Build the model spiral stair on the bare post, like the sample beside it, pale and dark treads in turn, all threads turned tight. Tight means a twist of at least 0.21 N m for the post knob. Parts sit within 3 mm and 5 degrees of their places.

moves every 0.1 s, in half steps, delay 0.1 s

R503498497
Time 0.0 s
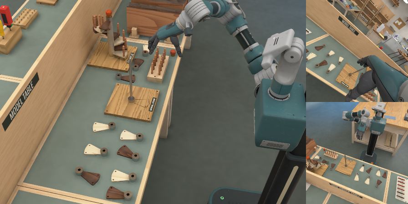C546 R521733543500600500402500518096t515488623i521606624m504606625r487607622l472604602e589720601

hold
Ri501500500r500489501l500498501
R501500497i502500500m501500500r500458494l502476507
Ri502500500m502500500r502437467l506446496
Rm502500500r503449447l507439468
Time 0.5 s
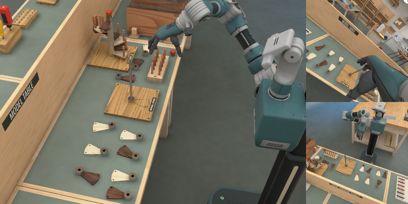C546 R521733543500600500402500518096t515488623i523605624m505606625r488563614l474577609e589720601

Rr502476456l505461455
Rr501496479l501489465
Rl500501483
Rr500500498
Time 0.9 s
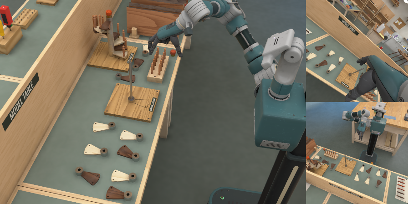C546 R521733543500600500402500518096t515488623i523606624m506606625r490539570l478539563e589720601

Rr500501496l501500497 B501499503
B503497512
Rr500500498 B507494525
Rr500500499 B511490538
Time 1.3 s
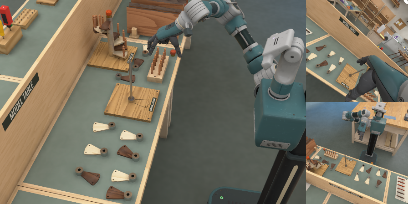C546 R520733542500600500401500516096t515488623i523606624m506606625r490540567l479539560e587720601

B515487548
B517485558
B519483566
B521482573
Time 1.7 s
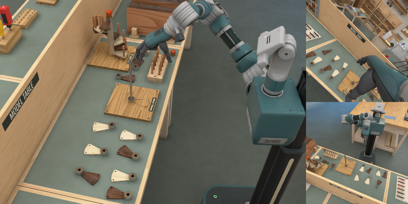C546 R507733528500600500400500499096t515488623i523606624m506606625r490540566l479539560e563720597

B523481577
B524480580
B524480581
B524480579
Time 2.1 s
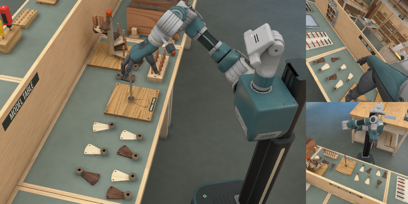C546 R494733507500600500403500476096t515488623i523606624m506606625r490540566l479539560e533720587

B523481575
B521483570
B518485563
B515487554
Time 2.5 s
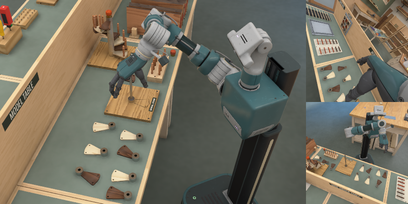C546 R487733485500600500410500456096t515488623i523606624m506606625r490540566l479539560e508720572

B512489543
B509491531
B505494519
hold
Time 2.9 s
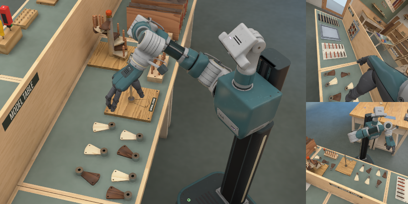C546 R486733475500600500415500447096t515488623i523606624m506606625r490540566l479539560e498720563

hold
hold
hold
hold
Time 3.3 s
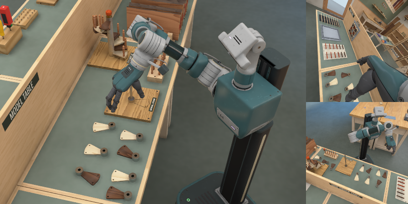C546 R486733475500600500415500447096t515488623i523606624m506606625r490540566l479539560e498720563

R502498499
R504494500
R506486500e499488503
R504476499e499478503
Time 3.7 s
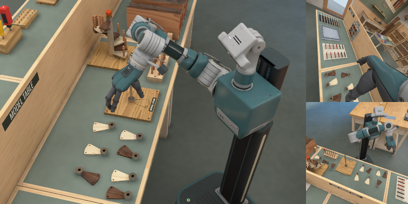C546 R486732475500600500415500447096t515488623i523606624m506606625r490540566l479539560e498719563

R504468499e499470503
R502462499e499466503
R504454499e500458500
R504446499e502456499
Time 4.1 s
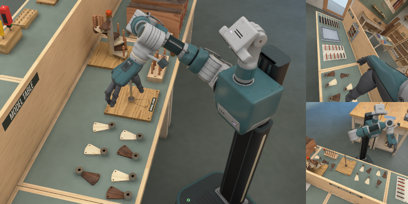C546 R486724475500600500415500447096t515488623i523606624m506606625r490540566l479539560e498711563

R504452499e500460500
R504454499e498460501
R504454499e498458501
R504454499e499456503
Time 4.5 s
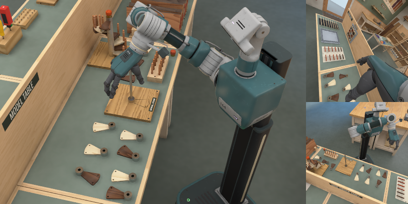C546 R486714475500600500415500447096t515488623i523606624m506606625r490540566l479539560e498702562

R504456500e499458503
R504456500e499458503
R504454499e499458503
R504456499e499458503
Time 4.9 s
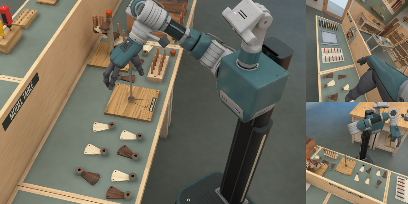C546 R486704475500600500415500447096t515488623i523606624m506606625r490540566l479539560e498693562

R504456499e499458503
R504454499e499458503
R504454499e499458503
R504454500e499458503
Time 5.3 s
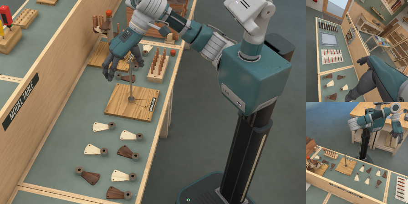C546 R486695475500600500415500447096t515488623i523606624m506606625r490540566l479539560e498683562

R504454500e499458503
R504452499e501456502
R504456499e501458502
R504460499e499462503
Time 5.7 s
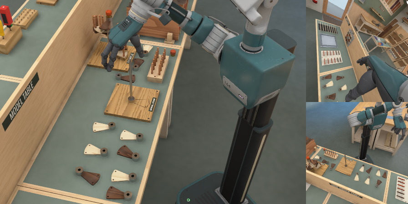C546 R486685475500600500415500447096t515488623i523606624m506606625r490540566l479539560e498674562

R504460499e499462503
R504458499e499462503
R504458499e499462503
R504456499e499462503
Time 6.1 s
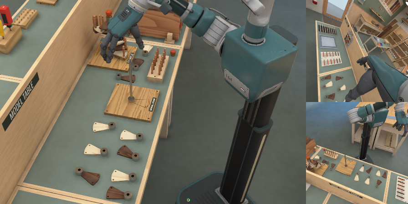C546 R486677475500600500415500447096t515488623i523606624m506606625r490540566l479539560e498665562

R504460499e499462503
R506458500e499462503
R506458500e499462503
R504458499e499462503
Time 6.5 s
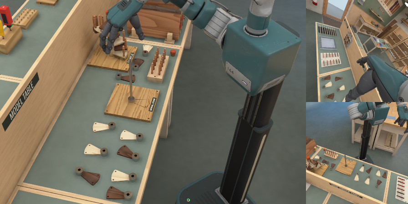C546 R486668475500600500415500447096t515488623i523606624m506606625r490540566l479539560e498657562

R504462499e499462503
R504468499e498464505
R504476499e496472506
R504484499e498484505
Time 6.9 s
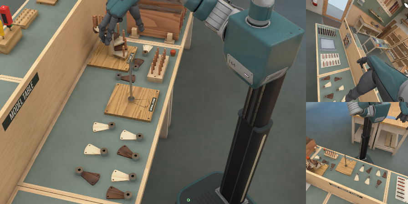C546 R486662475500600500415500447096t515488623i523606624m506606625r490540566l479539560e498650563

R504492500
hold
hold
hold
hold
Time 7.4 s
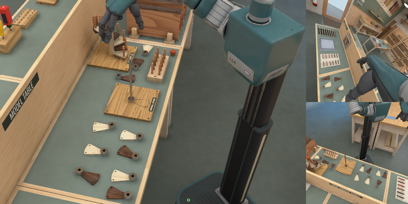C546 R486661475500600500415500447096t515488623i523606624m506606625r490540566l479539560e498648563

hold
R506502493499500496500
R510512488495500491500
R516524481492498486500
R520534475490498478500
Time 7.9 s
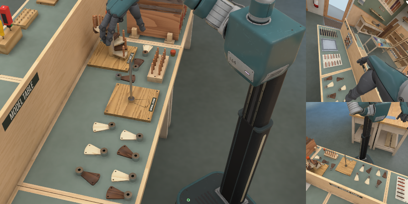C546 R487664473506600497415504447096t515488623i523606624m506606625r490540566l479539560e497650563

R528540468485500472500
R535548463482502464500
R545552460480502454500e482540503
R552552457478504446500e482546503
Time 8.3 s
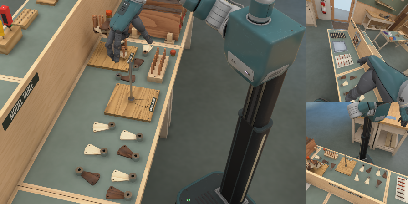C546 R495673465532594485418519446096t515488623i523606624m506606625r490540566l479539560e493657562

R558550455477508438500e482552503
R562548455477512429500
R565540456479518422500
R564532461482522413500
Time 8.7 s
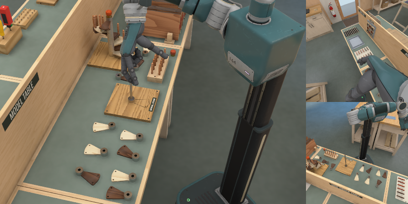C546 R508682455569565468430549447096t515488623i523606624m506606625r490540566l479539560e490669562

R559522463485526405500
R547516467489530397500
R534508470495534391500
R515506473501538384500
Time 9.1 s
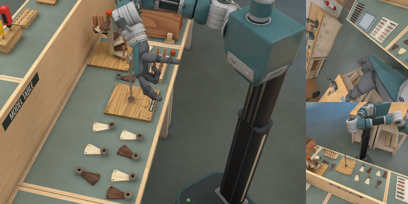C546 R518683447585502448469583454096t515488623i523606624m506606625r490540566l479539560e488685565

R494508474507540378500
R475520480514542373500
R456534485519542371500
R443552492523542369500
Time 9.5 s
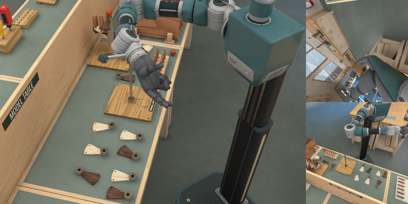C546 R512685442539448424537584461096t515488623i523606624m506606625r490540566l479539560e490701570

R433576498527542368500
R430602507529542367500
R431622516532544364500
R435636527532548359500
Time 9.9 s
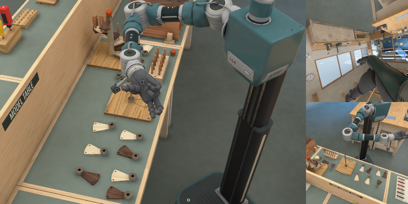C546 R493706443464465413584529454096t515488623i523606624m506606625r490540566l479539560e496715578

R436634535530552360500
R442622539523554365500e533544526
R454606541518554373500e526534518
R467594543515556383500
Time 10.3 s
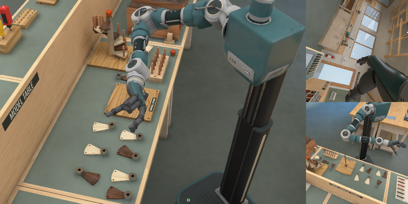C546 R479735452434536434556465425096t515488623i523606624m506606625r490540566l479539560e503724583

R478584545514554390500
R489572545510552398500
R499562541509552405500
R506552538508550414500
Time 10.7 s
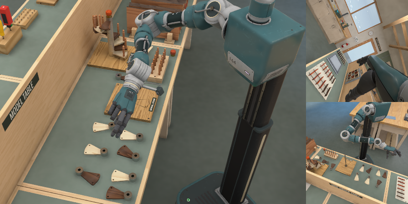C546 R477753462461583460490453412096t515488623i523606624m506606625r490540566l479539560e506729585

R512542536507546422500
R515534533506542431500e511514502
R518526530507538440500e510516498
R520520524508532448500e508514499
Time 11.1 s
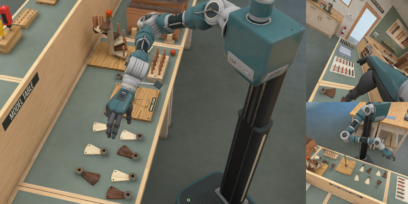C546 R481761470499596471444475421096t515488623i523606624m506606625r490540566l479539560e509732585

R519514521507528457500e506508498
R517510517505522464500e504506500
R515506511505516473500e504506499
R512504508504512481500e503502501
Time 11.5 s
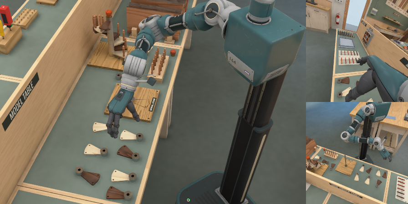C546 R485764474521594473428496431096t515488623i523606624m506606625r490540566l479539560e510734584

R510502503503508490500
hold
R504498499
hold
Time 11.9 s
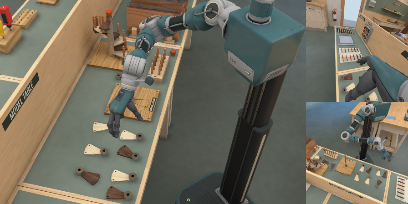C546 R486764474524593474425500434096t515488623i523606624m506606625r490540566l479539560e510734584

hold
hold
hold
R506498500
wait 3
R503514497500492500500t500505501i500491501m500494500
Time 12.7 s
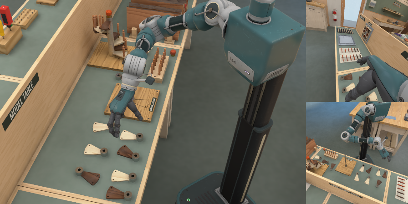C546 R486764475524593474425500433096t515488623i523606624m506606625r490540566l479539560e510734584

R500530496500482500500t500511501i500486501m500489500
R500548494500474500500t500511501i501486501m500488500
R500560494498468501500t500512500i501489500m500488500
R503568492498464501500t500512500i500489500m500488500
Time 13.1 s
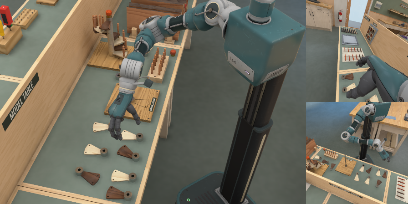C546 R486771474527593477435500424079t515499624i524591626m506595625r490540566l479539560e510735583

R504570494500464500500t500513500i500489500m500488500
R503570492500464500500t500513500i500491500m500488500
R503574492500464500500t500504500i500495500m500495500
R504576494500464500500t500503500i500497500m500495500
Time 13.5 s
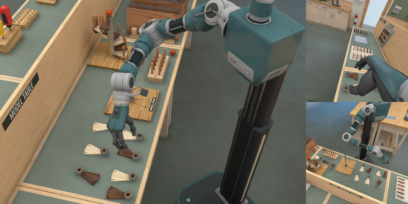C546 R486786473533593485458500409050t515514624i524578626m506580625r490540566l479539560e510738578

R507576495501464502500t500503500
R509578495501462502500t500508499i500495499m500495499r500500499l500500499
R508580493500462500500t500501500i500500499m500499500r500501500
R509582495500462500500t499500500i500501500
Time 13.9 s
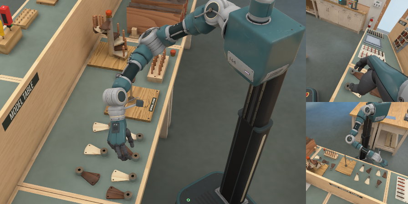C546 R487803472536593494483500401041t515519624i524574625m506576625r490540566l479539559e510744568

R509582495499464503500t500498500
R509578496499464503500l500500501
R507572497501466502500
R506556498501472502500
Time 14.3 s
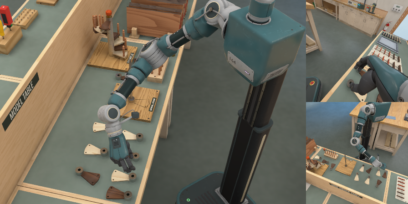C546 R488820471536593503509499400044t515517624i524577625m506576625r490541566l479539560e511749554

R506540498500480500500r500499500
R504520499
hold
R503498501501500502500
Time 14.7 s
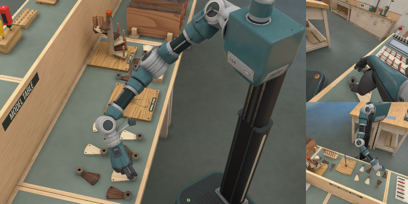C546 R489827471536593507521499402044t515517624i524576625m506576625r490540566l479539560e512750547

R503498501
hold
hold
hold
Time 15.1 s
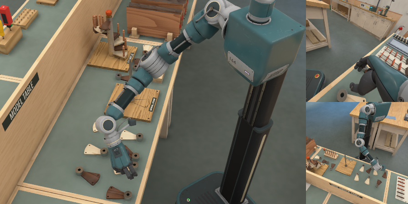C546 R489827471535593507521500402044t515517624i524576625m506576625r490540566l479539560e511750548

R503516503
R502536506
R503550507
R502552506
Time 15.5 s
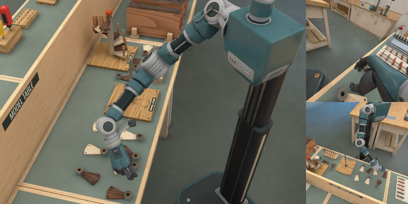C546 R488832472535593507521500402044t515517624i524576625m506576625r490540566l479539560e513751544

R504554505
R504552505501500502500t500502500i500497500m500497500
R504544505t500504501i500495500m500495500
R501536504i500495500
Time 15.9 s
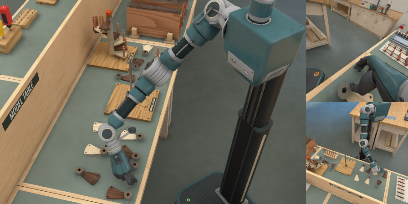C546 R489842472536593506521499402041t515518624i524575625m507573624r490540566l479539560e515752533

R502536512t500504500i500495500m499498502
R507538512i500495500m499498502
Ri500495500
R510538515i500495500m498499503
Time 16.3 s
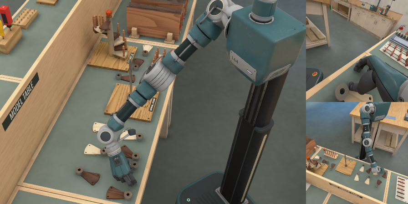C546 R488843471535594506521498402037t519518624i524568625m509570622r490540566l479539560e514749525

Ri500495500
Ri500495500
Ri500495500
Rt496501500i500495500m497504503
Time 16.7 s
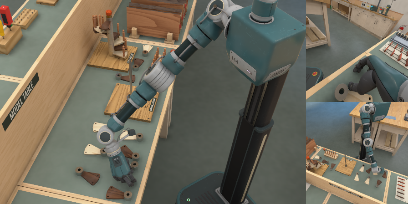C546 R488843471535594506522498402034t519517624i524562626m509570622r490540566l479539560e514749524

Ri500494500
Ri500494500
Ri500494500m497505504
Ri500494500
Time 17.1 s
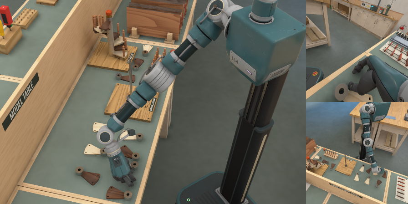C546 R488843471535594506522499402030t520518624i524555626m509570622r490540566l479539560e514749524

Rt496507500i499497499m497502503r500500499l500500499
R510536515t496514498i498495497m497498502r500500497l501500497
R508524516t497520497i498494497m497495502
R510510515r500500497l501501497
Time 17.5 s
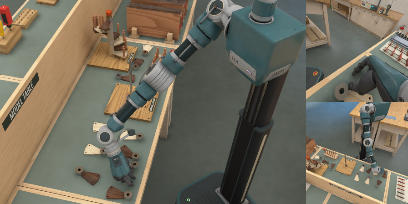C546 R488843471535594507522499402025t520520624i523549624m509571621r490540564l479539558e514750526

R506504517503510501500i499497499m498495502r500500497l501500497
R503500518504518500500t499507498i499496499m499493501r500500497l500500498
R497492520503526501500r500500497l500500498e503508570
R497488516503522501500t500506498m499494500r500500497l500500498
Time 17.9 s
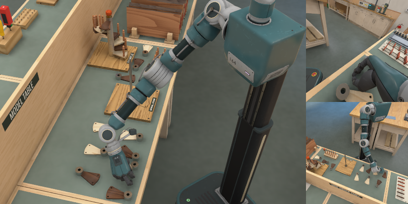C546 R487843473535594505514500401005t516536621i522546624m506565623r490540561l479539555e515754541

R500490506500512500500t501507499m500496500l500501498
Rt501508499m500496500r500501498l500501498
Rt499495503i502504502m500503503r500501507l500499506
Rt499499503m500500503
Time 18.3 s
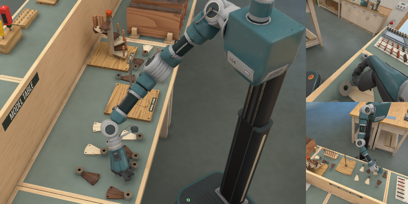C546 R487841474535594502506500400001t516538622i522547624m506559623r490540558l479540553e515754545

Rt499500502m500499502
Rt500504500m500495500
Rt500506500m500494500
R504488499t500505500m500495500
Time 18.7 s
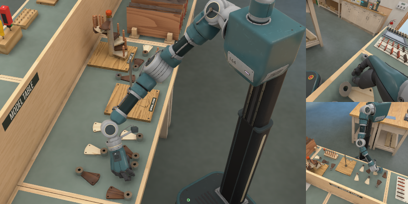C546 R487841474535594502506500400002t515538624i524550626m506558625r490540566l479539559e515754545

R504468499t500505500m500495500
R503456501t500494500i500506499m500504500
R503460503500498500500t500487500i501513500m500511500
R504468511500492500500t500482500i501519500m500517500
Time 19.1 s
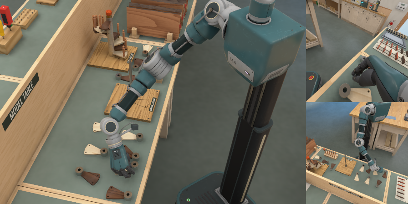C546 R487835474535594502506500400001t515539625i524553625m506556625r490540566l479539559e514752551

R507468523500482500500t500481500i500521500m500518500
R507462542500474500500
R509454558500468500500
R511452569501464497500
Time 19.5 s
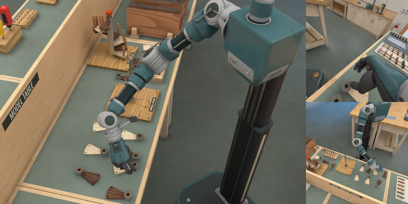C546 R488828481534594507520500402042t515518625i524575625m506576625r490540566l479539559e512749558

R514456572501462497500
R514464572500462500500
R514474572500462500500
R514484570501462497500
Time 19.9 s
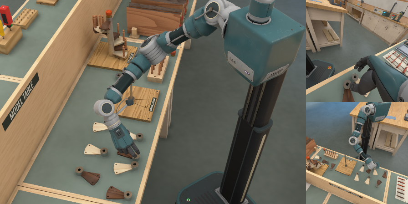C546 R490819497531594516546500411044t515517625i524576625m506577625r490540566l479539559e510744567

R513492568501464497500
R514502565502464499500e493484515
R513512563502462499500e495488510
R513522557502462499500e496496501
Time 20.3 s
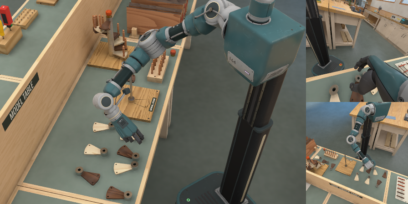C546 R492819511526594524568500427044t515517625i524576625m506577625r490540566l479539559e509741571

R514532553502462499500
R513538546500464500500
R512544538500464500500
R510540526500470500500
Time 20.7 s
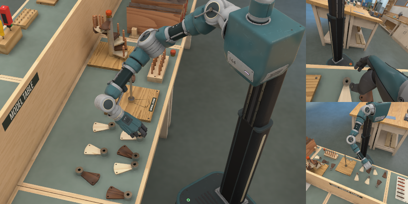C546 R494826522519594530585500447044t515517625i524576625m506577625r490540566l479539559e509743569

R508530514502476499500
R505518507503484501500
R503508501
hold
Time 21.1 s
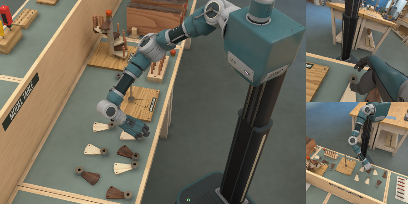C546 R494832525514593533592500461044t515517625i524576625m506577625r490540566l479539559e509744566

hold
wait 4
R504496499500502500500
R504486494497506499500
R504466488497514497500
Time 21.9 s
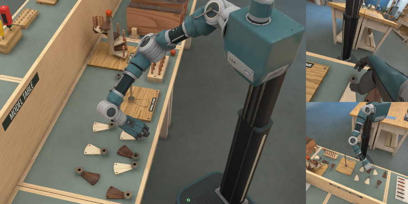C546 R495831525515593533591500459044t515517625i524576625m506577625r490540566l479539559e509744567

R501442480497522497500e504490526
R498416477496528495500e508488538
R497390480496532495500e508484548
R492368486498536494500e509478557
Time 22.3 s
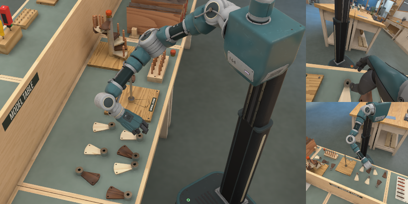C546 R494814520523594526582496443044t515517625i524576625m506577625r490540566l479539559e511741575

R490354495499534496500e509474558
R494348507501530497500e511470558
R501350515503526501500e511466556
R507364519505522502500e510468550
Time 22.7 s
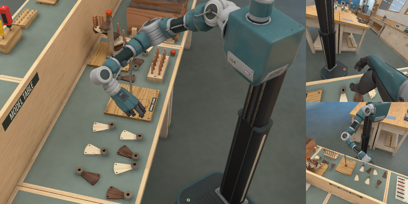C546 R493784521529593520568495426044t515517625i524576625m506577625r490540566l479539559e513735587

R510386522505518502500e509472540
R512412519505512502500e507478529
R511444513505506502500e505484518
R508474505e503494507
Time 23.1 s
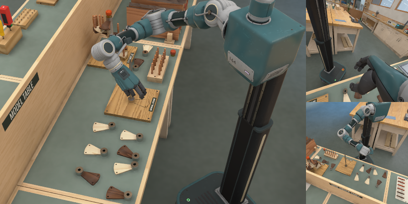C546 R494765525528594521560499420044t515517625i524576625m506577625r490540566l479539559e514730594

R504492500502502499500
hold
hold
R504522500e500494504
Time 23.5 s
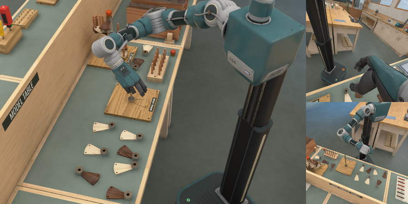C546 R494764526529593521560500420044t515517625i524576625m506577625r490540566l479539559e514730594

R504546500e500492506
R504562500e505504502
R502566499e507516495
R504568499
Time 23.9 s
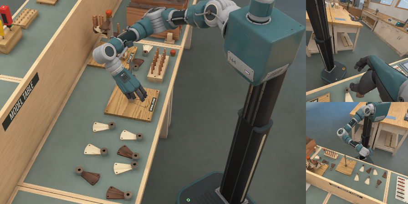C546 R495775526529593522560500420044t515517625i524576625m506577625r490540566l479539559e515731594

R504568499
R504568499
R504568500
R504568500
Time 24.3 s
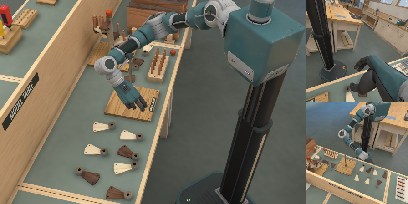C546 R495790526529593521560500420044t515517625i524576625m506577625r490540566l479539559e517736592

R504568499
R504568499
R504566499
R502566499
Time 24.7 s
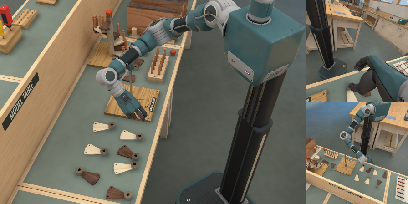C546 R495803526530593521560500420044t515517625i524576625m506577625r490540566l479539559e519740589

R502568499
R503568501
R504566500
R504566500
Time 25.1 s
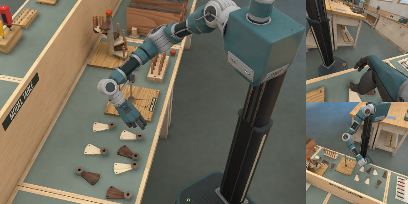C546 R495819526530593521560499420044t515517625i524576625m506577625r490540566l479539559e520747582

R504568499
R502566499
R502564499t500504500i500497500m500497500
R502558499t500507500i500495500m500495500
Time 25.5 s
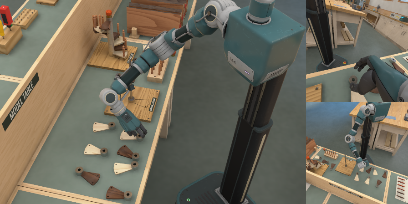C546 R495833526530593521559500420043t515517625i524576625m506576625r490540566l479539559e521751575

R504546499m500495500
R504528499t500505500i500495500m500495500
R502512499t500505500i500495500m500495500
Rt500505500i500495500m500495500
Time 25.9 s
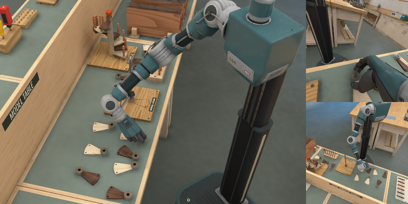C546 R495840525529593521560500420030t515524625i524569625m506570626r490540566l479539559e521754570

R503500501t500500499i500498500m500499500
Rt500507498i499497499m500497498
Rt501514496i499495498m500494497r500500497l501501498
Rt502519495i499493498m500492497
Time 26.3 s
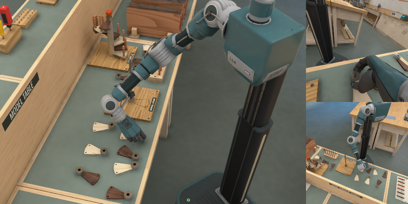C546 R495841526529593521560500420028t515525624i524568625m506568625r490541565l479539559e521754570

Rl501500497
R504496499r500500497l500500498
R504480499t501516496l500500498
R502462499500504500500i498492498r499500497l500500498
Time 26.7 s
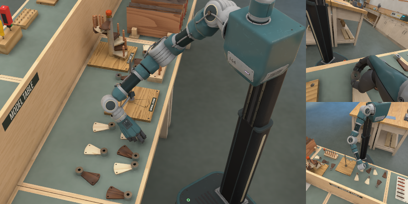C546 R495839526529593521560500420026t515527624i524568625m506569625r491540561l479539556e521753571

R500448500499514503500
R499442503499524503500r500500497l500501498
R497434503500532500500
R494430502500538500500i499492498r500501497l500501498
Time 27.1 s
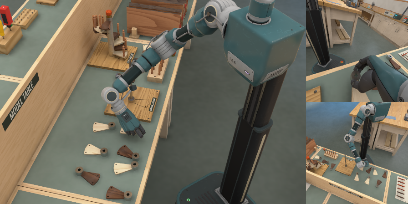C546 R494829526530594517550500413026t515527624i523568625m506569625r490540559l479540554e523751579

R493430503498540501500
R493432505499540503500
R495436508499542503500r500501499l500501499
R493438511500542500500
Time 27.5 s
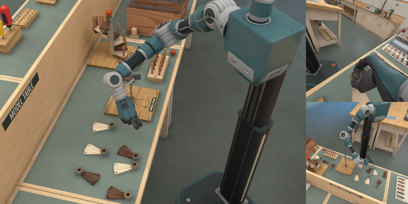C546 R492814527533594506519500402026t515527624i524568625m506569625r490541557l478541552e528743595

R492440512500540500500
R492442512499540503500r499502499
R494446513499540503500
R496448517500540500500
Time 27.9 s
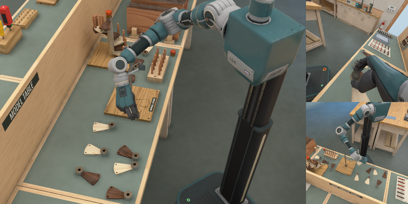C546 R490802529533594496489499401026t515527624i524568625m506569625r490543556l478542551e533734607

R494450519500540500500
R494452519501540502500e527450543
R494452519501540502500
R495454521501540502500
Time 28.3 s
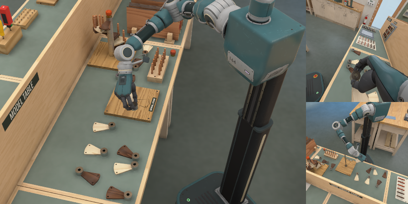C546 R489792533530594487461500408026t515527624i524568625m506569625r489543556l478542551e538723616

R496458523501540502500
R498460524501540502500
R499460526501540502500
R500462528501540502500
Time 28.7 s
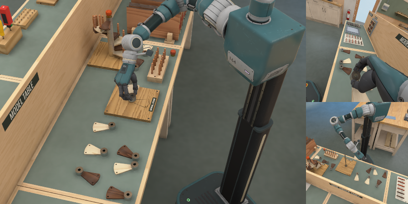C546 R487783538524595479436499423026t515527624i524568625m506569625r489543556l478542551e547716622

R499464530501540502500e573528506
R499466530500540500500e577542499
R499466530500540500500e577554488
R499470532503540501500e568546487
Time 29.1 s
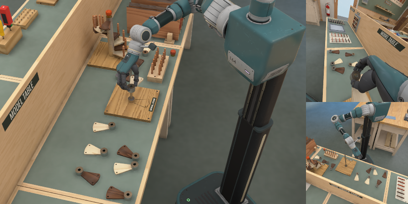C546 R486776545516595473417499445026t515527624i524568625m506569625r489543556l478542551e562723622

R500472534503542501500e560534488
R500474534502540499500
R500474534500540500500
R501476536503540501500
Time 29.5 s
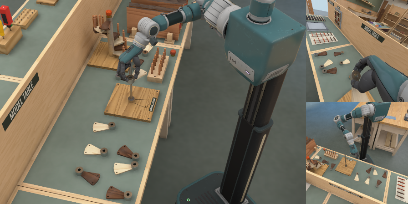C546 R486771551509595471405499468026t515527624i524568625m506569625r489543556l478542551e571728620

R503478537503540501500
R504480539502540499500
R504482539502540499500
R502484540502540499500
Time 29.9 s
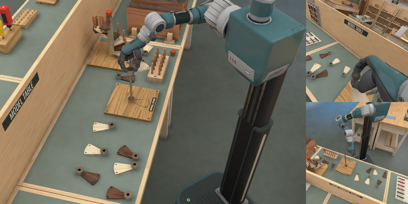C546 R486767560500595470400499497026t515527624i524568625m506569625r489543556l478542551e580733617

R502486540503540501500
R503488542503540501500
R506490543502540499500
R506492543502540499500t500515496
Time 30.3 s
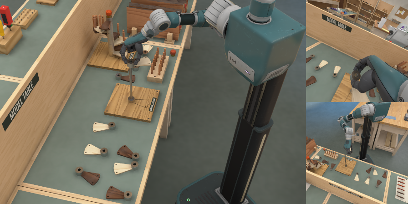C546 R486764570490596473405499530026t515527624i524568625m506569625r489543556l478542551e587738612

R506494543502540499500
R506498543502540499500e508514486
R506500543502540499500e506514487
R505502541502540499500e501516485
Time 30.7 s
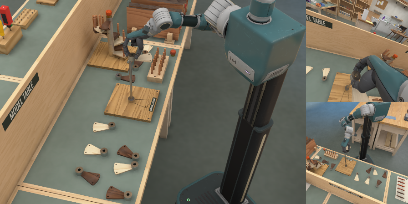C546 R487763580483596478417499556026t515527624i524568625m506569625r489543556l478542551e589742609

R506506538502540499500e498520484
R506510534502536499500
R505508524502528499500
R503508514502520499500
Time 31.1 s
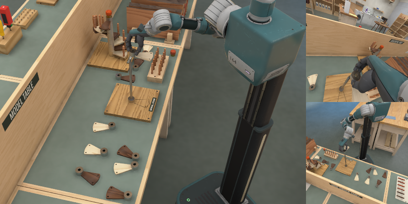C546 R488765588478596483434498575026t514527624i524568625m506569625r489543556l478542551e589746605

R502504506502512499500
hold
hold
hold
hold
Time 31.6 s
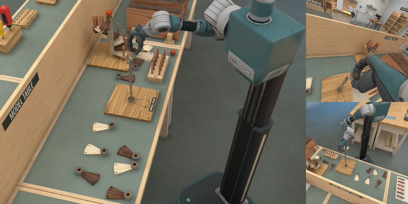C546 R488766589478596485438498578026t514527624i524568625m506569625r489543556l478542551e588747604

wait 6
R499500496
hold
R499500496
hold
hold
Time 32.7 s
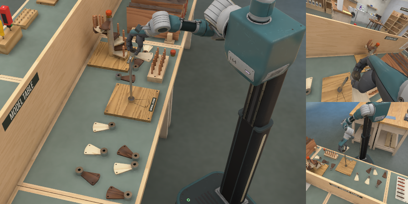C546 R487766589478596485438498579026t514527624i524568625m506569625r489543556l478542551e588747604

hold
R498502494
R495504491499500498500
R492504490
R492504490499498498500
R494506489
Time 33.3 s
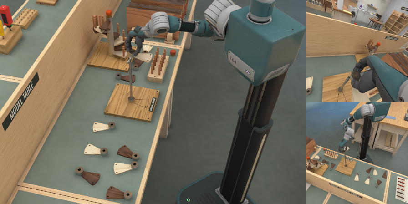C546 R486767588479596485438499578026t514527624i524568625m506569625r489543556l478542551e586748604

R495506491
R495504491
R495504491497500499500
R495508491
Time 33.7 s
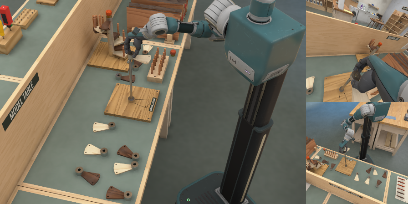C546 R485768586479597484437499578026t514527624i524568625m506569625r489543556l478542551e584748604

R495510491499498498500
R496508491
R498508494
R501510497e503496503
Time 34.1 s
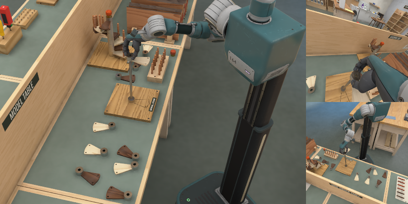C546 R484770585480597483437501577026t514527624i524568625m506569625r489543556l478542551e583749604

R502512499t502515496m500491497
R501510497
R501510497
R501510497500498500500
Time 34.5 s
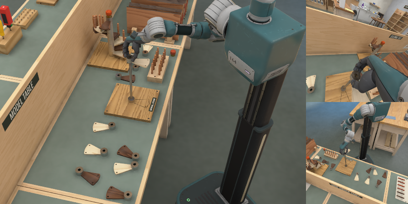C546 R484772585480597483437501577026t515527624i524568625m506568625r489543556l478542551e584749604

R501512497
R501510497
R501510497
R501512497
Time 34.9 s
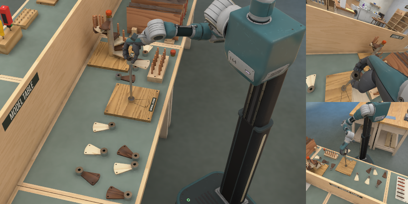C546 R484775585481597483436501577026t515527624i524568625m506568625r489543556l478542551e585749603

R501512497
R501508497
hold
hold
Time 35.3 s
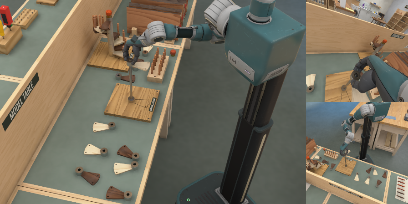C546 R484777585481597483436501577026t515527624i524568625m506568625r489543556l478542551e586750603

hold
R501522497497500503500
R501544497494500507500
R502562499493500509500e536510478
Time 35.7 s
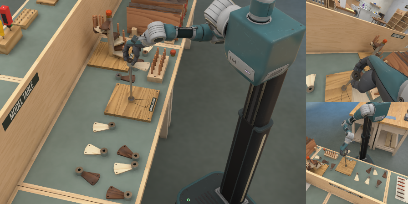C546 R484780585479596481436501577026t515527624i524567625m506568625r489543556l478542551e589751600

R502570499493500509500e534508476
R502582499496500506500e526514473
R501590497e515518471
R501594497e506520472
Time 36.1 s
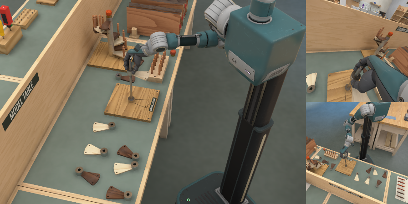C546 R484795585475594478436501577026t515526624i524567625m506568625r489543556l478542551e594753595

R501596497e502522471
R501596497e497522469
R500592496e492522469
R500588496
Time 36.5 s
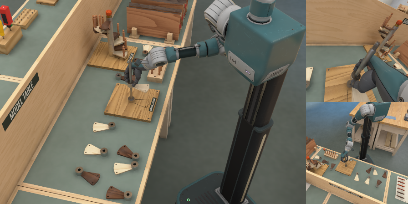C546 R484816585475594478436501577026t515526624i524567625m506568625r489543556l478542551e594758588

R501580497
R501560497
R501538497
R501518497
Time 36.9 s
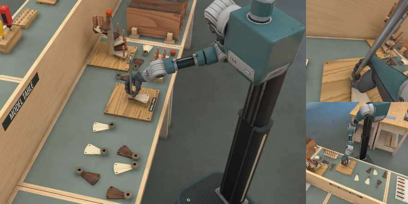C546 R484831585475594478436501577026t515527624i524568625m506568625r489543556l478542551e592762583

Rt500515496i499493498
hold
hold
R500498500500496500500
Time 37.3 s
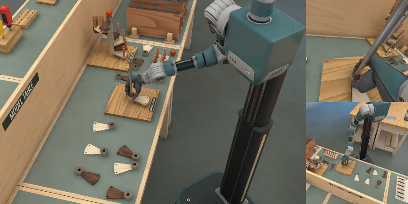C546 R484832585474594478436501577026t515527624i524568625m506568625r489543556l478542551e592762583

R499498503500492500500t500511497i499495499m500493498
Rt500504499i500498499m500498499
Rt500499500i500501500m500501500
Ri500502500m500502500
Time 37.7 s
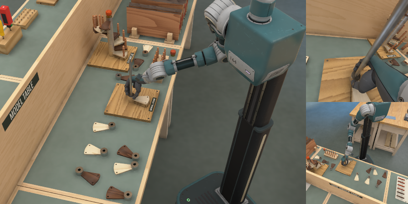C546 R484832585475594477433501574028t514525624i524568625m506569625r489543556l478542551e592761585

Rt500499500i500502500m500502500
R500498500t500499500i500503500m500503500
Rt500494500i500506500m500506500r500499501l500499501
Rt501493500l500498504
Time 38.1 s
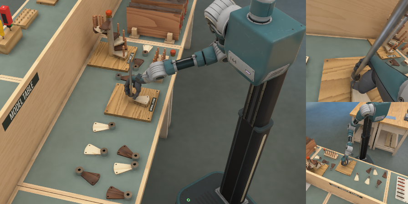C546 R484832585475594477433501574033t514523624i524571625m506572625r489543556l478542551e592761585

Rr500498506l500499503
Rt501498500r500499504l501498503
Ri500501500r500499507l501499504
R501496497l501499504
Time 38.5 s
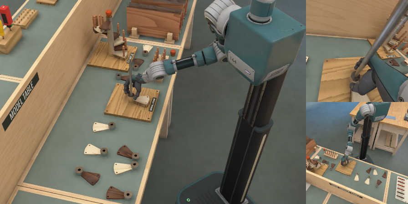C546 R484832585475594477433501575044t515517624i524575625m506576625r490541561l478539555e592761585

R501490497r500499504l501500503
R502480499r500500502
R503472503l500500501
R512468515r500500501l500500501
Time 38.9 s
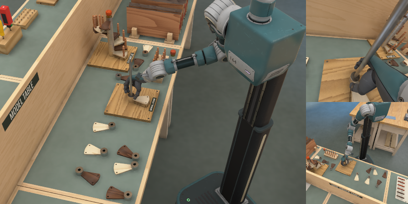C546 R484829585475594477433501575044t515517624i524576625m506576625r490540565l479539559e593760586

R524466529t500503500i500498500m500498500e521470539
R539458545501498497500t500508500i500493500m500492500
R547448557503498497500t500505500i500495500m500495500
R551442566505498496500t500505499i499499500m500498499r500500499l501500499
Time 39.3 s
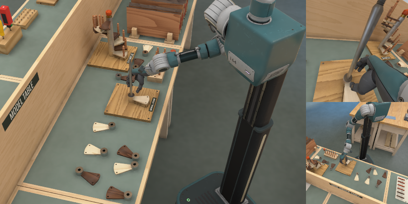C546 R488823591476594477433501574038t515520624i524573625m506574625r490540566l478539560e597754593

R550442571506498493500t499500500i500500501m500499500r501500500l501500500
R547444574507498491500t500503500i500497500m500496500
R544450577509496490500m500497501e529438536
R541462585514494486500t500504500i500495500m500496500r499500500e525464514
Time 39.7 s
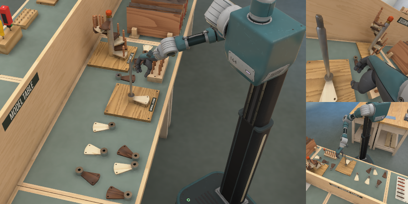C546 R500810609481596481432501573029t515525624i524570625m506568625r491540566l479539559e607737605

R538476588517494483500t500503500i500496500m500497500r499500500e516488498
R532504584519494482500t500505499i499498500m500497499r500500499l500500499e503514486
R526530574521494481500t500500501i500499500m500499500r500500501l500501500e491534478
R517544549518494485500t500502500i500498500m500499500r500500499e484536480
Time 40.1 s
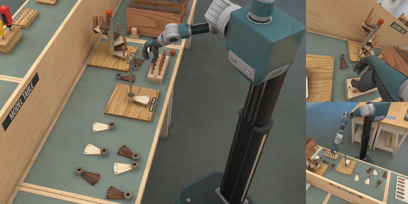C546 R508808627493599492428501570021t515529624i523565625m506565625r490540566l479539559e609738603

R509542524511496489500t500508498i500495499m500496499r500500498l500501498
R503526507507498495500t499500500i500499500m500500501r500499500l500499500
R502508499504500499500t500498501m500501501r500500501l500499501
R500500496i500503501
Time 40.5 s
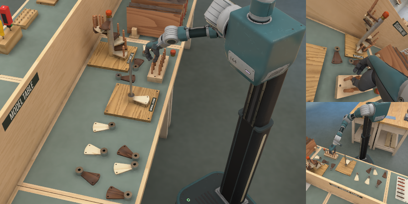C546 R510815633500600500427500568016t515532624i524563625m506563625r490540565l479539559e607741601

hold
Ri500501500
hold
hold
hold
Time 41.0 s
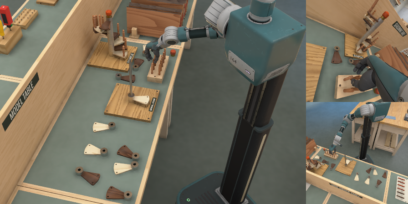C546 R510815633500600500427500568021t515529625i524565625m506565625r490540566l479539560e607742601

hold
R499498496
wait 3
R500518496
R502536495t500505500i500498500m500497500
R502542495t500507500i500495500m500495500
R500536496m500495500
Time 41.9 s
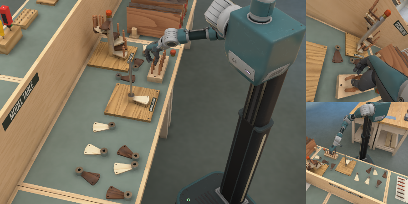C546 R510818633500600500427500568020t515530625i524565625m506564626r490540566l479539560e606743600

R500526496t500506500i500495500m500494500
R501514497t500506500i500495500m500494500
Rt500506500i500495500m500494500
R499502498t500503499i500499500m500499499
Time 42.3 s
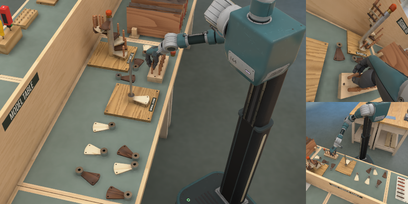C546 R511824632500600500427500568005t515537625i524558626m506557626r490540566l479539560e605746598

Rt500508497i499498499m500497498r500500499l500501499
Rt501513495i499495498m500495497r500500497l501500497
Rt502516494i498493497m500493497
Rt502514495r500500497l501501497
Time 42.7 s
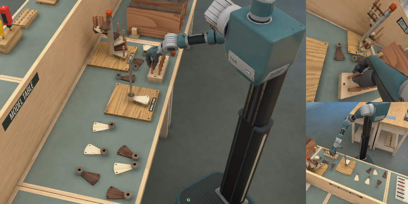C546 R511824633500600500427500568003t515539625i524558626m506556625r490540565l479539559e605746598

R499496496t501514495i498490497r500500497l501501497
R500476496r500500497
R500452496r500500497l500500498
R498438488503498501500
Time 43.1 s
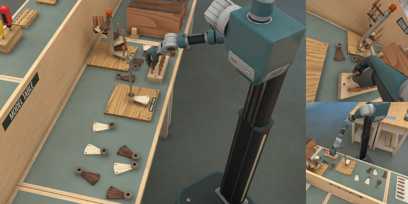C546 R511821632500600500427500568001t515540624i524559626m506554625r490540561l479540555e606744599

R491434478503496501500i498490496r500501497l500500498
R484434453501494502500e508484510
R474436426501492502500e503494503
R473444406501492504500m500497499r499501498l500501499e499510492
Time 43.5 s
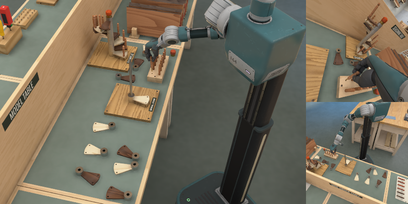C546 R508808626498600501425498566000t515540624i525558626m506553624r490541558l479540553e609742600

R473456395503492503500e495522482
R477470389503492503500e492532473
R483486387501492504500r500502499l500501499e490536468
R488506385501492504500e488528475
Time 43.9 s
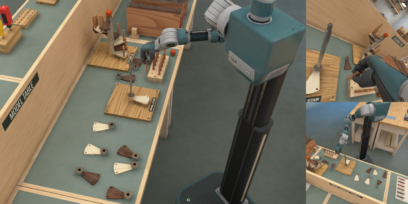C546 R503799604496600503421495561001t515540624i525558626m506554625r490542556l478541552e608748594

R492522388501490504500e487522482
R497540396501490504500e486518486
R503552407501492502500e487518488
R504554432501494502500e486510497
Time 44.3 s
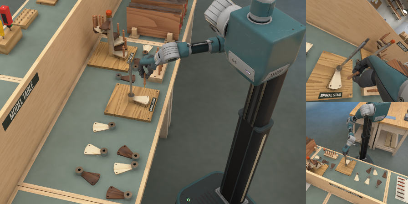C546 R502805582493600504418492556001t515540624i525558626m506554625r490543556l478542551e606752590

R503546458e486502508
R503526480e489498511
hold
R501500497
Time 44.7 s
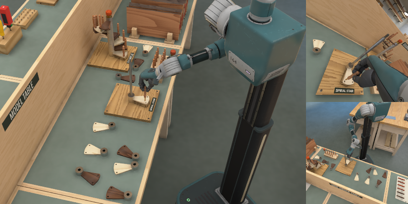C546 R502813575492600504417491555001t515540624i525558626m506554625r490543556l478542551e604753591

R502500499
hold
Rt502513495i497489496
hold
hold
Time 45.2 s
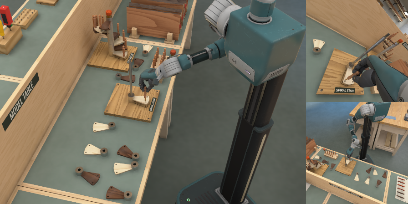C546 R503813575492600504417492555001t516540624i524558626m506553625r490543556l478542551e604752591

hold
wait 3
R500500500
hold
hold
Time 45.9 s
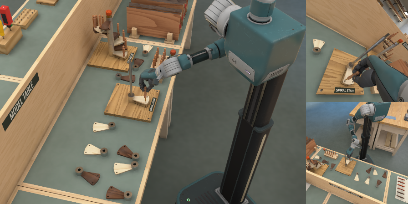C546 R503813575492600504417492555001t516540624i524558626m506553625r490543556l478542551e604752591

R501500497
hold
R502504499
R503508501m500498499
R505510502
R504510500498500501500
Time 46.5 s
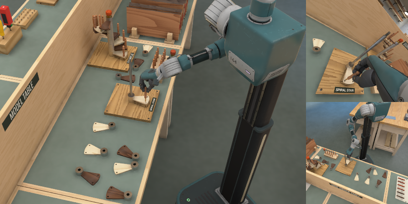C546 R503814575492600504417492555001t516540624i524558626m506553625r490543556l478542551e604752591

R502512499
R499512498
R499512496
R500510496
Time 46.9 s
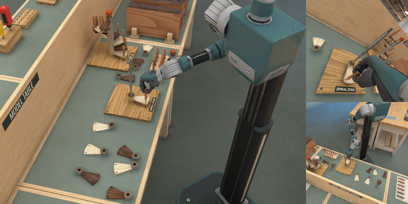C546 R503817576492600503417492555001t516540624i524558626m506553625r490543556l478542551e604753590

R500510496
R499510496
R499512496i497488495m500499499
R499512496
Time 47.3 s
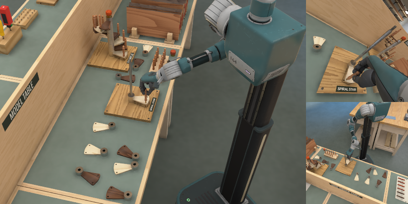C546 R503819575492600503417492555001t516540624i524558626m506553625r490543556l478542551e604754589

R499512496
R501510497
R501510497
R501512497
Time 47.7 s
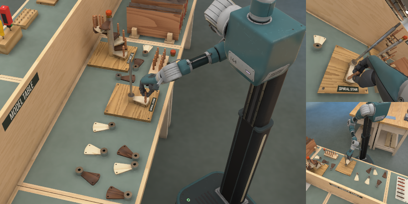C546 R503822575492600503417492555001t516540624i524559625m506554624r490543556l478542551e604754588

R499512498
hold
R499502498
hold
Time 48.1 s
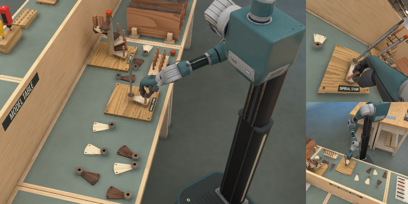C546 R503823575492600503417492555001t516540624i524559625m506554624r490543556l478542551e604755587

Ri498489496m500499500
Rt502511496i498490496
Rt501505498i499495498
Rt500499500i499500500m500500499
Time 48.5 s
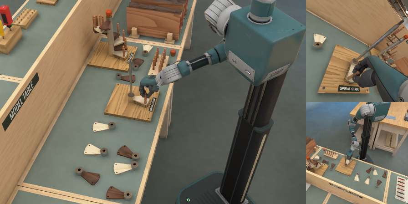C546 R503823575492600503417492555001t516540624i524559625m506554625r490543556l478542551e604755587

Rt500499500i500501500m500501500
Rt500499500i500502500m500503500
Rt500498500i500502500
R501500497t500497500i500503500m500505500
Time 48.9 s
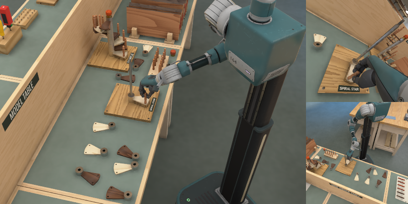C546 R503823575492600503417492555006t516538624i524562626m506556624r490543556l478542551e604755587

Rt500497500i499503500m500504500
Rt500497500i500501500r500499502l500499501
Rt500497500i500498500m500502501r500497503l500499503
Rt500497500m500502501r500499505l500499503
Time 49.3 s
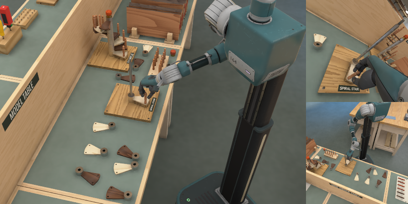C546 R503823575492600503417492555012t515534624i524563626m506560624r490542558l478541552e604755587

R500496500t500494500i500502500m500506501r500499503l501498506
R498490501r500500502l501500503
R496476500r500499505l500501503
R497464499t500498500l500500502e495490521
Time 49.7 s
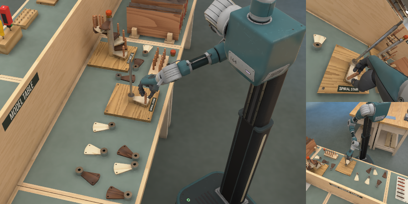C546 R503821575492600503417492555021t515529624i524565626m506565625r490541562l478540557e604754588

R495470491r500500504l501499503e491496516
R488486479r500500502e484508502
R470500460498498501500e468524484
R455506442498496501500e453536473
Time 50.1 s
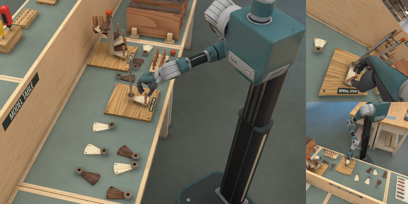C546 R500817571492600502417492555022t515528624i524565626m506566625r490540566l479539560e601756588

R443510428494494502500e441540469
R435510420490490502500
R432512417484488504500
R432512417481484505500
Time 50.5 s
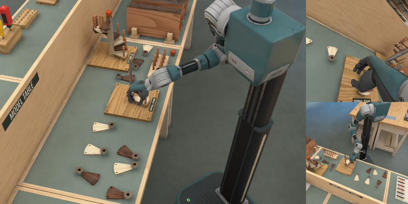C546 R486820555490599495413494550022t515528624i524565626m506566625r490540566l479539560e588764582

R438512415481486505500
R438510415484488504500e435522469
R439510412489490504500e433522459
R439510412491492504500e433520453
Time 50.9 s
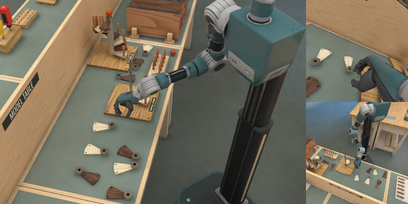C546 R473822537489598483409497542022t515528624i524565626m506566625r490540566l479539560e575769574

R441512411492494501500e434518444
R441512411492496501500e432514440
R441512411493496503500
R441512411494494502500
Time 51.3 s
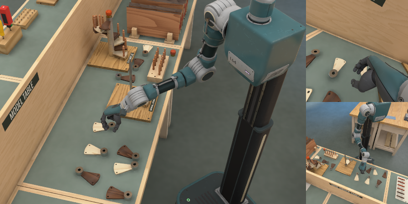C546 R460825518488597477408498538022t515528624i524565626m506566625r490540566l479539560e561772562

R439512412494494502500e423494450
R441512411494496502500e418488454
R440512416494496502500e419482450
R441512413494496500500e419476445
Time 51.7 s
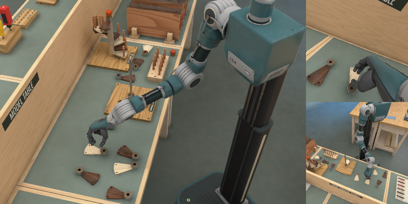C546 R446828500488595473406499535022t515528624i524565626m506566625r490540566l479539560e545770550

R444514414494496500500e418468441
R445516418494496500500t500499500i500501500m500501500e419462439
R455516432494496502500t500494500i500507500m500506500e435462441
R466514451494496502500t500489500i500511500m500511500
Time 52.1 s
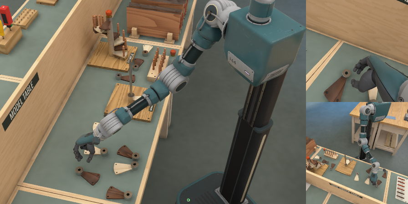C546 R434831482489594468405500532026t515526624i524567626m506567625r490540566l479539560e529763538

R484510474t500491500m500509500
R496502489
hold
R503498501
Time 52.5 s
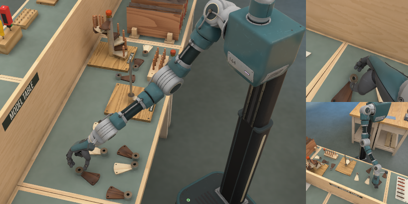C546 R432833479489594467405500531043t515518624i524576626m506576625r490540566l479539560e526760533

hold
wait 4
R504498500
R505498502
hold
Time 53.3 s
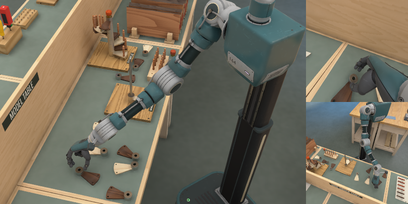C546 R432833479489594467405500531044t515517624i524576626m506576625r490540566l479539560e526760533

R504496500
hold
hold
R501514497498500501500
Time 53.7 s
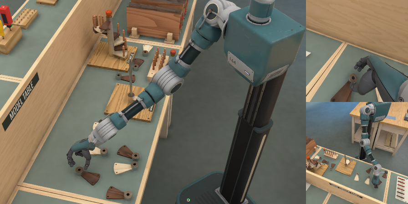C546 R432833479489594467405500531044t515517624i524576626m506576625r490540566l479539560e526761534

R501528497t500503500i500496500m500497500
R501534497498500501500t500505500i500494500m500495500
R502528499t500505500i500494500m500495500
R504516499t500504500i500493500m500495500
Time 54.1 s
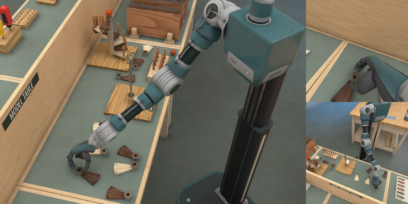C546 R432839479489593465405500531036t515521624i524572626m506573625r490540566l479539560e524759530

R504506500t500504500i500493500m500495500
R503502501t500504500i500493500m500495500
R503502501t500499500i500498499m500495500
Rt500504499i499496499m500498499
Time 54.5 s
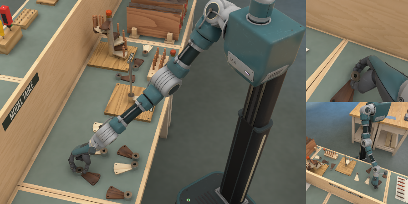C546 R432840479489593465405500531029t515523625i524566626m506568626r490540566l479539560e523758529

Rt500511497i499494498m500496498r500500497l500500498
Rt501519495i498492498m500494497
Ri499491497r500500497l501500497
R503494501m500493498r500500497l501500497
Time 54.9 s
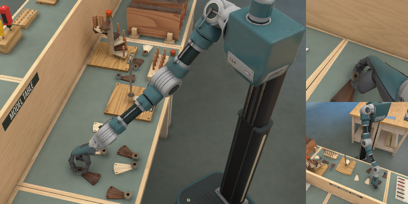C546 R432841479489593465405500531027t515524624i524565626m506567625r490540564l479539558e523758529

R503476501m500492497r500500497
R500452506t502517496i498491498r500500497l500500498
R500430522r500500497l500500498
R500414540
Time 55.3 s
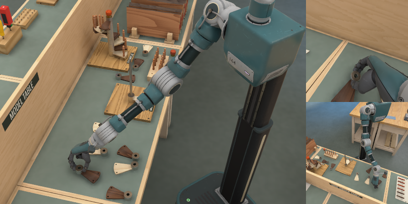C546 R432835480489593465405500531026t515524624i524565625m507567625r490540560l479539555e526761535

R502404555r500501497l500501498
R504402562e507504581
R508402566e503498582
R511404569500498500500r499501499l500501498
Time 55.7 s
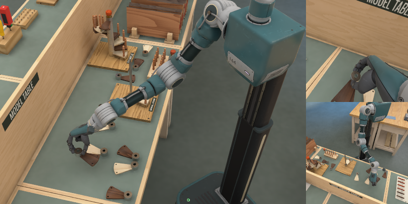C546 R432815492489593466405500531026t515524624i524565626m507567625r490541557l479540553e529763552

R514408572500494500500
R517410573500488500500
R519412578500484500500t503518496r500502499
R522414581500482500500
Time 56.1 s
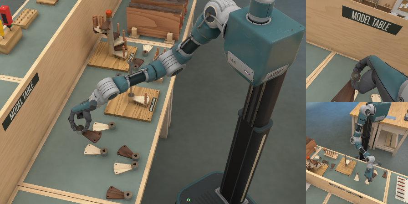C546 R435797507490593465403500526026t515524624i524565626m507567625r490541557l478541551e531760570

R525418583502480499500
R528420584502480499500
R530424585500480500500e514440604
R533428586500478500500
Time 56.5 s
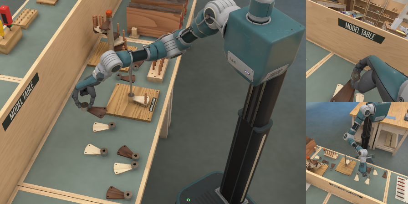C546 R440780525495594465401500512026t515525624i524565626m507567625r490543556l478541551e533750591

R538430588500478500500
R540434589500478500500
R542440589500476500500
R544444592503476501500
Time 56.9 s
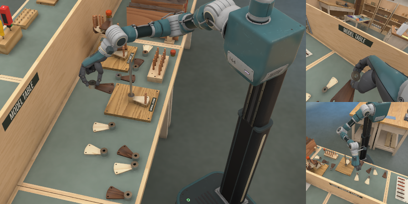C546 R448766543500594465400499496026t516525624i524565626m507567625r490543556l478541551e541737609

R549452595503476501500
R553462595500476500500
R557474598500476500500
R559484599502476499500
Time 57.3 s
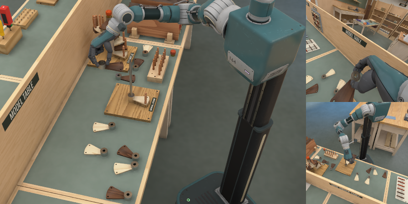C546 R456758561505594466402498481026t516525624i524565626m507567625r490543556l478541551e551734615

R565502597502478499500
R567518592499478498500
R565540582499482498500
R558552568502486499500
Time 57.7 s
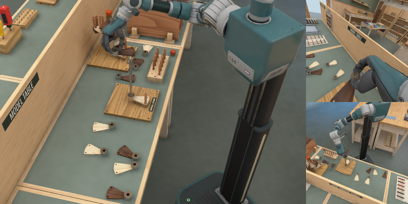C546 R471758583510594468407497463026t516525624i524565626m507567625r490543556l478541551e568736615

R546552547
R531542527
R514524510
R504508500
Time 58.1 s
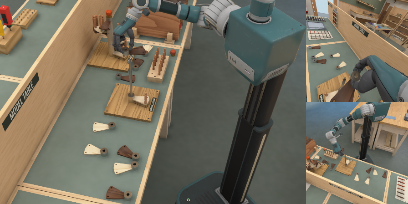C546 R480768592512594469409498459026t516525624i524565626m507567625r490543556l478541551e575739613

hold
Rm499493498
hold
hold
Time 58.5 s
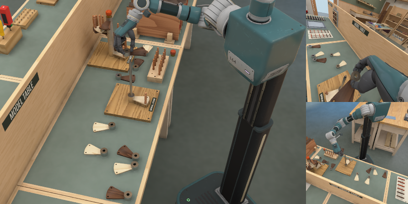C546 R479768592512594469409498459026t516525624i524565626m506567625r490543556l478541551e575739613

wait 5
R499500496
Rt501517495
hold
hold
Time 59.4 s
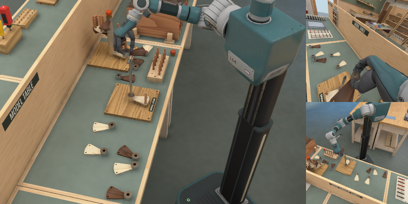C546 R479768592512594469409498459026t515525624i524565626m506567625r490543556l478541551e575739613

hold
R503498492
R507500489499498498500
R508500486
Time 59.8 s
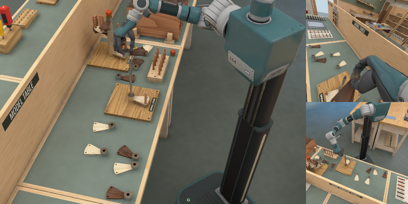C546 R479768592512594469409498459026t515525624i524565626m506567625r490543556l478541551e575739613

R506500487499500498500
R506500487
R507500489499500498500
R508500488
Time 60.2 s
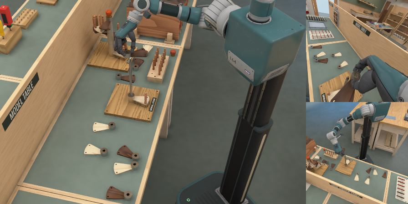C546 R481769589513594469409499458026t515525624i524565626m506567625r490543556l478541551e576739613

R508500486499500498500
R508500486499500498500
R507498489
R507500489499500498500
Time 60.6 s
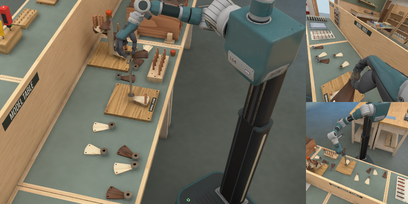C546 R482769587514594468409500458026t515525624i524565626m506567625r490543556l478541551e576740613

R505504490
R505506490
R505506490
R503508492
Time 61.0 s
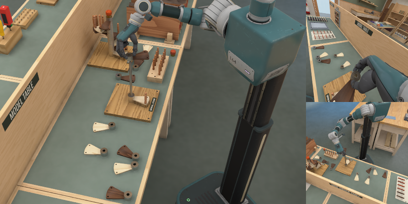C546 R483770585515593468409500458026t515525624i524565626m506567625r490543556l478541551e577740612

R503510497
R501512497499500498500
R501510497
R499510498
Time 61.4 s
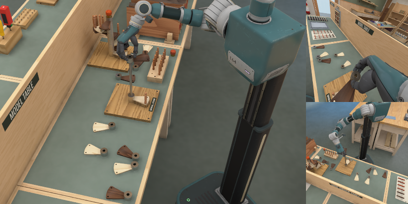C546 R483772585516593467409501458026t515525624i524565626m506567625r490543556l478541551e577741612

R501510497
R501510497
R501510497
R501512497
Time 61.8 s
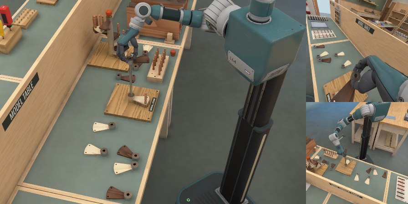C546 R483774585516593467409501458026t515525624i524565626m506567625r490543556l478541551e577742611

R501514497500498500500
R499510498
hold
hold
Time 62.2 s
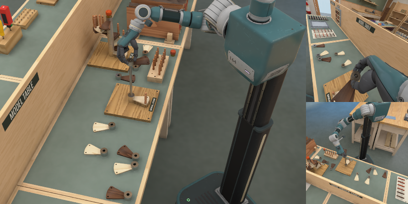C546 R483777585516593467410501457026t515525624i524565626m506567625r490543556l478541551e577742611

R501524497
R501548497
R501568497
R501576497
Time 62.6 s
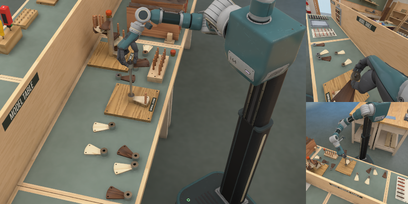C546 R483783585516593467410501457026t515525624i524565626m506567625r490543556l478541551e578745609

R502588499
R502596499
R502600499
R502600499
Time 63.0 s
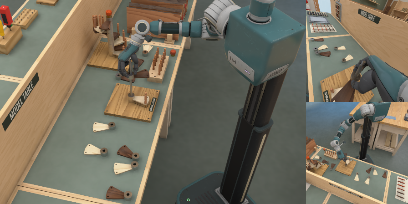C546 R483803585516593467410501457026t515525624i524565626m506567625r490543556l478541551e577750603

R502594499
R502586499
R502566499
R502544499
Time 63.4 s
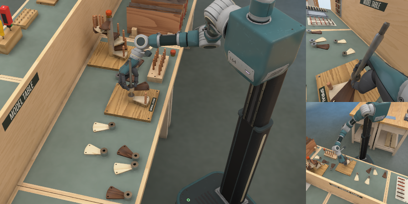C546 R483822585516593467410501457026t515525624i524565626m506567625r490543556l478541551e573756598

R502520499
hold
hold
hold
hold
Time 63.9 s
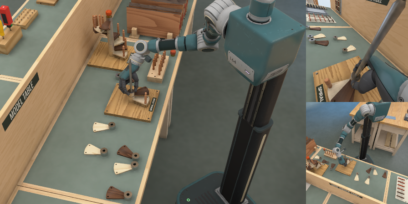C546 R483826585516593467409501458026t515525624i524565626m506567625r490543556l478541551e572756597

R501500497t501513497i499493498m500495498
R500500496t500504499i500498499m500498499
R500496496t500499500i500501500m500501500
R499488498t500499500i500501500m500501500
R498480501t501499500i500502500m500502500
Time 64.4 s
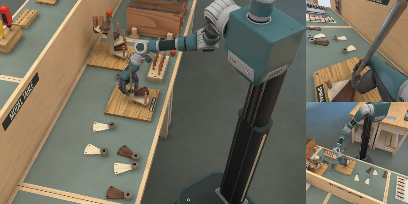C546 R483825585516593467409501458030t514523624i524566626m506568625r490543556l478541551e572756597

R495474504t500498500i500503500m500502500
R486476520t500495500i500507500m500506500r500499501l500499501
R475478542503500501500t500503500i500497500m501497500r500497510l501498509
R467472566505502502500t501505500m501495500
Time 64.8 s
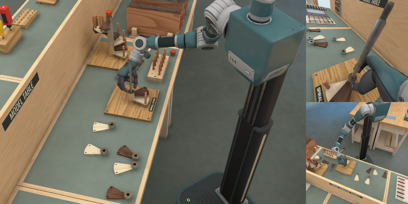C546 R480821589516593468409501458036t514520624i524570626m506572625r490541559l478540553e570754599

R471464582505502502500m500495500
R494452590508504503500t500505501m500497500l500500502
R521446588510504505500t500501500m500499500
R553446578513506506500t500504499i499498499m500497499
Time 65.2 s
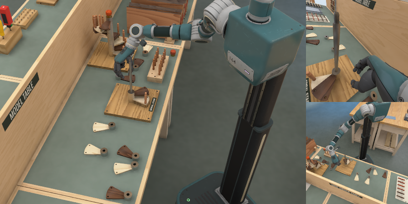C546 R478812608513595472408501460023t515527625i524565626m506566625r490540566l479539560e568748606

R574452566515506505500t500502500i500500499m500499500
R593464554515506507500i500501500
R601474545515506507500
R607488539517506506500
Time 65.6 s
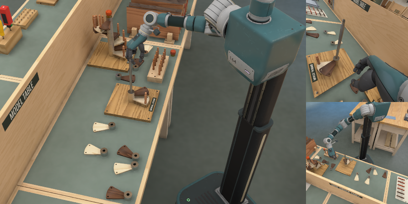C546 R496804621507598483407500464021t515529625i524565625m506565625r490540566l479539560e587744608

R605502533517506506500
R599524531517508506500
R585542527519508506500
R559548520517506504500
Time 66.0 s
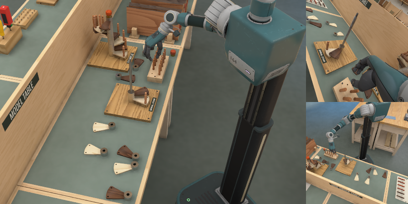C546 R516808629501600495405500469021t515529625i524565625m506565625r490540566l479539560e606743600

R530544512511504502500
R510530505
R502512499
hold
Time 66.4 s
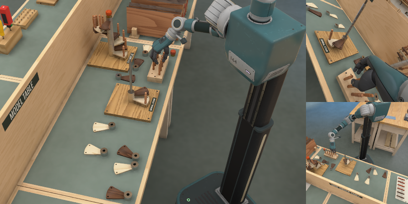C546 R520815631500600500404500471021t515529625i524565625m506565625r490540566l479539560e608745597

hold
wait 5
R497498497
hold
hold
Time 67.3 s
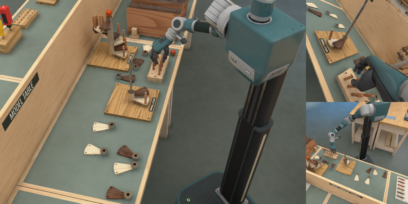C546 R520814631500600500404500471021t515529625i524565625m506565625r490540566l479539560e608745597

hold
R499518498
R500536500t500504500i500497500m500497500
R500544500t500506500i500495500m500495500
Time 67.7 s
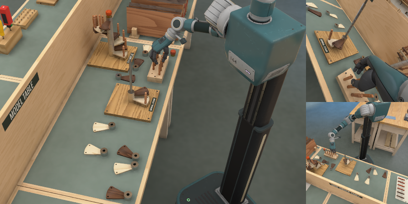C546 R520817631500600500404500471021t515529625i524565625m506565625r490540566l479539560e606746596

R499538498t500506500i500494500m500495500
R499526496501500502500t500506500i500494500m500495500
R499512498t500505500i500494500m500495500
R501504497t500505500i500494500m500495500
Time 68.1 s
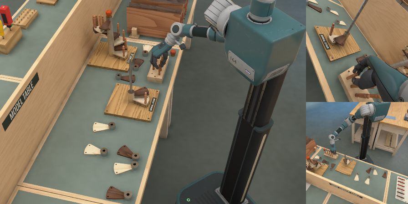C546 R519824631500600500404500471008t515536625i524559626m506559626r490540566l479539560e604749595

R499502498t500500499i500499499m500494499
Rm500494500
Rt501508498i499495498m500499499
Rt501514497i498492499m500499499r500501498l500500498
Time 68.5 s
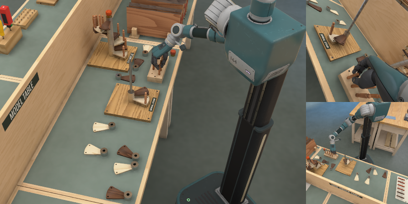C546 R520824631499600500404500471005t515535625i524557625m506552626r490540566l479539560e604749595

Rt501515496i498492498m500499498r500500497l501500497
R501496497i498491497
R501478497t502511496m499497498r500500497l501501497
R500454496i498490497r500500497
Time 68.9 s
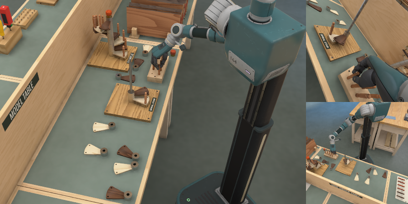C546 R520824631500600500404500471001t514539624i525557626m507554625r490540563l479539557e605748595

R498438488500500500500l500500498
R493432477498500501500t503510497m500498499r500500497l500500498
R485430454499500503500
R476430430500500504500i497490496r500501497l500501498
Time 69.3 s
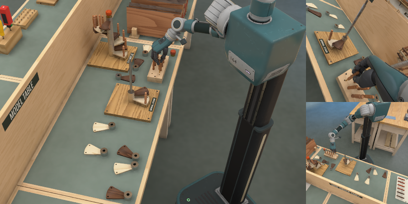C546 R519811628499600500404499471000t513540624i525557627m506552624r490540560l479540554e610744596

R471438413498500505500
R469448403497500503500
R465466398497500503500t504511497i497489496r500501499l500501498
R464484394498500505500
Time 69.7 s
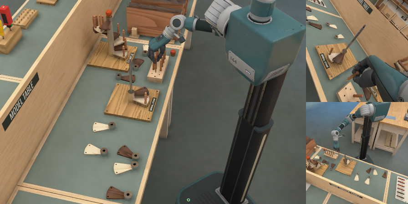C546 R513799610496600499404496471000t513540624i525557626m506552624r490541557l479541552e614744593

R465512398496500506500
R470534409m500499500r499501499
R477544434497500503500
R487542460
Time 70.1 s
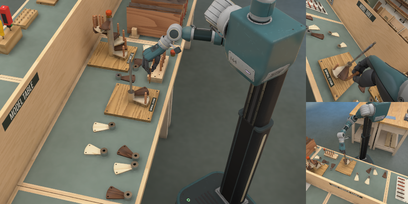C546 R506802591493600497404492472000t514540624i525557626m506553624r490542556l478541551e611751586

R495528482
hold
hold
hold
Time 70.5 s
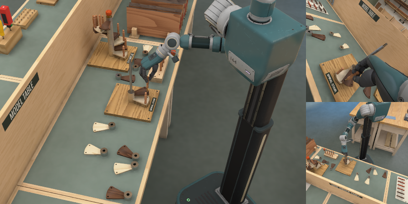C546 R505807587492600496404492472000t514540624i525557626m506552624r490542556l478541551e611753584

hold
Rt505511497i496488496r500501499
hold
hold
Rt505511496i497487495
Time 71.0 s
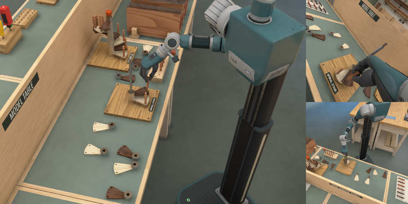C546 R505807588492600496404491472000t514540625i524558627m506552624r490543556l478541551e611753584

hold
Rt505512496
hold
Rt505513495i496487495
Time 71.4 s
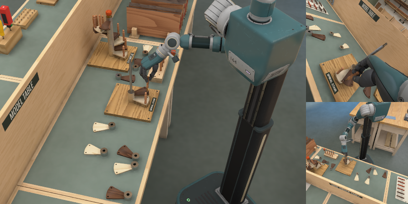C546 R505807588492600496404492472000t514540625i525557627m506552624r490543556l478541551e611753584

R499504498499500498500
R499508498497500497500i497487495e490496514
R497512499497500497500t505514495e491492521
R499512498497500497500e492492518
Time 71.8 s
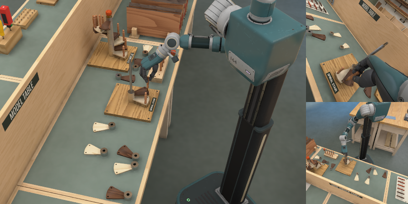C546 R505808588494600494404492472000t514540624i524557627m506552624r490543556l478541551e610752586

R499512498i496485494e494494513
R500510496e495496510
R500512494i496486494e497498508
R500500500e498500501
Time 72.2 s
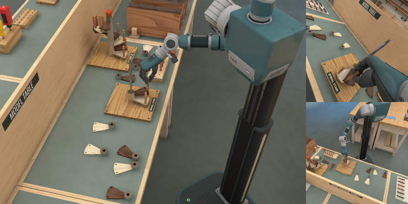C546 R505810587495600493404493472000t514540624i524557626m506552624r490543556l478541551e609751588

hold
hold
hold
Rt505514495i497486495m501501501
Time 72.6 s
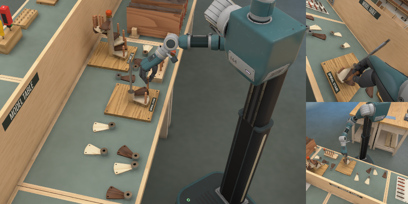C546 R505810588495600493404493472000t514540624i524557626m506552624r490543556l478541551e609751588

hold
R499496498
R499486498
R499478498
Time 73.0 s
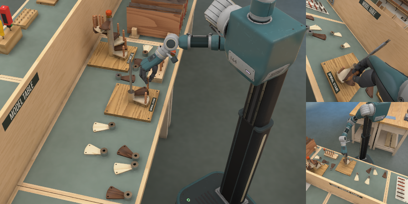C546 R505809588495600493404493472000t515540624i525558627m506552625r490543556l478541551e610751588

R501484497
R501494497
hold
hold
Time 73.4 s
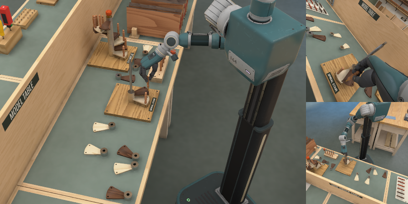C546 R505807588495600493404493472000t515540624i525558627m506552625r490543556l478541551e610750589

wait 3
R501500497501498502500
R501506497497498508500
R504510499493500511500
R504512500
R502510499498500505500
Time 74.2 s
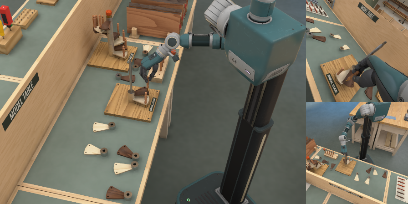C546 R505808588490599491405487472000t515540624i525558627m506552625r490543556l478541551e612750587

R499512498
R499512496
R500510494
R502510493
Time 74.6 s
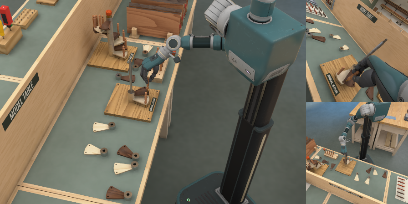C546 R505810588488599490405486472000t515540624i525558627m506552625r490543556l478541551e611750587

R501510491
R499512492
R500512494
R500510496
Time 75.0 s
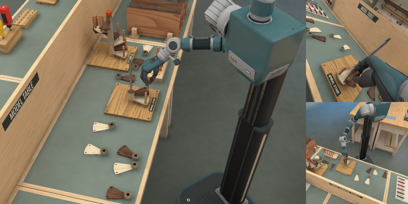C546 R505813587488599490405486472000t515540624i525558627m506552625r490543556l478541551e611751586

R500510496
R499512496
R499512496
R499510498e496500506
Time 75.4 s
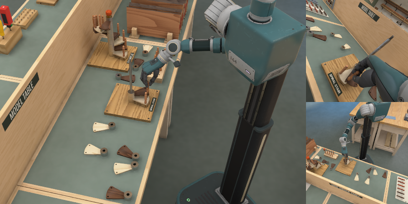C546 R505815587488599490405486472000t515540624i525558627m506552625r490543556l478541551e611752585

R501510497e497496510
R501508497e497496510
R499504498
hold
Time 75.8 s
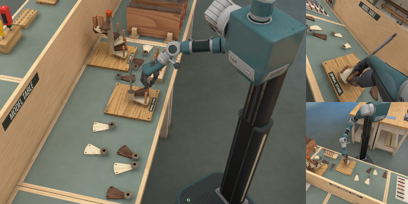C546 R505817587488599490405486472000t515540624i525558627m506552625r490543556l478541551e610751587

hold
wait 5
Rt503508497i498490496
Rt501502499i499498499
Rt500499500i500501500
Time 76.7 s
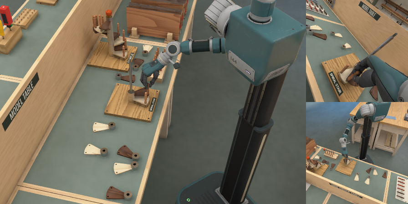C546 R505817587488599490405486472000t515540624i525558626m506552625r490543556l478541551e610751587

Rt500499500i499502500m500502500
Rt500498500i499502500m500503500
Rt500497500i499502500m500504500
Rt500494500i499503499m500508500r500499502l500499501
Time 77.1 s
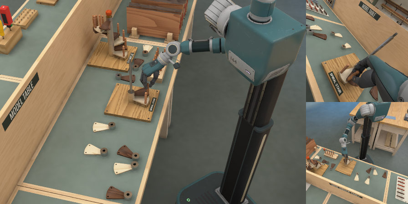C546 R505817587488599490405486472005t515538624i525561627m506554624r490543556l478541551e610751587

R501500497i499501499m500507501r500497503l501498505
Rt500497500i500500499m500504501r500498506l500499504
Ri500499500r500499504l501498504
R499498498t500496500i500502500m500504500l500499505
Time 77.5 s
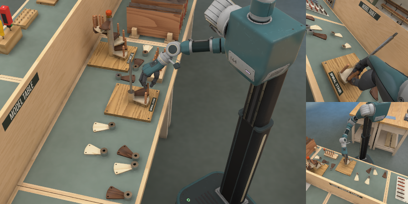C546 R505817587488599490405486472014t515533624i524562626m506561625r490540560l478540555e610751587

R497494497t500495500i500504500m500505500r500500502
R496484495r500500502
R497470497r500500502
R500458496t500497500i500503500m500503500r500500502
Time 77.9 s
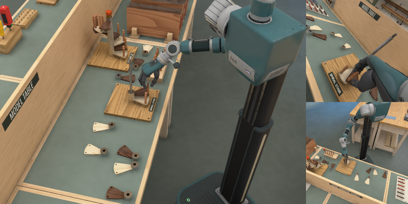C546 R505815586488599490405486472022t515528624i524566626m506566625r490540563l478539559e611751587

R506452493t500492500i500508500m500508500r500500502l501500501
R511446494t500489500i500510500m500510500r500500502
R510428509
R509414529
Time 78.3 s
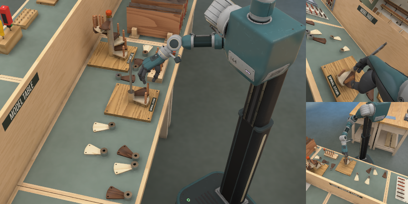C546 R506806586488599490405486472036t514522624i524573626m506573625r490540565l479539560e613748588

R501414553
R495422570e492464546
R486432582e477490530
R481440586e462518512
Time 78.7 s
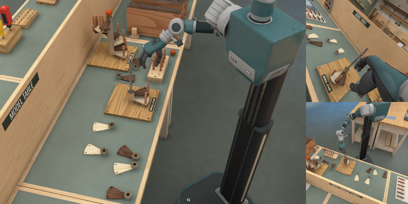C546 R506787599488599490405486472044t514517624i524576626m506576625r490540566l479539560e613740598

R477448590e451518518
R474456594499500498500e445496540
R464468597496500495500
R455486590493500494500
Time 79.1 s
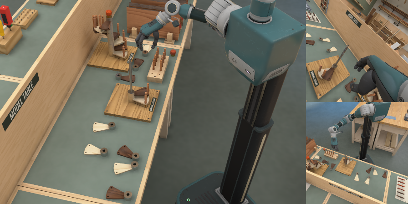C546 R501777618489599489405486472044t514517624i524576626m506576625r490540566l479539560e602740605

R445516564490500491500
R441546525489498489500
R447568479489498489500
R459576447492500490500
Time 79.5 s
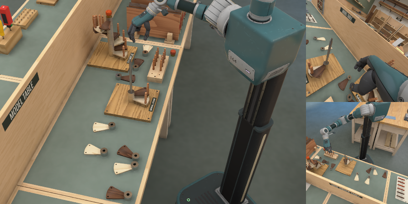C546 R490783629496598481405490471044t514517624i524576626m506576625r490540566l479539560e586740611

R470576428493500492500
R478574419493500494500
R481574417493500494500
R485572416493500494500
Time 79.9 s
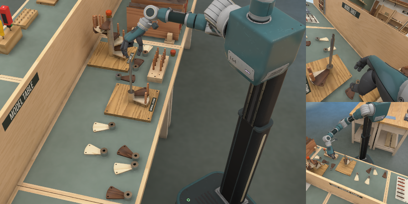C546 R484799614502597475404494472044t514517624i524576626m506576625r490540566l479539560e581747606

R487570415494500496500
R489570414494500496500
R491570414496500495500
R492570417496500495500
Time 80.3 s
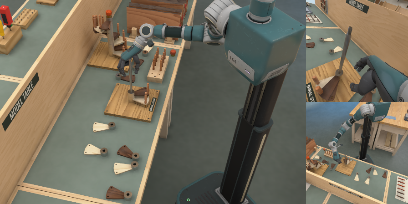C546 R482814597506595470404497472044t514517624i524576626m506576625r490540566l479539560e579754599

R494572423494500496500
R496568433494500496500
R497558452496500495500
R496542472497500497500t501505500
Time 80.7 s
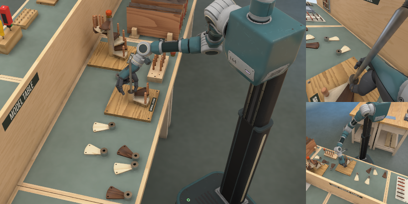C546 R480827582509594467404499472051t514510624i524576626m506576625r490540566l479539560e575759592

R504540481t501510501
Rt501511501
R504538483t501513501
Rt500515501
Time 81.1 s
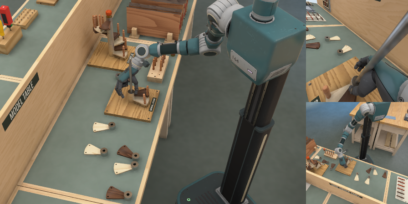C546 R480828582511594467404501471052t515509624i524576626m506576625r490540566l479539560e572759593

Rt500517500
Rt500519500
Rt499520500
Rt499522500
Rt499523499
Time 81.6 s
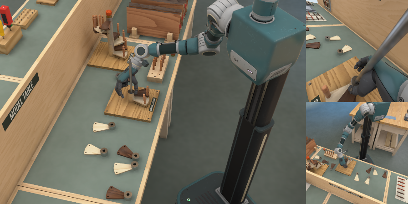C546 R480828582512593466404502471052t516510625i524576626m506576625r490540566l479539560e572759593

Rt499524499
Rt499525498
R501528491t499527497
R493516509500500506500t499528497
R478492532500496506500t499528496
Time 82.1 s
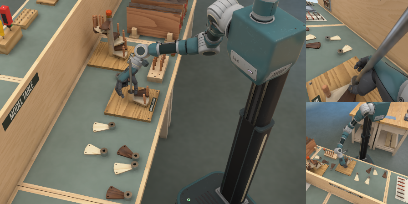C546 R480828583513593466405503470051t517511625i524576626m506576625r490540566l479539560e571759593

R460460554499494509500t496530496
R441424546500490511500t491530495
R430402514499484509500t495532494
R450418463499480503500t500496500
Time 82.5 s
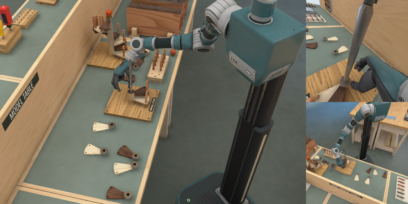C546 R471819590513594467407500464025t514536622i524576626m506576625r490540566l479539560e562754599

R458432424501478502500t501481503
R466452399501480502500t501479503
R471468389501482502500t501486502
R476484387498484501500
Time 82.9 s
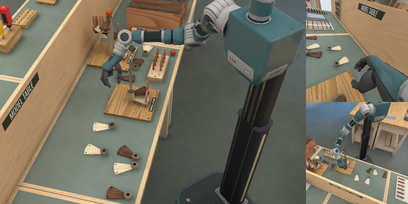C546 R463806575517594469413499451040t514521624i524576626m506576625r490540566l479539560e555753598

R478494386498484501500
R482502385498484501500
R484508384501486502500
R488516383501488502500
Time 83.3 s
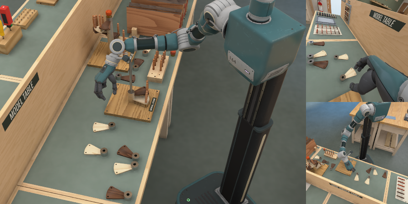C546 R458805551520594471419499441044t515517625i524576626m506576625r490540566l479539560e547756591

R490522384498488501500
R492532388498490501500
R493540391501494502500
R495550397
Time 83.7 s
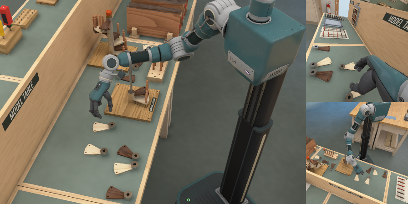C546 R456811527522594473424499435044t515517625i524576626m506576625r490540566l479539560e540760579

R497558403
R500570415498500501500
R502582426
R504578449
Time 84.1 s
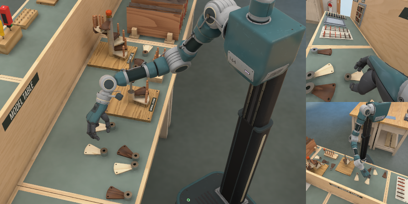C546 R454824508522594473425498434044t515517625i524576626m506576625r490540566l479539560e536764564

R504562471501500502500
R505538490
hold
hold
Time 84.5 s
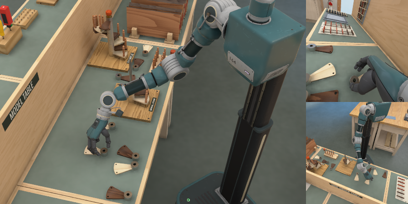C546 R455836502522594473425498434044t515517625i524576626m506576625r490540566l479539560e534765558

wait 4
R502498499
hold
hold
R504498500
hold
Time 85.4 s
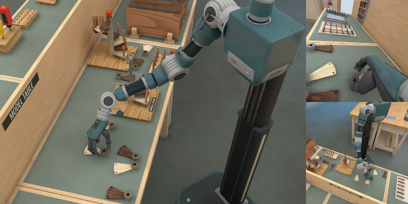C546 R455836502522594473425498434044t515517625i524576626m506576625r490540566l479539560e534765558

hold
hold
R502502510501500497500
R503506518500500496500t500505500i500496500m500497500
R504514516t500508500i500494500m500495500
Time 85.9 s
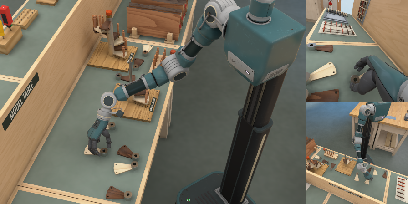C546 R455836504523594473425499434044t515517625i524576626m506576625r490540566l479539560e534764559

R504520505i500494500m500495500
R504518499t500506500i500494500m500495500
Rt500505500i500494500m500495500
R502502499t500501500i500499500m500495500
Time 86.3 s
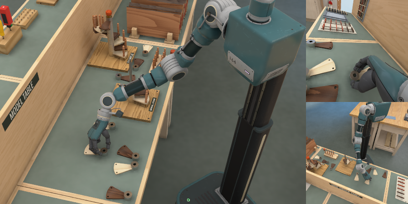C546 R455840505524593473425500434030t515525625i524570626m506570625r490540566l479539560e533764557

R503502501m500495500
Rt500506499i499495499m500499500
Rt501514496i499492498m500497498r500500499l500501498
Rt502520494i499490497m499494497r500500497l501500497
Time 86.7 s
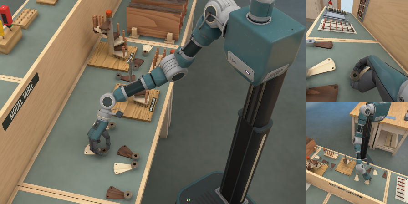C546 R455840505523593473425500434029t515524625i524569626m507567626r490540566l479539560e533764557

Rt502521494i498489497m499493497l501500497
R502496499t502519495r500500497l501500497
R503478501r500500497
R500460506m500493498l500500498
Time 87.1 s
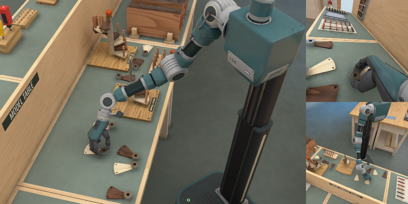C546 R455840505524593473425500434026t515526624i524568626m506567625r490540562l479539556e533764558

R496450519500508500500r500500497l500500498
R492450531500518500500
R487438550503530501500r500501497l500501498
R484424564503536501500
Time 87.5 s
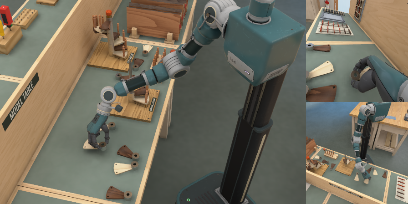C546 R453830510521593471420500441026t515527624i524568626m506567625r490540559l479539554e538764566

R483414573501540502500
R486412576501540502500r500501498l500501498
R491412576503540501500e533498537
R492414576503540501500
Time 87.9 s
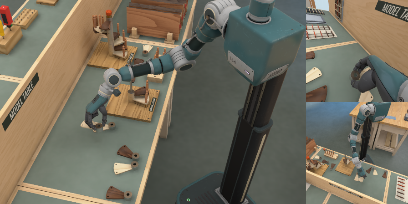C546 R449813526511594468406500466026t515527624i524568626m506567625r490541557l478541552e546764576

R496416574503542501500r499502499l500501499
R499418575503542501500
R504420573502540499500
R507424570502540499500
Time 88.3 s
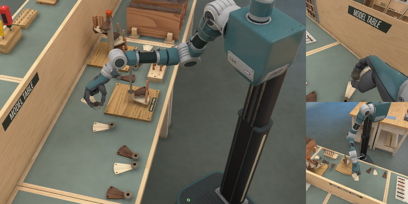C546 R448796542501595468400499495026t515527624i524568626m506567625r490543555l478542550e551763581

R513428568502540499500
R516432565503540501500
R522436562504540500500
R525440559504540499500
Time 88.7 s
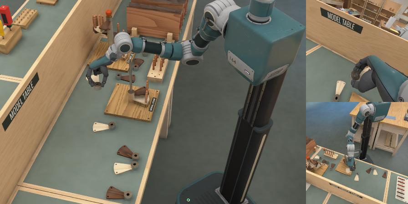C546 R450781556491595470403499524026t515527624i524568626m506567625r490543555l478542550e555764582

R530444555502540499500
R533448552502540499500
R538454550504540499500
R541460546503540497500
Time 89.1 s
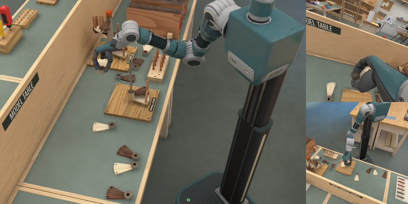C546 R455770569484595475414499552026t515527624i524568626m506567625r490543555l478542550e557764581

R546466542503540497500
R552470540501540497500
R557478536501540497500t501518495i499488497
R561486532503540497500
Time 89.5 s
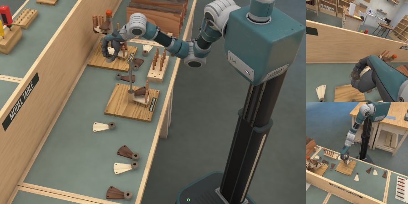C546 R465763578478596482433499574026t515527624i524568626m506567625r490543555l478542550e559766579

R564496527503540497500
R569504523501540497500
R572514520501540497500
R573522517503536497500e550510481
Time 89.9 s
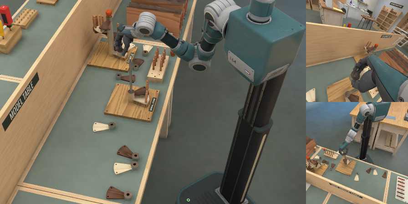C546 R476762584475596489454499589026t514527624i525568625m506567625r490543555l478542550e564768576

R560528511503530497500e547506484
R545526506501520497500
R524516502499510498500
R508506499499504498500
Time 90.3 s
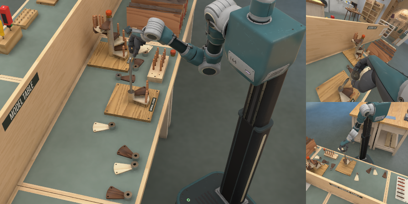C546 R489767588475597496476498597026t514527624i525568625m506567625r490543555l478542550e575769572

hold
hold
hold
R504498499
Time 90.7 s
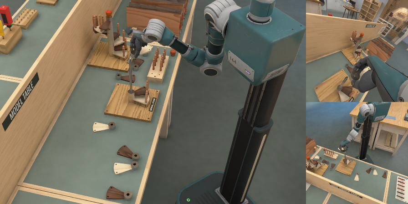C546 R489767588476597496477499597026t514527624i525568625m506567625r490543555l478542550e575769571

Rt503518495
hold
hold
hold
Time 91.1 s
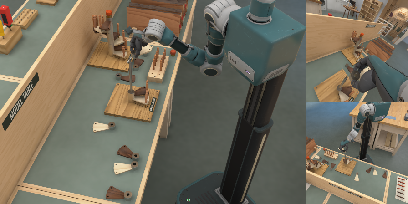C546 R489768588476597496477499597026t514527624i525568626m506567625r490543555l478542550e575769571

hold
R501500497
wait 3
R500500496
R496500495
R493500494502500499500
R491502493
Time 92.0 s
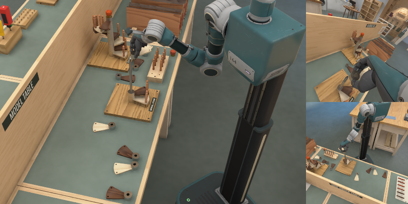C546 R488768587476597496477499597026t514527624i525568626m506567625r490543555l478542550e574770571

R491502493
R491502493
R493500492
R493502492
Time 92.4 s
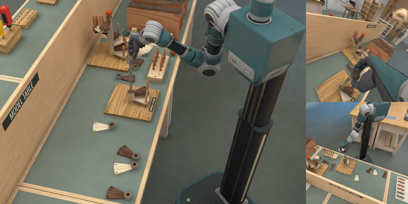C546 R486769586476597496477498597026t514527624i525568626m506567625r490543555l478542550e572770571

R493506494
R496508495t504518495i497488497
R496508495
R499508496
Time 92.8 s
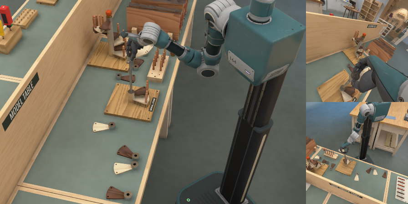C546 R485770585476597496477498597026t515526624i524568626m506567625r490543555l478542550e571770570

R501510497
R504510499
R502510499
R502510499t501519495
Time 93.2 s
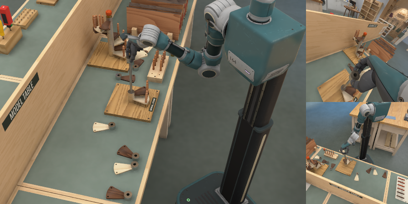C546 R484772585476597496477498597026t516526625i524568626m506566625r490543555l478542550e573770569

R502510499
R504510499
R503510497
R501512497
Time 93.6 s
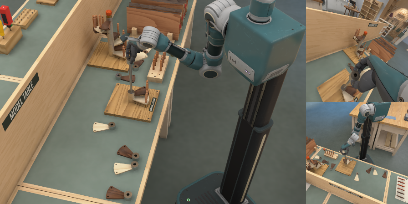C546 R484775585476597496477498597026t515526625i524568626m506567625r490543555l478542550e574770568

R501512497e505498509
R501510497502498499500e505498509
hold
R501500497500500500500t501518495m501493497
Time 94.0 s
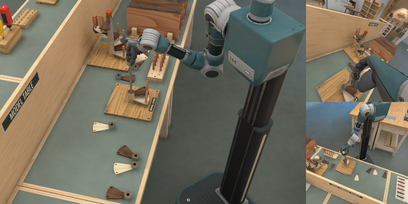C546 R484777585476597497476497597026t515527625i524568626m506567625r490543555l478542550e576770569

hold
hold
R504520499498500505500e522494513
R504542500497500510500e545486528
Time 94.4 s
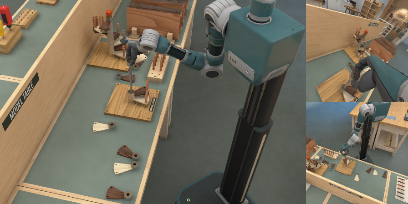C546 R484777585476597497476498597026t514527624i524568626m506567625r490543555l478542550e575770569

R504560500497498514500e556478541
R504568500497498514500e553474548
R504578500497500510500e539474547
R502586499500500504500e522478536
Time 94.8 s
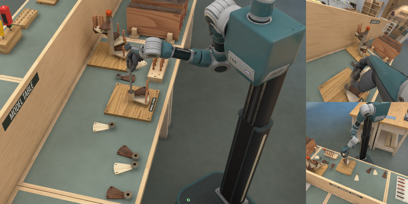C546 R484790585467594494476498597026t514527624i524568626m507567625r490543555l478542550e587765579

R502590499e511486524
R502590499e507496506
R502584499e502504493
R502574499e499506485
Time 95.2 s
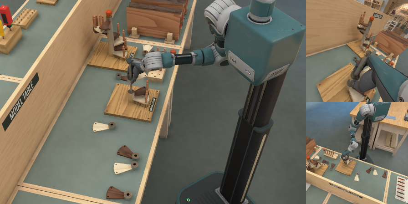C546 R484809585467594494476498597026t514526624i524568626m507567625r490543555l478542550e589764580

R502556499e498506488
R502538499e497504493
R502518499
hold
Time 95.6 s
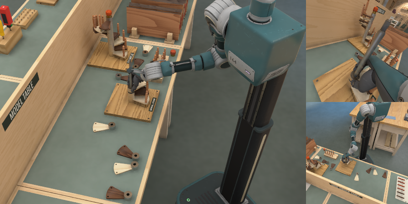C546 R484820585466594494476498597026t515526624i524568626m507567625r490543555l478542550e589765578

hold
R502500499t501514497i499491498m500495499
Rt500505499i500497499m500498499
R501496497t500499500i500501500m500501500
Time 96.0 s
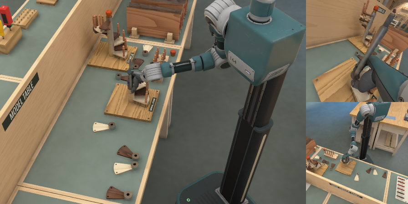C546 R484820585466594494476498597027t515526625i524568626m507567625r490543555l478542550e589765578

R501490497t500499500i499501500m500501500
R502480499t500498500i499502500m500502500
R507470502t500498500i500502500m500502500
R522462507500498500500t500494500i500505500m500506500r500499501l500499501
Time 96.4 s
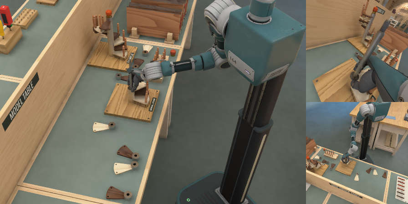C546 R485817585466594494476498597031t514524625i524571626m507569625r490543555l478542550e590764579

R539456513499496498500t501505500i500495500m500498501r500497511l501497509
R557444527500494496500i500493500e552462542
R567434541502490493500i500493499r500499508e560444556
R567432558503486490500t500503499m500498499e562430568
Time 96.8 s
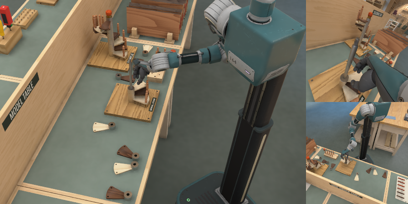C546 R496805591470595493472498596024t515528625i524566626m507568626r490540566l478539559e600757587

R559436572503482490500m500497500e556418573
R544450588504478488500e541412574
R529464600505472485500m500498500e529428553
R515484608508468482500e515458528
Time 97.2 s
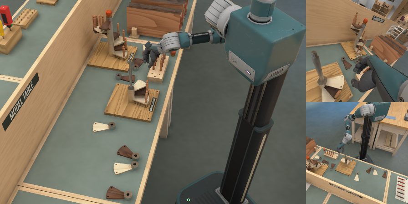C546 R506795609479597491456499590021t515529624i524565625m507565626r490540566l479539559e610740600

R509504608510468481500e501482515
R507526604512468481500e490498508
R509542597513466482500e485510501
R516560582511468485500e484522491
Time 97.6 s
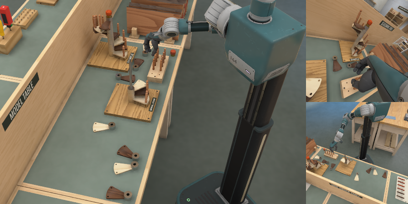C546 R508799632494600495436500577021t515529624i524565625m507565625r490540566l479539559e609738602

R522572564511474489500e486514497
R521570537508486493500
R513554517
R505530502
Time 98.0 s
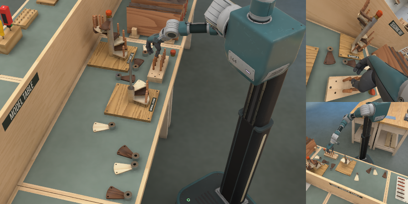C546 R512813642500600500427501569021t515529624i524565625m507565625r490540566l479539559e607741601

R501510497
hold
hold
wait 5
R497500497
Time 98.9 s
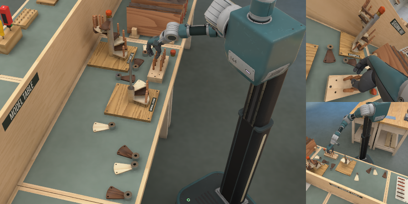C546 R512815642500600500428500569021t515529624i524565625m507565625r490540566l479539559e607742601

hold
hold
hold
R502516495
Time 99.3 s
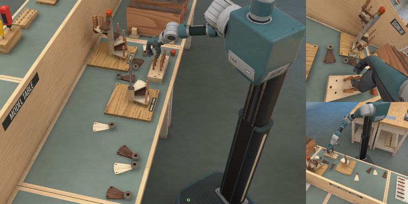C546 R512815642500600500428500569021t515529624i524565625m507565625r490540566l479539559e606742601

R502534493t500501500i500498500m500497500
R501542491t500503500i500496500m500495500
R500538494m500495500
R501524497t500503500i500496500m500495500
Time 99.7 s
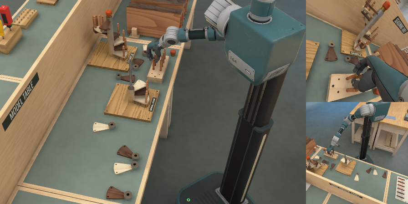C546 R512822641500600500428500569015t515531624i524562625m507560625r490540566l479539559e604746598

R501512497t500503500i500496500m500495500
R499504498i500496500m500495500
R499502496t500503500i500496500m500495500
R499500496t499503500i500496500m500495500
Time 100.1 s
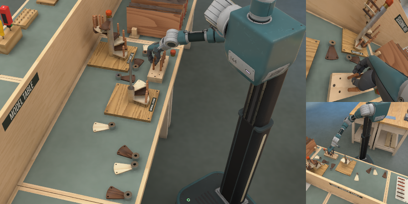C546 R512824641500600500428500569007t516534624i524557625m507555625r490540566l479539559e604746598

Rt499501501i500495500m500496500
Ri500499500m500499499
Rt501506498i499498499m499498498r500500499l500500499
R499496498t502513495i499497498m499496497r500500497l501500497
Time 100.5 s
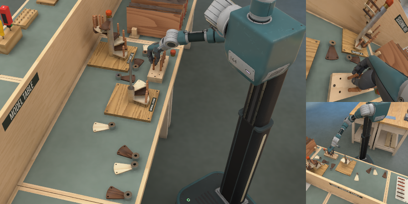C546 R512824641500600500428500569005t515534625i524555625m506552625r490541566l478539559e604746598

R499480498i499496498
R499458496t501508497m500498499r500500497l501501497
R500444494501500502500t501506498i498492497m500499500r500500497l501501497
R498438488501502502500
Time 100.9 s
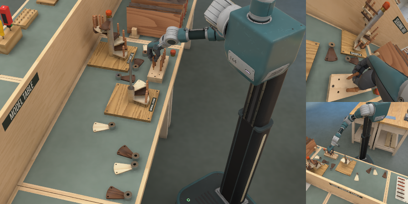C546 R512817641499600500428500569001t515537623i524557625m506550623r490540562l479540555e606744599

R489436470501504502500r500500497l500500498
R478432448501506504500
R474432433501508504500m500500501r500501497l500500498
R473434423501508504500t502508498l500501498
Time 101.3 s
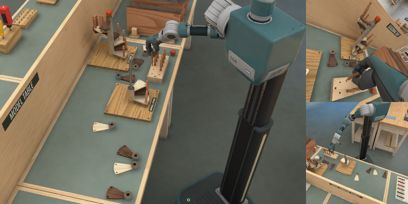C546 R509803632497600501431497572001t515537623i524556625m506549624r490541559l479540553e609745596

R472442416503508503500t502509497i498491497r500501498e490526480
R474452409504508505500t502511497i498490497m500499499r500501498e484530476
R478470403502510506500m500498499l500501499e482534470
R482486398502510506500t502512496i497489496r500501499e482520486
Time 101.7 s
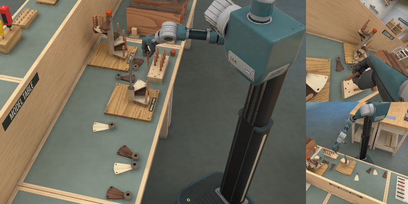C546 R504793614494600503435493576000t515538623i525556626m506549624r490542557l478541551e607751591

R488510402501508504500r500501499e482506505
R493530415501508504500e484510497
R499540441e488510496
R501538463t502510497e491500505
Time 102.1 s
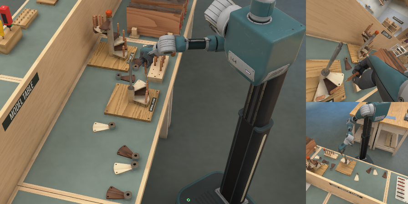C546 R502798597491599505440491580000t515538623i524556626m506549624r490543556l478541551e604753589

R502522482t502508498i498490496m500500501e493494511
R502508493m500501501e496496506
Re499500503
hold
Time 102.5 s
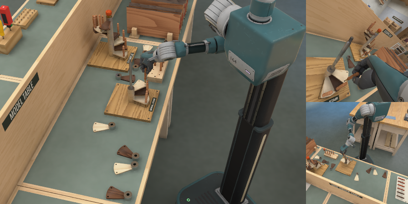C546 R502801595491600505440491580000t515537624i525556626m506549625r490543556l478541551e604752591

hold
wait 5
R499500498
R497504499501500497500
R496508501
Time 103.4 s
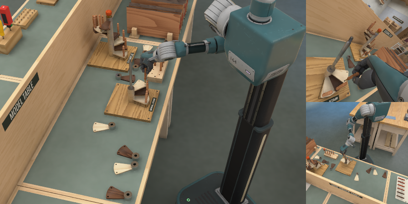C546 R502801595492600505440491580000t515537624i525556626m506549625r490543556l478541551e603753591

R496510501499500496500t504509497
R498510501499500496500
R498510501
R500512500
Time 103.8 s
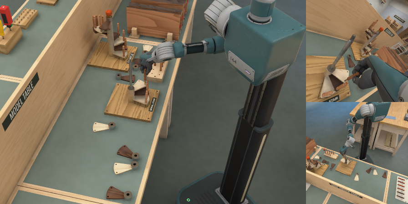C546 R501803596494600504440493580000t515537624i525556626m506549625r490543556l478541551e602753591

R500512500
R500510500
R497508503
R495508504
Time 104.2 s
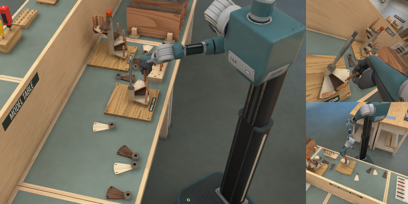C546 R501806596494600504440493580000t515537624i525556626m506549625r490543556l478541551e601754591

R495508504
R497508503
R498510501
R500510500
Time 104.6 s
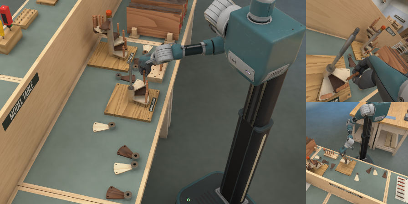C546 R500808598494600504440493580000t515537624i525556626m506549625r490543556l478541551e601754590

R499512498
R501512497
R500512496e497498503
R502510495
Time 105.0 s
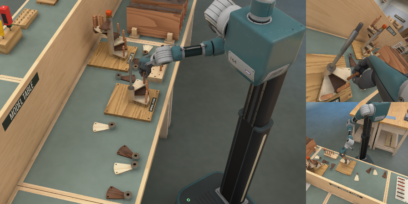C546 R500810597494600504440493580000t515537624i525556626m506549625r490543556l478541551e601754590

R501508497500500500500
hold
hold
R501486497t503510497i497489496m501500500
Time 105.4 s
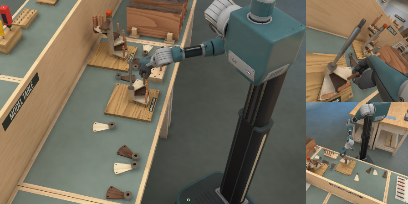C546 R501811597494600504440493580000t515537624i525556626m506549625r490543556l478541551e601754590

R499474498t503508497i497490496
R499466498
R501466497m500501500
R501466497
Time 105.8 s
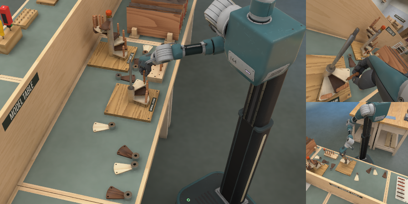C546 R501805597494600504440493580000t516537624i524556626m506549625r490543556l478541551e601753591

R499468498
R499480498
hold
hold
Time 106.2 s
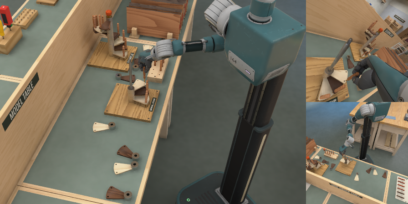C546 R501801597494600504440493580000t516537624i524556626m506549624r490543556l478541551e601753592

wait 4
R501502497
R501506497499500503500
R501510497
R504512499497500503500
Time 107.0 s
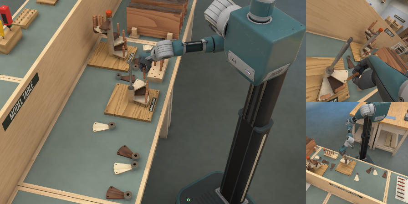C546 R501802597493600504440493580000t516537624i524556626m506549624r490543556l478541551e602753592

R501512497499500503500e503498503
R502512499
R499510498
R499510498
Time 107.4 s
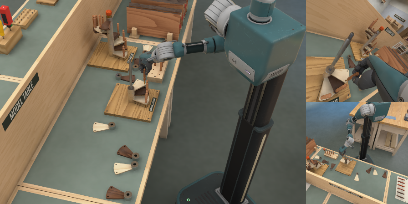C546 R501805597492600503440493580001t516537624i524556626m506549624r490543556l478541551e602753591

R499512496
R501512497
R501510497
R501510497
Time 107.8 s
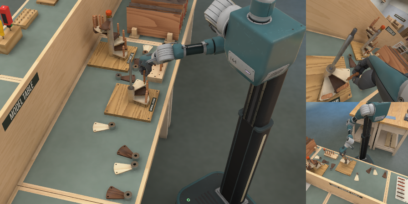C546 R501807597492600503440493580001t516537624i524556626m506549624r490543556l478541551e602753591

R499512498
R499512498
R501512497
R501512497
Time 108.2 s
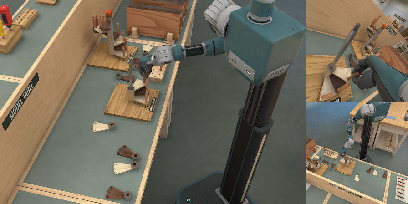C546 R501810597492600503440493580001t516537624i524556626m506549624r490543556l478541551e602754590

R501510497
R500506496
hold
R501500497
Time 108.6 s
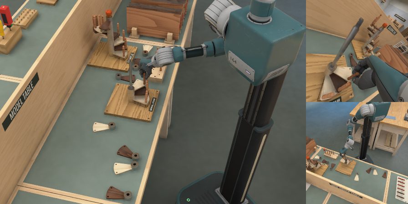C546 R501811597492600503440493580000t516537624i524556626m506549624r490543556l478541551e602754589

hold
hold
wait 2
R502502499
hold
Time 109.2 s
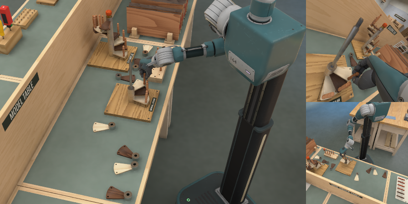C546 R501811597492600503440493580000t516537624i524556626m506549624r490543556l478541551e602754589

hold
Rt502510497i497489496m500501501
Rt502512497i497488496
Rt501506498i499494498
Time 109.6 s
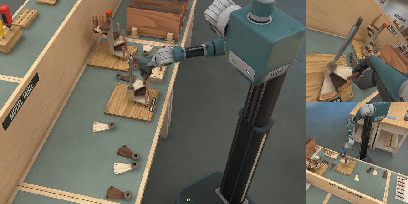C546 R501811597492600503440493580000t515537624i524556626m506549625r490543556l478541551e602754589

Rt500499500i501500500m500500499
Ri500501500m500501500
Rt500498500i499501500m500502500
Rt501498500i499502499m500503500
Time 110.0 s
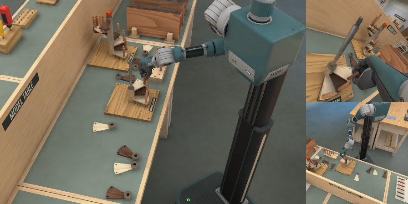C546 R501812597492600503440493580003t515536624i524558626m506550624r490543556l478541551e602754589

Rt501497500i500502499m500504500
Rt500497500i500503499m500504500
Rt500498500m500504500r500500501l500500501
Ri500501500m500507501r500500503l500500503
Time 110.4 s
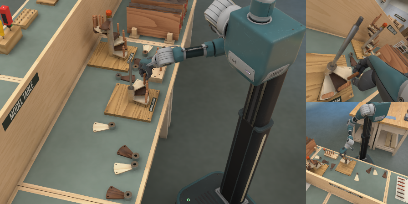C546 R501812597492600503440493580010t516532624i524561625m506554624r490543556l478541551e602754589

Rt500501500r500499503l500499503
R499496498t499496500i500505500m500510501r500498506l501498505
R497490499r500499504l500499503
R498478501r500500504l500500503
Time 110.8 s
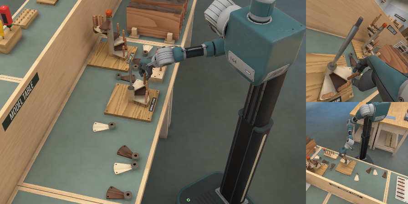C546 R501811597492600503440493580020t515530624i524565625m506564625r490541562l478540556e602754589

R500466500r500500502l500500502
R492460497t500494500i500505500m500505500r500500502e491492516
R479460491499502503500t500489500i500510500m500510500r500500502l501500501e478498515
R456464497495504504500r500500502l501500501
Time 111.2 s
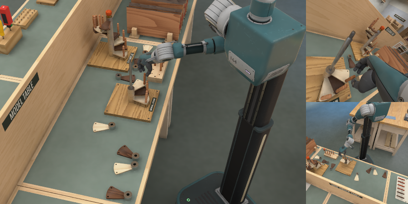C546 R499803597491600503440493580032t515524624i524571625m506570625r490541565l478540558e600753592

R433472515491508505500m500506500r500499501
R419488539492510507500r500499501l500499501
R418512561491510510500t500499501
R428536575490510512500e443506513
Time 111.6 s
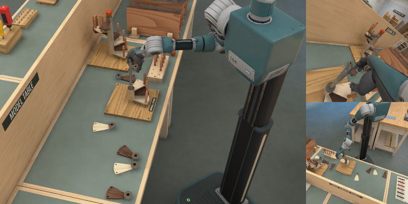C546 R483801604487599497446495584044t515518624i524576625m506576625r490540566l479539559e587756594

R441550580490512512500e449504511
R451562579492512512500e450506504
R456570577492512512500
R462580570490512512500
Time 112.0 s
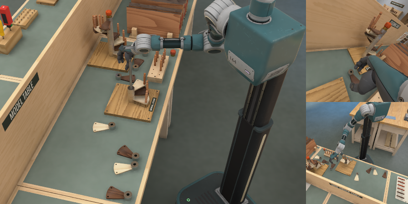C546 R471814621478597491453498588044t515517625i524576625m506576625r490540566l478539559e577758595

R468586561490514514500
R479582546492514514500
R489568528494510513500
R496544512495506508500
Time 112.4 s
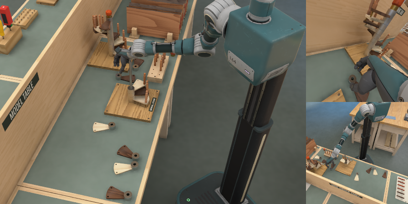C546 R465830631469594487461500592044t515517625i524576625m506576625r490540566l478539559e567760591

R501520504498504505500
R502504499501502502500
hold
hold
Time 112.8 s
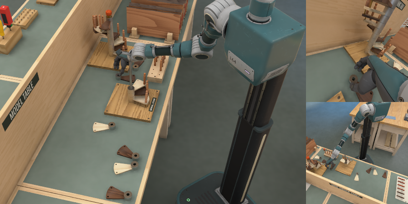C546 R465833632466593486463500593044t515517625i524576625m506576625r490540566l478539559e566761590

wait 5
R504496499
hold
hold
hold
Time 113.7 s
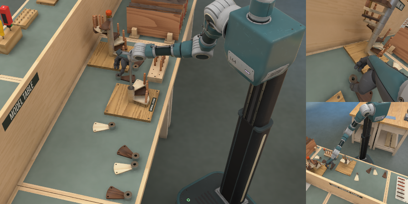C546 R466832632467593486463500593044t515517625i524576625m506576625r490540566l478539559e567761590

R502516499
R504532499t500504500i500498500m500497500
R504538499t500506500i500496500m500495500
R504534499i500496500m500495500
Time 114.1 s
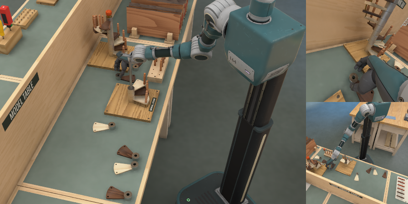C546 R466838632467593486463500593039t515520625i524574625m506574625r490540566l478539559e564762588

R501522497t500505500i500496500m500495500
R501510497t500505500i500496500m500495500
Rt500505499i500496500m500495500
R502500499t500501499i500496500m500495500
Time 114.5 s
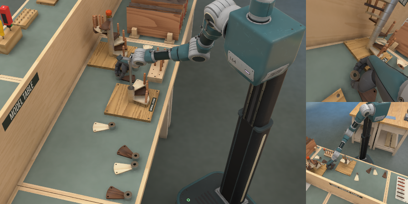C546 R466841632466593486463500593029t515525625i524570625m506568625r490540566l478539559e563762587

Rt500504499i499499500m500499499
Rt501511497i499497499m500497498r500500498l501500499
Rt502518496i499495499m500495498r500500497l501500497
Rt502519495i499492498m500492497
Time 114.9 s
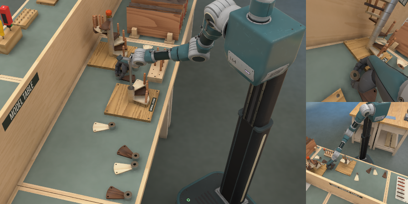C546 R466841632467593486463500593027t515527624i524570625m506567625r490540565l479539558e562762587

R501496497r500500497l501500497
R501480497502498499500t501516496r500500497l501500498
R501458497502496499500l500500498e516486526
R497432497502486499500r500500497l500500498e525470548
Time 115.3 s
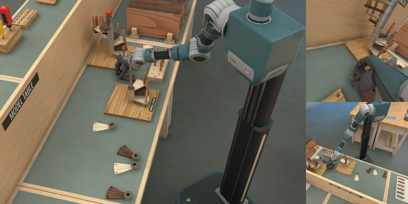C546 R466839632467593487462500593026t515527624i524570625m506567625r491540561l480539555e563762587

R493416494501474497500e527456565
R489408487501466497500r500500497l500501498e523446572
R487406482501462497500
R488408475501462497500
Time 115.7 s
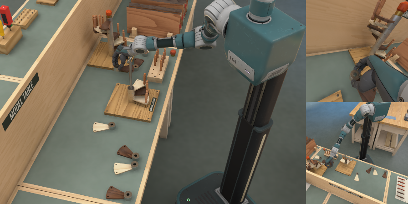C546 R464819630472594482443499582026t515527624i524570625m506567625r491540558l479540553e571751603

R491412471501462497500r499501499l500501499
R495416470501462497500
R496420467501462497500
R501424463502462499500r500501499l500501499
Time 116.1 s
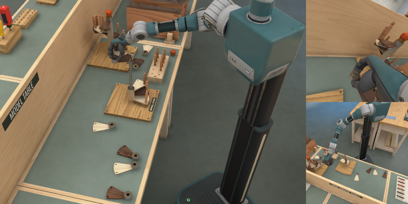C546 R463802624480595476423499563026t515527624i524570625m506567625r490541557l478541552e573737615

R504428460502462499500e503438537
R510432458504462499500e508462521
R513436456504462499500r500502499e511488507
R520440456502464499500e516504498
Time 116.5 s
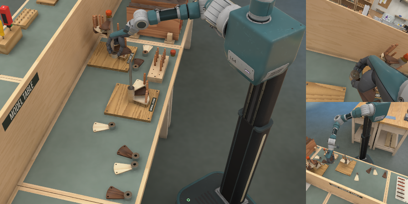C546 R464790617486596474410499543026t515527624i524570625m506567625r490541556l478542551e575729620

R523444455502464499500e514514492
R526448451504462499500e514522486
R529450448504462499500e511524483
R533456447502462499500e512508493
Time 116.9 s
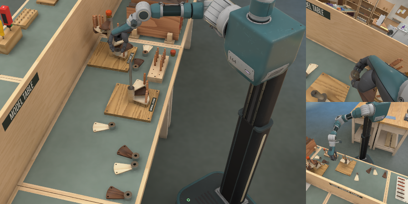C546 R470777606495596474401498514026t515527624i524570625m506567625r490543556l478542551e580732617

R537460445502462499500e511508494
R539466445502464499500e512514491
R538470447503466501500e511508494
R530480456502472499500
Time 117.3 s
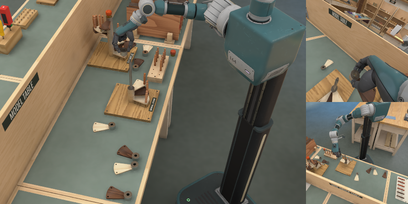C546 R478770595501597475401498488026t515527624i524570625m506567625r490543556l478542551e583734616

R521486466502480499500
R512494481
hold
hold
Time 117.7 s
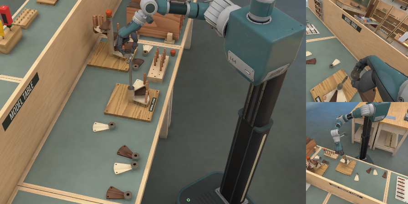C546 R481768591503597476402498479026t515527624i524570625m506567625r490543556l478542551e584733616

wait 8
R499498496
hold
hold
R501500497
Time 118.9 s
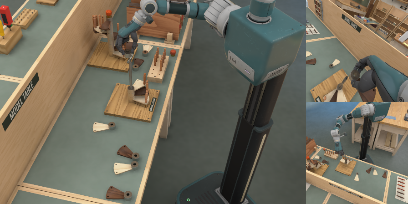C546 R481768591503597476402498479026t515527624i524570625m506567625r490543556l478542551e584733616

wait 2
R503500492500498500500
R505500490497498499500
R507502489
R507502489496498500500
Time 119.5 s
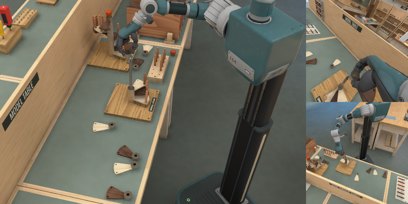C546 R482768590504597475402498478026t515527624i524570625m506567625r490543556l478542551e584733616

R506502487496498500500
R507502489497498499500
R507502489497498499500
R505504490497498499500
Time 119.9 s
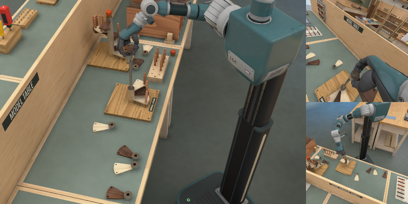C546 R483769588505596473403498477026t515527624i524570625m506567625r490543556l478542551e585734615

R503506492
R503508492497498499500
R504510494
R502512495
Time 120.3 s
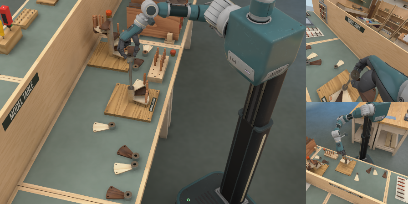C546 R484771586506595471403499476026t515527624i524570625m506567625r490543556l478542551e585735615

R501512497
R499510498
R499510498500498500500
R501510497t503515496i499491498
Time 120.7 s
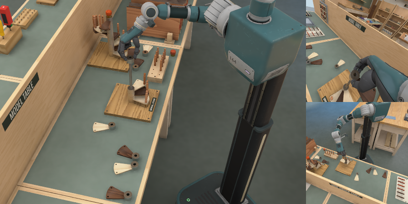C546 R484773586506595471403499476026t515527624i524570625m506567625r490543556l478542551e585736614

R501510497
R501510497503498501500
R501512497
R501512497
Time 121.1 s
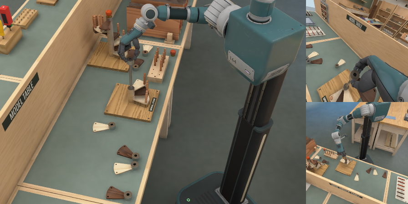C546 R484776586506596471403498474026t516527624i524569625m506567625r490543556l478542551e585736614

R501510497
hold
hold
hold
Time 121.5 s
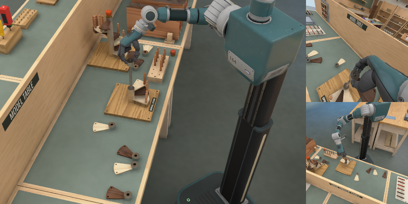C546 R484777586506596471403498474026t516527624i524569625m506567625r490543556l478542551e585737614

R501522497497500499500
R499546498495500498500
R500566500493500498500t501515496
R502574499495500498500
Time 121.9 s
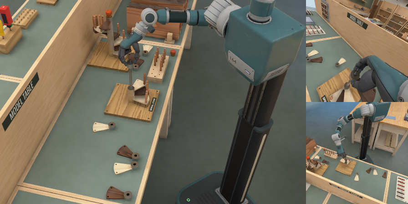C546 R484784586507595469403499474026t515527624i524569625m506567625r490543556l478542551e585740612

R502584499497500499500
R501592497
R501594497
R502586499
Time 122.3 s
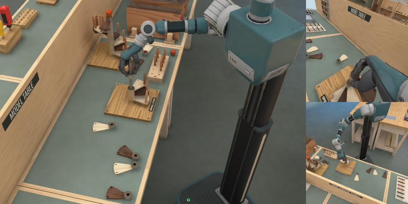C546 R484802586508594467404499474026t515527624i524569625m506567625r490543556l478542551e583746607

R502564499
R501542497
R502520499
hold
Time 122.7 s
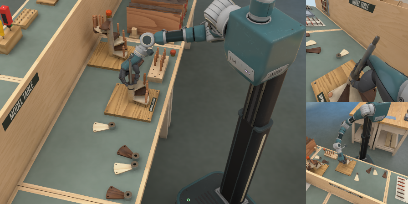C546 R484814586508594467403499474026t515527624i524569625m506567625r490543556l478542551e582750603

hold
R501498497500500500500
Rt501511497i499493498m499494498
Rt500504499i500498499m500498499
R499498498t500499500i500501500m500501500
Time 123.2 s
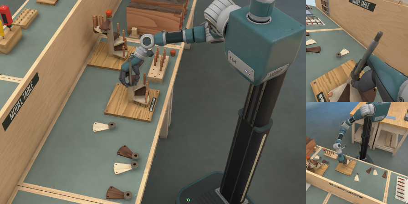C546 R484814586508594467404499474026t515527624i524570625m506567625r490543556l478542551e582750603

R499496498t500499500i500501500
R499490498t500498500i500502500m500502500
R500480500t500498500i500503500m500503500
R498472505t500494500i500506500m500506500r500499501l500499501
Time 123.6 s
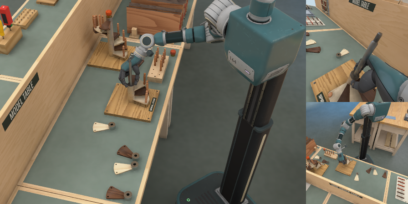C546 R483813586508594467403499474031t515524624i524572625m506569625r490543556l478542551e582749604

R491472523503504501500t500493500m500506500r500499502
R488472543503506501500t500504500i500497500m500497500r500497510l501498509
R498466567504512500500t500506500i500489500m500496500l501498508
R512458581509516501500r500499507
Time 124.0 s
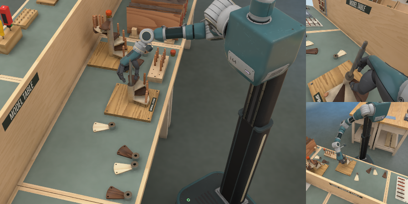C546 R482807593506594468403498477036t515522624i524574625m506572625r490540562l479539556e582746607

R536454585511520502500t500505500i499495500m500496500
R558458579513524501500i499498500m500496500
R575468572513526501500m500496500
R581476568513526501500t500503499i500497500m500499500e578488479
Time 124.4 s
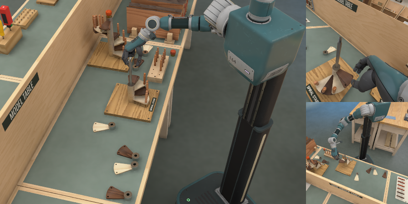C546 R490799611501597475400499492023t515528624i523566625m506567625r490540566l479539559e595740609

R587492565515528499500t500501500i500499500m500499500e575504461
R588506563516530496500t501504499i500498500m500498500e565520445
R583522560516530496500t500499500i500501500m500499500e552528440
R576536559516530496500e540524446
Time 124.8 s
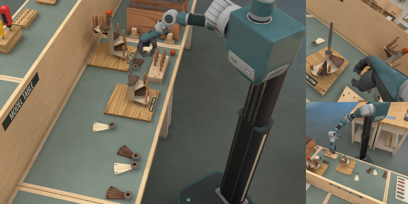C546 R508798626498599486401499513018t515531624i523564625m506565625r490540566l479539559e610743598

R564554557516530496500
R551564551515530494500e513514473
R530562534513524495500e500516483
R513548517509518496500
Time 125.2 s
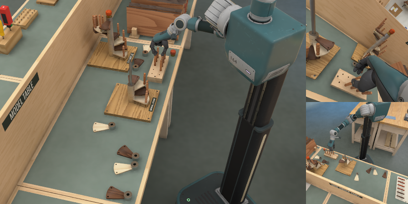C546 R521809638499600496406500534021t515529624i523565625m506565625r490540566l479539559e614746591

R503528503506508498500
hold
R499498498502500499500
R499498498
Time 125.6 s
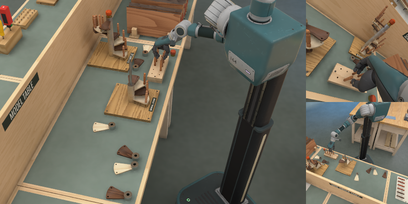C546 R522815639500600499408500539021t515529624i523565625m506565625r490540566l479539559e613748589

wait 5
R499498498
hold
R499498498
hold
hold
R500518496
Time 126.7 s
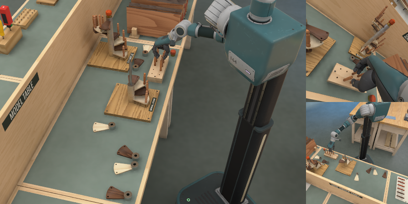C546 R522814640500600500408500539021t515529624i523565625m506565625r490540566l479539559e613748589

R504536494t500501500i500498500m500498500
R504544494t500504500i500496500m500496500
R502538495i500496500m500496500
R500524496i500495500m500496500
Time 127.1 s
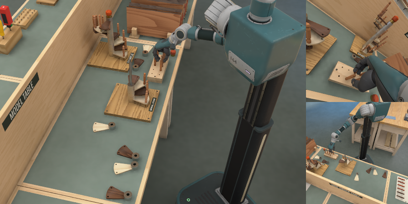C546 R522821639500600499408500539016t515531624i523562625m506562625r490540566l479539559e611750588

R499512498t500503500i500495500m500496500
R499504498i500495500m500496500
R499502498t500503500i500495500m500495500
Rt500503500i500495500m500495500
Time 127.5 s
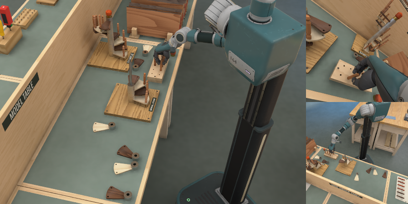C546 R522824639500600500408500539008t515535624i524557625m506557625r490540566l479539559e610751588

Rt500499500i500494500m500495500
Rt500503499i500498499m500499499
Rt501510497i499497498m500498498r500501498l500501498
R500496496t502516495i499497497m500496497r500500497l501500497
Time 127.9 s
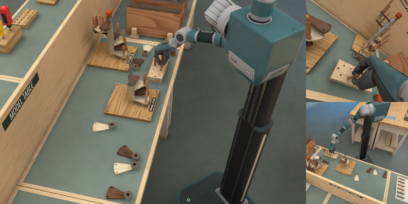C546 R522824639500600500408500539005t515533624i524553626m506554626r490540566l479539559e610751588

R499478496i498496498l501500497
R499458498t501512496i498494498m499493497r500500497l501500497
R499444496502502499500i498493498r500500497
R498440494502504499500l500500498
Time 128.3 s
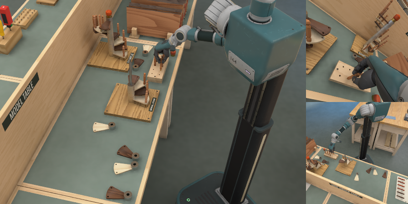C546 R522820639500600500408500539003t516537624i523554625m506556625r490540563l479539556e612749588

R486434486501510502500r500500497l500500498
R476426481499516503500
R465418470499522503500r500501497l500501498
R458410463501524502500
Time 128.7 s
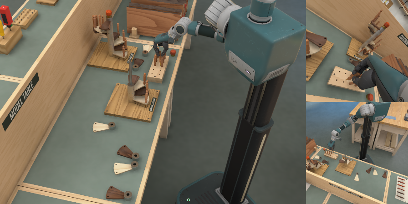C546 R519804637499600500412499547002t516537624i524554626m505554625r491540559l479539553e613749587

R451412455501524504500e464532484
R448418447501526504500t500512496r499501499l500501499
R442434438500530504500
R439450429501532504500
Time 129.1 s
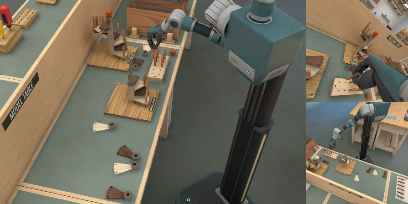C546 R510789629497600501420497561002t516537624i524554625m505554625r490541557l479541552e608755584

R440478420501534504500r500501499l500501499
R443506417502536506500e429548448
R451536422502534506500e452530463
R464556433503532503500e473510491
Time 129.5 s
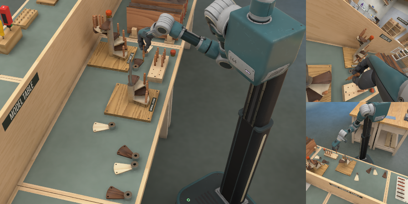C546 R496784611493600503441493580002t515537624i524554625m505554625r490542556l478542551e591766574

R479556457503526503500e486500509
R491544476501518504500e493498511
R498524490501510502500e497498508
R500508496
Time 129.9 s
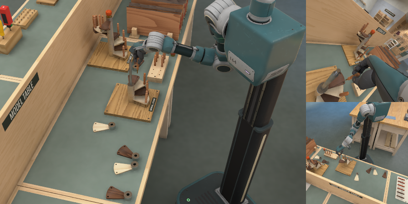C546 R492795603492599506455491589002t515537624i524554625m505554625r490542556l478542551e590766575

hold
hold
hold
hold
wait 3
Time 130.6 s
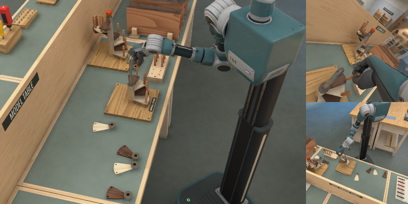C546 R492795603492599506455491589002t515537624i524554625m505554625r490542556l478542551e589766575

hold
hold
R504500499t499511497i498492497m501495498r500501499
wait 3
R502500499499500498500
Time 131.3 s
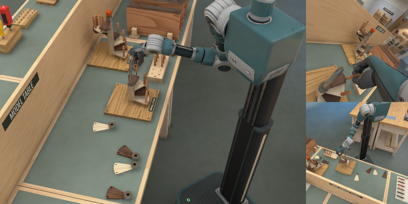C546 R492795603492599506455491589002t514537624i523553625m506555625r490543555l478542551e590766575

R499504498498500494500t501512495i499494497e489496515
R497508499498500490500e480494527
R497512499498500490500e482494526
R499512498498500494500e490494519
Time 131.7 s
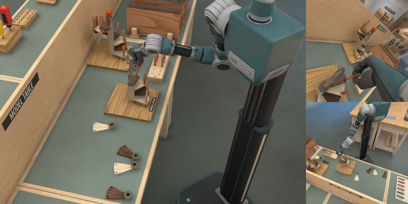C546 R492796603497600505455494589002t514537623i524553625m507555625r490543555l478542551e587765579

R501510497e496494512
R501510497499500498500e497496510
R501512497t502511496m499493496
R501498497500500500500
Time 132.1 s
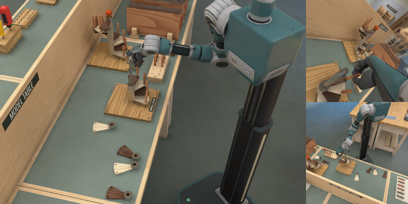C546 R492798603499600504455496589001t514537623i524553625m507555625r490543555l478542551e587764581

hold
hold
hold
hold
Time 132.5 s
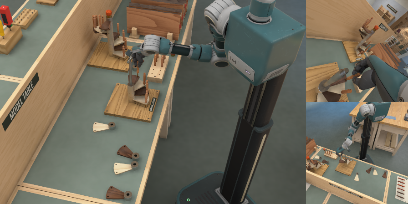C546 R492798603499600504455496589001t514537623i524553625m506555625r490543555l478542551e587764580

hold
R501488497
R502478499t503512496
R500482500
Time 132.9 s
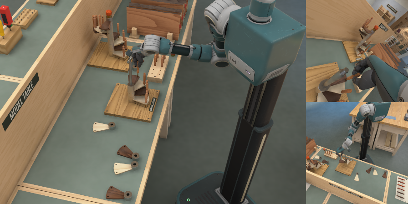C546 R492796603499600504455496589001t514537623i524553625m506555625r490543555l478542551e587764581

hold
R501498497
hold
hold
hold
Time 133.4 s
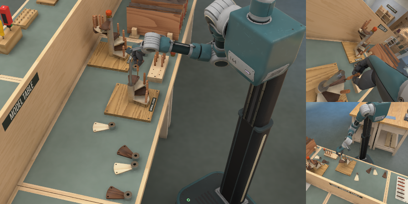C546 R492795603499600504455496589001t515537623i524553625m506554625r490543555l478542551e587764581

hold
R499502498501500497500
R499506498
R497510497502500495500
R499512496502500495500
R499510498
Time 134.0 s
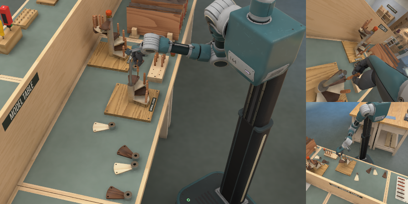C546 R492797603501600505455496589001t515537623i524553625m506554625r490543555l478542551e585765581

R502510499
R501510497
R501512497
R499512498
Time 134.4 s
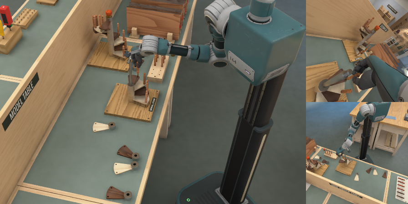C546 R492799603502600506455496589001t515537623i524553625m506554625r490543555l478542551e585765580

R500512500
R500510500
R502510499
R501512497
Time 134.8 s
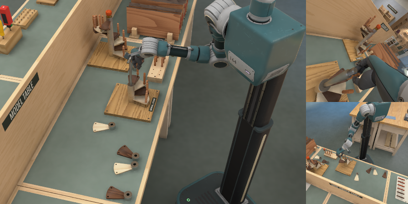C546 R491801603502600506455496589001t515537623i524553625m506554625r490543555l478542551e585765580

R501512497
R501510497
R501510497
R503510497
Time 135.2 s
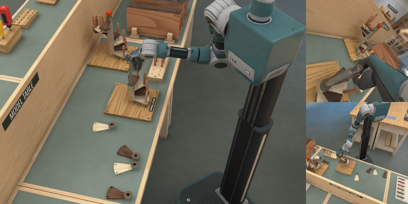C546 R492804603502600505455496589001t515537623i524553625m506554625r490543555l478542551e586765579

R504510499
Rt503512497i498493498
hold
R501502497
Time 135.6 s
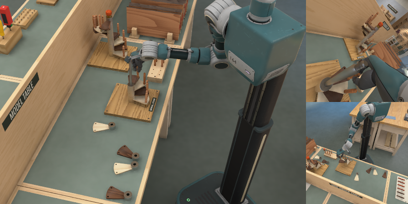C546 R492805603502600506455496589001t515537624i524553625m506554625r490543555l478542551e586765579

hold
R501500497
R501488497
R501474497
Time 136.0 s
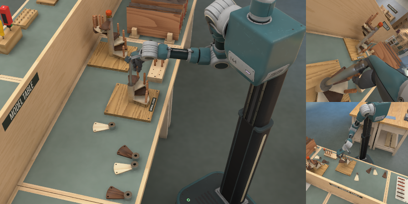C546 R492805603502600505455496589001t515537624i524553625m506554625r490543555l478542551e586765579

R500466500t501512495i498494497m500495497
R500464500
R502466499e490494514
R501470497
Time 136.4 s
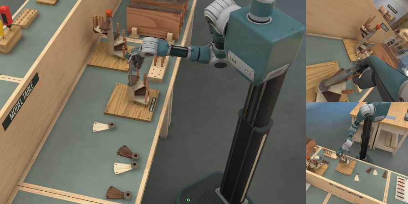C546 R492799603502600506455496589001t515538623i524554625m506555624r490543555l478542551e585765580

R501482497
hold
hold
hold
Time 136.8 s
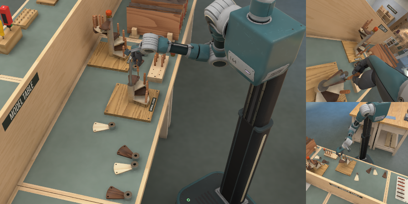C546 R492796603502600505455496589001t515538623i524554625m506555624r490543555l478542551e585764581

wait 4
R503504497
R503510497501500502500
R505512496501500504500
R504512499
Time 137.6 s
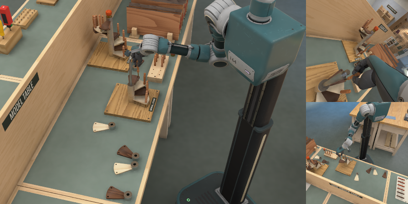C546 R492797603501600506455495589001t515538623i524554625m506555624r490543555l478542551e586765580

R502512499t501511497m500494498
R499512498
R499510498
R501510497
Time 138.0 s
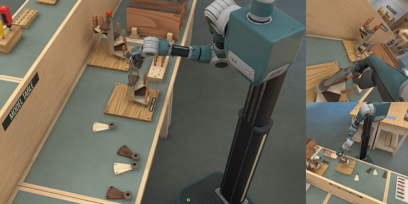C546 R492800603500600506455495589002t515538624i524554625m506555625r490543555l478542551e586765580

R502512499
R502512499
R499510498
R499510498
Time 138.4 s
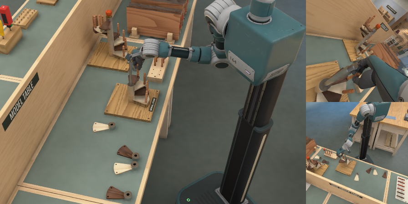C546 R492802603500600506455495589002t515538624i524554625m506555625r490543555l478542551e587765579

R501512497
R503512497
R503510497
R501510497
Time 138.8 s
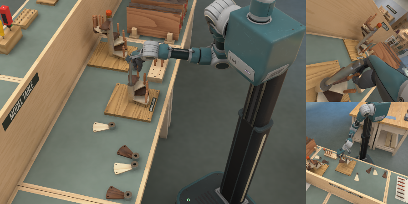C546 R492805603500600506455495589002t515538624i524554625m506555625r490543555l478542551e587765578

hold
hold
R502500499
hold
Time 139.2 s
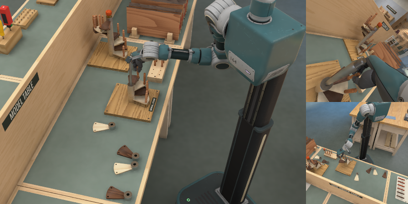C546 R492805603500600506455495589002t515538624i524554625m506555625r490543555l478542551e587765578

hold
R501500497
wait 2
R501486497e496492519
R501472497e496490523
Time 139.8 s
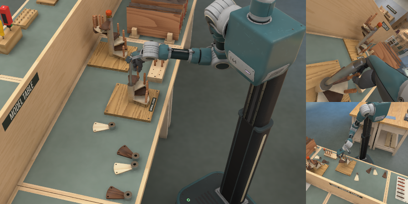C546 R492805603501600506455495589002t515538624i524554625m506555625r490543555l478542551e587765579

R499466498e494492517
R501466497
R501466497
R502470499
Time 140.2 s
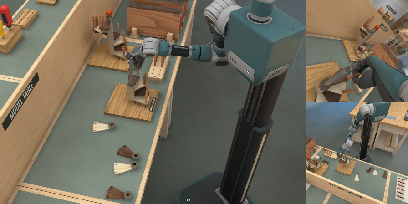C546 R492799603500600506455495589002t515538624i524554625m506555625r490543555l478542551e586764582

R500480500
hold
hold
hold
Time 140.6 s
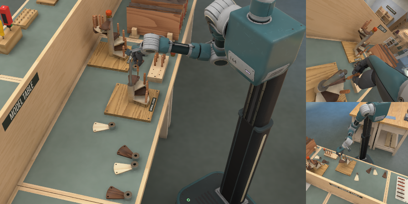C546 R492795603500600506455495589002t515538624i524554625m506555625r490543555l478542551e586764582

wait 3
R501502497501500497500
R501506497
R499510498500500496500
R499512498500500496500
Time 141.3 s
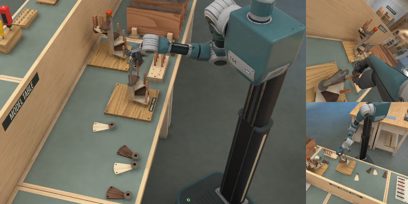C546 R492797603502600506455495589002t515538624i524554625m506555625r490543555l478542551e585764582

R499510498
R501510497
R501512497
R501512497
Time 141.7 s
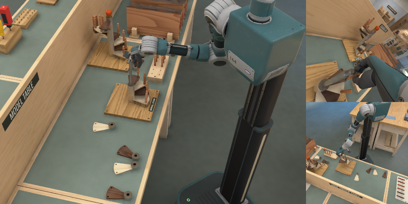C546 R492799603504600507455496589002t515538624i524554625m506555625r490543555l478542551e585764582

R501512497
R501510497
R500510500
R500510500
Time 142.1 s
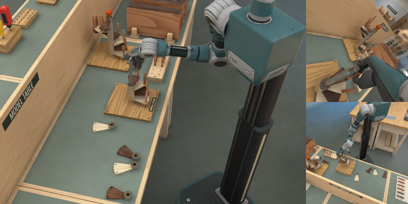C546 R492802603504600507455496589002t515538624i524554625m506555625r490543555l478542551e585764581

R502512499
R501510497
R501510497
R501510497
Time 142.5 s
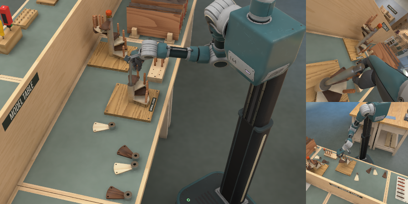C546 R492804603504600507455496589002t515538624i524554625m506555625r490543555l478542551e585765580

R504512499
hold
hold
hold
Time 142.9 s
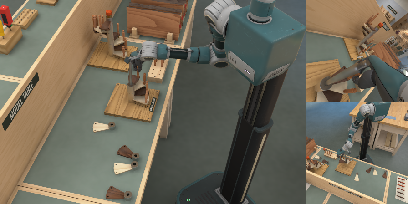C546 R492805603503600507455496589002t515538624i524554625m506555625r490543555l478542551e586765580

hold
Rt501506498i499496499m500497499
Rt500501500i500499500m500499500
Rt500499500i500501500m500501500
Rt500498500i500502500m500502500
Rt500498500i500502500m500503500
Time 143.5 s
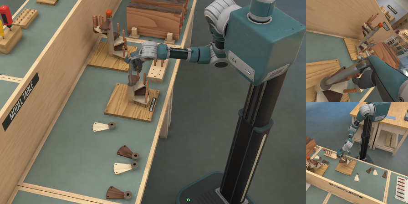C546 R492805603504600507455496589005t515536624i525556625m506556625r490543555l478542551e586765580

Rt500498500i500503500m500503500
Rt500498500m500503500
Ri500503500r500499501l500500501
Rm500502500r500498504l500498504
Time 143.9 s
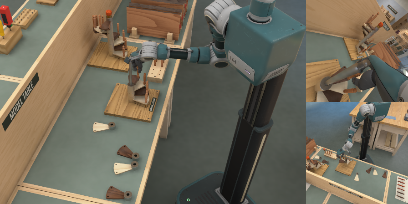C546 R492806603504600507455496589011t515534624i525559625m506560625r490543556l478542551e586765580

Ri499502500r500497505l500499503
R499496498t500496500i499505500m500505500r500499506l500499504
R500492500t500495500i499506500m500505500e493496511
R499480503t500495500r500500502l501498504
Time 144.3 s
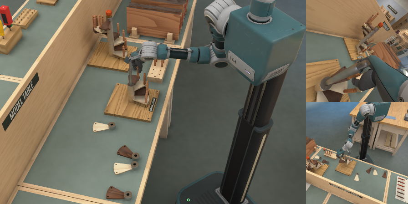C546 R492805603504600507455496589018t515531624i524564625m506564625r490541562l478541555e585764580

R501466502i500502500r500500502
R494458502t501500500i500499500r500500502l501499503
R484462504500496500500t500501500i500499500m500499500r500500502
R471458509500492500500r500500502
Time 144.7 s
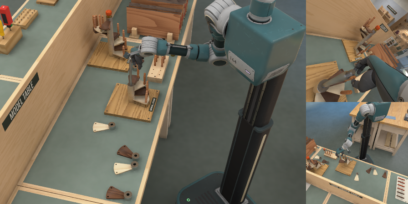C546 R490798604503600506454496589021t515529624i523565625m506565625r490540565l479539559e583764583

R458442518500488500500
R452422520500482500500e449478547
R456404519500474500500e452470555
R471396513500468500500e465466554
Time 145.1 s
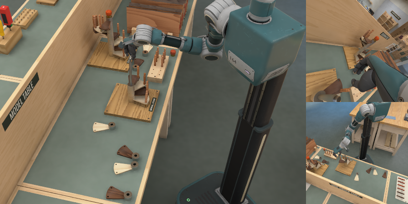C546 R481783608503600507443496582020t515529624i523565625m506564625r490540566l479539559e574760591

R491394505498464501500e482466549
R510402498498462501500e499468543
R525414493498462501500e515472535
R536428486497462499500
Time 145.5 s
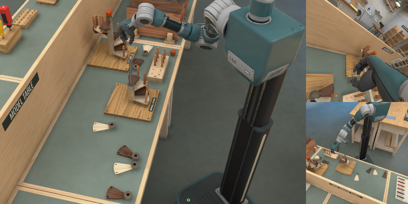C546 R482763609501600506423496564020t515529624i523565625m506564625r490540566l479539559e574753600

R543438484497460499500
R546450480498460501500
R548462480498460501500
R549472477499462498500
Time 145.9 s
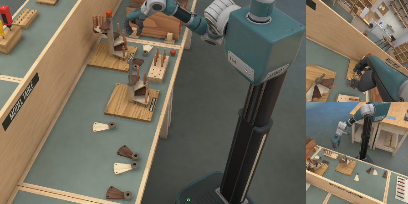C546 R491752605499600505408497539020t515529624i523565625m506564625r490540566l479539559e582750603

R548482475499462498500
R546492476497460499500
R545500477497460499500
R540506476497460499500
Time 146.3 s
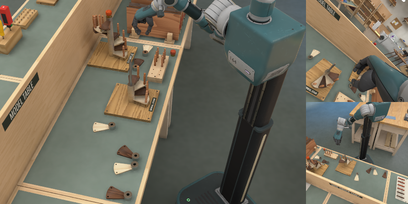C546 R501749601498600504401498511020t515529624i523565625m506564625r490540566l479539559e592749601

R536514476497460499500
R532522477499462498500
R528530479499462498500
R524538478497460499500
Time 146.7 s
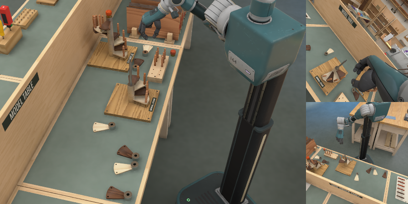C546 R508753596498600503401499483020t515529624i523565625m506564625r490540566l479539559e601748598

R520546480497460499500
R514552482499460498500
R506556483499460498500
R501564485499462498500
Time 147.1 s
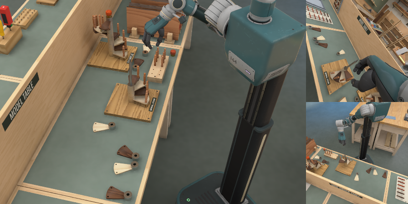C546 R511764593498600501411499455020t515529624i523565625m506564625r490540566l479539559e606748595

R497570486499462498500
R493576488500460500500
R487580488500460500500
R481584490499460498500
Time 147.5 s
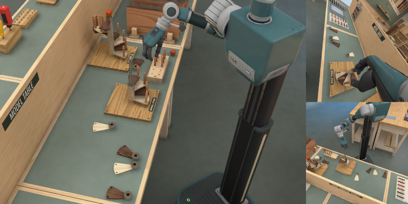C546 R509780591499600500427499432020t515529624i523565625m506564625r490540566l479539559e603749596

R478588493501460497500
R477590496502462499500e450514508
R477588496500462500500e446516505
R481576496500466500500
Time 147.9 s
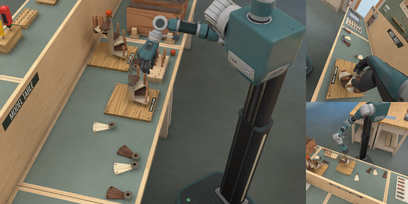C546 R505799590500600500449500414020t515529624i523565625m506564625r490540566l479539559e594751598

R489556498502474499500
R495534498502484499500
R501514497
R501502497
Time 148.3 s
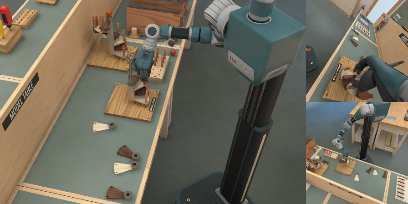C546 R503807590501600500460500408020t515529624i523565625m506564625r490540566l479539559e588752599

hold
hold
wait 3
R501518497
R503534497498500501500t500502500i500497500m500497500
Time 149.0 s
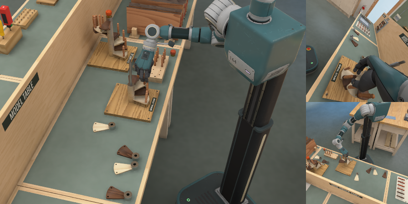C546 R503807590500600500460500408020t515529624i523565625m506564625r490540566l479539559e588752599

R503542497t500504500i500495500m500495500
R501536497i500495500m500495500
R501524497t500504500i500495500m500495500
R501512497t500504500i500495500m500495500
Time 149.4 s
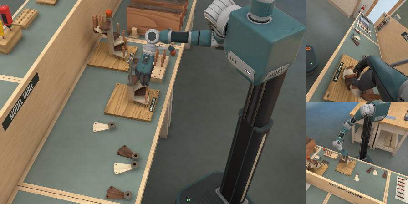C546 R503815590500600499460499408012t515533624i523560625m506560625r490540566l479539559e588754597

Ri500495500m500495500
R501502497t500504500i500494500m500495500
Rt500499500i500500499m500494500
Rt501506498i499497498m500498498
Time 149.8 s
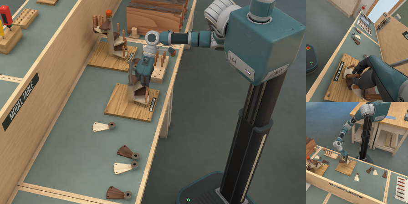C546 R503816589500600499460499408005t515534625i524555626m506554626r490540566l479539559e588754596

Rt501512496i499496498m500497497r500500497l500500498
Rm500499498l501500497
Rt501510497i499494498m500497498r500500497
R500500496r500500497l501501497
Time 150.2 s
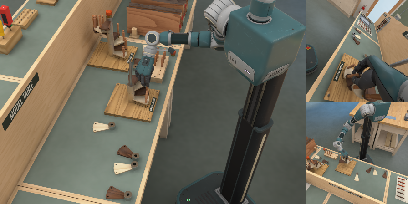C546 R503817589500600499460499408003t515537624i524556626m506554625r490540563l479539557e588754596

R501500491
R501498487r500500497l500500498
R501498487r500500497l500500498
R501500487
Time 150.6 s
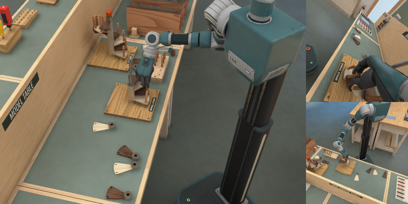C546 R504817588500600499460500408003t515537624i524556625m506553624r491540560l479540554e588755596

R501500487m500498499r499501497l500501498
R501498485
R501498485
R501500487r500501499l500501499
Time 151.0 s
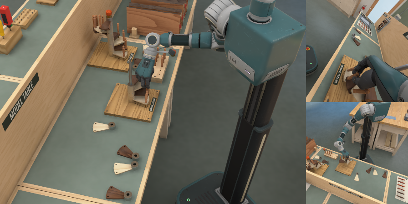C546 R504816585500600499460500408003t515537624i524556625m507554624r490541557l479541552e589755595

R501500487
hold
Rr500502499
hold
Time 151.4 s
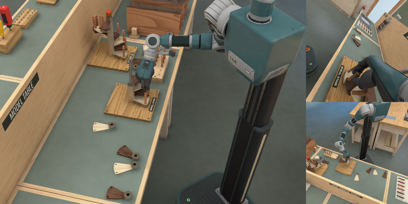C546 R504817584500600499460500408003t515537624i524556625m507554624r490543556l478541551e589755595

hold
R501500502
R501500508501500502500
R501500513
R500498511t501506498i499495498
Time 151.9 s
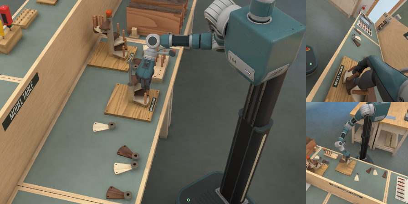C546 R504817585500600500460499408003t515537624i524556625m507554624r490543556l478541551e589755595

R500498506t500502500i500498500m500499500
R501500502502500499500t500499500i500501500m500501500
Rt500499500i500501500m500502500
Rt500498500i499502500m500502500
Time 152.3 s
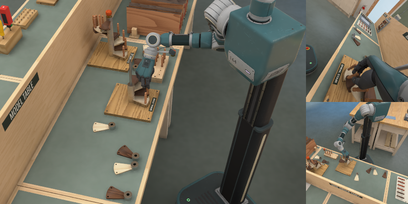C546 R504817586500600500460500408005t515536624i525557626m507554625r490543556l478541551e589755595

Rt500498500i500503500m500503500
hold
Ri500502500m500503500r500499501l500500501
R499498498t500499500i500502500m500504501r500498504
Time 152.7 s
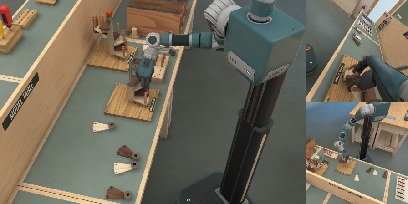C546 R504817586500600500460500408010t515534624i525560626m507557625r490543556l478541551e589755595

R499492496t500495500i499506499m500508500r500499503l501498505
R500486494m500507500r500498506l500499503
R500472494t500496500i500504500r500500504l501497504
R502456495t500497500r500500504l501498503
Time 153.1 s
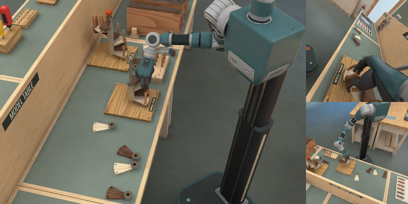C546 R504815586500600500460500408021t515529624i524565625m507565625r490541561l478540555e589754596

R505444492500502500500t500493500i500506500m500507500r500500502
R511436485499506498500t501489500i500510500m500510500r500500502l500500502
R512418474499508496500r500500502
R508402465499510496500r500500502e511490507
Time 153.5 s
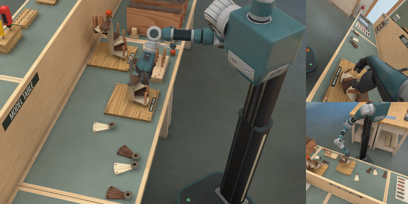C546 R505802584501600500458500409037t515521624i524573625m507573625r490541564l479538558e593751598

R501396457497514497500r500499501l500501501
R495398448496516495500
R488402440496518495500
R481408434496518495500
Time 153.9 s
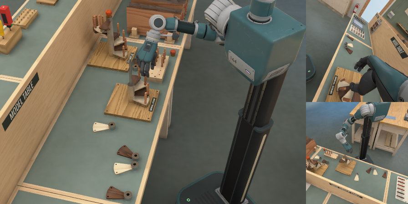C546 R505781575503600498449500414043t515518624i524576625m507576625r490540566l479539559e591750600

R475416428495520493500
R470420421495522493500
R467430414495524493500
R465438408493526494500e409510498
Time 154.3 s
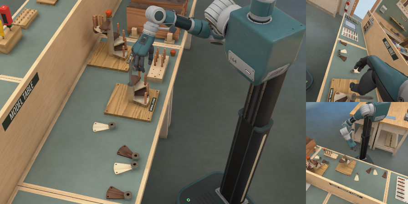C546 R500763560507600495437500423043t515518624i524576625m507576625r490540566l479539559e578751602

R463448403493528494500e405512491
R462460399493528494500
R464474394492530495500
R468488392490532495500
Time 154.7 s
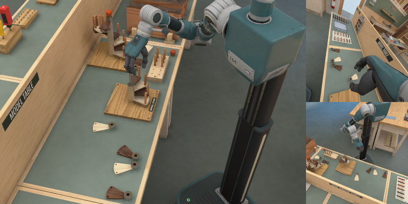C546 R492754540510599489423501436043t515518624i524576625m507576625r490540566l479539559e557752600

R472506393490534495500
R478524393490534495500e452534437
R487544398490532495500e482544425
R493560404488532496500
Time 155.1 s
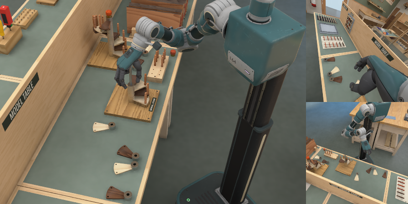C546 R486756517510598480410500456043t515518624i524576625m507576625r490540566l479539559e546758587

R500574416490530497500
R506586427491526499500
R511596438491524499500
R514602447494522500500
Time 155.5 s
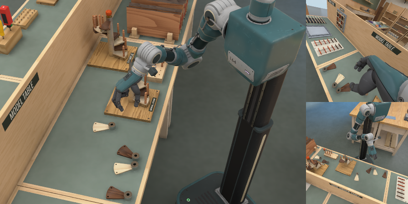C546 R485772500507596472403500475043t515518624i524576625m507576625r490540566l479539559e555767574

R516606458494520500500
R517610466494518500500
R515612473496516500500
R515612477496514501500e539504490
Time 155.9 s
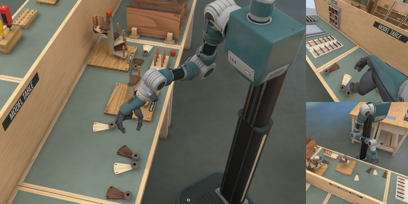C546 R488794491504594467401500489043t515518624i524576625m507576625r490540566l479539559e569771566

R513612482496510501500e519500504
R511614489498508501500e508500505
R508608493e497500503
R509598495498502501500e495500498
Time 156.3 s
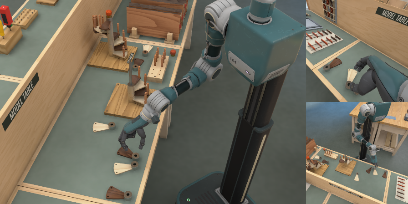C546 R490818487501594465400500496043t515518624i524576625m507576625r490540566l479539559e571771566

R506574498e497502493
R504548499
R502522499
hold
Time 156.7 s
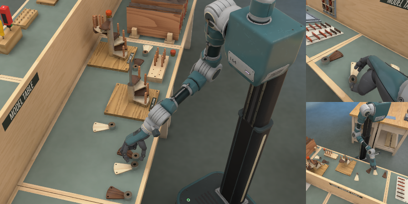C546 R490832487501593464400500496043t515518624i524576625m507576625r490540566l479539559e571772565

hold
hold
hold
R502500499
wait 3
R502514499
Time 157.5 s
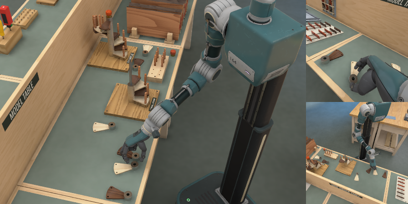C546 R490832487501593464400500497043t515518624i524576625m507576625r490540566l479539559e571772565

R502530499502500499500t500503500i500497500m500498500
R502536499t500505500i500495500m500496500e487500499
R502532499e477498507
R500522500t499504500i500495500m500496500e481498507
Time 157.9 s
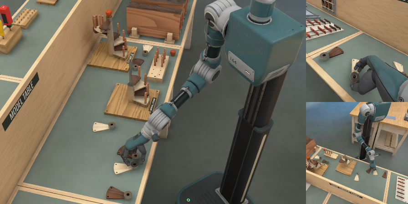C546 R490839487501594465400500497035t516522624i524572625m507573625r490540566l479539559e569772564

R502510499t499503500i500495500m500496500
R504502499t500499500i500495500m500496500
R504502499t500498500i500495500m500496500
Ri499500500m500496501
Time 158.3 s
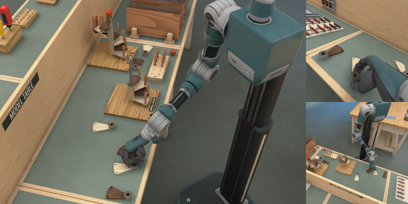C546 R490840487501594465400500497031t515522624i524567626m507568625r490540566l479539559e568772564

Rm500496501
Rm500496501
Ri500501500m500495500
Rm500494500
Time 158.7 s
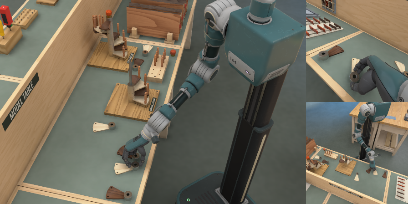C546 R490840487501594465400500497031t515519624i523568626m507563626r490540566l479539559e568772564

Rm499494500
Rt500506499i500498499m499499499
Rt501514498i500494499m499497498r500500498l500500498
Rt501520496i499492498m500495497r500500497l501500497
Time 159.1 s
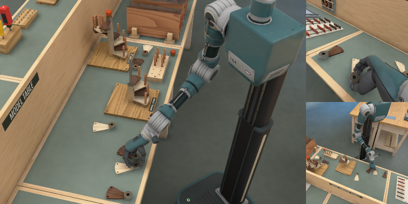C546 R490840487501594465400500497029t515520624i523566625m506562625r490540565l479539559e568772564

R503500501t501519496i499493498m500492497
R503484501i499493498m500491496r500500497l501501497
R503462501t500515497i500495499m499491497r500500497
R496438512500510500500t500512498i500496499m499492497l500500498
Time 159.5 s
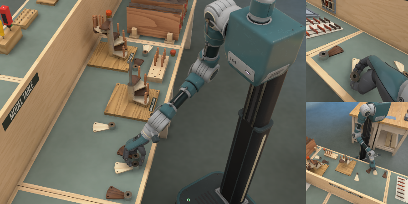C546 R490837487501594465400500497027t515522624i523565625m507563625r491540561l479540555e568771566

R489424532500522500500r500500497l500500498
R481420550501528502500t500513498i499494499l500500498
R475422565501530502500t501516497m500491497r500501497l500501498e517492523
R473426575500530500500t501517496i499493498m500490496l500501498
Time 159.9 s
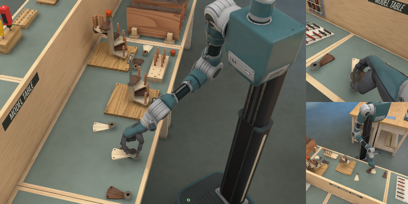C546 R486821497495594465401500515027t515522624i524565625m506562625r491540558l479540553e573770569

R472430579500530500500
R475434580503530501500r499501499l500501499
R475434580503528501500
R477434581501528502500e498492524
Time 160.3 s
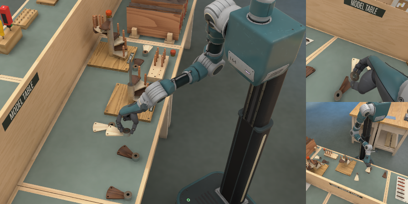C546 R480807514487594468406500535026t515522624i524565625m506562626r490541557l478541551e575769573

R479436585501528502500r500501499
R480436587502530499500
R481436584502530499500
R483436584503528501500
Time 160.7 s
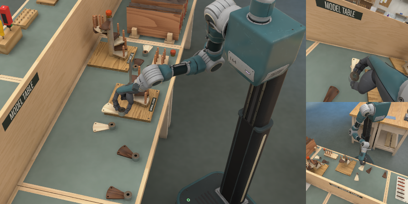C546 R475794532481594472416500554026t515522624i524565625m506562626r490542556l478542551e574768577

R486438587503528501500e488492519
R488438588502530499500e484492519
R491438589500532500500e482494515
R495438588500532500500e483494513
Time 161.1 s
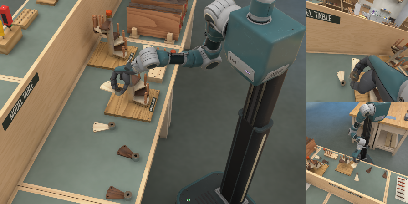C546 R472781551476594477429499571026t515522624i524565625m506562626r490542556l478542551e571766580

R501440587503532501500e481494512
R508440589503534501500e483494511
R516442588502536499500e485496510
R528450586502538499500e493494509
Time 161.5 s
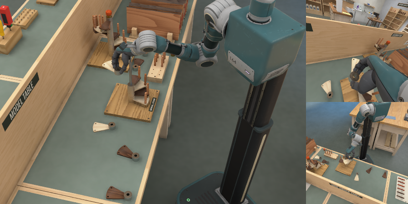C546 R472769570471594484449499586026t515522624i524565625m506562626r490542556l478542551e568765582

R539462579502538499500e505496507
R557480566502538499500e526500501
R568498549502534499500e545504494
R565512529502526499500e553504488
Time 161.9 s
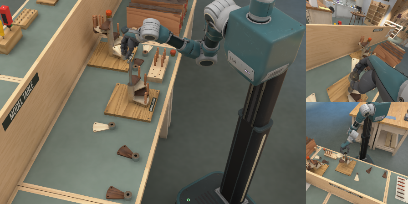C546 R483765585468594492473499596026t515522624i524565625m506562626r490542556l478542551e573765582

R549518511502516499500e547502489
R529514502502508499500
hold
hold
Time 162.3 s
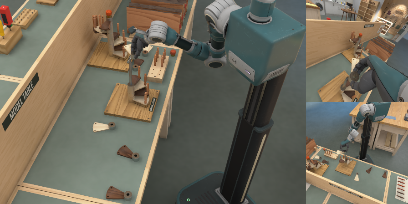C546 R490767587468595496481498598026t515522624i524565625m506562626r490542556l478542551e580765580

hold
hold
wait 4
R499500498
R497502497
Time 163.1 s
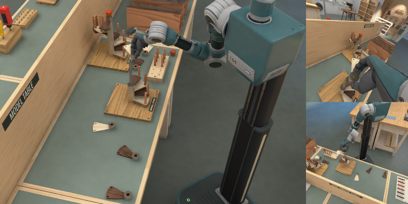C546 R489767587468595496480498598026t515522624i524565625m506562626r490542556l478542551e580765580

R492502495
R490502495
R490502495t500516496i498492498r500501500
R490502497
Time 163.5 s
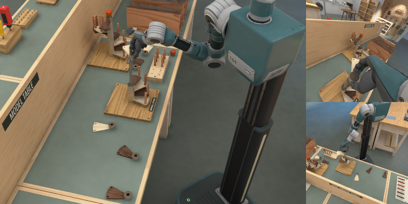C546 R487768587468595496480498598026t515522624i524565625m506562626r490542556l478542551e578766580

R492502495502498499500
R492506497
R494508496
R497508497
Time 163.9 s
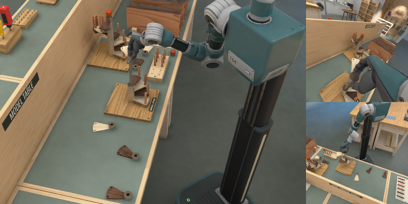C546 R485769586468595496479497598026t515522624i523565625m506562626r490543556l478542551e576766580

R499510496
R501510497
R502510499
R502510499
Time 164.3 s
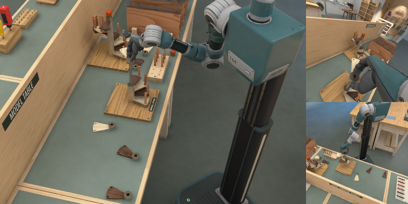C546 R484772586468595496479497598026t515522624i523565625m506562626r490543556l478542551e577766579

R502512499
R502510499
R501510497500498500500
R501510497
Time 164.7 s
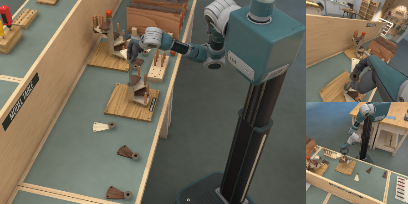C546 R484774586468595496479497598026t515522624i523565625m506562626r490543556l478542551e579766579

R503512497
R503512497
R501510497
hold
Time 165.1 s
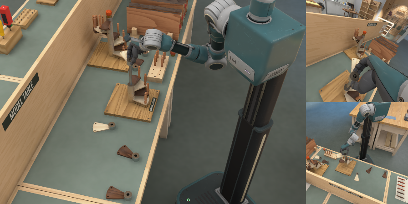C546 R484777586468595496479497598026t515522624i523565625m506562626r490543556l478542551e580766578

hold
R504502499e501498508
R504518499e510498505
R502538499499500503500e522498496
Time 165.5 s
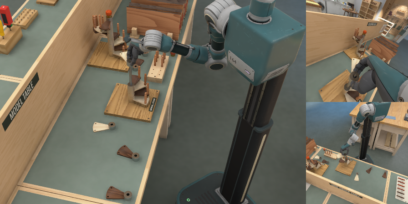C546 R484778586468595496479497598026t515522624i523565625m506562626r490543556l478542551e581766579

R502554499e528494500
R504562499500500504500e527486520
R504572499e525488516
R502578499e522496500
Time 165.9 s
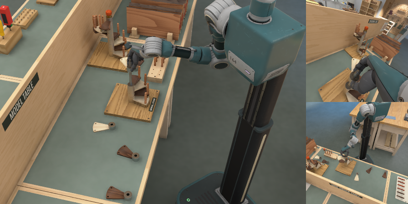C546 R484789586467594495479497598026t515522624i523565625m506562626r490543556l478542551e587764580

R502576499e513498499
R502570499e507496508
R502552499e501494513
R502534499e499494513
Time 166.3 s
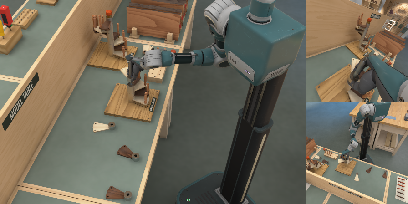C546 R485805586466594495479498598026t515522624i523565625m506562626r490543556l478542551e588764581

R502516499e498494511
hold
hold
hold
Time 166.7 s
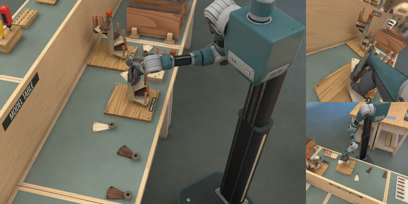C546 R485808586466594495479498598026t515522624i523565625m506562626r490543556l478542551e588763582

hold
hold
R502496499
hold
hold
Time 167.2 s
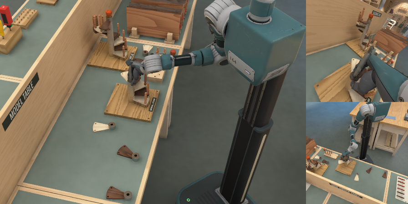C546 R485808586466594495479498598026t515522624i523564625m506562625r490543556l478542551e588763582

hold
R501498497t500509499i500496499m500496499
Rt500501500i500501500m500499500
R499496498t500499500m500501500
R501490497t500499500i500502500m500502500
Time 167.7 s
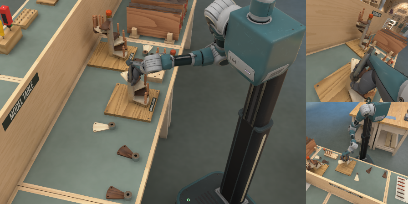C546 R484808586466594495479498598029t514520625i523566625m506563626r490543556l478542551e588763582

R501478497t500498500i500502500
R506468500t500498500i500503500m500503500
R519454506500498500500t500493500i500509500m500512499r500499502l500499501
R534444511499496498500t501496500r500498506l500498505
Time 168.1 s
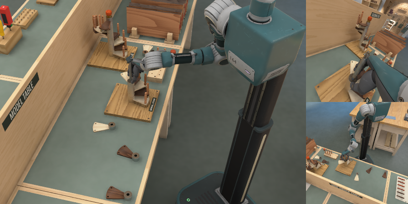C546 R486801587466594495478498598036t514518625i523570625m506568626r490543557l478541551e589762583

R548428520501494497500t501499500i501506500r500499505l500499504e538468537
R556418528500492496500t501507500i501496500m500495500r500499508l501499507e544458548
R560416539502490493500t500512500i501491500m500490500r500499505e550446552
R560422552501486491500t500505500i500499500m500499500e555438550
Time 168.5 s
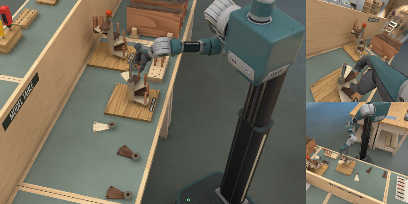C546 R497785593470595494473498596034t515521625i524571625m506570625r490541565l479539559e599754592

R556438569503482490500t500510498i499496499m500498499r500500499l500500499e560424552
R549456584504478488500t500503500i500496500m500496500r499500500l500499500e560432535
R539482596505474485500t500503500i500496500m500495500r500500501e549460505
R530508602507472485500t500501501i500497501m500496501r500500501l500500501e536478495
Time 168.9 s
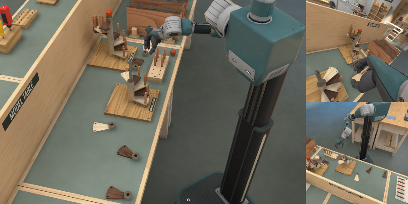C546 R508776610479597492458499591024t515527624i524566625m506566625r490540566l479539559e611741598

R519532602509472484500t500506499i500498499m500498499l500501500e518490497
R512548600510470486500t500501500i500499500m500499500e500500500
R506558594510470486500e485518493
R506564590510472488500e478518500
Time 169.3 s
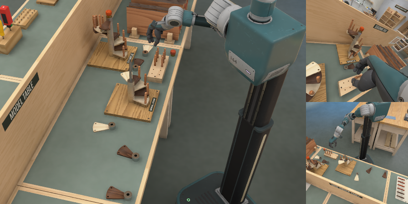C546 R511785632491599494440500580020t515530624i524565625m506565625r490540566l478539559e612741597

R505574581512472487500e477506513
R508582572511474489500e473512508
R510590554508484493500e471524496
R509592535
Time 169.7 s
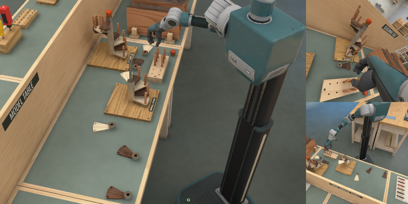C546 R513802648499600499427500568021t515529624i524565625m506565625r490540566l478539559e608744598

R506578515
R501558504
R499530498
R499510496
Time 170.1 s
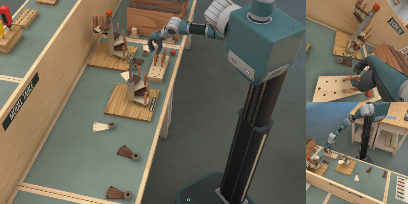C546 R514814650499600500427500568021t515529624i524565625m506565625r490540566l478539559e604747596

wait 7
R499500496
hold
hold
hold
R502516493
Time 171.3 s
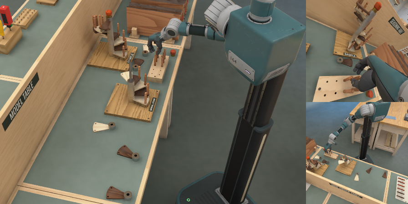C546 R514815650500600500427500568021t515529624i524565625m506565625r490540566l478539559e604748596

R505534490t500502500i500497500m500497500
R503542492t500504500i500495500m500495500
R502538495t500504500i500495500m500495500
R499524496t500504500i500494500m500495500
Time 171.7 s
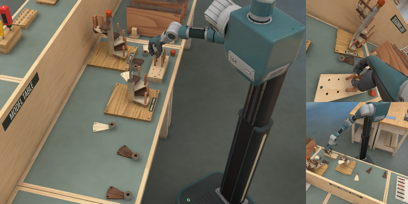C546 R515821649499600500427500568015t515531624i524562626m506561625r490540566l478539559e603750594

R501512497t500504500i500495500m500495500
R499504498t500504500i500494500m500495500
Rt500504500i500494500m500495500
Rt500501500i500498500m500499500
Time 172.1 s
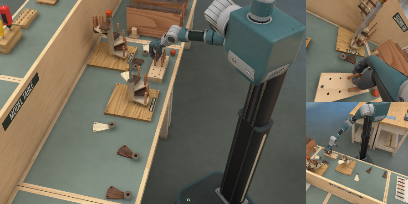C546 R515824649499600500427500568006t515535625i524556626m506556626r490540566l478539559e602751594

Rt500506498i499497498m500498498r500500499
Rt501512496i498496497m499496497r500500497l501500498
Rt501515495i498494497m499494497
R499496498r500500497l501500497
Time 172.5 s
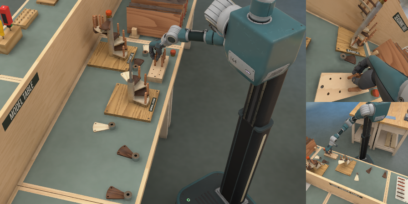C546 R515824649500600500427500568004t515537624i524555625m506555625r490540564l479540558e602751594

R499478496i499492497m500493497r500500497
R499458496r500500497l500500498
R498442494r500500497l500500498
R494434489499504498500
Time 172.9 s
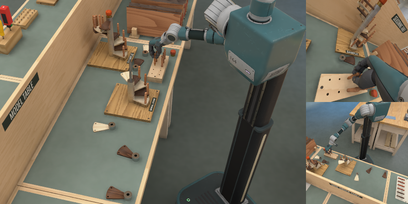C546 R514819649500600500427499568002t515538624i525555625m506554625r490540561l479540555e604749595

R481424477502510499500m500495498r500501497l500501498
R469418465502514499500
R461416453502516499500i497492497l500501498
R454416447502518499500r499501498l500501498
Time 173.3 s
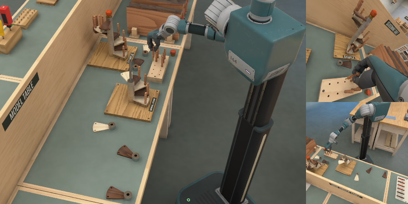C546 R510803644500600501432499574001t515538624i525555625m506554625r490541558l479541553e603750594

R451422439503520501500
R450428436503520501500
R447438428502520499500t502512496r500502499
R443448423502522499500e422524502
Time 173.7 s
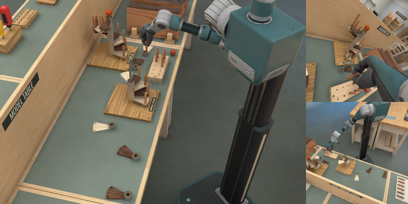C546 R502789634499600503442498581002t515538624i524555625m506554625r490542556l478541551e597754593

R442466415504524499500e414526494
R443484412504526499500e410528483
R448508413502526499500e416528470
R455528421502524499500
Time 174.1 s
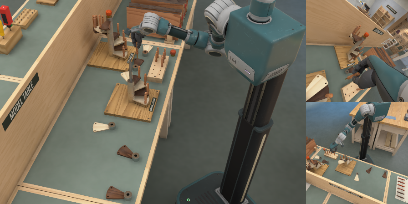C546 R488781615501600505459496591002t516538624i524555625m506554625r490543556l478541551e576761589

R470538443501518497500
R485536465501512497500
R496524484500508500500
hold
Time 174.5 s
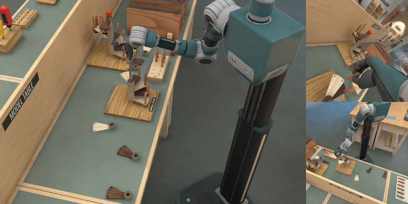C546 R482788605503600506470495595002t516538624i524555625m506554625r490543556l478541551e569765583

hold
hold
hold
hold
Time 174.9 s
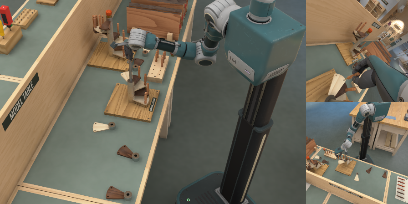C546 R482789605502600506471495596002t516538624i524555625m506554625r490543556l478541551e569765583

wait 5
R504500499
hold
hold
R502498499
hold
hold
R502504499
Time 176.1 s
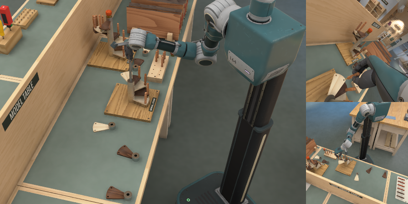C546 R483789605502600506471495596002t516538624i524555625m506554625r490543556l478541551e570765583

R503508501498500501500
R504512500496500501500
R504510500
R502510499
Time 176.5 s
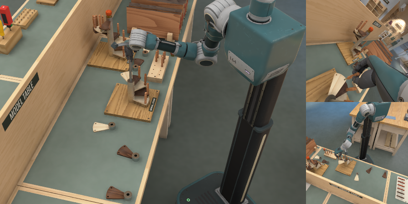C546 R483791605501600504471497596002t516538624i524555625m506554625r490543556l478541551e571765583

R502512499
R503512497
R504510499
R504510499
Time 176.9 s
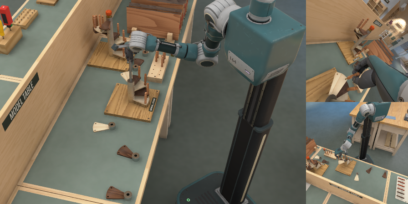C546 R483794605501600504471497596002t516538624i524555625m506554625r490543556l478541551e571765582

R506510500
R506510498
R504510499
R502512499
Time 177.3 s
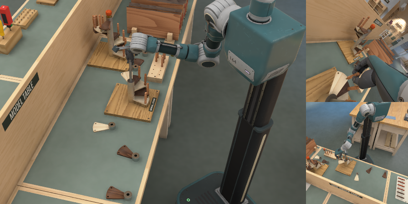C546 R484796605501600504471497596002t516538624i524555625m506554625r490543556l478541551e573766581

R502512499
R501510497
R501510497
R501510497
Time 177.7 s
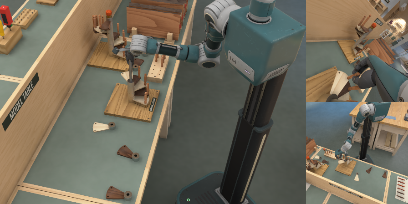C546 R484798605502600504471497596002t516538624i524555625m506554625r490543556l478541551e573766581

R502506499
R502502499
hold
hold
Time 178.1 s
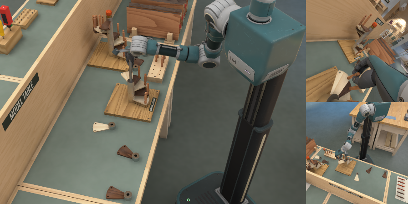C546 R484799605501600504471497596002t516538624i524555625m506554625r490543556l478541551e573766580

Rt500506498i499495498m500498499
Rt500499500i500499500m500499500
Ri500501500m500501500
Rt500499500i500502500m500502500
Rt500499500i499502500m500503500
Rt500498500i499503500m500504500
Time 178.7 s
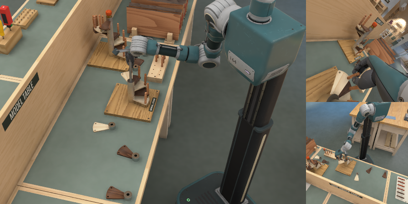C546 R484799605501600504471497596006t515536624i525558626m506555625r490543556l478541551e573766580

Rt500497500m500504500
Rm500502500
Rt500499500m500503500r500499502l500499503
Rr500498506
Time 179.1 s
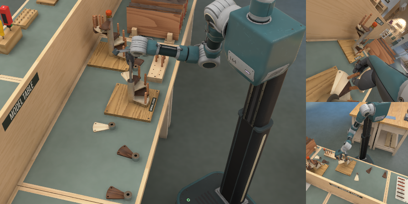C546 R484800605502600504471497596012t515533624i524560626m506559625r490543556l478541551e573766580

R502496499t500495500i500505499m500506500r500498504l501498506
R501490502r500497504e496496512
R501478502i500505500m500504500r500498504l500500503
R500466500l500500502
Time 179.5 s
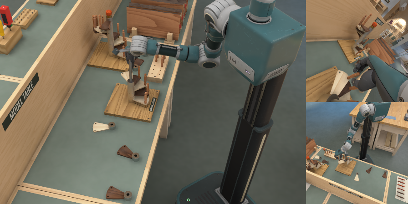C546 R484798605502600504471497596020t515529624i524564625m506565625r490540562l479539557e573765582

R507464502t500495500i500505500m500505500l500500502
R517472506t500489500i500510500m500511500r500501502
R536482521500504504500
R551488538497508508500
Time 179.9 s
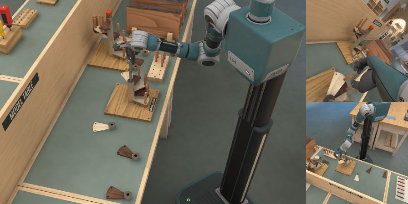C546 R486792607501600504472497596036t515522624i524572625m506572625r490540565l478539559e575765583

R555500560495512510500i500502500e555490505
R542522578495516515500e546490504
R523544588496518517500e526496501
R505556586497518516500e503500497
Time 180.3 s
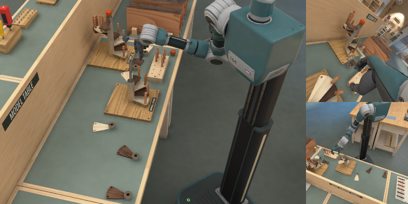C546 R495794620492600501481498598044t515517624i524576625m506576625r490540566l478539559e585763583

R491564578497520516500e488504496
R485572572498520518500
R483576568498518518500
R483578562500518517500
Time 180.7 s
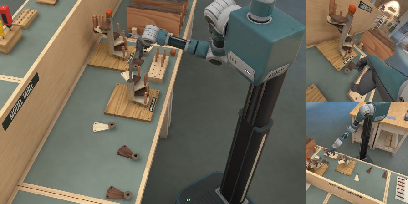C546 R492809637481598500495499600044t515517624i524576625m506576625r490540566l478539559e581765582

R485582555501520519500
R485584546501520519500
R489576532502518516500
R493560515502514512500
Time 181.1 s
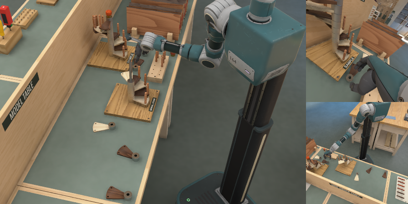C546 R489826649469595502509500600044t515517624i524576625m506576625r490540566l478539559e573766579

R497538503501508508500
R499516498
R502504499
hold
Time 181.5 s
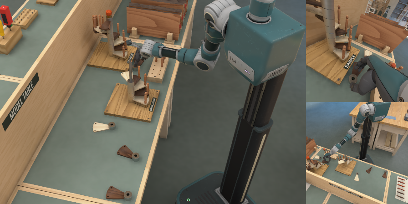C546 R488833650464593504514501599044t515517624i524576625m506576625r490540566l478539559e570767578

hold
hold
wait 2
R499512496e491496505
R499528496t500503500i500498500m500498500e484498504
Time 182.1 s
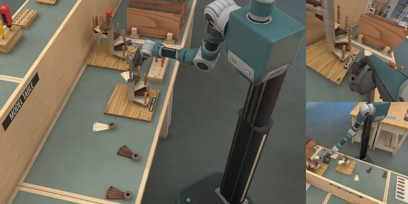C546 R488833650465593505514500599044t515517624i524576625m506576625r490540566l478539559e570767578

R499534496t500505500i500495500m500496500e479498501
R499530498m500496500e481500501
R501518497502500499500t500504500i500495500m500496500e485498501
R503510497t500503500i500495500m500496500e491498504
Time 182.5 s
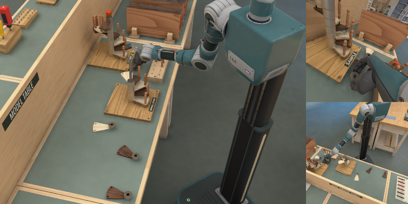C546 R488840650465593505514500599035t515522624i524571625m506572625r490540566l478539559e567767578

Rt500503500i500495500m500496500e493498503
R502502499t500503500i500501500m500496500
Rt500499500i500501500m500496500
Rt500502500i500498500m500499500
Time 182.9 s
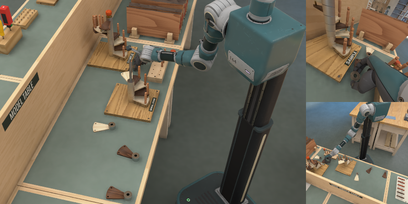C546 R488841650465593505514500599030t515524624i524569625m506568625r490540566l478539559e567767578

Rt500508498i499494499m500498499r500500499l501500499
Rt500511498i499494499m500497499r500500497l501500497
Rt500509498
Rt501509498r500500497
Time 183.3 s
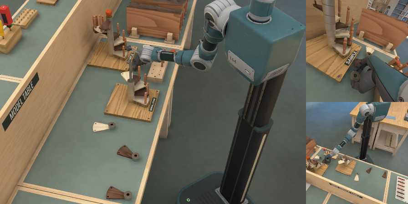C546 R488841650465594505514500599028t515525624i523567625m506568625r490540564l479539558e567767578

R501488497t501511497i500494498m500495498r500500497l501500498
R501468497t501512497i499493498m500494498l501500498
R502444493500494500500r500500497l500500498
R501422487500486500500l500500498
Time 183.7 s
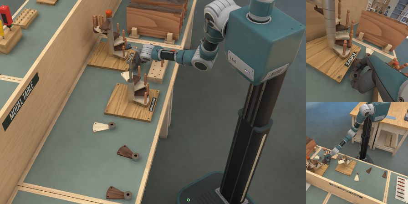C546 R488835650465594505512500599027t515526624i524567625m506568625r490540560l479540555e570767578

R500410477500478500500t502514497i499492498m500493498r500501497l500500498
R500404461499472498500t502516497i499491498l500501498e559484527
R500404449501468497500t502516496l500501498e561480530
R501408440501466497500m500493497r499501499e557478527
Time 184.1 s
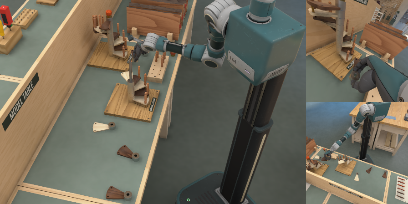C546 R488818644465594499497500600026t515526624i524567625m506567625r490541558l479540552e579765581

R500412434500464500500i499490498l500501499e553476527
R500416427500462500500e547472529
R501418425499462498500r500501499l500501499e542468531
R501420425501462497500e534466534
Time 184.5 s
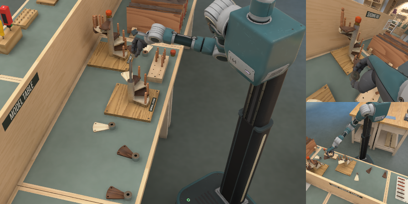C546 R488798628468594490468499595026t515526624i524567626m506567625r490541557l478541551e593759587

R501422423501462497500e529466536
R501426423500462500500e524466536
R500428421500462500500
R499428419502462499500
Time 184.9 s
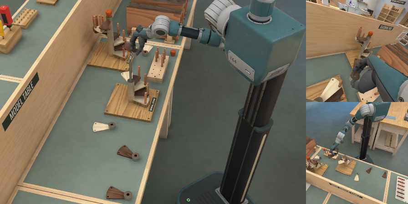C546 R489782612472595483444498583026t515526624i524567626m506567625r490542556l478542551e599752594

R494432417501462497500
R490440416499464498500
R486452424500470500500
R487468438500480500500
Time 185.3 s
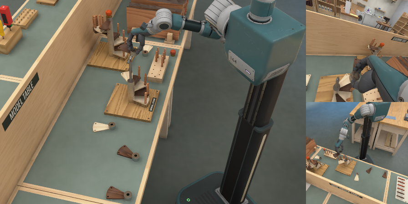C546 R488770595478595478425498566026t515526624i525567626m506567625r490542556l478542551e597748600

R491482460500488500500
R495492482
hold
hold
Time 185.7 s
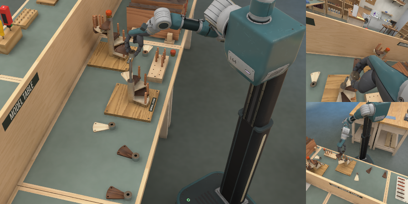C546 R486768590480595477422498562026t515526624i525567626m506567625r490542556l478542551e594748602

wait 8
R499500496
Rt503516496i498490497m499493498r500501500
R499498496
hold
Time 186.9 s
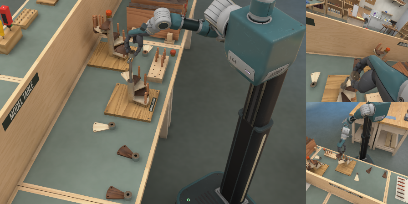C546 R486768590480595477422498562026t516526624i524567626m506567625r490543556l478542551e594748602

hold
R500500496
R499500492e495498504
R496500489503502501500e493500503
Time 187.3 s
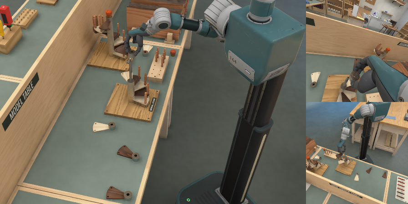C546 R486768590480595477422498562026t516526624i524567626m505566625r490543556l478542551e594748602

R495500487
R495500487503502501500
R495502487
R497502486503502501500t501516496m501495499
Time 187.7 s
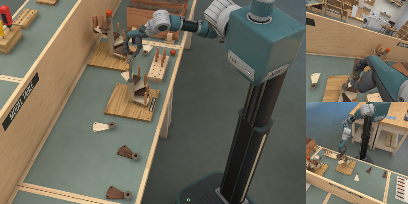C546 R485768588479595478423497563026t516526624i524567626m505566625r490543556l478542551e592749601

R497502486
R498504488
R497508493500502500500
R498510494
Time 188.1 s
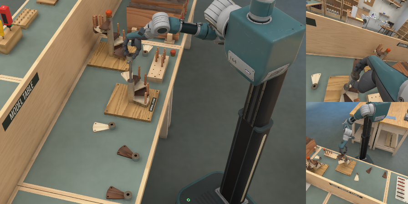C546 R484769586478595479423496564026t516526624i524567626m506567625r490543556l478542551e591750600

R500512494500502500500
R500512496
R501510497
R501510497501502502500
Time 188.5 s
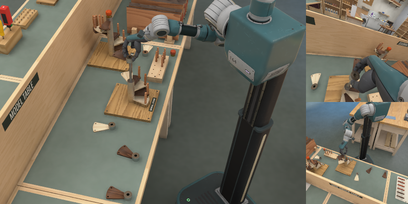C546 R484772585478595480424496565026t516526624i524567626m506567625r490543556l478542551e591751599

R501512497
R501512497
R501510497
R499512498
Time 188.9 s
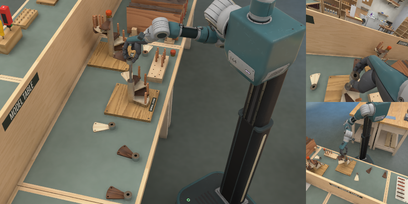C546 R484774585477595480425495566026t515526624i524567626m506567625r490543556l478542551e593752597

R499514498502502499500
R499512496
R499506496500502500500
hold
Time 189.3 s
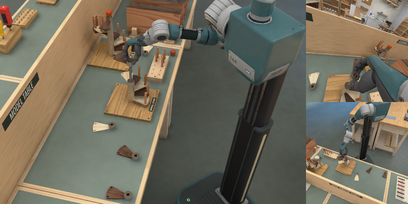C546 R484777585477595481425496566026t515526624i524567626m506567625r490543556l478542551e593753596

hold
R501522497499500503500
R501546497497500503500e519504488
R502564499495500504500
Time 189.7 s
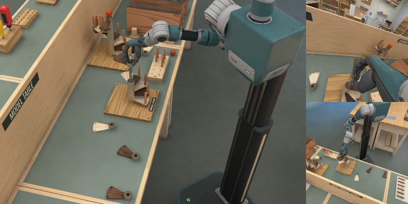C546 R484780585476595480425496567026t515526624i524567626m506567625r490543556l478542551e594753595

R502568499495498504500
R502574499
R501574497
R501560497
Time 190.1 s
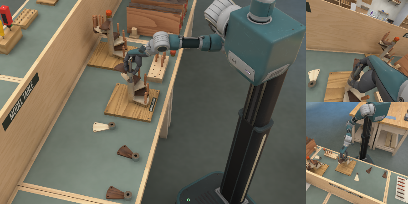C546 R484796586475594477425496566026t515526624i524567626m506567625r490543556l478542551e598756590

R501540497
R501520497
hold
hold
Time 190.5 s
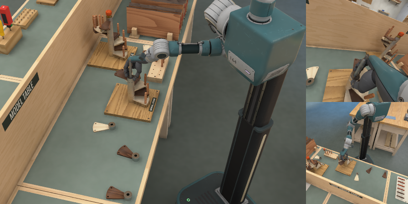C546 R484802586475594477425496566026t515525624i524567626m506567625r490543556l478542551e599757587

hold
R500500500t501508498i499495499m500497499
Rt500501500i500500501m500499500
R500496500t500499500i500501500m500501500
R500490500t500499500i500501500m500502500
R500478500t500498500i500502499m500503500
R503468503t500498500i500503500m500503500e501488519
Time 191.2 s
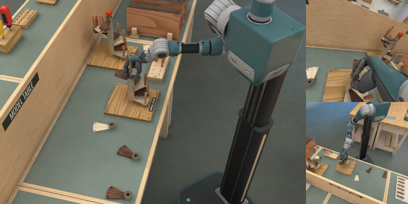C546 R484800586475594477425496566031t515523624i524569626m506569625r490543556l478542551e598757588

R511458513t500493500i500508500m500507500r500500503l500499503e506478528
R518450525t500495500r500499504e515470533
R528436539r500498507l501498506e524458540
R536426550t500505500i499494500m500496500r500498508l501498507e534444545
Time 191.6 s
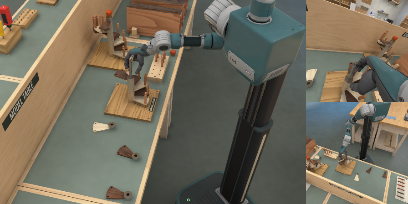C546 R487789591475594477425496566043t515518624i524576626m507576625r490541560l478540554e602751594

R545424562t500507500m500490500r500499506e542438542
R548432570i500493500m500493500e546458515
R553452576t500505500i500494500m500495500e546480487
R558470580t500504500m500497500e550474485
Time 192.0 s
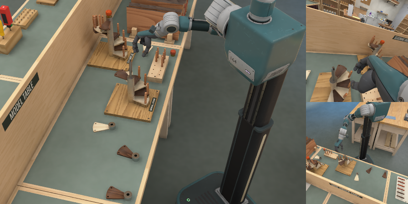C546 R497776606475594477425496566028t515525624i524568626m506567625r490540566l479539560e611742598

R560496584t500504500
R560520584t500504499i500496499m500497499r500500499l500500499e540472491
R556542579503502497500t500502500i500499500m500499500r500499500l501500500e524496480
R551556573506502493500r500499500l501500500e514502486
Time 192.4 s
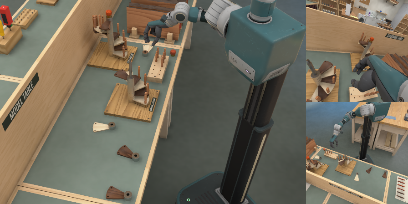C546 R510779624475594478425496566020t515529624i524563625m506564625r490540566l479539559e620736595

R545568567509502490500i500501500m500501500e504498499
R541574563512502487500
R535578559517504483500r500501500
R531582554518504480500
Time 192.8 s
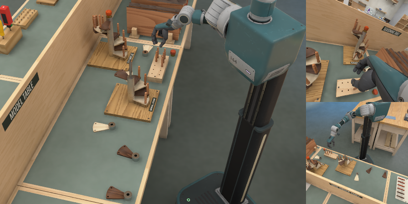C546 R519794639484598486426497567021t515529625i524564625m507565625r490540566l479539560e620737595

R524584546519504478500
R518584536519502478500
R508570521515502484500
R503552507509502490500
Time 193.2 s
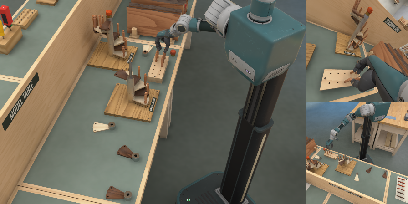C546 R524811647498600498427500568021t515529625i524564625m507565625r490540566l479539560e614743594

R500526500
hold
R501500497502500499500
hold
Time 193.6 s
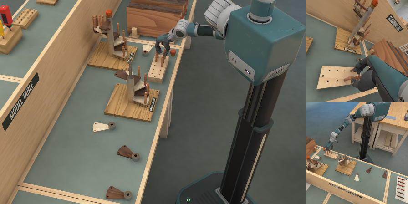C546 R524815648500600499427500569021t515529625i524564625m507565625r490540566l479539560e613745593

R499498496
hold
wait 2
R500516496
R500534496t500503500i500497500m500498500
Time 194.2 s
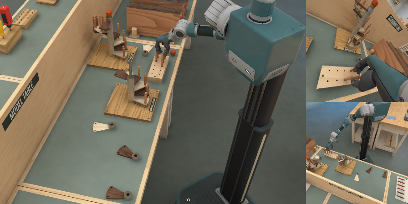C546 R524815648500600500427500569021t515529625i524564625m507565625r490540566l479539560e613745593

R500542496t500505500i500495500m500496500
R499536496t500505500i500495500m500496500
R499524496t500505500i500494500m500495500
R501512497t500505500i500494500m500495500
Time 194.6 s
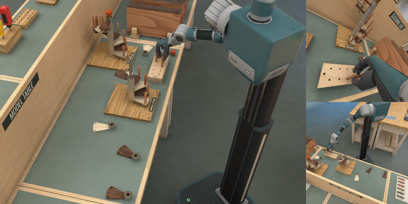C546 R524823647500600499427500569012t516534625i524560626m506561625r490540566l479539560e610748592

R501504497t499505500i500494500m500495500
R501502497t499505500i500494500m500495500
Rt500504498i499498499m500499499
Rt501509496i499496498m499497498r500500498l500500498
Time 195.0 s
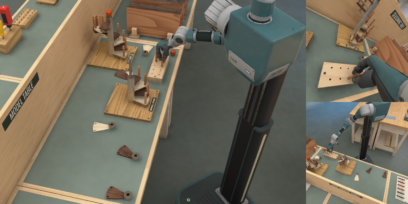C546 R524824647500600500427500569004t515536625i524554626m507557626r490540566l479539560e610748591

Rt502515494i498495497m499495497r500500497l500500497
Ri498494497m499494497
R499494496m500493497r500500497l501500497
R499476496r500500497
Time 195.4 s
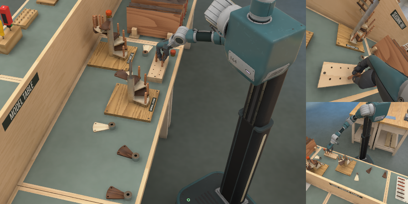C546 R524824647500600500427500569001t515539624i523553625m505557625r490540563l479539557e610748591

R499456496t501512496l501500498
R494442496r500500497l500500498
R486438492
R465432486502502499500r500500497l500500498
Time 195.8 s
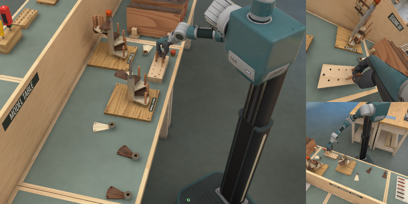C546 R524815647500600500427500569001t515539624i523553625m506558625r491540560l479539554e613745593

R444428476502504499500
R427426466500506500500
R424424463500508500500r499501499l500501499
R422424459502510499500
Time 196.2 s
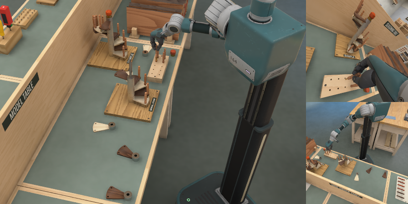C546 R512800642500600500430500571001t515539624i523553625m506558625r491540558l479539552e606747596

R423426454502510499500
R423432450502510499500r500501499l500501499
R424436446502510499500
R423442439503512501500e411510519
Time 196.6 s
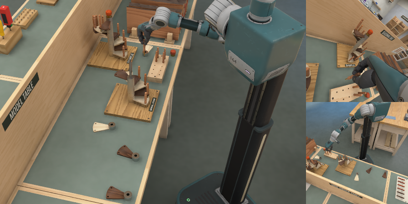C546 R498787634500600501434499575001t515539624i523553625m506558625r490541557l479540552e595750599

R422448431503514501500i499495498m500492496r500501499l500501500e405508515
R425460421504514499500e401510505
R431474415504516499500e400512495
R444500410504518499500
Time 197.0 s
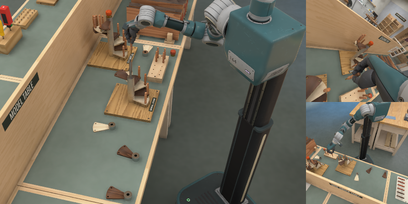C546 R480776619500600504443497582001t515539624i523553625m506557625r490542556l478542551e572753601

R460522412502518499500
R478536431502516499500
R494538455502512499500
R501524480
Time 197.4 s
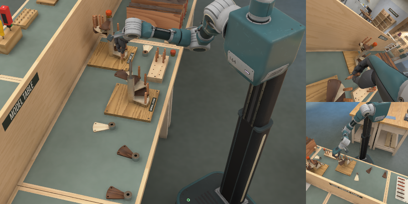C546 R472781603502600506454496589001t515539624i523553625m506557625r490542556l478542551e562757594

R504508494
hold
hold
hold
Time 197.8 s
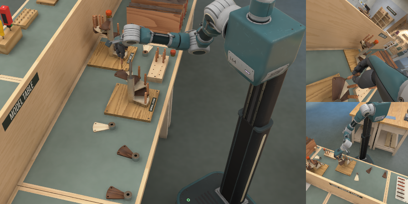C546 R472783602502600506455496589001t515539624i523553625m506557625r490542556l478542551e562758594

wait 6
R503500501
hold
hold
hold
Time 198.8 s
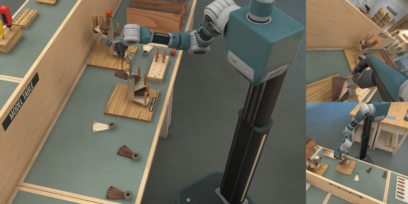C546 R473783602502600506455496589001t515539624i523553625m506557625r490542556l478542551e562758594

R501500497
R500504496
R500508496502500499500
R503510497
R503510497t500511496i499496499m499491496r500501500
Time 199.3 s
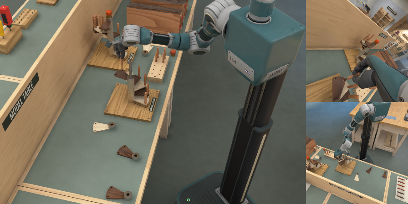C546 R472784602502600507455495589001t515539624i523553625m506557625r490542556l478542551e562758593

R503512497
R502512499
R502512499
R504510500
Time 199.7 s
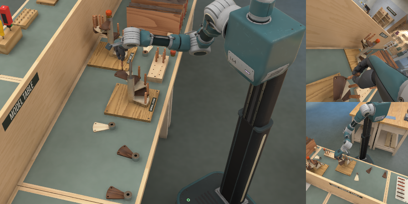C546 R472787601502600507455495589001t515539624i524553625m505557625r490543556l478542551e563759593

R504510500
R504510500
R504510499
R502510499e500496504
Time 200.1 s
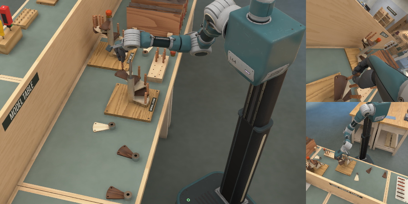C546 R473789602502600507455495589001t515539624i524553625m505557625r490543556l478542551e564759592

R502510499
R502510499
R502512499
R502510499
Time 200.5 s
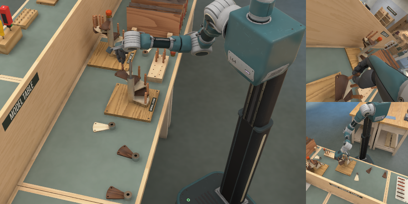C546 R473792602502600507455495589001t515539624i524553625m505557625r490543556l478542551e564759593

R501508497
hold
hold
R504500499499500498500t499510496m500492496
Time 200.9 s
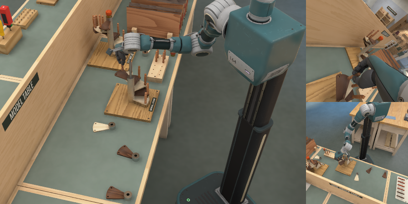C546 R473793602502600507455495589001t515539624i524553625m505557625r490543556l478542551e565759592

Rt500505498i500498499m500496498
R502500499t500499500i500501500m500501500
hold
Rt500499500i500502500m500502500
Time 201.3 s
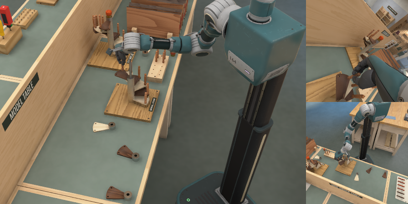C546 R473793602503600506455496589003t515538624i524554625m505558625r490543556l478542551e564759592

Rt500498500i500503500m500502500
Rt500497500i500503500m500503500
Ri500503500
Rt500499500i500503500m500501500r500499502l500499501
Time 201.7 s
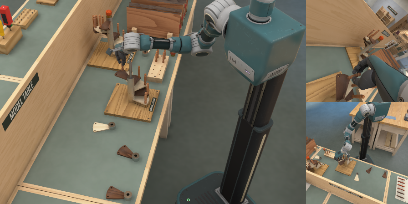C546 R473794602503600506455496589009t515535624i524557625m505561625r490543556l478542551e564759592

R502494499t500494500i500508500m500505500
R501488502t500494500m501504500r500498506l501498505
R499476503r500499504l500499504
R500464500m501500500l500499503
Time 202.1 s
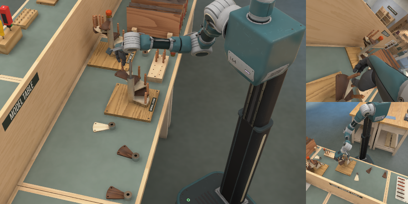C546 R473792602503600506455496589020t515530624i524564625m506565625r490541560l479540554e564759593

R511464507t500493500i500506500m500505500r500500502l500500502
R527474515499502503500t500488500i500511500m500511500
R548484535499506503500r500500502l501500502
R566488556498508505500r500500502e568490517
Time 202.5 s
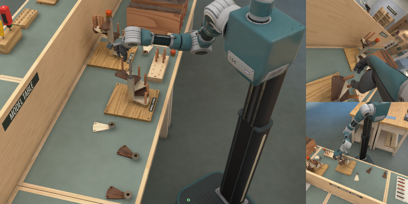C546 R476786604502600506456496590037t515521624i524573625m506573625r490541563l478540557e568758594

R570498578497510508500l500500502e578486515
R565510593495514508500r500500502e573488506
R549526601495518510500l500500501e553492499
R535538602496520512500r500499501
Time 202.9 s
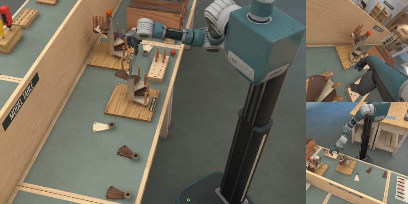C546 R488786619498600503462497593044t515517624i524576625m506576625r490541565l478539559e580756596

R522548603496520512500
R513554602494520513500
R510558599495522515500
R508560595497522516500e480502503
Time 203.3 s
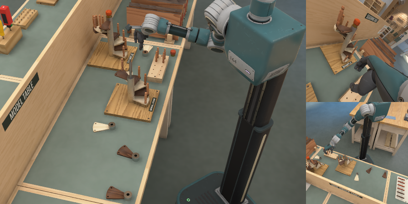C546 R493797644489599499478499598044t515517624i524576625m506577625r490540566l479539559e584756595

R510562595499522515500
R515564595499522515500
R518566592499522515500
R523568588499522515500
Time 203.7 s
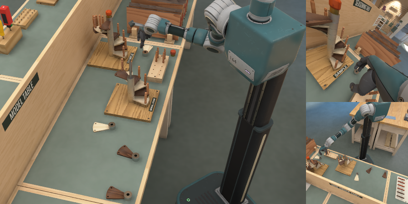C546 R495810664478597500494499600044t515517624i524576625m506577625r490540566l479539559e579756596

R526572580499522515500
R527578567501522515500
R522572545502518512500
R513560523501514508500
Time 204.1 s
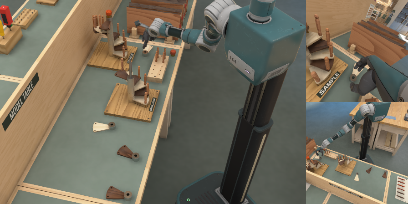C546 R501826681468595503510500600044t515517624i524576625m506577625r490540566l479539559e570756597

R504536505
hold
hold
hold
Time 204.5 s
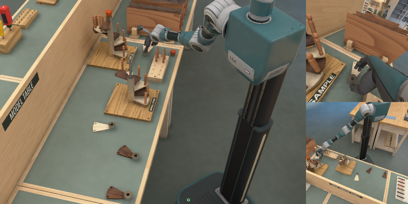C546 R502833683465594504514500599044t515517624i524576625m506577625r490540566l479539559e566756597

hold
hold
R499498498501500502500
hold
hold
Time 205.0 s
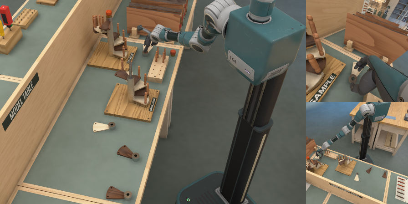C546 R502833683465593505514500599044t515517624i524576625m506577625r490540566l479539559e566756596

hold
hold
R500498496
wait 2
R498512494
R497528493t500502500i500498500m500497500
R498536494t500505500i500495500m500495500
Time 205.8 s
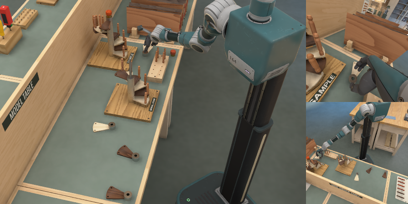C546 R501835682465593505514500599044t515517624i524576625m506577625r490540566l479539559e564756596

R499530496
R501518497i500496500m500495500
R501508497t500503500i500496500m500495500
Ri500496500m500495500
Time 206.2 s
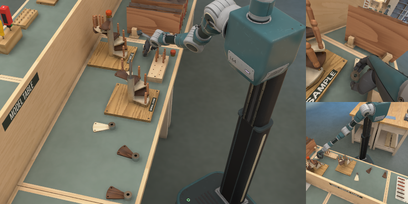C546 R501840682465593505514500599034t515522624i524571625m506571625r490540566l479539559e559755597

R500500496t500503500i500496500m500495500
Rt500503500i500496500m500499500
Rt500499500i499500500
Rt500506499i499498499m500497499r500500499
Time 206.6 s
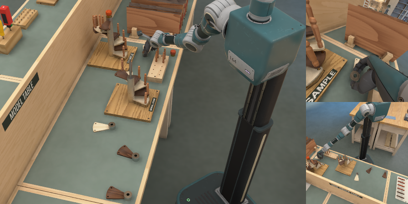C546 R501841682465593505514500599029t515523624i524567625m506567625r490540566l479539559e559755597

Rt501512498i499495499m500494498r500500497l500500497
R501494497l501500497
R501480497i500494499m500494498r500500497
R501462497502498499500r500500497l501501498
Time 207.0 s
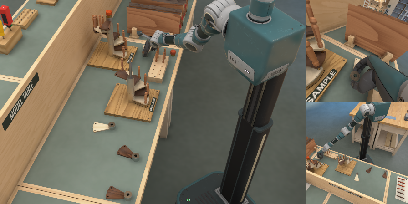C546 R501840682465594505514500599027t515525624i524567626m506566625r491540563l479539557e560755597

R499450492502488499500i499493498l500500498
R498442484500478500500t501512497m500494498r500500497l500500498
R495432470500470500500t501514497i499493498m500493498r500500497l500500498
R492422456500464500500t501516496i499492498l500501498e580480519
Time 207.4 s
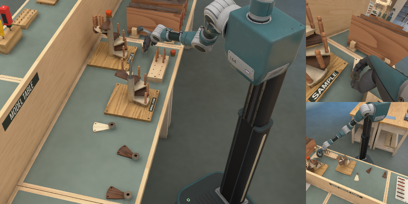C546 R500828679465594501501500600027t515524624i524567625m506566625r491540560l479540554e573756597

R489422442500462500500m499492498r499501498l500501498e579472523
R488422434499460498500t501516496m499492497l500501498
R486426428499460498500r500501498
R485426427500460500500
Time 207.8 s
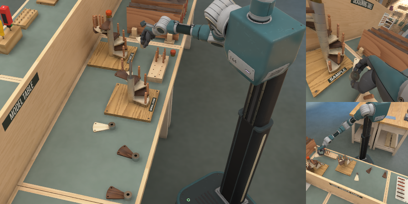C546 R498812667467594492473499596026t515525624i524567625m506565625r490541557l478541552e589750601

R485430422500462500500
R485430420500462500500r499502499l500501499
R484432418500460500500
R485436416500460500500e524466519
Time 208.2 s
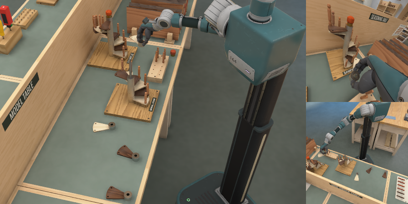C546 R496798650471594483448499585026t515525624i524567625m506565625r490542556l478542551e599742605

R484440414500460500500e515484507
R484442412500462500500e507502495
R483444410502462499500e501502497
R482446408502462499500e494508496
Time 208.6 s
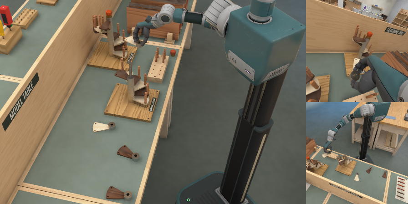C546 R493786632477595477426499568026t515525624i524567625m506565625r490542556l478542551e603741604

R482448406500460500500e491500504
R481452405500460500500e485494512
R478456403500462500500e477506507
R478458402500462500500e469510508
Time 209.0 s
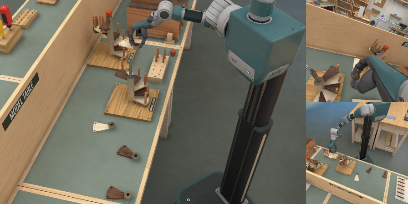C546 R489776613485595472410498544026t515525624i524567625m506565625r490542556l478542551e601741605

R473460401500464500500e463502516
R473464407502466499500e458492525
R476474426500474500500e461492521
R482482447500482500500e467494515
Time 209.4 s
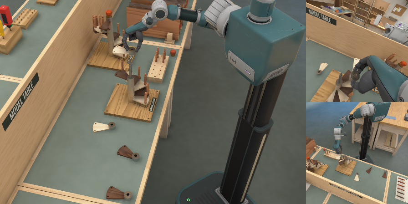C546 R484769594492595470402498522026t515525624i524567625m506565625r490542556l478542551e593741608

R489490472
R498496488500496500500
hold
R502498499
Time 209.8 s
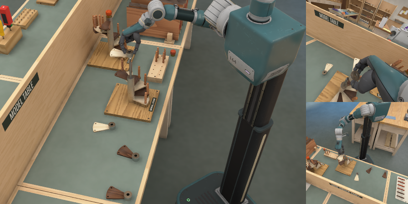C546 R483768591493595470402499517026t515525624i524567625m506565625r490542556l478542551e591740609

hold
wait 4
R500500496
R501500491
R501502487501502502500
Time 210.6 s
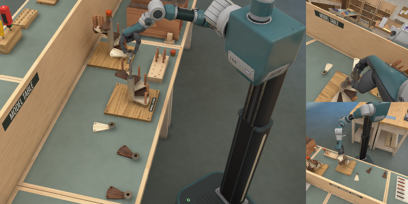C546 R483768591493595470402499518026t515525624i524567625m506565625r490542556l478542551e591740609

R503502484
R503500484503500501500i498491498m501494498r500501500
R501500485503500501500
R501502485503500501500
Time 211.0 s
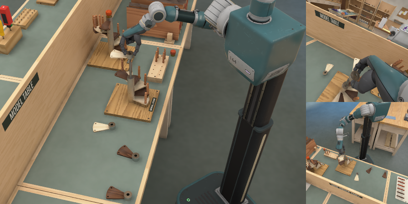C546 R483768588492595471402497518026t515525624i524567625m506565625r490543556l478542551e591742608

R501506487503502501500
R501508491
R502508493
R502510493
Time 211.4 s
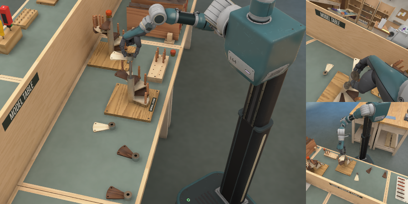C546 R483770586491596472402497519026t515525624i524567626m507565625r490543556l478542551e592743607

R500510496
R499512498
R501512497
R501510497
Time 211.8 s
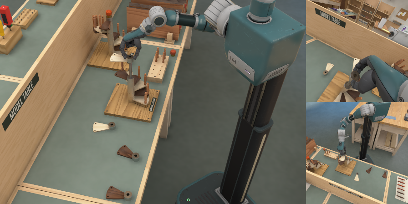C546 R483772586491596472402497519026t515525624i524567626m507565625r490543556l478542551e592744606

R501510497
R501510497
R501512497503502501500
R501512497
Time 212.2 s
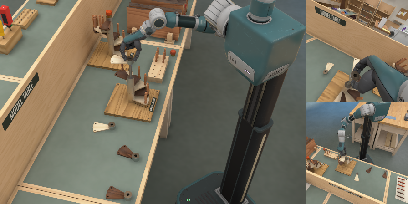C546 R484775586491596472402497519026t515525624i524567626m507566625r490543556l478542551e593744605

R500512496
R499510498
R499504498
hold
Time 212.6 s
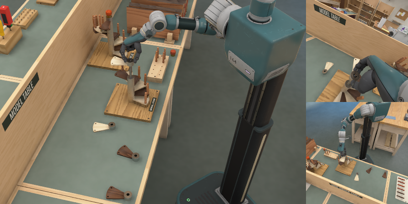C546 R484777586491596473402496520026t515525624i524567626m507566625r490543556l478542551e593745604

hold
hold
R499516498496500501500
R499534498494500502500
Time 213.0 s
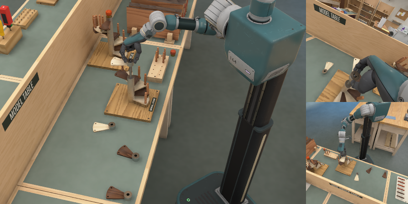C546 R484777586491596473402496520026t515525624i524566626m507565625r490543556l478542551e594745604

R502550499492500501500
R501556497492500501500
R501558497
R501554497498500501500
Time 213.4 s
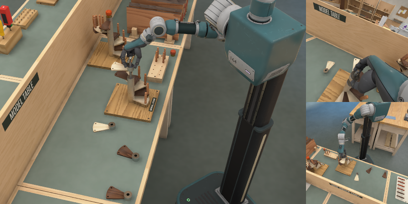C546 R484788586490594468402497520026t515525624i524567626m507566625r490543556l478542551e595748601

R501542497
R501528497
R501514497
hold
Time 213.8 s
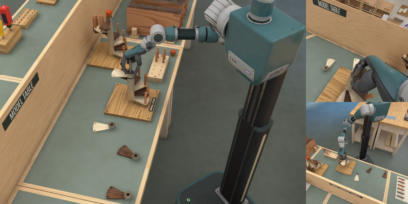C546 R484796586490594467402496520026t515525624i524567626m507566625r490543556l478542551e595750599

hold
hold
Rt501508498i500495499m500496499
R499500498t500499500i500499500m500499500
Ri500501500m500501500
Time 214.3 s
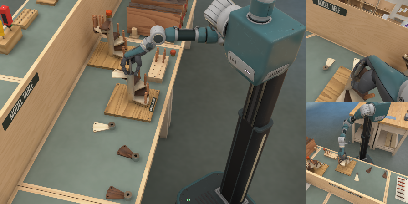C546 R484796586490594467402496520028t515524624i524567626m507566626r490543556l478542551e595750599

Rt500499500i499502500m500502500
Rt500499500i499503500m500503500
Rt500498500i500503500m500503500
Rt500493500i500508500m500509500r500498503l500498503
Rr500499503
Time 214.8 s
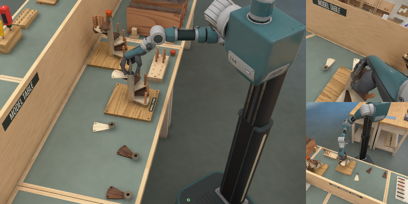C546 R484796586490594467402496520033t515522624i523570626m507569626r490543556l478542551e595750599

Rt500497500i500504499r500498506l501498506
Rr500500504l501500504
R501496497r500499503l501500502
R501494497r500500502l500500502
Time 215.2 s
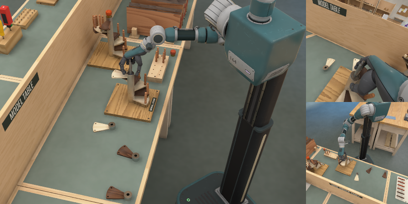C546 R484796586490594467402496520044t514517624i523576625m507577626r490541562l479540556e595750599

R499484498r500500502
R500472500r500500502
R500458511r500500502l500500502
R501448525500502500500
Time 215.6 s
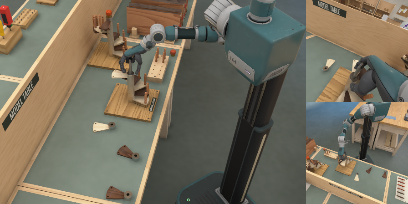C546 R484792586490594467402496520044t514517624i523576625m507577626r490541564l478540558e595748601

R506436545502504499500t501506500i500495500m500494499r500499502l501499501
R511424562502504499500t501511500i500490500m500488499r500499501
R516422575504506499500t501503500i500499500m500498499
R524432585506508498500t500508499i500497500m499497499r500500498l500500499e509482512
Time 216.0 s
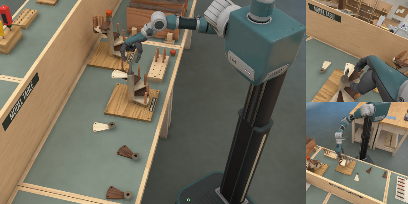C546 R485778598489594469403496523030t515524624i524569625m507569625r490540566l479539559e597740607

R533452592507512497500t500502500i500497500m500497500r500501500l500501500e513498495
R541476598507514497500i500496500m500497501r500500501e514514482
R550502597509514495500t500502500i500496500m500497501r500500501l500500501e518512480
R553528593509516495500t500503500i500499500m500499500e523506483
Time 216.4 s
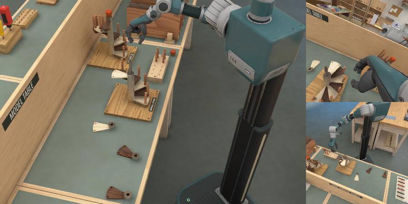C546 R492770618488596474405497531025t515527624i524567625m507567625r490540566l479539559e600741605

R554548586511518494500t500510498i500496499m500496498r500500497l500500498
R554562580511518494500t500499500i500501500m500499500r500499500l501500500
R551570573511518494500t500504499i500497500m500497500r500500499l501500499
R547576568512518493500t500496501i500500501m500500501r500500501l500500501
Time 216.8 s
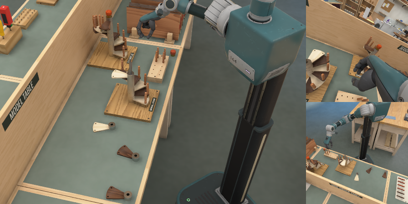C546 R504780637490598482409498542018t515532623i524565625m506565625r490540565l479539559e606742601

R543580563512520493500t500503500i500499500m500499500
R541584562512522491500t500497501i500501500m500501500r500500501l500500501
R535586557514526491500
R524588553515528488500
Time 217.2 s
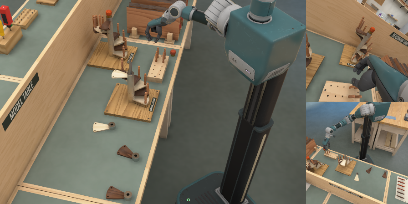C546 R513798651493599491417500555018t515531624i524565625m506564625r490540566l479539560e605746597

R514582537513524489500
R503566518510518492500
R500544504507510495500
hold
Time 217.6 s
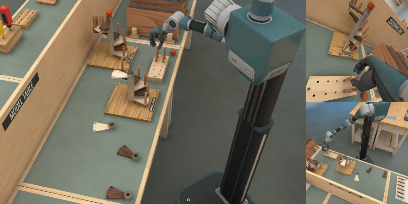C546 R516814658499600498426500567021t515529624i524565625m506565625r490540566l479539560e600752593

R499502498
hold
hold
hold
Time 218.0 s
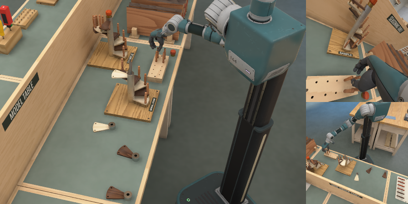C546 R516815659500600499427500568021t515529624i524565625m506565625r490540566l479539560e599752593

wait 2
R502516495
R506534493502502499500t500503500i500498500m500498500
R504542494t500505500i500496500m500496500
R500536496i500496500m500496500
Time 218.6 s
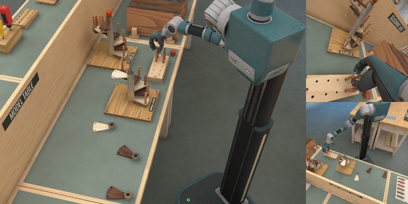C546 R517820658500600500427500569018t515530624i524564625m506564625r490540566l479539560e598754592

R499522498t500504500i500496500m500496500
R501512497t500504500i500496500m500496500
Rt500504500i500496500m500496500
R500502496t499504500i500495500m500496500
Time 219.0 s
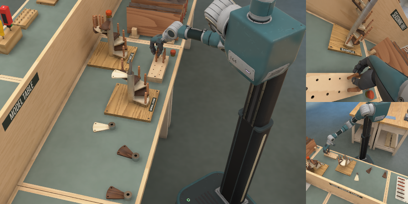C546 R517824658500600500427500569008t516536624i524559625m506559625r490540566l479539560e597755591

Rt499500500i500495500m500495500
Rt500503499i500499500m500499500
Rt501509496i499498498m500498498r500500498l500500498
Rt502516494i499496497m499496497r500500497l501500497
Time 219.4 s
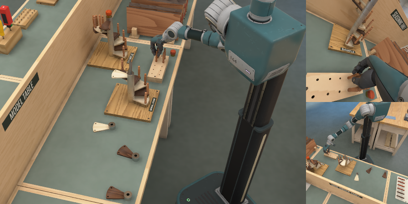C546 R517824658500600500427500569005t515535625i524556626m506556626r490540566l479539560e597755591

Ri498494497
Rt501512496m499494497r500500497l501501497
R499488498i498492498r500500497
R499466498l500500498
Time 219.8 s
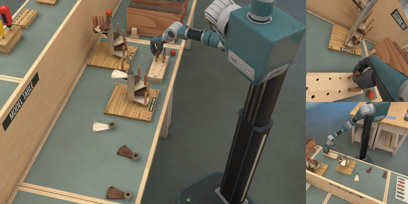C546 R517824658500600500427500569002t515539623i523558625m505556624r490540562l479540556e597755591

R499450496r500500497l500500498
R495444493
R480442486i498491497m501497499r500501497l500501498
R459440477
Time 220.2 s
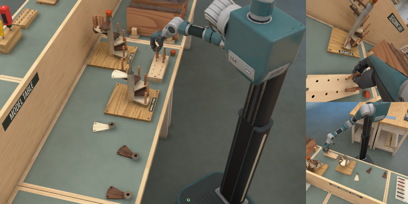C546 R516815658500600500427500569001t515540623i524558626m505555624r490540559l479540554e600753592

R440436467
R429434461r499501498l500501498
R425432454
R428432450
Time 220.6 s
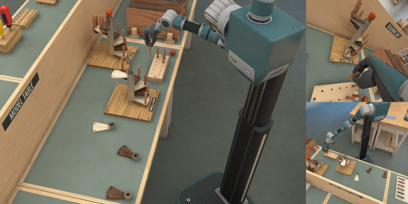C546 R504801651500600500427500569002t515540623i524558626m506555624r490541557l478541552e593754595

R427434449i498491496r500502499
R428436446
R429436442
R430438439
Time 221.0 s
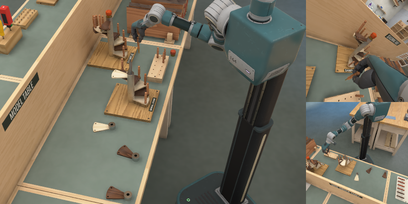C546 R489788641500600500427500569002t515539623i524557625m506555624r490543556l478542551e583754597

R430442435502500499500
R432446429
R437448424503500501500
R442454420503500501500
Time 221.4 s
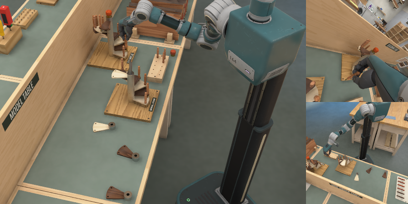C546 R474776627500600501427499569002t515539623i524557625m506555624r490543556l478542551e569754599

R450464412504500500500
R459476402
R475496400504500500500e460506485
R491518403504500500500e482514481
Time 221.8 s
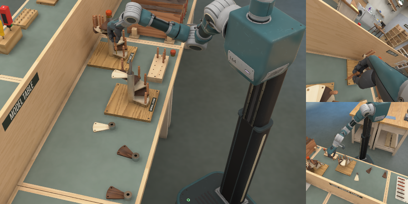C546 R464769608500600504427497569002t515539623i524557625m506555624r490543556l478542551e558755596

R506534421
R516538447500500500500
R515528471
R508514488
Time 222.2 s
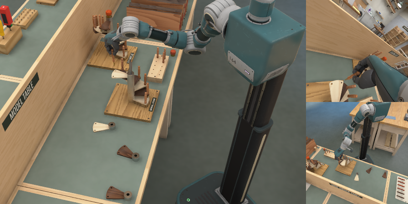C546 R465776594500600506428496569002t515539623i524557625m506555624r490543556l478542551e559759592

R504504499
hold
hold
hold
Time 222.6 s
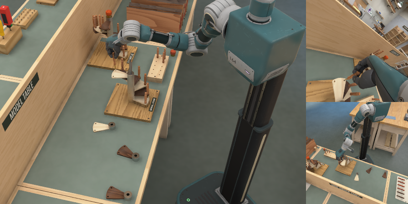C546 R465777594500600506427496569002t515539623i524557625m506555624r490543556l478542551e560759592

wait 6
R503498501
hold
hold
Rt502510497i498490496
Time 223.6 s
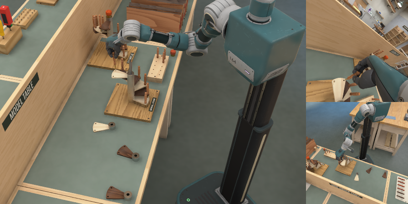C546 R465777594500600506427496569002t515539623i524557625m506555624r490543556l478542551e560759592

hold
R504500499503500501500
R506504498501500504500
R509508496501500508500
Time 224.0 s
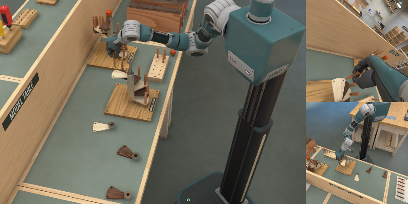C546 R465778594499600507427495569002t516539624i524557625m506555624r490543556l478542551e561759592

R509508496501500508500
R507508497
R504510499501500502500
R502512499
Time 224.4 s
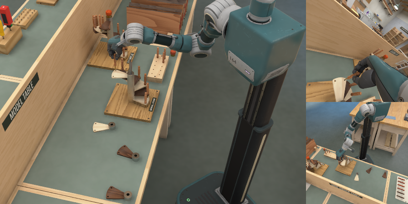C546 R466780594495600507428492569002t516539624i524557625m506555624r490543556l478542551e564760591

R502512499
R501498497
hold
hold
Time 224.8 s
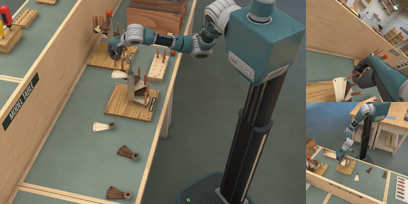C546 R466780594495600507428491569002t516539624i524557625m506555624r490543556l478542551e564760590

hold
R503498497
hold
R503498497
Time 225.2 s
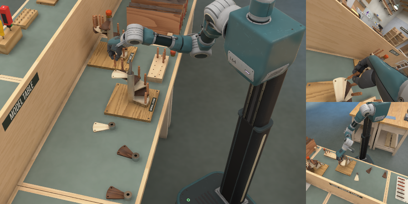C546 R466780593495600507428491569002t516539624i524557625m506555624r490543556l478542551e564760590

R503488497t501511496m500498500
R501478497
R502482499
R502492499
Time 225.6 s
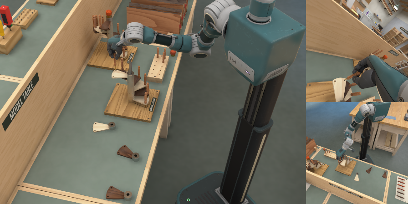C546 R466777593495600507428491569002t515539624i524557625m506555625r490543556l478542551e563760591

hold
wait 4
R502502499
R502506499502500499500
R502510499503500497500
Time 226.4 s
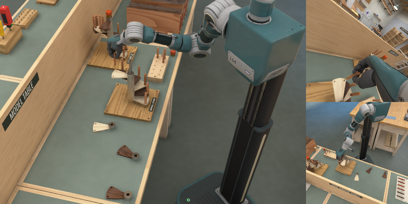C546 R466778593495600508428491569002t515539624i524557625m506555625r490543556l478542551e563760591

R502510499
R500510500501500497500
R502512499
R502510499
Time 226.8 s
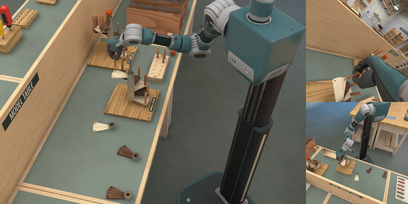C546 R466780594497600509428492569002t515539624i524557625m506555625r490543556l478542551e563760591

R504510499
R504510500
R505512502
R503510501
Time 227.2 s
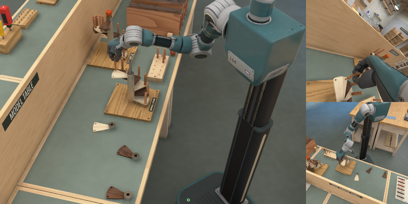C546 R466783594497600509428492569002t515539624i524557625m506555625r490543556l478542551e564761590

R503510501
R502510499
R504512499t502511496m500497498
R501512497
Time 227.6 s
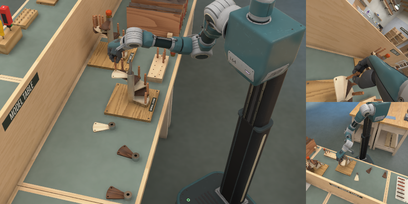C546 R466785594497600509428492569002t515539624i524557625m506555625r490543556l478542551e565761590

R502512499
R502510499
R504508499
hold
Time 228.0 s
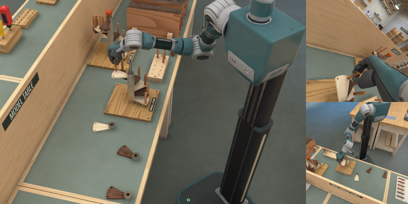C546 R466787594497600509428492569002t515539624i524557625m506555624r490543556l478542551e566761589

hold
hold
Rt502508497i498493497m500498499
Rt501503499i499498499m500499500
Rt500499500i500501500m500501500
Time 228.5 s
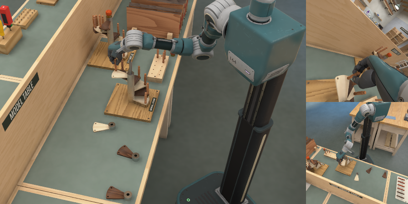C546 R466787594497600509428492569002t516539624i524557625m506555624r490543556l478542551e566761589

Rt500499500i500501500m500502500
Rt500498500i500501500m500502500
Rt500498500i500502500m500503500
hold
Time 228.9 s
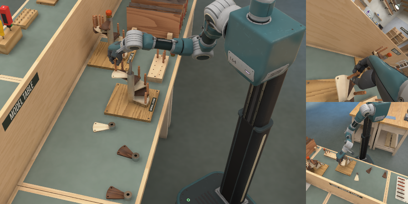C546 R466788594497600509428492569007t515536624i524559625m506557624r490543556l478542551e566762589

Rt500499500
Rt500497500i500503500m500503500r500499502l500499501
R500492500t500493500i500505500m500507501r500497503l501497503
R498484501r500498506l501498505
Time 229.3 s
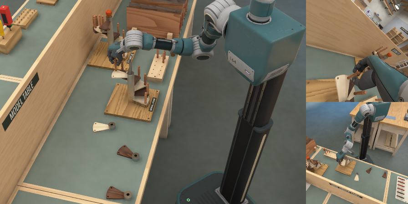C546 R466787594497600509428492569014t515533624i524563625m506561624r490542557l478540552e566761589

R498470501r500499504
R499462498t500497500i499502500m500503500e486490514
R493468488t500492500i499507500m500507500r500500502l500501503
R485478472t500489500i500511500m500511500
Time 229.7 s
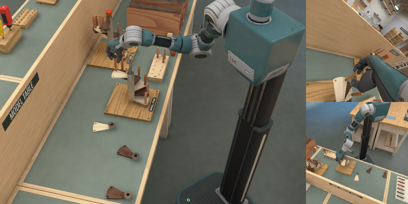C546 R465781594497600509428492569025t515527624i524567625m506568625r490541562l479539556e563760591

R471482447r500500502
R461480425r500500502l500500501
R458482407r500500502
R462488395r500500502l500499501
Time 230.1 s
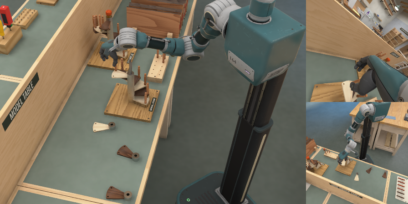C546 R458778580497600509428492569043t515518624i524576625m506576625r490540564l478540558e551762585

R471496389r500500502e441508447
R481504387e452508446
R494514389
R505522389
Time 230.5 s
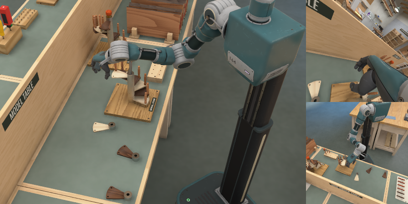C546 R453778556497600509428492568044t515518624i524577625m506577625r490540566l478539559e541764572

R516530391
R526538394
R534544399
R541548405e520516452
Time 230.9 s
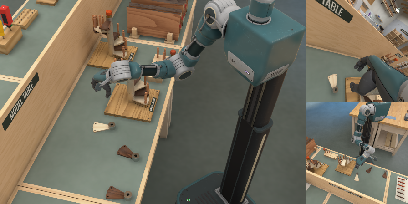C546 R457786534497600509428492569044t515518624i524577625m506577625r490540566l478539559e541768559

R549552411e527516458
R555556415e534516459
R559560420496500501500e543516462
R564562426493498505500e551514472
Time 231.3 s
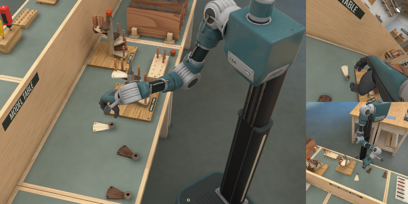C546 R468798516497600508428492569044t515518624i524577625m506577625r490540566l478539559e548771550

R569564433488498509500e563514485
R572566441483498511500e559512508
R573572449475498514500e543504541
R571576460470498518500e526498567
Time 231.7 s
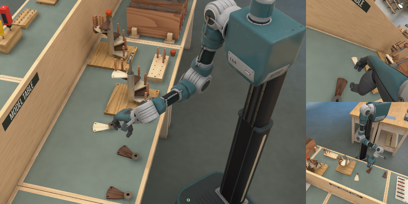C546 R480810504491600499427494568044t515518624i524577625m506577625r490540566l478539559e558773549

R563584474468498518500e524494570
R550586485470498518500e534494551
R531574492477498513500e532496528
R516554496484500508500e518498514
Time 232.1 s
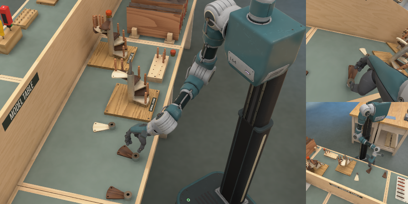C546 R491829498478595477427499568044t515518624i524577625m506577625r490540566l478539559e566772562

R506528500
R503510501
hold
hold
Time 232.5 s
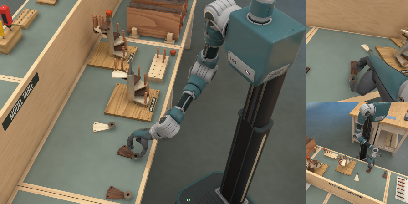C546 R492833498476594474427501568044t515518624i524577625m506577625r490540566l478539559e567772562

hold
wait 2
R500514500499500503500
R501530502t500502500i500498500m500497500
R503536501501500502500t500504500i500496500m500495500
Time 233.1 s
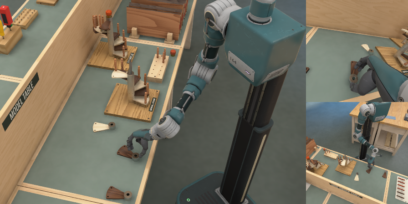C546 R491836498475593473427500568043t515518624i524576625m506576625r490540566l478539559e567772562

R502530499i500496500
R501520497t500503500i500496500m500495500
R502510499t500503500i500496500m500495500
Ri500496500m500495500
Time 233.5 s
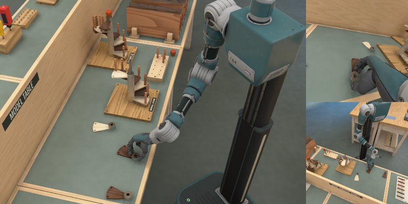C546 R491840498475593474427500568033t515522624i524571625m506569625r490540566l478539559e566772560

R502500499t500503500i500496500m500495500
R502500499t500498500i500496500m500495500
Ri500496500m500501500
Ri500496500m500501500
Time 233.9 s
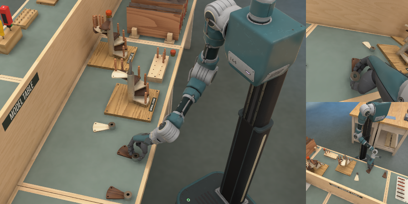C546 R491840498475593474427499568030t515521624i524566625m506565625r490540566l478539559e566772560

Ri499496500
Rt500505500i499499500m500497500r500500499l501500500
Rt501510499i499497499m500495499r500500497l501501498
Rt501514498i499496498m500493498
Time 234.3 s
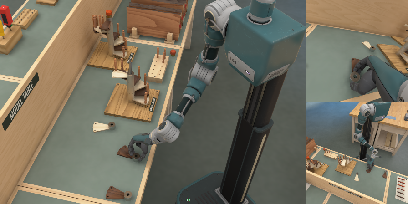C546 R491840498475593474427500568029t515522624i524565625m506565625r490540565l479539559e566772560

Rt501512498i499495498m500495498r500500497l501500497
Rt500512498i499493498m500494498r500500497l500500498
R502498499r500500497l500500498
R502480499r500500497l500500498
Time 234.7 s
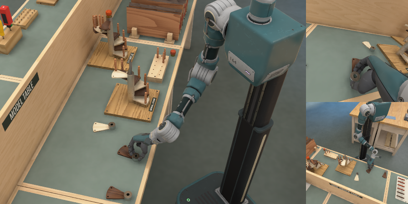C546 R491840498475593474427500568027t515522624i524565625m507564625r490540561l479540556e566772560

R503456501r500500497l501501498
R499428503e498496524
R496406506t501513497m499493498r500501497l500501498e495494526
R486392509t501515497l500500498e490494525
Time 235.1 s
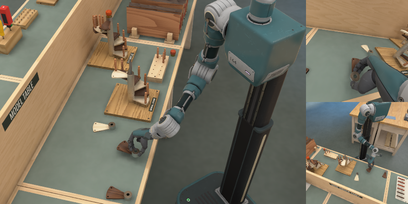C546 R491827499475593474427500568027t515522624i524565625m506564625r490541558l479541553e566772564

R480388516t501517496i499492498m499492497l500500498e485494523
R476388522500498500500r499501499l500501499e476492522
R474388527500496500500t501517496i499491498e471490524
R472390532500492500500r499501499e465486531
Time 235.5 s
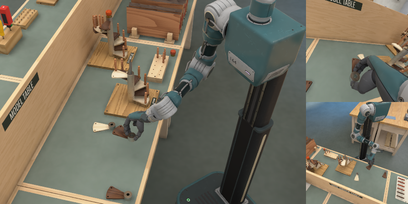C546 R487807503476593473426500568026t515523624i524565625m505564625r490541557l478541551e564771567

R469392537501488502500e459482537
R468394544501484502500e455476545
R469398548502480499500e453470552
R468404557502478499500e457462561
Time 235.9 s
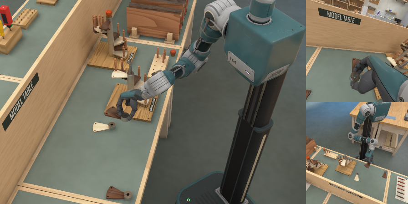C546 R479782513479593471419500559026t515523624i524564625m505564625r490542556l478542551e553765578

R469408565503478501500e465456571
R473414575501474502500e478446583
R476420582500470500500
R482432593502468499500
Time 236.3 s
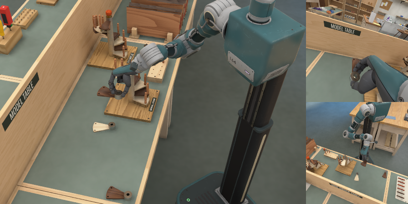C546 R473764528484594468409499542026t515523624i524564625m505564625r490542556l478542551e548755594

R489444600502468499500
R497462606503466501500
R504476612501466502500
R511492613501468502500
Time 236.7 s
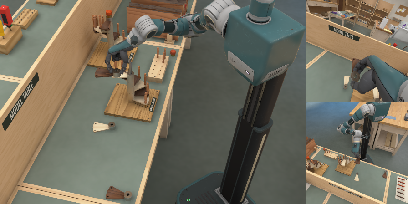C546 R471756550493594467402499519026t515523624i524564625m505564625r490542556l478542551e560743610

R518506615501470502500
R524520613501472502500
R529528609503474501500
R532536601503476501500
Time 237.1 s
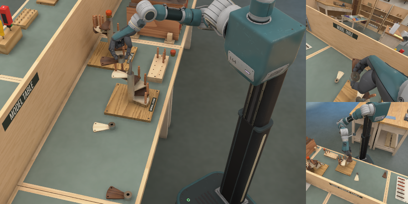C546 R476759574499594466400498498026t515523624i524564625m505564625r490542556l478542551e577739614

R533540592503480501500
R528536573500486500500
R521526550500490500500
R511514524
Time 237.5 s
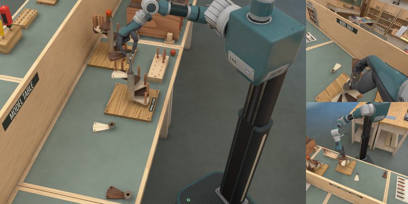C546 R482767590502594466401497487026t515523624i524564625m505564625r490542556l478542551e585737613

hold
hold
hold
hold
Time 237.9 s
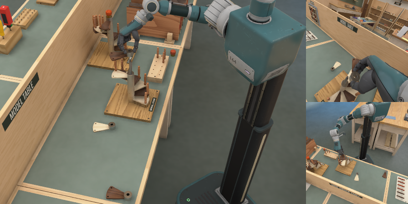C546 R482767591502594467401498486026t515523624i524564625m505564625r490542556l478542551e586737613

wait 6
R499500496
hold
hold
hold
R500500496
R501500491500498500500
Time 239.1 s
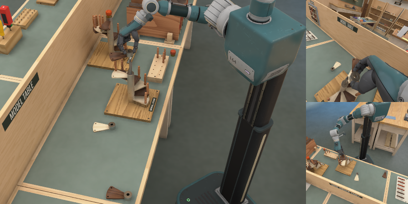C546 R482768591502594467401498486026t515523624i524564625m505564625r490542556l478542551e585737613

R502502489t500517496i499492498m501492497r500501500
R503502486500498500500
R503502486497498499500
R503500486
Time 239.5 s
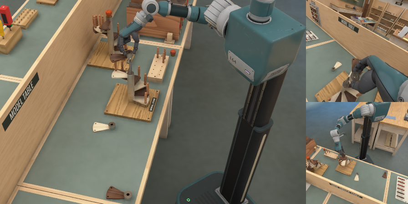C546 R482768589503594466401498485026t514523624i524564625m506564625r490543556l478542551e585738613

R501502487498498501500
R501502487500496500500
R501504487
R502506489499498498500
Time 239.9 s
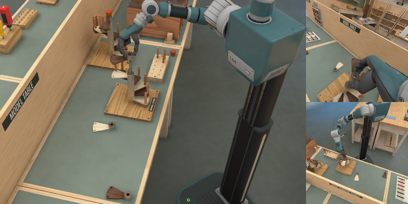C546 R483769587504594465401498483026t514523624i524564625m507564625r490543556l478542551e585738613

R501508491498498501500
R502510493498498501500
R500510496500498500500
R501510497
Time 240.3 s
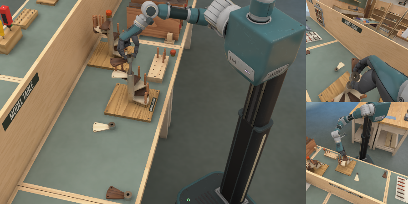C546 R483771585505593465402498482026t514523624i524564625m507564625r490543556l478542551e585739612

R501510497500498500500
R501512497
R499512498t502517496
R501510497500498500500
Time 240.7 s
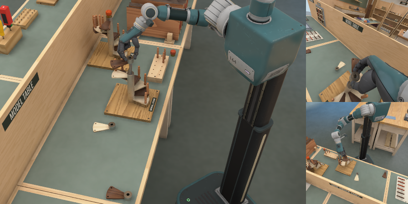C546 R483773585505593465402498481026t514523624i524564625m507564625r490543556l478542551e585740612

R501510497
R501512497
R499512498
R499510498500498500500
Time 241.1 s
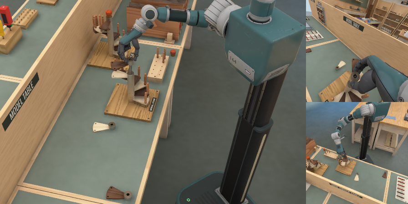C546 R483776586506593465402498480026t515523624i524564626m507564625r490543556l478542551e585740611

hold
R500502496
hold
hold
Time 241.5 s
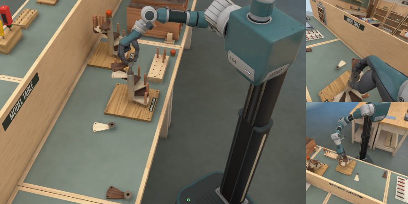C546 R483777586506593465402498479026t515523624i524564626m507564625r490543556l478542551e585740611

R501516497
R501534497
R499548498
R500550500
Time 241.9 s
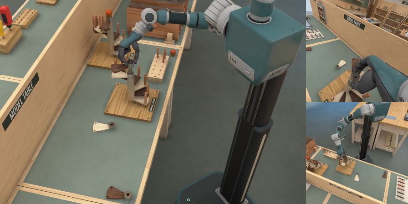C546 R483782586506593465402498479026t515523624i524564626m507564625r490543556l478542551e585742610

R502542499
R501530497
R499516498
hold
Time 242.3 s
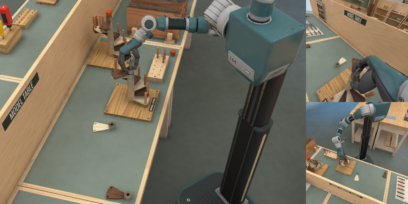C546 R483790586506593464402498479026t515523624i524564626m507564625r490543556l478542551e585744608

R501498497
hold
Rt501513497i498494498m499493497
Rt500504499i499498499m500498499
R501500497t500499500i500501500m500501500
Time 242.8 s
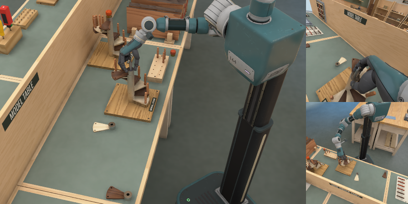C546 R483790586506593464402498479026t515523624i524565626m506564625r490543556l478542551e585744608

Rt500499500
Rt500498500i500502500m500502500
Rt500498500i500502500m500502500
Rt500495500i500507500m500507500r500499501l500499501
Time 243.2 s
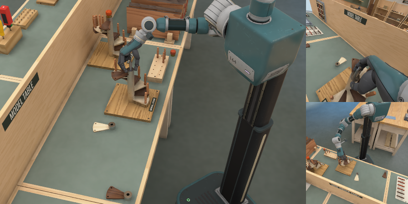C546 R483790586506593464402498479032t515520624i524567626m506567626r490543556l478542551e585744608

Rt500494500i500510500m500510500r500498504l500500503
Rt500497500i500508500r500499503l501498505
Rt500501500r500499507l500499503
Rt500502500l501498504
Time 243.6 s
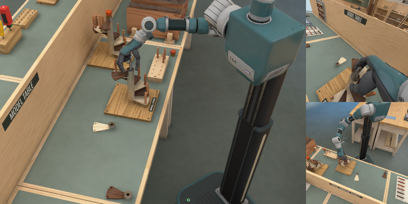C546 R483790586506593464402498479045t515516624i524577626m506576626r490541561l478540556e585744608

R501496497i499500500
R501490497r500500502l501499503
R500480500r500500502
R500472504
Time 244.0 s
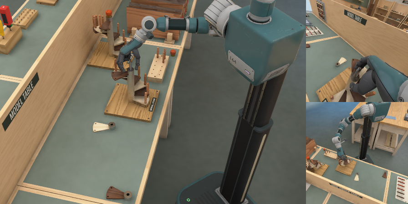C546 R483788586506593464402498479044t515517624i523577626m506577626r490540565l479539559e585744608

R503472518l500500501
R505472536503502501500t500503500i500497500m500497500
R508468561t500508500i500491500m500491500
R511460579503502501500t500502500i500497500m500497500
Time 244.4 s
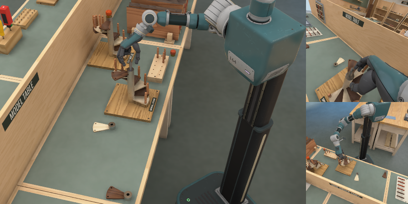C546 R484782593505594465402498480038t515520624i523573626m506573626r490540566l479539560e586741610

R515456591504502500500t500506499i500497499m500497499r500500499l500500499
R519458595504502500500t500501500i500497500m500497500r500500499l501500500
R524464598506504500500t500504500i500495500m500495500r501500500
R531472597506506500500m500495500r500500501e500490506
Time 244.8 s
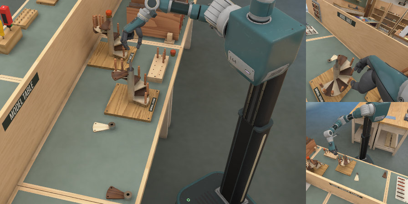C546 R487774614504595468402498482029t515524624i523568626m506568625r490540566l479539559e588735614

R539484596509506501500t500504500i500496500e503504497
R547496591509506501500t500501500i500498500e509502496
R556514586513508499500t500508498i500495499m500496499r500500498l500501499
R563530576515510499500t500501500i500499500m500499500r500500499l500501500
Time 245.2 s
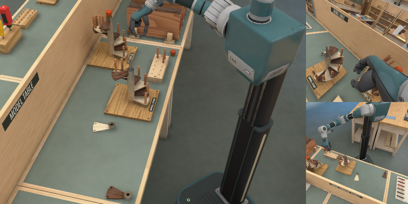C546 R497773634502597474401498486021t515528624i523564625m506565625r490540566l479539559e591735613

R568546562515512501500t500506499i500497499m500497499r500500499l500500499
R572558550518512502500t500498501i500502500m500502500r500500501l500500501
R572570537517512500500m500501501
R568578528519512499500m500502501
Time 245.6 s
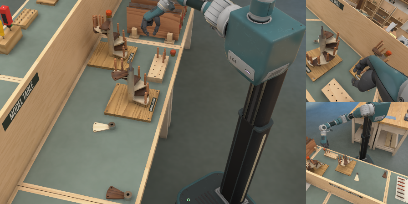C546 R512785646500599485400499495019t515530624i523564625m506564625r490540566l479539560e601738608

R562584523521514499500
R558586523521514499500
R545586528515510499500
R529584532511508500500
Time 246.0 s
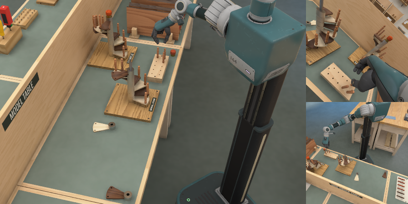C546 R524803653500600498400500504021t515529624i523565625m506565625r490540566l479539560e606744599

R513570523
R504552509
R498526501
hold
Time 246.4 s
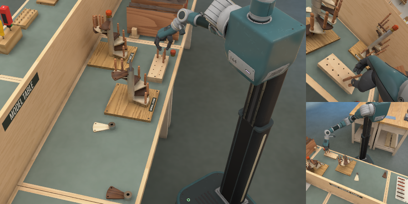C546 R525814656499600500400499506021t515529624i523565625m506565625r490540566l479539560e602747598

hold
hold
hold
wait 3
R503516497499500498500
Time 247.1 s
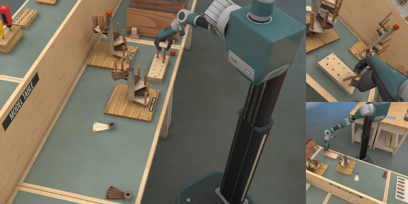C546 R525814656499600500400499506021t515529624i523565625m506565625r490540566l479539560e602747598

R506536498t500503500i500499500m500497500
R503544497t500505500i500496500m500495500
R501538497t500505500m500495500
R500524496t500504500i500496500m500495500
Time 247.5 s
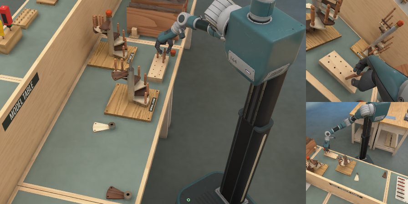C546 R526821656500600500400500506015t515532624i523563625m506561625r490540566l479539560e599750597

R500512496t500504500i500496500m500495500
Rt500504500i500496500m500495500
R499502498t500504500i500496500m500494500
R499500498t500499500m500494500
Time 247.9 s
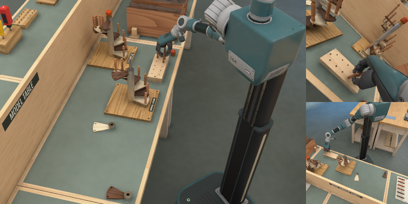C546 R527824656500600500400500506006t515536625i524558625m506556626r490540566l479539560e598750597

Rt500504499i500499500m500499499l500500499
Rt501510496i499497498m499498497r500500497l500500498
Rt501515495i499496498m499498497l501500497
R499494498t501510497r500500497
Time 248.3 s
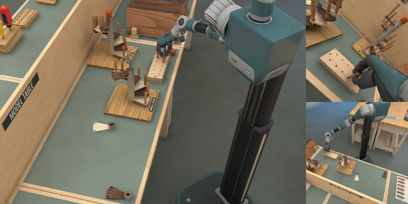C546 R526824656500600500400500506003t515538624i524558625m506554625r490540565l478539559e598750597

R499476496i499493498r500500497l501501497
R499454496m500498500r500500497
R499442492t501507498r500500497l500500498
R494440485r500500497l500500498
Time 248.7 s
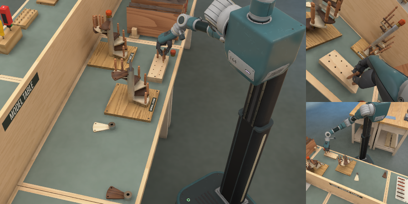C546 R526818656500600500400500506001t515539624i524558625m506552624r490540561l479540555e602748597

R481436467500504500500
R467432448501506502500i498492498r500501497l500501498
R458426435501508502500
R456424429501508502500t502509497i498492497l500501498
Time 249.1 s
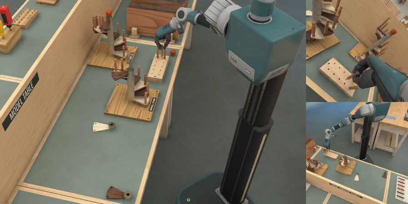C546 R522805649500600501400499509001t515539624i524558626m506552624r490541558l479541553e608745596

R453424426501510502500t502511496r500501499
R453426426501510502500t502512496i498491496m500498499
R451426427501508502500t502512496r499501499
R448428426501508502500i498490496m500497499r499501499e475512503
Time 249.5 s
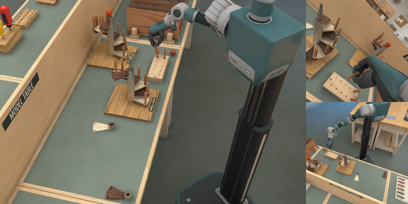C546 R513791636499600502401499515001t515539624i524558625m506552624r490542557l478541551e610745595

R446430424501510502500
R443432423501510502500r500501499
R443434423501510502500
R442436421501510502500t503512496i497489496m500499500
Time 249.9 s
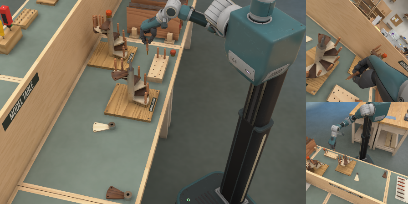C546 R501774619497600503402497522000t515540624i525558625m506551624r490543556l478542551e602749597

R440442420501510502500
R435446420501510502500
R431452419501512502500
R429460420501512502500
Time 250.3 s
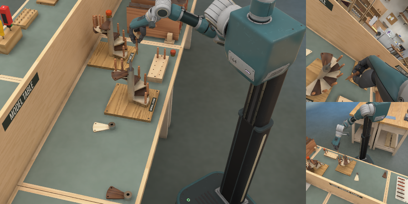C546 R488763603496600504405495529000t515540624i524558625m506551624r490543556l478542551e584752600

R424476420503514501500
R421496423503514501500
R425526437
R435552454
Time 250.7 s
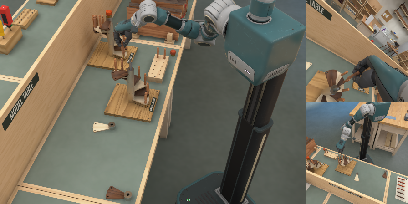C546 R472759587496600506408494538000t515540624i524558625m506551624r490543556l478542551e563753600

R458560475e481508488
R481552490e502508493
R497530499e509506496
Rt503509497m501501500e506504498
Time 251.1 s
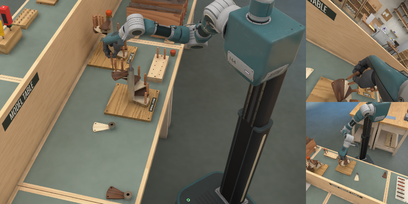C546 R464771583496600506408495538000t515540624i524558625m506551624r490543556l478542551e561754598

Rt503507498i498490497m501502501
R504500499500502500500
hold
hold
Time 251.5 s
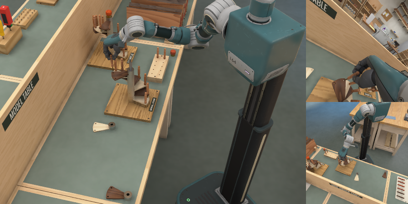C546 R464771583496600506408494539000t515539624i525558626m506551625r490543556l478542551e561755598

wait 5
R502498499
hold
hold
R504500500499500503500
R505504502493500505500
R506508504491500505500
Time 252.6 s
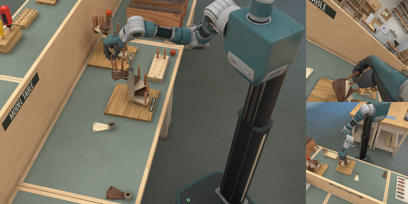C546 R464771583495600504408494539000t515539624i525558626m506551625r490543556l478542551e563755598

R506510504493500505500
R505510502
R502512499
R502512499
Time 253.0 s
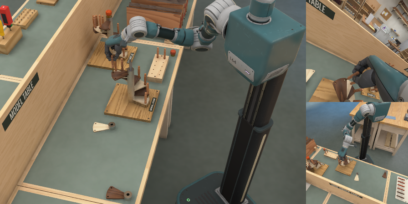C546 R464774584493600500408493540000t515539624i525558626m506551625r490543556l478542551e566756597

R502512499
R503510501
R501510502
R501510502
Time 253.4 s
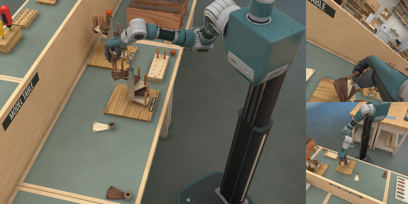C546 R464776584493600500408493540000t515539624i525558626m506552625r490543556l478542551e567757596

R502510499
R502510499
R502510499
R502510499
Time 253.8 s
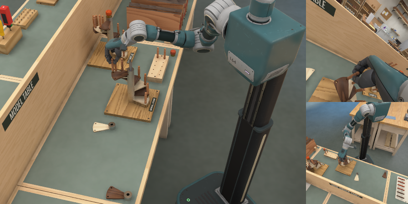C546 R464779585493600500408493540001t515539624i525558626m506552625r490543556l478542551e567757596

R502512499
R502512499
R503508497
R503504497
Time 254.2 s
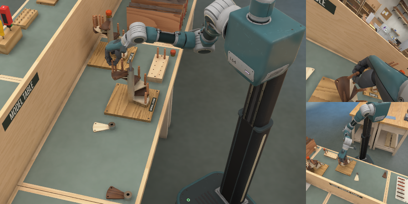C546 R464781585493600500408493540001t515539624i525558626m506552625r490543556l478542551e568758595

hold
hold
Rt502504499i498495498
Rt500501500i500499500m500501500
Rt500499500i500501500
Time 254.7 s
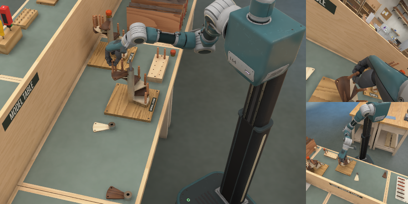C546 R464781585493600500408493540001t515539624i524559626m506552625r490543556l478542551e568758595

Rt500498500i500501500m500502500
Rt500498500i500502500m500503501
Rt500497500i500502500m500504501
Rt500496500i500504499m500505500
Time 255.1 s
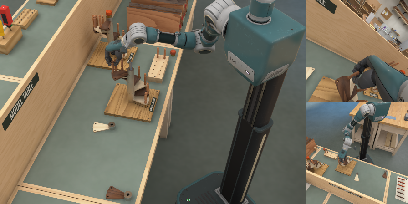C546 R464781585493600500408493540006t515536624i525561626m506555625r490543556l478542551e568758595

Rt500497500i499502500m500506500r500499502l500499502
Ri499499500r500498504
Rt500499500i499498500r500499503l501498505
R500496500t500495500i500502499m500505500r500499506l500499503
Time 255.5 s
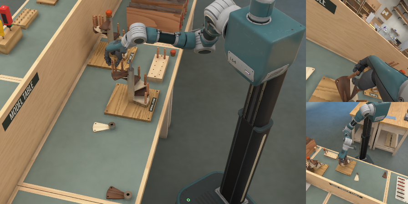C546 R464781585493600500408493540012t515534624i524562626m506560625r490541559l478540554e568758595

R498490501t500494500i500504499m500506500
R498480501i500504500r500500504l500500502
R499466498m500502500r500500502
R497464493r500500502
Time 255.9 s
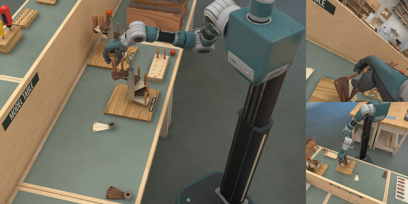C546 R464778585493600500408493540023t515528624i524566625m506566625r490541564l478539557e567757596

R490480480l501500502
R480502458e469502492
R469520435r500500501
R465534419498500501500l500500501
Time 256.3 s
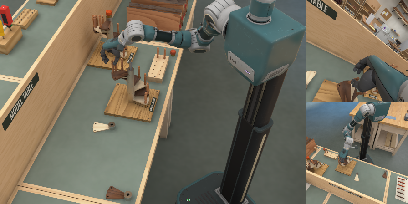C546 R460777577493600501408493540023t515528624i524566626m506566625r490541566l479539559e560758594

R468550411494500500500
R478566414492498501500
R492578422489498504500
R505586434487500505500
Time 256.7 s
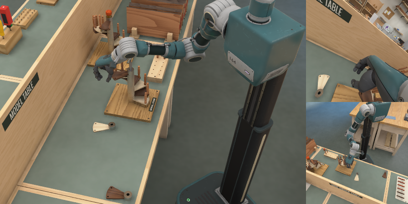C546 R454790559492600495408495539023t515528624i524566626m506566625r490541566l479539559e556764583

R517594444484500504500
R523598453482498505500e542518471
R528602461481498505500e545512478
R531604469476500505500e547510482
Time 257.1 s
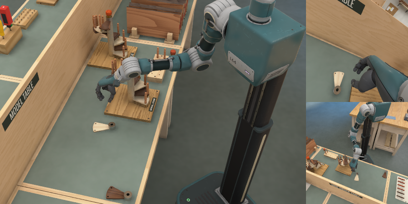C546 R457808550490598485408497539023t515528624i524566626m506566625r490541566l479539559e562767577

R531602475474500506500
R525592482477500507500t500495500i500505500m500505500
R517572487484500504500t500490500i500510500m500511500
R508546493492500501500
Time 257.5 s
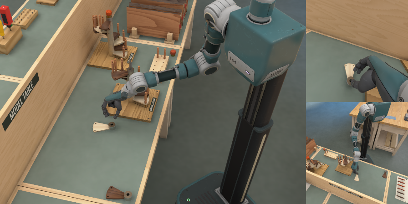C546 R463830544487594468408500539032t515523624i524571626m506571625r490541566l479539559e571769572

R503520497496500501500t500494500m500506500
hold
R502498499
hold
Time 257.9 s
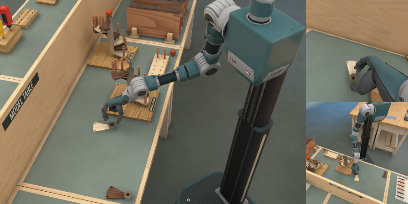C546 R463832544486593466408501539044t515518624i524576626m506577625r490541566l479539559e571770572

hold
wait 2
R500514500
R497530499503500501500t500503500i500497500m500497500
R497536499t500505500i500494500m500495500
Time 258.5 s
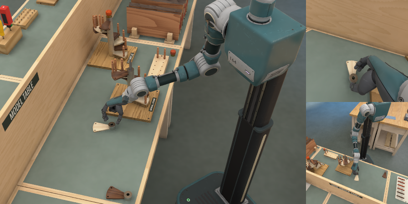C546 R462835544486593467408500539043t515518624i524576626m506576625r490541566l479539559e570770571

R499532498t500505500m500495500
R502520499t500504500i500494500m500495500
R504508499t500504500i500494500m500495500
R502502499t500504500i500494500m500495500
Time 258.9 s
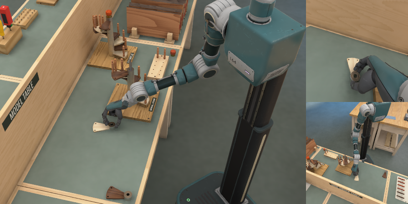C546 R462840543486593467408500539032t515523624i524569626m506570625r490541566l479539559e569770569

R503502501t500498500i500499500m500495500
Rt500503499i499497499m500498499
Rt501511497i499495498m500497498r500500498l500500499
Rt501517496i499493498m500495498r500500497l501500497
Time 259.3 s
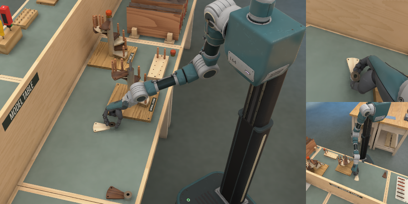C546 R462841544486593467408500539028t515523624i524566625m506567625r490541566l478539559e569771569

hold
R501494497t501515497i499493498m500494498r500500497
R501476497i499492498r500500497l501500498
R500452500t502515497m499493498l500500498
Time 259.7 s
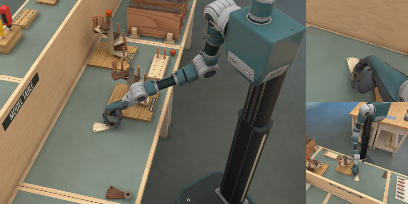C546 R462839543486593467408500539027t515525624i524566625m507567625r490540562l479539556e569770569

R496424501500496500500r500500497l500500498
R493404505500494500500t502516496i499491498m500492497l500500498
R486390509500486500500r500501497l500501498e479472570
R482384515500478500500l500501498e467458587
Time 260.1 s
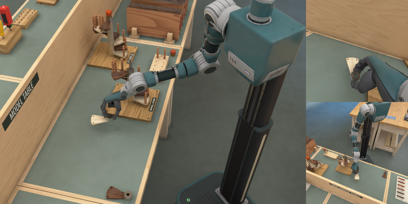C546 R460821545487593467406500535026t515525624i525566626m506567625r490541559l479540553e569767578

R483384523500472500500e460446598
R488386530500470500500r500501498l500501499e460436598
R493388539500470500500e466426601
R500388545500468500500
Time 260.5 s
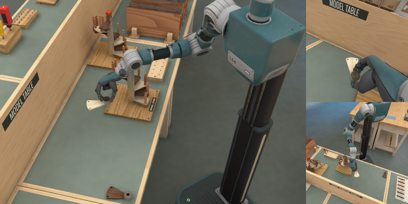C546 R457797551494594465401499515026t515525624i525566626m507567625r490542557l478541552e561755598

R508392550500468500500m499493498r499501499l500501499
R517398556500466500500
R529406564498466501500
R537414569498468501500
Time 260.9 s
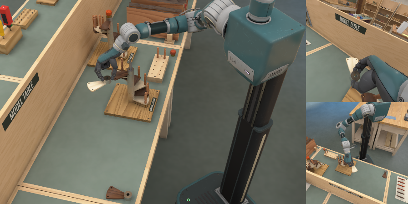C546 R460776563502594465400499491026t515525624i525566626m506567625r490543556l478542551e560737614

R548428576498470501500
R557446581500470500500
R566472584500472500500
R567496581500476500500
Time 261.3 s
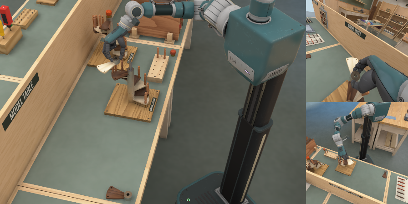C546 R470765578508594466404498472026t515525624i525566626m506567625r490543556l478542551e567731619

R556512564500484500500
R540518543499490498500
R520514518
hold
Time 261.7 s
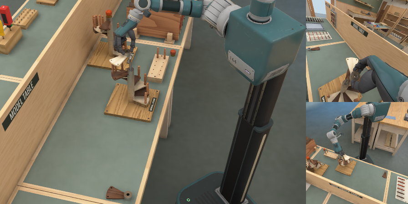C546 R481767590512594467408498462026t515525624i525566626m506567625r490543556l478542551e578732618

hold
hold
hold
hold
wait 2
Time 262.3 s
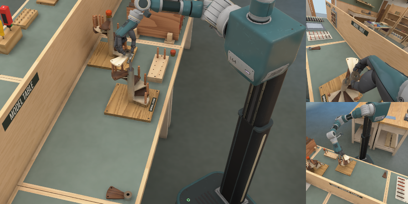C546 R480767590512594467408499462026t515525624i525566626m506567625r490543556l478542551e577732618

Ri498490497
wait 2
R503500497
R505500492
R508502488
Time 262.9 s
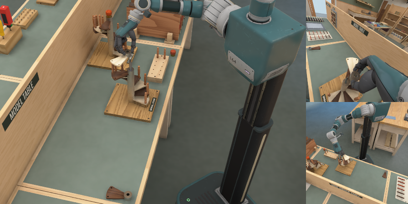C546 R481768590512594467408498462026t515525624i524566626m506566625r490543556l478542551e578732618

R508502486
R507502489498502501500
R507502489
R507502489
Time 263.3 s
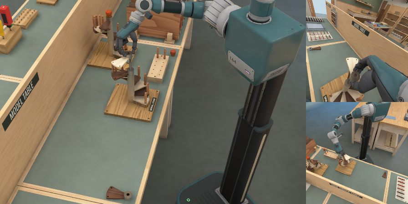C546 R482768588512593466407498463026t515525624i524566626m506566625r490543556l478542551e579733617

R507502489
R505504490
R505506490
R505508492500502500500
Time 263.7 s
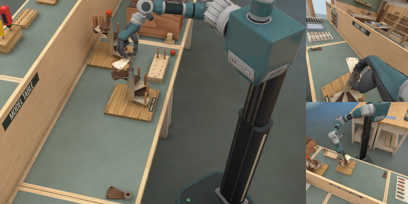C546 R483769586511593466407498463026t515525624i524566626m506566625r490543556l478542551e580733617

R504510494
R503510497
R501510497
R499512498
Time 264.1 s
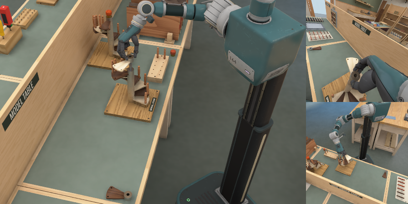C546 R484772586511593466407498463026t515525624i524566626m506566625r490543556l478542551e581734616

R499512498
R501510497
R501510497
R501510497500502500500
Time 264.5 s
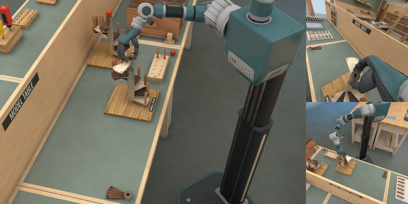C546 R483774586511593466407498463026t515525624i524566626m505566625r490543556l478542551e581735615

R501510497
R501510497
R501510497
hold
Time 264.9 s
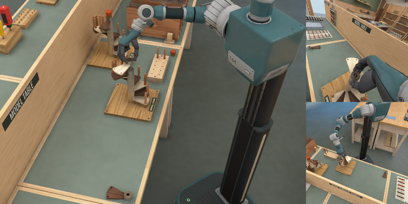C546 R483777586511593466407498464026t515525624i524566626m505566625r490543556l478542551e582736615

hold
hold
R501516497
R501530497
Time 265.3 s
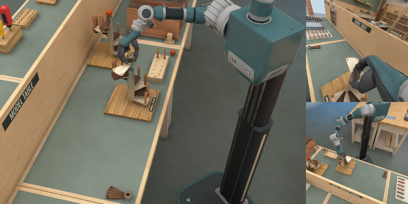C546 R483778586511593466407498464026t515525624i524566626m505566625r490543556l478542551e582736615

R501534497
R501526497
R501514497
Rt501516496i498490497m501494498
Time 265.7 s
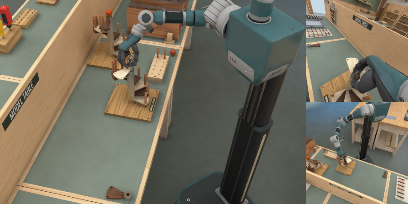C546 R483784586511593466407498464026t515525624i524566626m505566625r490543556l478542551e582738613

hold
hold
R500500500t501508499i499495499m500497499
Rt501500500i501500500m499500500
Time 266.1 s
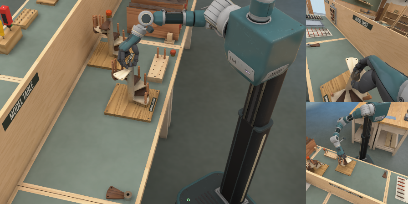C546 R483784586511593466407498464027t514525624i524566626m506567625r490543556l478542551e582738613

R499496498t501499500i500501500m499501500
R499490498t500499500i500502500m500501500
R500480500t500498500i499502500m500502500
R498474505t500498500i500503500m500503500
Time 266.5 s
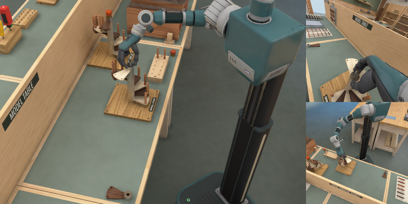C546 R483782586511593466407498464031t515523624i524568626m506568625r490543556l478542551e581738614

R492472518t500493500i500509500m500508500r500500503l500498503
R486472535502502499500t500504500i499496500m501497500r500498510l501497509
R480470561504502500500t500506500
R481468580505502502500m500495500
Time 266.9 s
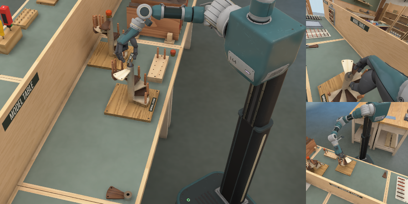C546 R481777592511594467406498465034t515521625i524570626m506571626r490541562l478539556e580736615

R491472593505504502500t500505500m500496500
R503480599507506502500t501505499i500497499m500497499e490476514
R519494602509506501500t500501500i500499500m500498500e502480512
R533508599510506503500t500501500e511488507
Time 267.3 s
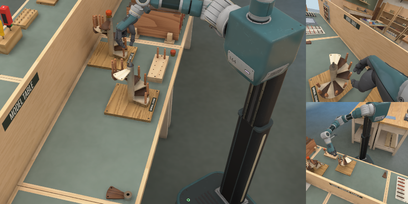C546 R480772615508595471405498468020t515529624i523564625m506565625r490541566l479539560e578731619

R546522592510506503500
R554530584510506503500
R560538578511506502500
R563544575511508502500
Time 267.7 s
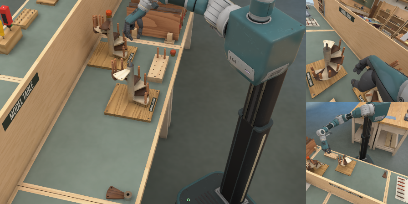C546 R491778634505597477404498472021t515529624i523564626m506565625r490541566l479539560e584731617

R563550570511508502500
R562552568511508500500
R561556565511508500500
R560560563513508501500
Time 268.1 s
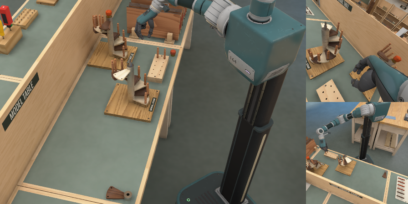C546 R502788648503599483403499477021t515529624i523564626m506565625r490541566l479539560e588733615

R557564560513508501500
R554566559513508501500
R546570553515508501500
R535572547515510501500
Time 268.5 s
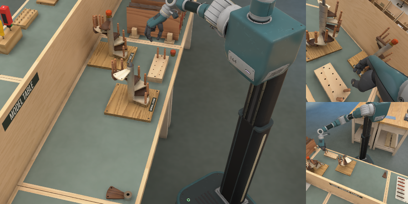C546 R515804663501600493401500484021t515529624i523564626m506565625r490541566l479539560e589738612

R520564529513508501500
R509548514511504500500
R503526501506502500500
hold
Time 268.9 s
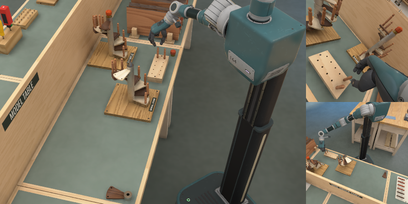C546 R518815667500600500401500488021t515529624i523564626m506565625r490541566l479539560e586741610

hold
hold
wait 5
R497498497
hold
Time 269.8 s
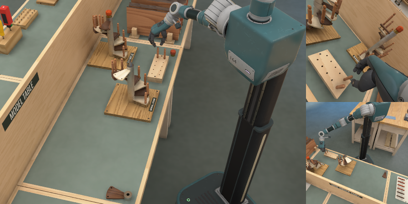C546 R518815667500600500401500488021t515529624i523564626m506565625r490541566l479539560e587741610

R498498494
hold
hold
R503516497
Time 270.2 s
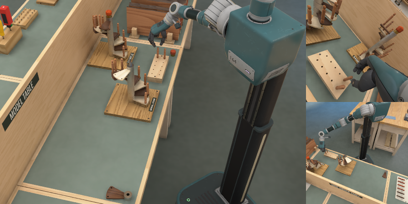C546 R518815667500600500401500488021t515529624i523564626m506565625r490541566l479539560e587741610

R506534498t500502500i500496500m500497500
R505542496t500505500i500493500m500495500
R500536496500500500500m500495500
R500522496t500504500i500493499m500495500
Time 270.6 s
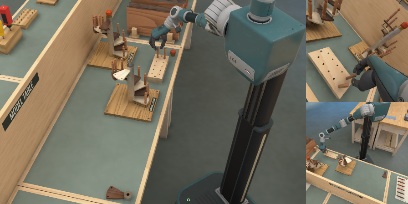C546 R519822667500600500401500488012t515533624i523559626m506561626r490541566l479539560e582744609

R499510496t500504500i500493499m500495500
Rt500504500i500494500m500495500
R500500496t500504500i500495500m500494500
R500500496t500503499i500499499m500498499
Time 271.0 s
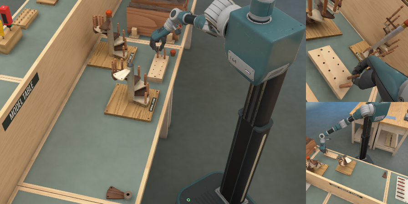C546 R518824667500600500401500488005t515535625i524553626m506556626r490541566l479539560e581744609

Rt501509497i499498498m500497497r500500498l500500498
Rt501515494i499496497m499495496r500500497l501500497
Rm499494497
R499494498i498494498m499492497r500500497l501501497
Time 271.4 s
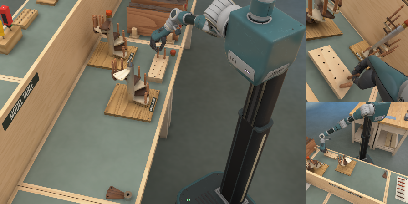C546 R518824667500600500401500488001t516538624i524552625m506557625r490541563l479539558e581744609

R499474498t500511496m500491496r500500497
R500454496t500510497l500500498
R501446491500502500500i499495498r500501497l500500498e531480509
R498448488500504500500
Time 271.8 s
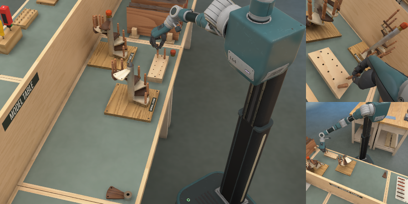C546 R518817667500600500401500489001t516538624i523551625m506557625r490541560l479540554e586742609

R485450472501506502500r500501497l500501498
R473448452501508504500
R466442432501510502500
R459432421499512503500i499497499r500501498l500501498
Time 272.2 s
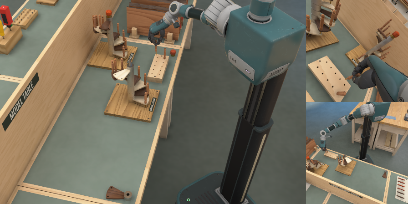C546 R514806659499600501400499494001t516538624i523551624m506557625r490542557l478541553e597740608

R455430415499512503500
R454430413499510503500e519512482
R455432415501510502500e507522480
R455432415501510502500
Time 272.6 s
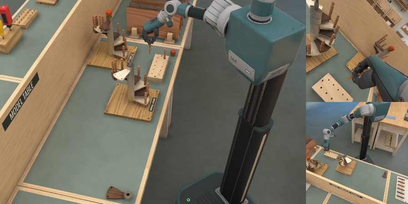C546 R505792641497600501400497502001t516538624i523551625m506557625r490542556l478542551e602741604

R455430415501510502500
R454432413499510503500
R452434413499510503500
R452434413499510503500
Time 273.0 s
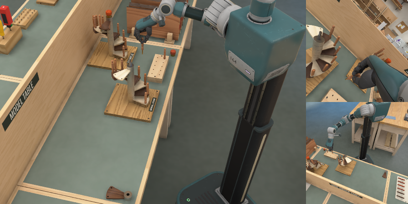C546 R495777624496600502401496509001t516538624i523551625m506557625r490542556l478541551e600742604

R452434413501508502500
R453436411501508502500t499511496r500501500
R453438409501510502500
R453440409501510502500
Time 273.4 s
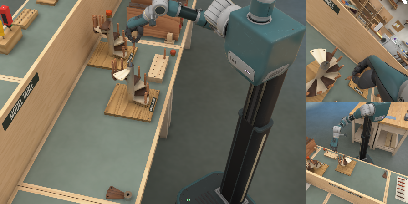C546 R485764606495600503401494516001t516538624i523551625m506557625r490543556l478541551e590744607

R451442410501508502500
R450448408501508502500
R448460402500508500500
R448478402498506501500
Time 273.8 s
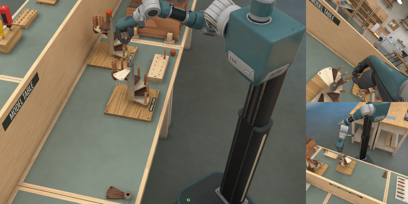C546 R475754587494600504403493522001t515538624i523551625m506557625r490543556l478541551e570744610

R455514416
R468550437
R485562465
R496552484501500502500
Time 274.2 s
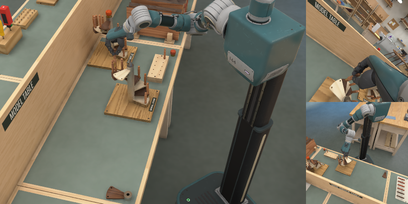C546 R467759574494600503403494523001t515538624i523551625m506557625r490543556l478541551e560744609

R503528497
R504510499
hold
hold
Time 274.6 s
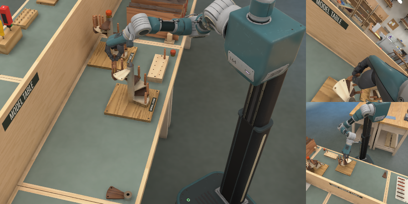C546 R467765574493600504403493523001t515538624i523551625m506557625r490543556l478541551e561746607

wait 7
R504498500
Rt498511496
hold
hold
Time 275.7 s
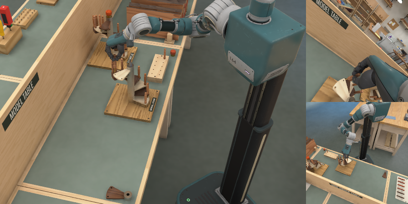C546 R468765574493600504403493523001t515538624i523551625m506557625r490543556l478541551e562746607

R501500497
R500504496501500497500
R500508496502500495500
R500510496502500493500
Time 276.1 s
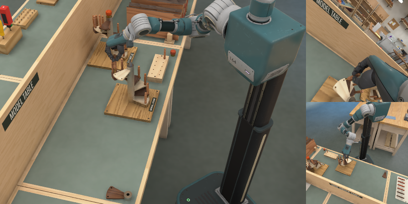C546 R467766574495600504403494523001t515538624i523551625m506557625r490543556l478541551e561746607

R500512496502500495500
R501512497
R502510499
R504510499
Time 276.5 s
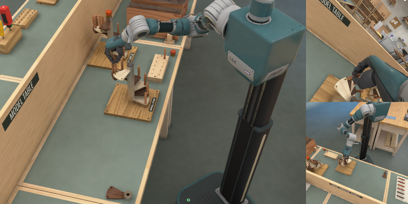C546 R467768573498600505403496523001t515538624i523551625m506557625r490543556l478541551e560746607

R502510499
R500512500e503496503
R500512500
R502510499
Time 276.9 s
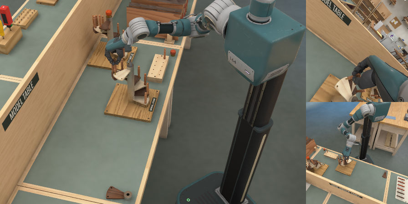C546 R467771574498600505403496523001t515538624i523551625m506557625r490543556l478541551e561746608

R502510499
R502510499
R502512499m500490495
R502512499
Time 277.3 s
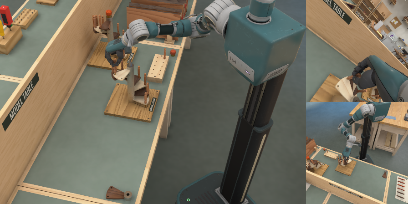C546 R467773574498600505403496523001t515538624i523551625m506557625r490543556l478541551e562746607

R502512499
R502510499
R503506497
hold
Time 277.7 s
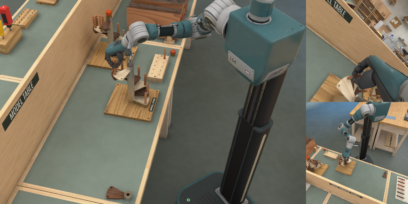C546 R467775574497600505403496523001t515538624i523550624m507557625r490543556l478541551e562747607

R502500499
hold
hold
hold
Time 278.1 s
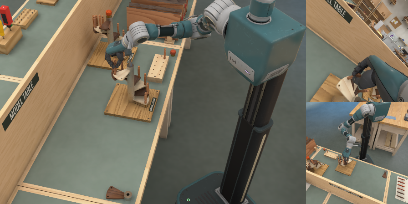C546 R467775574497600505403496523001t515538624i523550624m507557625r490543556l478541551e562747607

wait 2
Rt499508498i500499500m499493497
Rt500502499m500498499
Rt500499500i500501500m500501500
R503500497t500499500i500502500m500501500
Rt500498500i500503500m500502500
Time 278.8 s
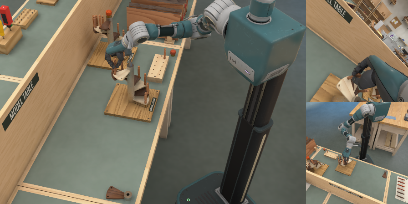C546 R467775574497600505403496523003t515536624i523551625m506558626r490543556l478541551e562747607

Rt500498500i500503500m500502500
Rt500497500i500503500m500502500
R502498499t500499500i500503500m500502499
hold
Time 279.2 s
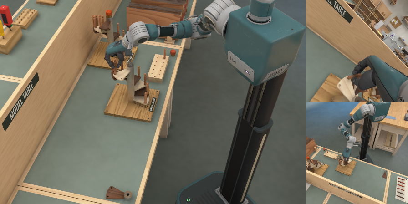C546 R467775574498600505403496523009t515534624i523554625m506561626r490543556l478541551e563747607

Rt500501500i500501500
Rt500497500i500506500m500502500r500499502l500499501
R499492498t500494500i500509500m500504500r500500504l501498505
R497484499r500499504l500499504
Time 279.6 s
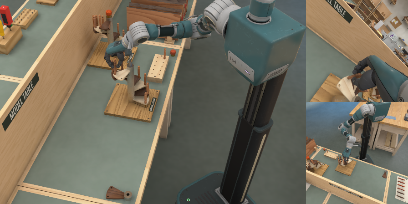C546 R467775574498600505403496523013t515533624i523559625m506563625r490543557l478541551e562747607

R497470499i500505501r500497504l501499503
R500462496r500497504l500500502
R502472482r500499504
R504488464r500501504l500500502
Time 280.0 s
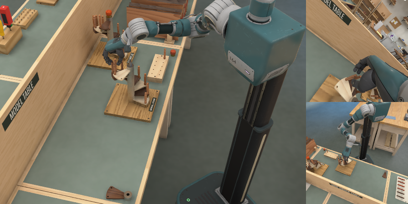C546 R467769573497600505403496523022t515528624i523565625m506566625r490540562l478540556e559746607

R502496437498502501500r500500502
R503498411496504500500r500500502l500500502
R503500394496504500500
R504504387498506501500
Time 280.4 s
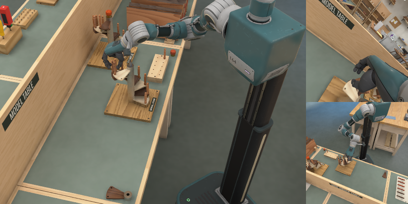C546 R467768559498600503403497525022t515528624i523566625m506566625r490540566l478540558e550749601

R505510385496506501500l501500501
R507514384494506502500e450532429
R510518387494508500500e458534424
R511522389494508500500
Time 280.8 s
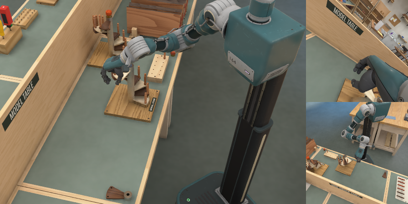C546 R467770538497600502404497529022t515528624i523566625m506566625r490540566l479540559e541754591

R514528390494508500500
R514532392493510503500
R515538394493510503500
R518544395491512504500
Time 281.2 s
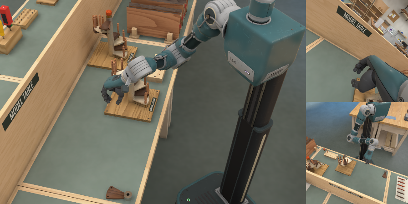C546 R470777512496600497407497536022t515528624i523565625m506566625r490540566l479540559e536763567

R521548398491512504500e511522421
R522552402491514504500e515518426
R522558406491514504500
R525562409489514504500
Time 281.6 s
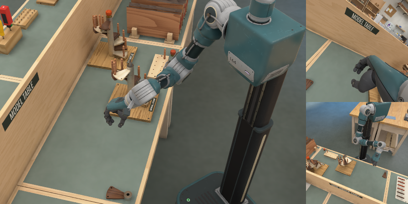C546 R473787491493599491411498545023t515528624i523565625m506566625r490540566l479540559e539768550

R526566411489516506500
R529568412489518506500
R530572416488518507500e526504434
R530574420488518507500
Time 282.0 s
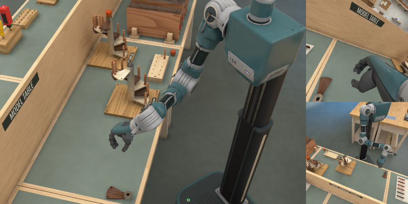C546 R478801472488598485417499556023t515528624i523565625m506566625r490540566l479540559e546770536

R529578425488518507500e519496437
R529582425488520509500e500488442
R528586434488520509500e478480448
R523584448488520509500t500496500i500504500m500504500e471476451
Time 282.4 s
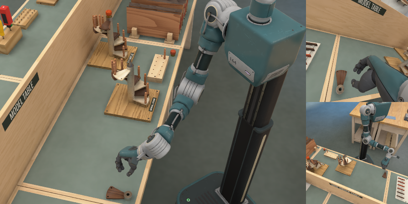C546 R483818455480596479426499567023t515528624i523565625m506566625r490540566l479540559e546767523

R516570468490516508500t500490500i500510500m500509500e476480460
R508552486493512505500t500490500i500510500m500510500e483486472
R505526496496506501500e491492486
R504508500
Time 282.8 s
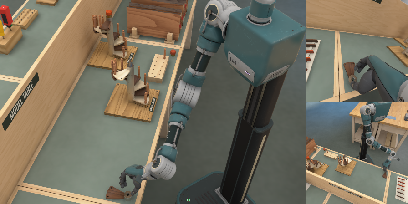C546 R485832449474593476433500574041t514519624i523575626m506575625r490540566l479540559e543764517

hold
hold
hold
hold
hold
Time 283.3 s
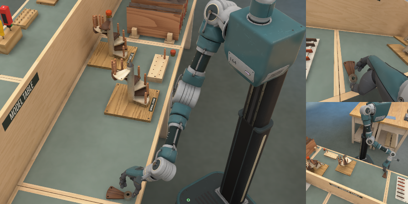C546 R486832449474593476433500574044t514518624i523576626m506577625r490540566l479540559e543764517

R499514498e490492491
R497532499t501503501i500497500m500498501e483488483
R497538499t501505501i500495500m500496501e481486479
R500532500i500495500m500495500e485486482
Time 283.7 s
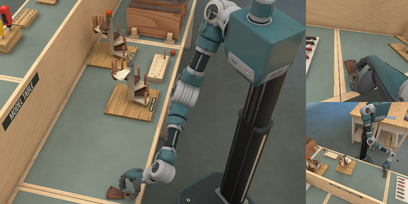C546 R485838449474593476433500574039t515520625i523574626m506575626r490540566l479540559e540763515

R503520501t500505500i500495500m500494500e489488487
R503508501t500505500i500495500m500494500e490492491
R503502501t500505500i500495500m500494500e490496495
R503502501t500501500i500494500m500499500e492496495
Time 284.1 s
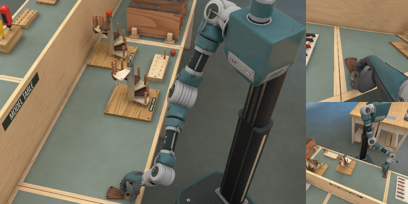C546 R485840449474593476433500574029t515524625i523568626m506569626r490540566l479540559e538761513

Rt500505499i500498500m500497499e496496495
R502500499t500512497i500496499m500495498r500500498l500500499
Rt501518495i499494498m500492497r500500497l500500497
R502500499501500502500t501514497i499495498m500494498
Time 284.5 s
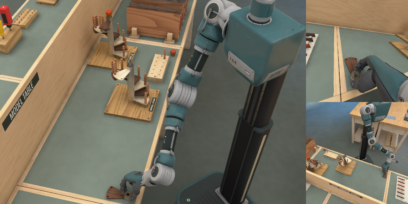C546 R485841449474593476433500574027t515526625i524567626m506568626r490540565l479540558e538760513

Rt501513497i499494498m500493498r500500497
Rr500500497l501501498
Rl501501498
Rt501514496r500500497l501501498
R503498501l500500498
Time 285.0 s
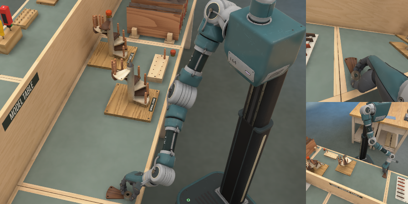C546 R485841449473593476433500574027t515526625i524567625m507568626r490540561l479541555e538760513

Ri499493498r500500497l500500498
Rt501515496m499492497l500500498
hold
Rr499501498l500501499
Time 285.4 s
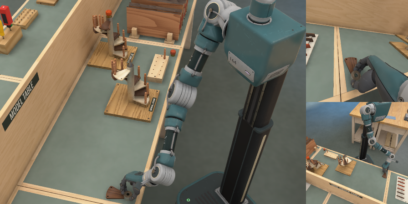C546 R485841449473593476433500574026t515526624i524567625m506568625r491540558l479541552e538760513

hold
R503486501
R503466501r500502499e477500524
R501438502500496500500e464500539
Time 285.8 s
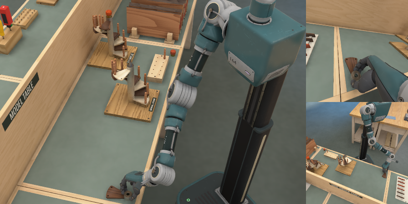C546 R485839449473593476433500574026t515526624i524567625m506568625r490541557l478542551e536761515

R500412504500492500500l500500499e460500552
R499394509500488500500t501517495i498492498m500491497e463498559
R499386513500486500500e460494558
R496384519500484500500e459488556
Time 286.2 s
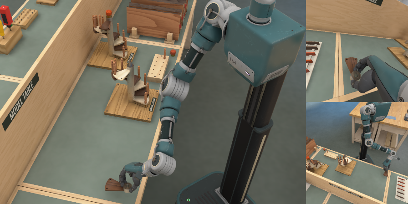C546 R485820451475593474428500570026t515526624i524567625m506568625r490543556l478542551e528760527

R494384524500482500500e467490553
R492384529500482500500
R491386531501482502500
R489386534501482502500
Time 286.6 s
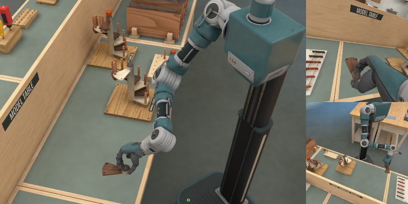C546 R483796456479593471420500560026t515526624i523567625m505568625r490543556l478542551e521758539

R488388537500480500500e456466547
R485390540500478500500e453460550
R483392545500478500500e449450556
R482394549500476500500e450446560
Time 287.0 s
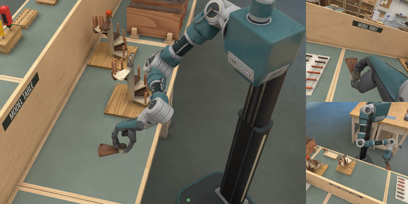C546 R480773464483593468412500547026t515526624i523567625m505568625r490543556l478542551e511750549

R481394550501476502500e457446561
R478398555501474502500e467448566
R475400559500472500500e474444572
R473404564500470500500e479440581
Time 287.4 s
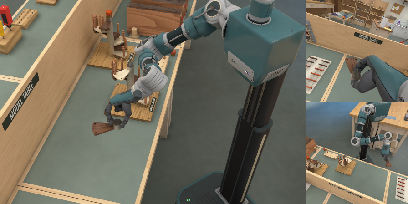C546 R475752476488593466405499531026t515526624i523567625m505568625r490543556l478542551e504738563

R472406566500470500500e488438586
R468412572500468500500e498432597
R466420579500466500500
R466430586500462500500
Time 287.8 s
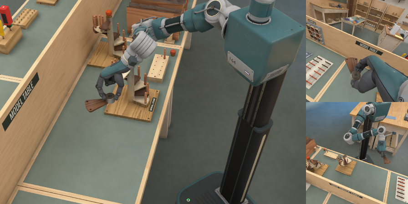C546 R469735488495593464401499511026t515526624i523567625m505568625r490543556l478542551e502728577

R467442594500460500500e547434613
R470456590500464500500e554436603
R480476578501470502500e556434590
R486490565501474502500e555432577
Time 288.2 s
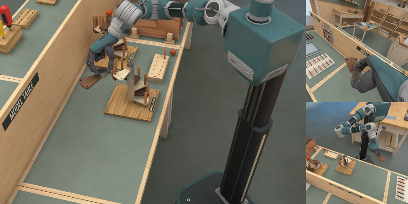C546 R462723510506593465402499482026t515526624i523567625m505568625r490543556l478542551e513711604

R489496560500476500500e550450558
R490502557498480501500e543496535
R494512558500482500500e537550514
R497516561500482500500e535572502
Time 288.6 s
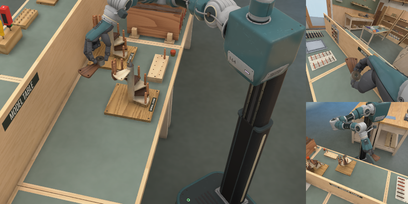C546 R459723522511593466406498466026t515526624i523567625m505568625r490543556l478542551e522709612

R500524568500480500500t500517495i499491497m501491497
R507538585500478500500
R514550598500476500500
R519558600501478502500
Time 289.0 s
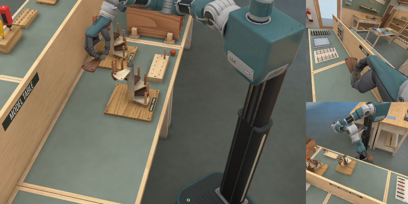C546 R459729539516593467412499452026t515526624i523566625m506568625r490543556l478542551e532725611

R524562596503480501500
R527564593502482499500
R530566589502484499500
R533568588500486500500
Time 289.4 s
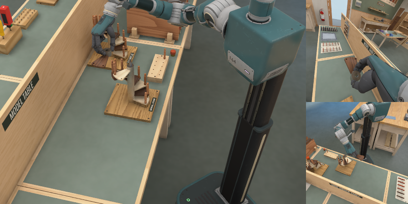C546 R463741557520593469419498442026t514526624i523566625m507568625r490543556l478542551e541734611

R539568586500486500500
R541568585502488499500e551508511
R540566583503490501500e547502512
R538560578503492501500
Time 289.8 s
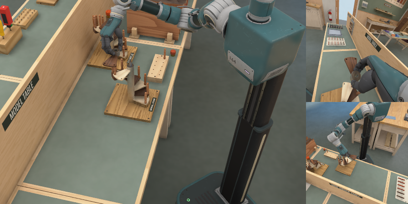C546 R471757578523593472425498434026t514526624i523566625m507568625r490543556l478542551e555739612

R534550560500494500500
R524534540500494500500
R515520522
Rt502517496i499492498
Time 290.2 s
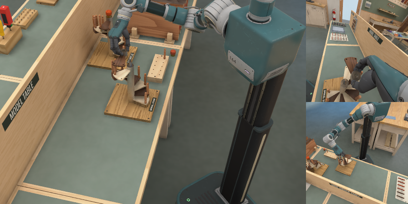C546 R477767590523593472428497431026t514526624i523566625m507568625r490543556l478542551e560741611

R503502501
hold
hold
R501500497502500499500t503518495
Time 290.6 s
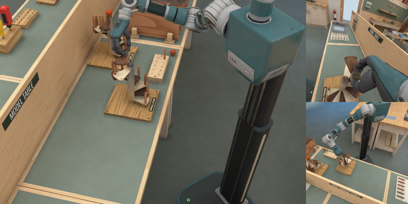C546 R477767590523593472428497431026t514525624i524565625m507568625r490543556l478542551e560741611

hold
hold
hold
hold
R503500497502500499500
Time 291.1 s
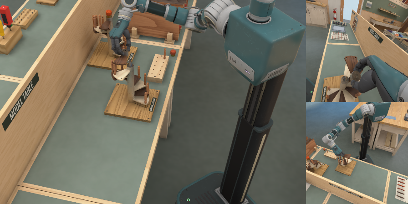C546 R477767590523593473428498431026t515525624i524565625m507568625r490543556l478542551e560741611

R508500493504500500500
R511502489507500502500t504519495
R511502489
R511502489504500500500
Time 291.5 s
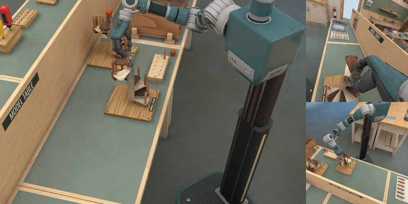C546 R479768589523594476428499431026t516525624i524565625m507567625r490543556l478542551e562741611

R512502491507500502500
R512502491507500502500
R511502489507500502500
R510500488507500502500t500518495m499492498
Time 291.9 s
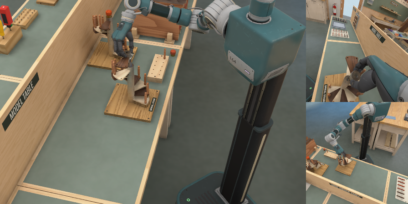C546 R481768588521596480428501431026t517526624i524566625m507567625r490543556l478542551e565742611

R511500489507500502500
R511500489505500502500
R511500489505500502500
R509502490505498502500
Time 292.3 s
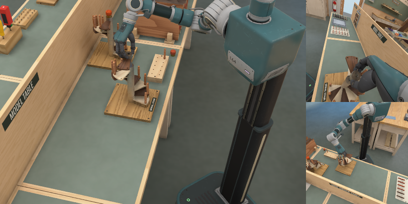C546 R483769586520597484428503431026t516526624i524566625m506568626r490543556l478542551e567742611

R508506493
R507508495503500501500
R507510495503500501500
R504510494
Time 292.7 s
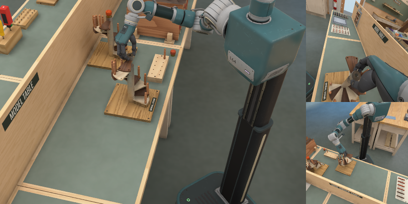C546 R484771585519597486428504430026t516526624i524566625m506568626r490543556l478542551e569743611

R503510497
R501510497
R501510497
R501510497
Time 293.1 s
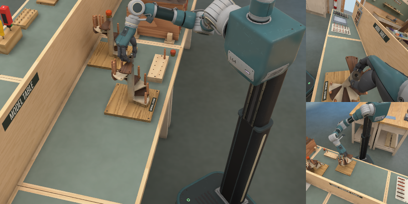C546 R484773585519597487429504430026t516526624i524566625m506568626r490543556l478542551e569744610

R502510499
R502512499
R502512499
R503512497t500517495
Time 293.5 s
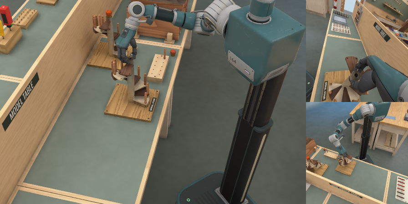C546 R484776585519597487428504430026t516526624i524566625m506568626r490543556l478542551e570744609

R503510497
R504510499
R502512499
R501510497
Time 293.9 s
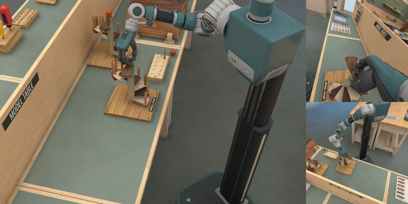C546 R484778585519597487429504430026t515526624i524566625m506568626r490543556l478542551e570745609

hold
hold
R502502499502496499500
R502502499502492499500t501513497i499494499m501493498
R502500499500492500500t500504499i500498499m500498499
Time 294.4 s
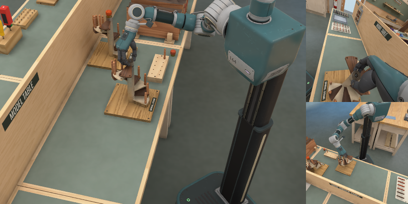C546 R484778585519597487430505429026t515526624i524566625m506568626r490543556l478542551e569744609

R502500499t500499500i500501500m500501500
Rt500499500i500501500
Rt500498500i500502500m500501500
Rt500498500i500502500m500502500
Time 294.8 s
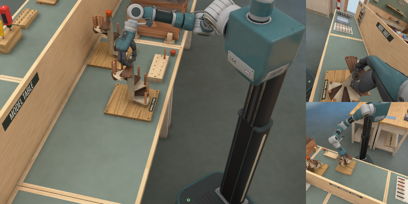C546 R484778585520597487432504427030t515524624i524568625m506570626r490543556l478542551e569744609

Rt500494500i500506500m500506500r500499501l500499501
Rt500494500i500507500m500507500r500497503l501497503
Rm500505500r500498506l500499504
Rr500499504l500499503
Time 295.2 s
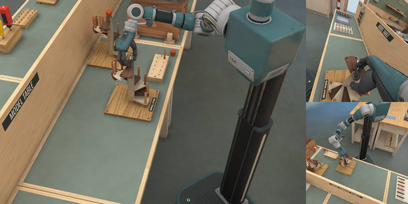C546 R484778585519597488432504427040t515520624i524574625m506575626r490541557l478540552e569744609

Rr500500503l501500505
R501496497r500500502
R502490499r500500502l501500504
R500474500r500500502
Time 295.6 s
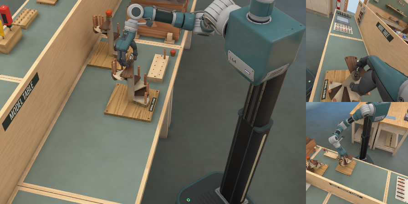C546 R484778585519597488432504427044t515518624i524576625m506577626r490540562l479539558e569744610

R500458504t500503500i500497500m500496499r500500503
R502444523503506501500t500508500i500492500m500491499
R509440546503512503500t500502500i500497500m500497500
R526456574504516505500t500506499i499498499m500498499
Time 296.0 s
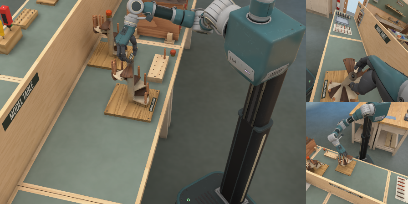C546 R484769589518598488430505429034t515522624i524571625m506571625r490540565l479539559e569741612

R542480593505516507500t500501500i500498500m500499500
R551508600505518507500t500503500i500496500m500496500
R554524597507516506500t500502501
R554538593506516504500t500504500i500496500m500496500
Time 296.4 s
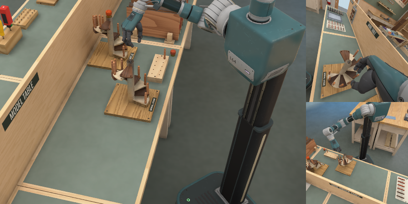C546 R492766608512599489421503439029t515524624i524568625m506569625r490540566l479539559e580741611

R554546591506514504500t500504500m500496500
R552554587506514504500t500506499i499498500
R553556583506514504500t500501500i500499500m500499500
R554560580505514502500t500504499i500498499m500498499
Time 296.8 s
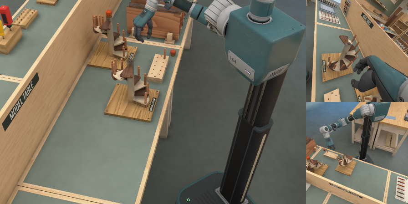C546 R503776628508599491415502447020t515530624i523565625m506565625r490540566l479539559e589743608

R553564578505514502500t501509498i500495499m500496499r500500498l500500498
R550568575508512503500t500501500i499500500m500499500r500500501l500499500
R551570573508512503500t499496501i500502501m500502501r500500501l500500501
R550570571506512504500
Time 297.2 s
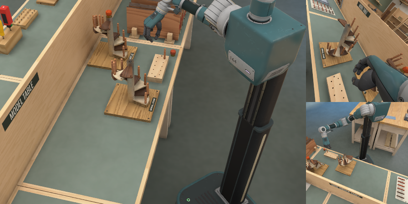C546 R514790645505600494410502456014t516534623i523563625m506563624r490540565l479539559e592744606

R549572567505514502500
R546576564507514502500t500499500
R544574558508514503500
R533562543508512503500
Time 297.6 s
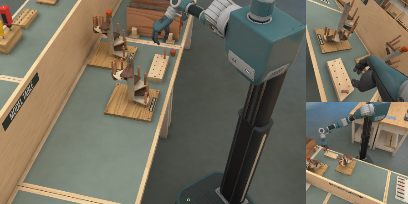C546 R524806659502600497406501465021t515529624i524565625m506565625r490540566l479539560e589745606

R523546526505510502500
R510524509504506500500
hold
R499498496
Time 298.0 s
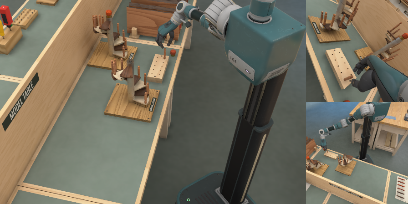C546 R528815665500600500404500471021t515529624i524565625m506565625r490540566l479539560e587746606

hold
hold
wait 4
R498498494
hold
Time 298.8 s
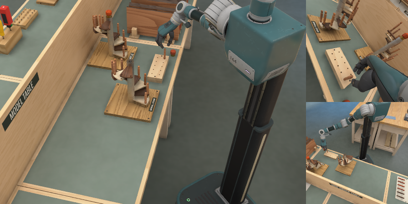C546 R528815665501600501404501471021t515529624i524565625m506565625r490540566l479539560e587746606

R498498494
hold
hold
R501516497
R502534499498500501500t500502500i500498500m500497500
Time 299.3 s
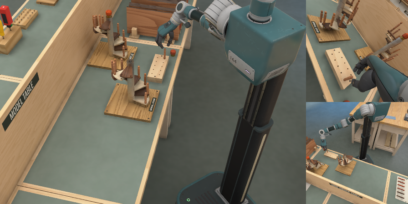C546 R528815665500600501404501471021t515529624i524565625m506565625r490540566l479539560e587746606

R502542499t500504500i500495500m500495500
R497536499t500504500
R499524496t500504500i500495500m500495500
R500512496t500504500i500495500m500495500
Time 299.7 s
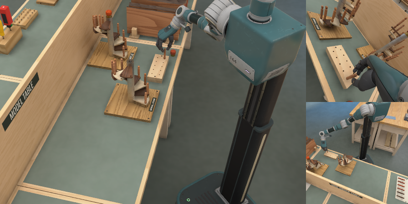C546 R528823665500600499404500471013t515533624i524561625m506560625r490540566l479539560e582747606

Ri500495500m500495500
R500500496t500504500i500495500m500495500
Rt500499500i500496500m500495500
R499500496t500501499i500498499m500499499
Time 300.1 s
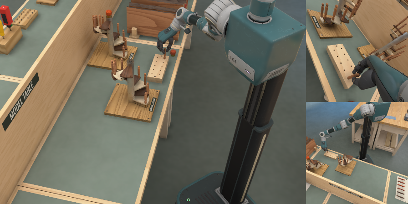C546 R528824665500600500404500471005t515535625i524556626m506555626r490540566l479539560e581747606

Rt501507498i499497498m500498498r500500499l500500499
Rt501514496i499496498m500497498r500500497l500500497
R499494498t502516495i498494498m500495497l501500497
R499474498t501513495r500500497
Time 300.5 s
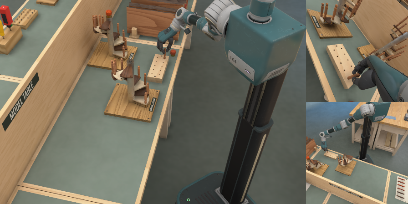C546 R528824665500600499404500471003t515537624i524556625m506554625r490540564l479539558e581747606

R500452496t501512496i498491497m500494497r500500497l501501497
R498438490501500502500i498490496m500495498
R494436483r500500497l500500498
R479428467r500500497l500500498
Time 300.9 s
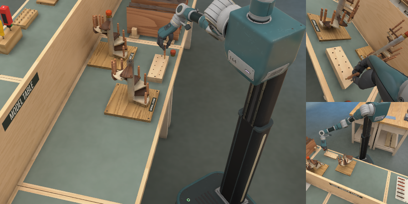C546 R528815664499600500404499471001t515538624i525556626m506552624r490540561l479540555e588746605

R466422451t501508498i498493498m500499500l500500498
R459416438501500502500r500501497l500501498
R457414433t501510497i498492497m500498499l500501498
R456414429499500503500t501511496m500497498
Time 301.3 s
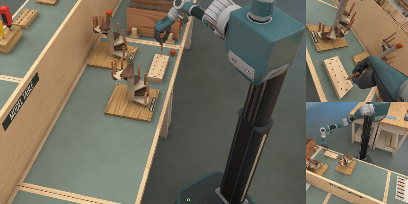C546 R521798655499600501404499471002t515538624i525556626m506553625r490541558l479540552e597746602

R456416429t502512495i497491496m500496498r499501499l500501499
R455418427499500503500
R454420425r500501499
R454422423499500503500t501512496r500502499
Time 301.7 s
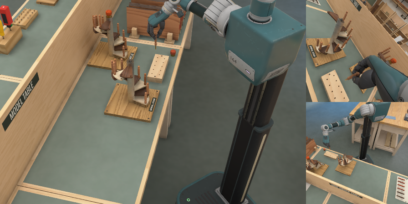C546 R512781640498600500404498471001t515538623i524556626m506552624r490542556l478542551e599746601

R453424422t501510497i498491497m500498499
R452426418499500503500t501508498i498492497m500499500
R451430416
R452434413
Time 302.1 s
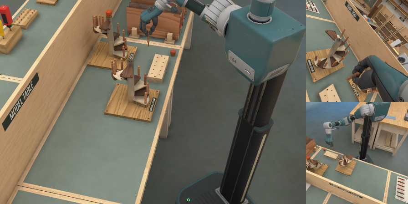C546 R502765624496600500404496471002t515538624i524556626m506553625r490543556l478542551e596745604

R451438412499500503500
R450442408
R451448405
R452458401499500503500
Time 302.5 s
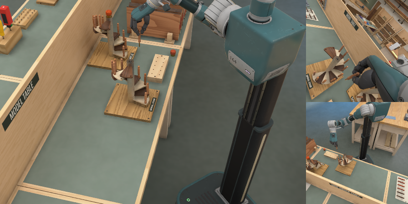C546 R492753606495600500404495471002t515537624i524556626m506552625r490543556l478542551e586743608

R450470397
R453484394499500503500
R455500393501500502500
R462524399
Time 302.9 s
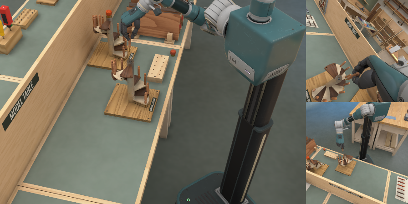C546 R482747585494600500404494471002t515537624i524556626m506552625r490543556l478542551e573743611

R468544410499500503500t501510497i498491497
R481552434499500503500t501512496i498490497m500498499
R491546460
R500528483i498490496
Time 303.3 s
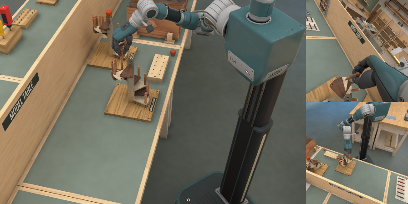C546 R475756568493600500404494471001t515538624i524556626m506553625r490543556l478542551e568745609

R502510495
hold
hold
hold
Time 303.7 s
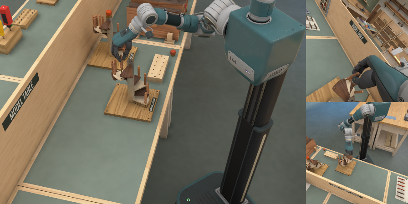C546 R475759567493600500404493471001t515538624i525555626m506553625r490543556l478542551e569746608

hold
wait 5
R504500499
Rt503512495
R502500499
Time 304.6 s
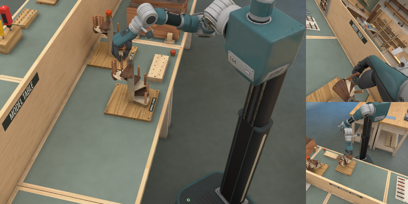C546 R476759567493600500404493471001t515538624i525555626m506553625r490543556l478542551e569746608

hold
hold
R501500497
R501504497
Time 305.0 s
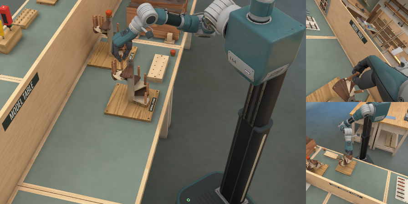C546 R476759567493600500404493471001t515538623i525556626m506553625r490543556l478542551e569746608

R501508497499500503500
R501512497
R501512497498500501500t502511497i497490496
R501512497
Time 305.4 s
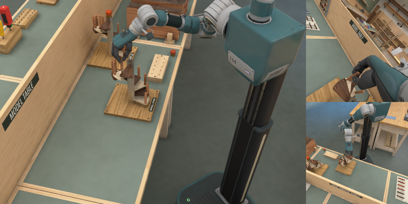C546 R475761567492600499405492471001t515538623i525555626m506553625r490543556l478542551e571747607

R502510499
R502510499
R499510498
R499512498
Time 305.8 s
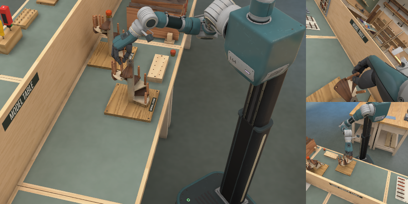C546 R475763567492600498404492471001t515538624i525555626m506553625r490543556l478542551e572747607

R497512499
R500512500
R500510500
R501510497
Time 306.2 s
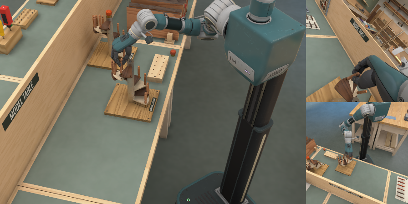C546 R475766568492600499404492471001t515538624i525555626m506553625r490543556l478542551e573748606

R501510497
R501510497
R504512499
R504512499
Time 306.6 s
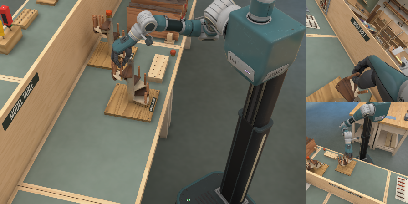C546 R475768568492600498405492471001t515538624i525555626m506553625r490543556l478542551e574749605

Rt503512496i497489496
R501502497
hold
hold
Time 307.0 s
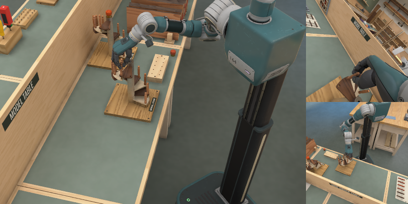C546 R475769567492600498405492471001t515538624i525555626m506553625r490543556l478542551e574749605

Rt503510496i497491496
Rt501504499i499496499m500499500
Rt500499500i500501500m500501500
Rt500499500i500501500
Rt500498500i500502500m500502500
Rt500498500i500502500m500503500
Rt500497500i500503500m500505500
hold
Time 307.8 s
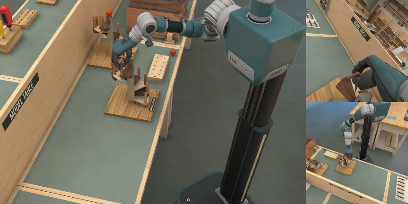C546 R475770568492600498404492471007t515535624i525558626m506555625r490543556l478542551e574749605

Rt500499500i499503499m500504500r500498502l500499502
Rr500499504l501498503
Rt500499501m500503501r500497504l501498505
R499494498t500495500i499505500m500506500r500499506l500499503
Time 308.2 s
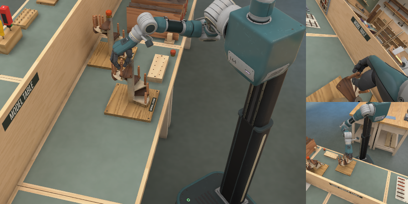C546 R475770567492600498404492471013t515533624i524561625m506560625r490542559l479540553e574749605

R497488497t500495500m500505500r500499503
R497474497m500504500r500500502l500500502
R499464498r500500502
R497466510500502500500t500494500i500506500m500506500
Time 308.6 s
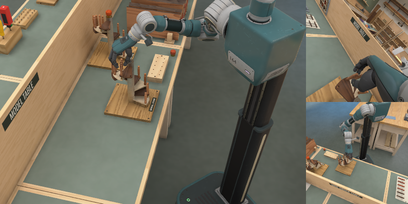C546 R474766567492600499404492472022t515528624i524566625m506566625r490540563l478539557e572748606

R492476524500504500500t500488500i500511500m500512500r500500502l500500502
R490486553500508500500r500500502
R491488578500512500500
R500496596500518500500l501500501
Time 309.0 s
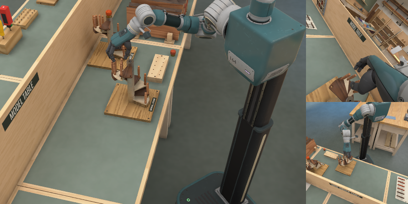C546 R472761575492600499403492476043t515518624i524576625m506577625r490540565l478539559e572746608

R514504604501522497500
R530516602501522497500
R541524598501524497500
R550534592502524499500
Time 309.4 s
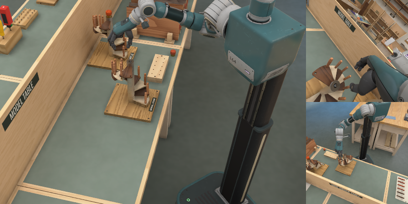C546 R476763597493600500401493490046t515516624i524577625m506578625r490540566l479539559e581746607

R555540588502522499500
R558544585499522498500
R559546582499522498500
R560550578501522497500
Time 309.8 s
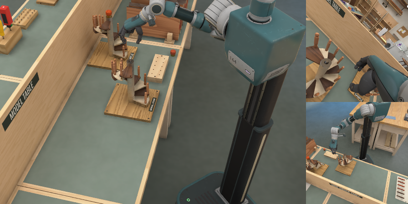C546 R487772616494600500400494507046t515516624i524577625m506578625r490540566l479539559e594747602

R560552573501522497500
R562554573501522497500
R562556573502520499500
R561558571500520500500
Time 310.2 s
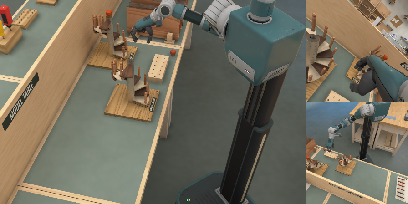C546 R499781630496600501402496521046t515516624i524577625m506578625r490540566l479539559e601748598

R560558569499520498500
R559558570501520497500
R559560570501520497500
R558562568499522498500
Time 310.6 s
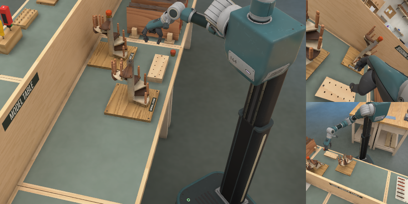C546 R513796648497600501407497536046t515516624i524577625m506578625r490540566l479539559e606748594

R558562568499522498500
R558564568502520499500
R556564569502520499500
R553566567499522498500
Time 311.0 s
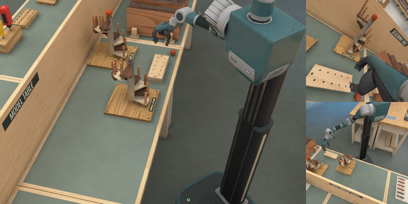C546 R525809663498600501413498550046t515516624i524577625m506578625r490540566l479539559e605749594

R552566568499522498500
R549566567501524497500
R545566562501524497500
R536556549501522497500
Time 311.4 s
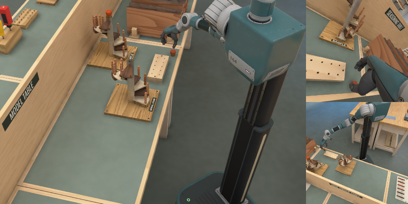C546 R536824677499600500423500564046t515516624i524577625m506578625r490540566l479539559e597750598

R523542532500518500500
R512524515502512499500
R503508503502504499500
hold
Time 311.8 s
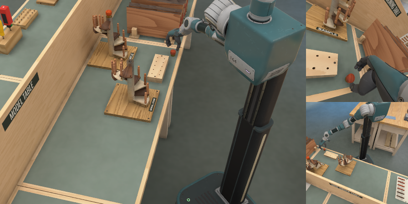C546 R541832684500600500430500572046t515516624i524577625m506578625r490540566l479539559e591751599

hold
hold
hold
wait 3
R498496494
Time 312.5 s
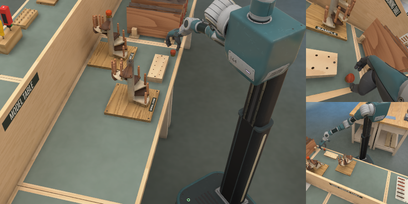C546 R541832684500600500430500571046t515516624i524577625m506578625r490540566l479539559e591751600

hold
hold
R499498496
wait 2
R500510496
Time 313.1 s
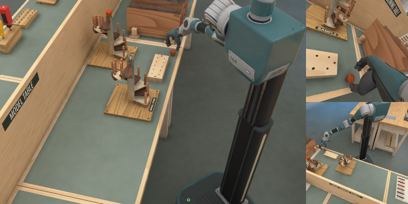C546 R540832684500600500430500571046t515516624i524577625m506578625r490540566l479539559e591751599

R502524493t500502500i500499500m500499500
R502532493t500505500i500496500m500495500
R500530494t500505500
R499520496t500504500i500496500m500495500
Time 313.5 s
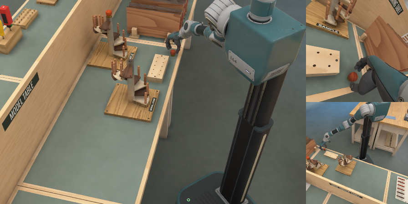C546 R541838683500600500430500571039t515520624i524574625m506574625r490540566l479539559e587752600

R499508496t500504500i500496500m500495500
R500502496i500496500m500495500
R500500496t500503500i500496500m500495500
Rt500504500i500496500m500495500
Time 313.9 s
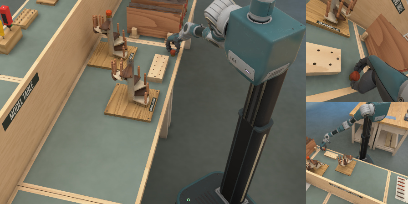C546 R541839683500600500430500571030t515524624i524569625m506568625r490540566l479539559e586752600

Ri500496500m500495500
Rt500499500i500496500m500501500
Rt500502500i499500500m500499500
Rt501510498i500498499m500496498r500500499l500500499
R500484496t501517496i499495498m499492497r500500497l500500497
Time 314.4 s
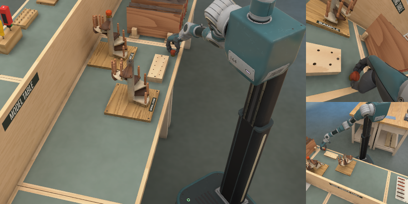C546 R541839683500600500430500571028t515524625i523567625m506567626r490540566l479539559e586752600

R500468496500498500500t501513497i500495499m500494498
R502454495500488500500i499494499m500493498r500500497
R505448492500478500500t501513497r500500497l501501498
R510436486500470500500t501515496i499493498m499492497l501501498
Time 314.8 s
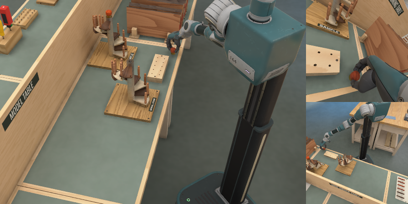C546 R541833683500600500426500567025t515526624i524567625m507566625r490540563l479539557e592750600

R514424480500464500500t501517496i499492498m499491497r500500497l501501498
R514416475500462500500r500500497l500500498
R515416471500460500500l500500498
R512418465500460500500r500501497l500500498e537476503
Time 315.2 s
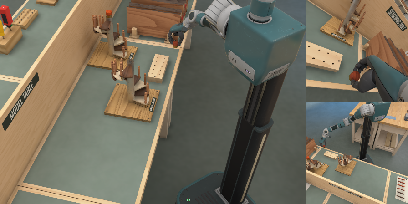C546 R544820680500600500413500550025t515526624i523566625m506566625r490540560l479540554e601746600

R511420462498460501500
R507424457498460501500
R504426456500460500500t500516495r499501499l500501499
R499430453500460500500e516484503
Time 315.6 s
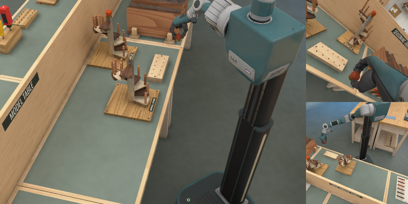C546 R546801671500600500402500519025t515526624i523566625m506566625r490541557l479541552e612739599

R496430450497460499500e505494502
R488434447497460499500r500502499e496504501
R486438446498460501500e494504502
R482442442498460501500e493500505
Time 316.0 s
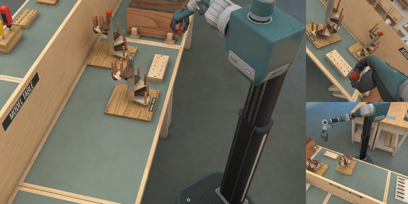C546 R545787661500600500400500490025t515526624i523566625m506566625r490543556l478541551e613739599

R480444441500460500500e485504506
R475448439500460500500e482504509
R470452439498460501500e484498515
R465456436497460499500
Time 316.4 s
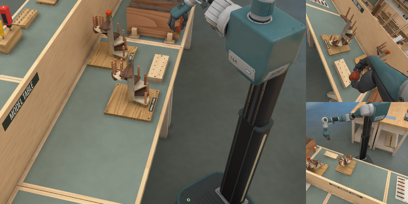C546 R541776649500600501408500462025t515526624i523566625m506566625r490543556l478541551e612739599

R461460436499460498500
R457464433500460500500
R453466432500462500500
R448468430498462501500
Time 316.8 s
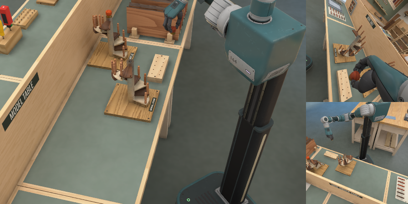C546 R533768636500600501422500437025t515526624i523566625m506566625r490543556l478541551e608738603

R445472429498460501500
R443478428498460501500
R438480427500460500500
R434482427500460500500e439486536
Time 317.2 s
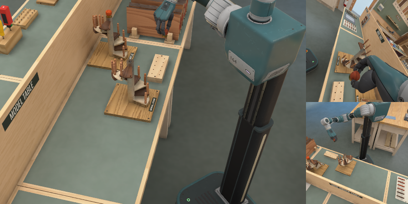C546 R521763622500600500443500418025t515526624i523566625m506566625r490543556l478541551e599737609

R432486428500460500500e433480538
R430492428500462500500e423484534
R427496427500462500500e414488528
R424498428500460500500
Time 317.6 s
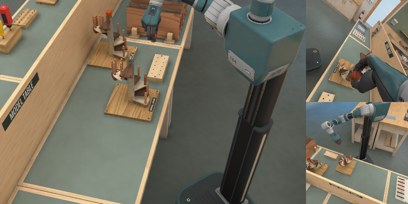C546 R507761608500600500469500405025t515526624i523566625m506566625r490543556l478541551e584733616

R424502430498460501500
R425506432498460501500
R426510436500462500500
R434510444500462500500
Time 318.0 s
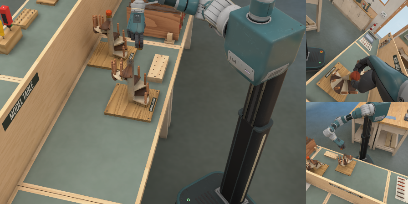C546 R491762594501600500498500400025t515526624i523566625m506566625r490543556l478541551e563729619

R444512453499464503500
R461512466499472503500
R477512479500480500500
R492506490500490500500
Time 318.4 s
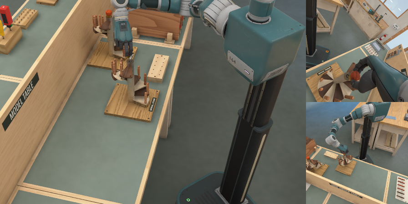C546 R480765585500600500521500402025t515526624i523566625m506566625r490543556l478541551e549725619

hold
hold
hold
hold
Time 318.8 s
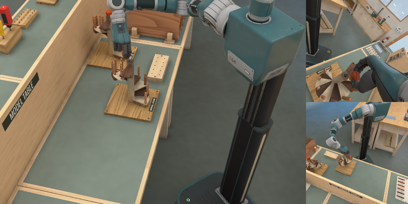C546 R479765584500600500524500403025t515526624i523566625m506566625r490543556l478541551e549725619

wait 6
R506500498
R506500500
Rt499516496i499492498
hold
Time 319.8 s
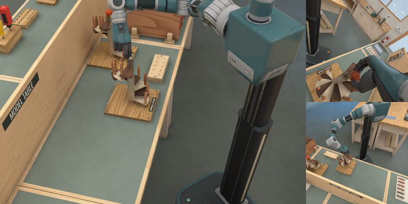C546 R480766585500600500524500403025t515526624i523566625m506566625r490543556l478541551e549725619

hold
R504500499
R508500499498498501500
R513502501
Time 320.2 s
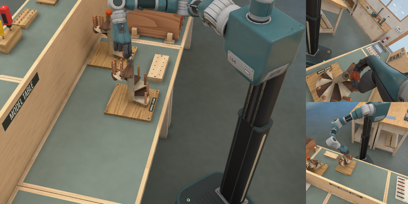C546 R480766585500600500524500403025t513526624i523566625m506566625r490543556l478541551e550725619

R513502501499500503500
R513502501
R513502501498500501500t502516496
R513502501496500501500
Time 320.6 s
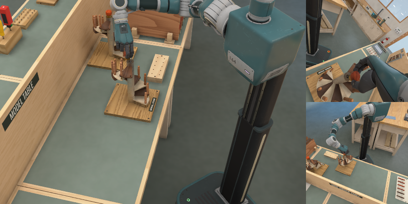C546 R482766585499600499524499403025t513526624i523566625m506566625r490543556l478541551e552727619

R513504501e511500502
R511506500
R508508499
R504510499
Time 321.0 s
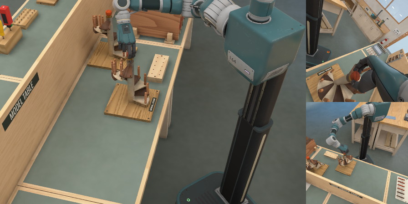C546 R484768586498600497524498403025t514526624i523566625m506566625r490543556l478541551e555727619

R502512499
R502512499
R502510499
hold
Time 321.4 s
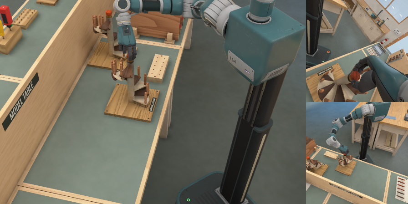C546 R484770585498600497525498403024t514527624i524566625m506566626r490543556l478541551e555728619

R502498499
R502498499500500500500
hold
hold
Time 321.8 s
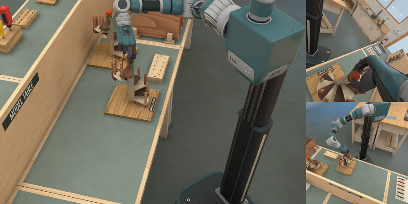C546 R484770585498600497525497403024t514527624i524566625m506566626r490543556l478541551e555728619

hold
hold
R504500499504516499500
R503502497505534496500t503518495i498490497m500489496
R503502497505560496500
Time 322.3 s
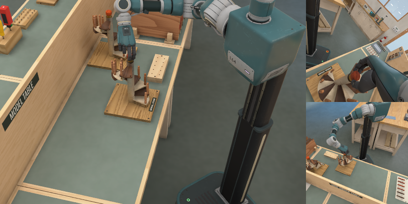C546 R484770585499600499513499401024t514527624i524566625m506566626r490543556l478541551e557729619

R503502497502584499500
R503502497500602500500
R503502497500610500500
R503502497500614500500
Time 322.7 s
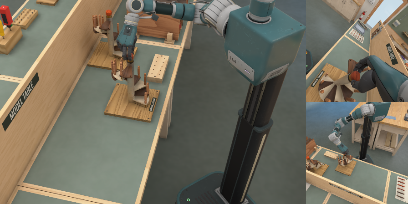C546 R484770585500600500449500414024t514526624i523566625m506565625r490543556l478541551e573737615

R503502497501616502500
R501502497501616502500
R500502496500616500500e527554447
R499502496500616500500
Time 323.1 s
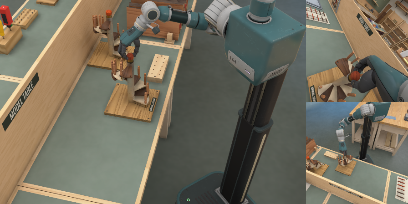C546 R484770585500600500402500479024t514526624i523566625m506566625r490543556l478541551e584746606

R499502496500614500500
R499502498500608500500
R499502498502598499500t502514496i499493498m500492497
R499500498502576499500t500505499i500498499m500497499
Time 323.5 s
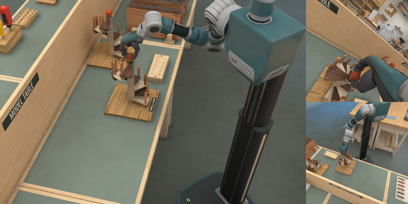C546 R484770585500600499415500553024t515526624i523566625m506565625r490543556l478541551e576758593

R499500498502552499500t500499500i500501500m500501500
R499500498500528500500i500502500m500502500
Rt501499500i500502500m500502500
R501500497t501499500i500503500m500502500
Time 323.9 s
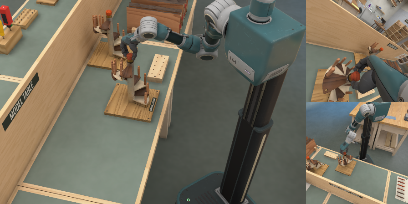C546 R483770585500600499430500572029t514523624i523567625m506567625r490543556l478541551e571762588

Rt501497500i500504500m500504500
hold
Rm500503500r500499501l500499501
Rt500499500m500502500r500499502l500499504
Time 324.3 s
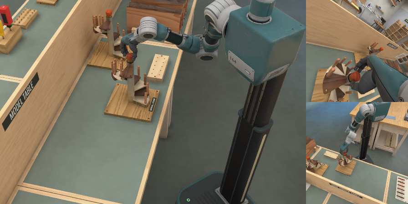C546 R483770585500600500430500572035t515521624i523571625m506571625r490543556l478541551e571762588

Rt500501500i500501500r500498506l500499503
Rt500501500r500499504l501499506
Rr500499507
R502498499500496500500r500499505l501499504
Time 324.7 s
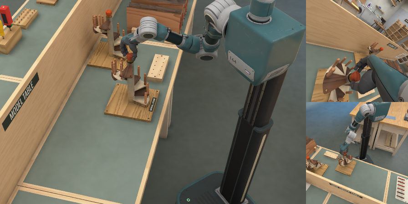C546 R483770585500600500430500572036t515521624i523572625m506572625r490541562l479540557e571762588

R504498499502484499500m501500500r500499503l500500502
R504498499502466499500r500500502l500500501
R504500499500440500500r500500501
R504500499500416500500
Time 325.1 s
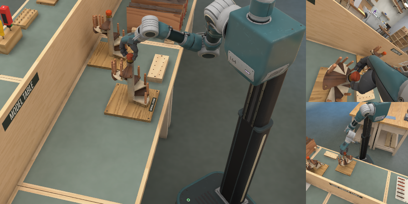C546 R483770585500600500415500553036t515522624i523572625m507572625r490540566l479539559e576759593

R504500499500398500500
R504498499500388500500
R504498499498386501500
R502498499497384499500e488430564
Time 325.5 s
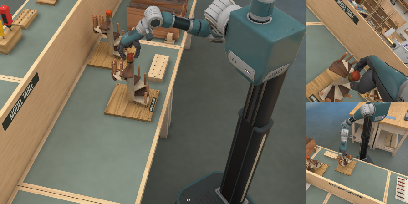C546 R484770585501600501402501479036t515522624i523572625m507572625r490540566l479539559e584745607

R501498497497384499500
R499498498498384501500
R501498497498384501500
R501498497500384500500
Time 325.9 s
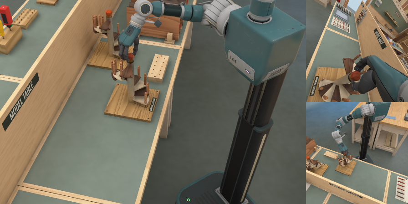C546 R484770585500600500450501413036t515522624i523572625m507572625r490540566l479539559e573733617

R501498497500384500500
R501498497499386498500t500503500i500499501m500497500
R500498500499392498500t500505500i500496501m500495500
R500498500500404500500t500505500m500495500
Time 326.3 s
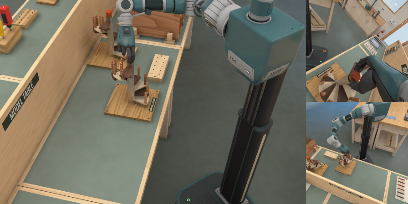C546 R484770585500600500529500404032t515524624i523571626m507570625r490540566l479539559e553724620

R502498499500426500500t500499500i500494500m500495500
R504498499500452500500t500498500i500493500m500494500e456456504
R504498499500490500500t500499500i500493500m500500499e484466508
R504500500502526499500t500505499i500497499m500498499e514494508
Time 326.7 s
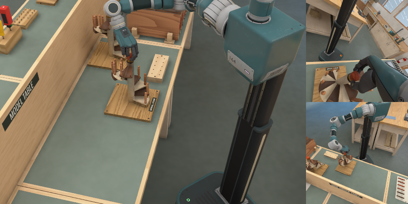C546 R484770585500600500560500420028t515523625i524565627m507566626r490540566l479539559e544715621

R504500500500560500500t501513497i499494497m499495497r500500498l500500498
R502500499501586502500t501519495i499492497m499491497r500500497
R504500499501602502500t502514497i499493498m499493498l501500497
R503500497501612502500m500493498r500500497
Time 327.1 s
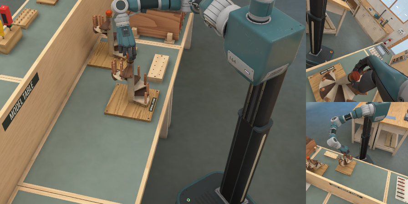C546 R484770585500600500509500400024t514526624i524565625m506566625r490540563l479539557e558724621

R503500497501614502500t503514497i499492498m500492498r500500497l501501498
R501500497501616502500t503516496i498491497m500491497l501500498
R501500497501616502500t503518495i498490497r500500497l500500498
R501500497501616502500t503519495m500490496l500500498
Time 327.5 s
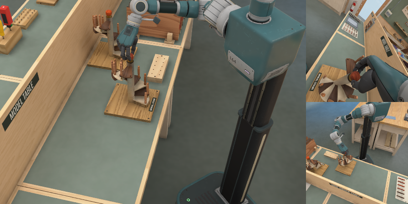C546 R484770585500600501433501426024t514526624i524564625m506565625r490540560l479540555e577733617

R501502497501614502500r500501497l500500498e552546461
R501502497501614502500t504519495l500501498
R501502497500616500500
R499502498500616500500r499501498l500501499e474574437
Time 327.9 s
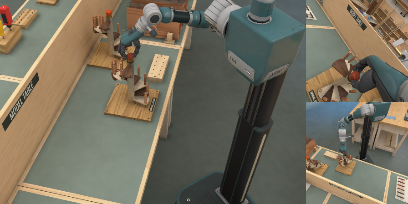C546 R484770585500600500400500499023t515527624i524565625m506565625r490541558l479541552e584744608

R499500498500610500500e453564445
R499500498503598501500t502514496i499492497m500493497r500501499e439546459
R499500498502574499500t501505499i500497499m500497499r500500501
R499500498502548499500t500499500i500501500m500501500r501499501
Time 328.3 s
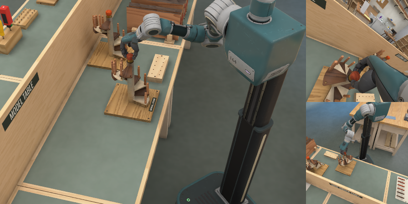C546 R483770585499600499422500563024t515525624i524564625m506565625r490542557l478541552e574755598

R501500497502510499500i500502500m500502500
R501500497502476499500t501499500i500503500m500502500
R503500497501440497500t501499500i500503500m500503500e540464538
R503500497501416497500t500496500i500506500m500505500r500500501l500499501
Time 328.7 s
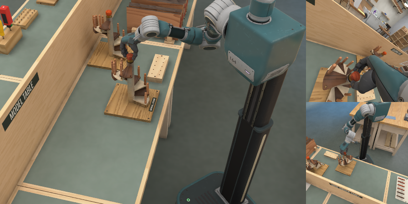C546 R483770585500600500415500553029t515523624i524567625m506568625r491541557l478541552e576753600

R504500499500398500500r500498503l500500503
R504498499500388500500t500498500r499500505l500499503
R504498499500386500500t500501500r499500504
R501498497500388500500t500501500l501498503e489424556
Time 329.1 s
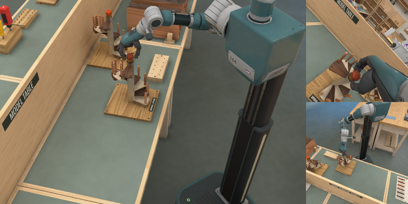C546 R484770585501600501402501479037t515521624i524572625m506572625r490540562l478540555e584737613

R501498497498390501500r500500502l501499503
R499498498497390499500r500500502l501499503e441478520
R501498497499388498500r500500502l500500502e422496508
R500498496498384501500r500500502
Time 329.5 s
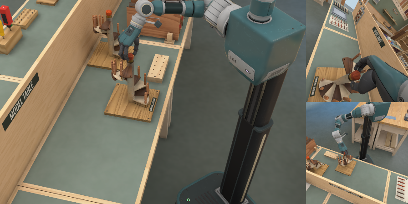C546 R484770585501600501446501416036t515521624i524572625m506572625r490540564l479539558e574730619

R501498497500382500500l500500501
R499498498499384498500t500502500i500499500m500498500
R499498498499390498500t500505500i500495500m500495500
R502498499499400498500
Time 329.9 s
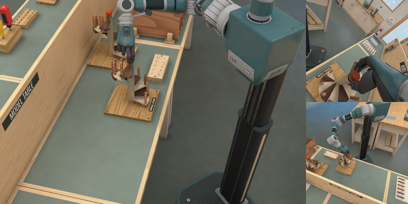C546 R484770585500600500525500403032t515523624i524571625m506570625r490540566l479539559e554722621

R502498499500422500500t500504500i500495500m500495500e427450500
R502498499500446500500t500499500i500495500m500495500
R504498500502482499500i500495500m500498500
R504498499502518499500t500507499i499498499m500498499
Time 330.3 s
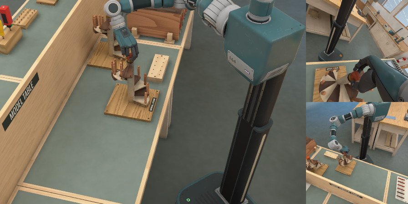C546 R484770585500600500561500421028t515523625i525566626m506566626r490540566l479539559e543715621

R504500500500554500500t501515497i498495498m500495497r500501498l500501498
R504500499501580502500t502522494i498492497m500491496r500500497l501500497
R506500498501600502500l501500497e587550499
R505500496501610502500t504520494i499490497m499490496r500500497l501501497
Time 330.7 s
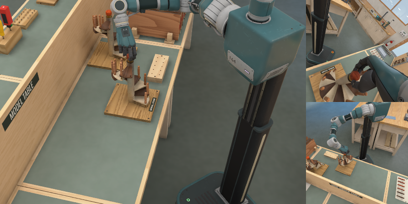C546 R484770585500600501513501401024t513526624i524565625m506566625r490540563l479539556e556724621

R503500497501614502500r500500497l500500498
R503500497501616502500l500500498
R503500497501616502500i498491498m500490497r500500497l500500498
R503500497501616502500
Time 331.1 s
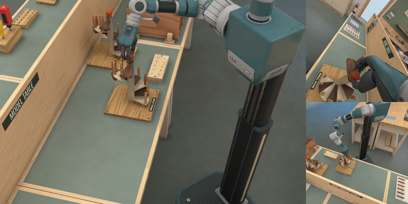C546 R484770585501600501436501423024t513527624i524565625m505566625r490540560l479539554e576732618

R500502496501616502500
R500502496501616502500i498490497r500501498l500501498
R499502496501616502500
R499502496501616502500e481576439
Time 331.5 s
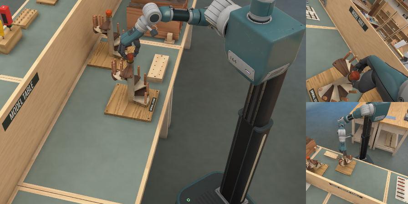C546 R484770585500600500400500495024t513527624i524566625m505566625r490541557l479540552e584742610

R499502496501610502500t505519494r499501499l500501499
R497502499502602499500t504516496i499491498m500492497l500501500
R497500499502580499500t502507499i500496499m500497499r500501500
R499500498502556499500t499500500i500501500m500501500r501499501l500499500
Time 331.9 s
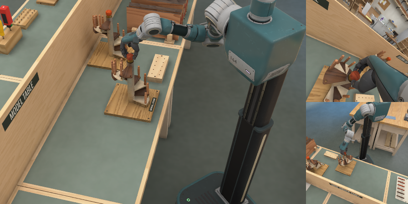C546 R484770585500600500421500561024t514526624i524565625m505565625r490542557l478541551e575755598

R499500498502530499500t500499500i500502500m500502500
R499500498502512499500i499503500m500502500
Rt501499500i500503500m500503500
Rt501497499i500504500m500504500
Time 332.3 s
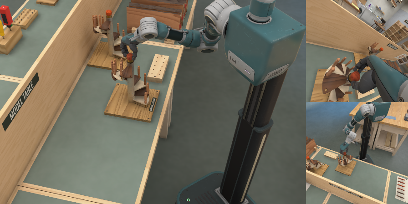C546 R483770585500600500430500571029t513524624i524568625m505568625r491541558l478540551e571757596

hold
hold
R503500497500490500500t501500500i500501500m500501500r499500503l500500503
R503498497500476500500t501500501i500501500r499500504l501499503
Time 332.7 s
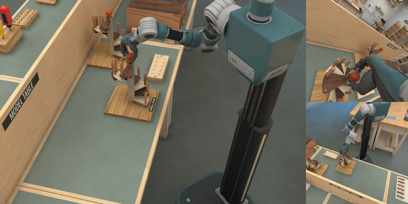C546 R483771585500600500428500570035t514521624i524571625m506571625r491540558l478540552e572757596

R504498499499450498500m501501500r500499504l501499506e537470535
R503498497499424498500r500498503
R504500499500404500500r500499503
R504500499498392501500l500500502
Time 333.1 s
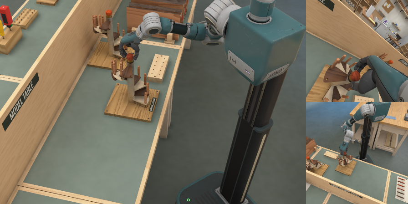C546 R483771585501600500407501536036t515521624i524572625m506572625r490539563l479539557e578751602

R504498499498386501500l500500502
R501498497498384501500r500501501e499420560
R499498498498384501500r500501501
R499498498498384501500r500501501e447466529
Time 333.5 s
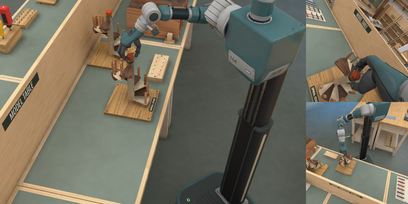C546 R484771585501600501415501448036t515521625i524572625m507572625r490540565l479539559e582732617

R499498498498384501500r500500501e425492511
R500498496497384499500r500500501
R501498497499384498500
R502498499500384500500t500501500
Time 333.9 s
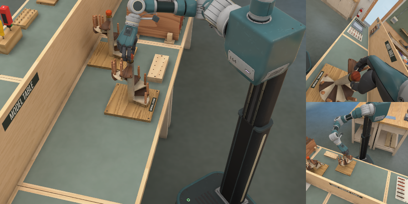C546 R484770585501600500481500402036t515521625i524572625m507572625r490540566l479539559e565728620

R500498500500390500500t500506500i500496500m500495500
R500496500499398498500
R502496499499416498500t500505500i500496500m500495500
R502498499500440500500t500500499i500496500m500495500
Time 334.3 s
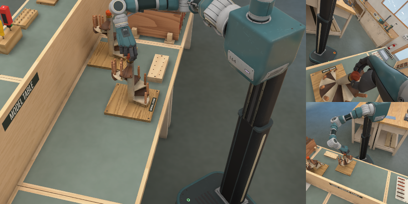C546 R484770585501600500551500414028t515525625i524568625m506568625r490540566l479539559e546718621

R504500499500476500500i500496500m500501500
R504500499500512500500t500503500i499500500m500499500e505500502
R504500500500546500500t501511498i499498499m500497498r500500499l500500499
R504500499501576502500t502517496i499495498m499493497r500500497l501500497
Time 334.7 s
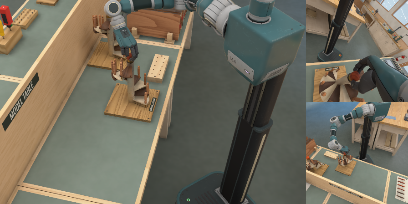C546 R484770585501600500554500416028t514525624i524567625m506567625r490540566l479539559e545717621

R506500498501596502500t502513497m500494498e585550500
R505500496501610502500t503514497i499494499m500494498r500500497
R505500496500614500500t503516496i499493499m500493498r500500497l500500498
R503500497500616500500t504518495i499493498m499492497l500500498
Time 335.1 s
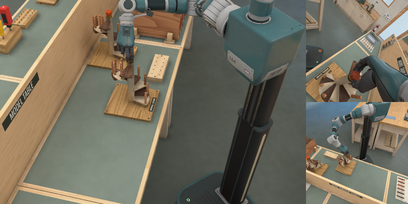C546 R484770585500600500477500403025t513526624i523566625m507567625r490540562l479539556e566729620

R503500497500618500500t504520494i499492498m499491497r500500497l500500498
R502500495501618502500t505520494r500500497l500501498
R500500496501616502500l500501498
R500500496501616502500i499491498r500501498l500501498
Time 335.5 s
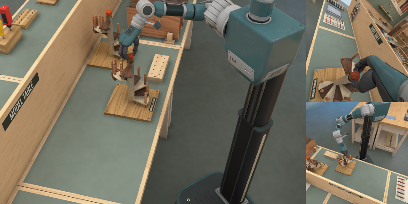C546 R484770585501600500413501451024t514527624i523567625m506567625r491540559l479540553e582736615

R500502496501616502500e514564447
R499502496501616502500
R497500497501614502500i499490497r499501499l500501499
R497500497502606499500t503518495i499491497
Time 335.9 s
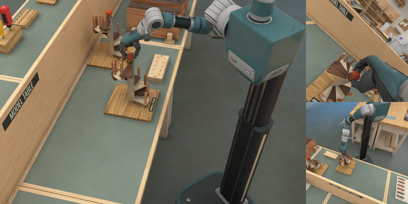C546 R484770585500600499405500531024t515527624i523567625m506566625r490541557l479541552e581750603

R497500497502586499500t501509498i499496499m500496499
R497500499502562499500t499500500i500501500m500501500r501499501l500499501
R499500498502526499500t501500500
R499500498500490500500t501500500i500503500m500502500
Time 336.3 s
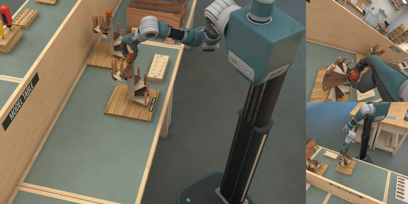C546 R483771585501600500427501569028t513525624i523567625m506567625r491540558l478540552e572757596

R501500497500454500500t501499500i500503500m500503500
R502498499500426500500t501498499i500504500m500504500e554456546
R504498499500404500500
R503498497500392500500
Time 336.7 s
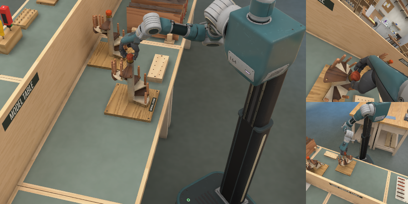C546 R484771585501600500404501528033t515523624i523571625m506571625r491540558l478540552e581749604

R503498497498386501500t500499500r500500501l501500501
R501498497498384501500t500499501r499499502l501498503
R502498499498384501500r499501505l501499505e474434550
R501498497498384501500m500501500r499500504
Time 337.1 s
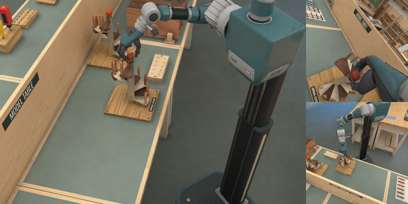C546 R484771585501600501409502458035t514522624i523572625m506572625r491539560l479539554e584736614

R499498498498384501500
R499498498498384501500r500500502l500500502
R501498497498384501500r500500502
R501496497500384500500t501501500r500500503l500500502
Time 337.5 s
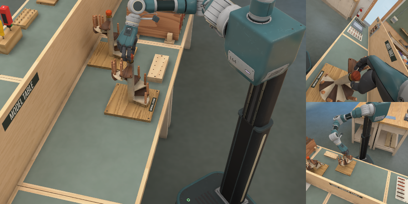C546 R484771585500600500481500402036t514521624i523572625m506572625r490540564l479539558e565725622

R501498497499388498500t501505500i500496500m501496500
R499498498499396498500
R500498500500416500500t500505500i500496500m500496500
R502496499500442500500t500499500i500496500m500495500e445460497
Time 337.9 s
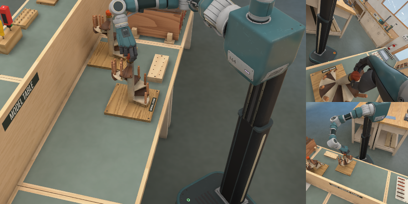C546 R484770585500600500551500414028t516525625i523568625m507569625r490540566l479539560e546716622

R504498499500476500500i500496500
R504500500500510500500t500502499i500501500m500501500
R504500500500546500500t500511498i500498499m500498499r500500499l500500499
R504500499500576500500t501518495i499494498m499494497r500500497l501500497
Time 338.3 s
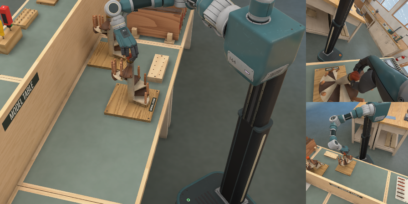C546 R484770585500600500549500413027t515526624i524567625m506568625r490540566l479539560e547716622

R506500498503596501500t502518495i499492498m499492497e586546501
R505500496503608501500t503518495i499491498m500492497r500500497
R504500494501614502500t503518495m500492497r500500497l501500497
R503500497499616503500e601554479
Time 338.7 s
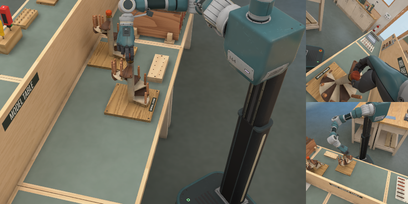C546 R484770585501600501477501403024t514527624i524566625m506566625r490540562l479539556e566726621

R503500497501618502500t504519495i498492498r500500497e592558467
R500500496500618500500r500500497l500500498
R500500496501616502500e560548460
R500502496501616502500
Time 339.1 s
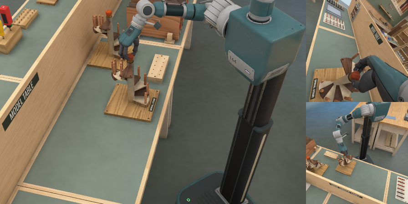C546 R484771585501600500413501452024t514528624i524567625m506567625r490539559l479539553e582736614

R499502496501616502500i499491497r500501498l500501498e514568446
R497500497501616502500
R497500497503612501500
R497500499503606501500t504517495r500501499e442550456
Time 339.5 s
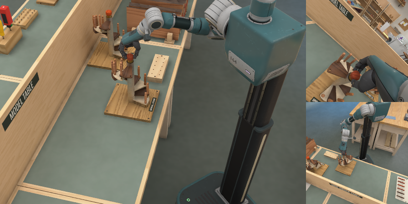C546 R484771585500600500405501530024t515528624i524567625m506567625r490540557l479540552e581750603

R497500499503586501500t502508498i499496499m500496499
R497500499502562499500t499500500i500501500m500501500r500500501
R497500499500536500500t499500500r500499501
Rt500499500i500502500m500502500
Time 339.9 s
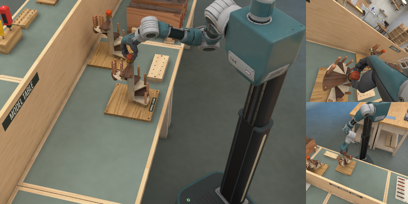C546 R483771585500600499429501570027t513525624i524567625m506567625r491540557l479540551e572757596

Rt501499500i500503500m500503500
R502498499502500499500t501498499i500504500m500504500
Rt501499499i500502500m500502500
hold
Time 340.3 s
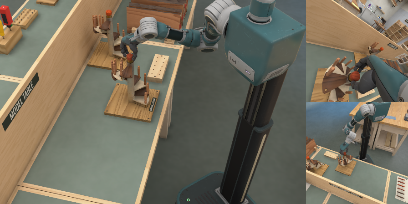C546 R483771585500600500430500571033t514523624i524571625m506571625r491540558l479540551e571757596

R501500497500490500500t501500500
R501498497500476500500e520482518
R501498497500450500500
R503498497500424500500
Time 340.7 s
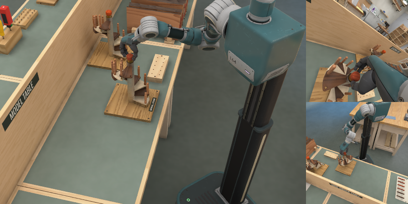C546 R483771585501600500418501557033t515522624i524571625m506571625r491540558l479540551e575753600

R506500498500404500500
R504500499500392500500t500499500r500500501l500500501
R501498497500388500500i500501500m500501500r500500502l501498502
R501498497498388501500r499501505l500499505
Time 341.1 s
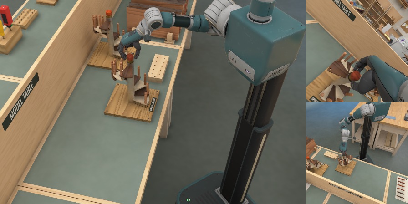C546 R484771585501600501401501488034t515522624i524571625m506571625r491540558l479540552e584739612

R501498497498388501500m500501501r500500504l500499504e476434550
R499498498498390501500i500501501r500499503e452462531
R499498498497390499500t500500501r500500502l500500502e430492512
R501496497497388499500r500500502
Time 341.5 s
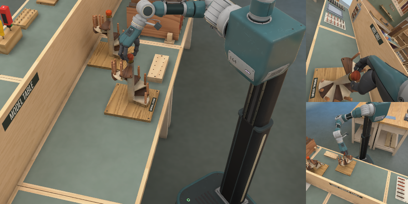C546 R484771585501600501439501421036t515522624i524572626m506572626r491539563l478539557e576730619

R501498497499384498500l501500502
R501498497500384500500r500500502
R500498500500388500500t500506500i500494500m500494500l500500502
R502498499499394498500
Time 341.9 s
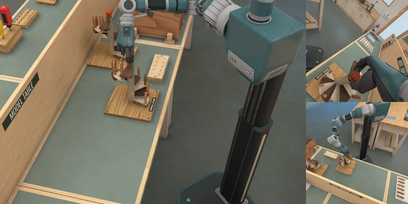C546 R484771585500600500517500401033t515523625i524571626m506571626r490540565l479539559e556723621

R502498499499410498500t500506500i500493500m500494500
R502498499500436500500t500501500i500493500
R502498499500468500500i500496499m500499499
R504498499500504500500t500509497i499495498m500495498l501500499e499492503
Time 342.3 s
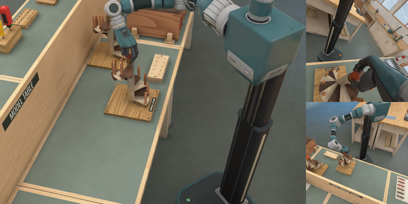C546 R484770585500600500561500420027t515524625i525565626m506567626r490540566l478539560e544716621

R502500499500540500500t501518495i498493497m500492497r500500498l501500497
R504500499501570502500t501518495r500500497
R504500499501592502500t502516496i498492498l501500497
R503500497501608502500r500500497l501501497e595550496
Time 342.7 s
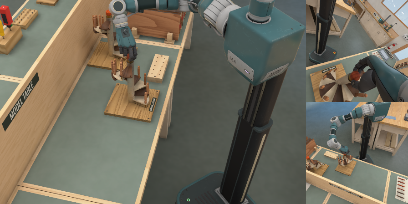C546 R484771585500600500521500402024t514527624i524565625m506566625r491540563l479539557e555723621

R503500497501614502500t503517496m500492497r500500497
R503500497501614502500t503519495i499491498l500500498
R501500497500614500500t504521494i499490497m500491496r500500497l500500498
R501500497500616500500i498490497m500490496l500500498
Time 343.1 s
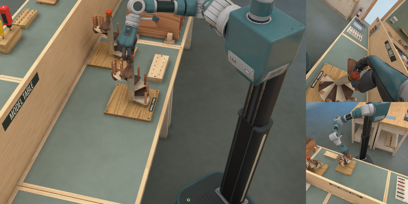C546 R484771585500600501451501413024t514527624i524565626m506566625r491540560l479539554e570729620

R500500496501616502500t504521494r499501498e565546462
R500500496501616502500r499501498l500501499e543564449
R499500496501616502500l500501499
R499502498502616499500
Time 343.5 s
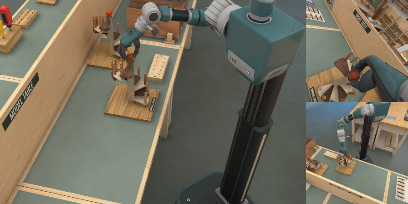C546 R484771585500600500401500487023t514527624i524565625m506566625r490540557l479540552e585743609

R499500498502612499500t504521494r500501499l500501499e462572435
R497500499503606501500
R497500499503590501500t502512497i499494498m500494498
R499500498502566499500t500501500i500499500m500499500r500499500l500499501
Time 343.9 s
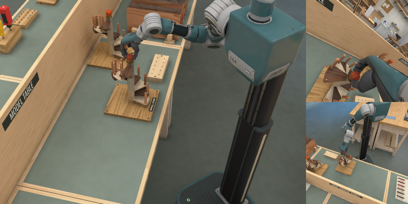C546 R484771585499600500418500558024t514526625i524565625m506566625r490541557l478541551e576756596

R499500498502532499500t500499500i500501500m500501500
R499500498501496497500t500499500i500502500m500502500
R501500497501460497500t501499500i500503500m500503500e527476531
R504500499499430498500t501499500i500504500m500503500
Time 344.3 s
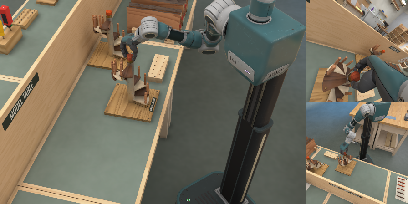C546 R483771585501600500420500560029t514523625i524567625m506568625r490540557l478540552e575756596

R504500499500408500500t501497499i500506500m500504500r500500503l501500502
R504500499500392500500r500499504l501498503
R503498497500384500500m500502500r500500506l501499505
R503498497497384499500t500500501r500500505e504420567
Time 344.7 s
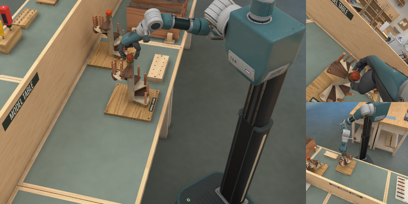C546 R484771585501600501400501491036t515521624i524572625m506572625r490539561l479539555e584742609

R501498497497384499500t500501501l500500503
R499498498498384501500t500501500r500500502e452446544
R499496498498384501500r500500502l500500502
R501498497497384499500
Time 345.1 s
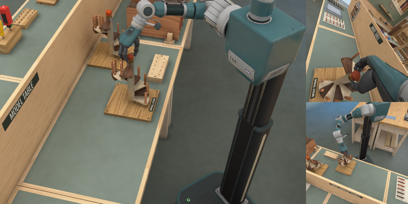C546 R484771585501600501439501421036t515522624i524573625m506572625r490540565l479539558e576730619

R501498497497384499500r500501501
R499498498500384500500
R499496498500386500500t500504500i499495500m500495500
R501496497499394498500
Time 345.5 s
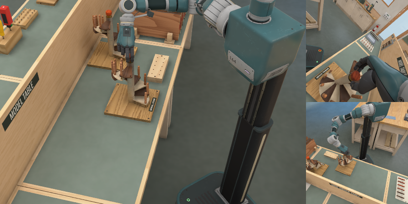C546 R484771585500600501517501402034t515522624i524572625m506571625r490540566l479539559e556722622

R502498499499412498500t500504500i500495500m500495500e416448498
R502498499500436500500t500501500i500495500m500495500
R504498500500468500500t500499500i500495500m500499500
R504500500502504499500t500503499i500498499m500498499
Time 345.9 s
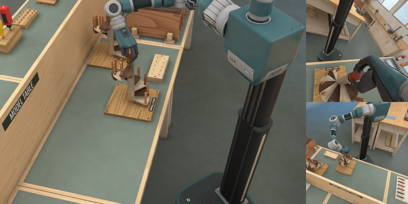C546 R484770585500600500561500420028t515524624i524567626m506566626r490540566l479539559e543714621

R504500500502540499500t501512497i499495498m500496497r500500498l500500498
R504500499501570502500t501515497i499494498m500494498r500500497l501500497
R504500499501592502500m500494498e582546503
R504500499501606502500t503514497i499493498m500493498r500500497l501501497
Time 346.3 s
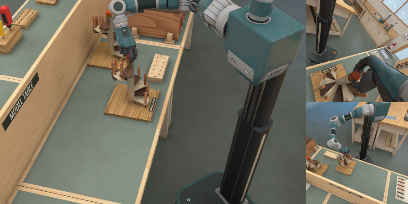C546 R484771585500600501521501402025t514526624i524566625m506566625r490540563l479539557e554721622

R503500497501614502500t503516496i499492498m500492497r500500497
R503500497501616502500t504517495i499491497m500491496l500500498e602538487
R503500497501616502500t504518495r500500497l500500498e594540477
R503502497501616502500m499491497l500500498e581558461
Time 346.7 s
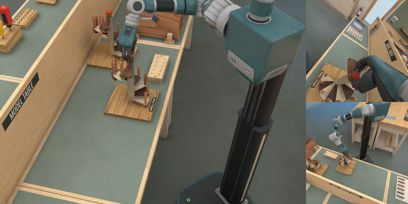C546 R484771585501600501442501418024t514527624i524566625m506566625r491540560l479540554e575730619

R501500497499616503500i498491498r500501497l500501498e565566452
R500500496501616502500
R500502496501616502500e517564444
R499502496501616502500i499490497r499501499l500501499
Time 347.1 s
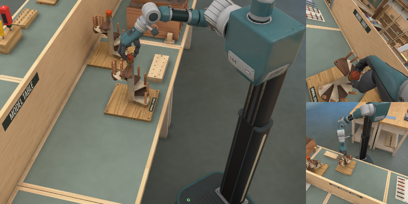C546 R484771585501600500401501487024t515527624i524567625m506566625r491541557l479541552e584743609

R497502497503612501500
R497502499503606501500e445554452
R497500499503590501500t501510498i499495499m500495499
R497500499502564499500t500501500i499500500m500499500
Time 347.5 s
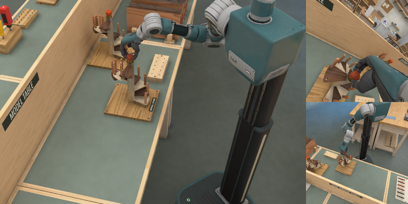C546 R484771585500600500418500558025t515526624i524566625m506565625r490542557l478541552e576755598

R497500499502540499500t500499500i500502500m500501500r501500500
R499500498502518499500m500502500
Rt501500499i500503500m500503499
Rt501499500i500503501m500504500
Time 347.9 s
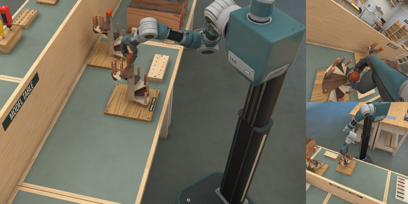C546 R483771585500600500430500572030t514523624i524568625m506567625r491542557l478541551e572758595

Ri500503500
Rt501499500
hold
R501500497i500501500
Rm500502500r499499502l500499501
Rr499499504l500498503
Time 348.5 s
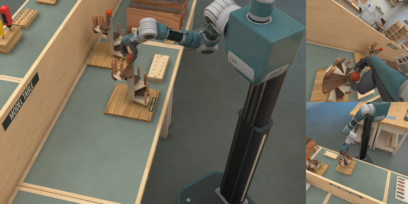C546 R483771585500600501430500571034t515522624i524571625m506571625r491541557l478541552e571758595

Rl501497503
Rr500501504l501499505
Rm501500500r500500504
R501498497500486500500r500501503l500500502e511488513
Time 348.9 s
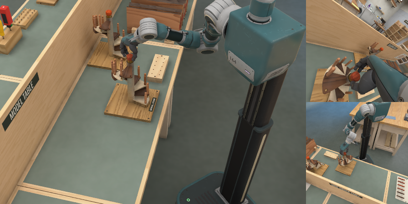C546 R483771585500600501430500571035t515522624i524572625m506572625r490541563l479539557e571758595

R501498497498468501500r500500502l500500502
R504498499498442501500r500500502
R506500498499418498500l500500502
R506498498500398500500r500499501
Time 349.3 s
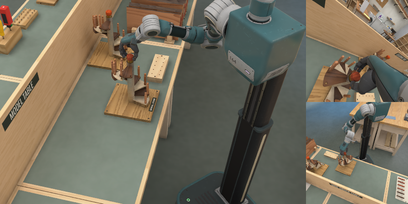C546 R483771585501600500408501540035t515522624i524572625m507572625r490541565l479539559e579751602

R503498497498388501500r500499501
R501498497498386501500
R501498497498386501500e489422560
R502498499498384501500
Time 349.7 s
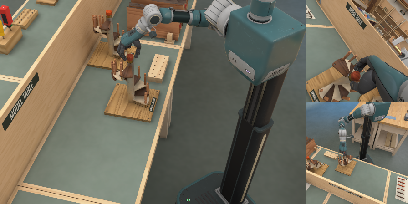C546 R484771585501600500408501461035t515522624i524572625m507572625r490540566l478539560e583735615

R501498497498384501500e440476523
R499498498498384501500e421494511
R500498496498384501500t500501500i500498500m500498500
R501498497500390500500t500504500i500496500m500495500
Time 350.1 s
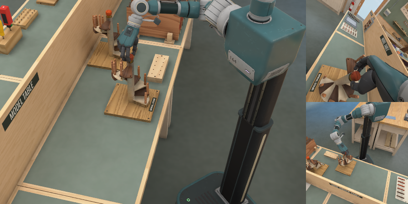C546 R484771585500600500467500406035t515522624i524571625m507572625r490540566l478539560e569730619

R500498500500400500500i500496500
R500498500499422498500i500496500m500495500
R502498499499448498500t499500500i500496500m500495500
R504498499500486500500t499498500i500496500m499500500
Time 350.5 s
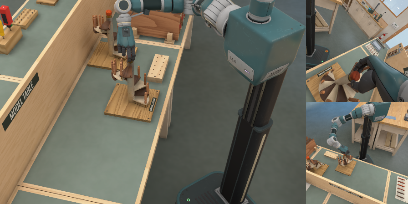C546 R484771585500600499523499403028t516524624i524567625m507567626r490540566l478539560e554723621

R504498499500518500500t500503500i499499500m500499499
R504500499500548500500t501512498i499497499m500496498r500500498l501500498
R504500499500572500500t502519496i499494498m500491497r500500497e562526496
R503500497501588502500t502515496m500493497l501501497
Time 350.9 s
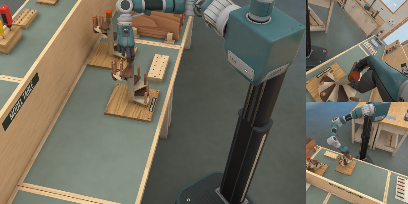C546 R484771585501600499494499400025t515526624i524566625m506566625r490540565l479539558e562727620

R503500497503596501500t503515496i499494498m499492497r500500497
R503500497500600500500t503517495i499493498m499491497r500500497l501500497
R501500497500600500500t503518495i499492498r500500497l500500498
R501500497501600502500r500500497l500500498
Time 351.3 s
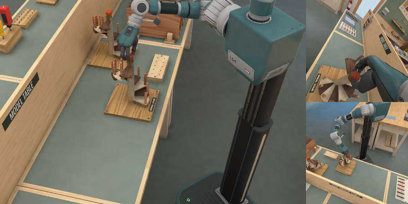C546 R484771585501600500431500427024t514527624i524565625m506566625r490540561l479539555e578733617

R500500496501600502500t504517495m500491497r500500497l500500498
R500500496500600500500
R499500496500602500500r500501498l500501498e508560452
R499502496502602499500
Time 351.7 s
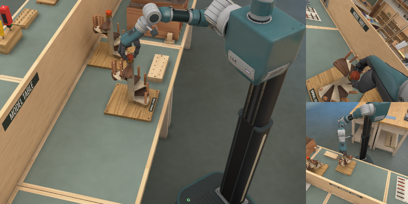C546 R484771585501600499400500490024t515527624i524566625m506566625r490540558l479540553e585742609

R499500496503600501500
R497500497502596499500r499501499l500501499
R497500499500588500500t502514496i498493498m500493497
R497500499500568500500t501505499i499498499m500497499r500500499
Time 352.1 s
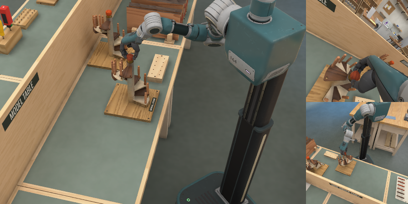C546 R484771585500600499417501555024t515526624i524565625m506565625r490541557l478541551e577755598

R499500498502544499500t500501500i500501500m500501500r501499501l500499501
R499500498502512499500t501500500i501502500m500502500
R501500497502482499500t501499500i501503500m500502500
R501500497502452499500t501499500i500503500m500503500
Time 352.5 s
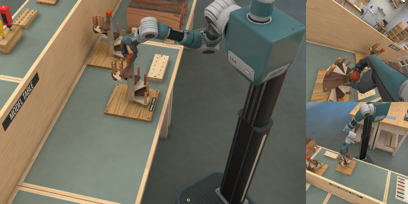C546 R483771585500600500424500565028t515524624i525567625m506567625r491540558l478540552e574757595

R503498497500428500500t500498499i500504500m500504500
R504498499500412500500m500503500
R504498499500404500500t500498500
R503498497500400500500t500499500i500501500m500501500r500500502l501500502
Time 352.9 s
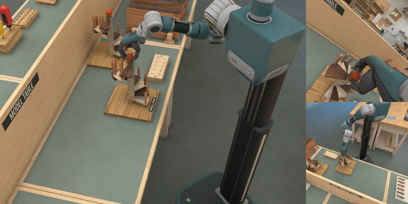C546 R484771585501600500401501512034t515522623i525571625m506571625r491540558l478540552e583747606

R501498497498400501500i499501500r499500504l500500503
R501498497498400501500m501501500r499499504l500499503
R501498497498400501500t500500501e467446543
R501498497498400501500r500500502l500500502
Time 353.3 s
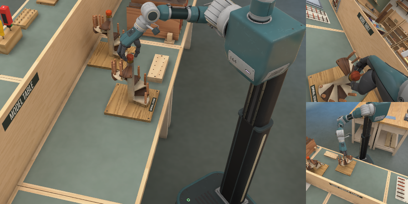C546 R484771585501600500417501444035t515521624i524572625m506572625r490539562l478539556e582733617

R499498498498400501500r500500502l501500502
R501498497500398500500r500500502
R501498497500400500500t500503500i500499501m500498501r500501503l501499503
R501498497500406500500t500506500i500496501m500496501r500501502
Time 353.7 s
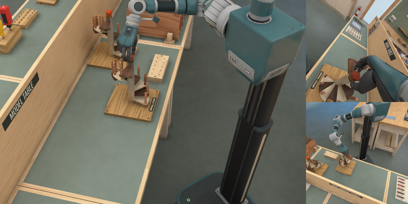C546 R484771585500600500475500403035t515522625i524572625m507572625r490540565l479539558e567726621

R501498497500414500500i500496500m500495500
R502498499500434500500t500505500i500494500m500494500
R500498500500456500500t499500500i500494500m500494500
R501500497500488500500i500494500m500499500
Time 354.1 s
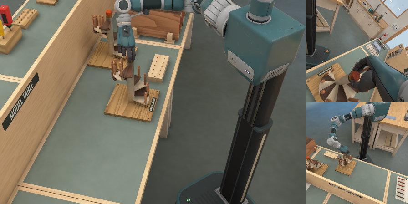C546 R484771585500600500521500402027t516525625i524567626m506567626r490540566l479539560e556722622

R503500497500518500500t500508498i500497499m500496498l500500499
R504500499500550500500t501517496i499495498m500494497r500500497l500500498
R504502499500572500500t502519495m500494497l501500497e563526497
R503500497500588500500i499494498m499493498r500500497
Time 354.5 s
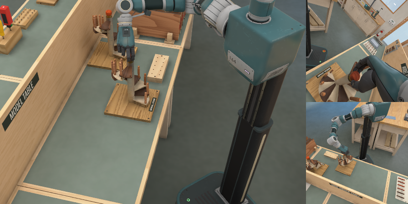C546 R484771585500600499494499400024t514526624i524565626m507566625r490540564l479539558e562725621

R503500497500596500500t503517496i499493498r500500497l501501497
R503500497501600502500t504519495i498492498m499491497r500500497
R501500497503600501500t504521494i498491497m500490496r500500497l500500498e573552466
R500500496500600500500t505522494i498490497m500489496r500500497l500500498
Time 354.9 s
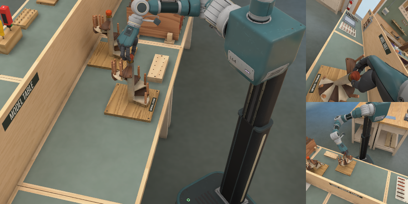C546 R484771585500600500431500427024t514527624i524566626m506566625r490540560l479540555e578732617

R500502496500602500500l500500498e546554457
R500502496500600500500r500501497l500501498
R499502496500600500500
R499502496502600499500e488566445
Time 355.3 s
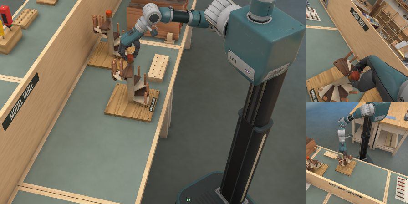C546 R484771585501600499400500490023t515527625i524566625m506566625r490541557l479540552e585743609

R499502498503602501500r499501499l500501499
R499502496502596499500e453550456
R497500499502588499500t502517495i499492498m500492497r500501499
R497500499502568499500t501507499i500497499m500497499r501500500
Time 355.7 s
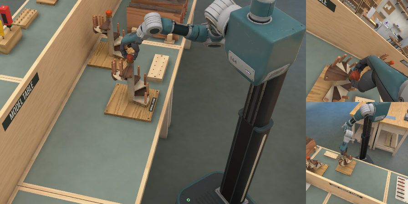C546 R484771585500600499416501555024t515527625i524565625m506565625r490542556l478541551e577754598

R499500498500546500500t500499500i500501500m500501500l500499501
R499500498500524500500i500502500e479508491
Rt501499500i500503500m500502500
R501500497502502499500t501499500i500503500m500502500
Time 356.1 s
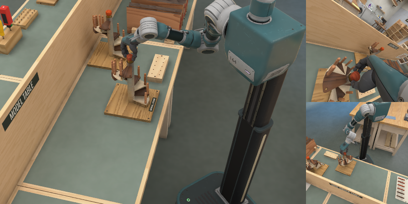C546 R483771585500600499430501572028t514524625i524567625m506567625r491542557l478540552e572757595

Rt501496500i500505500m500505500r500499501
Rt501496499r499500503l500500503
Rt501498499r499499503l501499503
Rr499499507
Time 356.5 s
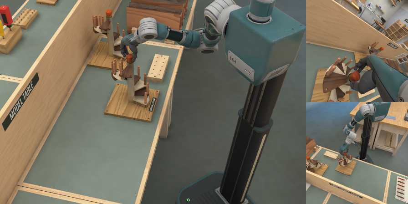C546 R483771585500600500430500572036t515520624i524572625m506572625r490541559l478540554e571757595

R502500499500488500500t500501500l501498503
R502500499502474499500r500500504
R502498499502452499500r500500502l500500502
R501498497500430500500r500500502l500500501
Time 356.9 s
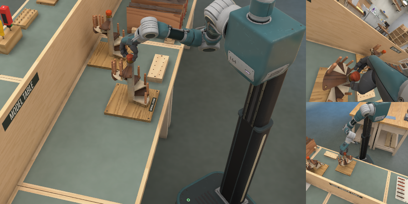C546 R483771585501600500418500558036t515521624i524572625m506572625r490540565l479538557e575755598

R503498497498414501500l500500501
R506500498498404501500l501500501
R504498499500400500500
R501498497500400500500l500501501
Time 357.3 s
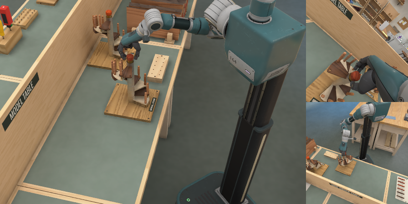C546 R484771585501600500400501505036t515521624i524572625m506572625r490540566l479538559e583746606

R501498497498400501500
R501498497498400501500e468466529
R501498497498400501500e450488515
R500498496498400501500
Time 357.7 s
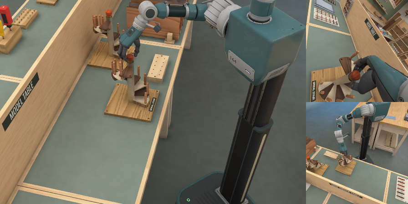C546 R484771585500600501428501431036t515521624i524572625m506572625r490540566l478539559e579733617

R499498498500400500500
R499498498499400498500t500501500i500498500m500498500
R502498499499404498500t500505500i500495500m500495500
R502498499500412500500m500495500
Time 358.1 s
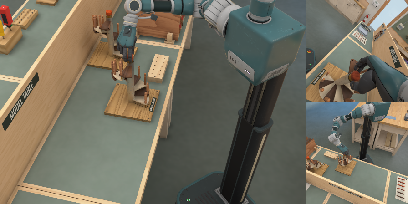C546 R484771585500600500490500400032t515523624i524570625m506570626r490540566l478539559e563727621

R502498499500432500500i500495500m500495500
R501498497500454500500t499504500i500495500m501500500
R504500499500486500500t499500500i500499500m500499500
R504500499500516500500t500507498i499497499m500496498r500500499
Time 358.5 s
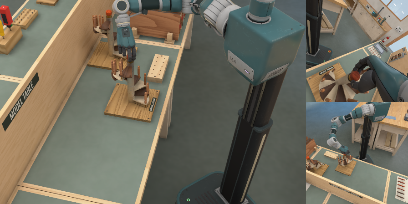C546 R484771585500600500525500403027t515525625i524567626m506567626r490540566l478539559e554723621

R504500499500546500500t501514496i498494498m500492497r500500497l501500497
R503500497500570500500t503518495i498492498m500491497
R503500497501586502500r500500497e574530493
R503500497501594502500t504519495i499491498m499491497r500500497l501501498
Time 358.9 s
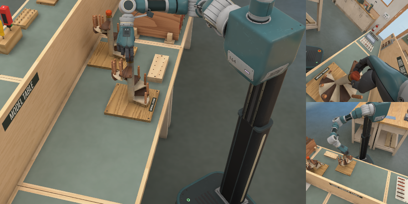C546 R484771585500600500488500401025t514526624i523566625m506566625r490540564l479539557e561727620

R501500497501600502500t504520495r500500497l501501498
R501500497500602500500i499491497r500500497l500501498
R501500497500602500500r500500497l500500498
R499500498501600502500m500490496l500500498e548536469
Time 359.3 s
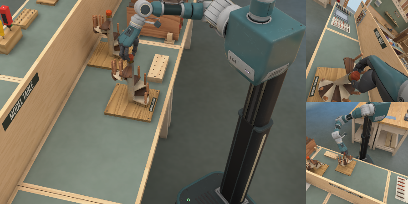C546 R484771585501600500421500439024t513526624i524566625m506566625r490540560l479540554e580734616

R499500496503600501500t505520494r500501497l500501498
R499500496501602502500e511560451
R499500496501602502500
R497500497500600500500t507520494r500501499l500501499
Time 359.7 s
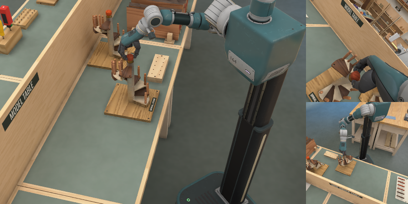C546 R484771585500600500400500506024t513527624i524565625m506567625r490541557l478541552e584746607

R497500499500596500500
R497500499503588501500t507516496i499493498m500491497
R497500499503570501500t503507499i499497500m500496499
R497500499502550499500t501500500i500501500m500501500r500499500l500499501
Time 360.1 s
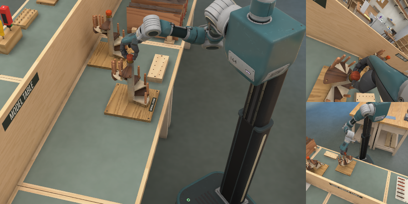C546 R483771585499600500422499562024t511526624i524564625m506566625r490541557l478542551e575756596

R500500500499528498500t501499500i500502500m500501500
Rt502499500i500502500m500502500
Rt502499500i500503500m500503500
Rt501498500i500504500m500504500
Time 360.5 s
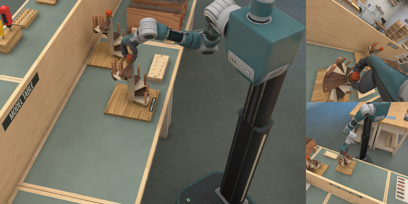C546 R483771585500600500430500572030t512523624i524567625m506569625r490540557l478541552e572758594

hold
hold
R501500497502484499500t501499500r500500502l501500502
R501500497502464499500t502499500i500501500r500501504l501498503
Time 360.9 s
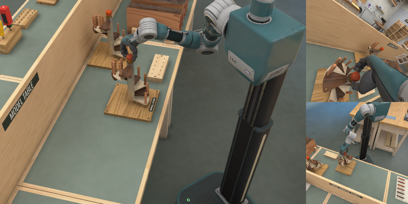C546 R483771585500600500427500569034t512522624i524570625m506572625r490540557l478541553e572758595

R503498497500438500500i499502500r500500504l501498503
R503498497500416500500l501498503e555448554
R506498498500398500500t501500500r500500502l501499503
R506498498500388500500r500500502l500500502
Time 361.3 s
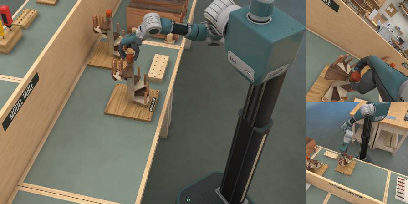C546 R483772585501600501402501519036t514521624i523572625m506572625r491540562l479538557e582748605

R504498499498386501500r500500502l500500502
R501498497497386499500r500500502e488424558
R501498497497384499500r500500502
R499498498498384501500r500500502l500501501
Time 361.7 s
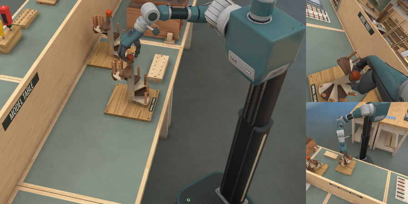C546 R484771585501600501419502441036t515521624i523572625m506572625r491540564l479538558e581732617

R499498498498384501500
R501498497499386498500t500503500i500499500m500497500
R501498497499392498500t500505500i500497500m500495500
R502498499499402498500m500495500
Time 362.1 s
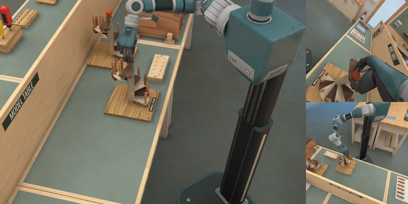C546 R484771585500600501487501401032t515523624i523571625m506569625r491540565l479539559e564724622

R502498499499426498500t500499500i500497501m500495500
R502496499500450500500i500497501m500497500
R502498499500474500500i500496500m500500499
Ri500494499
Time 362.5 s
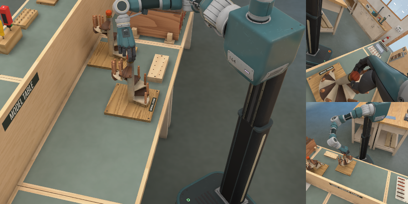C546 R484771585500600500527500404029t515523624i523567626m506567626r491540565l479539559e553720622

Ri500494500
Rt501505499i500497499m500497499
Rt502517496i499492497m500492497r499500498l500500498
R502500499500518500500t503528491i498487495m499487495r500500497
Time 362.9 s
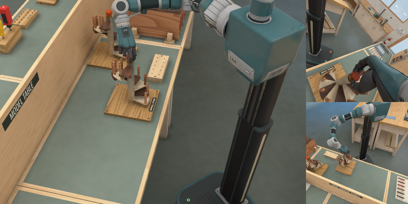C546 R484771585500600500527500404026t515525624i524565625m506566625r490540565l479539559e553719622

R503500497501552502500t502522493i498489496m499489496l501500497
R503498497501580502500t502520494r500500497e572532498
R503498497501590502500t504523493i498488496m500489496r500500497l501501498
R500498496501576502500t509526492i498487496m500486495l500500498
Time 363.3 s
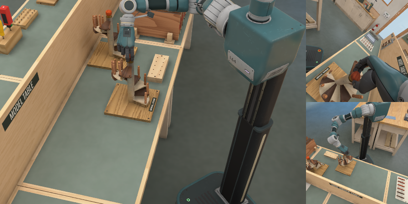C546 R484771585500600501479501402023t509527623i524563624m506566625r490540561l479540556e566725622

R499498498501542502500t511527491m500485494r500500497l500500498
R499498498t513528490l500500498
R499498498500502500500r500501497l500501498
hold
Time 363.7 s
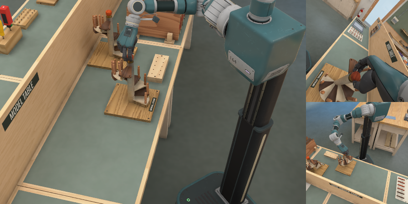C546 R484771585500600501462501407022t509527623i525563625m507566625r491540558l479540553e570727621

R501500497500516500500t514528490l500501498
R500500496500548500500i496487495r499501499e534530483
R500500496500574500500e551546472
R499500496501584502500
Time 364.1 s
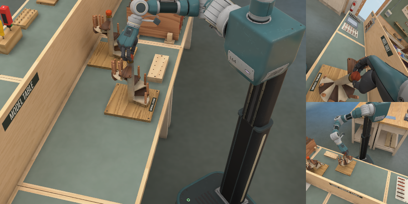C546 R484771585501600500443501418022t509527623i524563625m507566625r490541557l478541551e573729620

R499500496501570502500t515528490r500502499l500501499
R499498498501538502500
Rt516528489m499484493
hold
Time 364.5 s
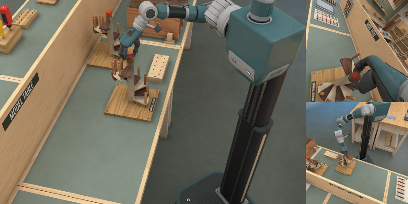C546 R484771585500600501417500445023t510527623i524563625m507566625r490543556l478542550e582735615

R499500498500502500500t517529489
Rt510516496i498493498m499491497
Rt500502500i500499500m500499500
Rt499499500i500501500m500501500
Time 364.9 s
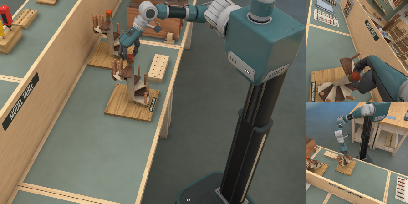C546 R484771585500600500417500444023t511526624i524563625m506566625r490543556l478542550e582735615

Rt499499500i500501500m500502500
Rt500499500i500502500m500502500
Rt500498500i500502500m500503500
Rt502493500i499509500m500507500r500499502l500499501
Rt504494500i499510500r500498506l501498505
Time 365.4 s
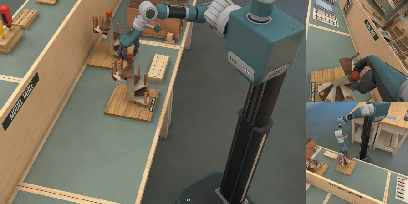C546 R484771585500600501416500445030t510523624i524567625m506570625r490543556l478542550e582735615

Ri499507500r500499504l500498504
R501498497t503499500r500498506l501498506
R501492497r500499505
R501478497l501500504
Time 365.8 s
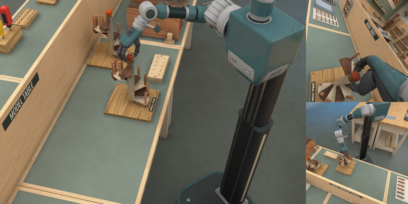C546 R484771585500600500416500445042t514518624i523575625m506575625r490541562l478539556e582735615

R501466497t501506500i500496500m500495500r500500503
R499462496t501511500i500490500m500490500
R489466498t501506500i500498500m500497500r500499500
R475472501t500499500i501500500m500499500r500499500
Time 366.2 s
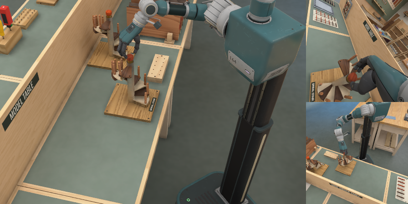C546 R484765585500600501416500445029t515525624i523569625m506568625r490540566l479540559e580733617

R453482505500502500500t500501500i500497500m500497500r499500500
R430492507i500496500r500501500
R419508505500502500500i500495500
R424528497500504500500t500503500
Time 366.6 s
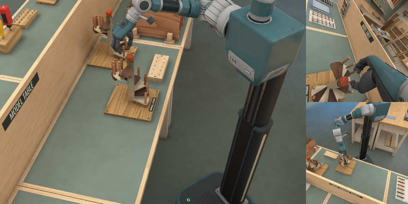C546 R472762586500600500416500446025t515526624i524567625m506566625r490540566l479540559e567731619

R447542490500504500500t500509498i499495499m500495498r500500499
R476544488t500499500i500499500m500499500r500499500
R496534491501502502500t500501500i500499500m500499500
Rt501509498i500495499m500496499r500500498l500500498
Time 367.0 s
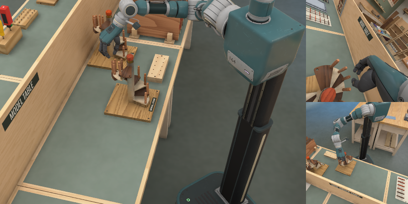C546 R462770585501600500415501448018t515530623i523564625m506563625r490540566l479540559e561732618

R504504499t500499500i500501500m500501500r500501500l500499500
Rt499498501m500503501r500500501
Rt499494502
Rl500500501
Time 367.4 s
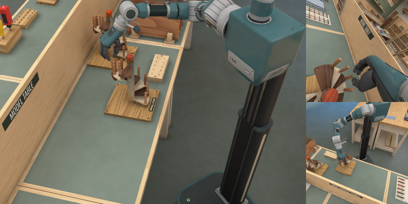C546 R463771585500600500414500448019t515530624i523564625m506564625r490540566l479539559e561732618

hold
hold
R506516498
R507532497t500504500i500498500m500497500
R507540497t500506500i500496500m500495500
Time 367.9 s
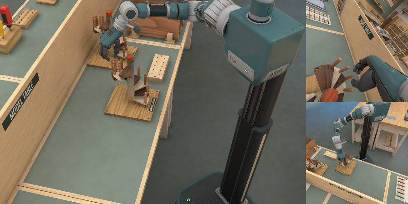C546 R463772585500600500414500448021t515529624i523565625m506565625r490540566l479539560e561732617

R506536498m500494500
R502524499t500505500i500496500m500494500
R501512497t500505500i500496500m500494500
R501504497t500505500i500496500m500494500
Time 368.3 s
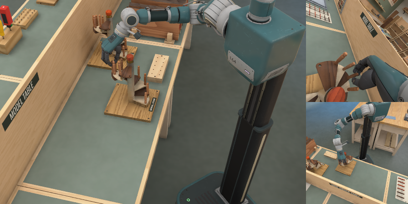C546 R463780585500600500414500448009t515535625i524560625m506558626r490540566l479539560e563735616

Rt500503500i500496500m500494500
Rt500503499i500499500m500499499
Rt501509497i499497499m500498498r500501498l500501498
Rt502514495i499495498m499496497r500500497l501500497
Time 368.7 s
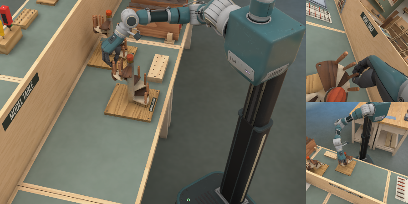C546 R463780585500600500414500448005t515537625i524558626m506554626r490540566l479539560e563735616

Rt502514495i498493497m499494497l501501497
R502500499t501514495i498491497r500500497l501501497
R503500503i498490496r500500497
R503498507t502510497i499491497m500500501r500500497l500500498
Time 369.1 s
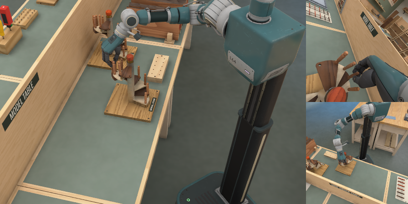C546 R463781585500600500414500448000t514540624i524559626m506550623r490540563l479540556e563735616

R501498508r500500497l500500498
Rt503508498i498492498m501501501l500500498
R502500499500500500500r500501497l500501498
Rt503508497l500501498
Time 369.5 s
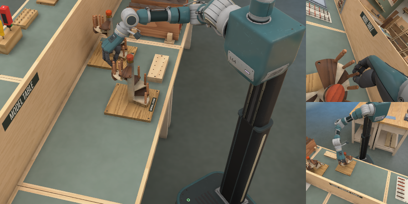C546 R463780586500600500414500448000t514540624i524559626m506551625r491540559l479540553e563735616

Ri498492497
R501500497r499501498l500501498
R500500496
R502500495
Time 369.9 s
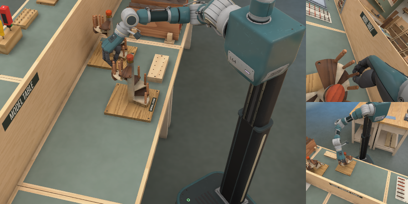C546 R463780586500600500414500448000t514540624i524559626m506551624r490541557l478542551e563735616

R502502493r500502499
Rt501504499i499496499r500501500
Rt500501500i500501500r500499500
Rt500499500m500501500
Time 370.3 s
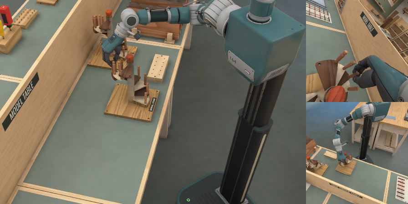C546 R463781585500600500414500448001t514539624i524559626m506551624r490542556l478542551e563735616

Rt500498500i500502500m500502500r500499500
Rt500498500i500502500m500503500
Rt500497500i500502500m500504501
Rt500497500i500503500m500504501
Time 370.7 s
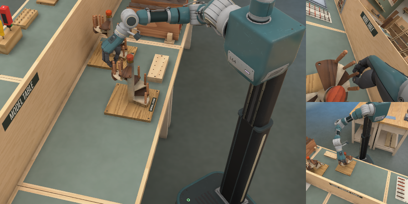C546 R463781585500600500414500448005t514537624i525562626m506553624r490541556l478542550e563735616

Ri500501500m500506501r500499502l500499503
Rt501498500i499498500m500505500r500499506
Rm500504500r500499505l501498506
R501496497t501495500i499502499m500506500l500499503
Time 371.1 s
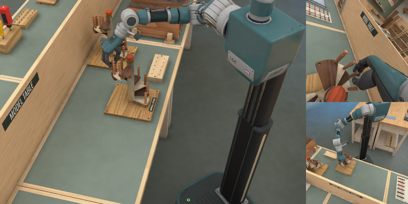C546 R463781585500600500414500448012t514534624i524562626m506559625r490540560l478541553e563735616

R500490496t500494500i500504499m500506500r500501504
R499476496i500504500l500500502
R499462496r500501503
R499448496t501500500i500500501m500500501r500500502
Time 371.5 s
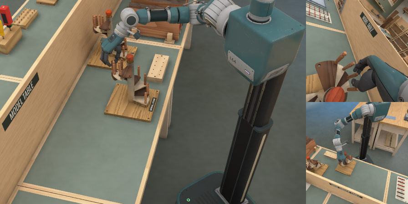C546 R463778585500600500414500448022t515528624i524565625m506565625r490541564l478540557e562734617

R494438496t500501500i500499500m500499500l500500502
R498426484
R509410467
R529420446l501499501e495480510
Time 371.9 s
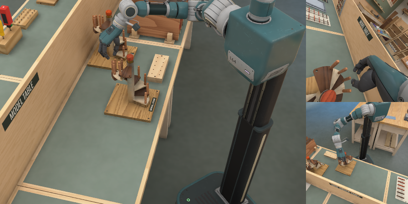C546 R462764583500600500414500448021t515529624i524565626m506565625r490541566l478540559e559730618

R550450430500498500500e508490505
R554488433
R539520451
R520530473
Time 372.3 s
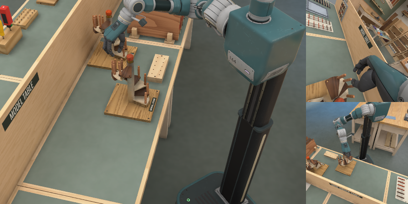C546 R471756570500600500415500448020t515529624i524565625m506565625r490540566l479539560e562730619

hold
R501504497
hold
hold
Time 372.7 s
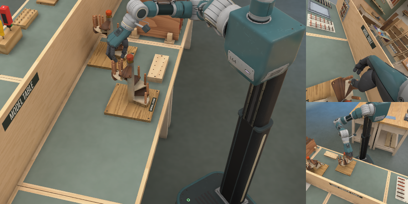C546 R472759568500600500415500448020t515529624i524565625m506565625r490540566l479539560e563731618

hold
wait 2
R504516500
R504534500t500502500i500497500m500498500
R504540500t500504500i500495500m500495500
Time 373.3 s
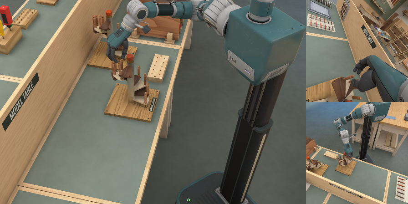C546 R473763569500600500415500448020t515529624i524564626m506564625r490540566l479539560e564732618

R504534499t500504500i500495500
R504524499t500504500i500494500m500495500
R502512499t500504500i500494500m500495500
R501504497t500504500i500494500m500495500
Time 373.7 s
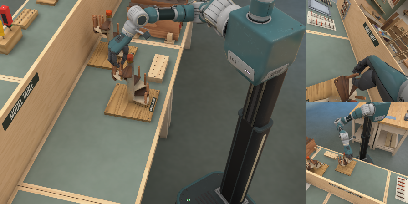C546 R473768569500600500415500448008t515534624i524558626m506558625r490540566l479539560e566733617

R501502497t500504500i500499499m500495500
Rt501500500i500497499m500499500
Rt501506498i499495498m500498498l500500499
Rt501510497i498493498m500497498r500500497l500500497
Rl501500497
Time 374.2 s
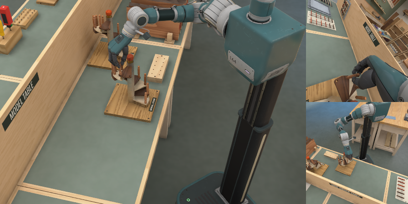C546 R473768569500600500415500448004t515536624i524555626m506555625r490540565l479539559e566733617

Rt501510497i498493498m500496499r500500497
R507500495r500500497l501501497
R511500494m499496498
R512500493r500500497l500500498
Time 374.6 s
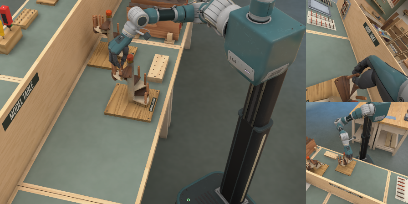C546 R474768568500600500415500448003t515537624i524555626m506555625r490540561l479540555e566734617

R512500493t501509497r500500497l500500498
R511500494
Rt502509497r500501497l500501498
Rt502511496i498492497m500495498
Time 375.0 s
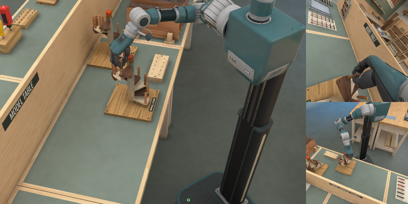C546 R475769567500600500415500448002t515538624i524555626m505555625r491540558l479540553e567734617

R506498498t502512496m500494497l500501499
Rr499501499l500501499
Ri498491497m500493497
R502498499r499501499l500501499
R501498502
hold
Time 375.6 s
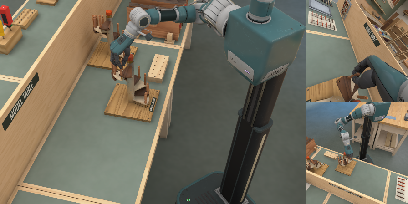C546 R475768568500600500415500448002t515538624i524554626m506555625r490542556l478542551e567734617

R501498502t501505499i499496499m500497499
Rt499500500i500501500m500501500
Rt500499500
Rt500498500i500501500m500502500
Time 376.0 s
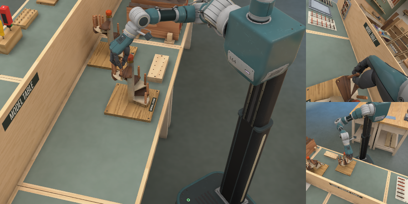C546 R475768568500600500415500448004t515537624i524556626m506556625r490542556l478542551e567734617

Rt500498500i499502500m500502500
Rt500497500i499503500m500503500
Rt500499500i499503499m500503500
hold
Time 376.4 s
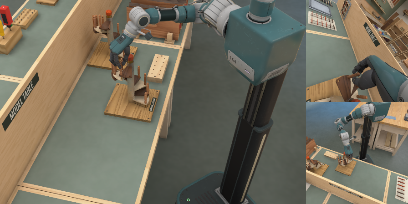C546 R475768568500600500415500448010t515535624i524559626m505559625r490542556l478542551e567734617

Rm500501499
Ri500499500m500499500
R501496497t500494500i500507500m500505500r500498503l500500502
R499490496i500506500r500498506l501498505
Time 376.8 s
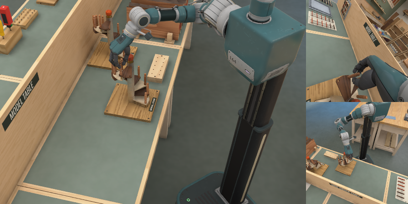C546 R475768568500600500415500448012t515534624i523561626m505561625r490542556l478542551e567734617

R498478494t500494500m501505500l501497505
R500466496m501502500l501498505
R507460495r500500502l500500503
R513460495r500500502l500500503
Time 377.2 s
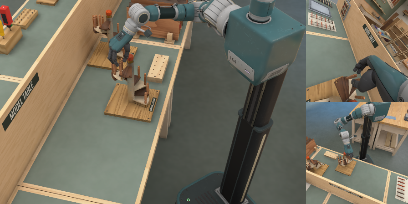C546 R475762568500600500415500448023t515528624i523566626m506566625r490540562l479539557e565732618

R525452493r500500502
R538440488r500500502
R550432485r500500502
R556432485
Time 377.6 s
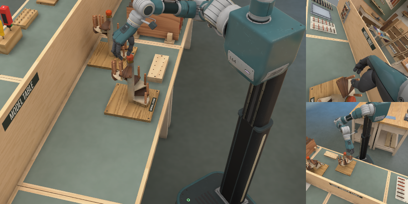C546 R481750566500600500415500448023t515528624i523566626m506566625r490540565l478539559e567731618

R553442486e515492505
R541458489
R525476493
hold
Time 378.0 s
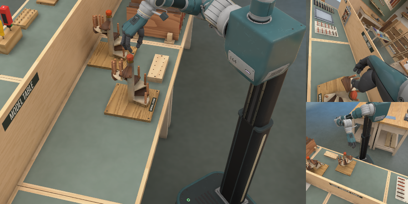C546 R490741564500600500415500448023t515528624i523566626m506566625r490540566l478539559e570730619

hold
hold
hold
hold
hold
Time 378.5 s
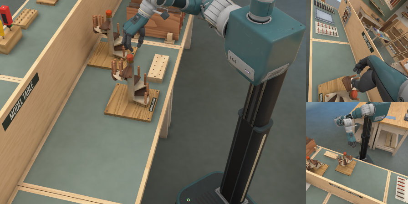C546 R490741564500600500415500447023t515528624i523566626m506566625r490540566l478539559e569730619

R485508501i500499500
R470520505t501504499i500496499m500498499
R450534510t500501500i500499500m500499500
R440544512t501504499i500498499m500498499
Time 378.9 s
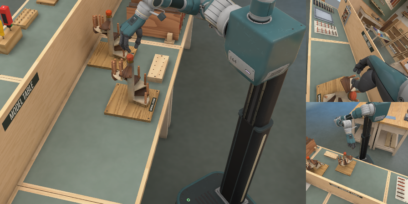C546 R484745565500600500415500447019t515530624i523564625m506565625r490540566l478539559e567730619

R440552512t501508498i500496499m500496499r500501498l501500498
R450556510t500499501i500501500m500500501r500500501l501500500
R470550505501500502500m500501501r500500501l500500501
R485538501
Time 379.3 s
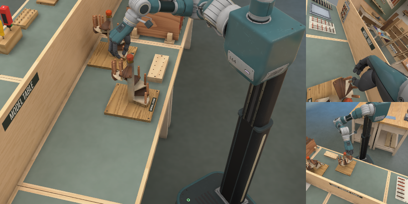C546 R474756568501600500415500447018t515531624i523564625m506564625r490540566l479539559e563730619

R497520499
Rt500499500
hold
hold
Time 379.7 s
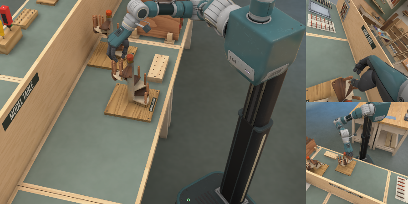C546 R473759568500600500415500447021t515529624i523565625m506565625r490540566l478539560e563731619

R501500497
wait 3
R504518500
R505536502t500503500i500498500m500497500
R504542500t500505500i500496500m500495500
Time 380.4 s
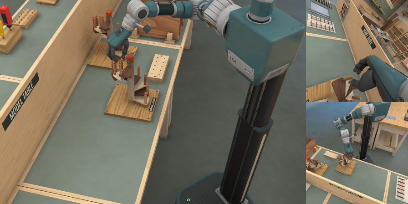C546 R473761568500600500415500447021t515529624i523565625m507565625r490540566l478539560e565732618

R502536499t500505500i500496500m500495500
R501524497t500505500i500496500m500495500
R503514497t500505500i500495500m500495500
Rt500505500m500495500
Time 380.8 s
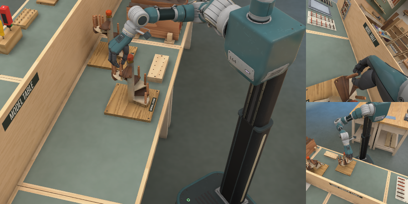C546 R473768568500600500415500447009t515535625i523560625m507558625r490540566l478539560e566733617

R502502499t500505500i500495500m500495500
Rt500500499i500500499m500497500
Rt501506498i499497499m500498499r500500499l501500499
Rt501512496i499495498m499497498r500500497l501500497
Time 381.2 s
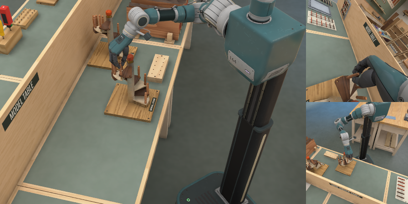C546 R474769568500600500415500447005t515536625i524558625m507554626r490540566l478539560e566733617

Rt501514495i499493498m499496497
Rt501510497i499494498m500497498r500500497l501500497
R507500495t502509497i498493498m500497499r500500497l501500497
R511500494i498492497
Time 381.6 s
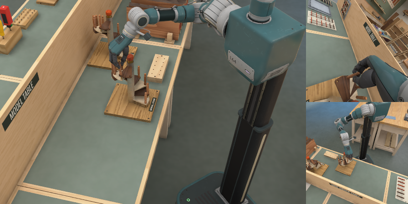C546 R474769568500600500415500447001t514539624i524558626m506553624r490540563l479539556e566733617

R512498493t502509497m500498499r500500497l500500498e506494504
R512498491t502510497r500501497l500500498
Rl500500498
Rt502512496i498491497r500501498l500501498
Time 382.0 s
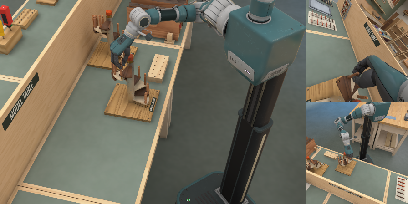C546 R475769567500600500415500448001t514539624i524558625m506552624r490540559l479539553e568733618

R505498496t503513495i498490497m500498499r500501498
hold
Rm500497499r500501499l500501499
R501500497
R499500498
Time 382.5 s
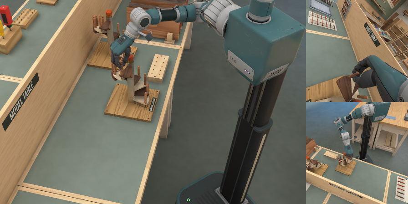C546 R475769567500600500415500448000t514540624i524558626m506552624r490542557l478541552e568733618

R497500499i497489496r499501499l500501499
Rt502510497i498492497m500498499l500501500
R499500498t501503499i499497499m500499500r500501500l501500500
Rt500499500i500501500m500501500r501499501l500499501
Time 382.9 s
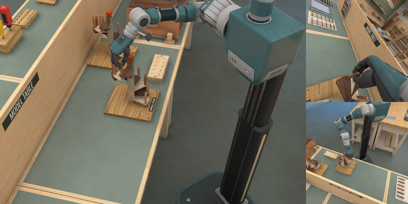C546 R475769567500600500415500447001t514539624i524558626m506552624r490543556l478542551e567733618

Ri500502500m500502500l500499500
Rt500499500i500502500m500503500
Rt500498500i500502500m500503500
Rt500496500i500503500m500505501
R501498497t500497500i500503500
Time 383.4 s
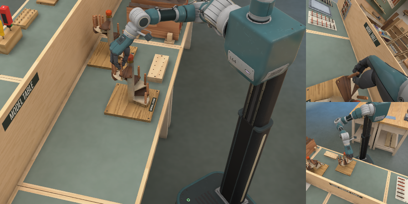C546 R475769568500600500415500447006t514537624i524561626m506554624r491541557l478541551e567733618

Ri500502500m500504501
Ri500499500m500502500
Rt500498500i500501500m500505500r500500501l501500501
R501494497t501494500i500503500m500507500r499499504l501499503
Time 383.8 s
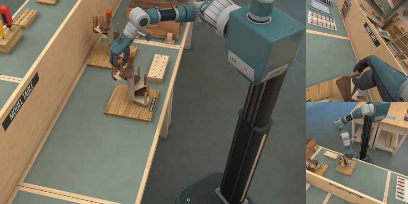C546 R475769567500600500415500447012t514534624i524563626m506559625r491541557l478541551e567733618

R499486496
R499472496l500499506
R497464499t500499500i499499499m500500501r500501504
R492466507m500499500
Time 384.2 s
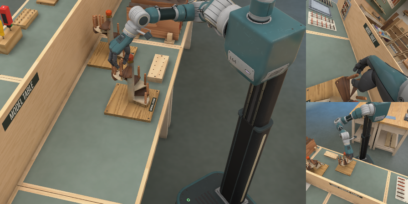C546 R474765567500600500415500447022t515529624i524566626m506566625r490540561l479539556e565732618

R482476520r500501503l500500502
R466486541r500500502
R456496559
R457520566500498500500r500499501l501500501
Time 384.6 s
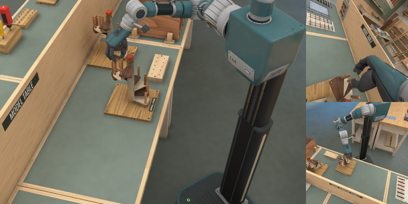C546 R469761573500600500415500447021t515529624i523565625m506565625r490541565l478539559e561729619

R466542562r500499501
R484550538
R499544515
R506526500
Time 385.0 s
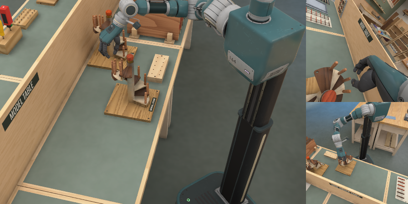C546 R463768584500600500415500447021t515529624i523565625m506565625r490540566l479539560e560730618

R506510498
hold
hold
hold
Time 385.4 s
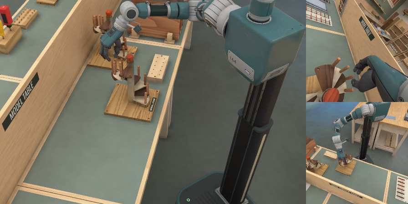C546 R463771584500600500415500447021t515529624i523565625m506565625r490540566l479539560e562732618

hold
R501498497
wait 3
R502516499
R504532500t500502500i500499500m500498500
R504540500t500504500i500497500m500496500
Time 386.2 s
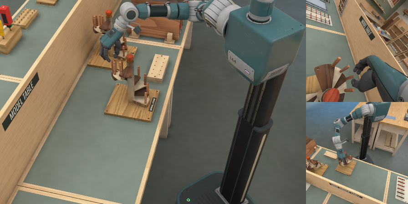C546 R463774584500600500415500447021t515529624i523565625m506564625r490540566l479539560e562732618

R502536499m500496500
R501524497t500504500i500496500m500496500
R501512497t500503500i500496500m500496500
Rt500503500i500496500m500496500
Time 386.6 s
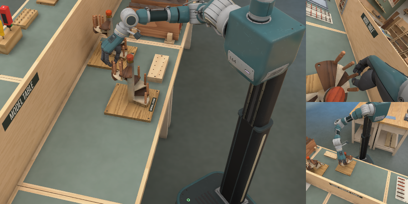C546 R463780584500600500415500447011t515534624i523560625m506559625r490540566l479539560e563734616

R504502499t500503500i500496500m500496500
Rt500504500i500496500m500496500
Rt500499500i500501500m500496500
Rm500495500
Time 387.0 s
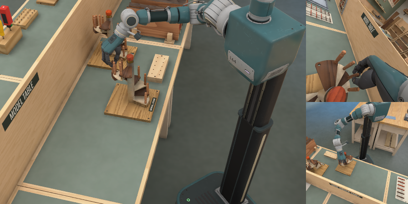C546 R463780585500600500415500447005t515535625i524557626m506555625r490540566l479539560e563734616

Rt501504499i500498499m500499499
Rt501510498i499494499m500498498r500500498l500500498
Rt501508498i500495499m500500499r500500497
Rl500500497
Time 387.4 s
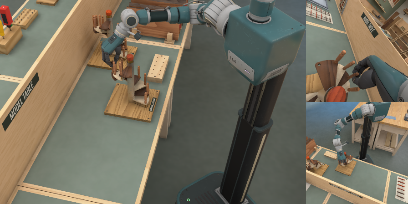C546 R463781585500600500415500447003t515537624i524558626m506552624r490540564l479539558e563734616

Rt501507498i499494498m500499500r500500497
Rt501508498i498493498m500498499r500500497l501501498
Rr500500497l501501498
R501498502t502509497i498492497m500498499r500500497l501501498
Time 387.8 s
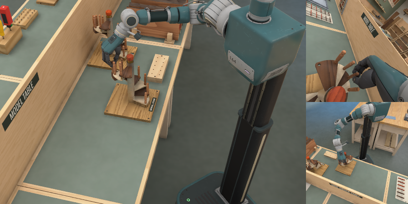C546 R463781585500600500415500447002t514538624i524558626m506552624r490540561l479540556e563734616

R500498506l500500498
R501498508r500501497l500500498
R501500508
R502500506l500501498
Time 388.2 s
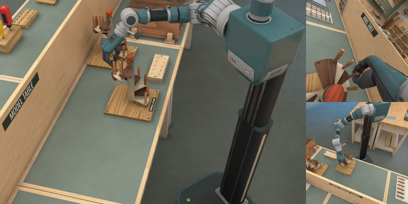C546 R463781586500600500415500447001t514538624i524557625m506551624r490541558l479540553e563734616

hold
Rt503509497i498491497m500499500r499501499
hold
hold
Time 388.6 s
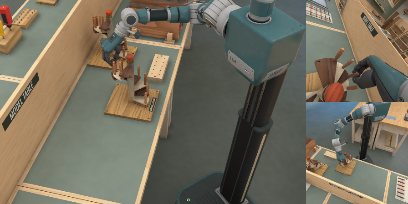C546 R463781586500600500415500447001t515538624i524558626m506551624r490542557l478541552e563734616

R503498497t503510497r500501499l500501499
R502498495502500499500t503511496i498490497m500498499
R502500493t503510497m500499499r500501499
R501500491t502507498i498493498
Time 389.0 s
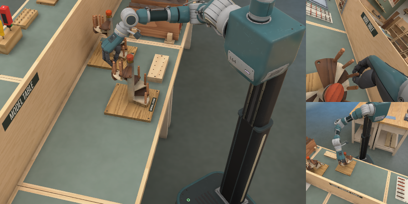C546 R463781586500600500415500447001t515538624i525557626m506550624r490542556l478542551e563734616

Rt501503499i499498499m500501500e495492504
Rt500499500i500501500
Rt500499500i500501500m500502501
Rt500498500i500502500m500502501
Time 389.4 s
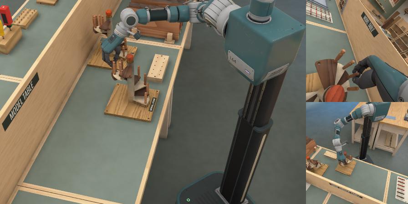C546 R463781585500600500415500447003t515537624i525559626m506551624r490543556l478542551e562733617

R503498497t500498500i500502500m500503501
Rt500497500i500503500m500504500
Rm500505500r500499501l500499501
Ri499500499m500506500r500499502l500500503
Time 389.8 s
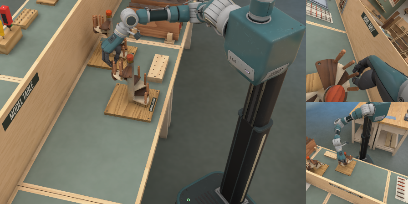C546 R463781585500600500415500447009t514534624i525562626m506555624r490543556l478542551e563733617

Rm500505501r500498506l500499504
Rt501498500i499500500m500504501r500499504l501498506
R499494498t501494500i500505500m500506500l501498503
R499486496m500505500r500500502l500499502
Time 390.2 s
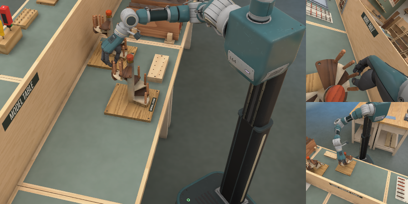C546 R463780585500600500415500447016t515531624i523562626m506562625r490541561l478540557e562733617

R499472496m500504500l500500502
R501462497t500499500i500501500r500500502
R503452501r500500502
R504444505r500500502
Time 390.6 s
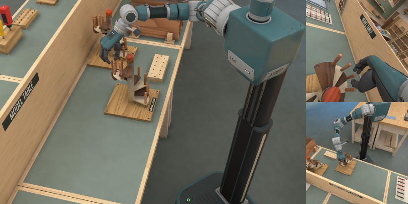C546 R463773585500600500415500447023t515528624i524566625m506566625r490541563l478540559e562731618

R512430498r500500502l501499501
R525418486r500500502
R542418469
R556426455
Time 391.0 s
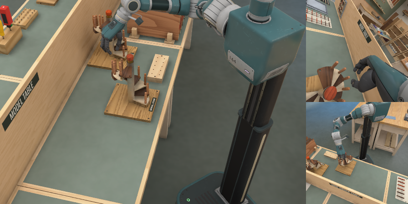C546 R467757583500600500415500447023t515528624i524566625m506566625r490540566l479539560e563728620

R564438444
R567446440499500498500
R566454438
R563460442e514496503
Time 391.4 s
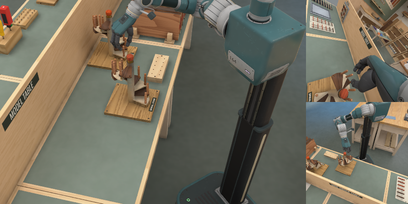C546 R481746571500600501415500447023t515528624i524566625m506566625r490540566l479539560e567729620

R552470452
R540480464
R522488479
hold
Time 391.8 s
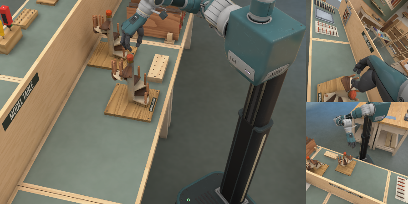C546 R490741564500600501415501447023t515528624i524566625m506566625r490540566l479539560e569728620

hold
hold
hold
hold
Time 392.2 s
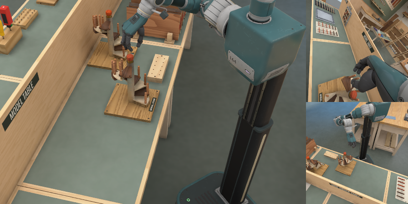C546 R489741564501600500415501447023t515528624i524566625m506566625r490540566l479539560e569728620

R501500497
hold
hold
hold
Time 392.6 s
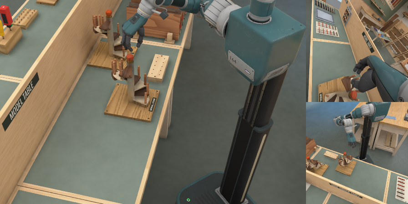C546 R489741564501600500415501447023t515528624i524566625m506566625r490540566l479539560e569728620

hold
hold
hold
hold
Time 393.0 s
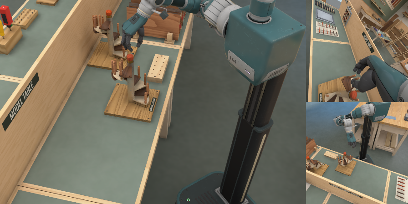C546 R489741564501600500415501447023t515528624i524566625m506566625r490540566l479539560e569728620

done
